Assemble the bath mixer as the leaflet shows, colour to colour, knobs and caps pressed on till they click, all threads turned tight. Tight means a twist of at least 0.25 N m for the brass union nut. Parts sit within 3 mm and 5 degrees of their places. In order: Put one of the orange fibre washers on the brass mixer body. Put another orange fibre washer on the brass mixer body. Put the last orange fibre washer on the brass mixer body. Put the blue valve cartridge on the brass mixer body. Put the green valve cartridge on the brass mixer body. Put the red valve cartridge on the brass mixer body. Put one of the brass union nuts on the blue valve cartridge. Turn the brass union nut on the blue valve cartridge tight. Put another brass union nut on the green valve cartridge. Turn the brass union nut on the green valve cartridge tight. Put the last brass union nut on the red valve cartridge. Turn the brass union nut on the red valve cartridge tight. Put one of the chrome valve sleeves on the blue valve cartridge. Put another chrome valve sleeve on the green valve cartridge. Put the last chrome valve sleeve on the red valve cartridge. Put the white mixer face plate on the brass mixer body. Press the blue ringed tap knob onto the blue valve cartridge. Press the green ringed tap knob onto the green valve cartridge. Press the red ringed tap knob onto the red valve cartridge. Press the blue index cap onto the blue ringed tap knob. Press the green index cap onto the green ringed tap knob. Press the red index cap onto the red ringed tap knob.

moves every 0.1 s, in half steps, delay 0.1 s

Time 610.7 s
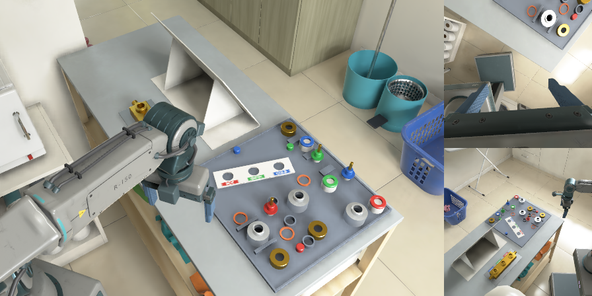C549 R482676364500600500595500469110e428610294

hold
B502500496
B506500487
B512500473
B519499459
R502500499 B525499446
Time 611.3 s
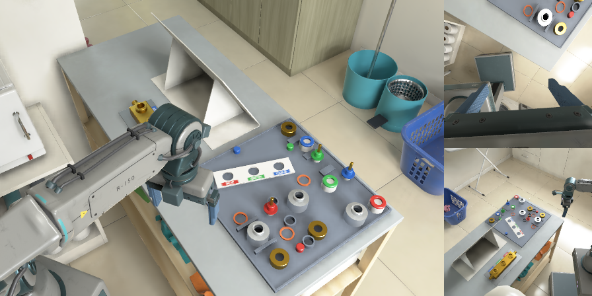C549 R485676363500600500593500464110e428610295

B530498437
B533498430
B536497424
R500500500 B537497421
B538497421
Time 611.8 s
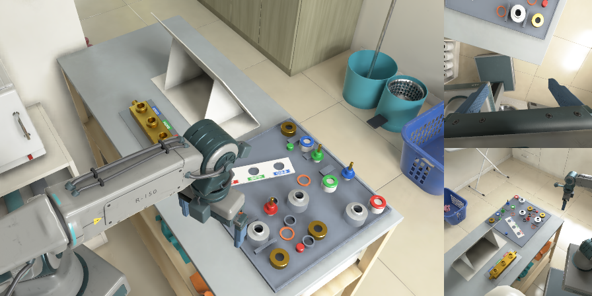C549 R499676353500600500582500443110e428610301

B536497424
B534498428
B531498435
B527498444
B522499453
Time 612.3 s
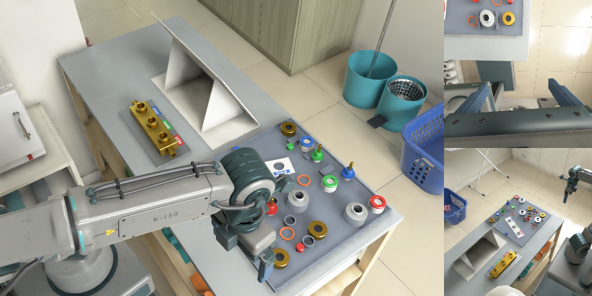C549 R512676339500600500564500423110e429610308

B516499467
B510499481
hold
R499500502
hold
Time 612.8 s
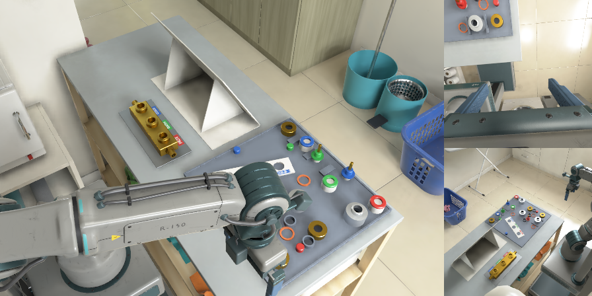C549 R516676334500600500557500418110e431610310

hold
hold
hold
R510520520 B500500500
R521544542500498500460
R530562560500496500460
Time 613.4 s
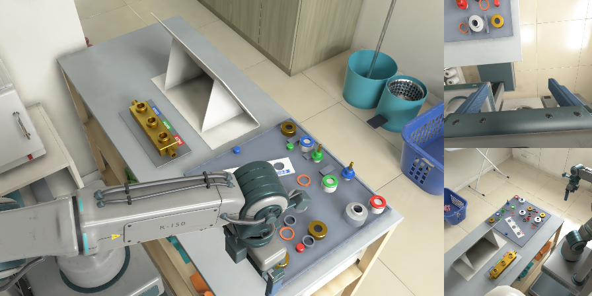C549 R516677336501600500558500418110e432609311

R535570567500494500460
R538572570500494500472
R538574572500494500500
R538574572500494500500e586520510
R536574573
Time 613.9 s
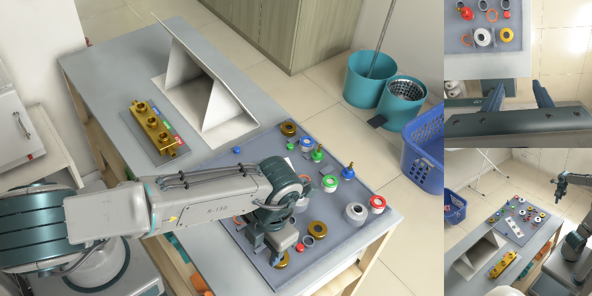C549 R525695353500600500561500421052e450610315

R538576572499496498500
R538574572499494498500
R536574573502494499500
R538574570502494499500
R536574571499494498500
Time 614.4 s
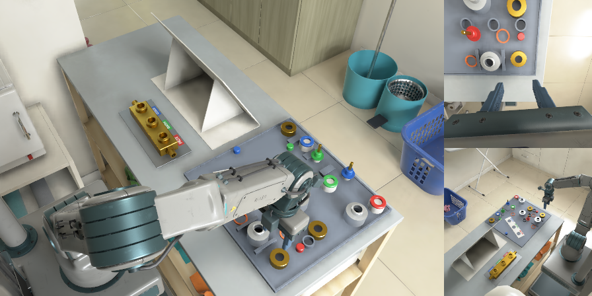C549 R534714371500600500565500424052e474618320

R536574571499494498500
R535576567500494500500
R532576557
R521566542499496498500
R512552526
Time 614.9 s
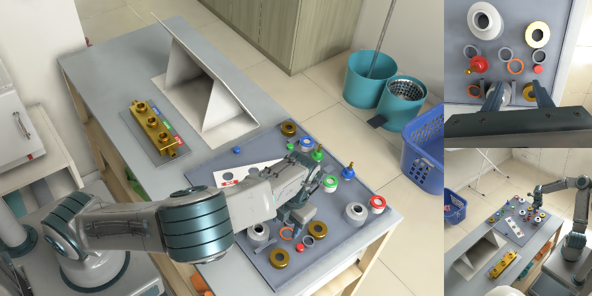C549 R544734389499600500568501427052e495632330

R505528511
hold
R500500500
hold
R500502500
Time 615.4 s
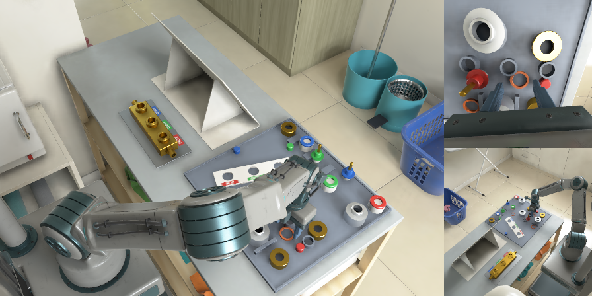C549 R545741392500600500569500428052e500636333

R501516498
R501530496
R501534498
R499526498
R500514500
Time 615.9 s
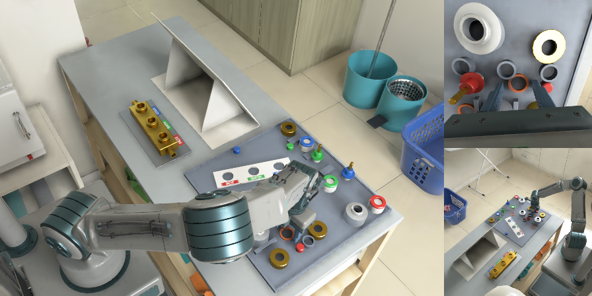C549 R545746392500600500569500428052e502639333

hold
hold
R500500500502500499483
hold
hold
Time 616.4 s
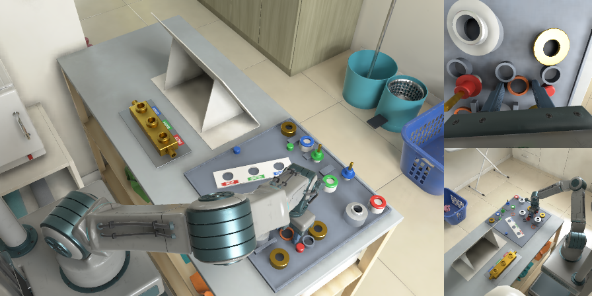C549 R545748392500600500569500428038e502640333

hold
R500500500500500500496
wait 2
R500468500
R494436502
R474416510
R450420521501502502500
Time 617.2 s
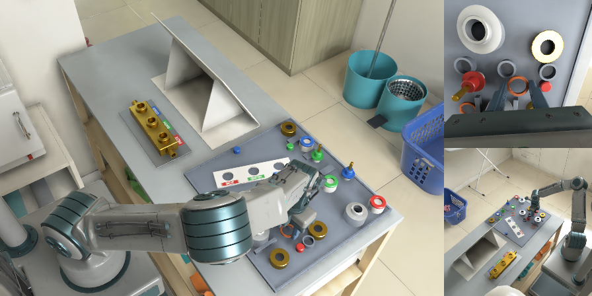C549 R545742392501600501569500428039e500636332

R426440531499504502500
R407466538498504501500
R397486541500504500500e461448530
R396494543e464454534
R398498549501504502500
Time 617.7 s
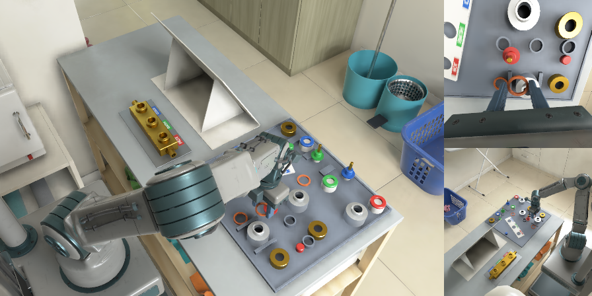C549 R525729400501600500567499426039e489622336

R402500556
R406498563501504502500
R411498566
R415498573500502500500
R418498576500504500500
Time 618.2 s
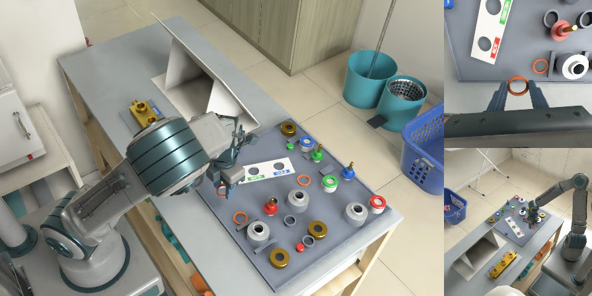C549 R500729414500600500565500424039e483614348

R422498582
R427498584
R430500588500504500500
R433500591
R433500591502504499500
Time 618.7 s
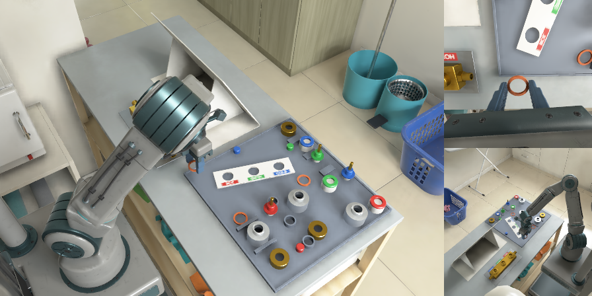C549 R480728435500600500563499422039e483613368

R435498590
R436498592500504500500e511532580
R439498589e531550574
R454500568e545560553
R469500545e556566533
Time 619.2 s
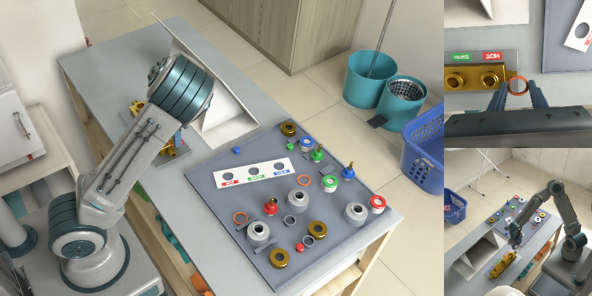C549 R463728459500600499560499420039e486620390

R476500532e566582524
R478500532502502499500e576608525
R479502527e584644529
R487500520e574654526
R497500509500502500500e542602515
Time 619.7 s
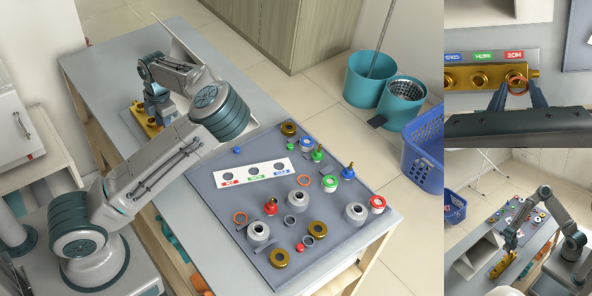C549 R456728468500600500560500420039e504645398

hold
hold
hold
R498510499501498502500e499498498
R495518497501500504500e501494496
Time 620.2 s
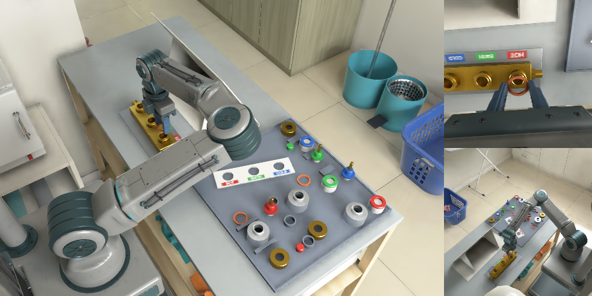C549 R456728470500600500559500419039e509658400

R494524495503500503500e500492494
R496522495503500503500e499494496
R497514497e499494496
R500504500501500502500
hold
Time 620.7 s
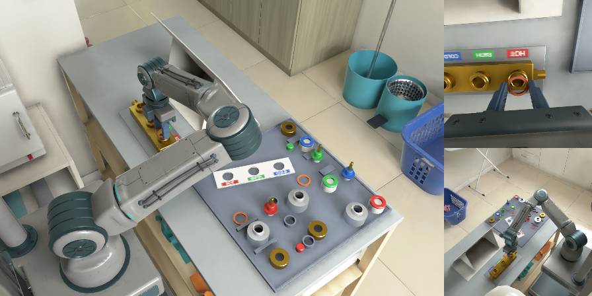C549 R455733469498600502559503419039e509656399

hold
R500506500
R500514500
R500518500
R500516500e506520505
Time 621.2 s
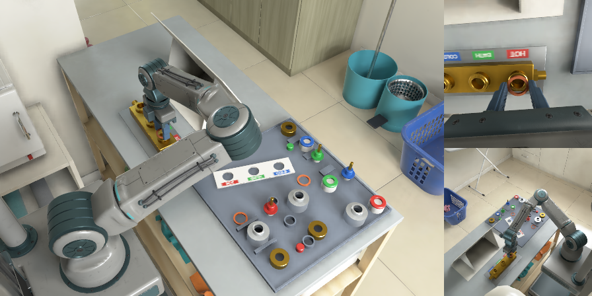C549 R455734469497600502559503419039e509657399

R500510500
hold
hold
hold
R500500500500500500512
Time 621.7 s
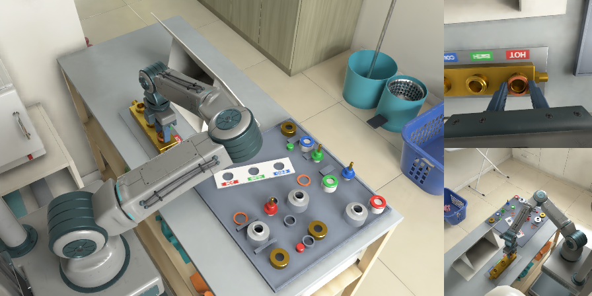C549 R455736469497600502559503419038e509660400

hold
hold
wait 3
R501470498498500499500
R507440489495500497500
R521428467e500460458
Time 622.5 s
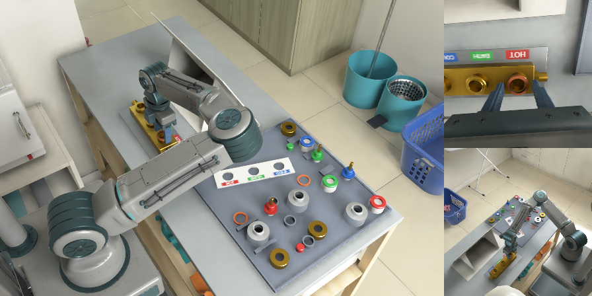C549 R455734469498600501559502419051e509658399

R537436441e513466425
R549452421499500498500e521474402
R553466411e520482392
R554476409e518492386
R555478411500500500500e512496386
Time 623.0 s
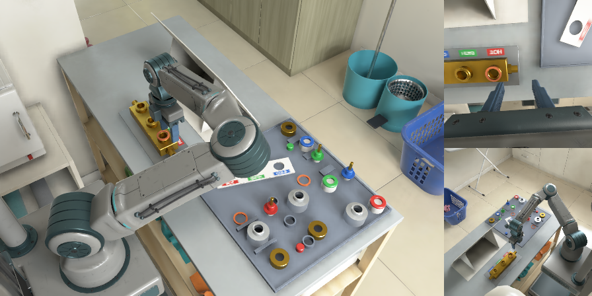C549 R464720454500600500559500419051e512650380

R547480421e507500396
R539484436e502502414
R522492462
R508498485
hold
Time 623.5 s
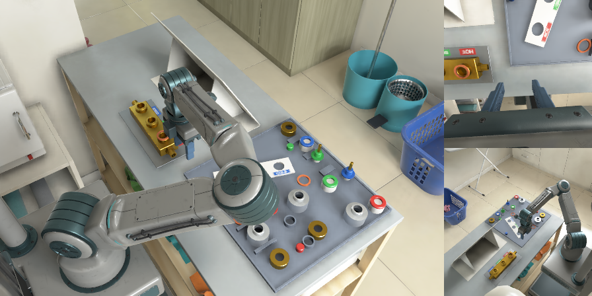C549 R475715435500600500559500419051e513650356

hold
hold
R502498499500502500500
R504496499
R507490496502504499500
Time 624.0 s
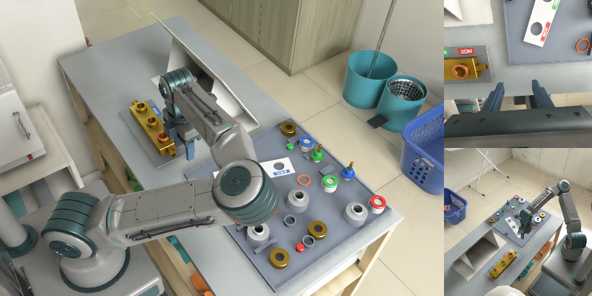C549 R476715435500600500559500419051e513650356

R510484493504506499500e491484476
R514480490504508499500e486478473
R517474487504508499500e481474466
R519470486506510498500e480472460
R521466481506514498500e474468454
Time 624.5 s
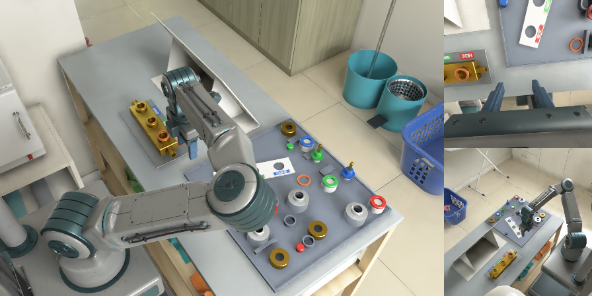C549 R478711433501600502554502416051e511646350

R523462479506514498500e469464451
R524458476508516498500e461460447
R522454475507516496500e454454445
R521454471507518496500e446452445
R521452471507520496500e438452445
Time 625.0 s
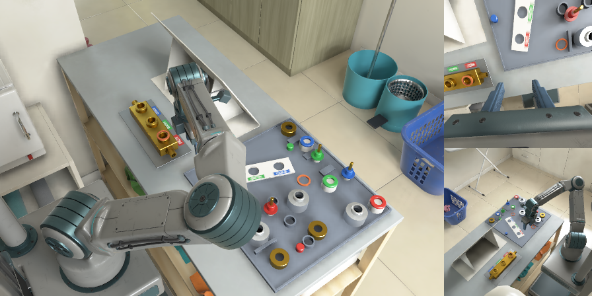C549 R484701428504600508543506410051e502636337

R520450469507520496500e430450448
R516450470507520494500e424446454
R514452471507520494500e419446459
R510454472507522494500e413446466
R508458472504522493500e407448475
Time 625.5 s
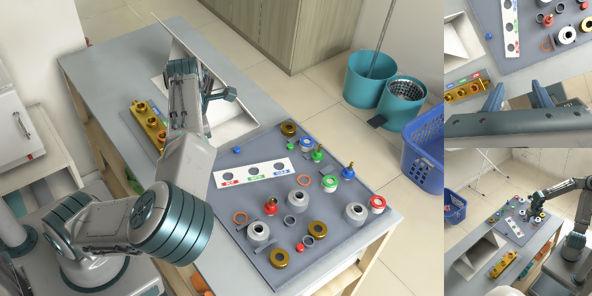C549 R489688420510599514527510404051e483623324

R507460475504522493500e404448485
R506466479502522493500e403450496
R505470482503522495500e402450508
R502478487501522496500e404454520
R503484491499522496500e409456531
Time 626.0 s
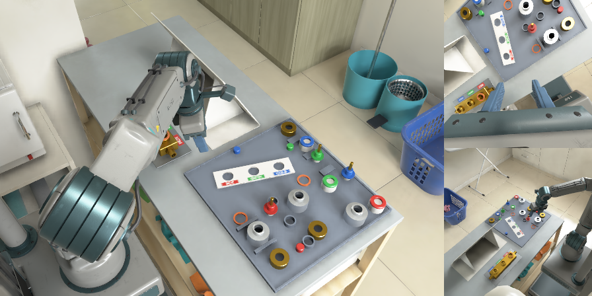C549 R491679414519597514508513401051e458610321

R507492494499522496500e416460542
R510498497499522498500e423464550
R510506499498522499500e432468560
R513512500496522499500e443472567
R517520501496522501500e455476572
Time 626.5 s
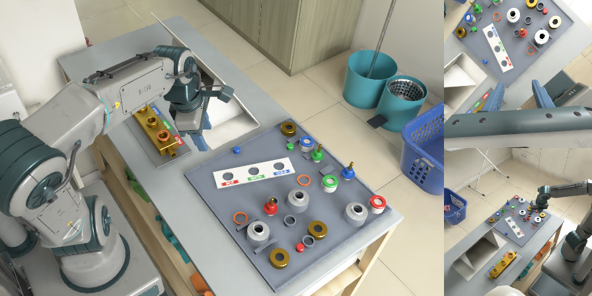C549 R492677413523597509488512401051e437599332

R521526500497522503500e466480575
R523532501497522505500e477484576
R525538501497522505500e489488576
R526542496498522507500e501492573
R529546493500522506500e510496568
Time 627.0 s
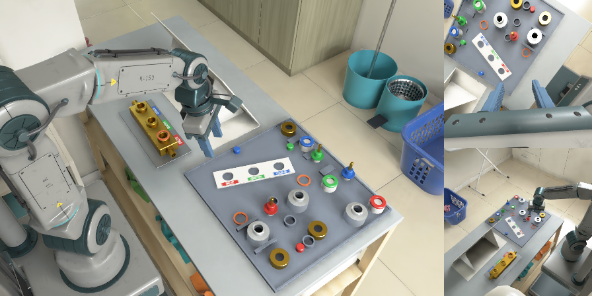C549 R498685413521598501469508405051e430595352

R529548491500522508500e517500564
R528550490500522508500
R528550488500520508500
R527550486500518508500
R525550486502518508500e539508540
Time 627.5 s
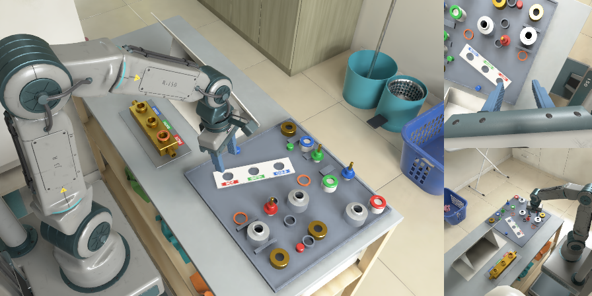C549 R505698411514599497450505413051e435595368

R525548484502518508500e543508531
R521546481502518508500e543510525
R518542484502516508500e538510522
R515538487504516507500e536510516
R515534487504514505500e533510513
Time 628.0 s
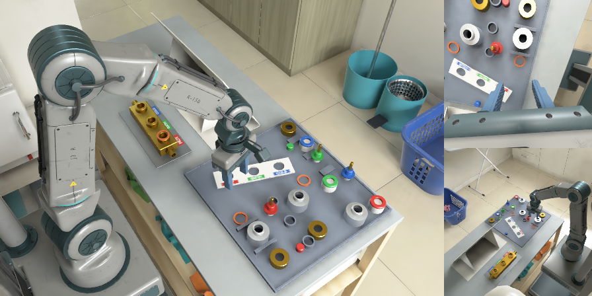C549 R511710407506600497437502423051e445597377

R512530486502512506500e530508510
R509526489501510504500e527508507
R507522489503508503500
R506516492502506501500
R503510495501504502500
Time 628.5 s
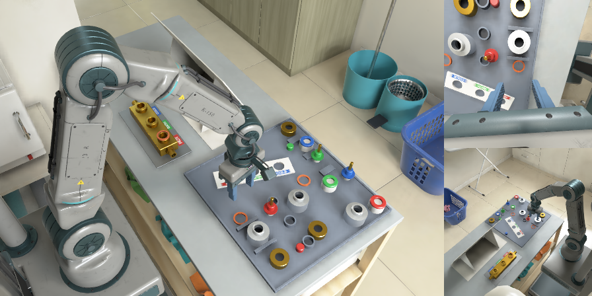C549 R514718404501600499429500430051e453599379

R501506498
hold
hold
hold
R500526500
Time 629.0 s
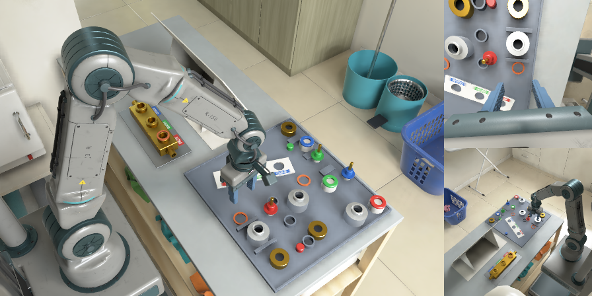C549 R514719403500600500428500431051e454600380

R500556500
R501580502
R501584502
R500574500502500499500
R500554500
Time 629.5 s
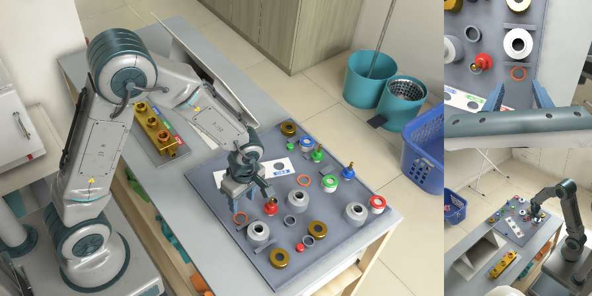C549 R515733403500600500428500431051e464605386

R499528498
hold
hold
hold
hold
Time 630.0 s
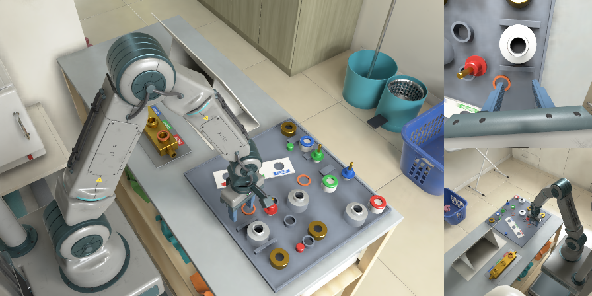C549 R514741403500600500428500431051e469608388

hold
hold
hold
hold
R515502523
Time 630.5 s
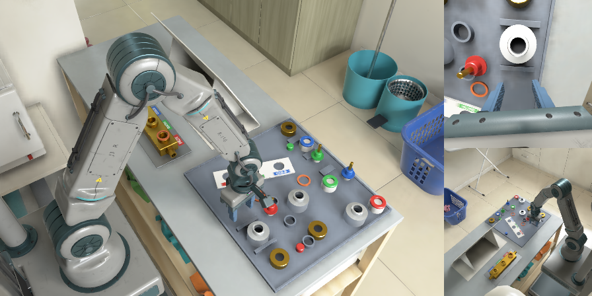C549 R514741403500600500428500431051e469608388

R532504545
R544506564
R547506567
R540504559
R530504543500500500500
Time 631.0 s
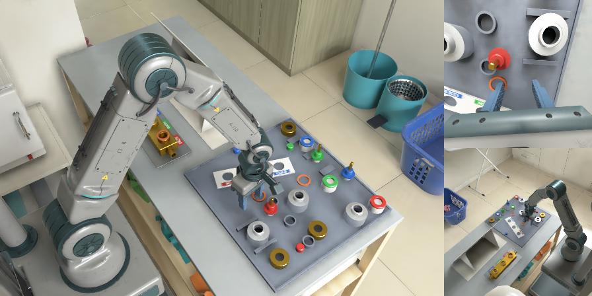C549 R522742414500600500428500431051e473612394

R515502523
hold
hold
hold
R506516507
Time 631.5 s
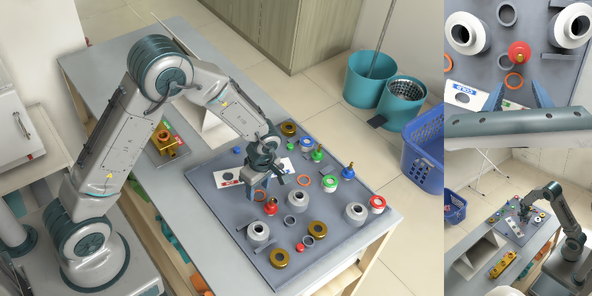C549 R526742420500600500428500431051e475615398

R510532514
R510536512
R504528505
R500516500
hold
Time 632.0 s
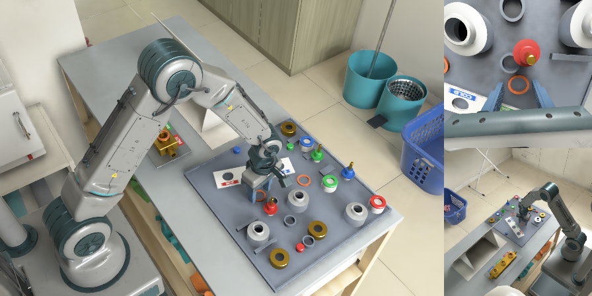C549 R528749422500600500428500431051e479619401

hold
R500500500500500500484
hold
hold
hold
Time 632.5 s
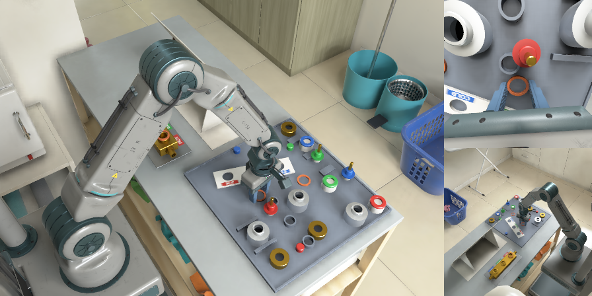C549 R528749422500600500428500431039e479620401

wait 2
R498470501
R490444507500498500500
R461436524500486500500
R431450541500472500500
R413468553498466501500
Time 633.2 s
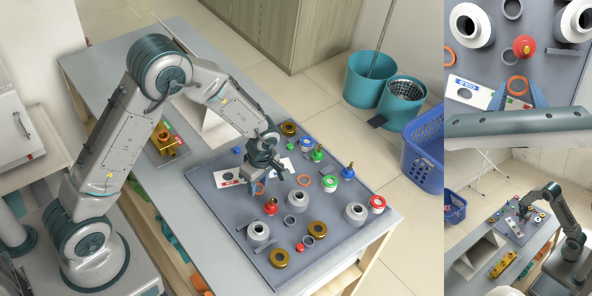C549 R525741424500600501430500428039e473614399

R408478555498466501500
R408486557500466500500
R408488557500466500500
R408488557500466500500
R409488560501466502500
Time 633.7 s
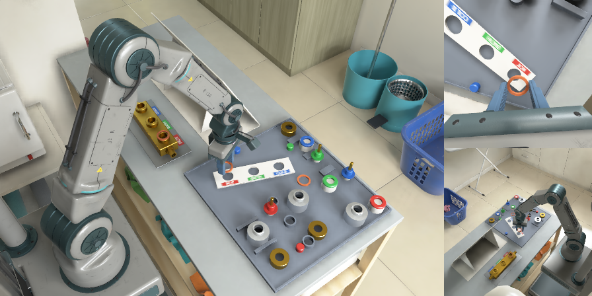C549 R501735438501600500455500411039e459608400

R410486562501466502500
R413486564500466500500e472496510
R414488567500466500500
R417488571500466500500
R419488572500464500500
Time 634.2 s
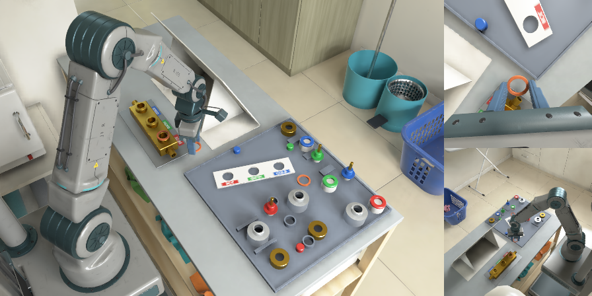C549 R478731454500600500484500401039e450606403

R422486575500466500500
R423486577501466502500
R425488579501466502500
R426488581500466500500
R428488582500466500500
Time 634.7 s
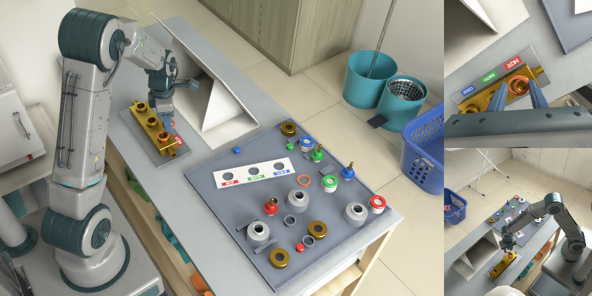C549 R458728474500600500516500401039e444609411

R429488584500466500500
R431490583500466500500
R432502579502466499500
R438516573502468499500
R457532552500476500500
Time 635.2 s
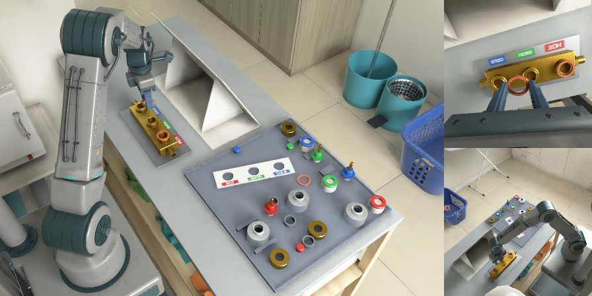C549 R439726495500600499545499411039e439616423

R477538528501486502500
R493526511
R499508502
hold
R499500498
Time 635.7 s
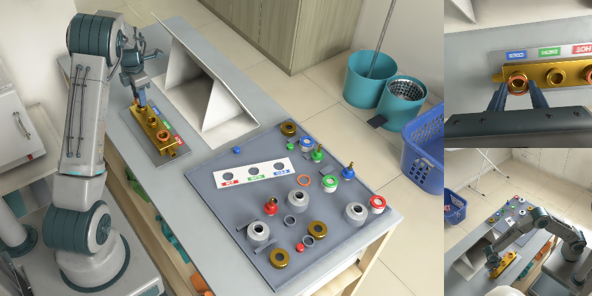C549 R433732503500600500555500417039e438623430

R499500498
R498506499
R497512497
R497518497
R499522496
R499520498
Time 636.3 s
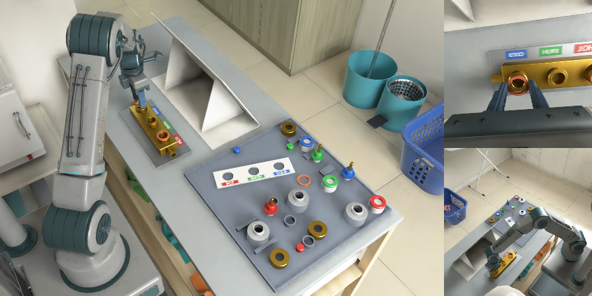C549 R432734502500600500555500417039e438623431

R500516500
hold
hold
R500502500
hold
R500502500500500500511
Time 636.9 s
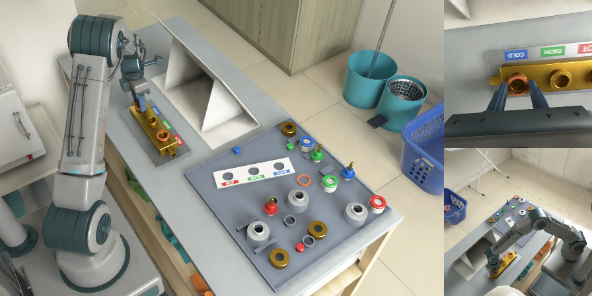C549 R432738502500600500555500417039e438625432

hold
hold
hold
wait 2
R503470495
R511442486
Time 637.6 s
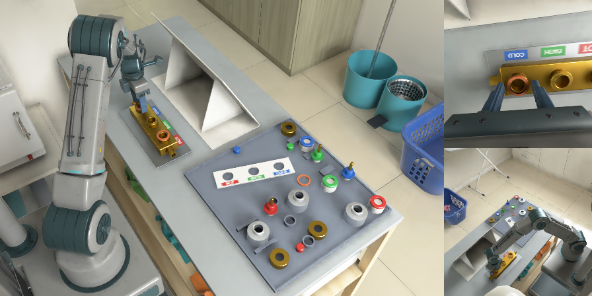C549 R432738502500600500555500417050e438625432

R532442459500504500500
R555464432500508500503
R569486417500512500500
R570498412500512500500
R570506412498512501500
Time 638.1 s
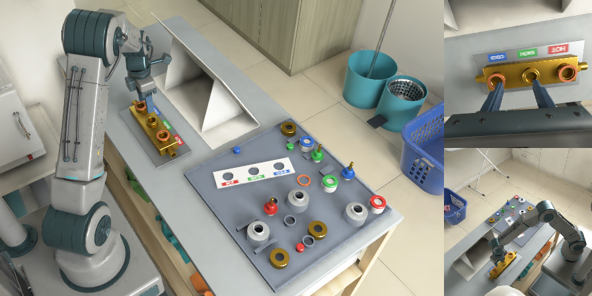C549 R442728490500600501551501414053e441614420

R570508412498510501500
R572506412498510501500
R572506412500510500500
R575506417499512498500
R579506420499512498500
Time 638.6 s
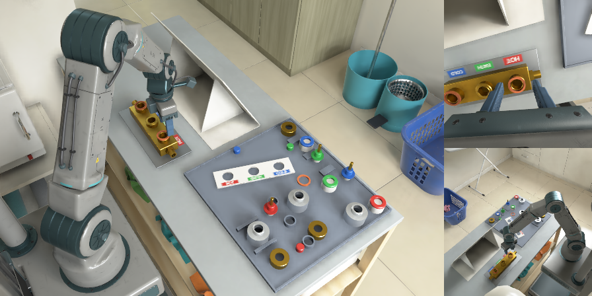C549 R460729467500600500542500409053e446607407

R583508427498510501500
R588506432498510501500
R594506439500512500500
R596506444500512500500
R600508451500510500500
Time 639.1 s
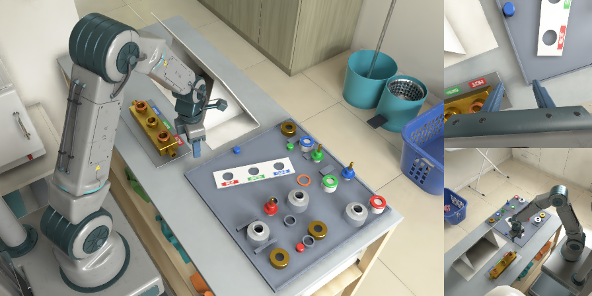C549 R482731449500600500533500406053e454605398

R605508460500510500500
R608506470499510498500
R608506476499510498500e557526496
R609506482499512498500
R612506485500512500500
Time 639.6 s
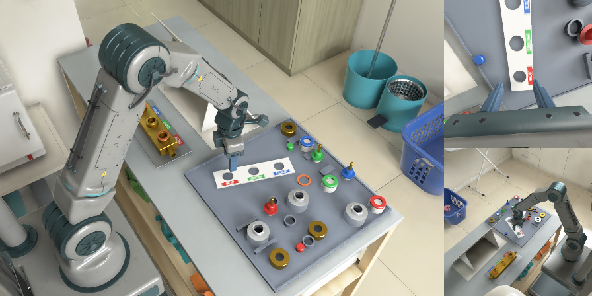C549 R509733440500600500524500403053e467610396

R612506492500510500500
R611508494500510500500
R611506494499512498500
R611506494499512498500
R609512495500510500500
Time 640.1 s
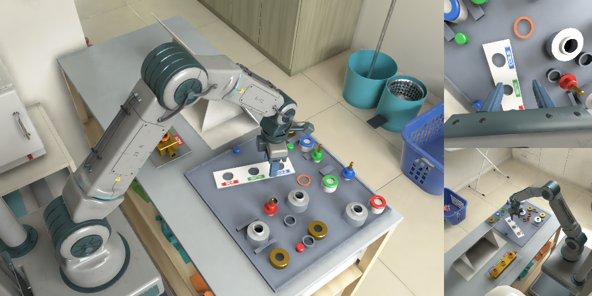C549 R539735437500600500514500401053e482620397

R601518495500510500500
R578526496
R549530498501504498500
R523522499
hold
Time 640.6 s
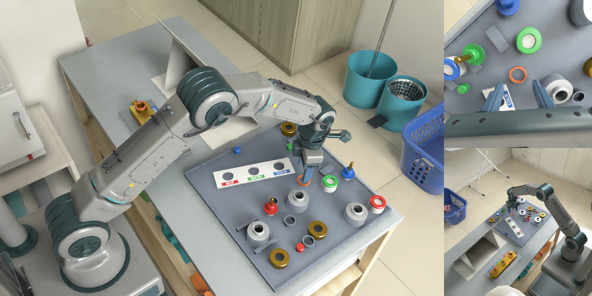C549 R561740436499600500507500400053e496634399

hold
hold
R498522501
R496540501
R498546501
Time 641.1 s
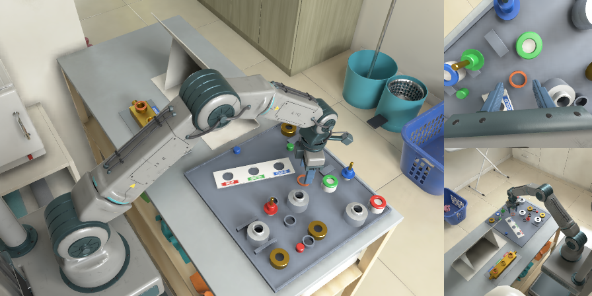C549 R562742436500600500507500400053e497636399

R500532500
R499518498
hold
hold
R500500500500500500482
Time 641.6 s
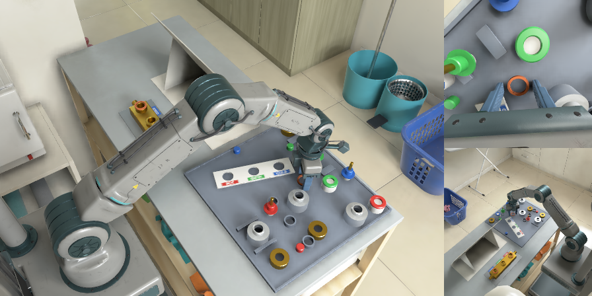C549 R561750436500600500507500400053e499639400

hold
hold
hold
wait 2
R496470499
R487444500
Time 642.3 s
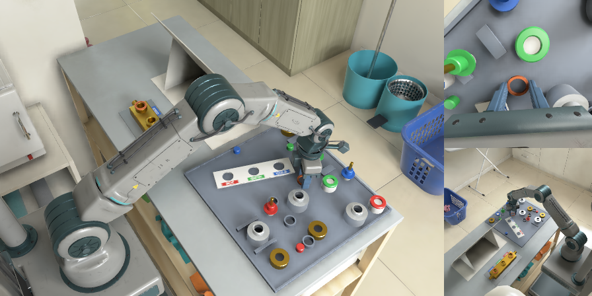C549 R561749436500600500507500400038e499639400

R455436497500496500500
R421454494500490500500
R400472492500488500500
R391484493499488502500
R391492493499488502500
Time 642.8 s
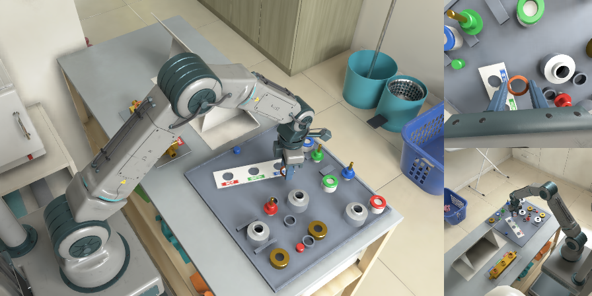C549 R544737435501600500513500401038e488625397

R391492493500488500500
R391492493500488500500
R393492497499488502500
R393494505499488502500
R393494511500488500500
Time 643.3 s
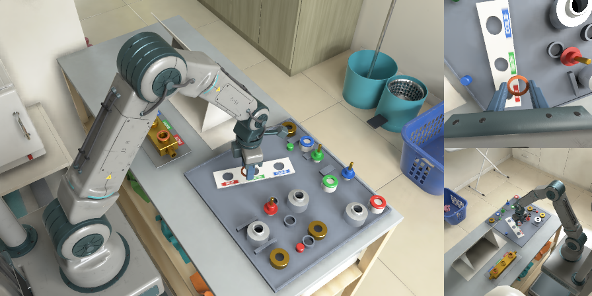C549 R516735433500600500524500403038e472612395

R393492519500488500500
R395492527501490502500
R399492538501490502500
R403492546500488500500
R408492555500488500500
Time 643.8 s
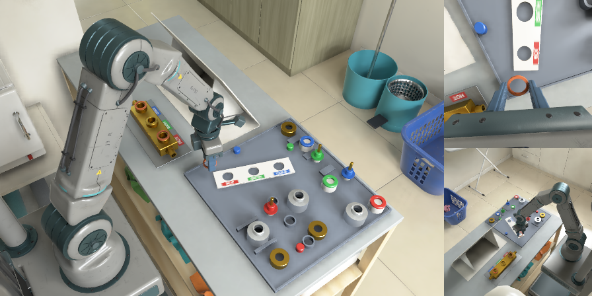C549 R489733440500600500533500406038e458605395

R412492562500488500500
R419492570501488502500
R422492575501488502500
R426494581500488500500
R428494582500488500500
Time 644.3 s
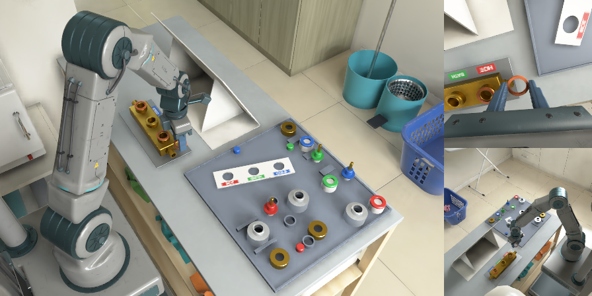C549 R467731457500600500543500410038e449605401

R431492583500488500500
R433494583500488500500
R432498581500488500500e488524545
R435506576501490502500e488528545
R451516559502492501500e490528543
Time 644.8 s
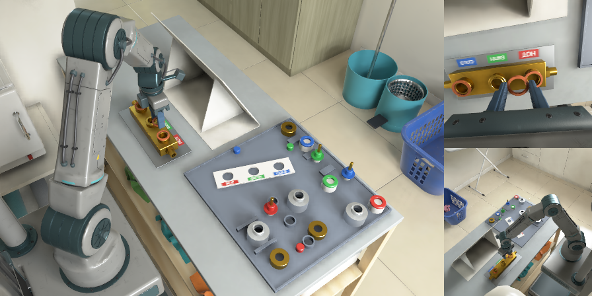C549 R449730479500600499553499415038e444610413

R467524537
R486518517502498499500
hold
R500500500
hold
R500502500
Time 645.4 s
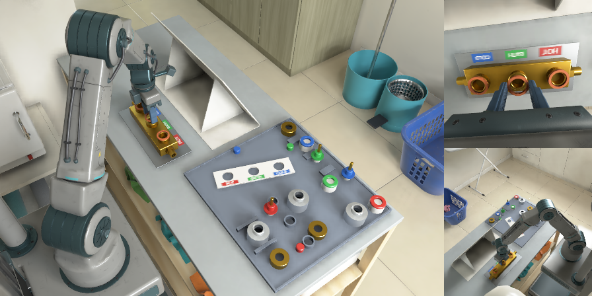C549 R443734485500600500555500417038e442615420

R502508499
R501514498
R499518498
R500516500
hold
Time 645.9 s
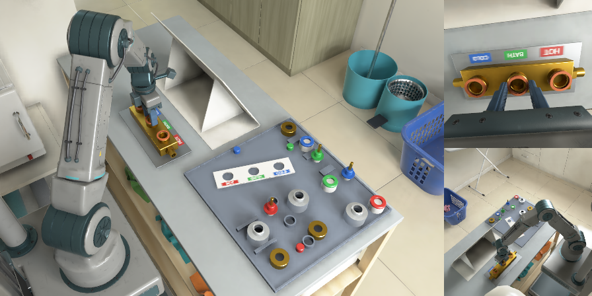C549 R443737485500600500555500417038e442616421

R500502500
hold
hold
R500500500500500500512
hold
hold
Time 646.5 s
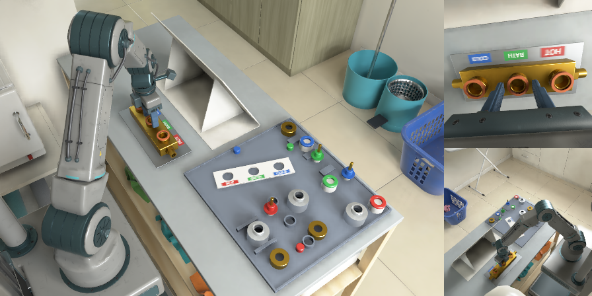C549 R443738485500600500555500417050e443617422

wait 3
R503470497
R511442488
R538438468
R565458445
R583478434
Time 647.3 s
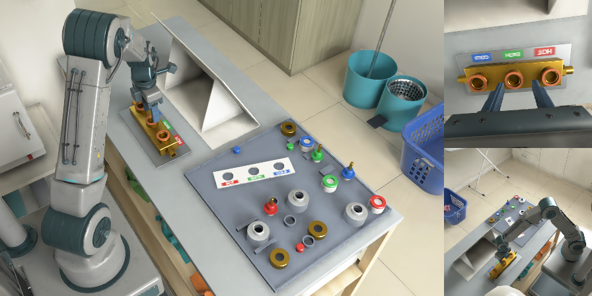C549 R446729482500600501555500417050e443612416

R585488429499500498488
R587496428
R587498428
R587498428
R587496428501500498500
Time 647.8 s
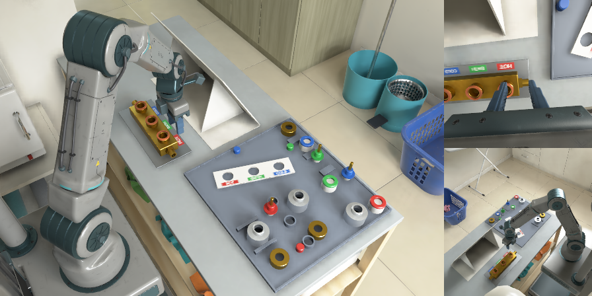C549 R469726465501600501555500417038e449606403

R588496430
R589496434
R592498439
R596498442499500498500
R600498449
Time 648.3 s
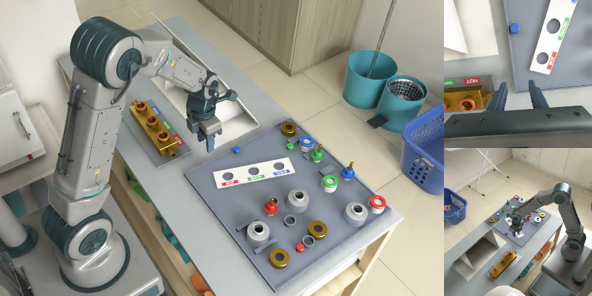C549 R492725447502600502555500417038e456604394

R603496455
R606496464501500498500
R608498470
R608498478
R611496486
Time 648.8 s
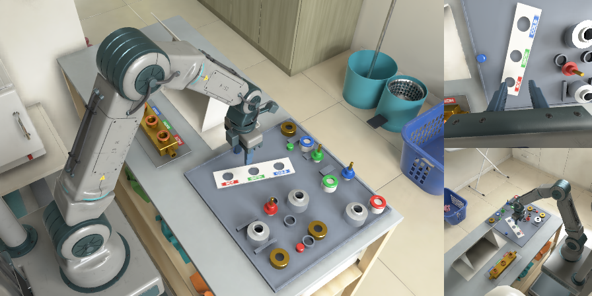C549 R519724437503600502556500417038e467608390

R611496494501500498500
R612496498
R612498504
R611498509
R612498511501500498500
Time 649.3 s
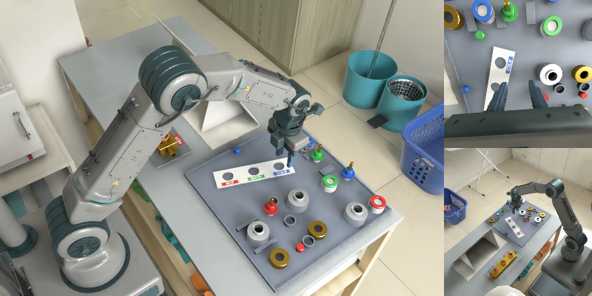C549 R548723435504600503556500417038e483618391

R612496511
R612496511
R610498511501500496500
R603502511
R597506511
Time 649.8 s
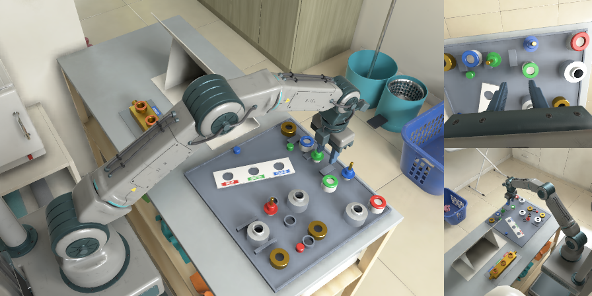C549 R576723438505600503556500417038e500637395

R578516508
R556526506
R530522504
hold
hold
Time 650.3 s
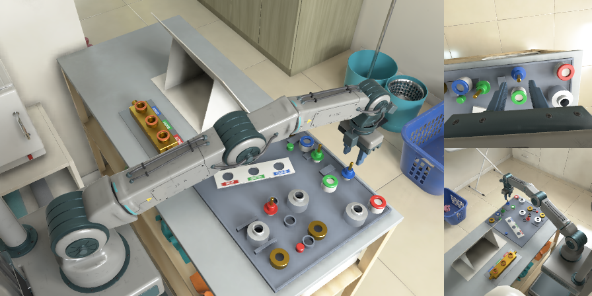C549 R594727440506600504556500417038e511664399

hold
R500518500
R499534498
R499544498
R500544500
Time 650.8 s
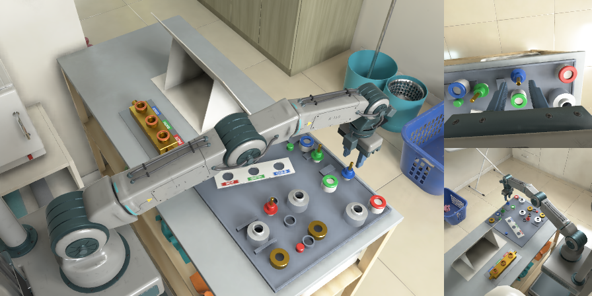C549 R594731440506600504556500417038e511664399

R500544500
R500542500
R500534500
R500526500
R500514500
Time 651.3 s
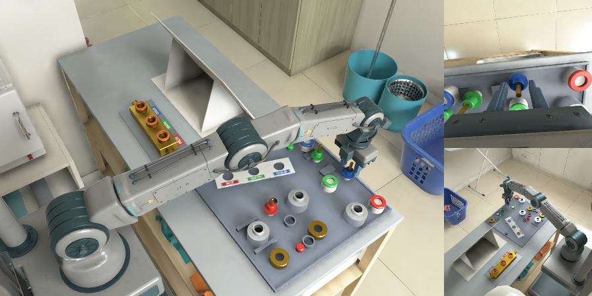C549 R594741440506600504556500417038e512668399

hold
hold
R500498500500500500477
hold
hold
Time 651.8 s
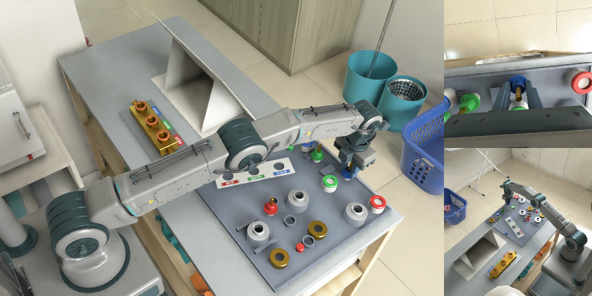C549 R594743440506600504556500417021e512668399

hold
hold
R500500500500500500494
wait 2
R498468499
R491438498
R465426496
R437438492
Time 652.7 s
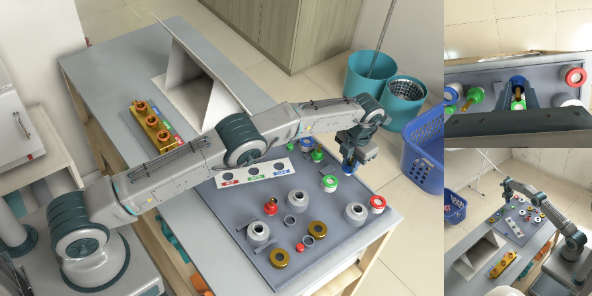C549 R593735439506600504555500417021e511664399

R413456488e446366472
R397474485
R389490483
R385494484501500502500
R385496484
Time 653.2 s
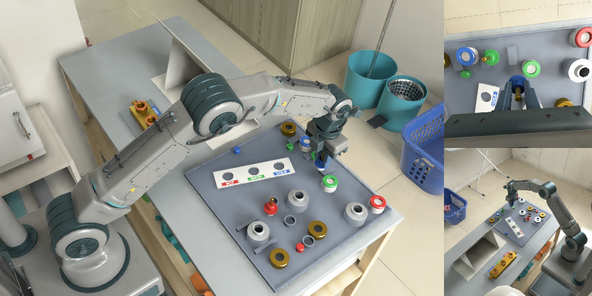C549 R568727436507600504556499417021e497633393

R385498484
R385498486
R385496486
R387496486
R386496488
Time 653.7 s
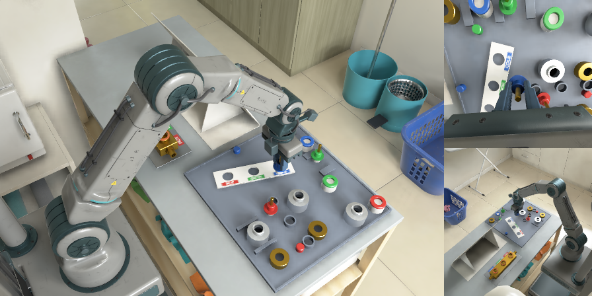C549 R539726432507600504556500417021e480615389

R386496494
R385496501500500500500
R388496510
R389496520
R393496532
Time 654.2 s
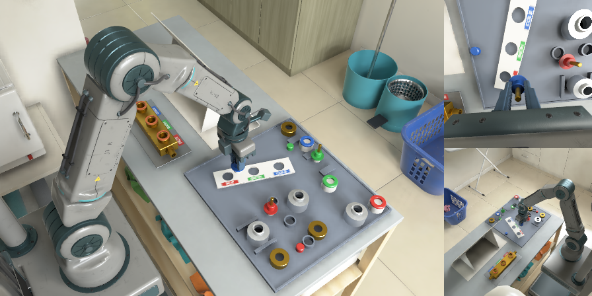C549 R509725432507600504555500417021e462604387

R394496542
R398496551
R403496560
R410496569
R417496577
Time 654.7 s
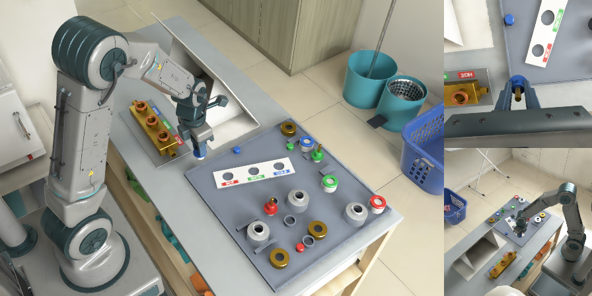C549 R483724445507600504556499417021e450601390

R422496582
R425496585
R426494589
R426496589
R428496588502500499500
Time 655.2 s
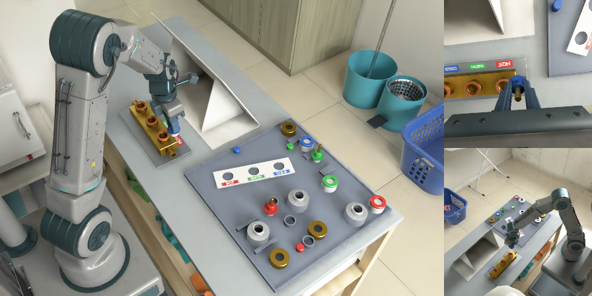C549 R463723467507600504555499417021e445603400

R428496588
R428496586
R426496587
R428500586
R429504584
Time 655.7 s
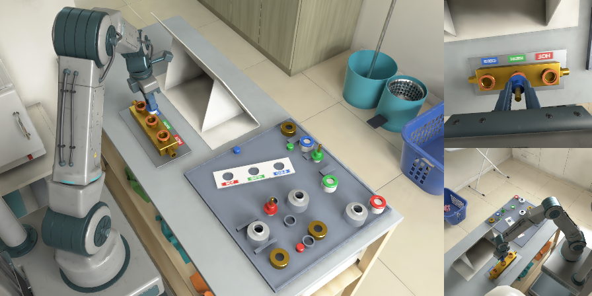C549 R443722489507600504555499417021e439610414

R443516569
R462524547
R482522524
hold
R498502501
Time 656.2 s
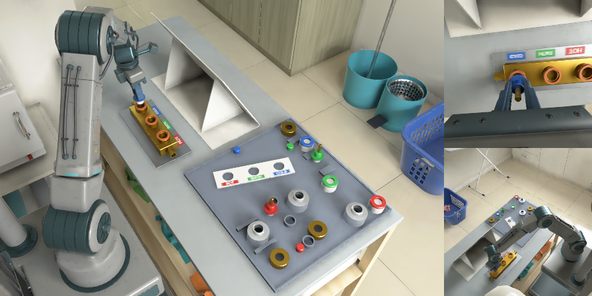C549 R433727502507600504555499417021e435619426

hold
hold
R502506499
R501514498
R501524498
R500528500
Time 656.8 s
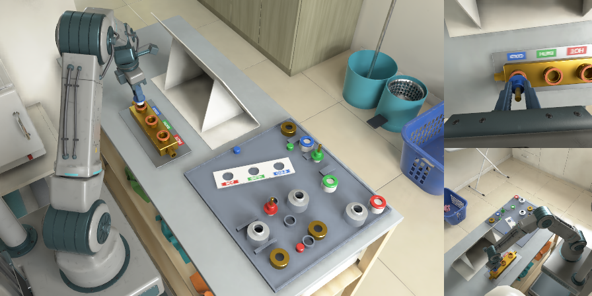C549 R433728502507600504555500417021e435619427

R500528500
R500522500
R500514500
hold
hold
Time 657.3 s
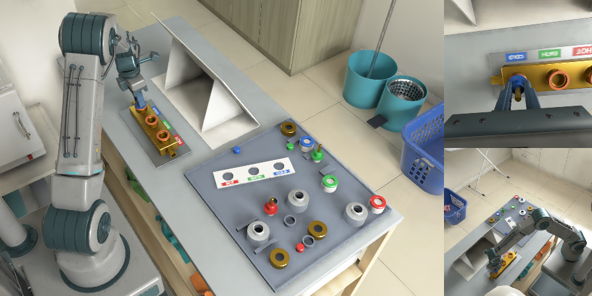C549 R433735502507600504555500417021e434622430

R500500500500500500513
hold
hold
hold
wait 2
R499468498
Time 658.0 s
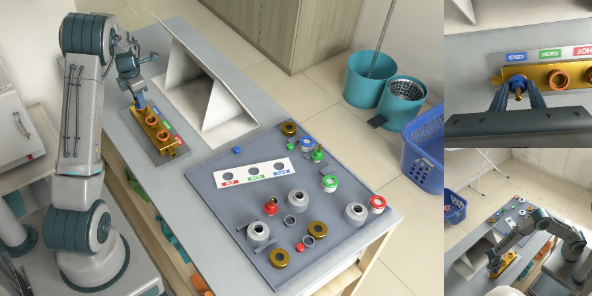C549 R432735502507600504555500417034e434622430

R503436495
R512412484
R526412467
R545430447499500502500
R560456428499500502504
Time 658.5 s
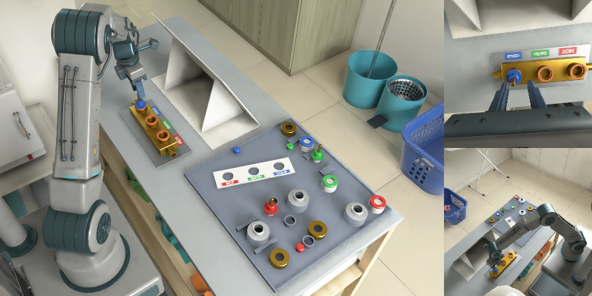C549 R435719499507600504556500417034e435614421

R567484417
R568498413498500501500
R570506412
R572508414
R570508414499500502500
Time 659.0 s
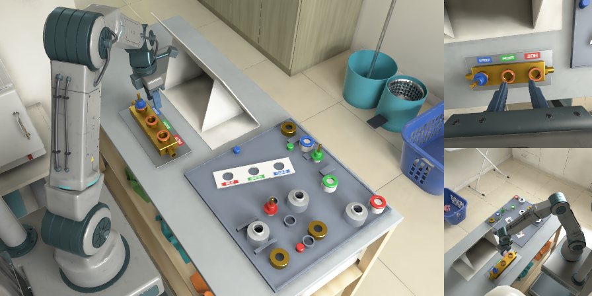C549 R452714479506600504556500417038e440605404

R570508414
R573508416
R574508418498500501500
R580506424
R588508432496500501500
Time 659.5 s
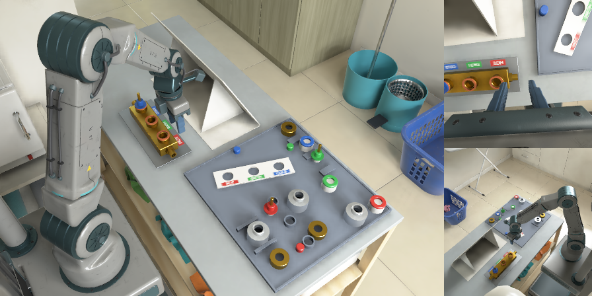C549 R470716457504600504556501417038e444600392

R596508442
R598508452
R604508463
R608508476499500502500
R609508488e566528512
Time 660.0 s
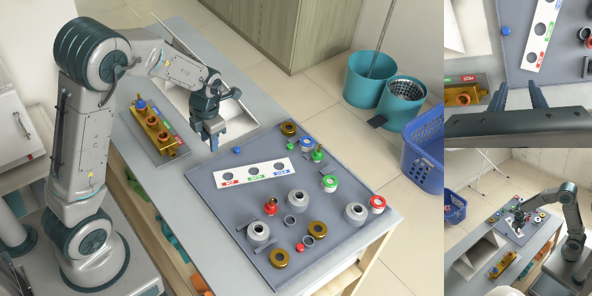C549 R495718443503600502556500417038e452601389

R610508498
R609508509
R608508518
R607508524498502501500
R608506526
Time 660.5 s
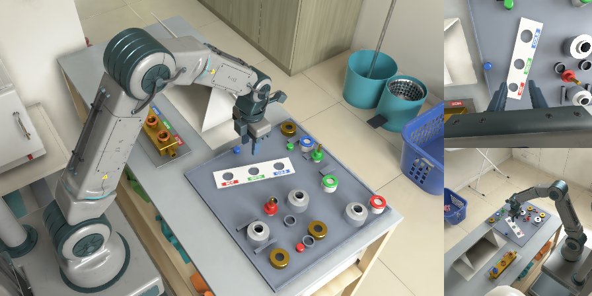C549 R523720443502600502556500417038e469610394

R609506528
R606508527500500500500
R606508527
R607508529
R604512527500500500500
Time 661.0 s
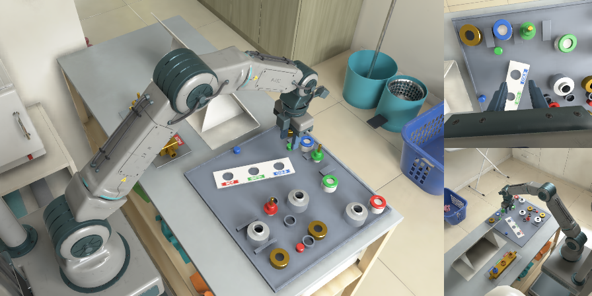C549 R551722450500600501555500417038e487627401

R597518525
R575528519500500500500
R548530513
R521520506
R507506502
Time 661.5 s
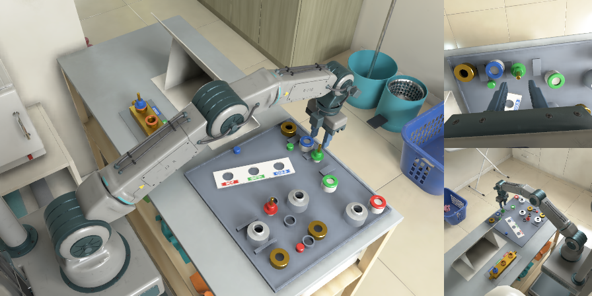C549 R573728456499600500555500417038e501650407

hold
hold
hold
hold
R501522502
R501544502
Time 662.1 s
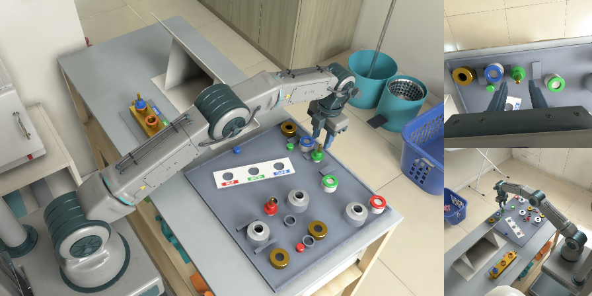C549 R574729456500600500555500417038e502652408

R501558502
R500554500
R498546501
R500534500
R500518500
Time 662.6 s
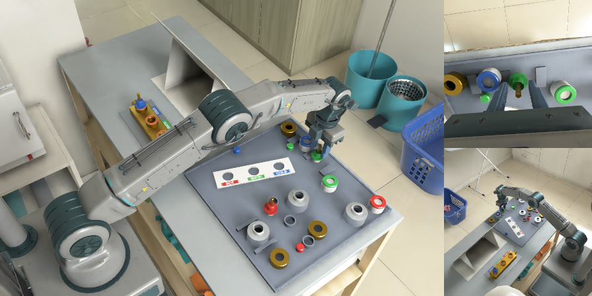C549 R573741456500600500555500416038e504657409

hold
R500500500
R500500500500498500477
hold
hold
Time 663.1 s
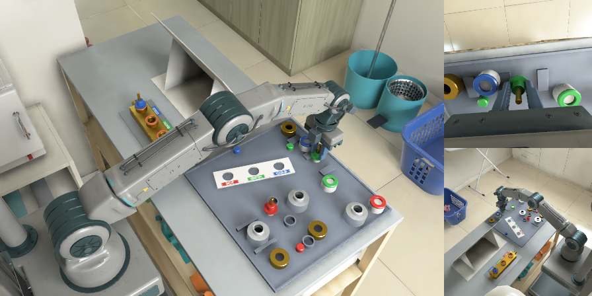C549 R574744456500600500556500417021e504658409

hold
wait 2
R495468497
R486440494
R455434482
R424456468
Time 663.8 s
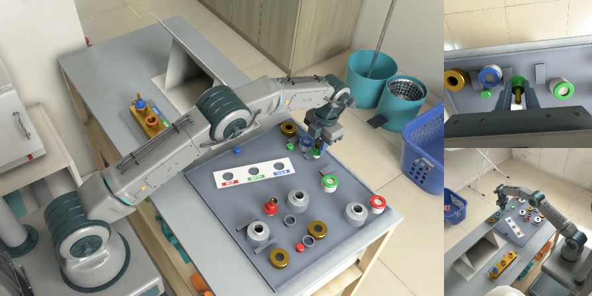C549 R572736455500600501556500417021e502653408

R402472458
R397484456
R397492456
R398494457
R396492458
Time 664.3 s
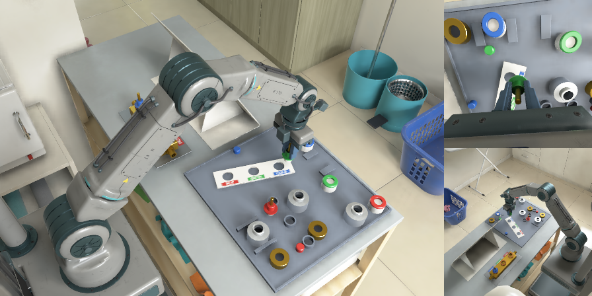C549 R547731445501600501556500417021e488627400

R396492458
R395494462
R394494467
R391492478
R390492489
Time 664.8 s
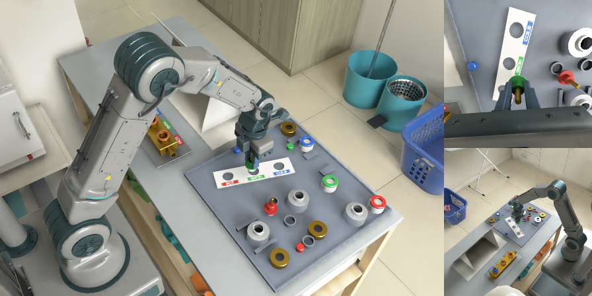C549 R519729435501600500556500417021e471611393

R389492504
R391492518
R395492531
R400492544
R406492557
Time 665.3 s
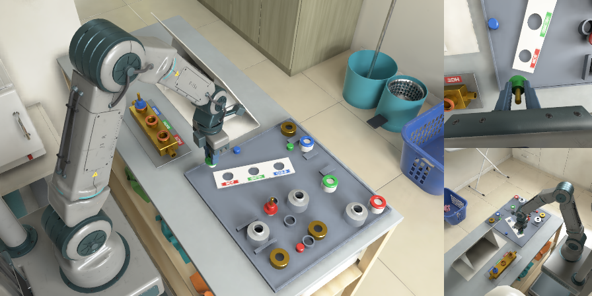C549 R491727439501600500556500417021e456603391

R411492566
R418492575
R423492579
R425492583
R425494585
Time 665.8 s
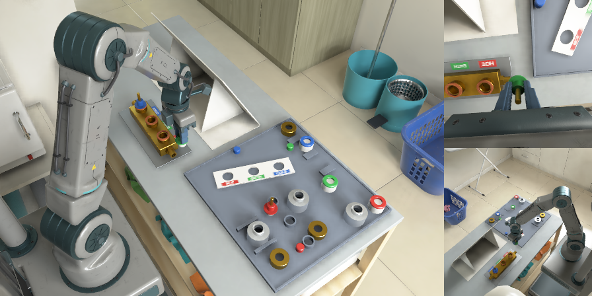C549 R469725457500600500556499417021e448603398

R426494582
R426494582
R428498582
R431504577
R449516559
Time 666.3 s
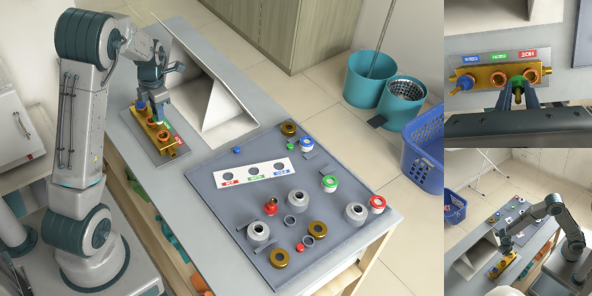C549 R450724478500600499556499417021e443608410

R466524539
R485518519
hold
hold
R501500498
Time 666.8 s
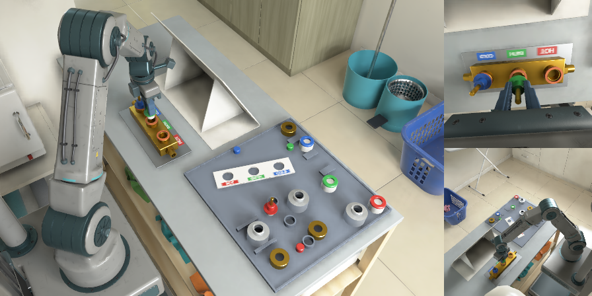C549 R444728486500600500556500417021e440613417

hold
R499508498
R499516498
R500526500
R501528502
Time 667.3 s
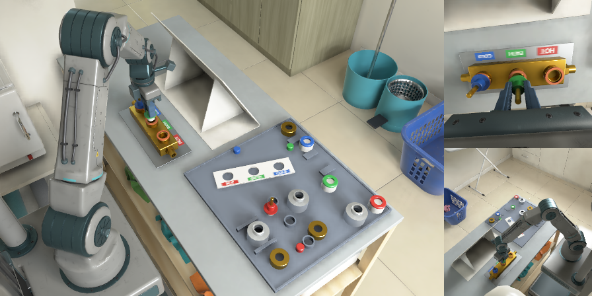C549 R444730485500600500556500417021e441613418

R502526499
R502520499
hold
R500504500
hold
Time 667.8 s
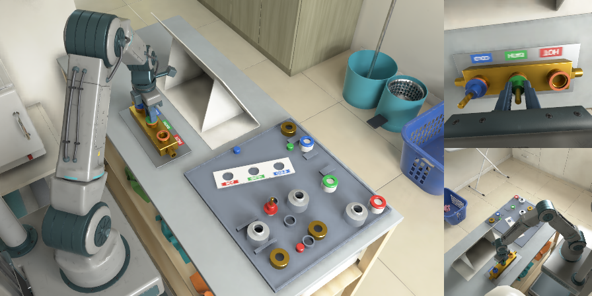C549 R444735486500600500556500417021e441616421

hold
R499500498500500500513
hold
hold
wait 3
R502470499
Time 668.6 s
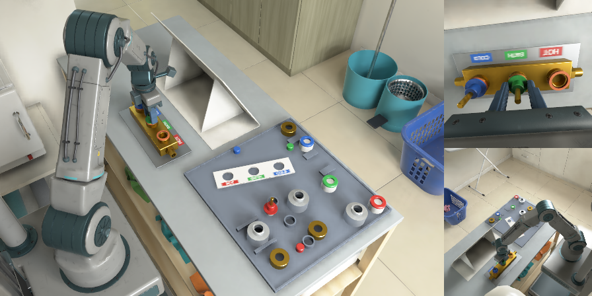C549 R444735485500600500556500417034e441616421

R503438497
R513412488
R528410475500502500504
R550430458
R568458442500500500500
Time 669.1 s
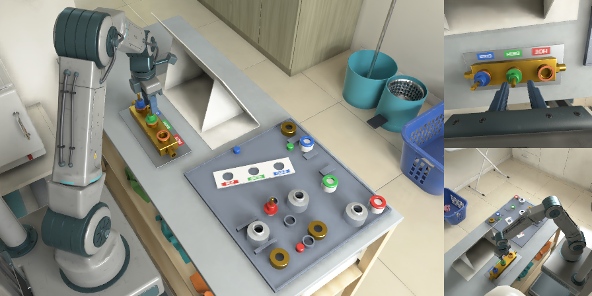C549 R447720483500600500555500417037e440609412

R580486432
R583502429
R583510427
R583512429
R583510429
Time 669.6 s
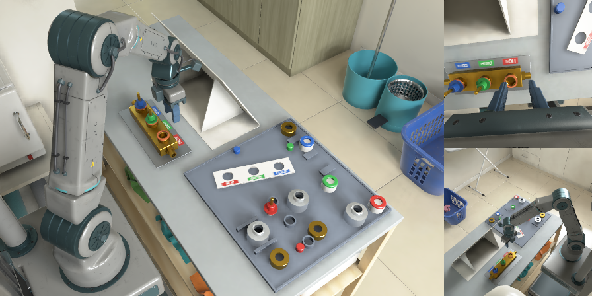C549 R466715466500600500555500417038e445603399

R583510429
R583510429
R583510429
R581510430
R581510430
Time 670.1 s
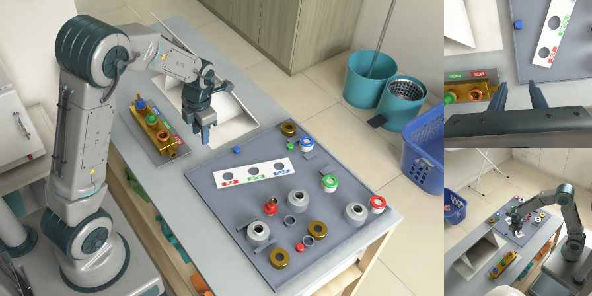C549 R488718448500600501555500417038e451602392

R581510430
R583510429
R583510429
R583510429
R583510429
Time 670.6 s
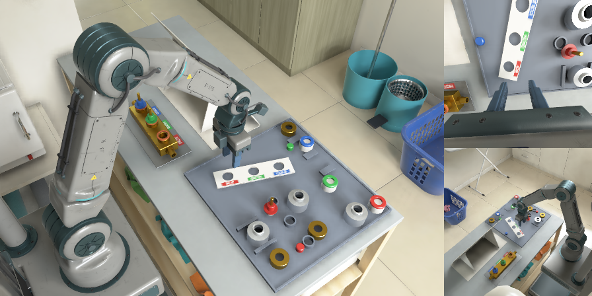C549 R509721430500600501555500417038e459603387

R583512429498500501500e548516479
R580516432
R575522436
R555528452
R535530469
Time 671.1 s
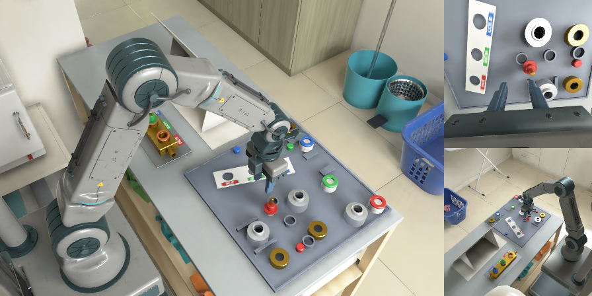C549 R530725413499600500555500417038e471608383

R517522487
hold
hold
hold
hold
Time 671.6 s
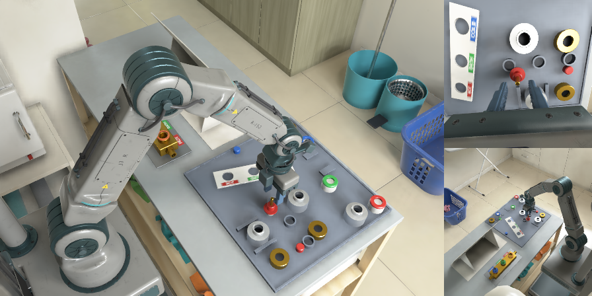C549 R535729408500600500555500417038e476610382

R498520501
R496542501
R496554501
R498550501
R500542500
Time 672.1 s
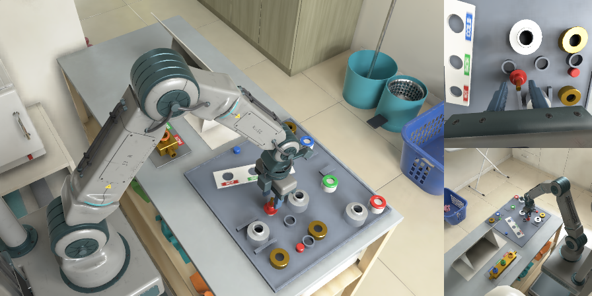C549 R535736409500600500555500417038e479613384

R500534500
R500518500
hold
hold
R500500500500500500477
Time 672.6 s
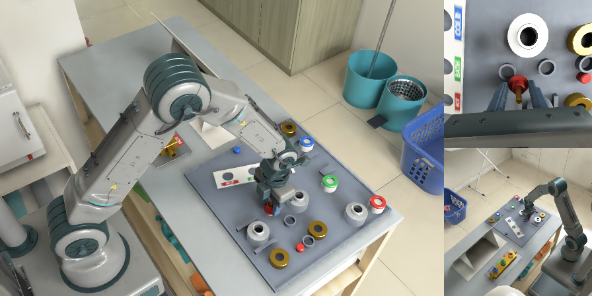C549 R535743409500600500555500417038e483616386

hold
hold
hold
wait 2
R495468504
R486440510
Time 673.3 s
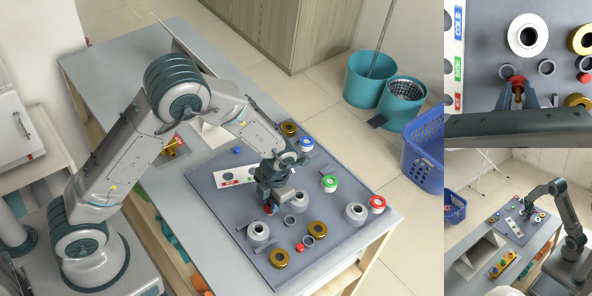C549 R535743409500600500555500417021e483616385

R459434531
R432452552
R413470566500500500500
R408482569
R408488569
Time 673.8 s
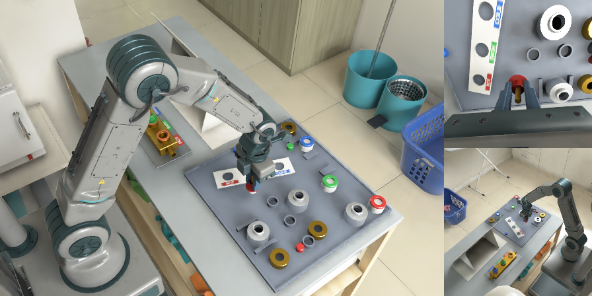C549 R520730420500600500555500417021e470608386

R410490571
R410488569
R408488569
R408488571
R408490571
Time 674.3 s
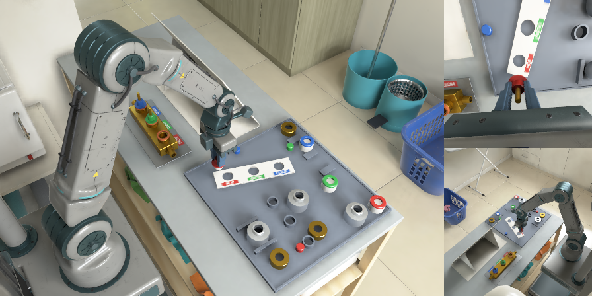C549 R496727438500600500555500417021e457604392

R408490569
R408488569
R408488569
R410490571
R410494569
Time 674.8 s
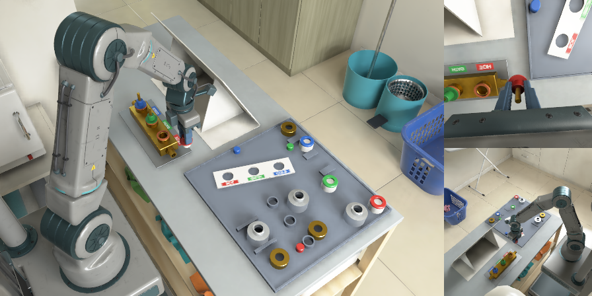C549 R472724456500600500555499417021e448603397

R415500565
R434512551
R458522533
R479518515
hold
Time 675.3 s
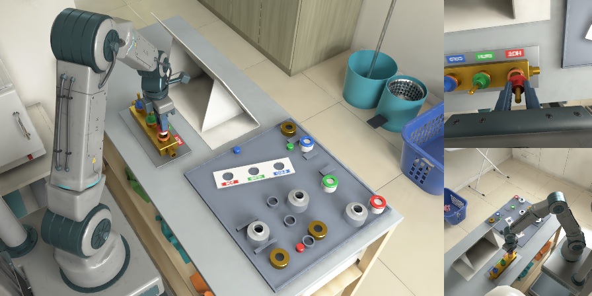C549 R455727469500600499555499417021e443606406

R500500500502500499500
hold
hold
R500508500
R500518500
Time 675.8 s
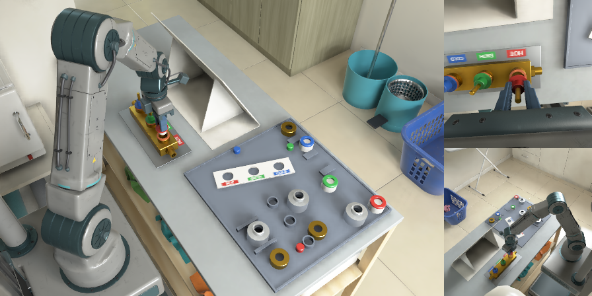C549 R455727469500600500555500417021e442607407

R500526500
R502528499
R502526499
R500520500
R500510500
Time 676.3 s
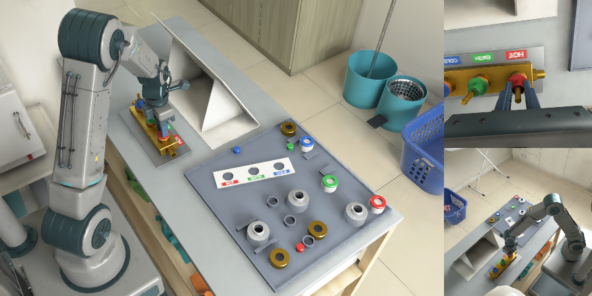C549 R455734469500600500555500417021e444609411

hold
hold
R500502500500500500513
hold
hold
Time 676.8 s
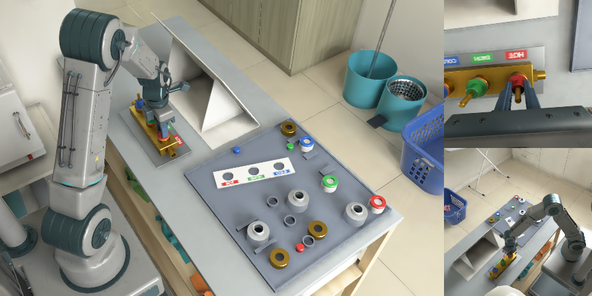C549 R455735469500600500555500417033e444609411

hold
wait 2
R500468500
R503438497500496500500
R512414484500480500500
R524414470500464500528
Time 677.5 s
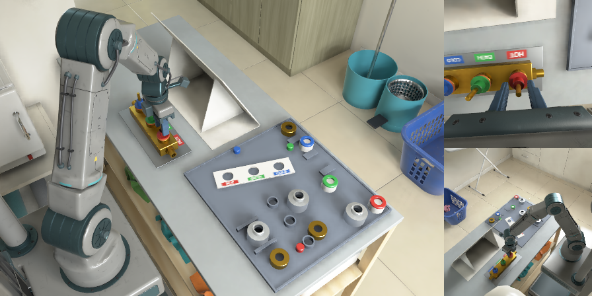C549 R455729469500600500556500417034e443607408

R543436450500456500500
R559468430498454501500
R568496421498454501500
R570512419498454501500
R568518419498452501500
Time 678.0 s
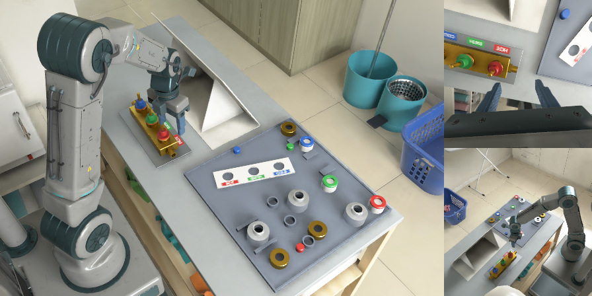C549 R467716455500600500582500443062e444600391

R568520419500452500500
R570520419500454500500
R570520419499454498500
R568518421498452499500
R568520419498452499500
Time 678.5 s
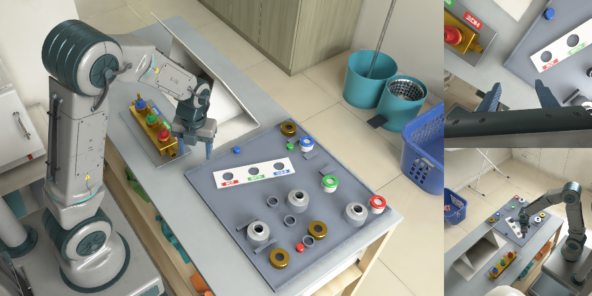C549 R485721434500600501598500482062e449599384

R570520419500454500500
R570520419500454500500
R570518419500454500500
R570518419498452499500
R570520419498452499500
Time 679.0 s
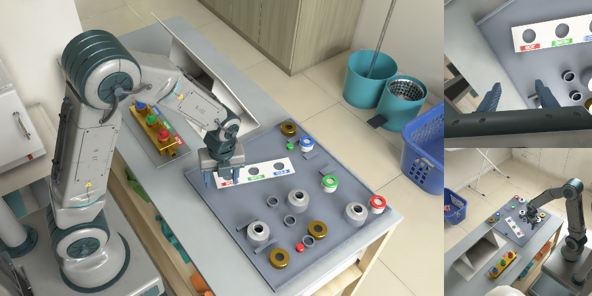C549 R503726414499600501597500523062e457600378

R568520421500454500500
R568520421500454500500
R568518419499452498500
R570518419499452498500
R568520419500454500500
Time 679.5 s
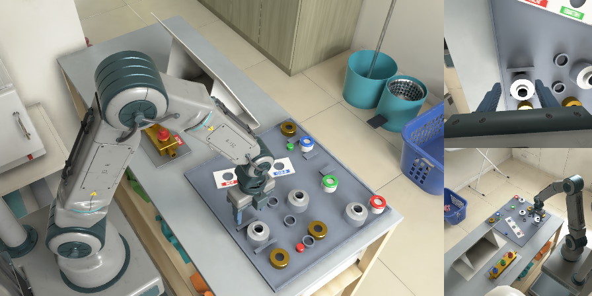C549 R521731393500600500579500561062e469604369

R567526424498456501500
R562530429498458501500
R545534447499468498500
R528534467499482498500
R512522486499492498500
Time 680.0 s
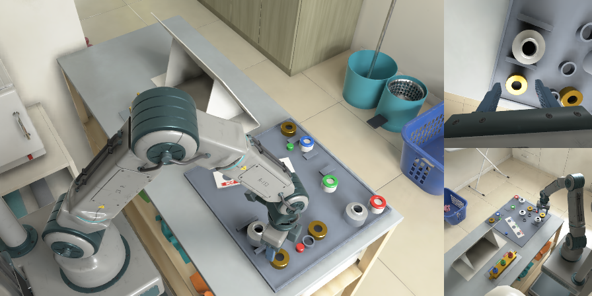C549 R537738375499600500551500586062e482612358

hold
R499500498500500500500
hold
R500504500
R501518502
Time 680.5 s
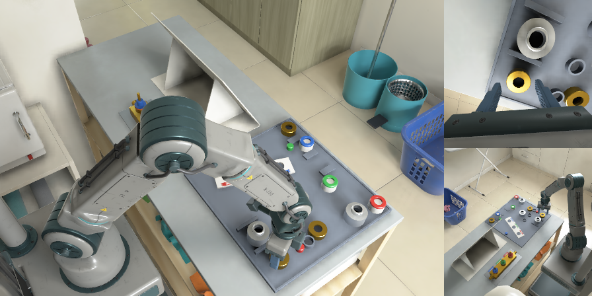C549 R538741373500600500548500588062e485614357

R501532502
R501534502
R500528500
R500514500
hold
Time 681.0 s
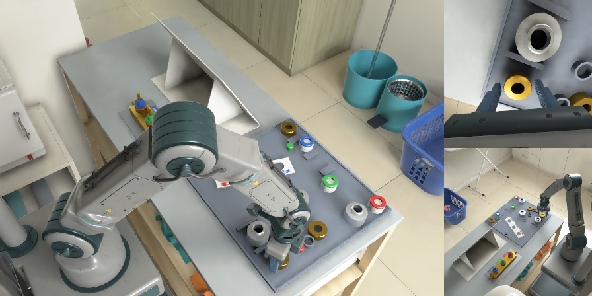C549 R538747373500600500548500588062e489617357

hold
R500500500500500500476
hold
hold
hold
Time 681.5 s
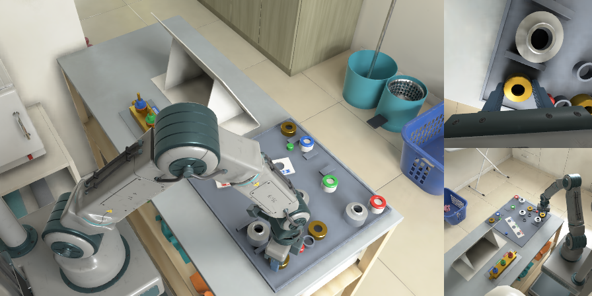C549 R538748373500600500548500588049e489618357

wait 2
R498468501
R495436504500496500500
R480414518500484500500
R464416534500470500500
R445434554500464500500
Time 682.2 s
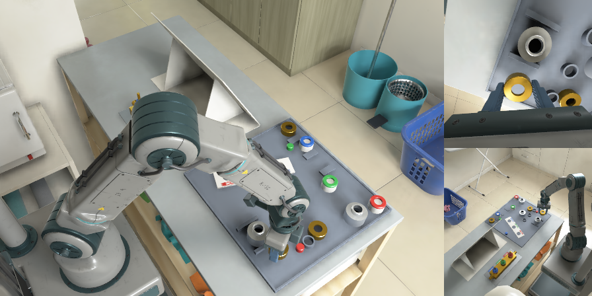C549 R536735375500600500541500591049e482612357

R430456567500462500500
R424476575501462502500
R423484577501462502500
R421488578501462502500
R421488578500462500500
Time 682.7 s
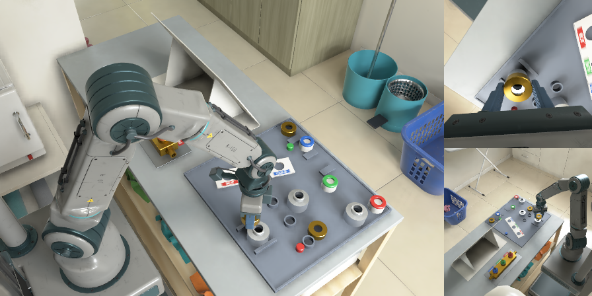C549 R518726393500600500508500600049e467603362

R421488578500462500500
R421488578500462500500
R423488579501462502500
R423488579501464502500
R426488581500464500500
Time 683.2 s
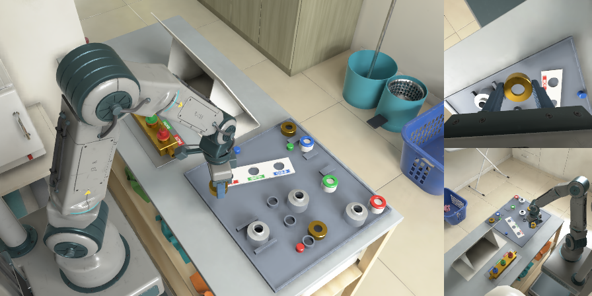C549 R497723413500600500474500597049e457599369

R426488582500462500500
R427488584501462502500
R430488586501462502500
R432488587502462501500
R432488587502462499500
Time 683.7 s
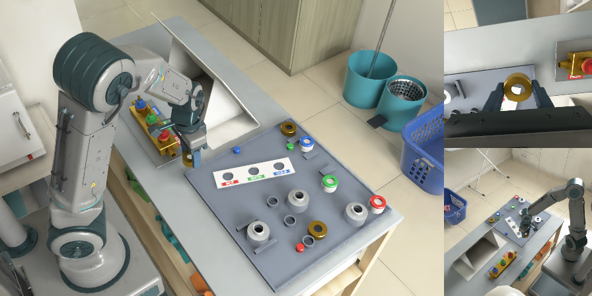C549 R478720435500600499443501582049e455599375

R435488588500464500500
R437488590500464500500
R438488592501462502500
R439486591501462502500
R440486593500462500500
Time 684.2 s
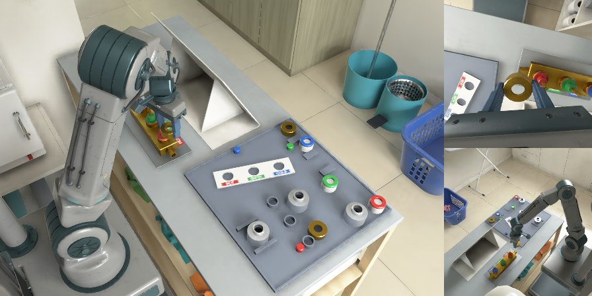C549 R461717458500600500419500559049e459603387

R441488595502462499500
R441488595502462499500
R442488592500464500500
R442488592500464500500
R440492593500462500500
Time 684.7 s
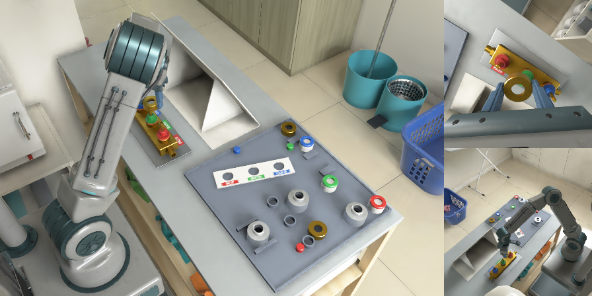C549 R446714482500600499404500529049e464612404

R442502592502462499500
R448516584502466501500
R463530559501476502500
R480538531500484500500
R493526511
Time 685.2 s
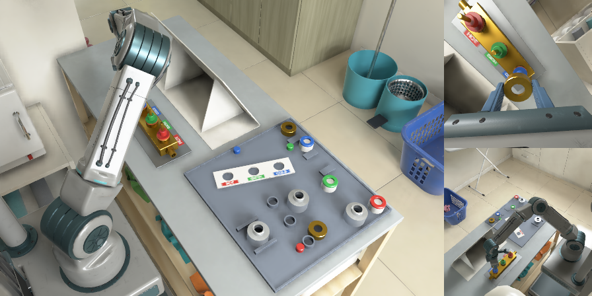C549 R433718502500600499400500501049e462626424

R499508502
hold
hold
hold
hold
R499508498500494500500
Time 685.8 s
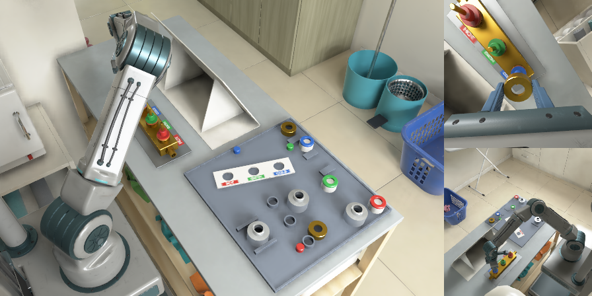C549 R433720502500600500400500499049e462628426

R498518499500488500500
R498528501500484500500
R500532500500482500500
R499536498500482500500
R499538498501486502500
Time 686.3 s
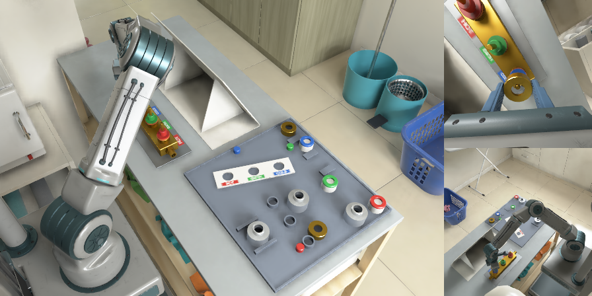C549 R432726502500600500401500487049e463630428

R500536500
R502534499
R500528500
R500520500
R500512500
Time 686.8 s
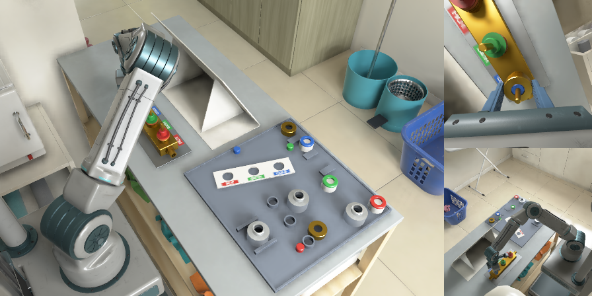C549 R432735502500600500402500482049e465635431

hold
R500502500
hold
hold
R500502500500546500500
R500502500502592499500
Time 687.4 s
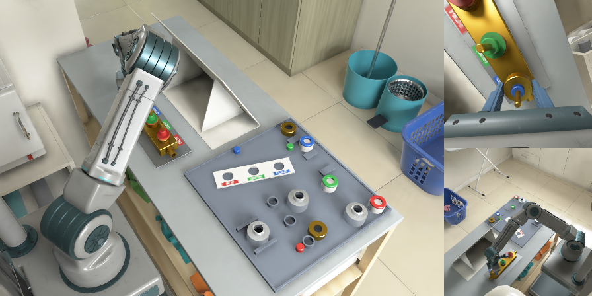C549 R432736502499600500401499485049e465636431

R500500500502614499500
R500500500502614499500
R500500500500616500500
R500500500500616500500
R500500500502616499500
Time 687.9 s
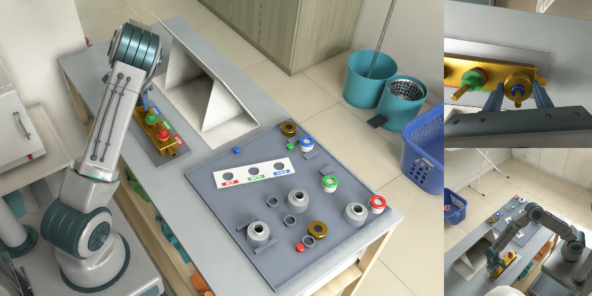C549 R432737502500600500435500576049e456630431

R500500500502616499500
R498500501502616499500
R498500501502614499500
R498500501502614499500
R498500501502616499500
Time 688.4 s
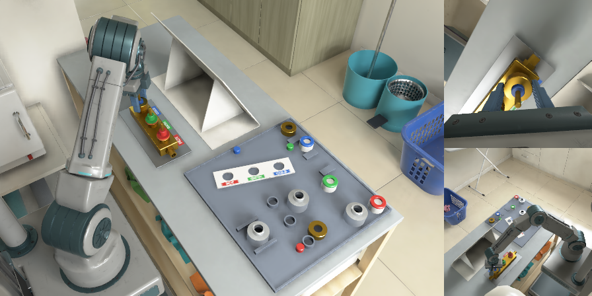C549 R432737502500600499532501595049e447627432

R498500501504616499500e454488499
R498500501504616499500
R500498500502616499500
R500498500502614499500
R498498501502614499500
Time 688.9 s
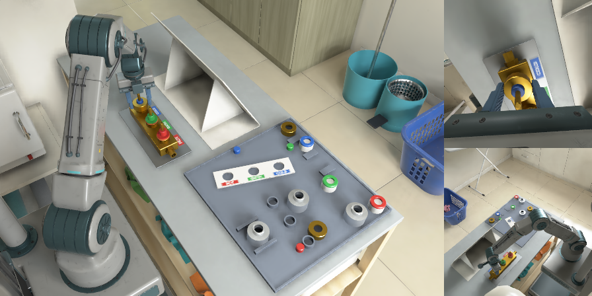C549 R432737502499600500598501520049e437625432

R498498501500616500500
R498498499500616500500
R498498499500616500500
R498498499500616500500
R498498499500616500500
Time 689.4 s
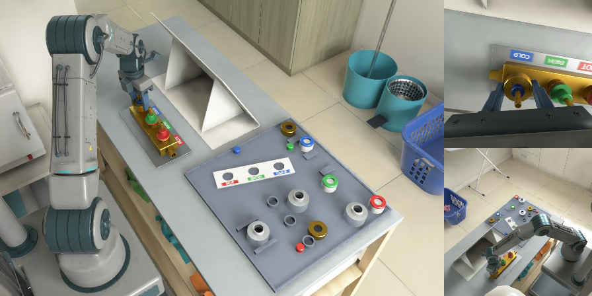C549 R433737502500600500567500426049e427624432

R498498499500614500500
R498498499500614500500e455508503
R498498499502616499500
R498498499502616499500
R496498499500616500500
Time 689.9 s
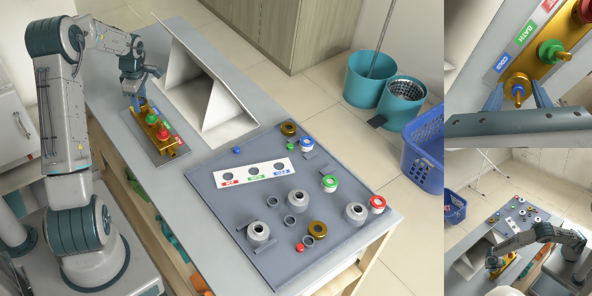C549 R433737502500600500471500404049e416626433

R496498499502616499500
R496498499502616499500
R496498499502614499500
R496498499500614500500
R496498499500608500500
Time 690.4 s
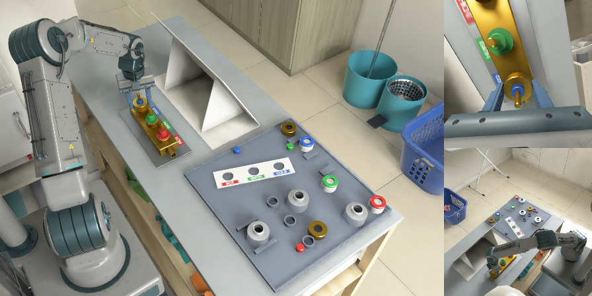C549 R433737502500600500403500476049e406629434

R496498499500576500500
R496498499500538500500
R496498499500512500500
hold
hold
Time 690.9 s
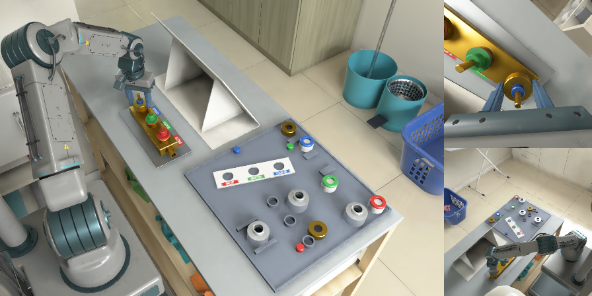C549 R433737502500600500403500523049e401632434

R500498500500500500500
hold
hold
hold
R500498500500500500500
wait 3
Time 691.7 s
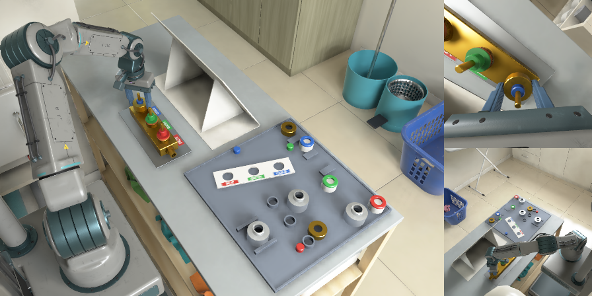C549 R433737502500600500403500524049e401632434

R500500500500498500512
hold
hold
hold
R499500498500488500500
R498500499500448500500
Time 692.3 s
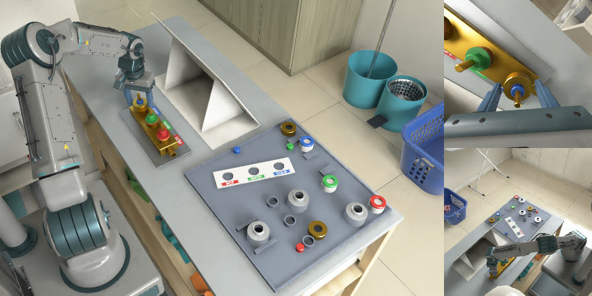C549 R433737502500600500403500524061e401632434

R498498499500408500500
R500498500500388500500
R500500500500384500500
R500500500500384500500
R500500500500384500500
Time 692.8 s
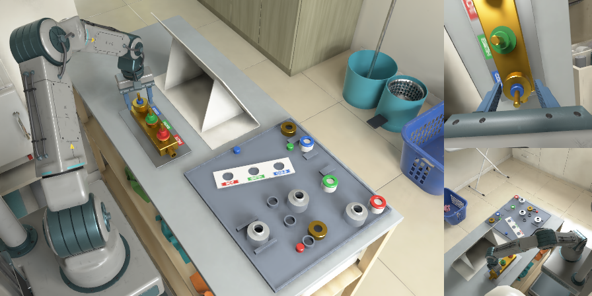C549 R432737502500600500413500450061e409628433

R502498499500384500500
R502500499500386500500
R500500500500386500500
R500500500500384500500
R500500500498384499500
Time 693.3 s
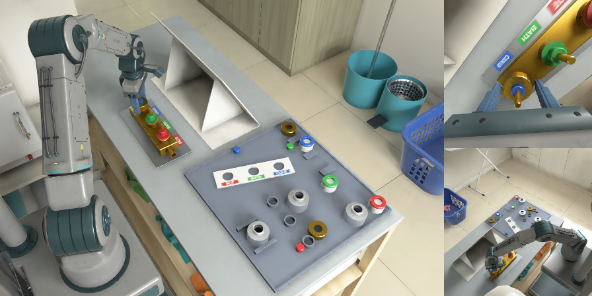C549 R432737502500600500498500400061e419625433

R501498498498386499500
R500498500500386500500
R502500499500384500500
R502500499500384500500
R500500500498384501500
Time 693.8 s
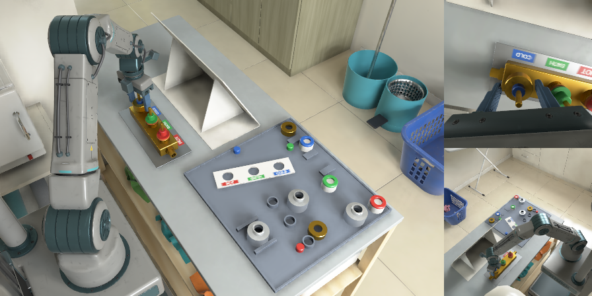C549 R432737502500600500585500448061e429624432

R500500500498386501500
R500500500500386500500
R499500498500384500500
R499500498499384498500e531504499
R502502499499386498500
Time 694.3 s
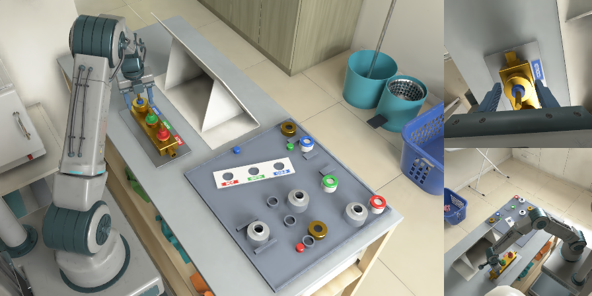C549 R432737502500600500588500547061e439625432

R500502500498386501500
R502500499498384501500
R500498500500384500500
R500500500500384500500
R500502500498386501500
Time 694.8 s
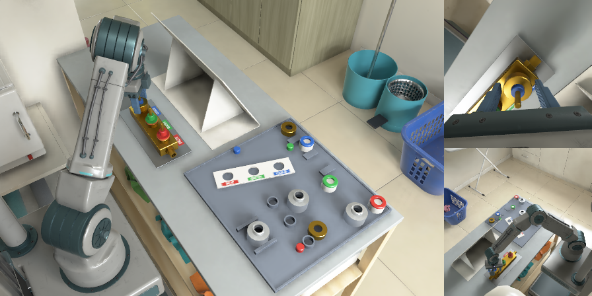C549 R432737502500600500504500600061e449627431

R502500499498386501500
R500500500500384500500
R499500498500384500500
R500502500500384500500
R500500500500386500500
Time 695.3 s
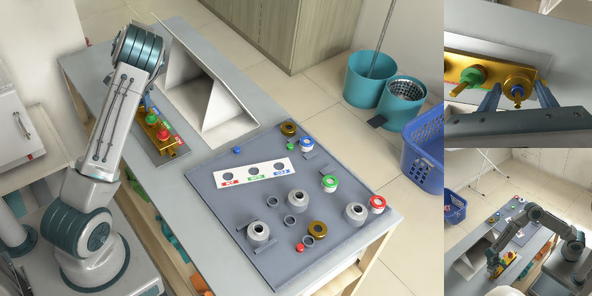C549 R432737502500600500416500554061e459632432

R500500500500394500500
R502500499499428498500
R500500500500466500500
R500500500500490500500
hold
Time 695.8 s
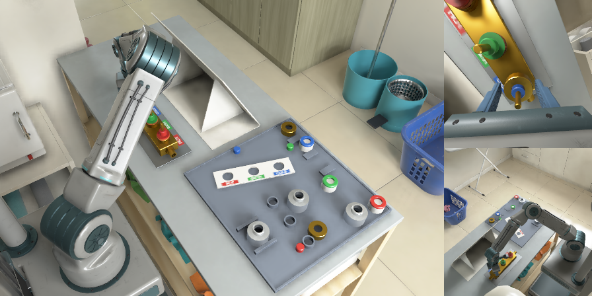C549 R432737502500600500401500483061e465636431

hold
hold
R499498498500500500477
hold
hold
R500500500
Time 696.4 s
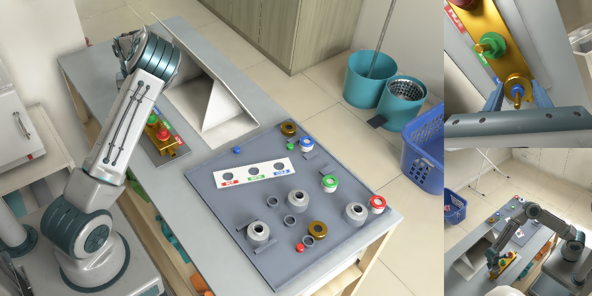C549 R432737502500600500402500482049e466636431

R500500500500510500500
R500500500500550500500
R500500500500592500500
R500500500500612500500
R500500500502616501500
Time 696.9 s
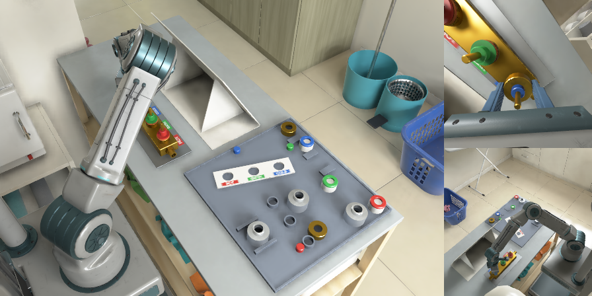C549 R432737502500600500401500515049e463634432

R500500500502616499500
R500498500502616499500
R500498500502616501500
R500498500502616499500
R500498500502616499500
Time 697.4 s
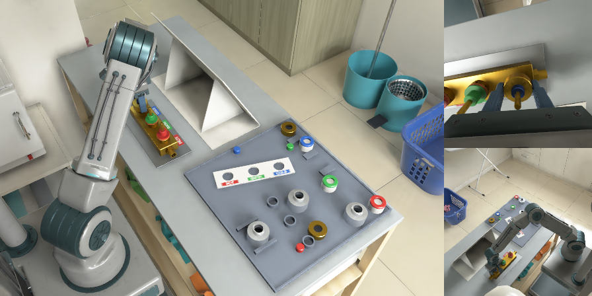C549 R432737502500600499463501593049e453629432

R500498500504616499500
R500498500504614499500
R500498500504614499500
R500498500504616499500e451488498
R500498500501616498500
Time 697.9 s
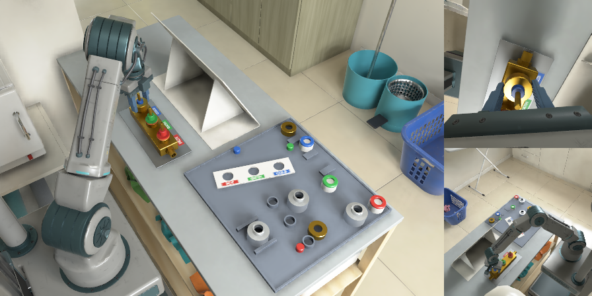C549 R432738502499600499561501579049e444626432

R500498500501616498500
R500498500501614498500
R500498500501616498500
R499498498501616498500
R499498498501616498500
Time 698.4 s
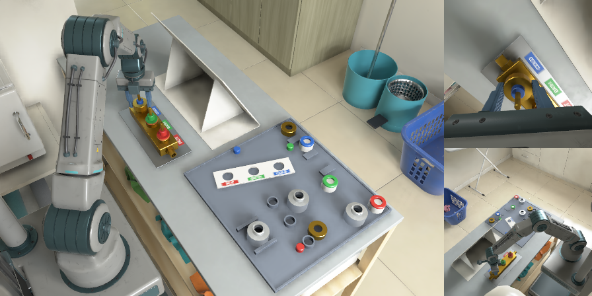C549 R433738502499600500599501488049e433625432

R498496499499614498500
R498496499499614498500
R498496499499616498500
R498496499500616500500
R498496499500616500500
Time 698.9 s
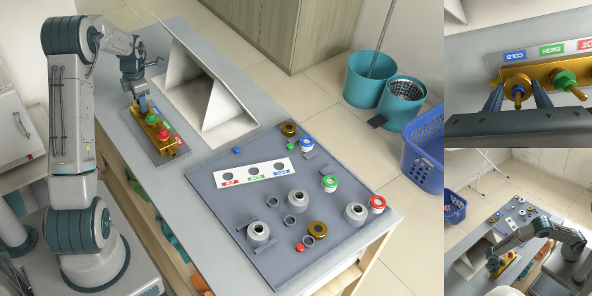C549 R433738502500600500540500408049e423625432

R498496499500614500500
R498496499500614500500
R498496499500616500500
R498496499500616500500
R496496499500616500500e453514504
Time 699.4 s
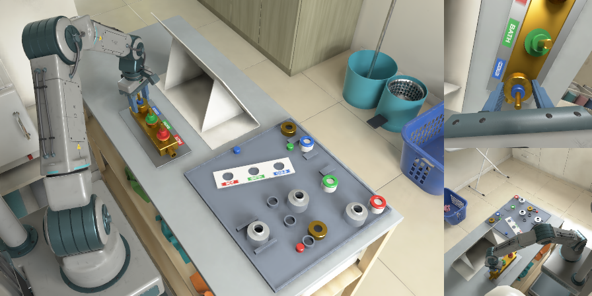C549 R433738502500600500441500419049e413627433

R496496499500616500500
R496496499500616500500
R496496501500606500500
R496496501500570500500
R496496501500534500500
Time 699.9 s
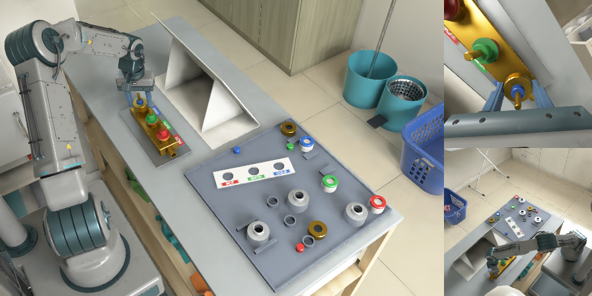C549 R433738502500600500400500508049e403631434

hold
hold
R500500500500500500500
hold
hold
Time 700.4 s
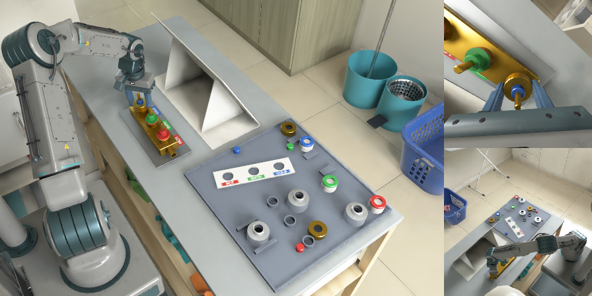C549 R433738502500600500403500524049e402632434

hold
hold
R500500500500500500500
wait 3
R500500500500498500512
hold
R500500500500500500500
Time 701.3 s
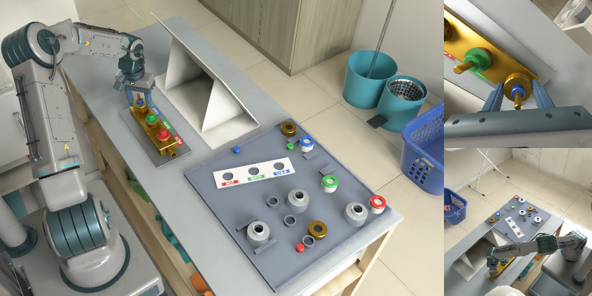C549 R433738502500600500403500524061e402632435

hold
R499500498500484500500
R498498499500442500500
R498496501500404500500
R500496500500386500500
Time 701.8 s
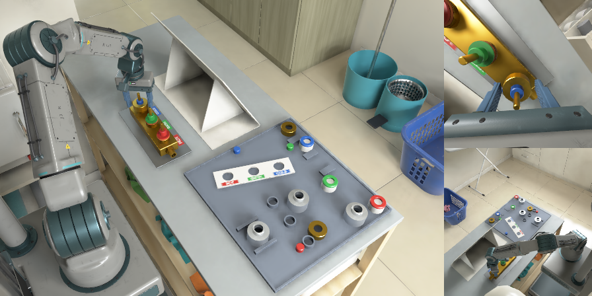C549 R432738502500600500400500498061e403631434

R500498500500384500500
R500500500500384500500
R502500499500386500500
R502500499500386500500
R499500498500384500500
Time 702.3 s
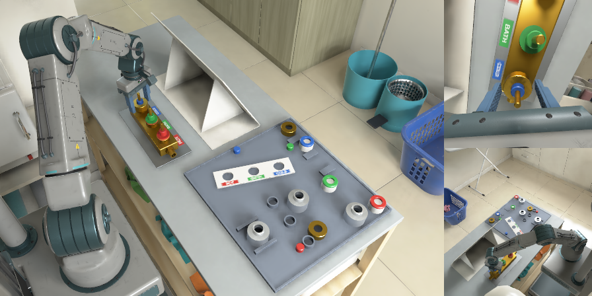C549 R432738502500600500451500413061e413627433

R500500500498384501500
R500498500500384500500
R502500499500386500500
R499500498500386500500
R500500500498384499500
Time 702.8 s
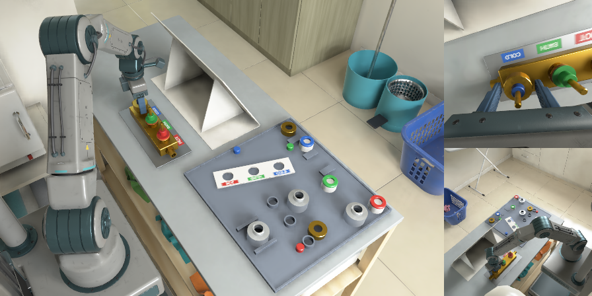C549 R432738502500600500550500413061e423625432

R500500500499384498500
R502500499500386500500
R502500499498386501500
R502500499498384501500
R500500500500384500500
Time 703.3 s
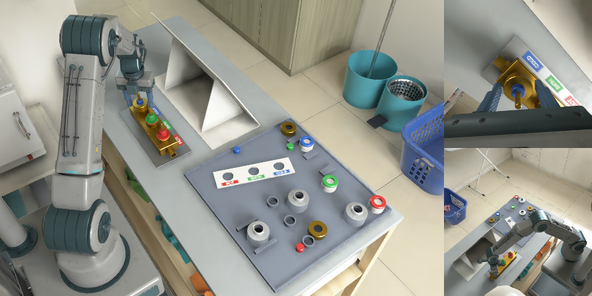C549 R432738502500600500600500499061e434625432

R499500498500384500500
R500500500499386498500
R500500500498386499500e532508501
R500500500498384501500
R500500500498384501500
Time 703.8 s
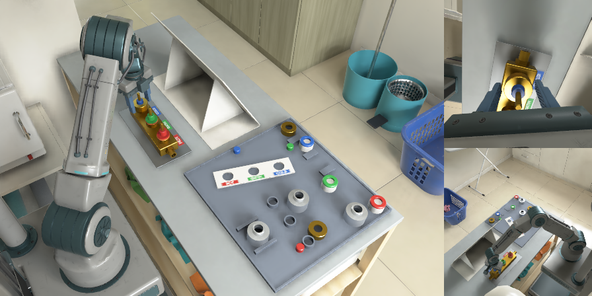C549 R432738502500600500552500586061e443626432

R502500499500386500500
R500500500500386500500
R501500498500384500500
R502500499498384501500
R500502500498388501500
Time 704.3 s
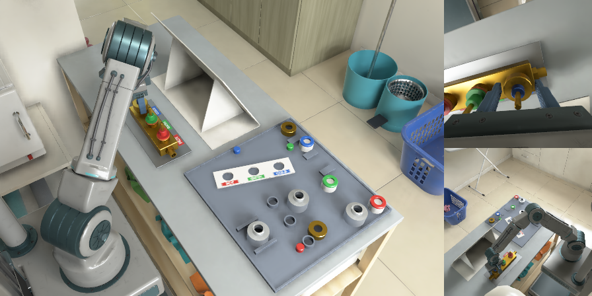C549 R432737502500600500452500588061e453629432

R500500500500400500500
R500500500500420500500
R500500500500454500500
hold
hold
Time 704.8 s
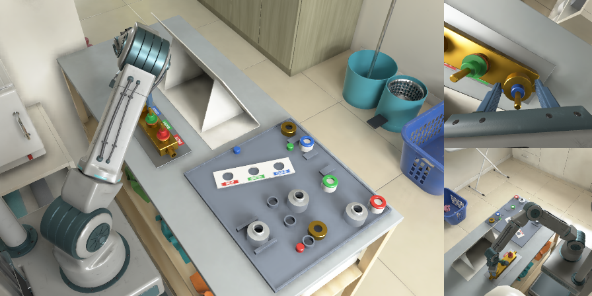C549 R432738502500600500408500538061e461633432

hold
R502500499500502500477
hold
hold
hold
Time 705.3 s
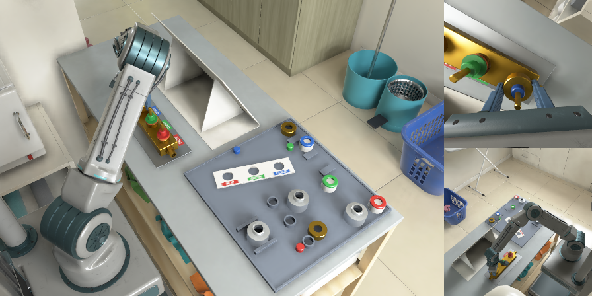C549 R432738502500600500408500539050e461633432

R499498498500514500500
R499498498500554500500
R499498498500594500500
R499498498502612499500
R499498498502616499500
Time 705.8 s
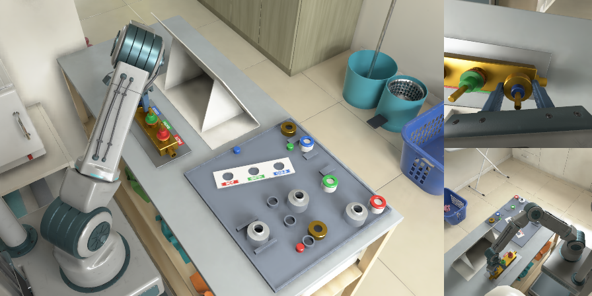C549 R432738502500600500434500575050e458632432

R500498500502616499500
R498498501502616499500
R498498501502616499500
R498498501502616499500
R498498501502616499500
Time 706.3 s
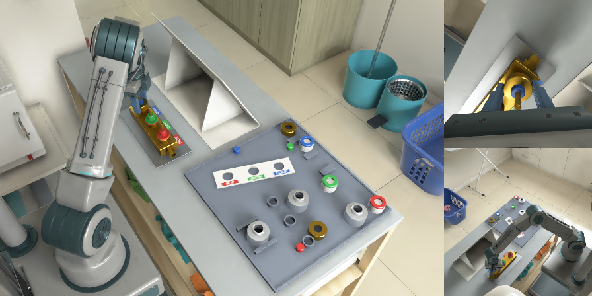C549 R433738502500600499532501595050e448628432

R498498501504614499500
R498498501504614499500
R500498500502616499500
R500498500502616499500
R500496500501616498500e450494500
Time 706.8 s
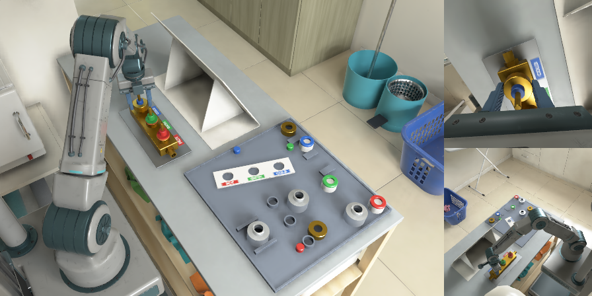C549 R432738502499600500598501521050e438625432

R498496501501616498500
R498496501501616498500
R498496501501614498500
R498496501500614500500
R498496501500616500500
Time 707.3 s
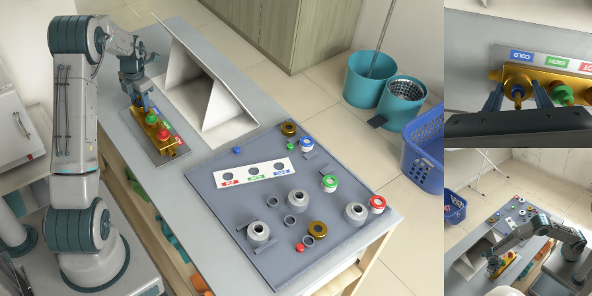C549 R433738502500600500568500427050e427625432

R498496501500616500500
R498496501500616500500
R498496501500606500500
R498496501500582500500
R498496501500560500500
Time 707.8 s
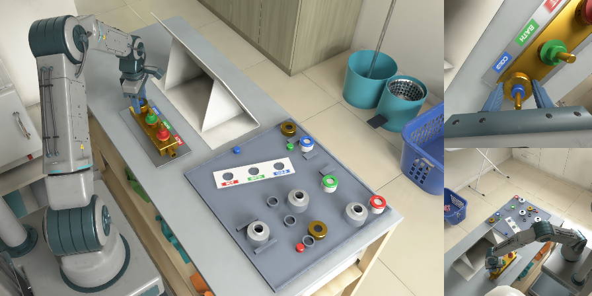C549 R433738502500600500476500403050e418626433

R498496501500550500500
R498496499500548500500
R500500500500496500500
R501500498
hold
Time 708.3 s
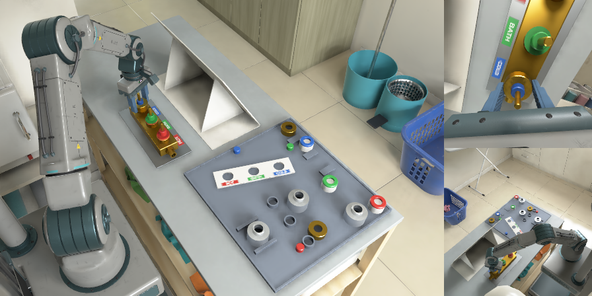C549 R432738502500600500454500411049e414627434

hold
hold
R501500498500526500500
R501500498500548500500
R501500498500542500500
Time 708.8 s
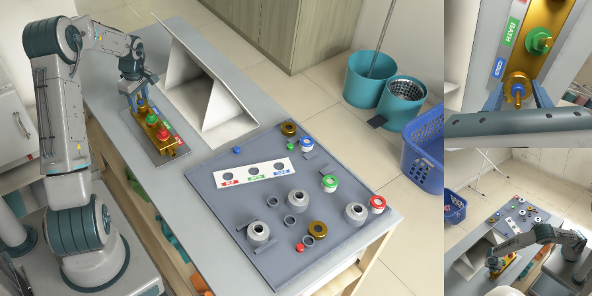C549 R432738502500600500446500416049e414627433

hold
hold
hold
R499500498500514500500
R499500498500524500500
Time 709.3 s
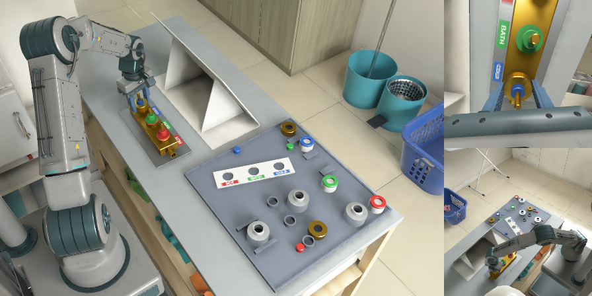C549 R433738502500600500436500423049e413627434

R499500498500520500500
hold
hold
R499500498500506500511
hold
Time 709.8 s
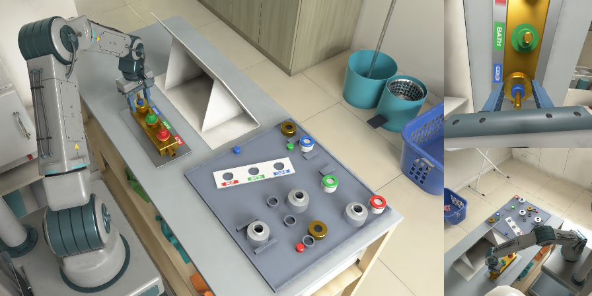C549 R433738502500600500430500429050e412628434

hold
hold
hold
hold
R500468500
R502436499500496500500
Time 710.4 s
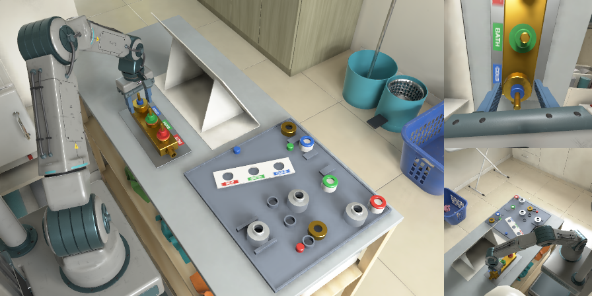C549 R432738502500600500428500430060e412628434

R507408494500484500500
R518404482498470501500
R537418462498462501500
R556442442500460500503
R569474429500460500500
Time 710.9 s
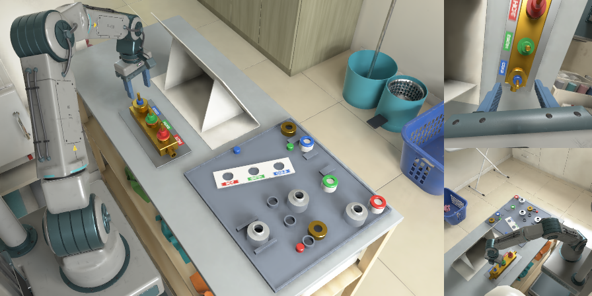C549 R436718498500600500442500419060e416617424

R573496424500460500500
R575512421498460501500
R577514421498460501500
R577516421498460501500
R577516421500460500500
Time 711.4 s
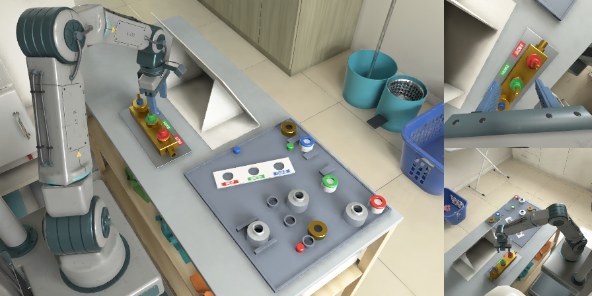C549 R455716479500600500475500403063e427608412

R575514421500460500500
R575514423499460498500
R577514423499460498500
R578516425500460500500
R580516426500460500500
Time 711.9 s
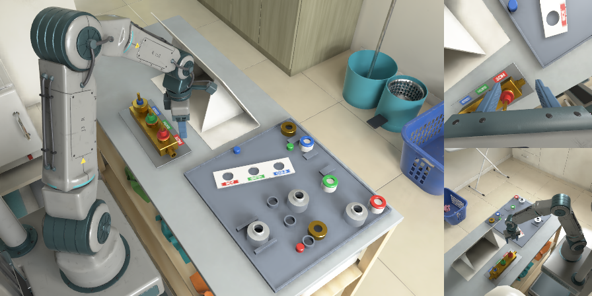C549 R475720459500600500511500401063e437604404

R583516427498460499500
R581514428498460499500
R583514429500460500500
R586516431500460500500e545508491
R586516433500460500500
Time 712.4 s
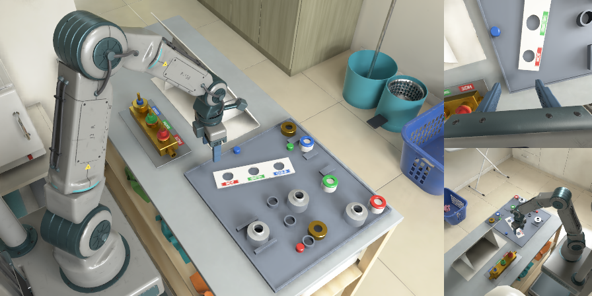C549 R496724440500600500545500411063e448604399

R586514437499458498500
R589514436499458498500
R590516438498460499500
R591514440500460500500
R591514440500460500500
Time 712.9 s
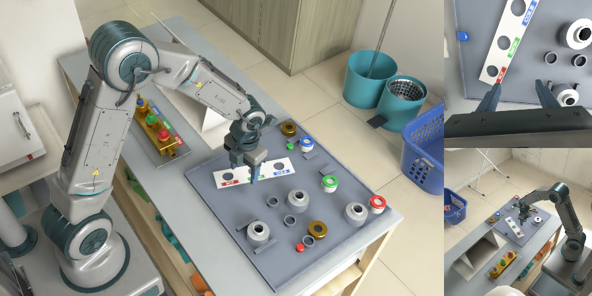C549 R519728424500600500574500433063e462607396

R591514440500460500500
R591516442499460498500
R591514442499460498500
R591514440500460500500
R591516440500460500500
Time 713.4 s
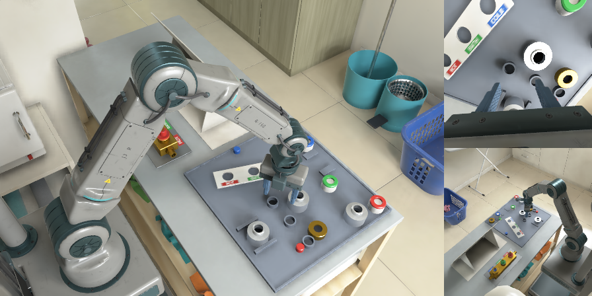C549 R542732408500600500593500464063e479614389

R589522442500460500500
R583526448499464498500
R561530461499474498500
R539532476499484498500
R517522489
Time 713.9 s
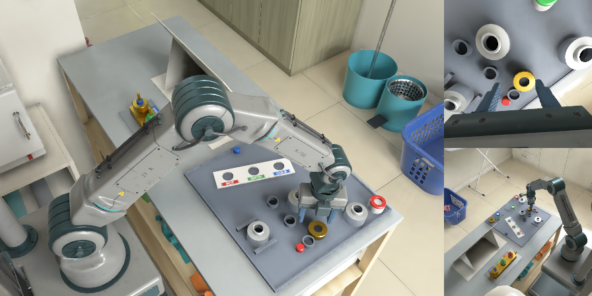C549 R564738395500600500600500495063e495625381

R505508496500498500500
hold
hold
R498518501
R498536501
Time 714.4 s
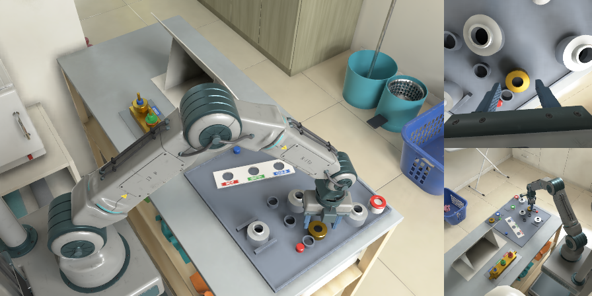C549 R566741393500600500600500498063e497628380

R498540501
R498528501
hold
R500504500
hold
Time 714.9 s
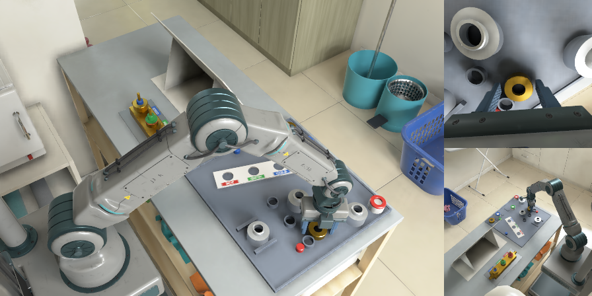C549 R565748393500600500600500498063e500631381

R500500500500500500475
hold
hold
hold
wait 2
R498468501
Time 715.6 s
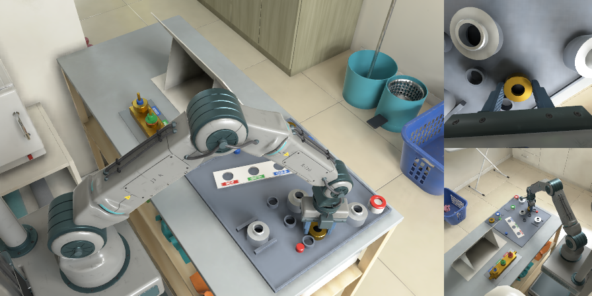C549 R565748393500600500600500498049e500631381

R493438504500494500500e469464501
R469422515499476498500
R442430530500454500500
R422446538500444500500
R411464543501442502500
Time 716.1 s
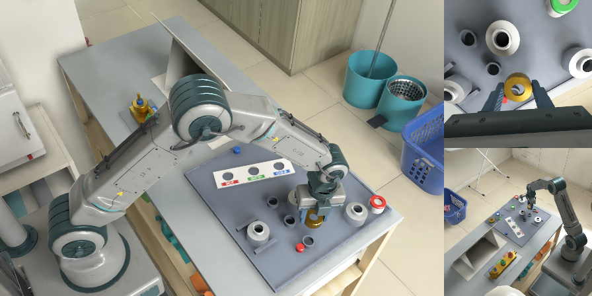C549 R559735397501600500599499515050e491621380

R404480548501442502500
R402484550498442501500
R402484550500442500500
R402484550501442502500
R404486548501442502500
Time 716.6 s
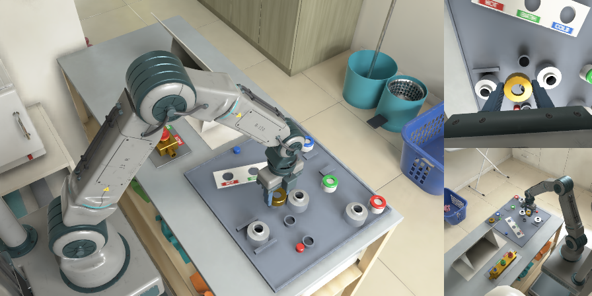C549 R535729409501600500578499563050e476610379

R404484549500440500500
R402484550500440500500
R402484550500442500500
R404486549499442502500
R404484549499442502500
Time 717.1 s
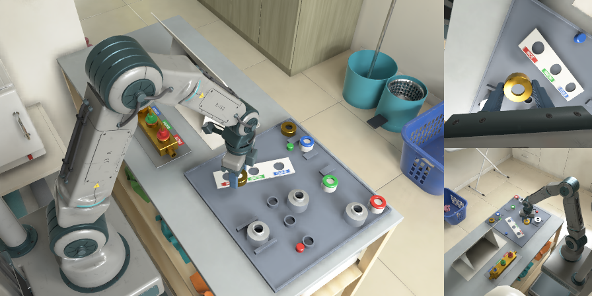C549 R510725421501600501535499594050e463603379

R405484551501442502500
R406484555500442500500
R409484558500442500500
R409486560500442500500
R413484564501442502500
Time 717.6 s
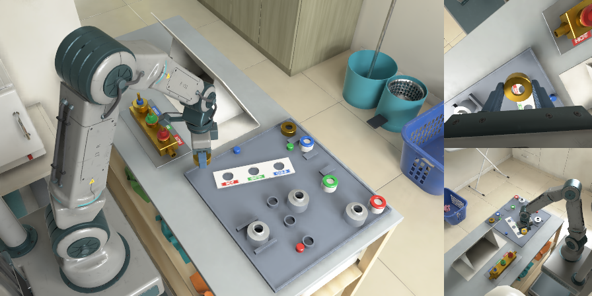C549 R485721435500600500483500599050e453600381

R416484569501442502500
R422484575501442502500
R426484581500442500500
R431486585500442500500
R439486589500442500500e513520552
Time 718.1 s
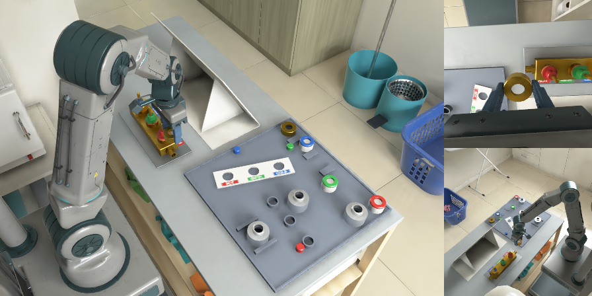C549 R464717453500600500436500577050e452601387

R444486592500444500500
R446488593500444500500
R448500593501444502500
R454514585501446502500
R468530560500460500500
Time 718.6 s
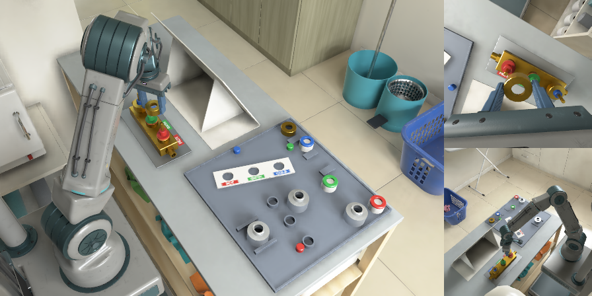C549 R448714477500600500406500535050e457608403

R481536533502476499500
R493526512502490499500
hold
R500500500
hold
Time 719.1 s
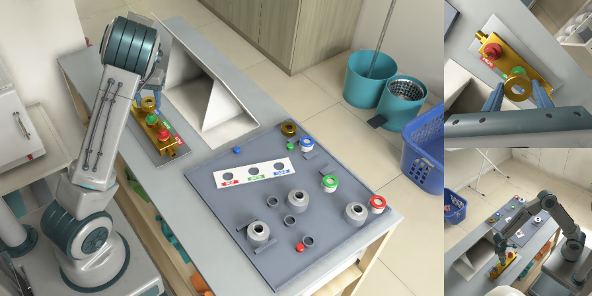C549 R444721486500600500401500515050e460615412

hold
R500506500500494500500
R498516501500490500500
R498526501500484500500
R498532499500482500500
R499536498500484500500
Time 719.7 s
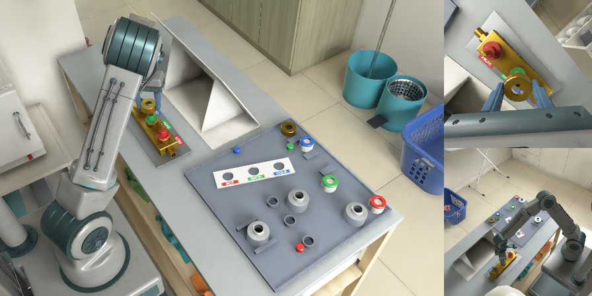C549 R443724486500600500400500508050e461616414

R500536500500488500500
R500536500
R500532500
R502526499500500500500
R502520499
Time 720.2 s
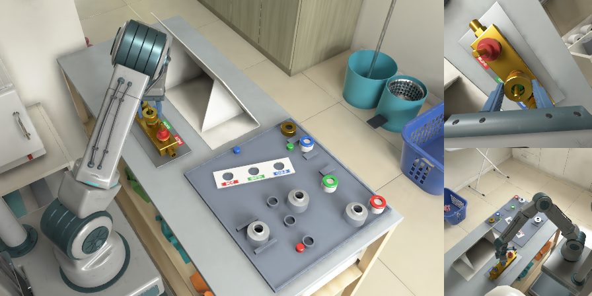C549 R443733486500600500400500499050e463621418

R500512500
R499506498
R500502500
hold
hold
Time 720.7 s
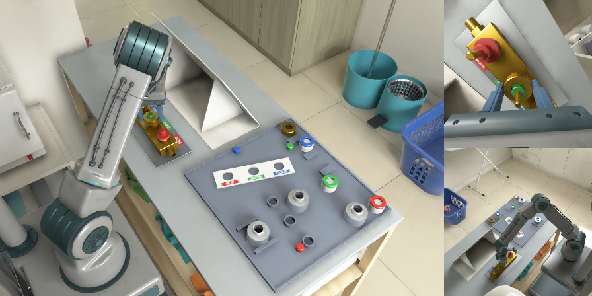C549 R443736486500600500400500499050e463622419

R500502500500546500500
R498502501502592499500e462484505
R498502501502614499500
R498502501502616499500
R498500501502616501500
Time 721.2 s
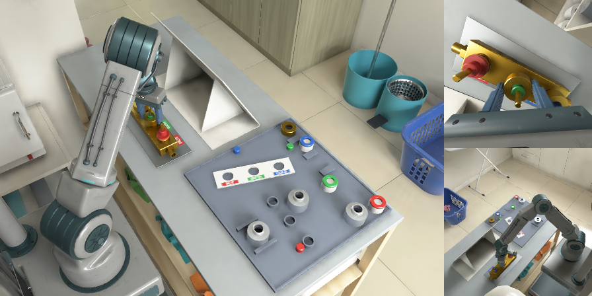C549 R443737486500600500413500548050e458620420

R498500501502616501500
R498500501502616501500e454490505
R498500501502616501500
R498500501502616501500
R498500501502616499500
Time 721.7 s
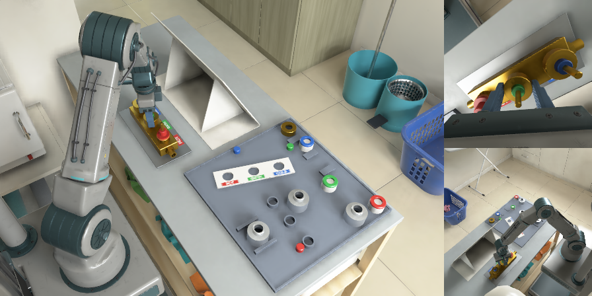C549 R444737486500600500498500600050e447617421

R498500501502616499500
R498500501502616499500
R498500501502614499500
R498500501502614499500
R498500501502616499500e453500504
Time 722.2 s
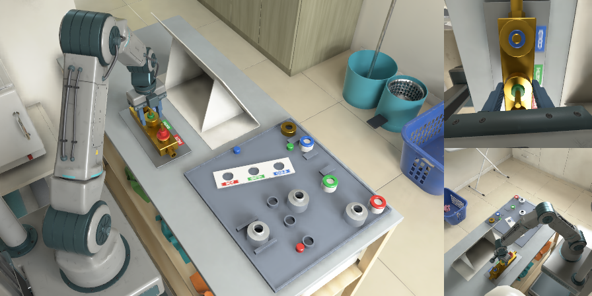C549 R444737486500600499585500553050e437616423

R498500501502616499500
R498500501502616499500
R498500501501616498500
R498500501501616498500
R498500499500616500500
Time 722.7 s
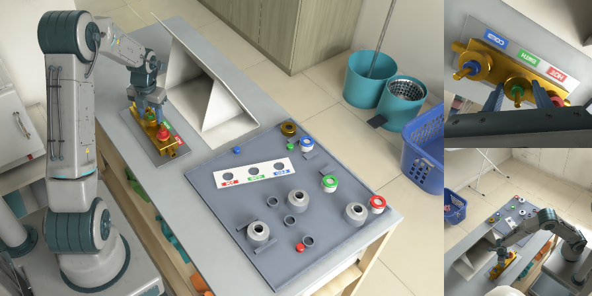C549 R444737486500600500589500454050e427617424

R496500499500614500500
R496500499500614500500
R496500499500616500500
R496500499500616500500e455514509
R496500499501616502500
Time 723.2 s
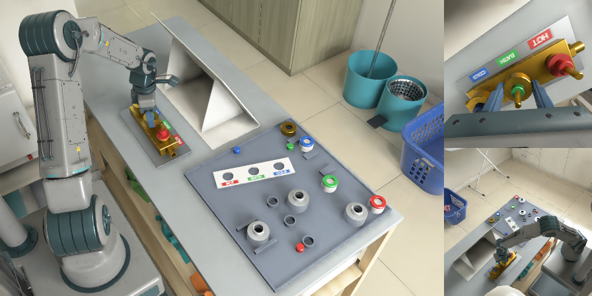C549 R444737486500600500505500400050e417619426

R496500499501616502500
R496500499501616502500
R496500499500614500500
R496500501500614500500e452524508
R494500502500616500500
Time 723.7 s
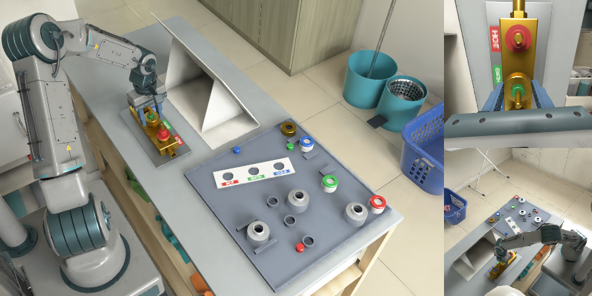C549 R444737485500600500417500445050e407623428

R494500502500616500500
R494500502500612500500
R494498502500590500500
R494498502500562500500
R494498502500534500500
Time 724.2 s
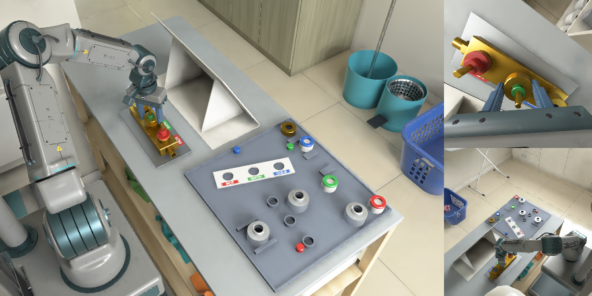C549 R444737485500600500407500538049e397629430

hold
hold
hold
R500498500500500500500
hold
hold
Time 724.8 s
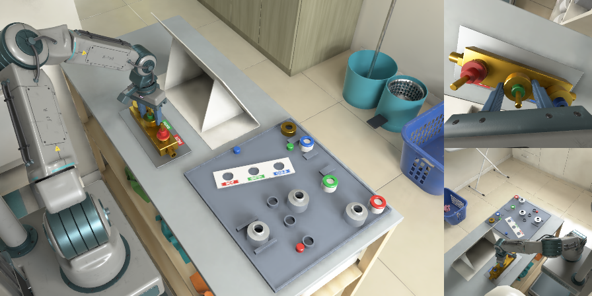C549 R444737485500600500415500552049e395630430

hold
R500498500500500500500
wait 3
R500500500500498500512
hold
hold
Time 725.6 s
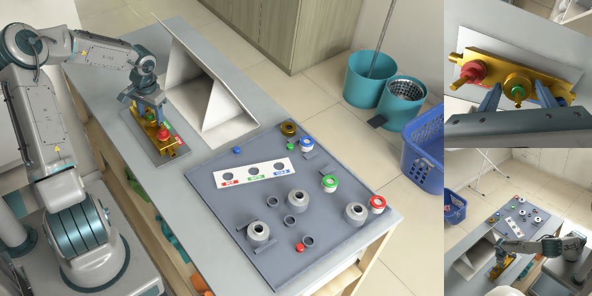C549 R444737486500600500415500552061e395630430

hold
R499500498500488500500
R498500499500446500500
R498500499500406500500
R498500501500388500500
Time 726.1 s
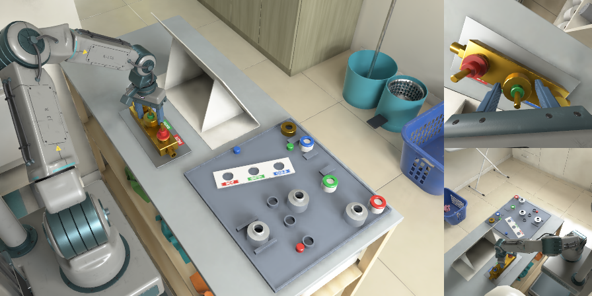C549 R444737486500600500404500529061e397629430

R500498500500386500500
R500498500500384500500
R500500500500384500500
R500500500500384500500e536484494
R500498500500384500500
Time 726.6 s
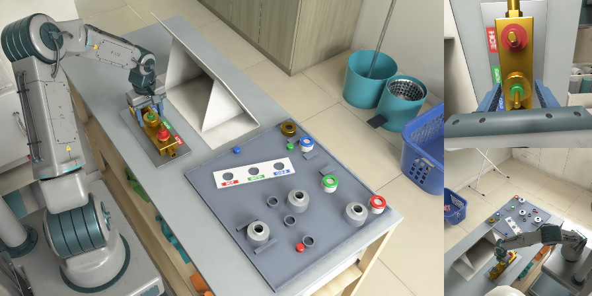C549 R443737486500600500426500433061e408622428

R502500499500386500500
R502500499500386500500
R502500499498384501500
R500498500498384501500
R500500500500386500500
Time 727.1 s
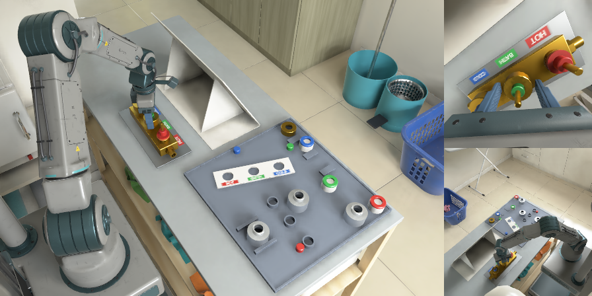C549 R443737486500600499520499402061e418619426

R500500500500386500500
R499500498500384500500
R502500499500384500500
R502500499500386500500e532496495
R500498500500386500500
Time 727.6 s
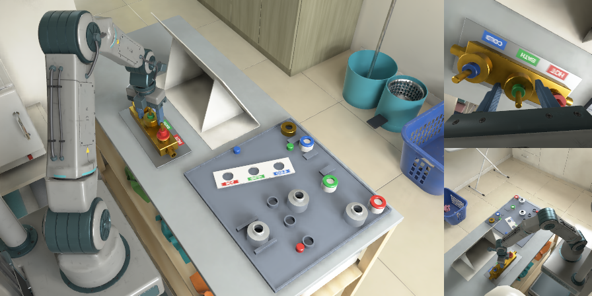C549 R444737486500600500595500468061e429617424

R498500501498384499500
R502500499498384499500
R502500499500384500500
R502500499500386500500
R499500498500386500500
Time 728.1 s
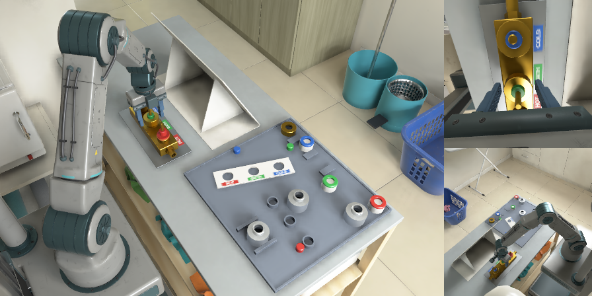C549 R444737486500600501576499565061e438616423

R500500500498384501500
R500500500498384501500
R500500500500386500500
R500500500500386500500e534506496
R502500499500384500500
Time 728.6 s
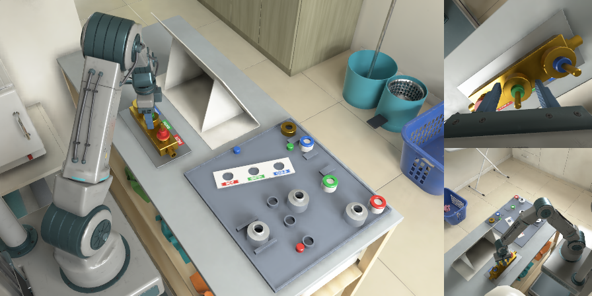C549 R443737486500600500483500599061e448618421

R500500500500384500500
R499502498498386501500
R499502498498386501500
R500500500500390500500
R502500499500412500500
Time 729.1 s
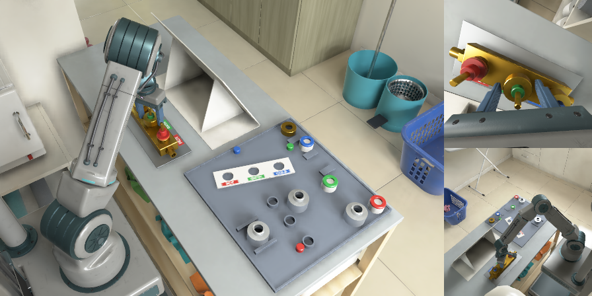C549 R443737486499600500407500536061e459621420

R502500499500440500500
R500500500500470500500
R500500500500490500500
hold
R500500500
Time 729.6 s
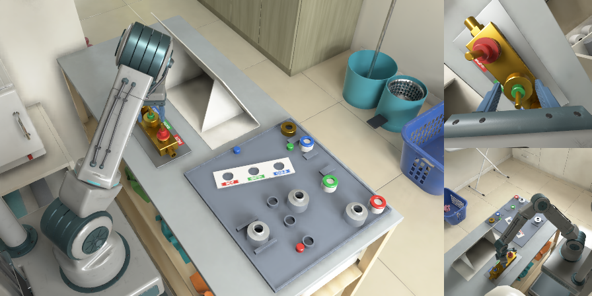C549 R443737486500600500400500498061e464623420

R500500500500500500476
hold
hold
hold
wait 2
R500498500500512500500
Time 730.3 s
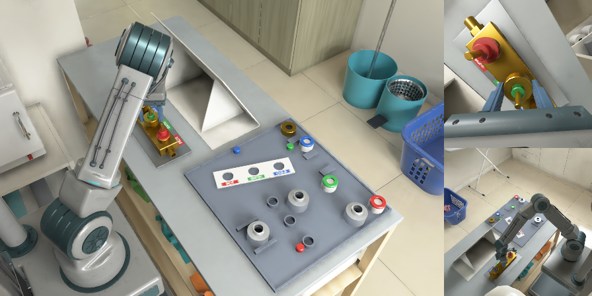C549 R443737486500600500400500498049e464623420

R500498500500552500500
R500498500500592500500e461484503
R500498500502612499500
R500498500502614499500
R500498500502614499500
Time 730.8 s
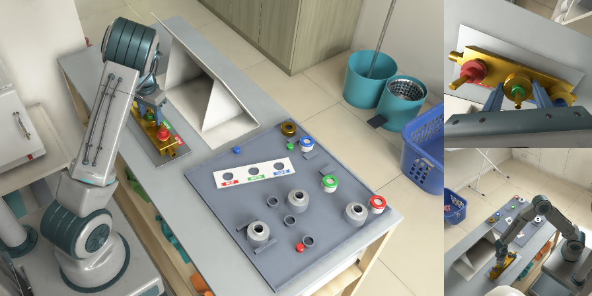C549 R444737486500600500420500559049e458620420

R500498500502616501500
R498498501502616501500
R498498501502616499500
R498498501502616499500e453490504
R498498501502616499500
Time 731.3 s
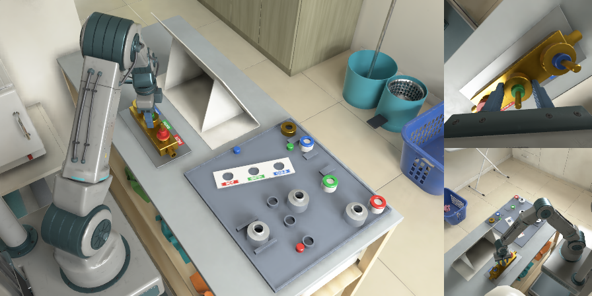C549 R444737486500600500510500599049e448618422

R498498501502614499500
R498498501502614499500
R498498501502616499500
R498498501502616499500
R498498501501614498500
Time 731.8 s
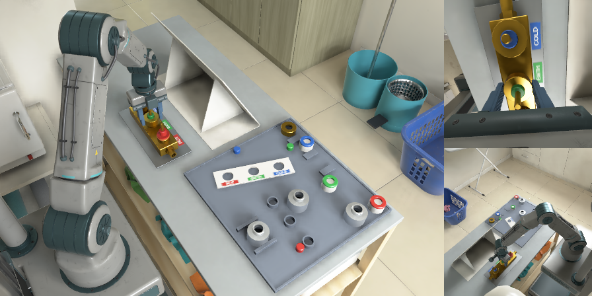C549 R444738485499600500591501542049e438617423

R498498501501614498500e452500506
R498498501501616498500
R498498501501616498500
R498498501500616500500
R498498501500614500500
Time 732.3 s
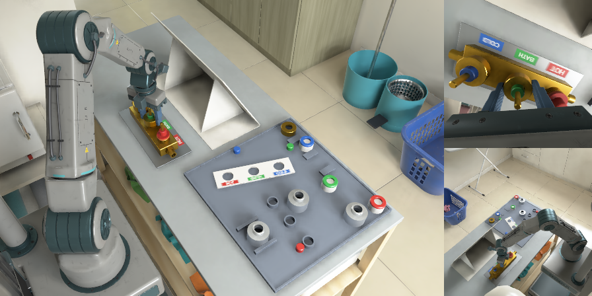C549 R444738485500600500582500443049e427617424

R498498501500614500500
R498498501500616500500
R498498501500616500500e454512507
R498498501500616500500
R498498501500616500500
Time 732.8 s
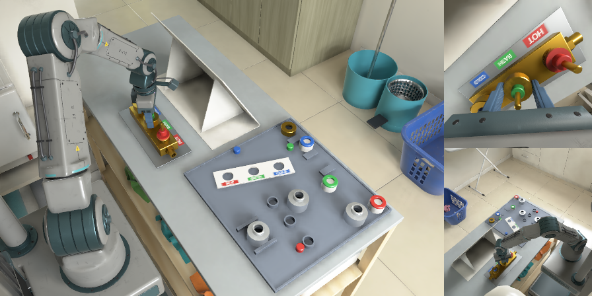C549 R444738486500600500493500400049e417619426

R496498501500614500500
R496498499500614500500
R496498499500616500500
R496498499500616500500
R496498499500616500500e454524507
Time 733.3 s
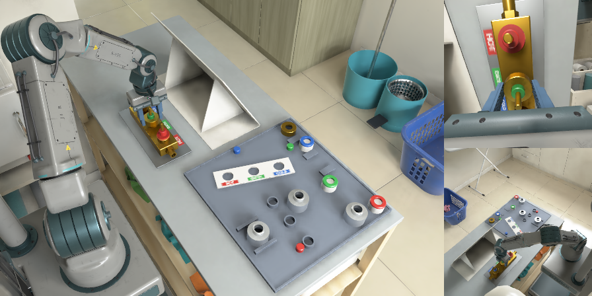C549 R444738486500600500410500456049e407623428

R496498499500614500500
R496498499500610500500
R494496500500588500500
R494496500500560500500
R494496500500530500500
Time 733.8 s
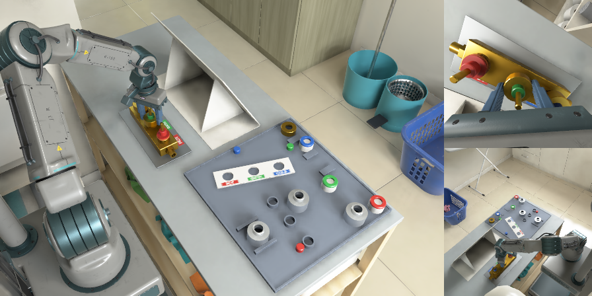C549 R444738486500600500410500543049e397629430

hold
hold
R500500500500500500500
hold
hold
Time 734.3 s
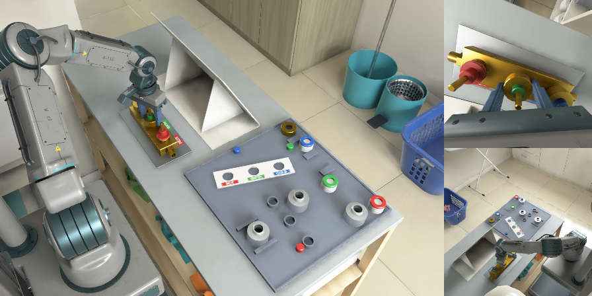C549 R444738486500600500414500552049e396630430

hold
hold
R500500500500500500500
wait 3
R500500500500498500512
hold
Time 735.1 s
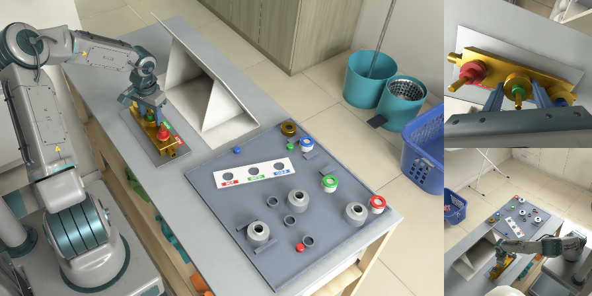C549 R444738486500600500415500553049e396630430

hold
hold
R499500498498484501500
R498498499498442501500
R496498499500404500500
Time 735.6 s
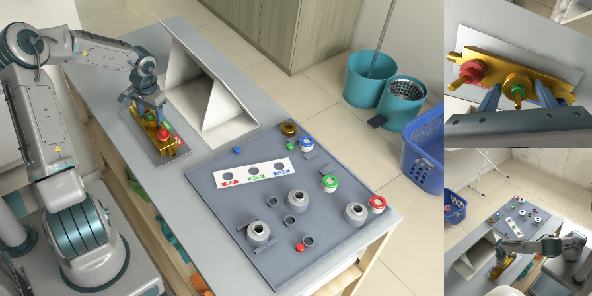C549 R444738486500600500413500549061e396630430

R498498499500386500500
R499498498500384500500
R502498499500384500500
R502500499500386500500
R500500500500386500500e536484495
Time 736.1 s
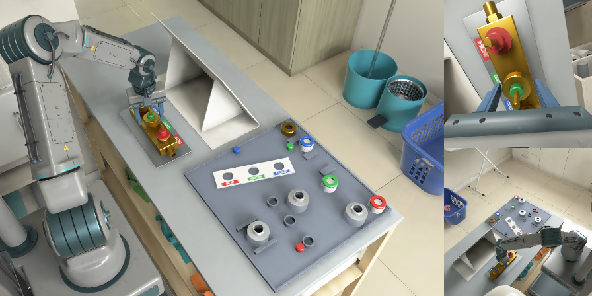C549 R443738486500600500410500457061e406623428

R500500500500384500500
R500500500498384501500
R502500499500384500500
R502500499500386500500
R500498500500386500500
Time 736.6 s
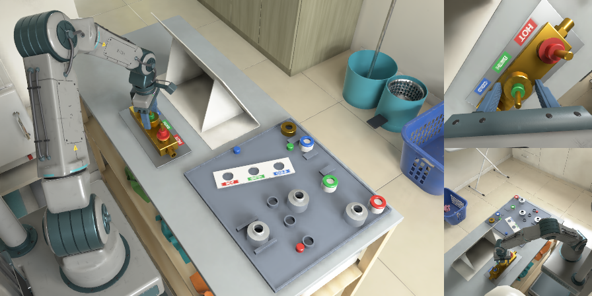C549 R444738486500600500491500400061e417619426

R500498500498384501500
R500500500498384501500
R502500499500386500500
R502500499500386500500e531496493
R500500500500384500500
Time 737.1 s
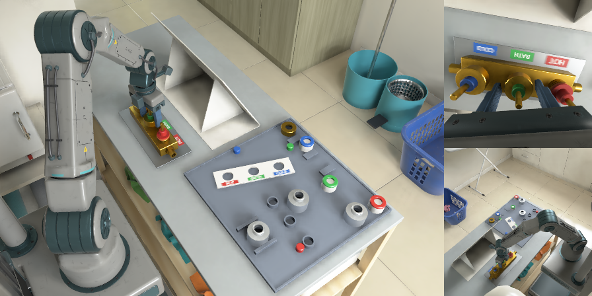C549 R443738486500600500581500442061e427617425

R500500500500384500500
R502500499500386500500
R501500498500386500500
R500500500499384498500
R500498500499384498500
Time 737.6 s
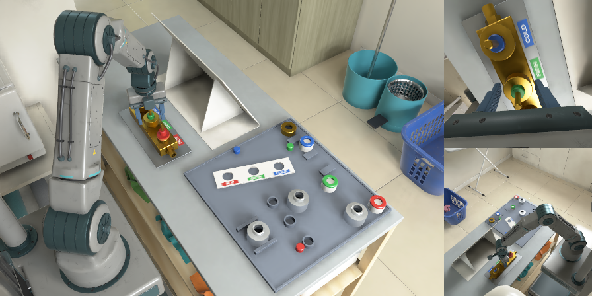C549 R444738486500600500592500540061e437616423

R500500500498384501500
R499500498498386501500
R500500500500386500500
R500500500500388500500
R502502499500398500500e529506498
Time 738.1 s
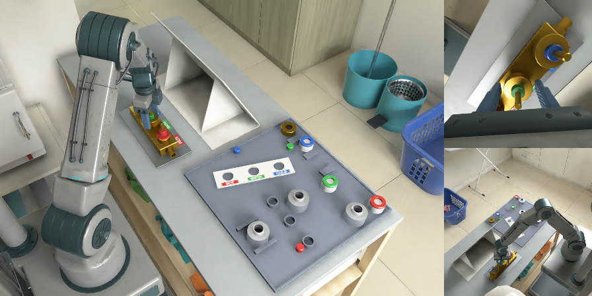C549 R443737486500600500512500599061e447617421

R500500500500420500500
R498500499500456500500
R500500500500484500500
hold
hold
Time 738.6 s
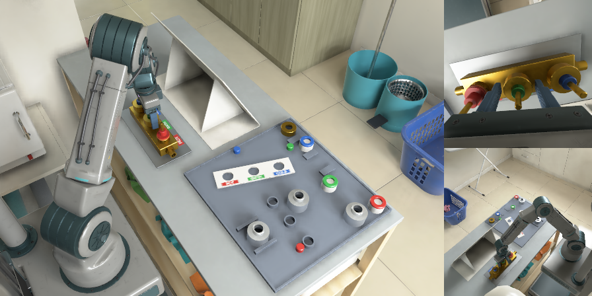C549 R443738486500600501455499590061e452618421

R501500498500502500477
hold
hold
hold
R500500500500514500500
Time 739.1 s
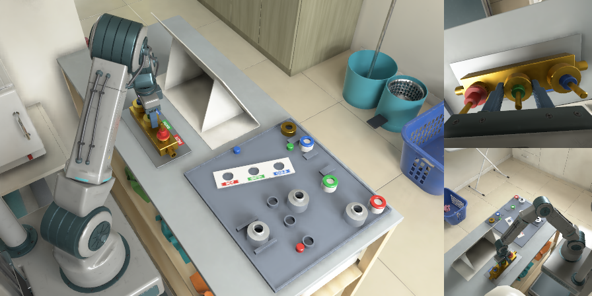C549 R443738486500600500456499590050e452618421

R500500500500556500500
R500500500500594500500
R500500500500612500500
R500500500500616500500
R500498500502616499500
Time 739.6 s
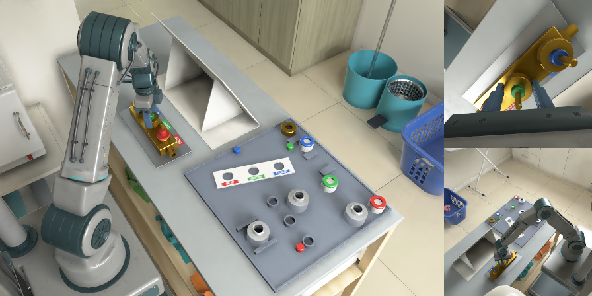C549 R444738486500600500521500598050e447617422

R500498500502614499500
R500498500502616499500
R500498500502616499500
R500498500502616499500
R498498501500614500500e454500505
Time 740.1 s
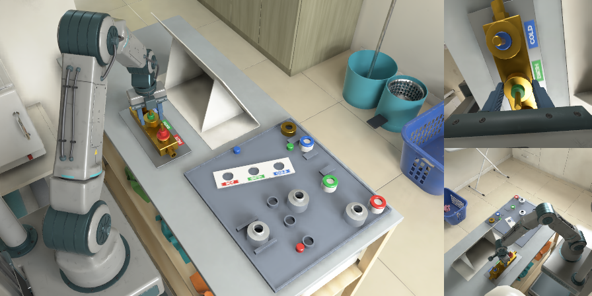C549 R444738486500600500595500532050e437617423

R498498501500614500500
R498498501500616500500
R498498501500616500500
R498498501500616500500
R498498501500614500500
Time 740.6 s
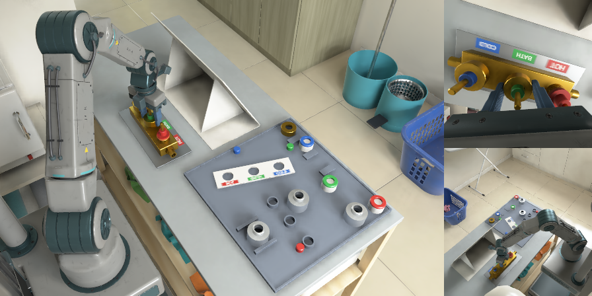C549 R444738486500600500576500435050e427617425

R496498501500614500500
R496498501500616500500
R496498501500616500500
R496498501500614500500e452514508
R496498501500606500500
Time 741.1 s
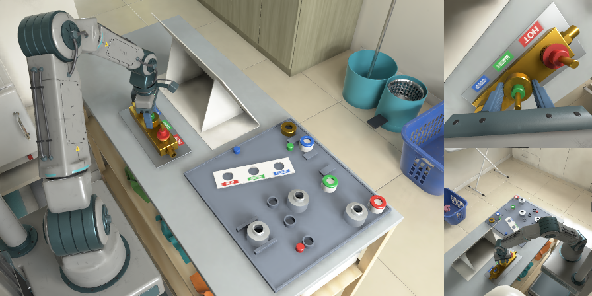C549 R444738486500600500482500402050e417619426

R496498501500582500500
R496498501500560500500
R496498501500550500500
R496498501500546500500
R496498501500546500500
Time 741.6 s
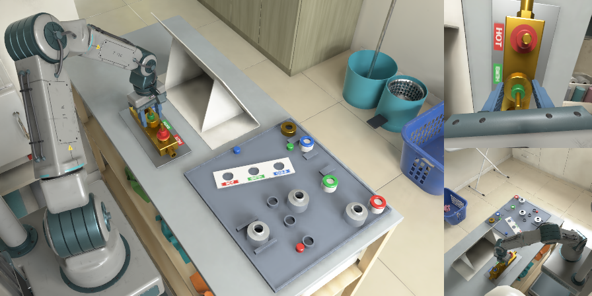C549 R444738485500600500426500432050e409622428

R496498501500546500500
R496498501500546500500
R496498501500546500500
R496498501500548500500
R496498501500548500500
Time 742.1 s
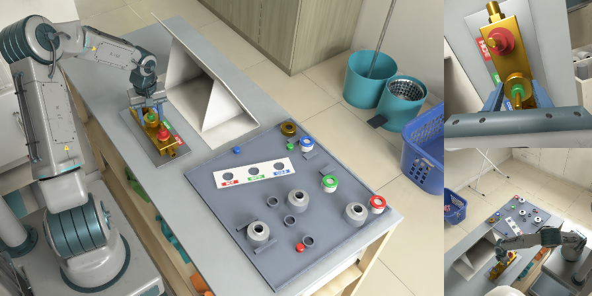C549 R444738485500600500405500468050e405624429

R496498501500546500500
R496498501500546500500
R496498501500548500500
R496498501500544500500
R496498501500532500500
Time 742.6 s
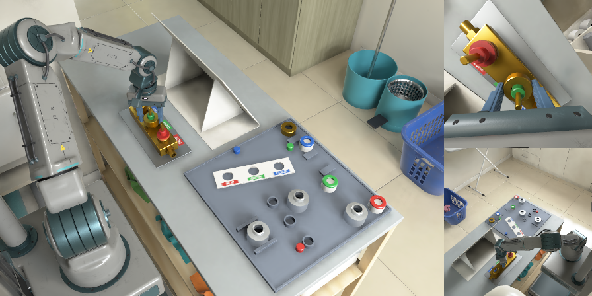C549 R444738485500600500401500510050e401627429

R496498501500522500500e485506500
R496498501500516500500
R496498501500516500500
R496498501500516500500
R496498501500516500500
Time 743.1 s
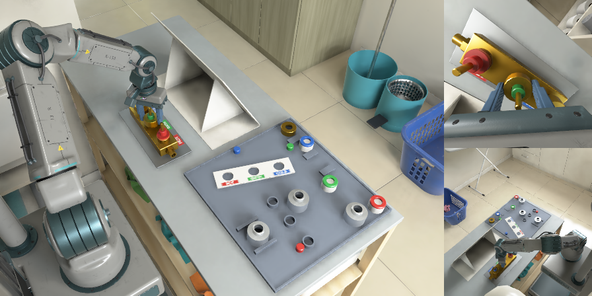C549 R444738485500600500404500528050e399628430

R500500500500496500500
hold
hold
hold
R498500499500498500500
R498500499500498500512
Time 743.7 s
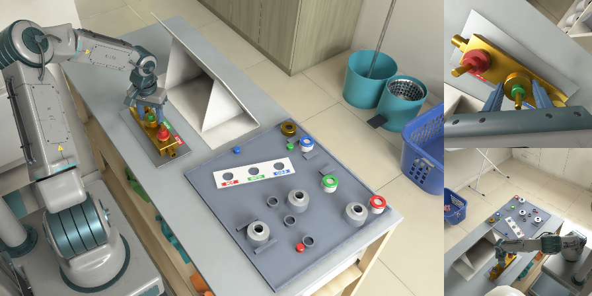C549 R444738486500600500404500529049e399628430

hold
hold
hold
R502500499500490500500
R502500499500450500500
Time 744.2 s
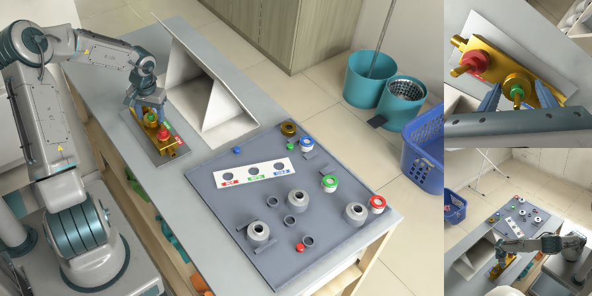C549 R444738486500600500404500528061e398628430

R502500499500410500500
R502500499500392500500
R502498499500400500500
R500498500500438500500
hold
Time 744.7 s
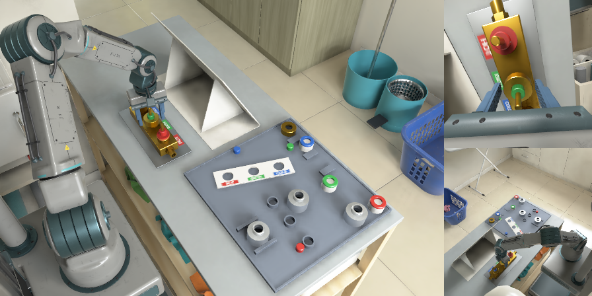C549 R444738486500600500411500454061e406624429

hold
hold
R500500500500500500476
hold
hold
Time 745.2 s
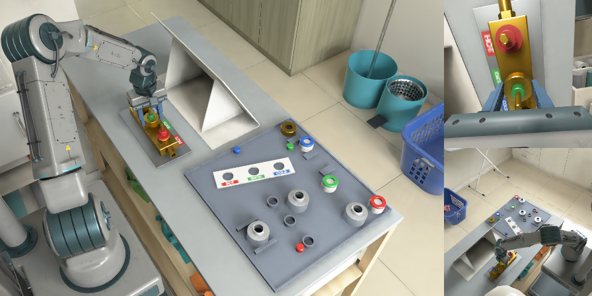C549 R444738486500600500413500451049e407623428

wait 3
R499500498500538500500
R499500498500570500500
R499500498500558500500
hold
hold
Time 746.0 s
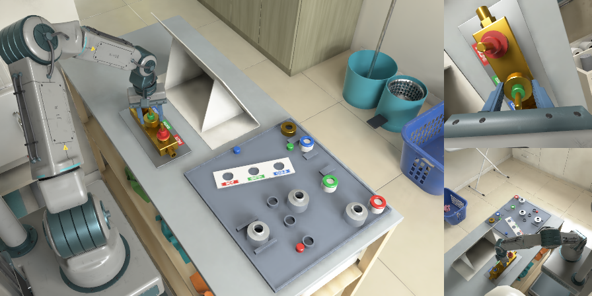C549 R444738486500600500402500480049e404625429

hold
R500500500500512500500e488508503
R500500500500522500500
R500500500500520500500
hold
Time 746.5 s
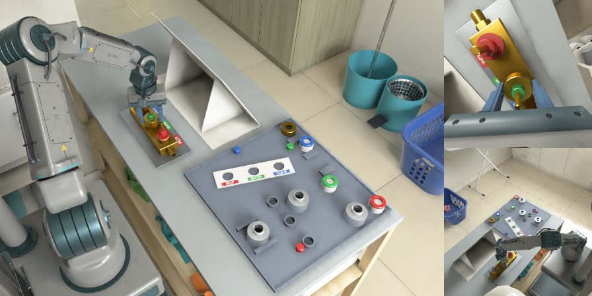C549 R444738486500600500401500488049e402626429

hold
R499500498500504500511
hold
hold
hold
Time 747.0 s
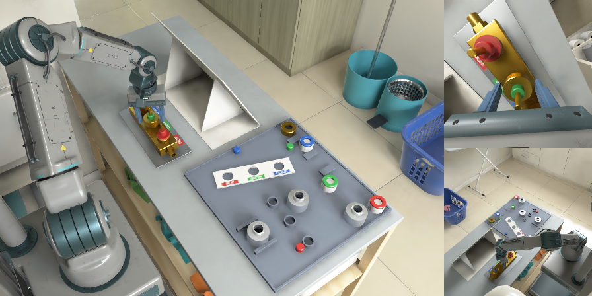C549 R444738485500600500400500491060e402626429

hold
hold
R503470497
R509442487500494500500
R529442458500472500500
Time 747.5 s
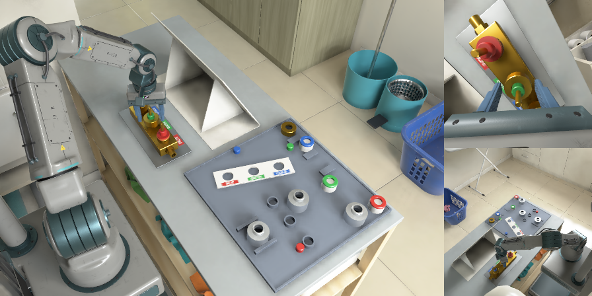C549 R444734485500600500400500492060e402625428

R550464429500448500500
R562486415500436500500
R565498412500432500500
R574504418500432500500
R583506427498434501500
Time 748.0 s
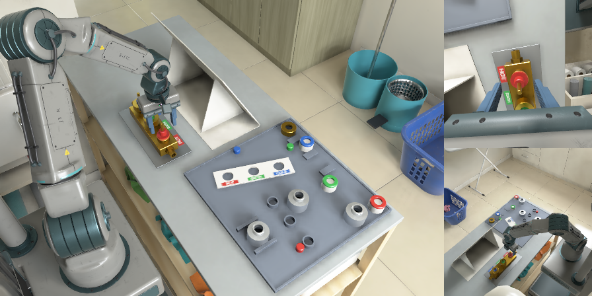C549 R458728466500600500416500446060e413612417

R592506439498434499500
R598506450499432498500
R604508458500432500500
R607508468500434500500
R610508476500434500500
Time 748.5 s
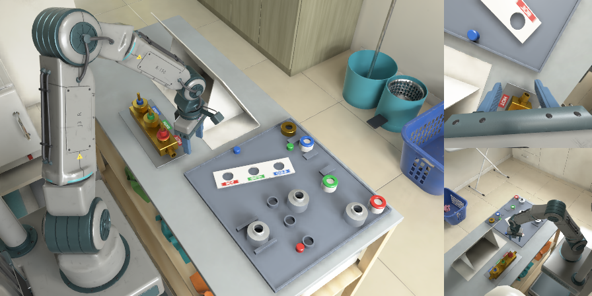C549 R483730453500600500461500408060e432609413

R609508482500434500500
R611508488499432498500
R611508494499432498500
R609508503500434500500e575536513
R610508511500434500500
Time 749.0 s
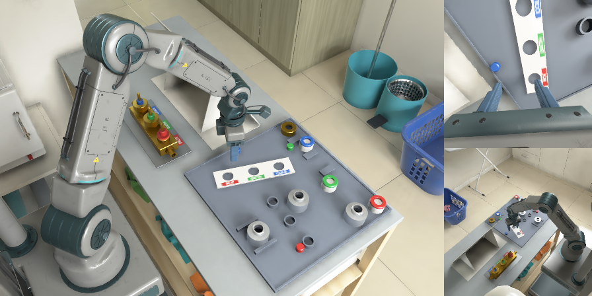C549 R511732449500600500520500402060e453614414

R606508527500432500500
R603506538499432498500
R594508556499434498500
R582506572500434500500
R569506586502434499500
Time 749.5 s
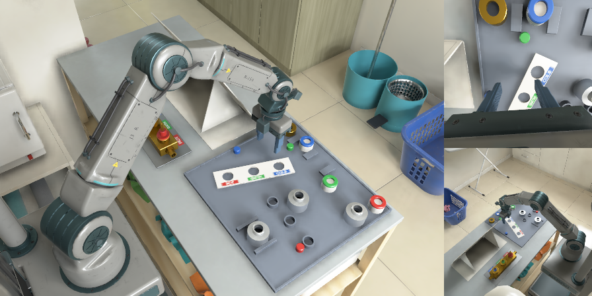C549 R537734459500600500572500431060e473627418

R561506592502434499500
R553510595501436498500
R548516592499440498500
R536524571500454500500
R522530546502472499500
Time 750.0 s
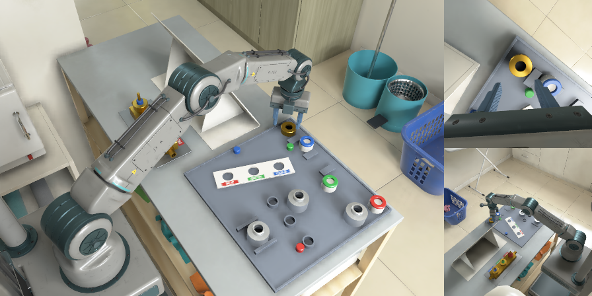C549 R552737482500600500598500480060e487651426

R511520522502488499500
hold
hold
hold
R502518499
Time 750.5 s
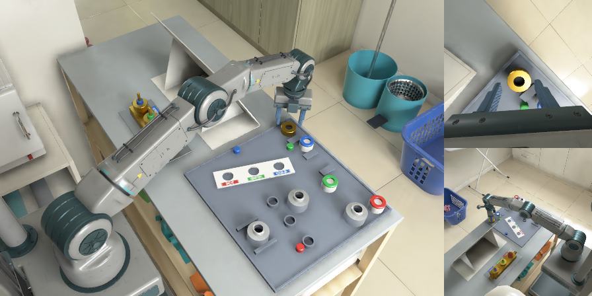C549 R554741486500600500599500489060e491663428

R504536499499500498500
R502540499
R500528500
R500514500
hold
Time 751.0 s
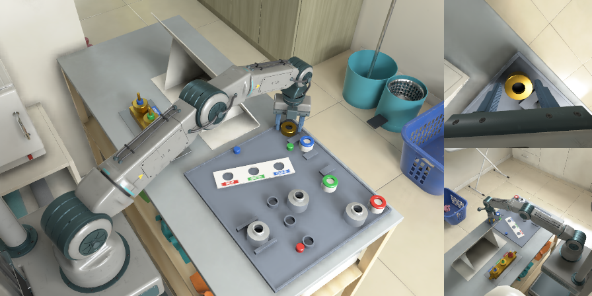C549 R554748486500600500599500489060e491666429

hold
R500498500500500500478
hold
hold
hold
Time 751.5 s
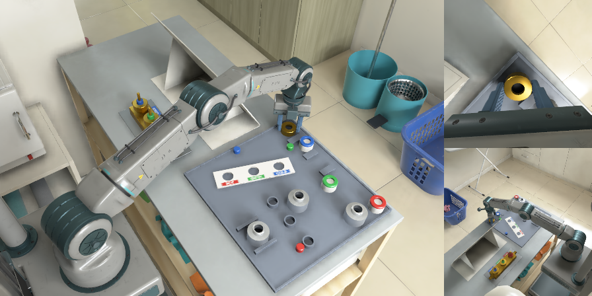C549 R555748486500600500599500489049e492666429

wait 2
R496470495500498500500
R490440488500492500500
R471430467502472499500
R449446442500448500500
R433460422498434501500e456368450
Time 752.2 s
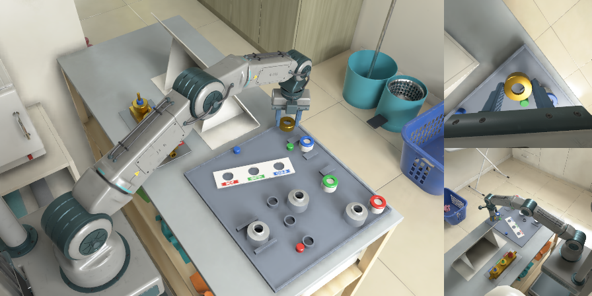C549 R551738482501600501600499502049e489655426

R425470418498430501500e456384444
R423478417499430502500e461400439
R423480417499430502500
R422480419498430501500
R417480425498430501500
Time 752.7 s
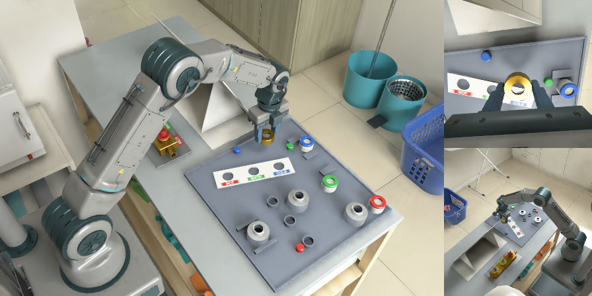C549 R532731461501600501580499560049e478626411

R412478430499432502500
R410478435499432502500
R407476440498430501500
R403476448498430501500
R398476459498430501500
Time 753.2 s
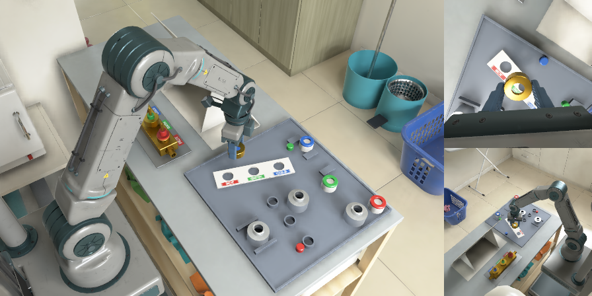C549 R508725444500600500529499596049e467609394

R395476471501430502500
R393476490499432502500
R393478511498432501500
R399480538498430501500
R407482559501430502500
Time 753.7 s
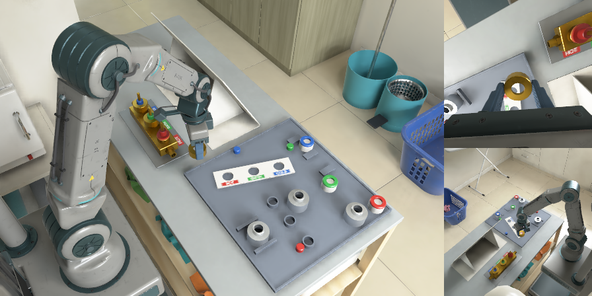C549 R481719440501600500467500594049e452600384

R418484576501432502500
R427488584501432502500
R433492589500432500500
R438500585500434500500
R452512569500450500500e513522552
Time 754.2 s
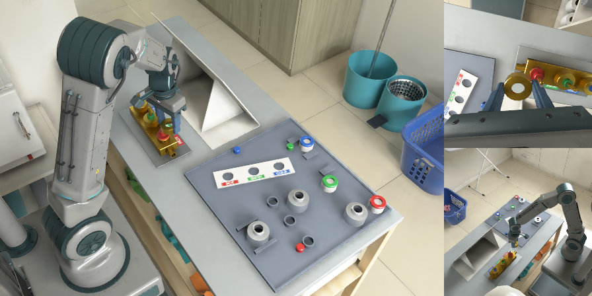C549 R461716461500600500418500557049e451602391

R468522545500470500500
R483518522501486502500
hold
R500500500
R500498500
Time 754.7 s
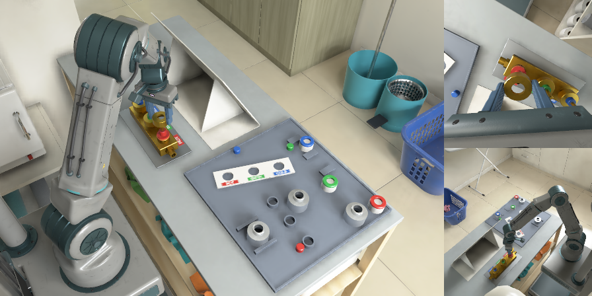C549 R455720469499600500408499540049e454606400

R500500500
R500506500499496498500
R498516501499490498500
R498526501500484500500
R500532500500480500500
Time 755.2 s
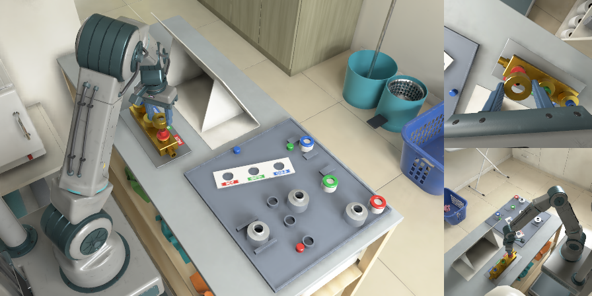C549 R454722469500600499406500535049e454606401

R499534498500482500500
R500536500500486500500
R500534500
R500534500
R500528500
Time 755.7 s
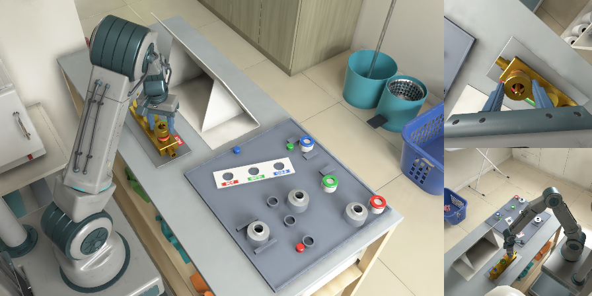C549 R455731469500600499403500524049e458610406

R500522500
R499512498
R499506498
hold
R500502500
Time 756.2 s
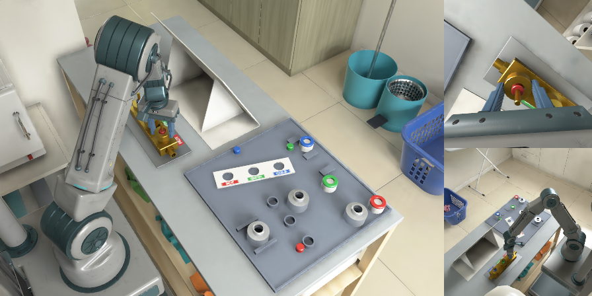C549 R454735469500600499403500524049e459612409

hold
hold
R500500500502546499500
R500500500502592499500
R500500500502614499500
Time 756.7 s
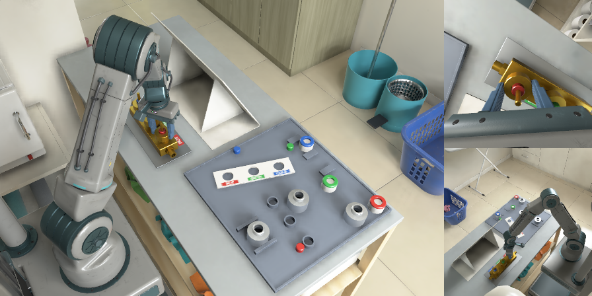C549 R455736469500600500410500544049e458612409

R500500500502614499500e457492511
R498500501502614499500
R498500501502616499500
R498498501502616499500
R498498501502616499500
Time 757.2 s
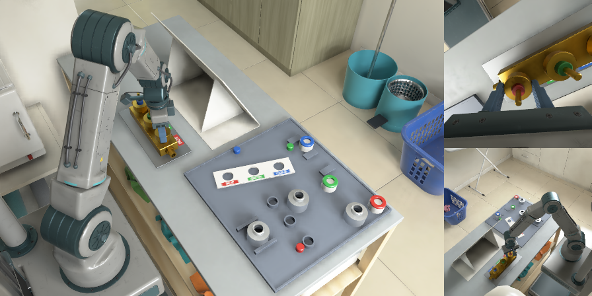C549 R455736469500600500492500600049e449610411

R498498501502614499500
R498498501502616499500e461498510
R498498501502616499500
R498498501502616499500
R498498501502614499500
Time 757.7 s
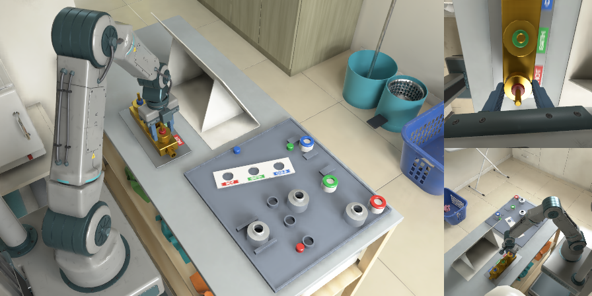C549 R455736469500600499582501558049e440610414

R498498501502614499500
R498498501502616499500e459504508
R498498501501616498500
R498498501501616498500
R498498501500614500500
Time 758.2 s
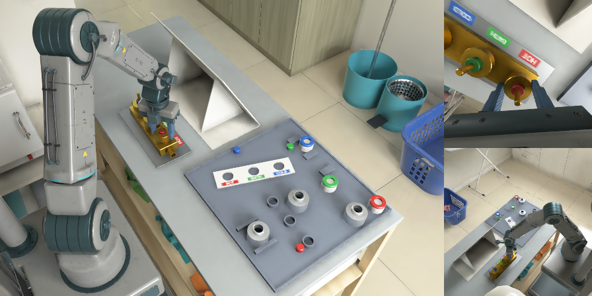C549 R455736469500600500591500459049e431611416

R498498501500614500500
R496498501500616500500
R496498501500616500500
R496498501500616500500e454514514
R496498501500616500500
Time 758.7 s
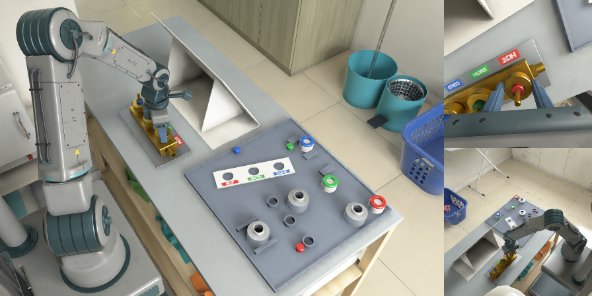C549 R455736469500600500511500401049e422613419

R496498501500614500500
R496498501500614500500
R496498501500616500500
R496498501501616502500e453524516
R496498501501616502500
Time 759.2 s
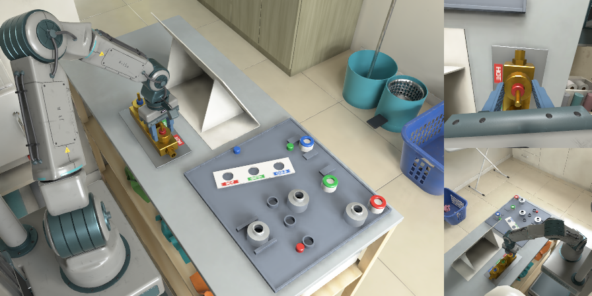C549 R455736469500600500420500440049e411617422

R496498501500614500500
R496498501500614500500
R494498502501616502500
R494498502501612502500
R494498502501592502500
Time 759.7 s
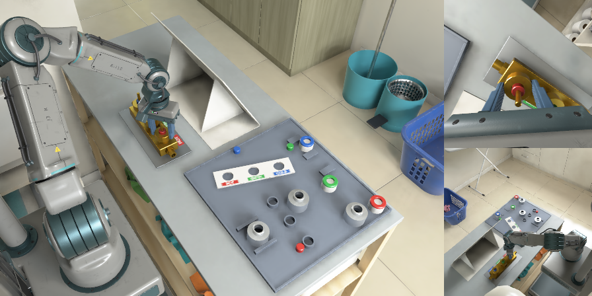C549 R455736469500600500408500538049e399624426

R494498502501568502500
R494498502501536502500
R494498502501512502500
hold
hold
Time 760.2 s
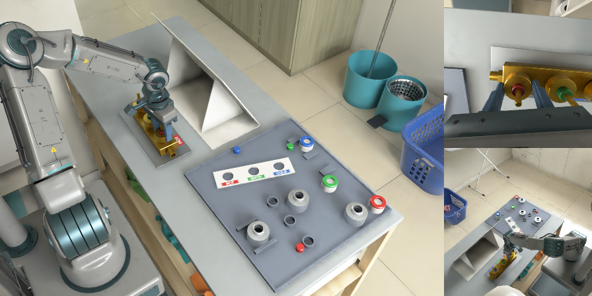C549 R455736469500600500431500572049e394628428

R500498500500500500500
hold
hold
hold
R500498500500500500500
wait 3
R500500500500498500512
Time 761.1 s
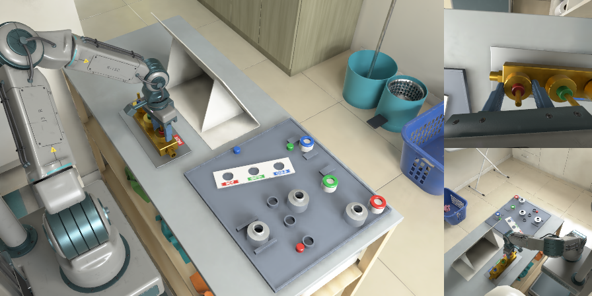C549 R455736469500600500432500573049e394628428

hold
hold
hold
R499500498500488500500
R498500499500448500500
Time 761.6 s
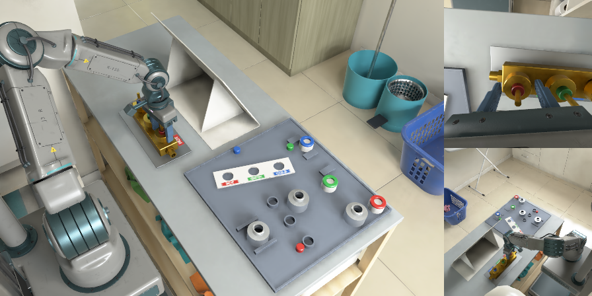C549 R455736469500600500431500572061e394628428

R496500501500408500500
R498498501501388502500
R500498500500384500500
R502498499500384500500e540474486
R500500500500384500500
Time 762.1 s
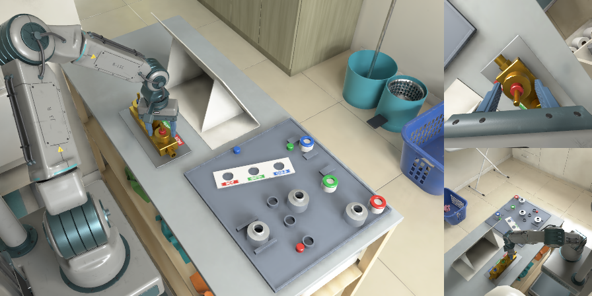C549 R455736469500600500400500495061e403621425

R500500500500384500500
R502500499500386500500
R502498499500386500500
R500500500500384500500
R499500498500384500500
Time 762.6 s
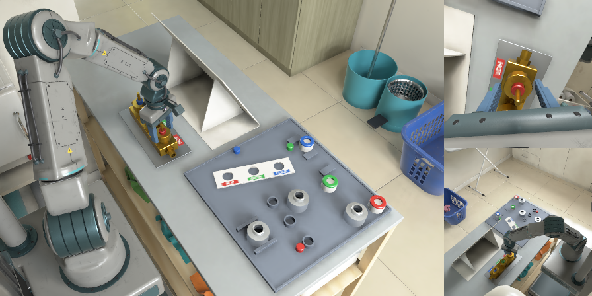C549 R455736469500600500453500412061e414616421

R500500500500386500500e535486490
R500498500500386500500
R500498500500384500500
R502500499500384500500
R502500499500386500500
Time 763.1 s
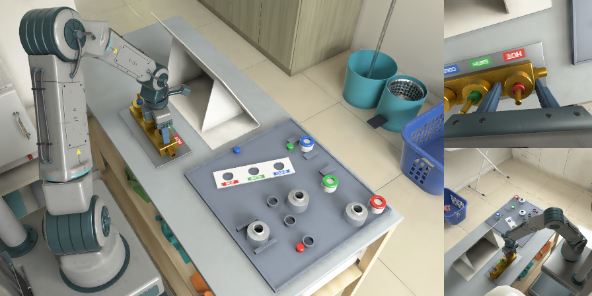C549 R455736469500600500553500415061e424612418

R500500500500386500500
R500500500500384500500
R500500500499384498500
R500498500499384498500e527498492
R499500498498386501500
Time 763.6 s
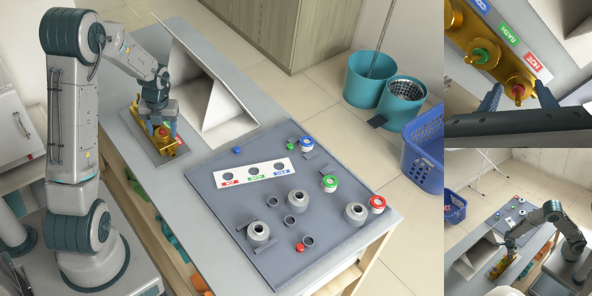C549 R454736469500600501600500502061e434610415

R502500499498386501500
R502500499500384500500
R500500500500384500500
R499500498500386500500
R500500500500386500500
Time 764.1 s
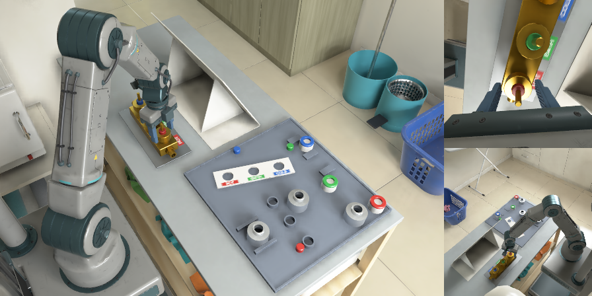C549 R454736469500600500549500587061e443610413

R500500500500384500500e529502493
R500500500500384500500
R500500500500384500500
R502500499500386500500
R502500499499386498500
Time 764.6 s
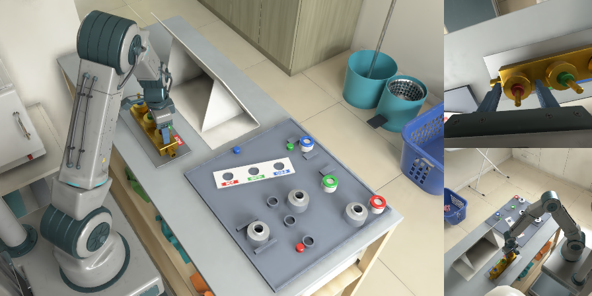C549 R454736469500600500450500586061e451611411

R500500500498390499500
R499500498498410501500
R500500500501436502500
R499502498500466500500
R500500500
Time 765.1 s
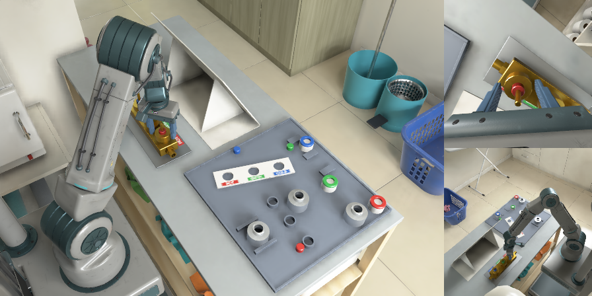C549 R455736469500600500403500525061e460613409

R500500500
hold
R500500500500502500477
R500500500
hold
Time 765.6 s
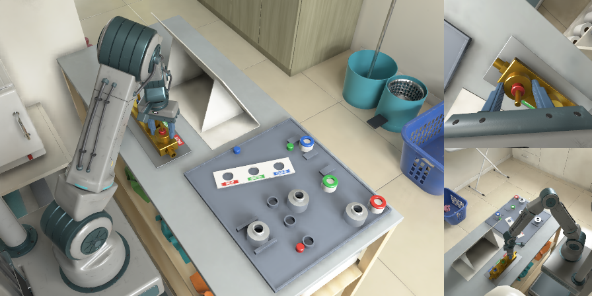C549 R455736469500600500403500524050e460613409

hold
R500500500500510500500
R500500500500550500500e478494502
R500500500502592501500
R500500500502612501500
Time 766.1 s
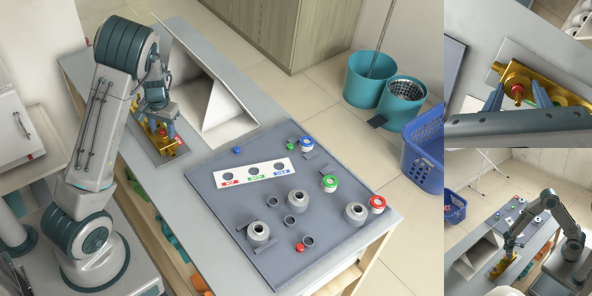C549 R455736469500600499411500546050e458612409

R500500500502616499500
R498500501502616501500
R498500501502616501500e461494510
R498500501502614501500
R498498501502614499500
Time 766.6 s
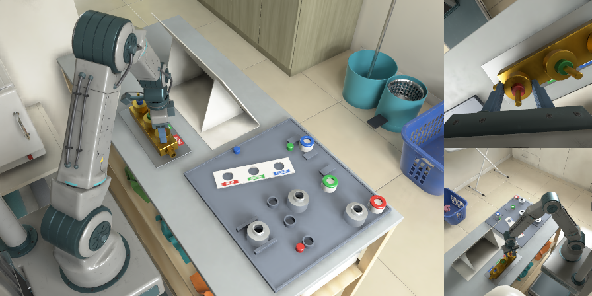C549 R455736469500600499494501600050e449611412

R498498501502616499500
R498498501502616499500
R498498501502614499500
R499498502502614499500
R499498502502616499500e459500508
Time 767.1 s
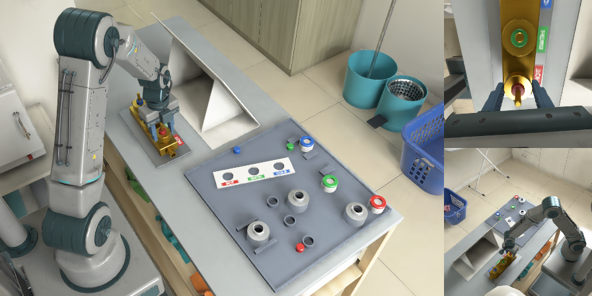C549 R455736469499600499583501556050e441610414

R499498502502616499500
R499498502501616498500
R499498502501614498500
R499498502501614498500
R499498502501616498500
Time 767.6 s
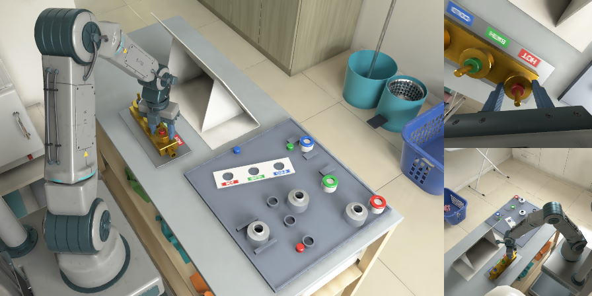C549 R455737469499600500590500457050e431611416

R499498502499616498500
R498498501500616500500e454510514
R498498501500616500500
R498498501500614500500
R498498501500614500500
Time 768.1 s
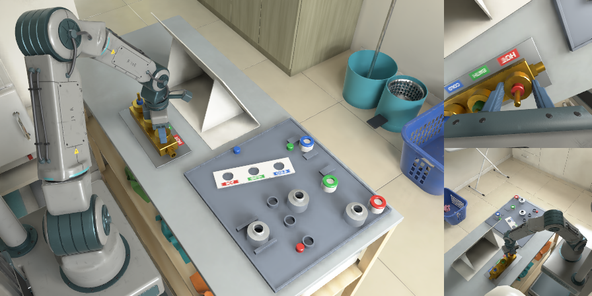C549 R455737469500600500509500400050e421613419

R498498501500616500500
R498498501500616500500
R498498501500614500500
R496498501500614500500e453524516
R496498501500616500500
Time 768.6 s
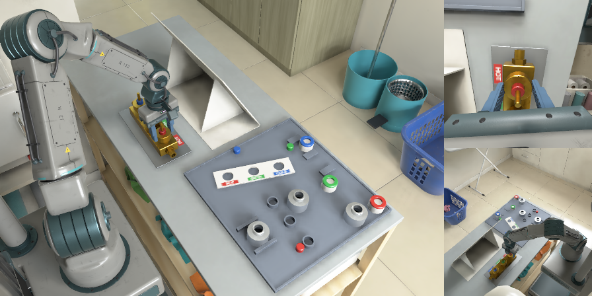C549 R455737469500600500419500441050e411617422

R496498501501616502500
R496498501501616502500
R496498501500616500500e455534516
R496498499500610500500
R496498499500590500500
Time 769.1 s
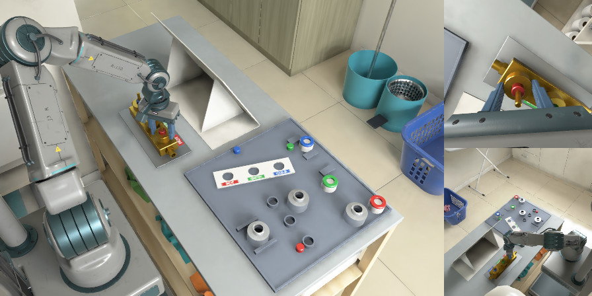C549 R455737469500600500408500540050e400624426

R494498502500564500500
R494498502499532502500
R494498502499510502500
hold
hold
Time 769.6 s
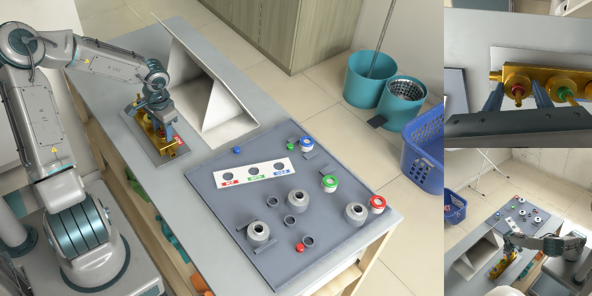C549 R455737469500600500431500572050e395628428

R500500500500500500500
hold
hold
R498500501
R500500500500500500500
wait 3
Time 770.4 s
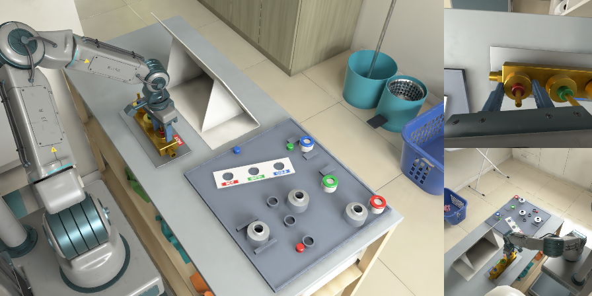C549 R455737469500600500432500573050e395628429

R500500500500498500511
hold
hold
hold
R501500498500498500500
R498500499500464500500
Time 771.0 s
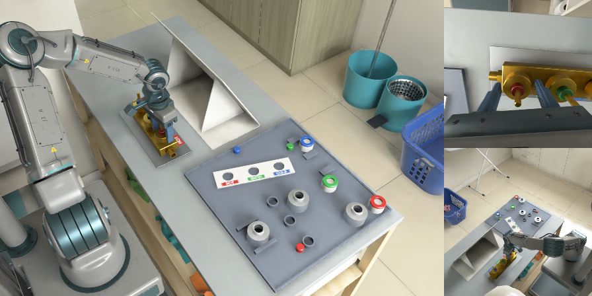C549 R455737469500600500431500573061e395628428

R496500499500420500500
R496498499500392500500
R500498500500386500500
R500500500500384500500
R502500499500384500500e540476488
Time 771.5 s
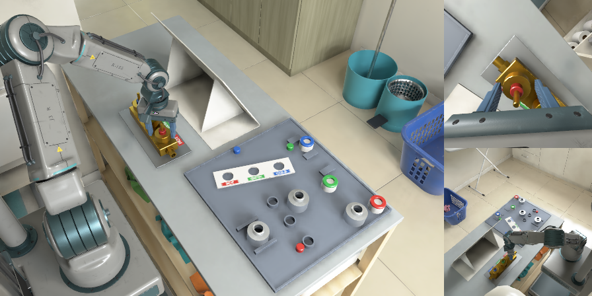C549 R455737469500600500400500504061e402622425

R502500499500384500500
R500498500500386500500
R500498500500386500500
R500500500500384500500
R500500500500384500500
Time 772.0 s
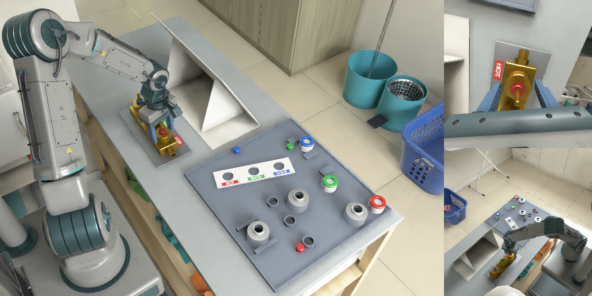C549 R455737469500600500446500416061e413616422

R502500499500384500500
R501498498500386500500e535488490
R500498500500386500500
R500500500500384500500
R500500500500384500500
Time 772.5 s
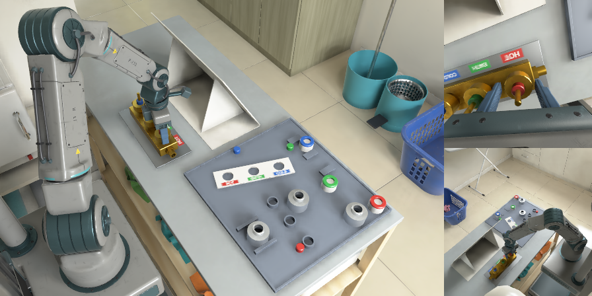C549 R454736469500600500545500411061e423612419

R502500499500386500500
R500500500499386498500
R500500500499384498500
R500500500498384501500
R500500500498386501500
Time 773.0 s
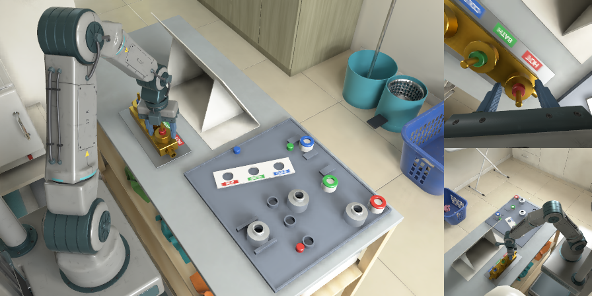C549 R454737469500600500600500494061e433610416

R502500499500386500500e529500491
R499498498500384500500
R499500498500384500500
R502500499500386500500
R502500499500386500500
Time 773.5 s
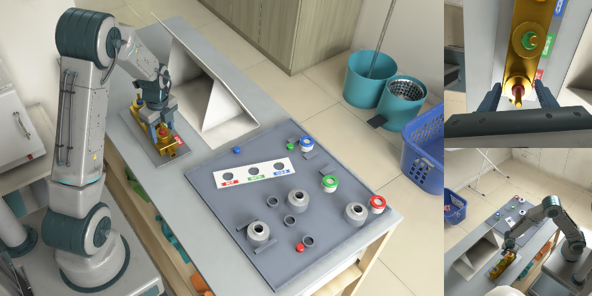C549 R454737469500600500556500583061e442610413

R500500500500396500500
R500500500500412500500
R500500500500444500500
R500500500500476500500
hold
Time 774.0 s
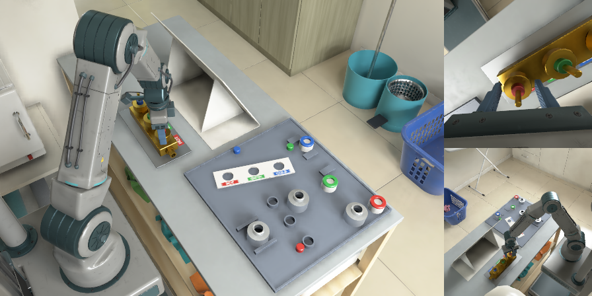C549 R455736469500600500486500599061e450611411

R500500500500500500500
R500500500500500500477
hold
hold
hold
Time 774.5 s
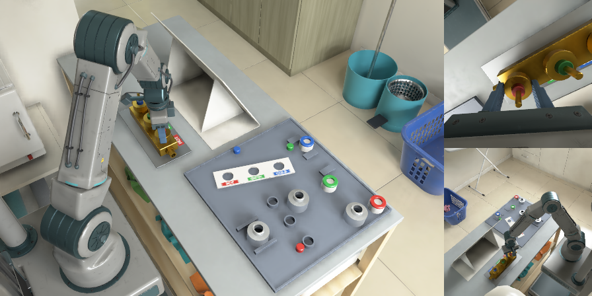C549 R455737469500600500485500599049e450611411

R500500500500502500500
R500500500500534500500
R500500500500578500500
R500500500500606500500e461496510
R500500500500614500500
R500500500500616500500
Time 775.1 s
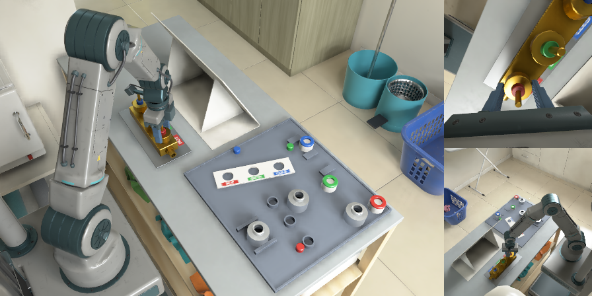C549 R455737469499600500540500592049e445610412

R500498500500616500500
R498498501500616500500
R498498501500616500500
R498498501500614500500
R498498501500614500500e459504510
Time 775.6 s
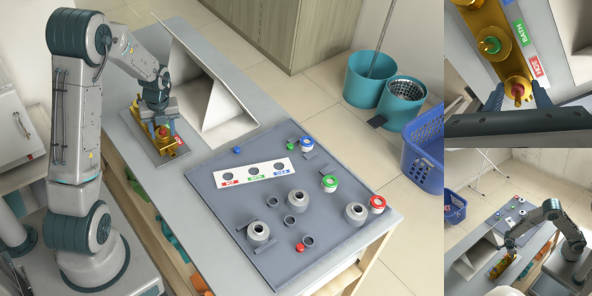C549 R455737469500600500599500512049e437610415

R498498501500616500500
R498498501500616500500
R498498501500616500500
R498498501500614500500
R498498501500614500500
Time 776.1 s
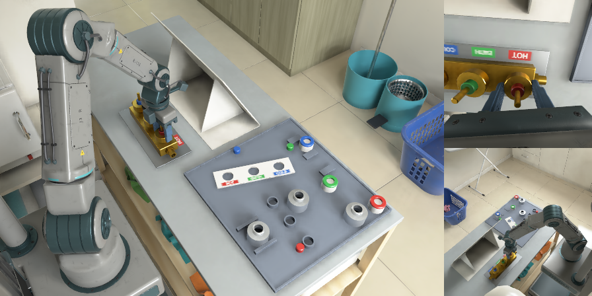C549 R455737469500600500561500421049e427612417

R498498501500616500500e454512514
R498498501500616500500
R498498501500614500500
R498498501500612500500
R496498501500610500500
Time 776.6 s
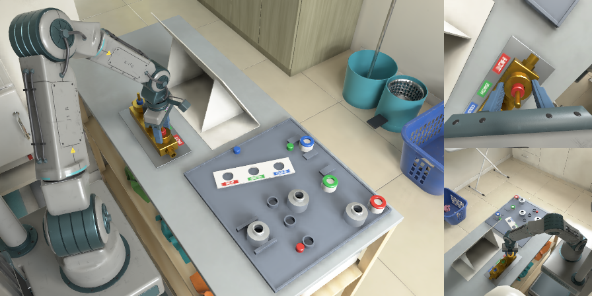C549 R455737469500600500463500407049e417615421

R496498501500590500500
R496498501500566500500
R496498501500552500500
R496498501500548500500
R496498501500546500500
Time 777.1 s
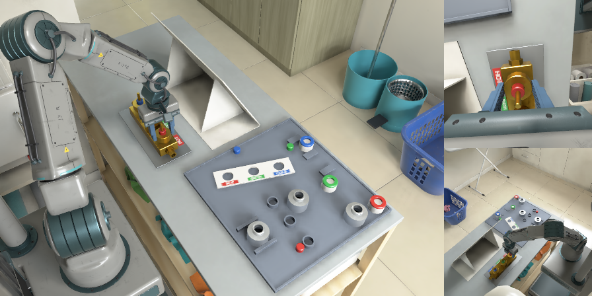C549 R455737469500600500413500451049e410618423

R496498501500546500500e475514507
R496498501500540500500
R500500500500486500500
hold
hold
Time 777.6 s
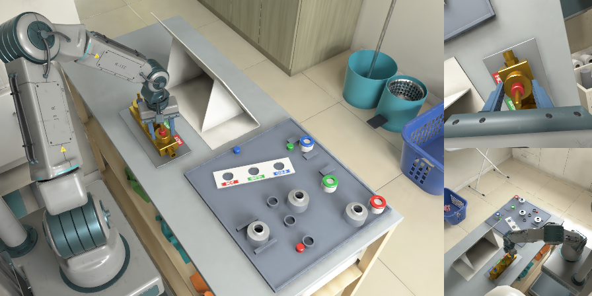C549 R455737469500600500406500466049e406620424

hold
hold
R501500496500510500500
R501500496500524500500
R501500496498524501500
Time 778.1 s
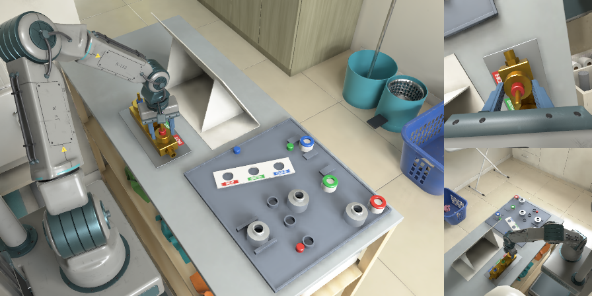C549 R455737469500600501405500468049e407619424

hold
hold
R499500498500506500511
hold
hold
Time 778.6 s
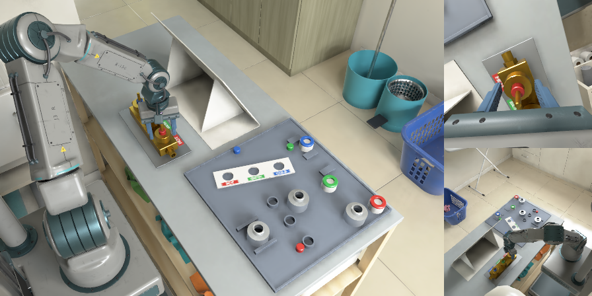C549 R455737469500600500403500475060e406620424

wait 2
R500498500500500500500
hold
R500500500
hold
R499496498
R503470495
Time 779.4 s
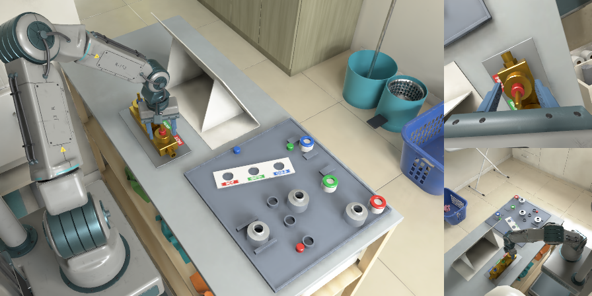C549 R455737469500600500403500476060e406620424

R509444489500494500500
R533444463500474500500
R556464435500456500488
R572484420500446500500
R574496418500442500500
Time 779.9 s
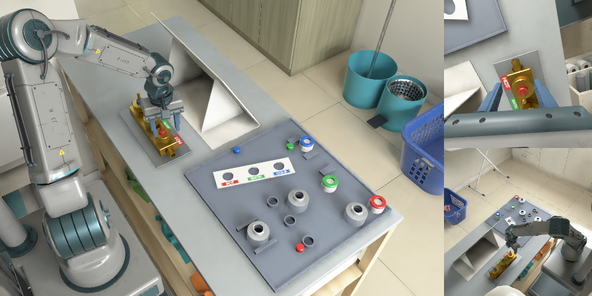C549 R461727462500600500408500460048e411612416

R573502416498442501500
R573502416498442501500
R574502418500442500500
R574504418500442500500
R573504416499444498500
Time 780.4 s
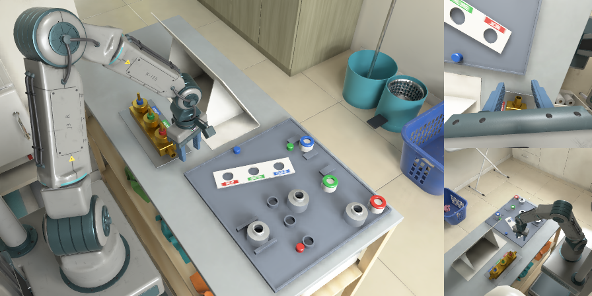C549 R480727440500600500440500420048e428605407

R573504416499444498500
R573502416500442500500
R575502417500442500500
R575504417499442498500
R573504416499442498500
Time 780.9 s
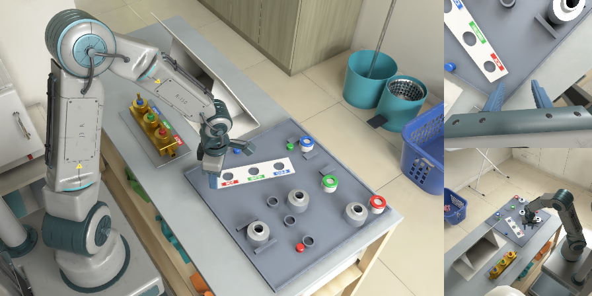C549 R499728419500600500487500401048e444603399

R571504416498442501500
R571504416498442501500
R572508420499444498500e558514483
R567514424499448498500
R552524443499462498500
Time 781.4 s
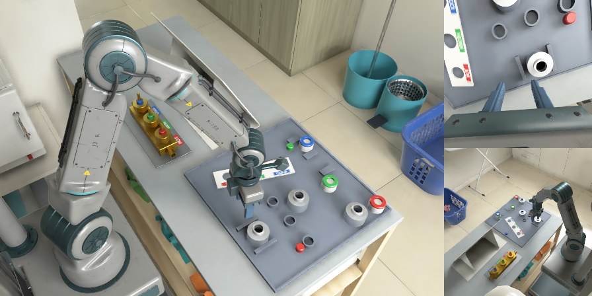C549 R518729397500600500538500407048e459605393

R533528463500476500500
R514520483500488500500
R505508494
hold
hold
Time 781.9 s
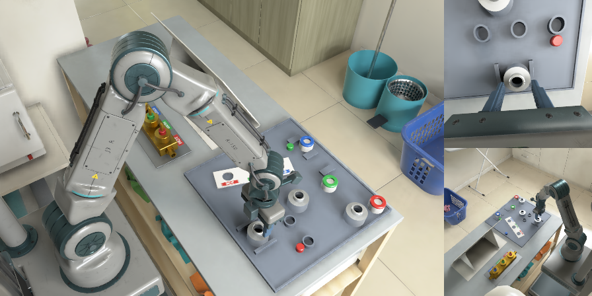C549 R526734388500600500556500417048e468608391

R501516502
R499532502500502500500
R499534502
R500524500
R500512500
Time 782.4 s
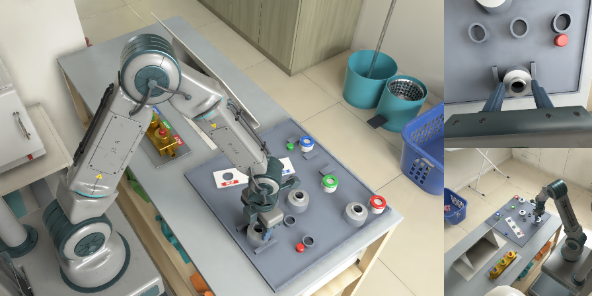C549 R526740389500600500555500416048e472611392

hold
hold
R498500501499500498476
R500500500
hold
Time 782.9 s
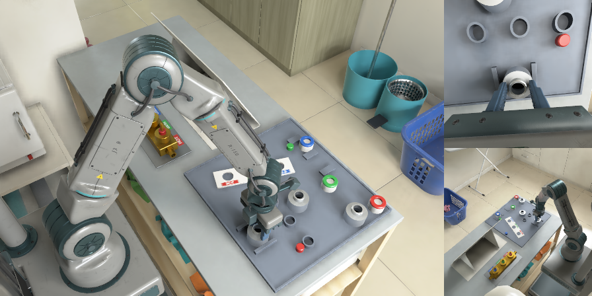C549 R526741389501600500555500416031e473611392

hold
hold
R500500500498500501492
hold
hold
R498470501
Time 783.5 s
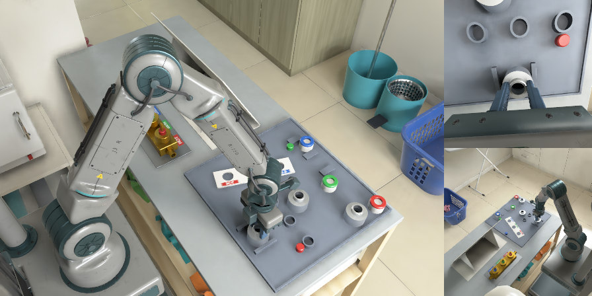C549 R526741389500600499555499416031e472611393

R493438506
R479422529
R464430555
R451448575
R442466586
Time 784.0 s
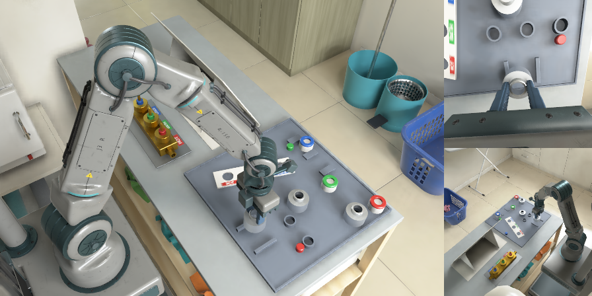C549 R522727395501600499555499416031e460605390

R439478591
R440482593
R439484591502500501500
R439484591
R440484593
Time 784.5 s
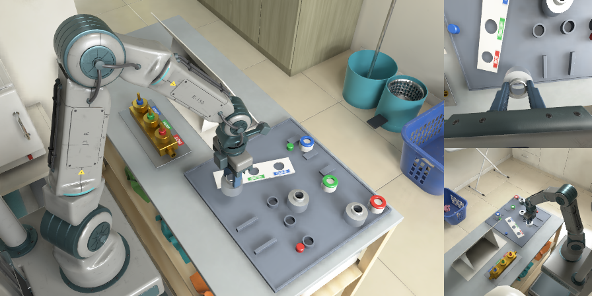C549 R507721418501600499555499416031e448601392

R440484593e465502523
R439484591
R439482591
R439482591
R438484592
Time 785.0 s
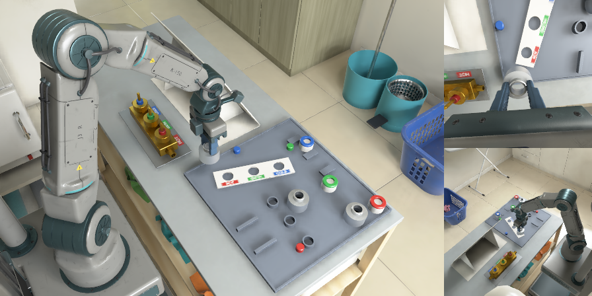C549 R491716441501600500555500416031e439601397

R437484590
R435484588
R435482588
R432482587
R429484584500500500500
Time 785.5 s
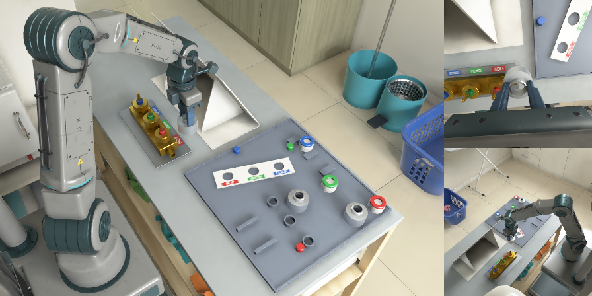C549 R474712465500600500555500416031e433604404

R426484581
R423484577e465520536
R420484576
R417484573
R416486569
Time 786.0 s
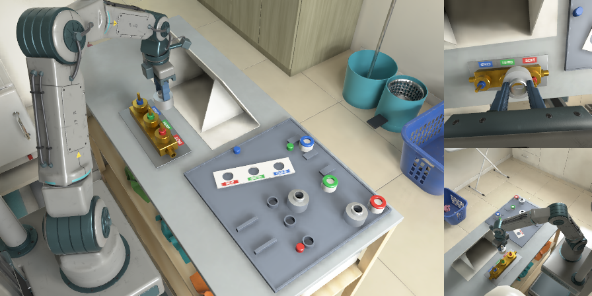C549 R454708486500600499555499416031e425609413

R417498566
R422512561
R444528544
R469536524
R490526509
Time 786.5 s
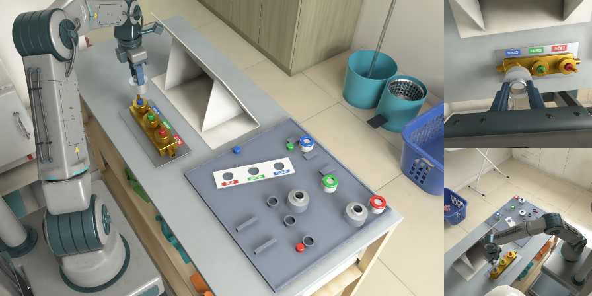C549 R434709501500600499555499416031e418616422

R499510502
hold
hold
hold
hold
hold
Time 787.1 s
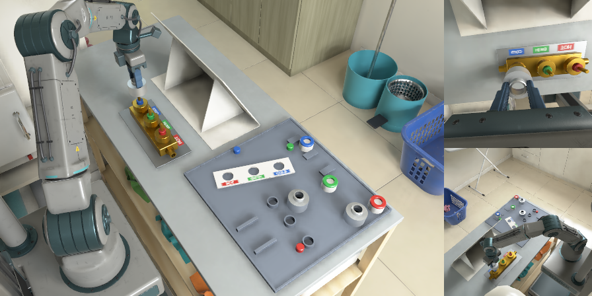C549 R433713503500600500555500416031e417617424

hold
R499508498
R497518497
R498528499
R498534499
R500538500
R502538499
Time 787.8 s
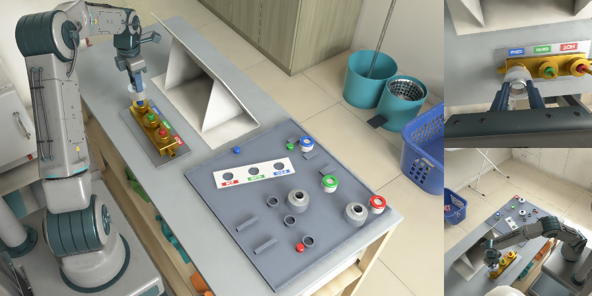C549 R433718502500600500555500416031e417619426

R502538499
R500538500
R498538499
R500536500
R500528500
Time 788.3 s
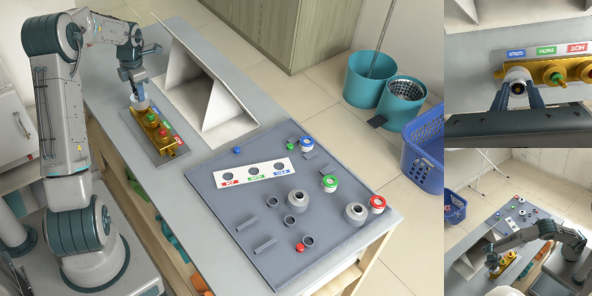C549 R433728502500600499555499416031e417622429

R500522500
R500512500
hold
hold
R500502500500500500513
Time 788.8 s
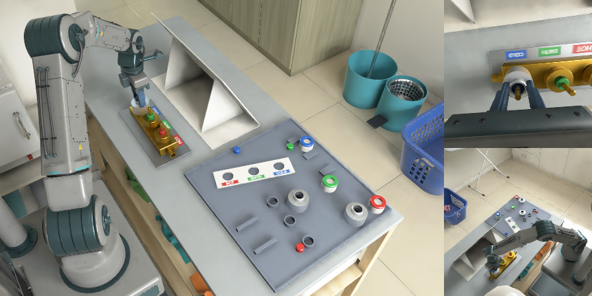C549 R433733502500600500555500416031e417624431

hold
hold
hold
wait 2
R501468498e492488488
R506436492
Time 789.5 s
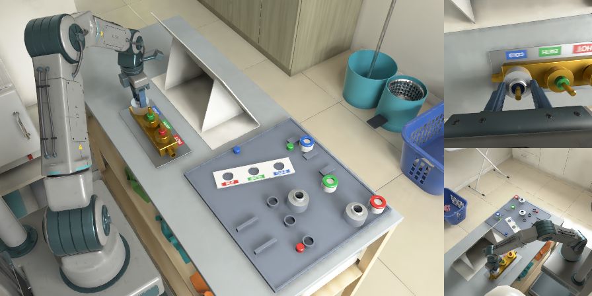C549 R433733502500600500555500416044e417624431

R522416475
R545426453500500500504
R564452435
R573480424
R578500418
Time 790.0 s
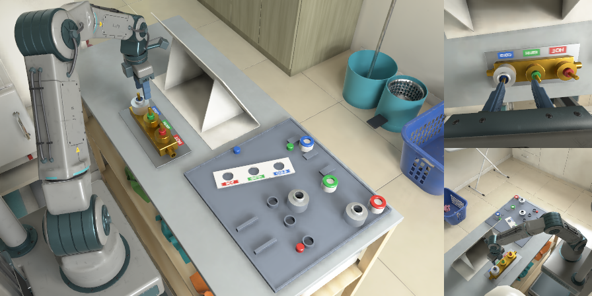C549 R441717494500600500555500416048e420614420

R579508416
R579512416
R579512416
R579510416
R579510416
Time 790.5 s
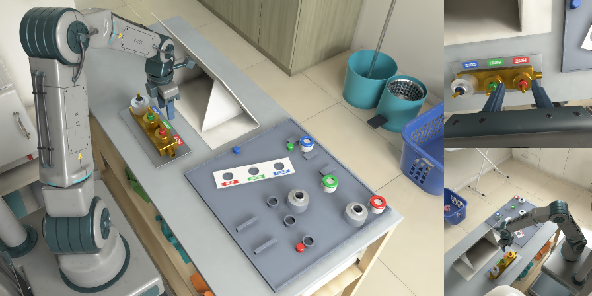C549 R461718473500600500555500416048e429606409

R577510416e526490476
R578512418
R580510418
R582510417
R583510421
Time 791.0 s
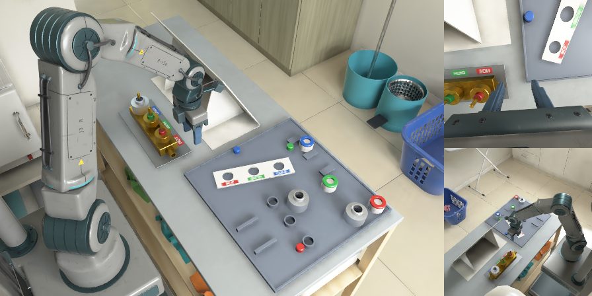C549 R482721451500600500555500417048e437603402

R584510425
R590510429
R593510433
R596512438
R598512444
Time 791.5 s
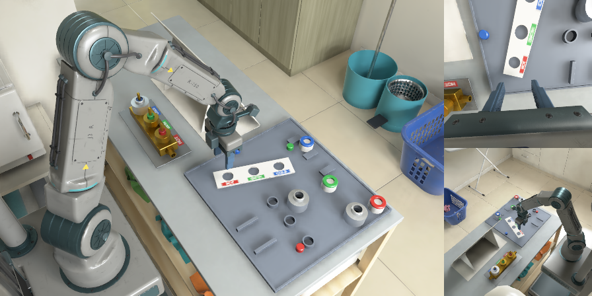C549 R504724432500600500555500416048e449604400

R602510451
R606508458
R609510467
R611512473e570546519
R610516478
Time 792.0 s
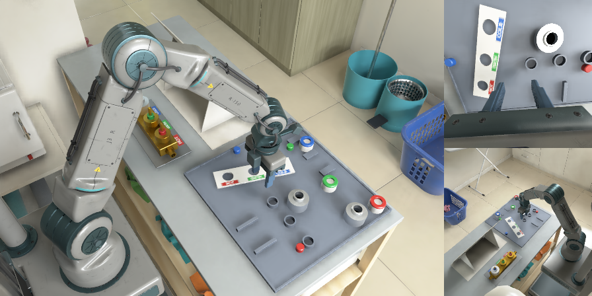C549 R531726420500600500555500416048e466612401

R603520480499500498500
R578528483
R551530489
R522520496
R506508498
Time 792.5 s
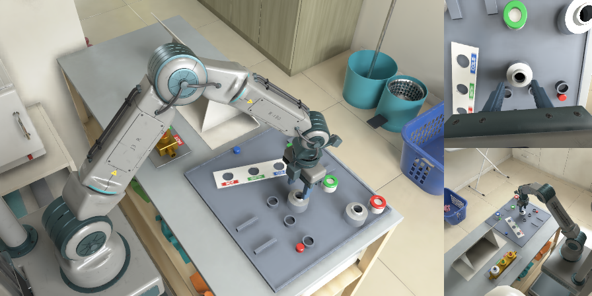C549 R554733415500600500555500417048e482624404

hold
R500500500
R500502500
R500518500
R498534501
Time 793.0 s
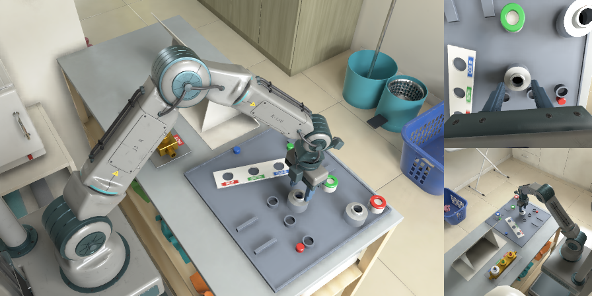C549 R555734415500600500555500416048e483625404

R498536501
R498526501
R500514500
hold
hold
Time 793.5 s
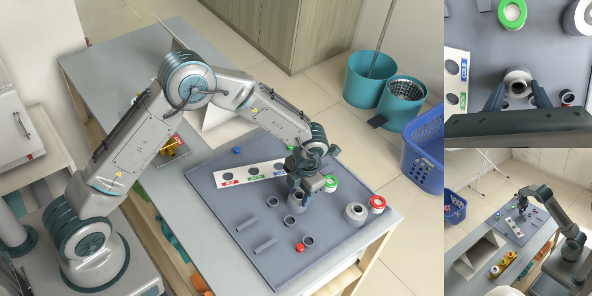C549 R555741415500600500555500416048e485628405

R499498498500500500476
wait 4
R500500500500500500492
hold
hold
R495468504
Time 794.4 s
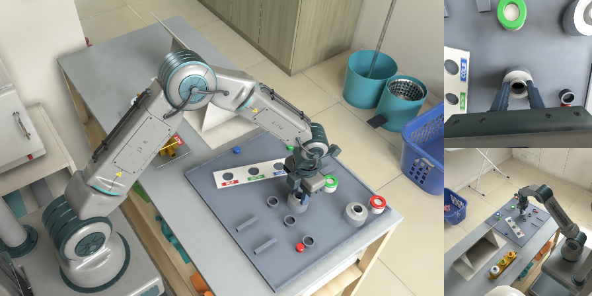C549 R555741415500600500555500416031e485628405

R485438506
R454430520
R422444534
R404460543
R399470545
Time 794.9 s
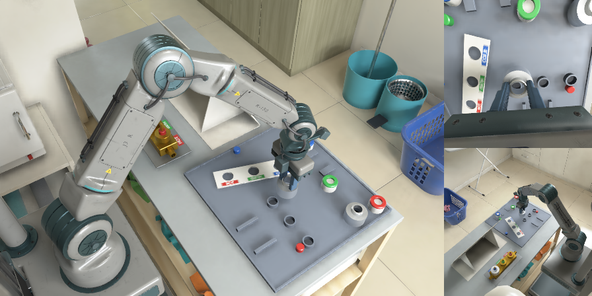C549 R543728420501600500555500416031e475619404

R397478545
R395478546e427464499
R395478548e428468496
R398478549e433472491
R400478551
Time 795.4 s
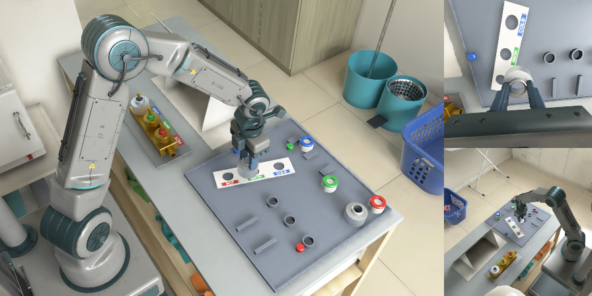C549 R516722432501600500555499416031e456608403

R401476554
R403478558
R403478560
R406478561
R407476565
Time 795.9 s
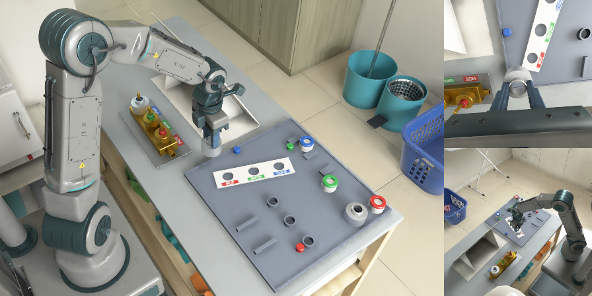C549 R491716447501600500555499417031e441603400

R410478569
R410478571
R413478572
R413478574
R416478575e466510525
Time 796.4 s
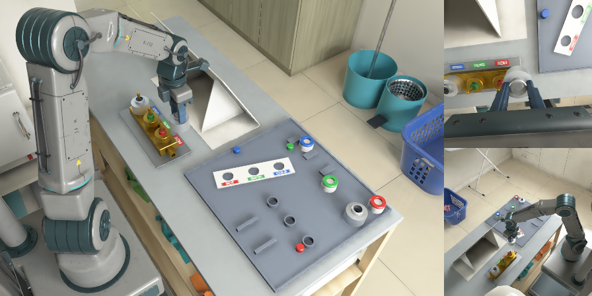C549 R468710465501600500555499416031e432602400

R416480575e465514529
R415490573e466518533
R422504567
R444524550
R467536529
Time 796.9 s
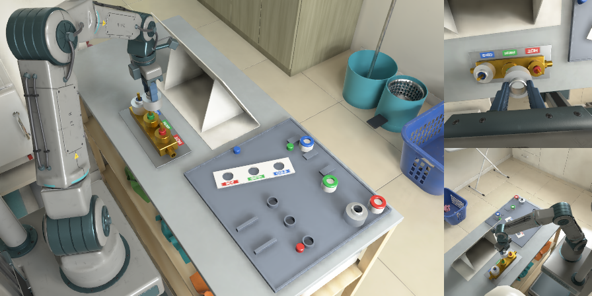C549 R446708483501600499555499417031e423606408

R488528510
R499510502
hold
hold
R500508500
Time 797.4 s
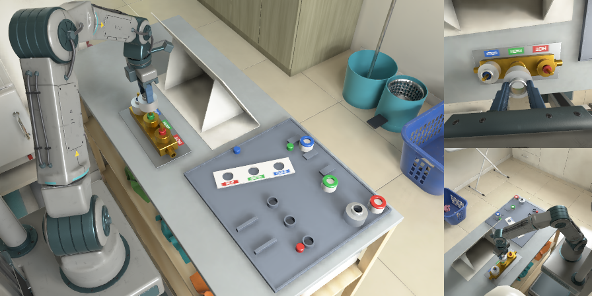C549 R444713485500600500555500417031e422609413

R500518500
R500530500
R500534500
R500538500
R500536500
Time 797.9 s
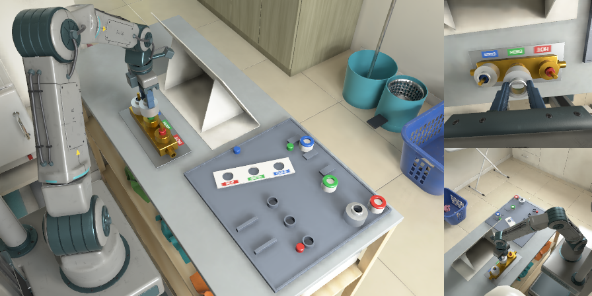C549 R444719485500600500555499417031e422610415

R500536500
R500538500
R500538500
R500536500
R500528500
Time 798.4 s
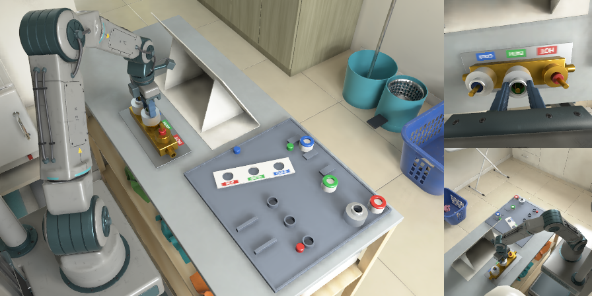C549 R444729486500600499555499416031e422614420

R500520500
R500512500
hold
hold
R500500500
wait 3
R500500500500500500513
hold
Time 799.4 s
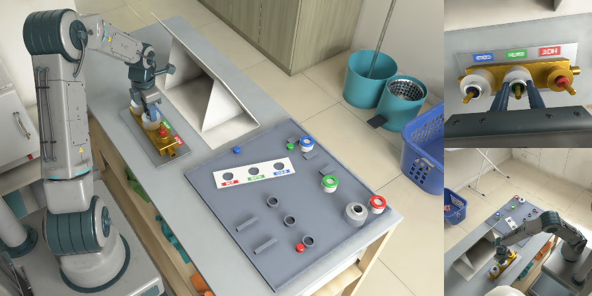C549 R444733486500600500555499416031e422616423

hold
hold
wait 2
R501468498
R507438494
R523420479
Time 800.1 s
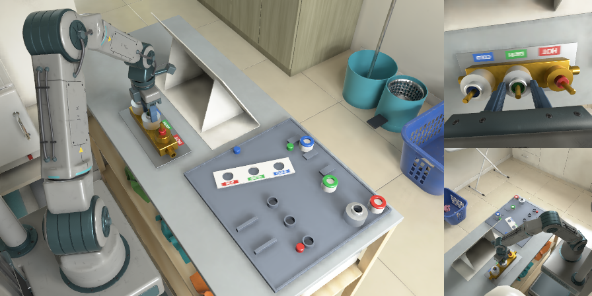C549 R444731486500600499555499416044e422615422

R542426460
R564450443
R578478431500500500504
R582498425
R582506425
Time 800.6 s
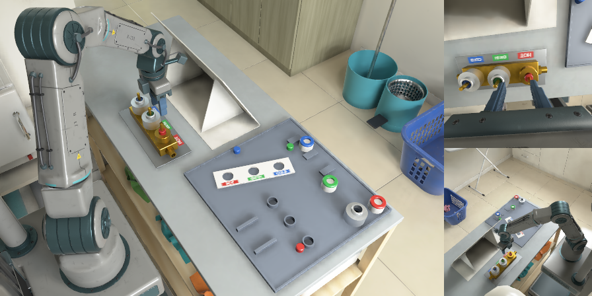C549 R456716475500600500555500417048e427606408

R582510425
R584510425
R584510425
R584508425
R585510427
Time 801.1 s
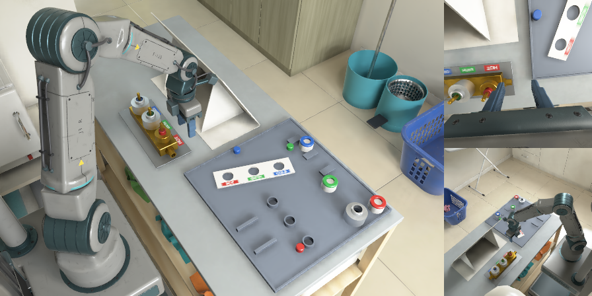C549 R478718455500600500555500417048e436603401

R587510428e532502497
R589510434e534506502
R590508438
R594508439
R597510442
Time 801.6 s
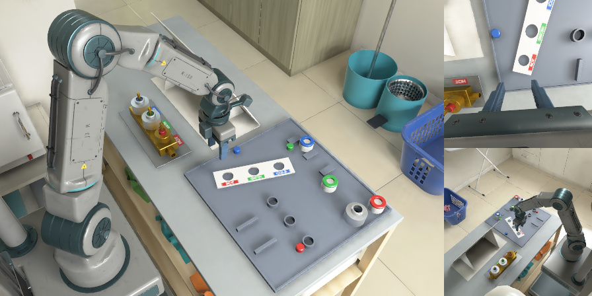C549 R500720438500600500555500417048e446603399

R597510448
R600510451
R601508453
R604510457
R606508462
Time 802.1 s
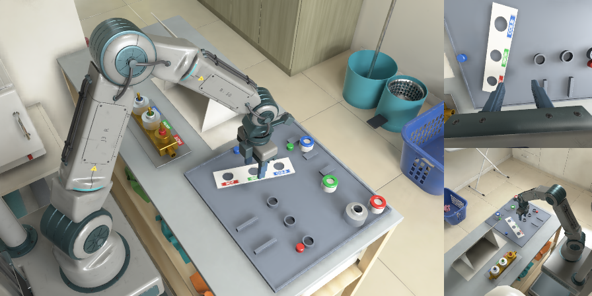C549 R526723424500600500555500417048e461609401

R607508466
R605508469
R608510470
R608510470e572560504
R608510470e573564499
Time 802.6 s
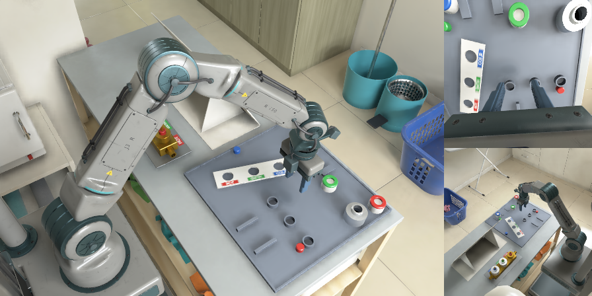C549 R554725415500600500555500417048e480620401

R606508471
R606510471
R604516471500500500500
R598522473
R575528480
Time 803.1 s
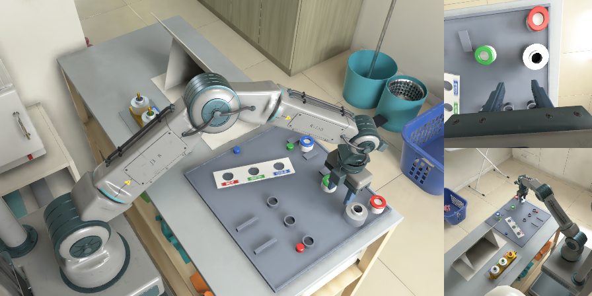C549 R581728408500600500555500417048e499639398

R548530488
R522520496
hold
R500500500
hold
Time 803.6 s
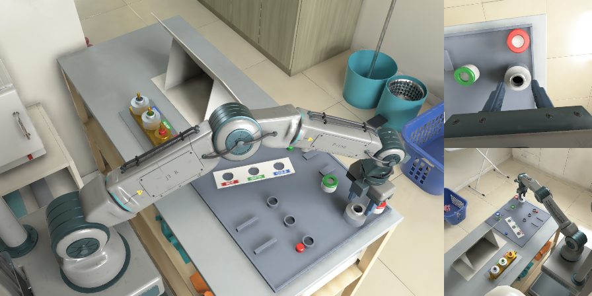C549 R593734405500600500555500417048e508652394

hold
hold
R501516502
R501534502
R502538501
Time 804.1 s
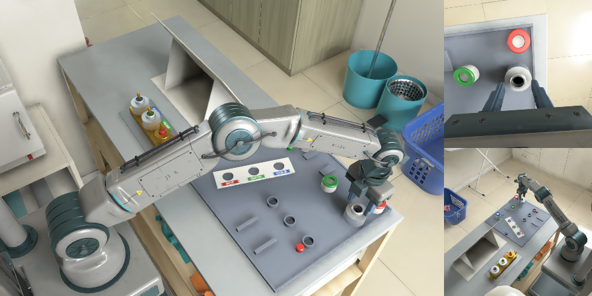C549 R593736405500600500555500417048e508652395

R500528500
R500514500
hold
hold
R500498500500500500476
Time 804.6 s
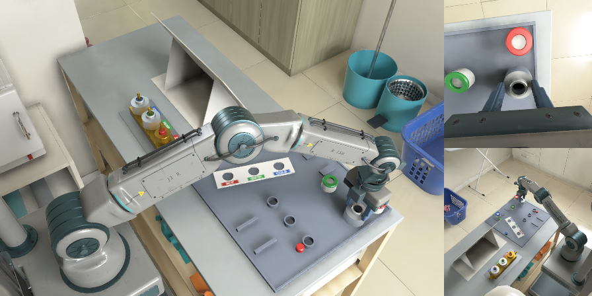C549 R593741405500600500555500417048e510655395

hold
hold
hold
hold
R500500500500500500492
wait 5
R498500501
hold
hold
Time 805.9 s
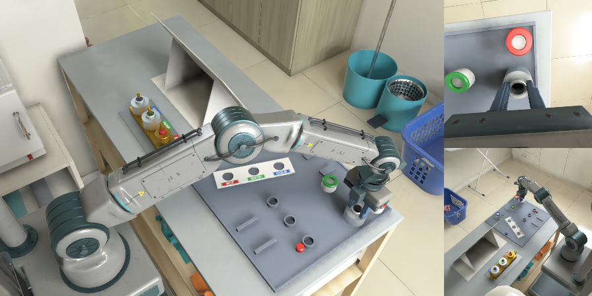C549 R593741405500600500555500417031e510655395

hold
R496470501
R487442504
R456432513
R421448523
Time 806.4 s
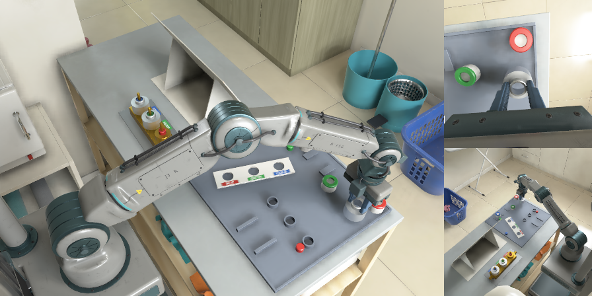C549 R591734406500600500555500417031e508651395

R401462532
R395474531
R395482531e420428526
R395484533
R394482536
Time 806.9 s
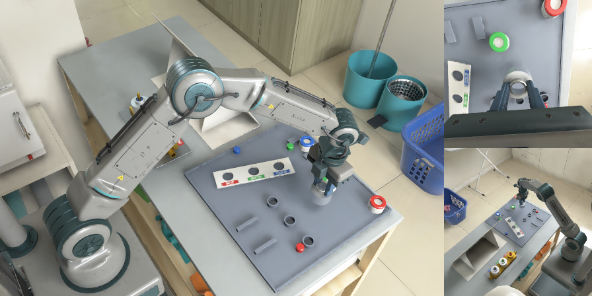C549 R565726414500600500555500417031e489629401

R395482533
R396484535
R396484537
R397484539
R397484541
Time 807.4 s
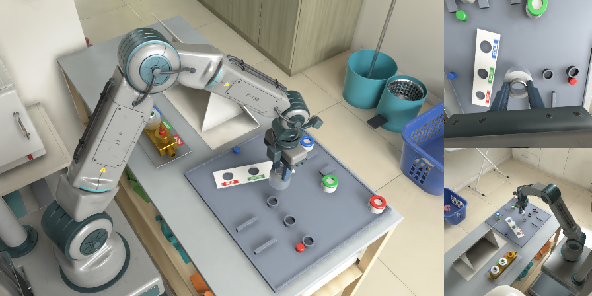C549 R538722423500600500555500417031e469614403

R399484545
R399484547
R401484546
R402484548
R403482552
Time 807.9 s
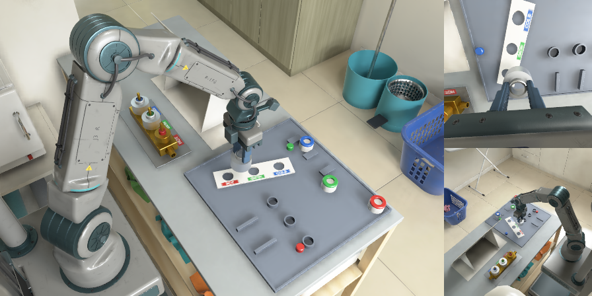C549 R512717434500600500555500417031e452606400

R403484554e446484493
R404484556
R406484557
R406484557
R407484559
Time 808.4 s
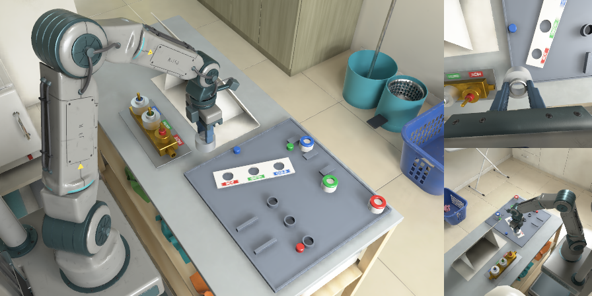C549 R487713448500600500555499417031e439602397

R408484561
R408484561
R409488558
R414496555
R433510543
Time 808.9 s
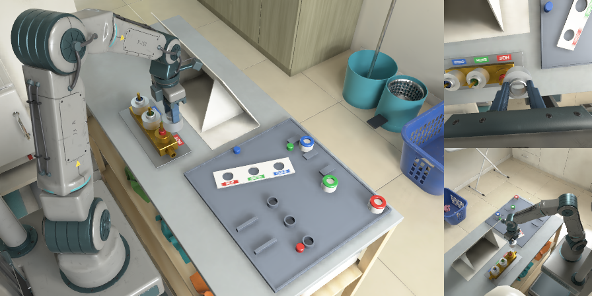C549 R463710464500600500555499417031e431601398

R457520530
R479516513
R493506504
hold
hold
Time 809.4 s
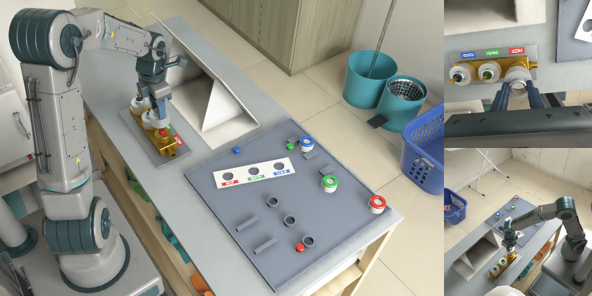C549 R455713469500600500555500417031e428603402

R500508500
R500518500
R500528500
R500534500
R500538500
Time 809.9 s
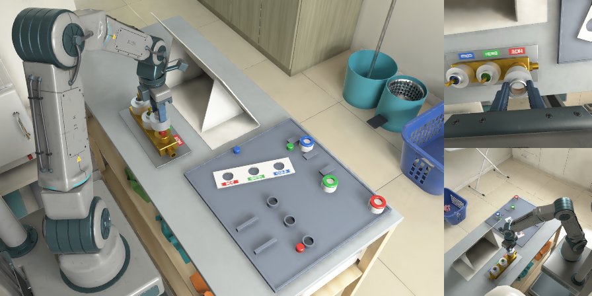C549 R455717469500600500555500417031e428604404

R500538500
R500536500
R500538500e495514525
R500536500
R500536500
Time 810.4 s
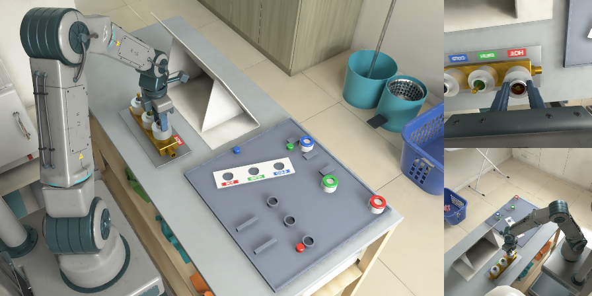C549 R455727469500600500555500417031e428607410

R500528500
R500522500
R500510500
hold
hold
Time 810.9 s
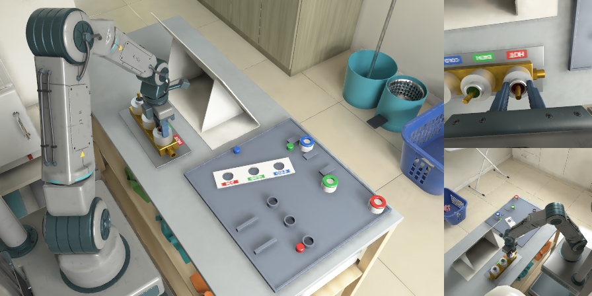C549 R455733469500600500555500417031e429610414

R500502500500500500513
hold
hold
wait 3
R499472498
R503442495500502500500
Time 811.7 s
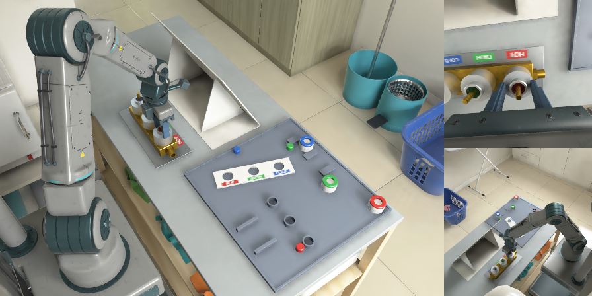C549 R455733469500600500555500417044e429610415

R517424480502506499500
R534432461500508500529
R553462440500510500500
R562494427500510500500
R569516425500512500500
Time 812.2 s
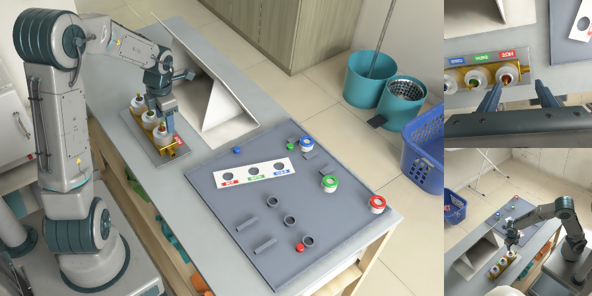C549 R461718462500600500551500414073e430603402

R570524427498512501500
R574530434498510501500
R581530442500510500500
R589530457499512498500
R595530468499512498500
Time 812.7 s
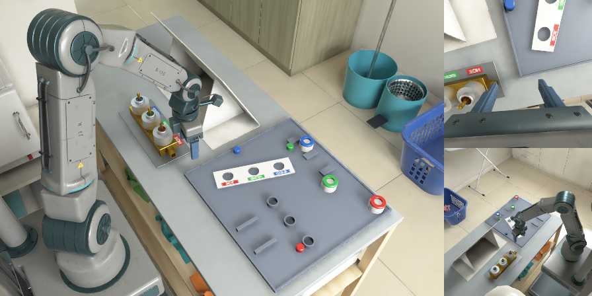C549 R480724444500600500542500409073e438602399

R597532484500510500500
R600530493500510500500
R601528503500510500500e556540548
R598528508499512498500e557546546
R595534511499512498500e560548541
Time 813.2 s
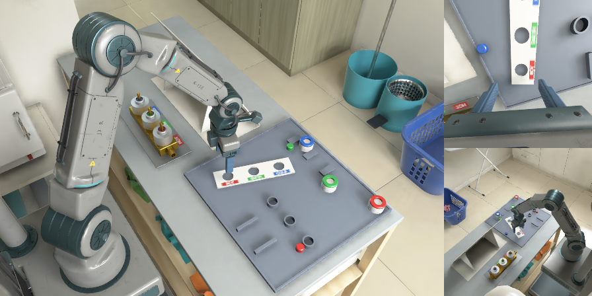C549 R505732440499600500533500406073e452610409

R587538512499510498500e560550534
R565538508502506499500e550544527
R539536505502504499500e535534519
R517522501
hold
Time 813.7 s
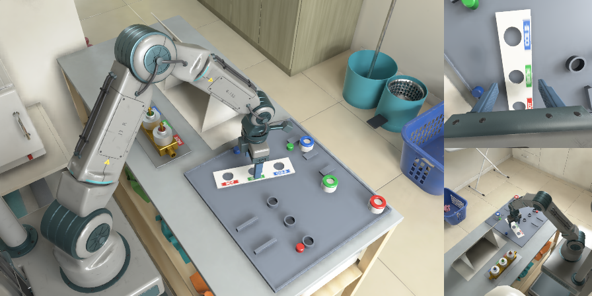C549 R524742443500600500526500403073e466622417

hold
hold
R498516501
R498532499
R498534499
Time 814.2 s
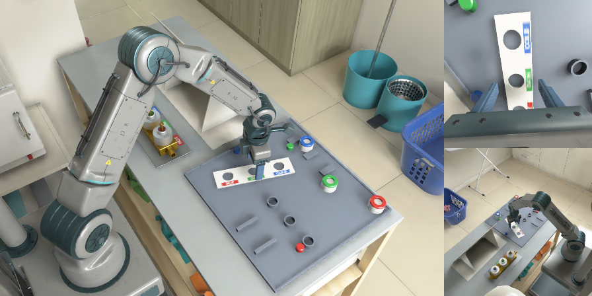C549 R525744443500600500526500403073e467623418

R500524500
R500512500
hold
hold
R500500500500500500477
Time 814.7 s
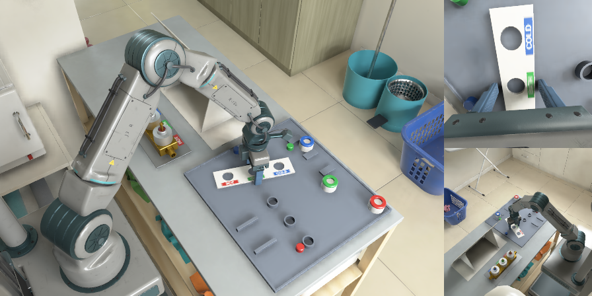C549 R525749443500600500526500403073e469626419

R500500500
hold
hold
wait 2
R498470499
R490442495500496500500
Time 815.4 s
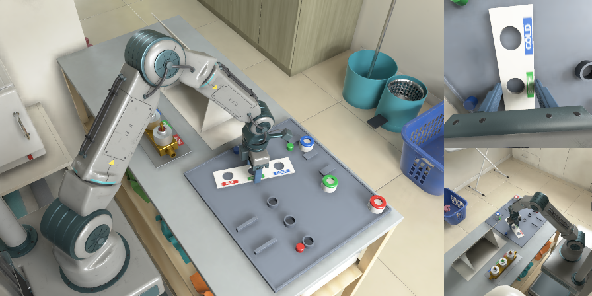C549 R524749443500600500526500403058e469626419

R462432484500480500500
R431444472500462500500
R411458466500450500500
R404468464498448501500
R400474471498448501500
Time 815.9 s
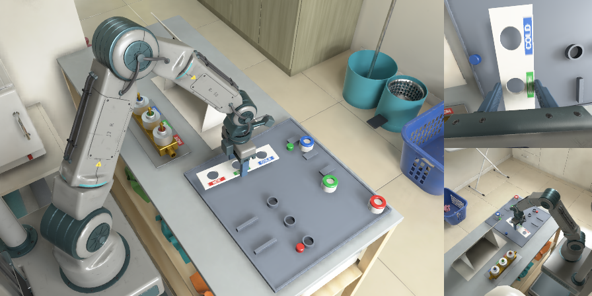C549 R510735437501600501551500414058e459612409

R399474484498448501500
R401470504500448500500
R405468524499450502500
R411466543499450502500
R417468556498450501500
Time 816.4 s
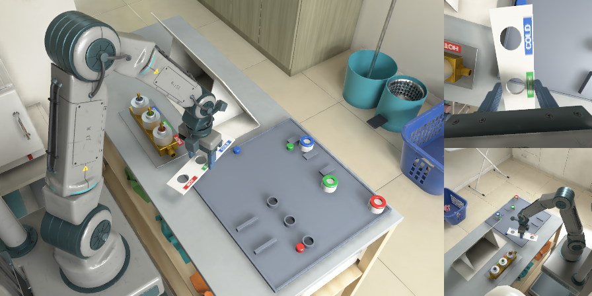C549 R484727437500600500584500446058e445602396

R424468568500448500500
R431468575500448500500
R436468580500450500500
R439468583500450500500
R440468587501448502500
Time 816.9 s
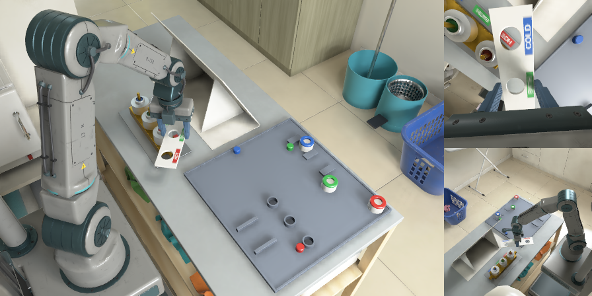C549 R466719455501600500599499490058e438601396

R442470586501448502500e484512532
R442472584500450500500
R442478584502450499500
R447500581502450499500
R455524572500454500500
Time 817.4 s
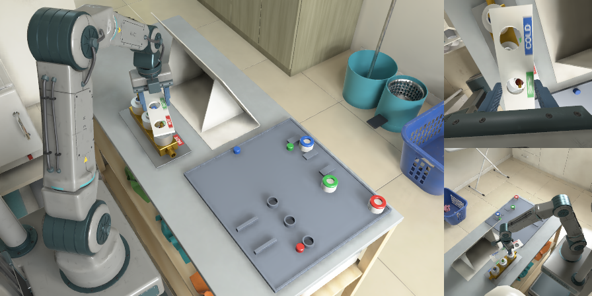C549 R450712478500600500593500535058e434604404

R469540549500466500500
R484542524501480502500
R495528506
R500510500502498499500
hold
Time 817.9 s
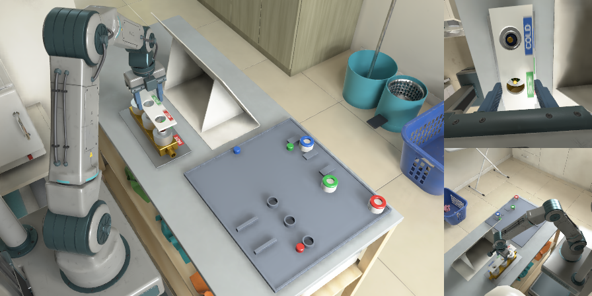C549 R445721486500600500584500555058e435610415

hold
hold
hold
R499508498
R499520498
R500530500
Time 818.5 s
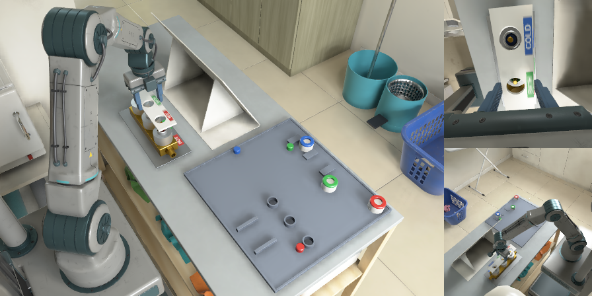C549 R445721486500600501584499555058e435610415

R500534500
R500536500500498500500
R500536500
R500530500
R499522498
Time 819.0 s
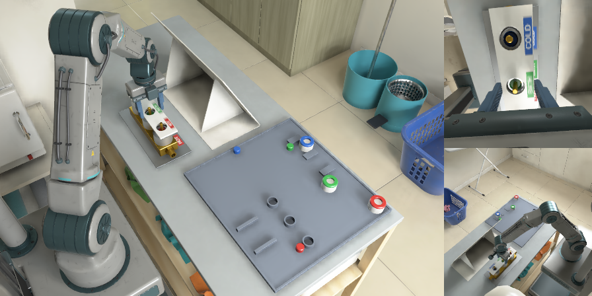C549 R445730486500600500583500556058e436613419

hold
R500502500
hold
hold
R500502500500500500514
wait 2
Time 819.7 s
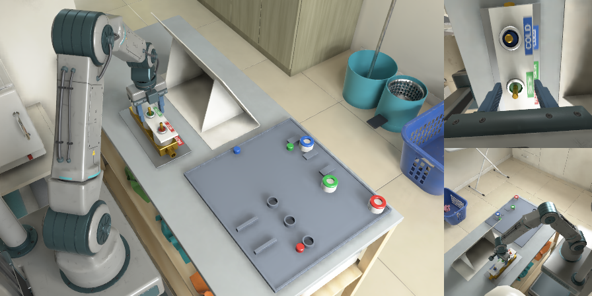C549 R444733486500600500583500556066e436615421

hold
hold
hold
R502468499500502500500
R505438496500504500500
R521420479500514500500
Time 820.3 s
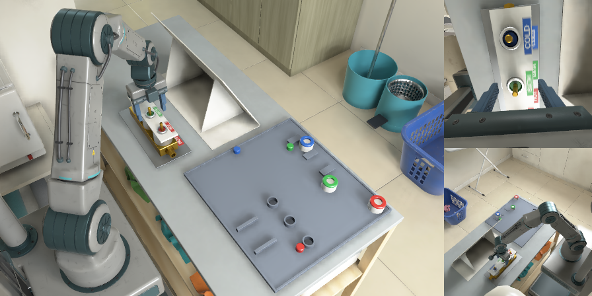C549 R445729486500600500584500555072e436614420

R538428459500526500483
R559452439500532500500
R570480427500532500500
R575502423498532501500
R577512423498534501500
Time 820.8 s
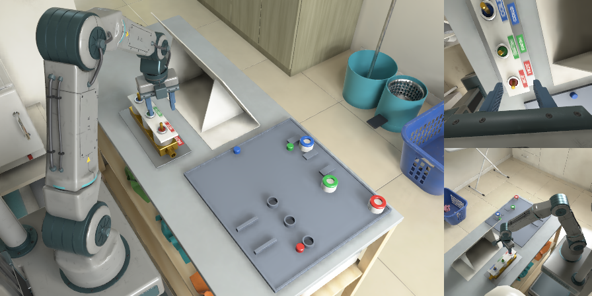C549 R458717473500600501594500534055e437605406

R577514421500534500500
R577514421500532500500
R578514425500532500500e515494481
R581516430500532500500
R586516439500532500500
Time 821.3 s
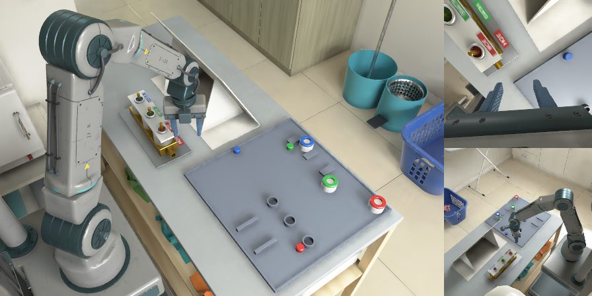C549 R478720453500600500600500505055e442602398

R594516445500534500500
R600516458498534501500
R604516471498532501500
R605516489499532498500
R607518502499532498500
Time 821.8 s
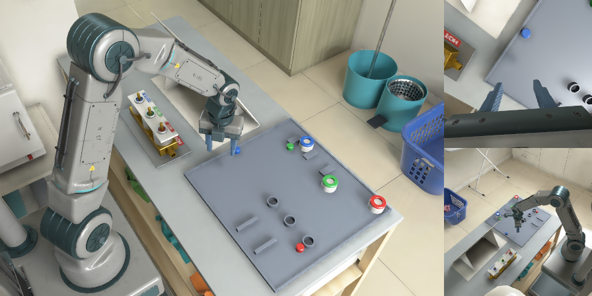C549 R503724442499600500597501475055e452605400

R605516517500532500500
R605516529500532500500
R601514539501534498500
R597514546501534498500e551564552
R595514551500532500500
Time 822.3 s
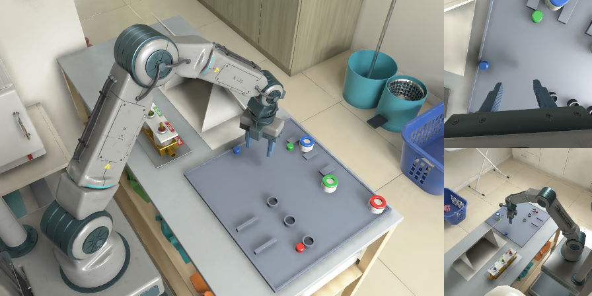C549 R530729448500600500585500448055e467617410

R594514556500532500500
R596514555501532498500
R593514554501534498500
R591518552501532498500
R586524550500530500500
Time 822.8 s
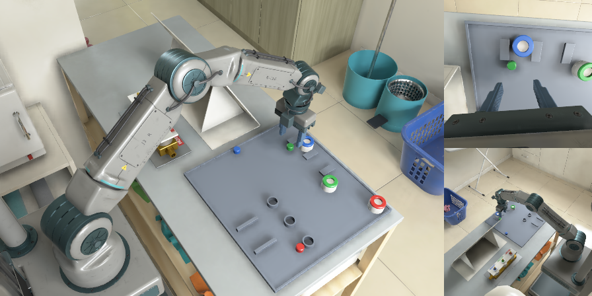C549 R554732463500600500566500425055e482638421

R565532537500522500500
R540534523502514499500
R518522511
hold
hold
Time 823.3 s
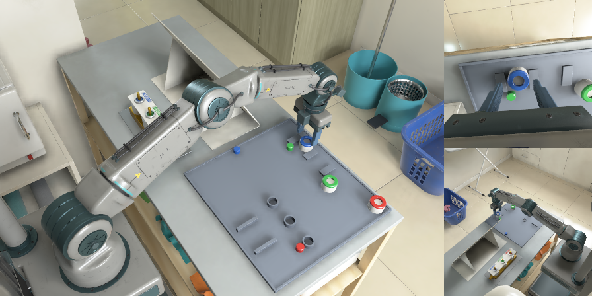C549 R566739469499600500555500416055e494660424

hold
R502518501
R505538503499500498500
R504544501
R502532499
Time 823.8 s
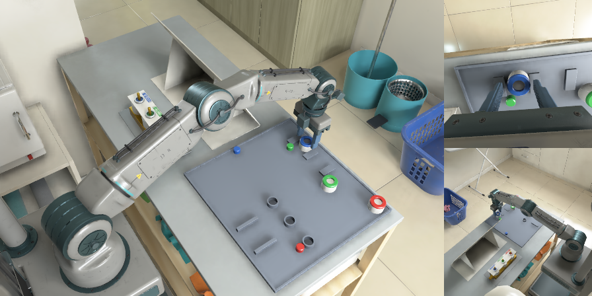C549 R567744470500600500555500416055e494663424

R499516498
hold
hold
R500498500500500500478
hold
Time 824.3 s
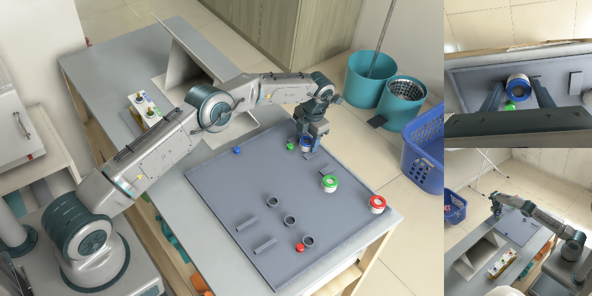C549 R567747470500600500555500416050e495665425

hold
hold
R500500500
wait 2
R497468497
R488440493
R458430479
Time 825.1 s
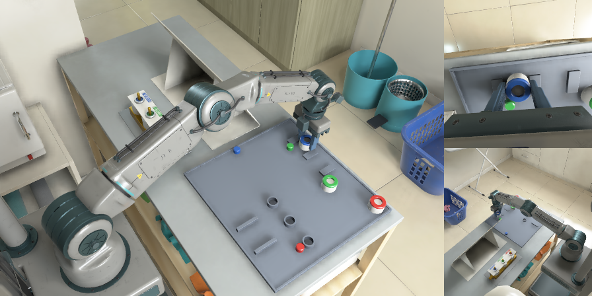C549 R567743469500600500555500416043e494663424

R427448463
R407462453e421380492
R400474451
R399482449
R399484449
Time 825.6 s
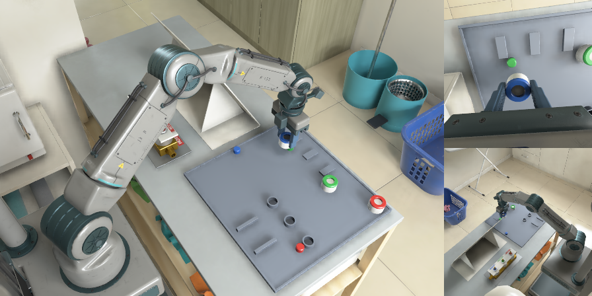C549 R546733459501600500555500417043e479636422

R401482448
R400482452
R398482457501500502500
R395482462
R393482469
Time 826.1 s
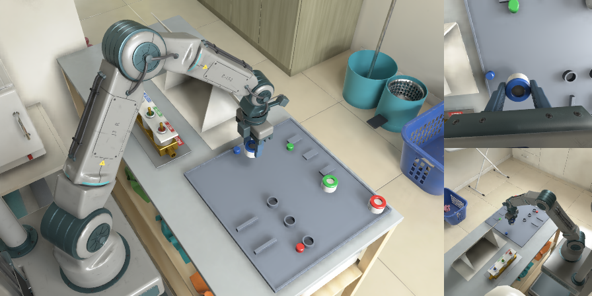C549 R520728447501600501555500417043e461616413

R394482479
R393480498e433464472
R395478519
R402480544
R413480564
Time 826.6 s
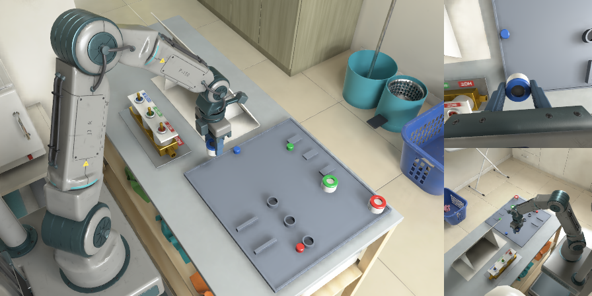C549 R493723446501600500555500417043e444605404

R418480575
R419480578
R420482576
R420482576
R421480578
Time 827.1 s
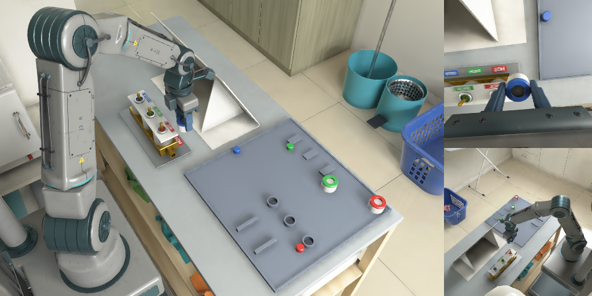C549 R471718465501600500555500417043e434605406

R421480578
R421480578
R421482578e464520532
R421482578e462524534
R421484578e465526537
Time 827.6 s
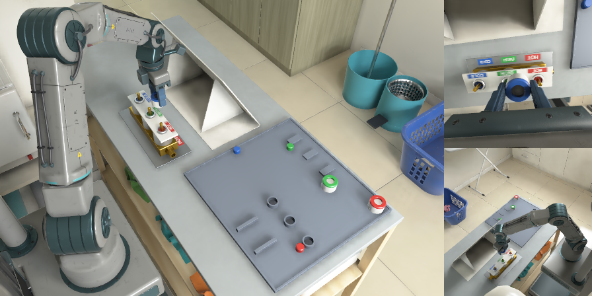C549 R450713485500600500555500417043e426608413

R424494575
R429508569
R448528551
R471536529
R490526509
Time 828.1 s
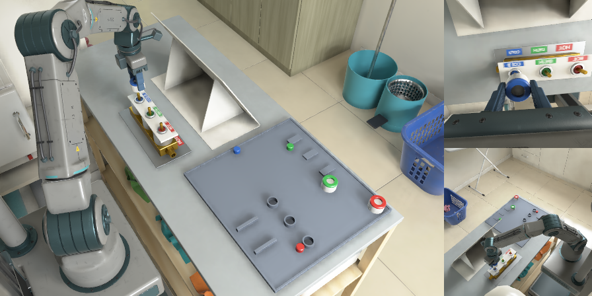C549 R433715502500600499555499417043e418617423

R496510501
hold
hold
R502508499
R500516500
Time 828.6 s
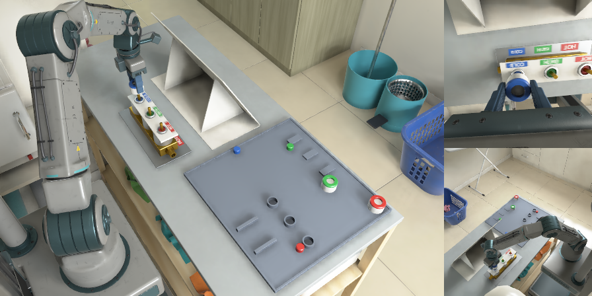C549 R433718502500600500555500417043e417618425

R500526500
R500530500
R501530498
R499526498
R500520500
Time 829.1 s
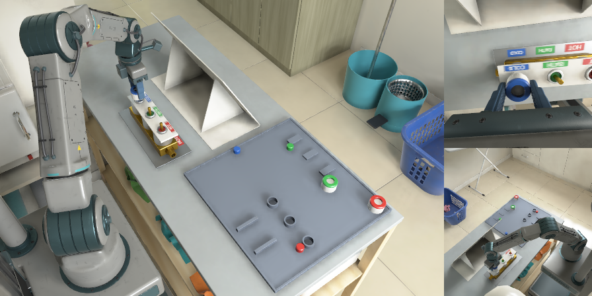C549 R433725502500600500555500417043e417620428

R500520500
R500524500
R500528500
R499528498
R499526498
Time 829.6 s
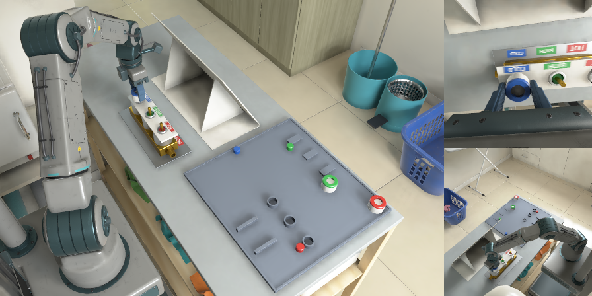C549 R433726502500600501555501417043e417621429

R499518498
R499508498
R499502498
R499498498
hold
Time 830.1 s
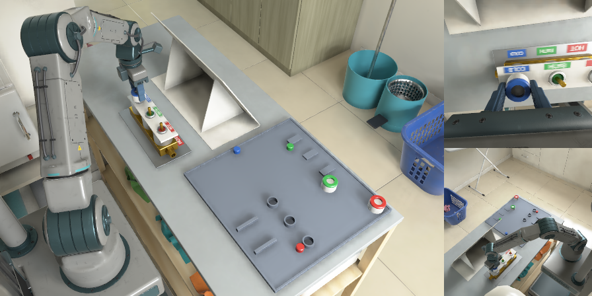C549 R433726502500600501555501417043e418621428

hold
R499496498
R499494498
hold
hold
R499496498498500501513
R499498498
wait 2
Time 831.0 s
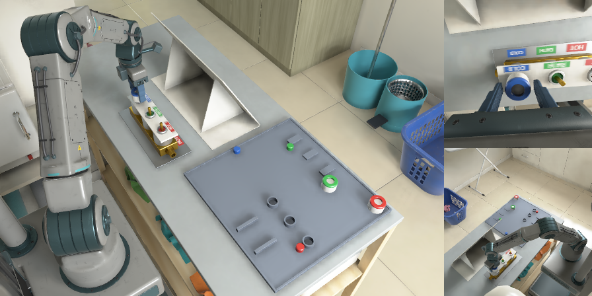C549 R432726502500600500555500417056e418621428

R500502500
hold
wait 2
R503470497
R511444488
R535444463
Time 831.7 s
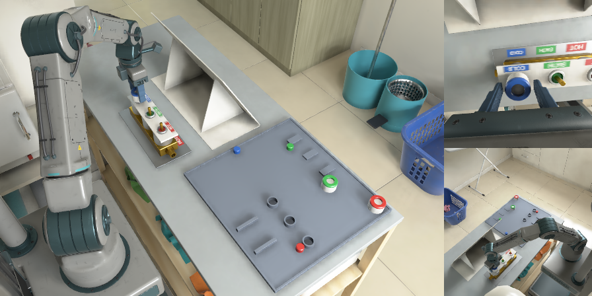C549 R433724502500600500555500417056e418620428

R558468435500498500500
R573490422500496500500
R574502418e525468457
R574508418498498501500
R574510418498496501500
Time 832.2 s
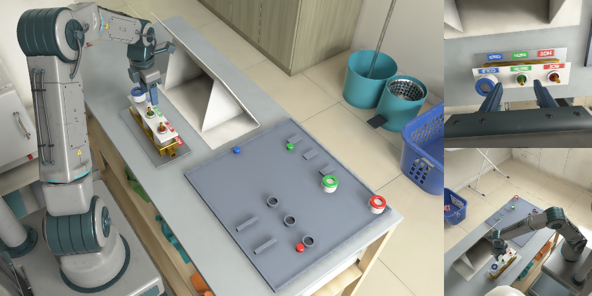C549 R447717487500600501557500418056e424610416

R576510419
R574510419499498498500
R574510419499496498500
R576510419
R580510424500498500500
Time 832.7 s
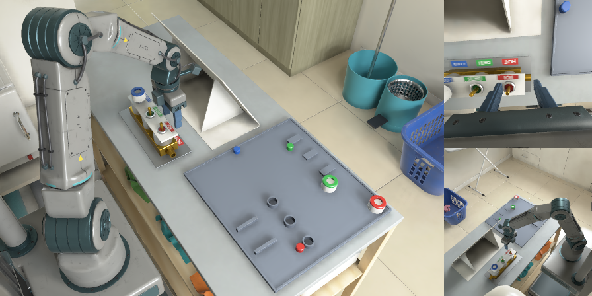C549 R466719466500600500559500419056e432605406

R583510427500498500500
R586512433498496501500
R590512438
R594510445500498500500
R598510450499496498500
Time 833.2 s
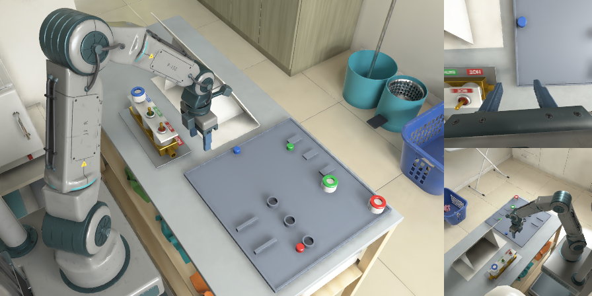C549 R488722448500600500561500421056e442604402

R602510457499496498500e546518515
R602510465
R604510471500498500500
R607510474500496500500
R609510482
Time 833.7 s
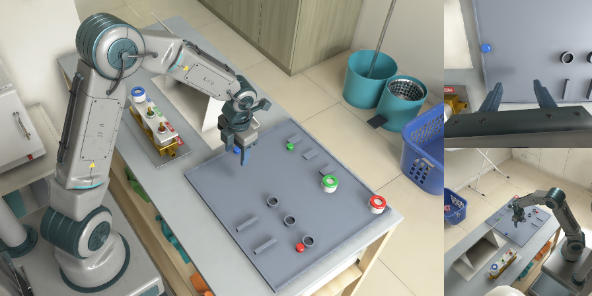C549 R514725437500600500563500423056e455609405

R609510488499498498500
R608510491499496498500
R610510490
R610510492500496500500
R610510492
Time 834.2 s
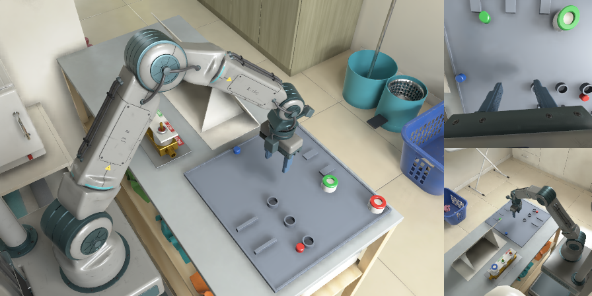C549 R542727434500600500566500425056e473620408

R608510493502498499500
R608514491501498498500
R602524493499496498500
R592538493
R563546496
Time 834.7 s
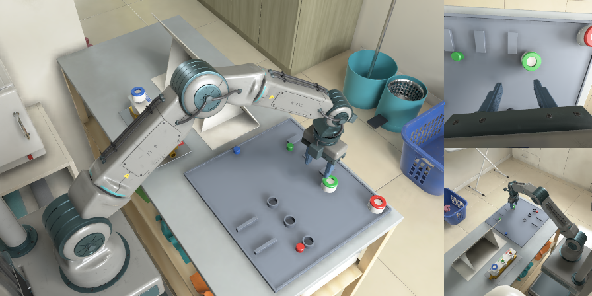C549 R570731432500600500568500427056e493638408

R535544498502498499500
R511528501
hold
hold
R500498500
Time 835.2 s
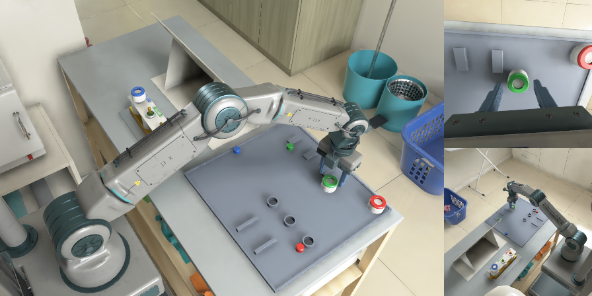C549 R579740431499600500569500427056e501649407

R500502500
R499518498
R497534497e501514510
R498536499
R498528501
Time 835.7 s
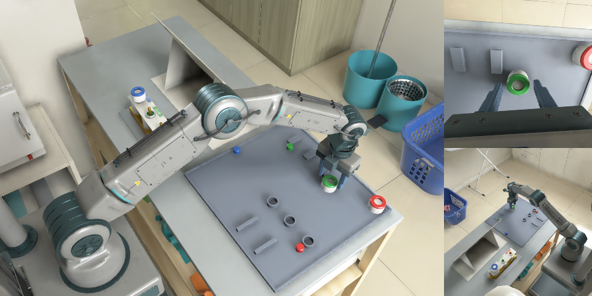C549 R579743431500600500569500427056e501651408

R500514500499500498500
hold
hold
R500500500500500500477
R500500500
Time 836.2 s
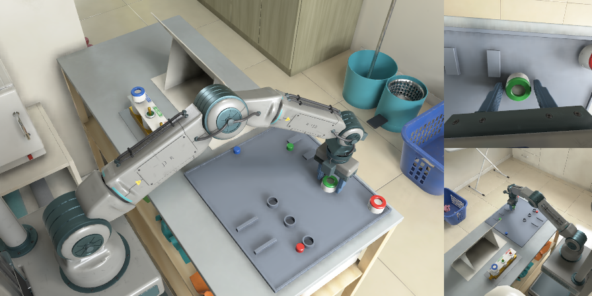C549 R579747431500600500569500427056e501652409

hold
hold
hold
hold
R496468499
R483438499
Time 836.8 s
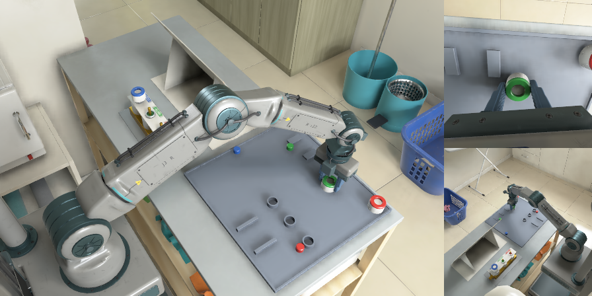C549 R579747431500600500569500427043e501652409

R449430498500502500500
R416446498500504500500
R394462496
R388472496501504502500
R386480494501504502500
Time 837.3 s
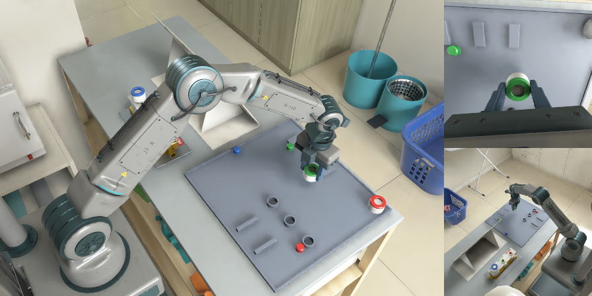C549 R561733430501600500567499426043e488633409

R386482496499504502500
R384480497498504501500
R387480498
R386480503501504502500
R387480506501504502500
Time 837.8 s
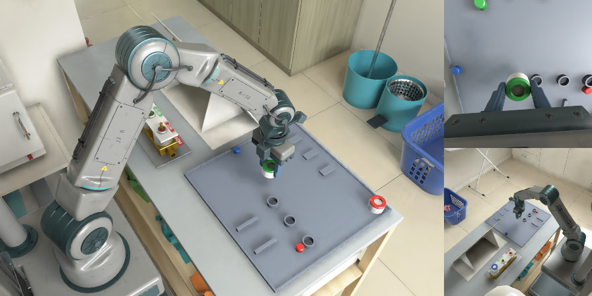C549 R531728430501600500565499424043e468615406

R388480515501504502500e424460483
R390480522
R393480532498504501500
R395480540498504501500
R397480547501504502500
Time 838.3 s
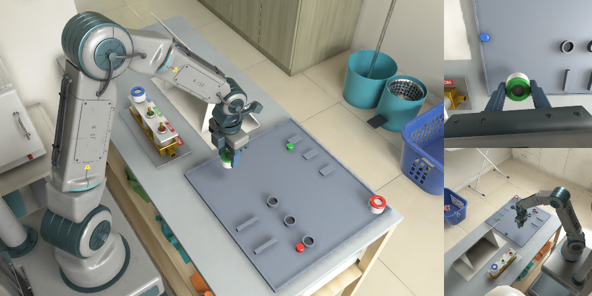C549 R503722435501600500562499422043e449605400

R401480554501504502500
R406480561
R410480569500502500500
R416480575500504500500
R419480578
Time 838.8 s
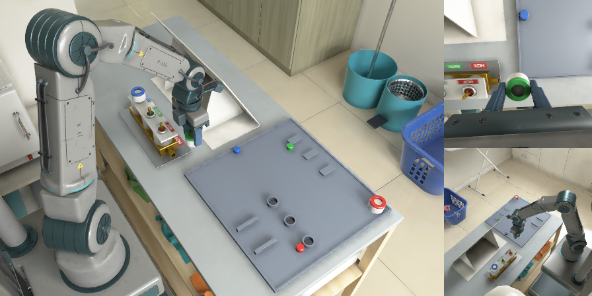C549 R478717450501600500560499420043e437601397

R420482580501504502500
R420480582
R422480582500504500500e465514531
R422484582500504500500e463518536
R422494582
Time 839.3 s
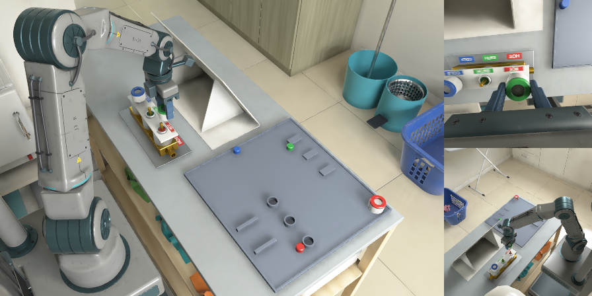C549 R457712471500600499557499418043e429603404

R429508576502502499500
R449526553502502499500
R469538530
R491528511501502502500
hold
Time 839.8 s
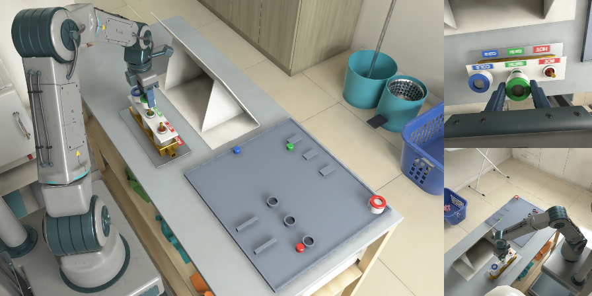C549 R443717485501600500555499417043e423609414

hold
hold
hold
R500508500
R500516500
R500524500
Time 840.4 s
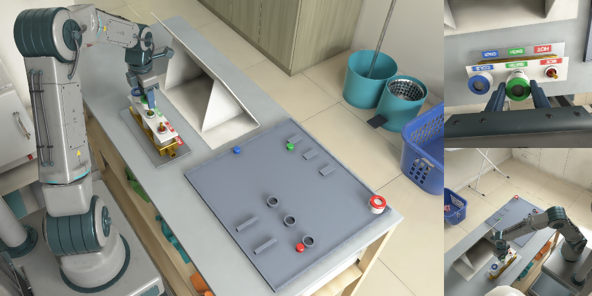C549 R444718486500600500555500416043e423610415

R499526498
R499526498
R500524500
R500522500
R500520500
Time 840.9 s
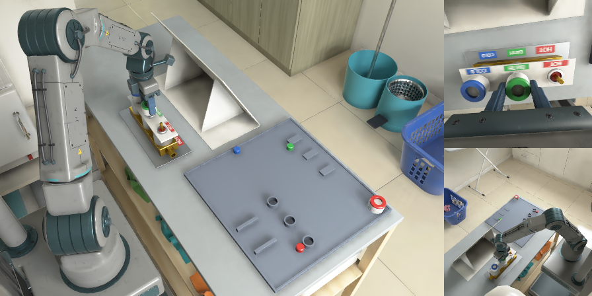C549 R443725485500600500555500416043e423612418

R499522498
R499528498
hold
hold
R501516498
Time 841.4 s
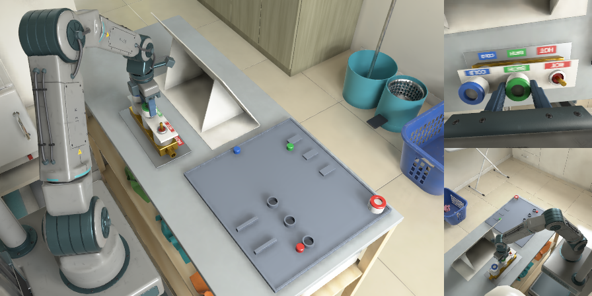C549 R443726486500600501555500416043e423613419

R501506498
R501500498
R499498498
R499496498
hold
hold
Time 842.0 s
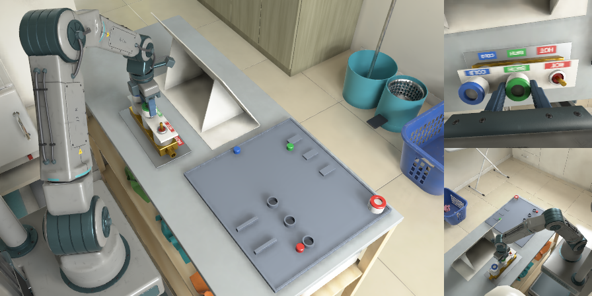C549 R443726486500600500555500416043e423613419

hold
R501494498
hold
hold
R501496498500500500513
R499498498
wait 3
R502500499
hold
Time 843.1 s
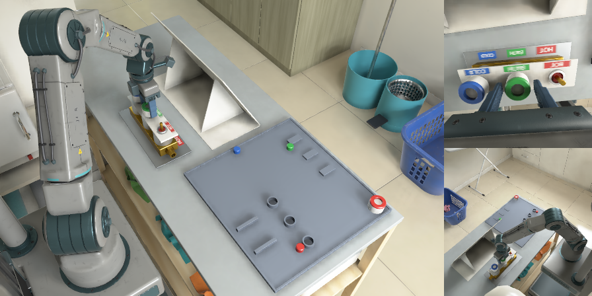C549 R443726485500600500555500416056e423612419

hold
hold
R503470495
R511444488
R535444464499500498500
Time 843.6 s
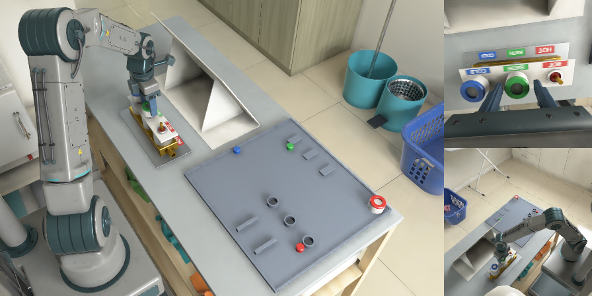C549 R444722485500600500555500416056e423612418

R561468440499500498500
R576490427501500498500
R580500424
R580508424501500498500
R582510425
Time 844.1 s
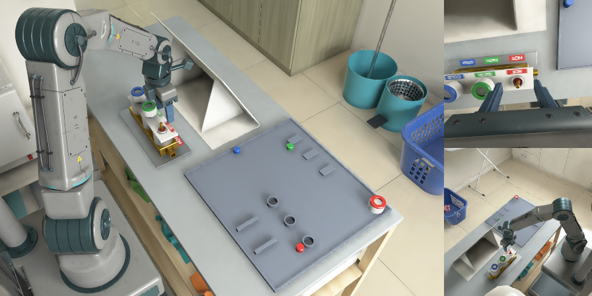C549 R461717469502600501555500416056e429605406

R585510427501500498500e522490477
R586508433501500496500
R590508438501500496500
R594510443
R599510448501500498500
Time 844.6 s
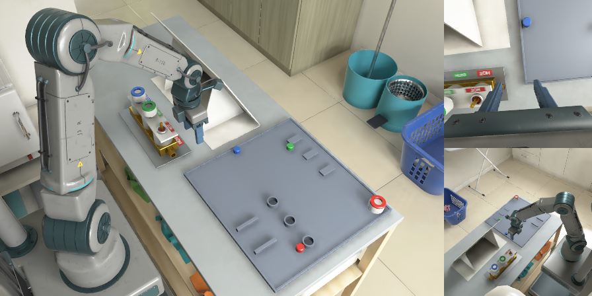C549 R483719452504600503555500416056e436602400

R600510451
R601508455501500498500
R603508459501500498500
R604510465501500496500
R605510469501500496500
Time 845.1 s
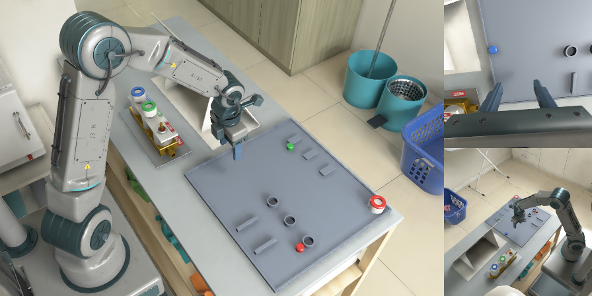C549 R510721440506600504555500417056e448605401

R606510471503500495500
R606508471
R606508471
R607508472501500498500
R607510472503500495500
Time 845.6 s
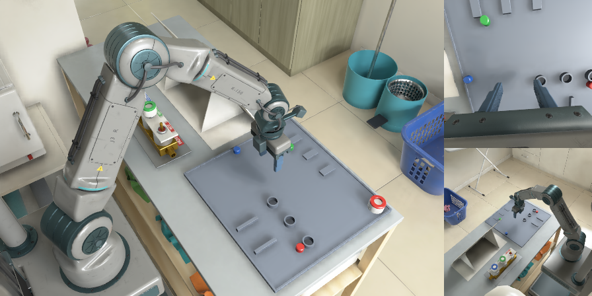C549 R537724432508600505555500417056e464612403

R606508471
R607508472
R607510472501500498500e567552501
R607510472503500495500
R607508472
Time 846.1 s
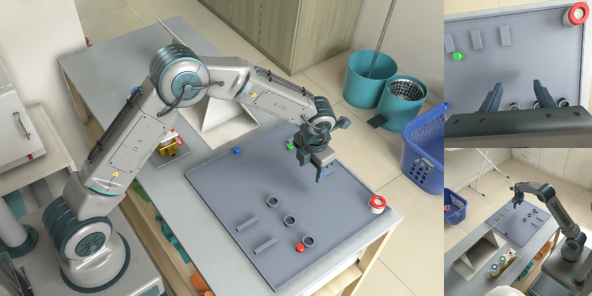C549 R565727425510599507555500417056e482624403

R608508472
R608510472501500498500
R607512472503500495500
R605512473
R601524474503500495500
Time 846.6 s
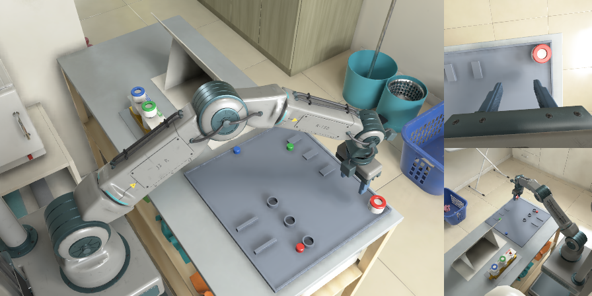C549 R593729418513599508555500417056e501642399

R592536479
R562544486
R535544492
R514528498
R504510501
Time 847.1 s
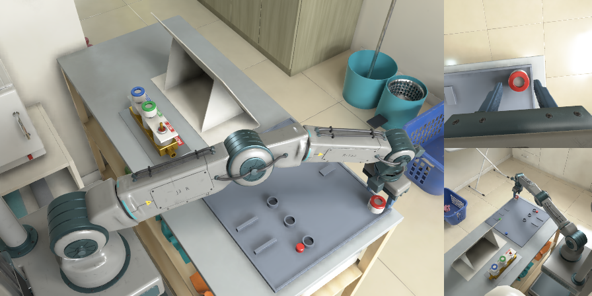C549 R609739414514599509555500417056e515668391

hold
hold
hold
R500518500500510500500
R502534501500518500500
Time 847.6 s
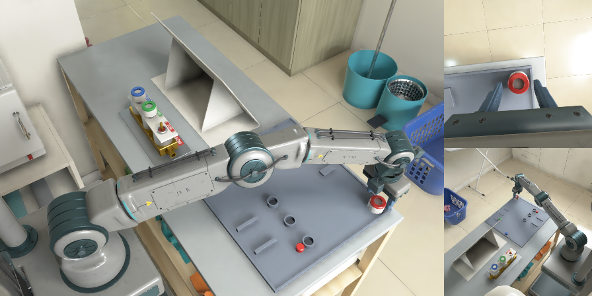C549 R610739414515598509555500416056e516670391

R502540501500514500500
R501530502
R498514501
hold
hold
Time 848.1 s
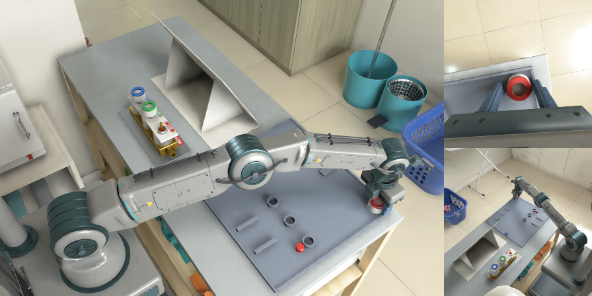C549 R610747414515599508548500412056e516673392

R499500498500502500477
hold
R500500500
hold
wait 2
R496468501
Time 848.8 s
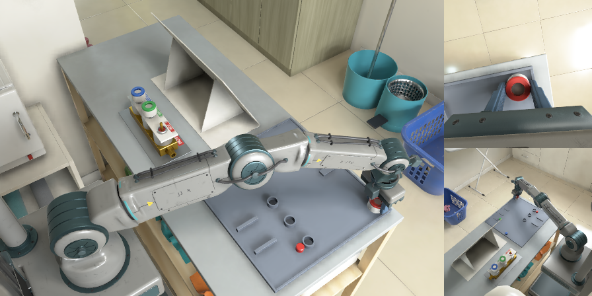C549 R610747414515599508547500412043e516673392

R487440504
R459432510499498498500
R431452514
R408464521500498500500
R398474522e427392534
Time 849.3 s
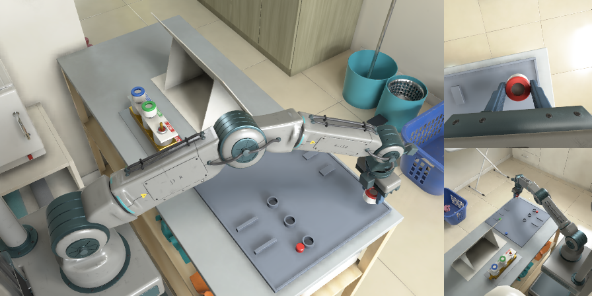C549 R602736416516598508548500412043e509655396

R392482524501498502500e424404531
R390486524
R390484522
R390484522501498502500
R391484526
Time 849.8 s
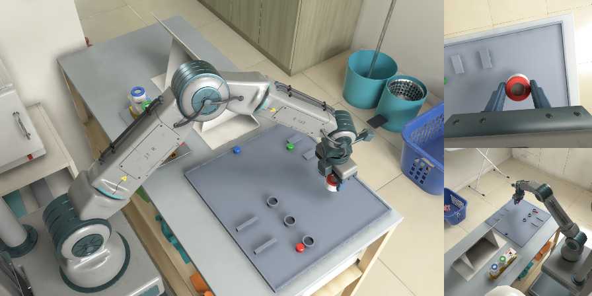C549 R575730422516598509549500413043e490630402

R393486526498498501500
R393486528498498501500
R392486530
R395484531501498502500
R395484533
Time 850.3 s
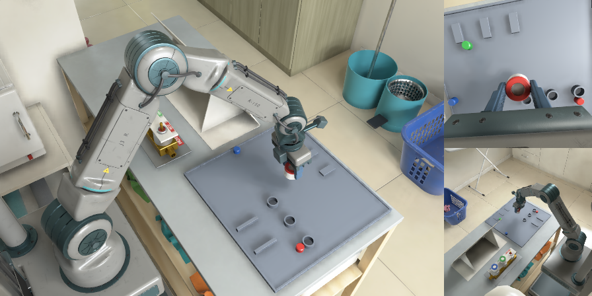C549 R547726429516598509550499414043e470615403

R396484537
R395484540500498500500
R395484540
R397486541500498500500
R398486543
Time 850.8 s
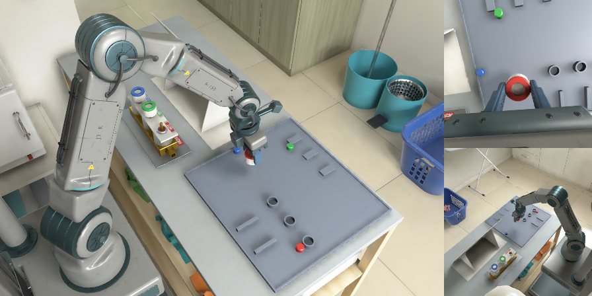C549 R520722438516598509551500414043e452606401

R399484547501498502500
R402484548501498502500
R402484548e444492494
R400486551500498500500
R400484549
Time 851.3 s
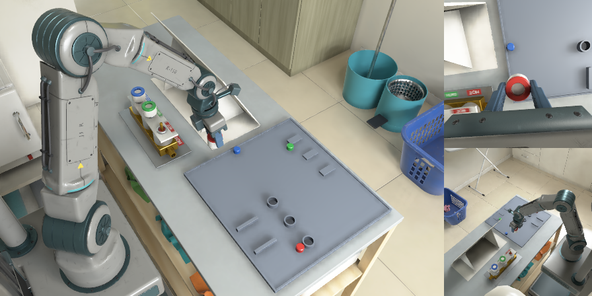C549 R494718450516598510553500415043e437602398

R402484548500498500500
R402484550
R402488550
R404494549500498500500
R422506540
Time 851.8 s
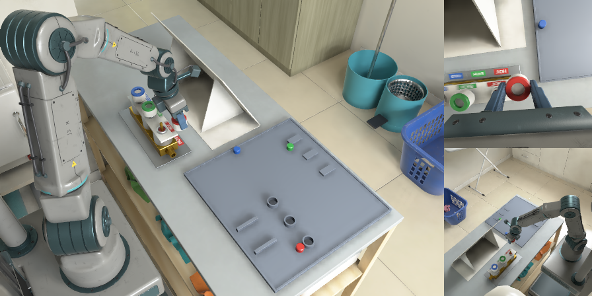C549 R468714463516598510554500416043e426601397

R446520529501498502500
R471520515
hold
hold
hold
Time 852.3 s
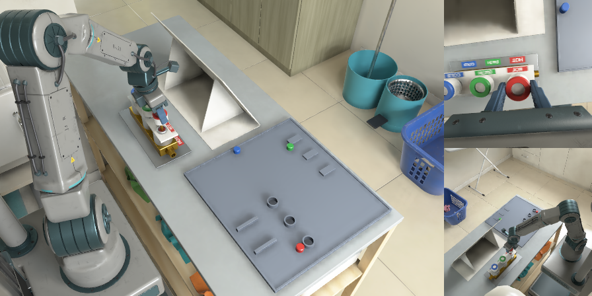C549 R455717469515598510555500416043e422602401

R500508500
R499516498
R499526498
R502528499
R502526499
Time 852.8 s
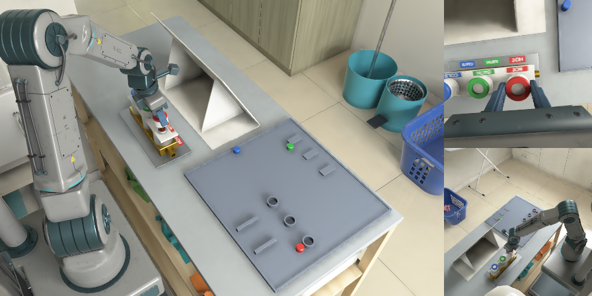C549 R455720469515598510555500416043e422603402

R502522499
R499520498
R500520500
R500522500
R500528500
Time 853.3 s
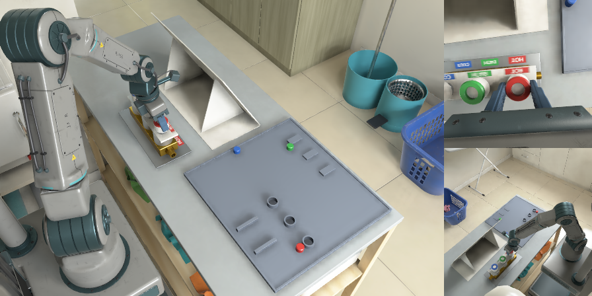C549 R455725469515598510555501416043e422605406

R501528498
R501524498
R501510498
R501498498
R501494498
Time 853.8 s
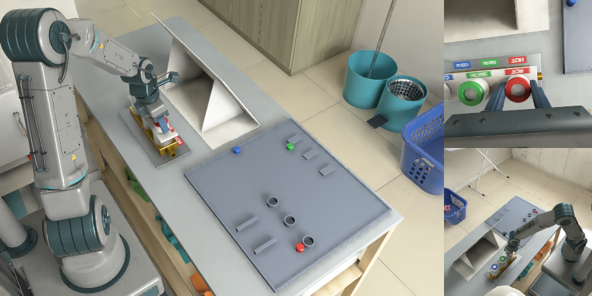C549 R455726469516598510555500416043e422605407

R499490498
hold
hold
R501494498500500500513
R501498498
hold
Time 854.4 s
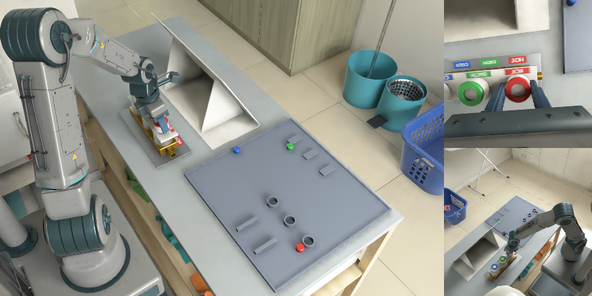C549 R455726469515598510555500417048e422605406

hold
R500502500
hold
hold
hold
R500470500
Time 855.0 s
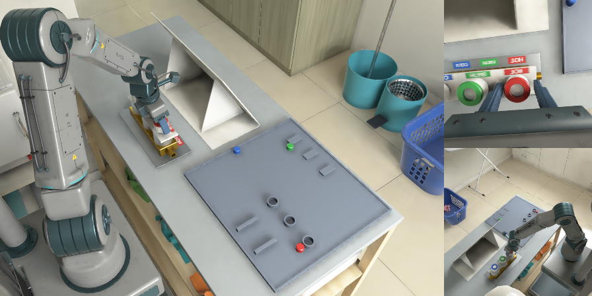C549 R455726469515598510555500416056e422605406

R506440498500496500478
R528430490498476501500
R556444479498454501500
R579480472499444502500
R588516467499442502500
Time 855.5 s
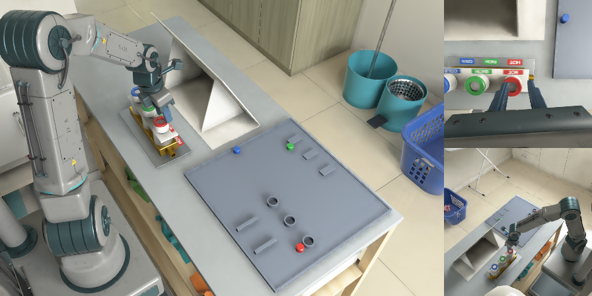C549 R461714467513598512568500427034e426601397

R593540468496442501500
R594546472496440499500
R595544476498440501500
R594544480498442501500
R595546490498442501500
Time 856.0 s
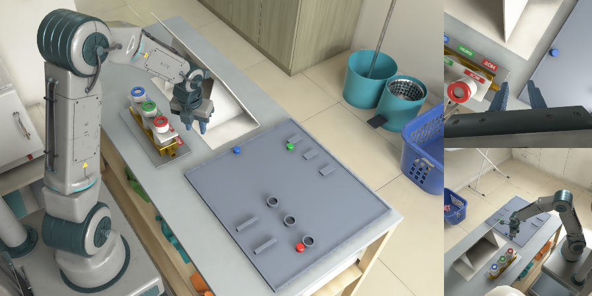C549 R484722460504599514596500470034e443604400

R595546503498440499500e584542536
R591548517498442499500e582550538
R581548526498446499500e578556537
R557548523499460498500
R534542515499476498500
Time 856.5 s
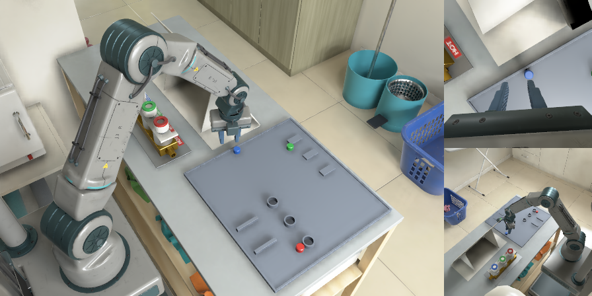C549 R508735462497599512598500521034e464615409

R512526507500490500500
hold
hold
hold
R498516501
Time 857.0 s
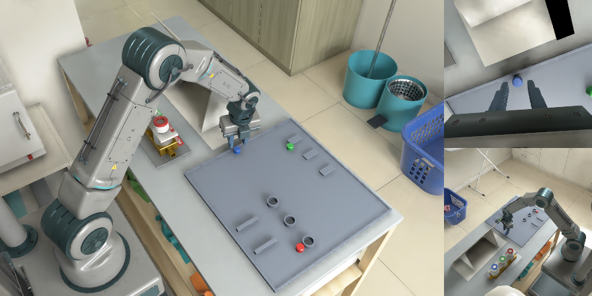C549 R512741464496599512595500532034e470620412

R498532499
R499534498
R500524500
R500512500
hold
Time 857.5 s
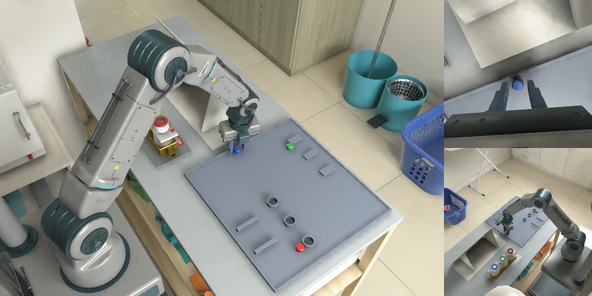C549 R512746464496599512595500531034e472623414

hold
R498500501500500500475
hold
R500500500
hold
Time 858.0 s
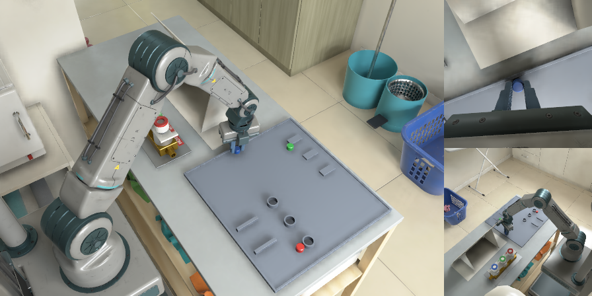C549 R512747464496599512595500531020e472623414

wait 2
R498468499
R492436494500504500500
R471420479500514500500
R447428462500526500500
R426446449500532500500
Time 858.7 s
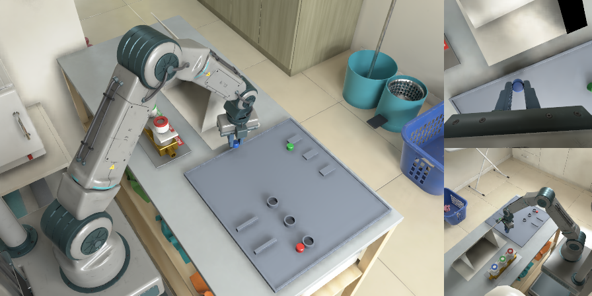C549 R510737462496599512596500527020e467617410

R414462442500532500500
R409476439500532500500
R408478442498532501500
R403476454499532502500
R400472471501532502500
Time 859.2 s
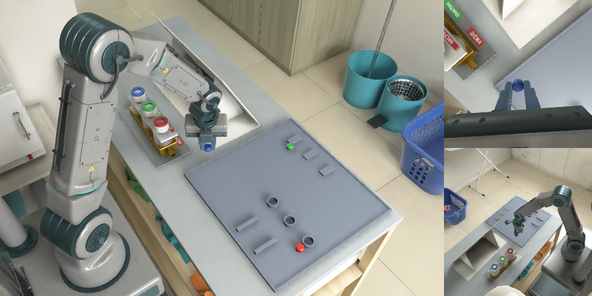C549 R488727447501599513600499499020e448603396

R399468499500530500500
R403464525498530501500
R413462551498532501500
R422462569501534502500
R435464582501534502500
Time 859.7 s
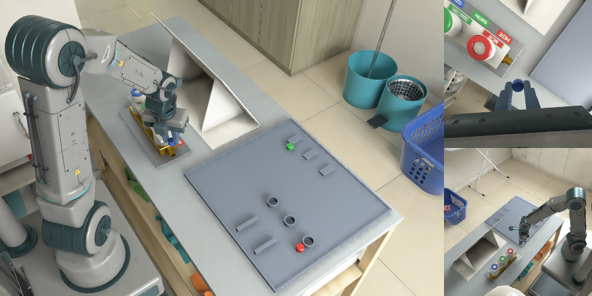C549 R463718449504599512596499471020e434597386

R443466590501532502500e472510540
R447468595500532500500
R449468596502532499500
R454468597502532499500
R454468597502532499500
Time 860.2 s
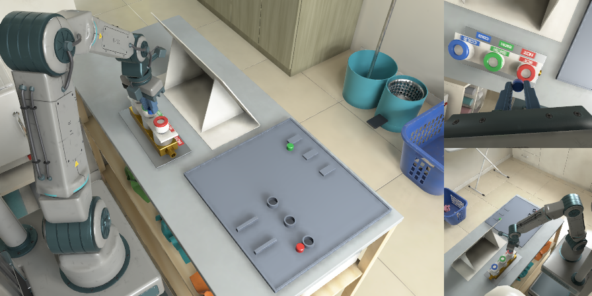C549 R448709472508599510583499445020e427600396

R452472598500532500500
R451484596500532500500
R459514585502532501500
R465544571502528501500
R480558544502522499500
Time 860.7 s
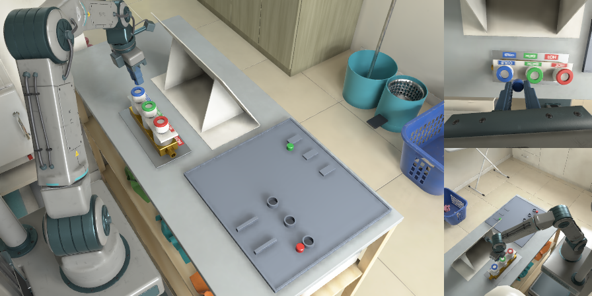C549 R436705496510599507564499423020e420609413

R491556519502512499500
R499534502502506499500
hold
hold
hold
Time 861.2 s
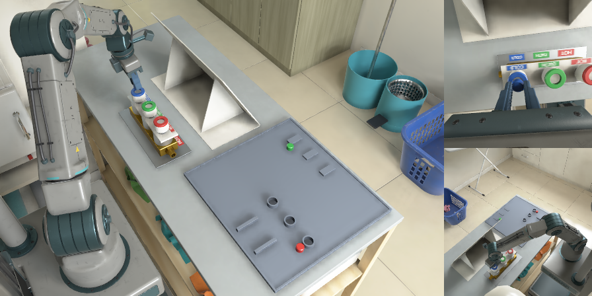C549 R433716502511599507555500416020e417615421

R500508500
R498516501
R498520501
R499520498
R499520498
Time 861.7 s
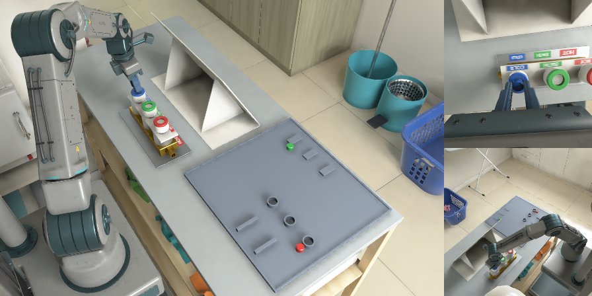C549 R432719502511599507555500416020e417616422

R500518500
R500520500
R500524500
hold
hold
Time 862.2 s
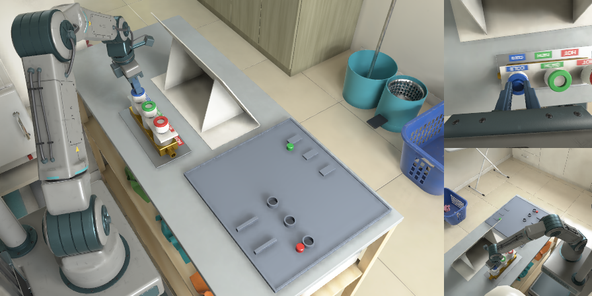C549 R433720502512599508555500416020e417616423

R500514500
R500508500
R500502500
R500498500
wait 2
R500496500
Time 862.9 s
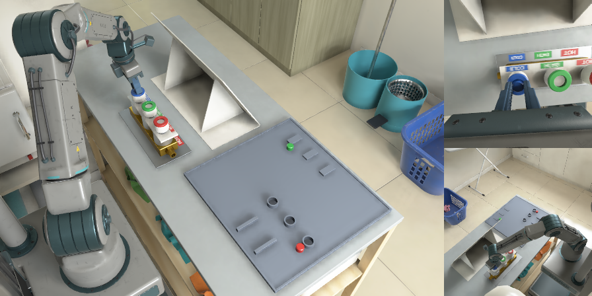C549 R433720502511599507555500416020e417616423

R500494500
R500492500
hold
hold
R500496500500500500514
R500498500
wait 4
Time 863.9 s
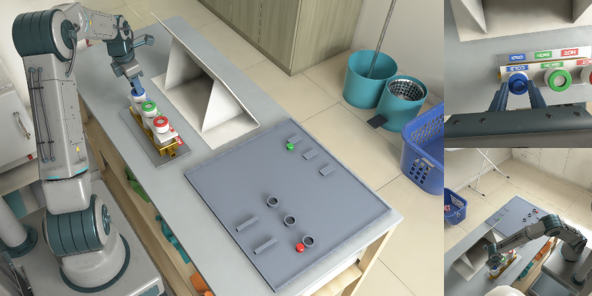C549 R433720502511599507555500416034e417616423

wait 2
R501470498
R508440491501498502500
R530434468501496502500
R556454444499492502500
R573484428497492503500
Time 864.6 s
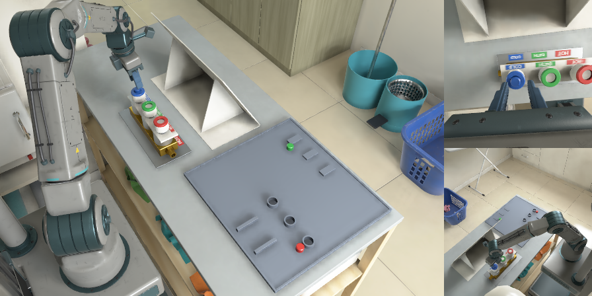C549 R435711500510599507556500417034e419612418

R580506424497492503500
R580520424498490501500
R580522424498490501500
R579522422498490501500e526486469
R579524422497492503500
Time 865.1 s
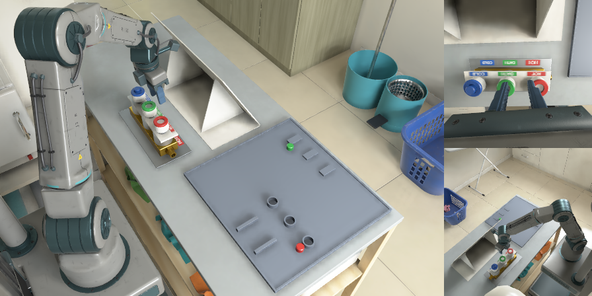C549 R455712481508599507563500422034e428605406

R577524423497492503500
R579522422499492502500
R579522422498490501500
R580522424498490501500
R583524429496492501500
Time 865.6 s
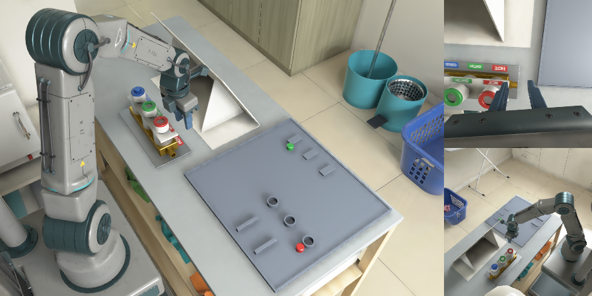C549 R475718461506600506569500427034e437602400

R588524432497492503500
R594524443498492501500
R599526454498490501500
R602526472496490501500
R607526487496492501500
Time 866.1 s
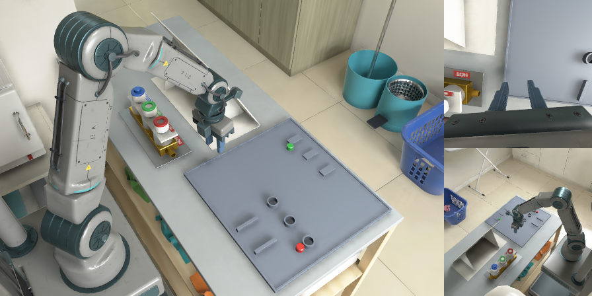C549 R499724445504600504574500433034e449604399

R609522507498492501500
R605520523498492501500
R600520541498490501500
R596518555498490501500e560566549
R594516562498490501500
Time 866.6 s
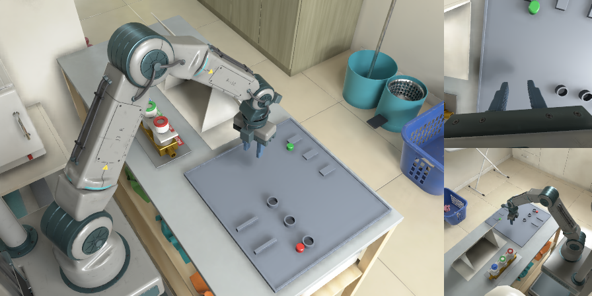C549 R526730448502600502580500440034e467616408

R590518563498492501500
R587522562498492501500
R582526557500492500500
R561532544500494500500
R540534528500496500500
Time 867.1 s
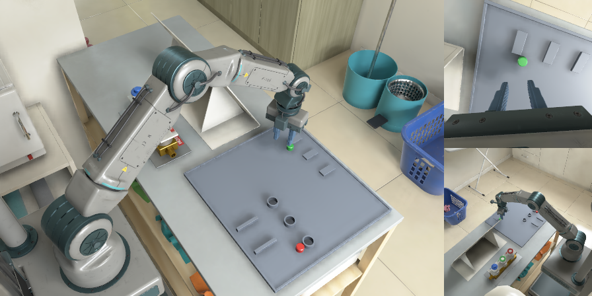C549 R549735464500600500584500446034e483638419

R519524513
hold
hold
hold
R501518502
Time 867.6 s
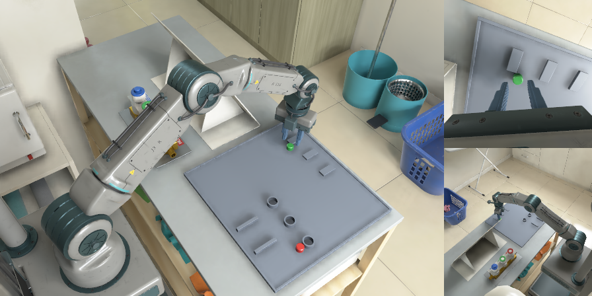C549 R554740467500600500585500448034e488646421

R500534500
R500538500
R500528500
R498516501
hold
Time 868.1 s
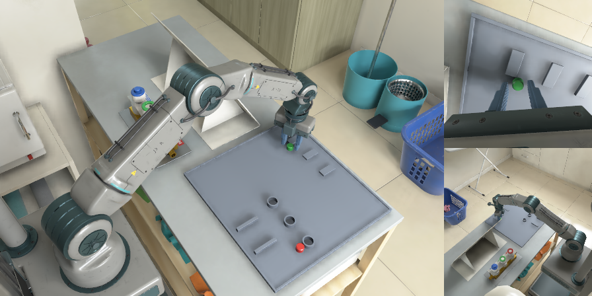C549 R554747467500600500585500448034e489649422

hold
R500498500500500500475
hold
hold
hold
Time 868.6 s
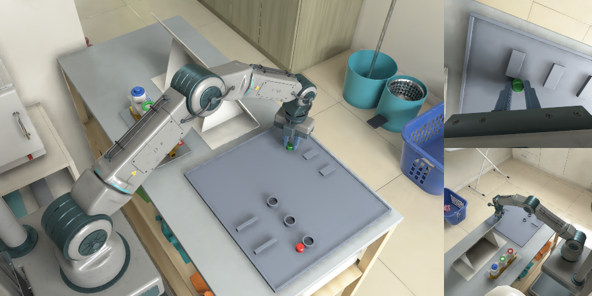C549 R554747468500600500585500448021e489649423

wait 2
R497470497
R489442493
R462430478499504498500
R434444459500508500500
R414458448500510500500
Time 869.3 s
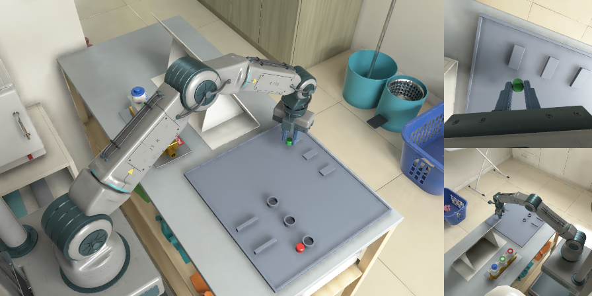C549 R551739466500600500585500447020e485641420

R409470446500510500500
R408478444498510501500e433424472
R406478444499510502500e435432469
R407478446501510502500
R405478449501510502500
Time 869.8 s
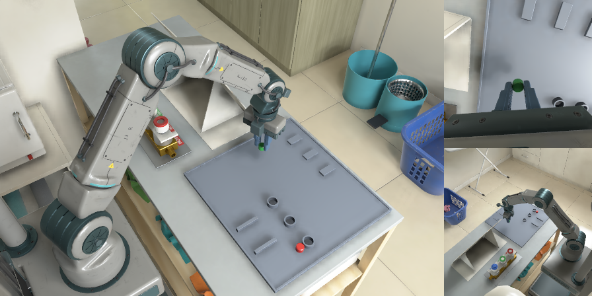C549 R528730452501600500580499439020e468619412

R401478456498510501500
R398476466498510501500
R396476479498510501500
R395474492501510502500
R397472510501510502500
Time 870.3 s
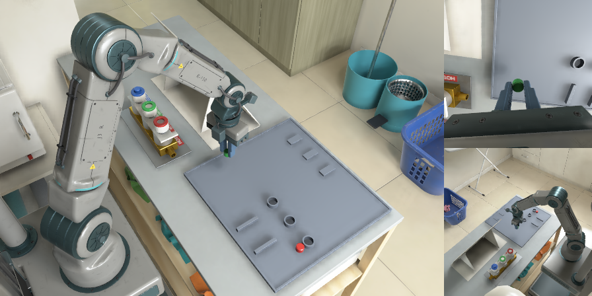C549 R502724442501600500574499432020e451605401

R399472526501510502500
R404474543498510501500
R408476555498510501500
R416476567500510500500
R422476575501508502500
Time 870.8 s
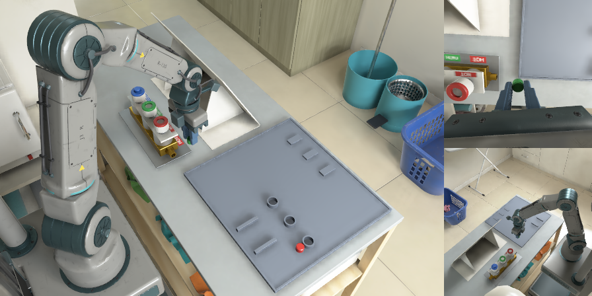C549 R476717449501600500567499426020e438600395

R428478582501508502500
R431480583501510502500
R430480581500510500500
R430482581502510499500e470516540
R432492581502510499500e468522547
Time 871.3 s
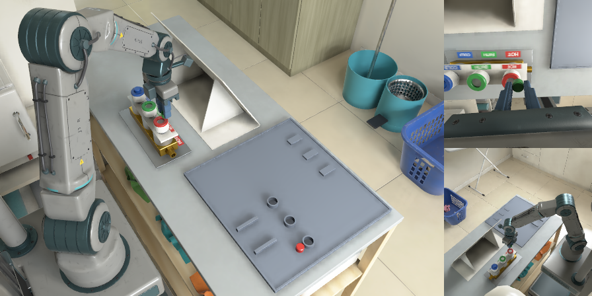C549 R457711469500600499561499420020e432603401

R437506575500508500500
R455524553500506500500
R476536530
R491526511502502501500
hold
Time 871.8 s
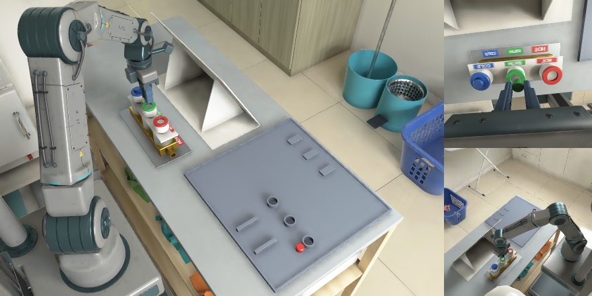C549 R444715485501600499555499417020e426608413

hold
hold
hold
hold
R500508500
R500516500
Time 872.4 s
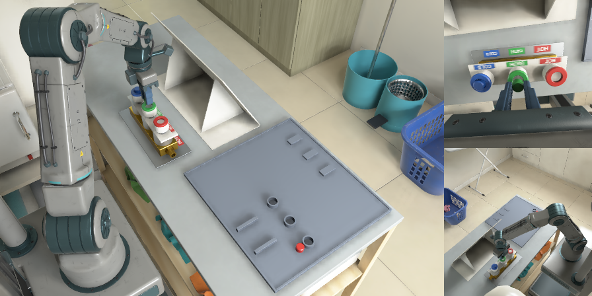C549 R443716486500600500555500416020e426609413

R500520500
R500518500
R500518500
R500518500
R500518500
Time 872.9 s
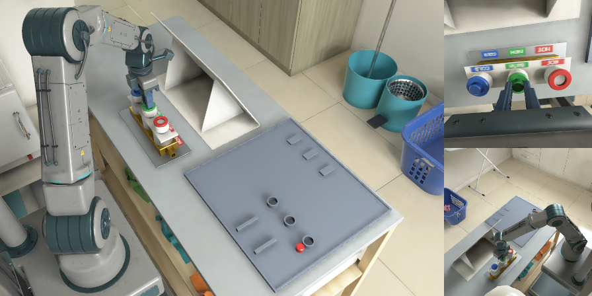C549 R443720486500600500555500416020e426610416

R500522500
R500522500
hold
R499514498
R499506498
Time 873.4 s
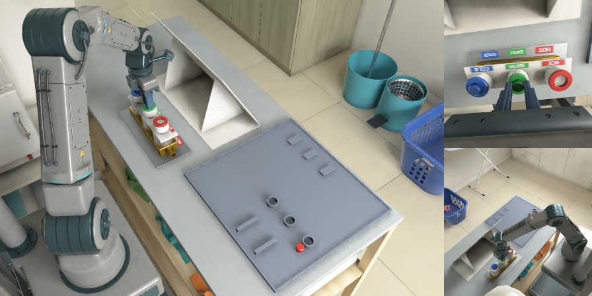C549 R443720486500600501555500417020e426610416

R499502498
R499498498
hold
hold
R499494498
hold
R499492498
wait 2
R499496498500500500514
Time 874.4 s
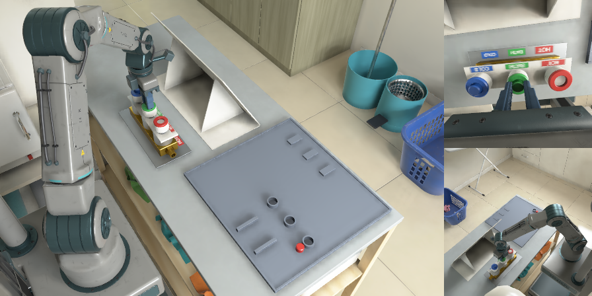C549 R443720486500600500555500417020e426610415

R499498498
hold
R500504500498500501500
hold
hold
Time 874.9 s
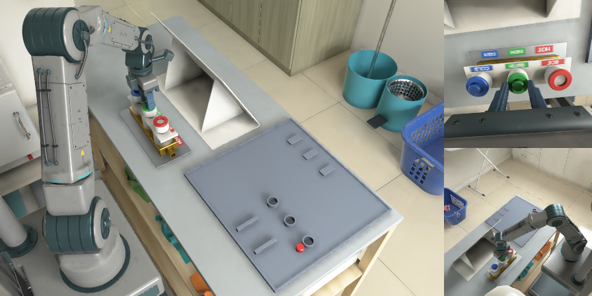C549 R443720486500600500555500417034e426610415

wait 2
R503470497
R511444488
R537448464
R563476439
R578500427
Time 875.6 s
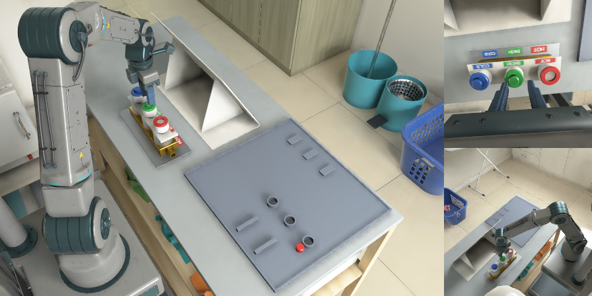C549 R446712482500600500555500417034e428607410

R579512422
R579518422
R580518424
R580518424
R577520423
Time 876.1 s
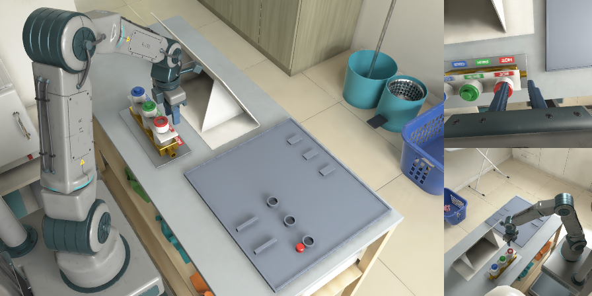C549 R467715463500600500555500417034e435602400

R577520423
R577518423
R580518424
R580518424
R580520424e530506497
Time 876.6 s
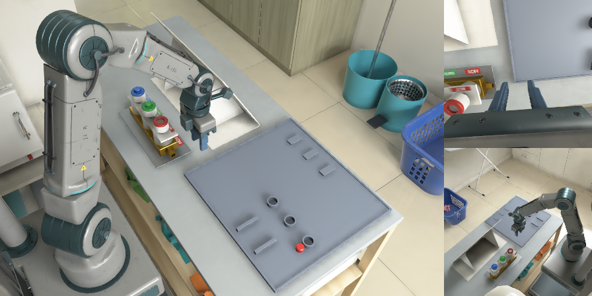C549 R487720443500600500555500417034e443601396

R577520423
R578518425
R580518424
R580518424
R577518423
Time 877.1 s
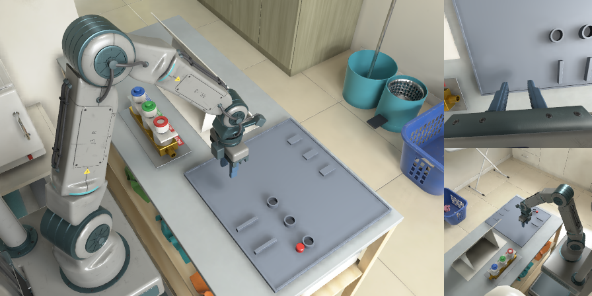C549 R508725424500600500555500417034e453603394

R577518423
R580518424
R580520424
R580520424
R577518423
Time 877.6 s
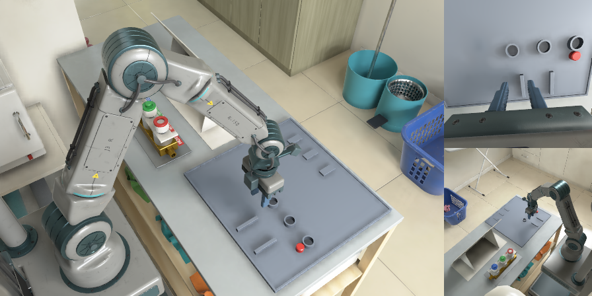C549 R528730404500600500555500417034e467608392

R578518425
R576524427
R571530431
R554534449
R532534467
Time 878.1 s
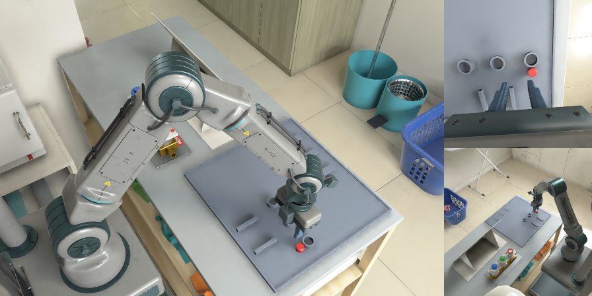C549 R548736385500600500555500417034e484617386

R515522487
hold
R500500500
hold
R500502500
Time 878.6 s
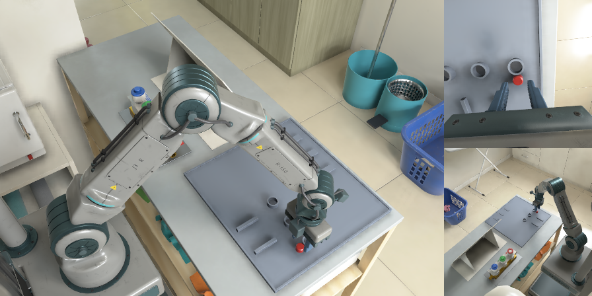C549 R553741380500600500555500417034e489621384

R500516500
R498532501
R498534501e516518512
R500526500e512514511
Re506508507
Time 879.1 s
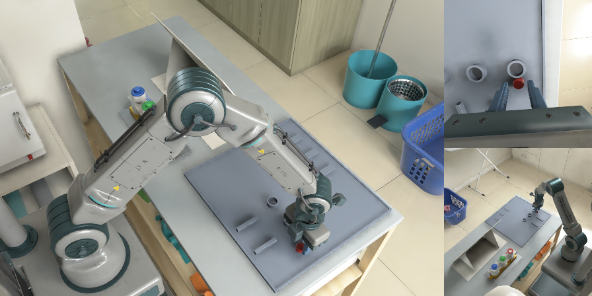C549 R552746381500600500555500416034e491623385

hold
R500500500
R498500501500500500475
hold
hold
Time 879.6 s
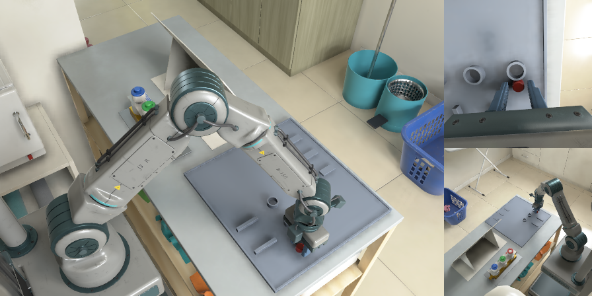C549 R552747381500600500555500416033e492624386

hold
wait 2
R497468503
R488440510
R464432532
R439446554
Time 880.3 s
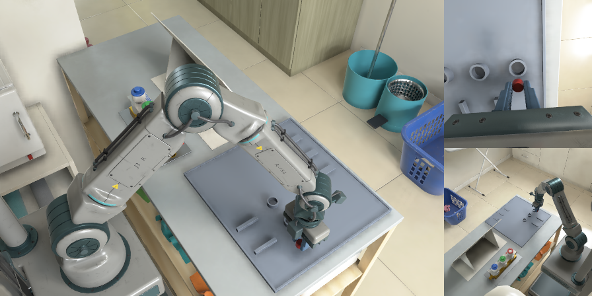C549 R552741381501600500555500416020e488620386

R425460570
R420470574
R418478575
R416480575
R416478575
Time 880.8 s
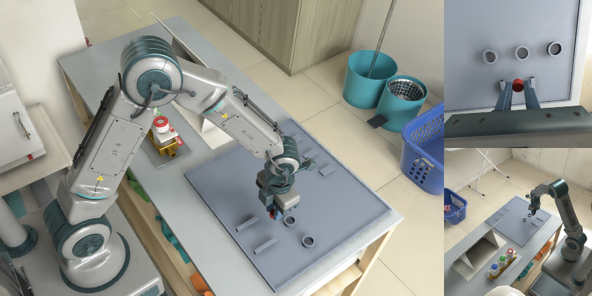C549 R533731398501600500555500417020e471610391

R418478576
R418480576
R418480575
R418478575
R416478575
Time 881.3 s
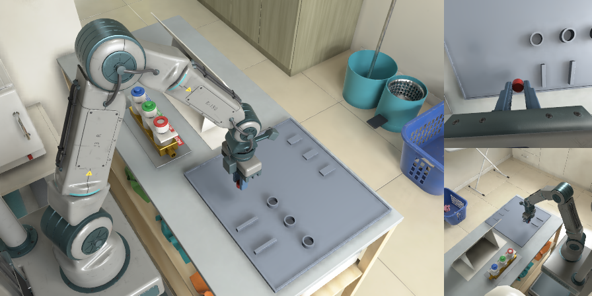C549 R511726418501600500555500416020e455603393

R417480577
R418480575
R418478575
R418478575
R418478576
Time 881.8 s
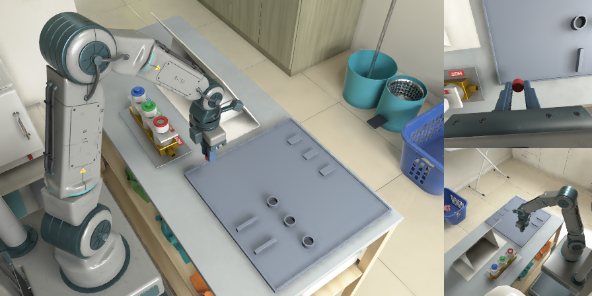C549 R490720437501600500555499416020e443601393

R418480576
R418478576e465502517
R418480575
R418484575
R423490571
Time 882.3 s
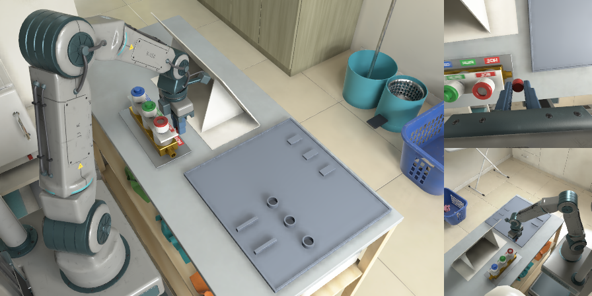C549 R468714457500600500555499417020e434601396

R439506556
R459518537
R482516518
R495506506
hold
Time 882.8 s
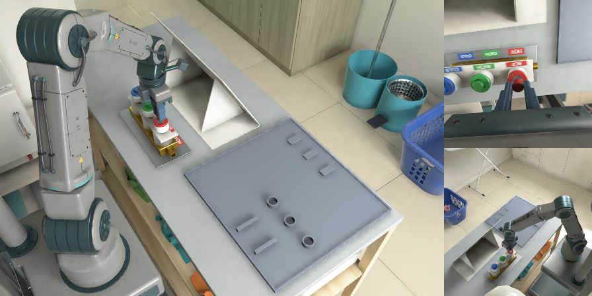C549 R455716469500600499555499417020e431603403

R499500498
hold
R499506498
R499514498
R500520500
R500520500
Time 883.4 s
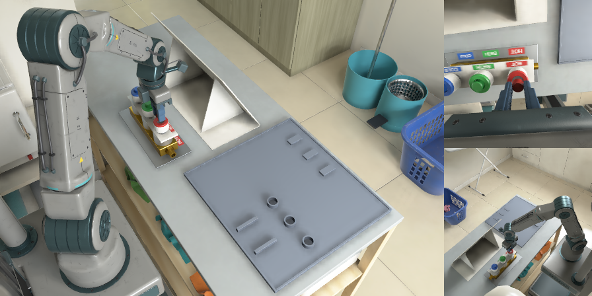C549 R454717469500600500555500417020e431604404

R500518500
R499518498
R500518500
R500524500
hold
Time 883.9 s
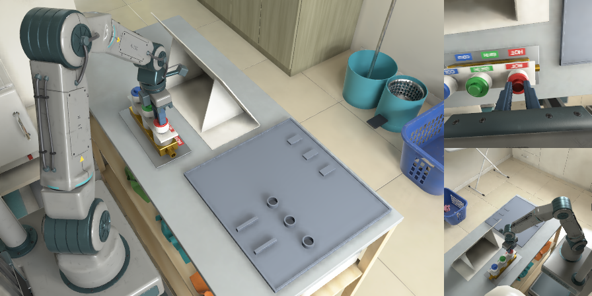C549 R455720469500600500555500417020e431605406

hold
R499514498
R499508498
R499502498
R499500498
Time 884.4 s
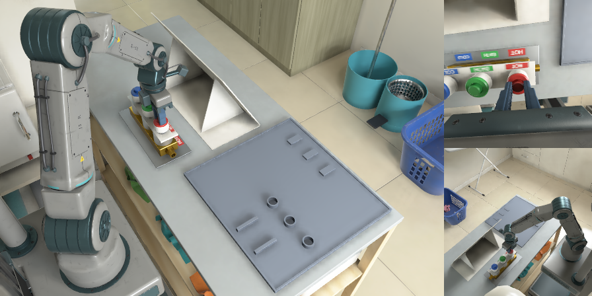C549 R455720469500600500555500416020e431605406

R499498498
hold
hold
R499496498
R499494498
hold
hold
R499496498500500500514
R499498498
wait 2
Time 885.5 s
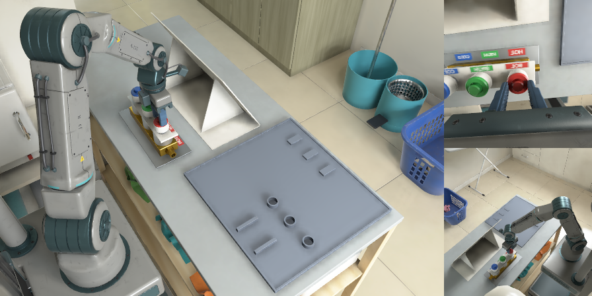C549 R454720469500600500555500417034e431604405

hold
hold
hold
R500470500
R499438496500500500540
R496414487500500500540
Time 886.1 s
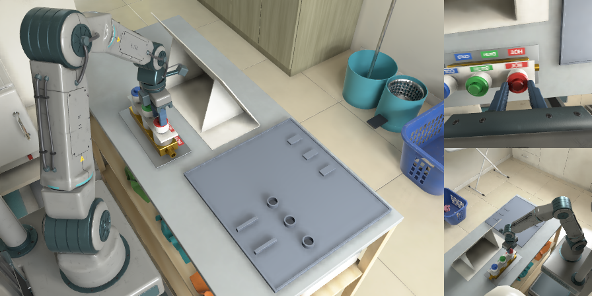C549 R454718469500600500555500417034e431604404

R491412478500500500540
R488416466498500501535
R484424455498500501500
R484438455
R487452462
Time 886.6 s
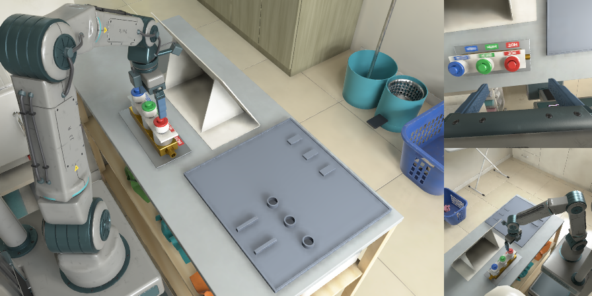C549 R452697462500600500555500416110e430597387

R492474479
R498492492
hold
hold
hold
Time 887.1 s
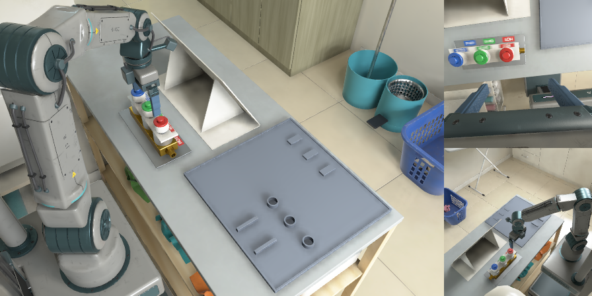C549 R450690457500600500555500417110e429596379

hold
R500500500
hold
hold
hold
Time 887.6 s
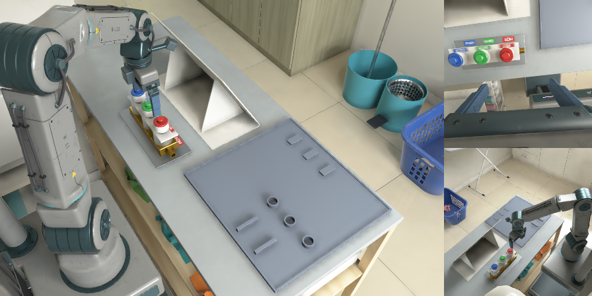C549 R450690457500600500555500416110e429596379

hold
hold
hold
hold
hold
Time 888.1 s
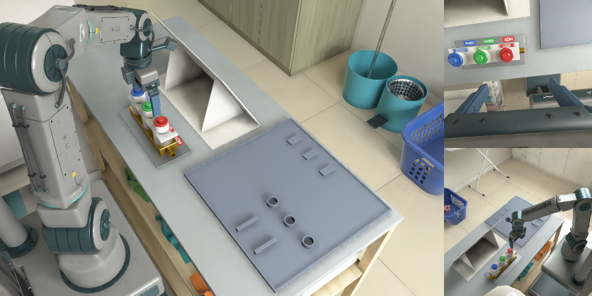C549 R450690457500600500555500416110e429596379

done
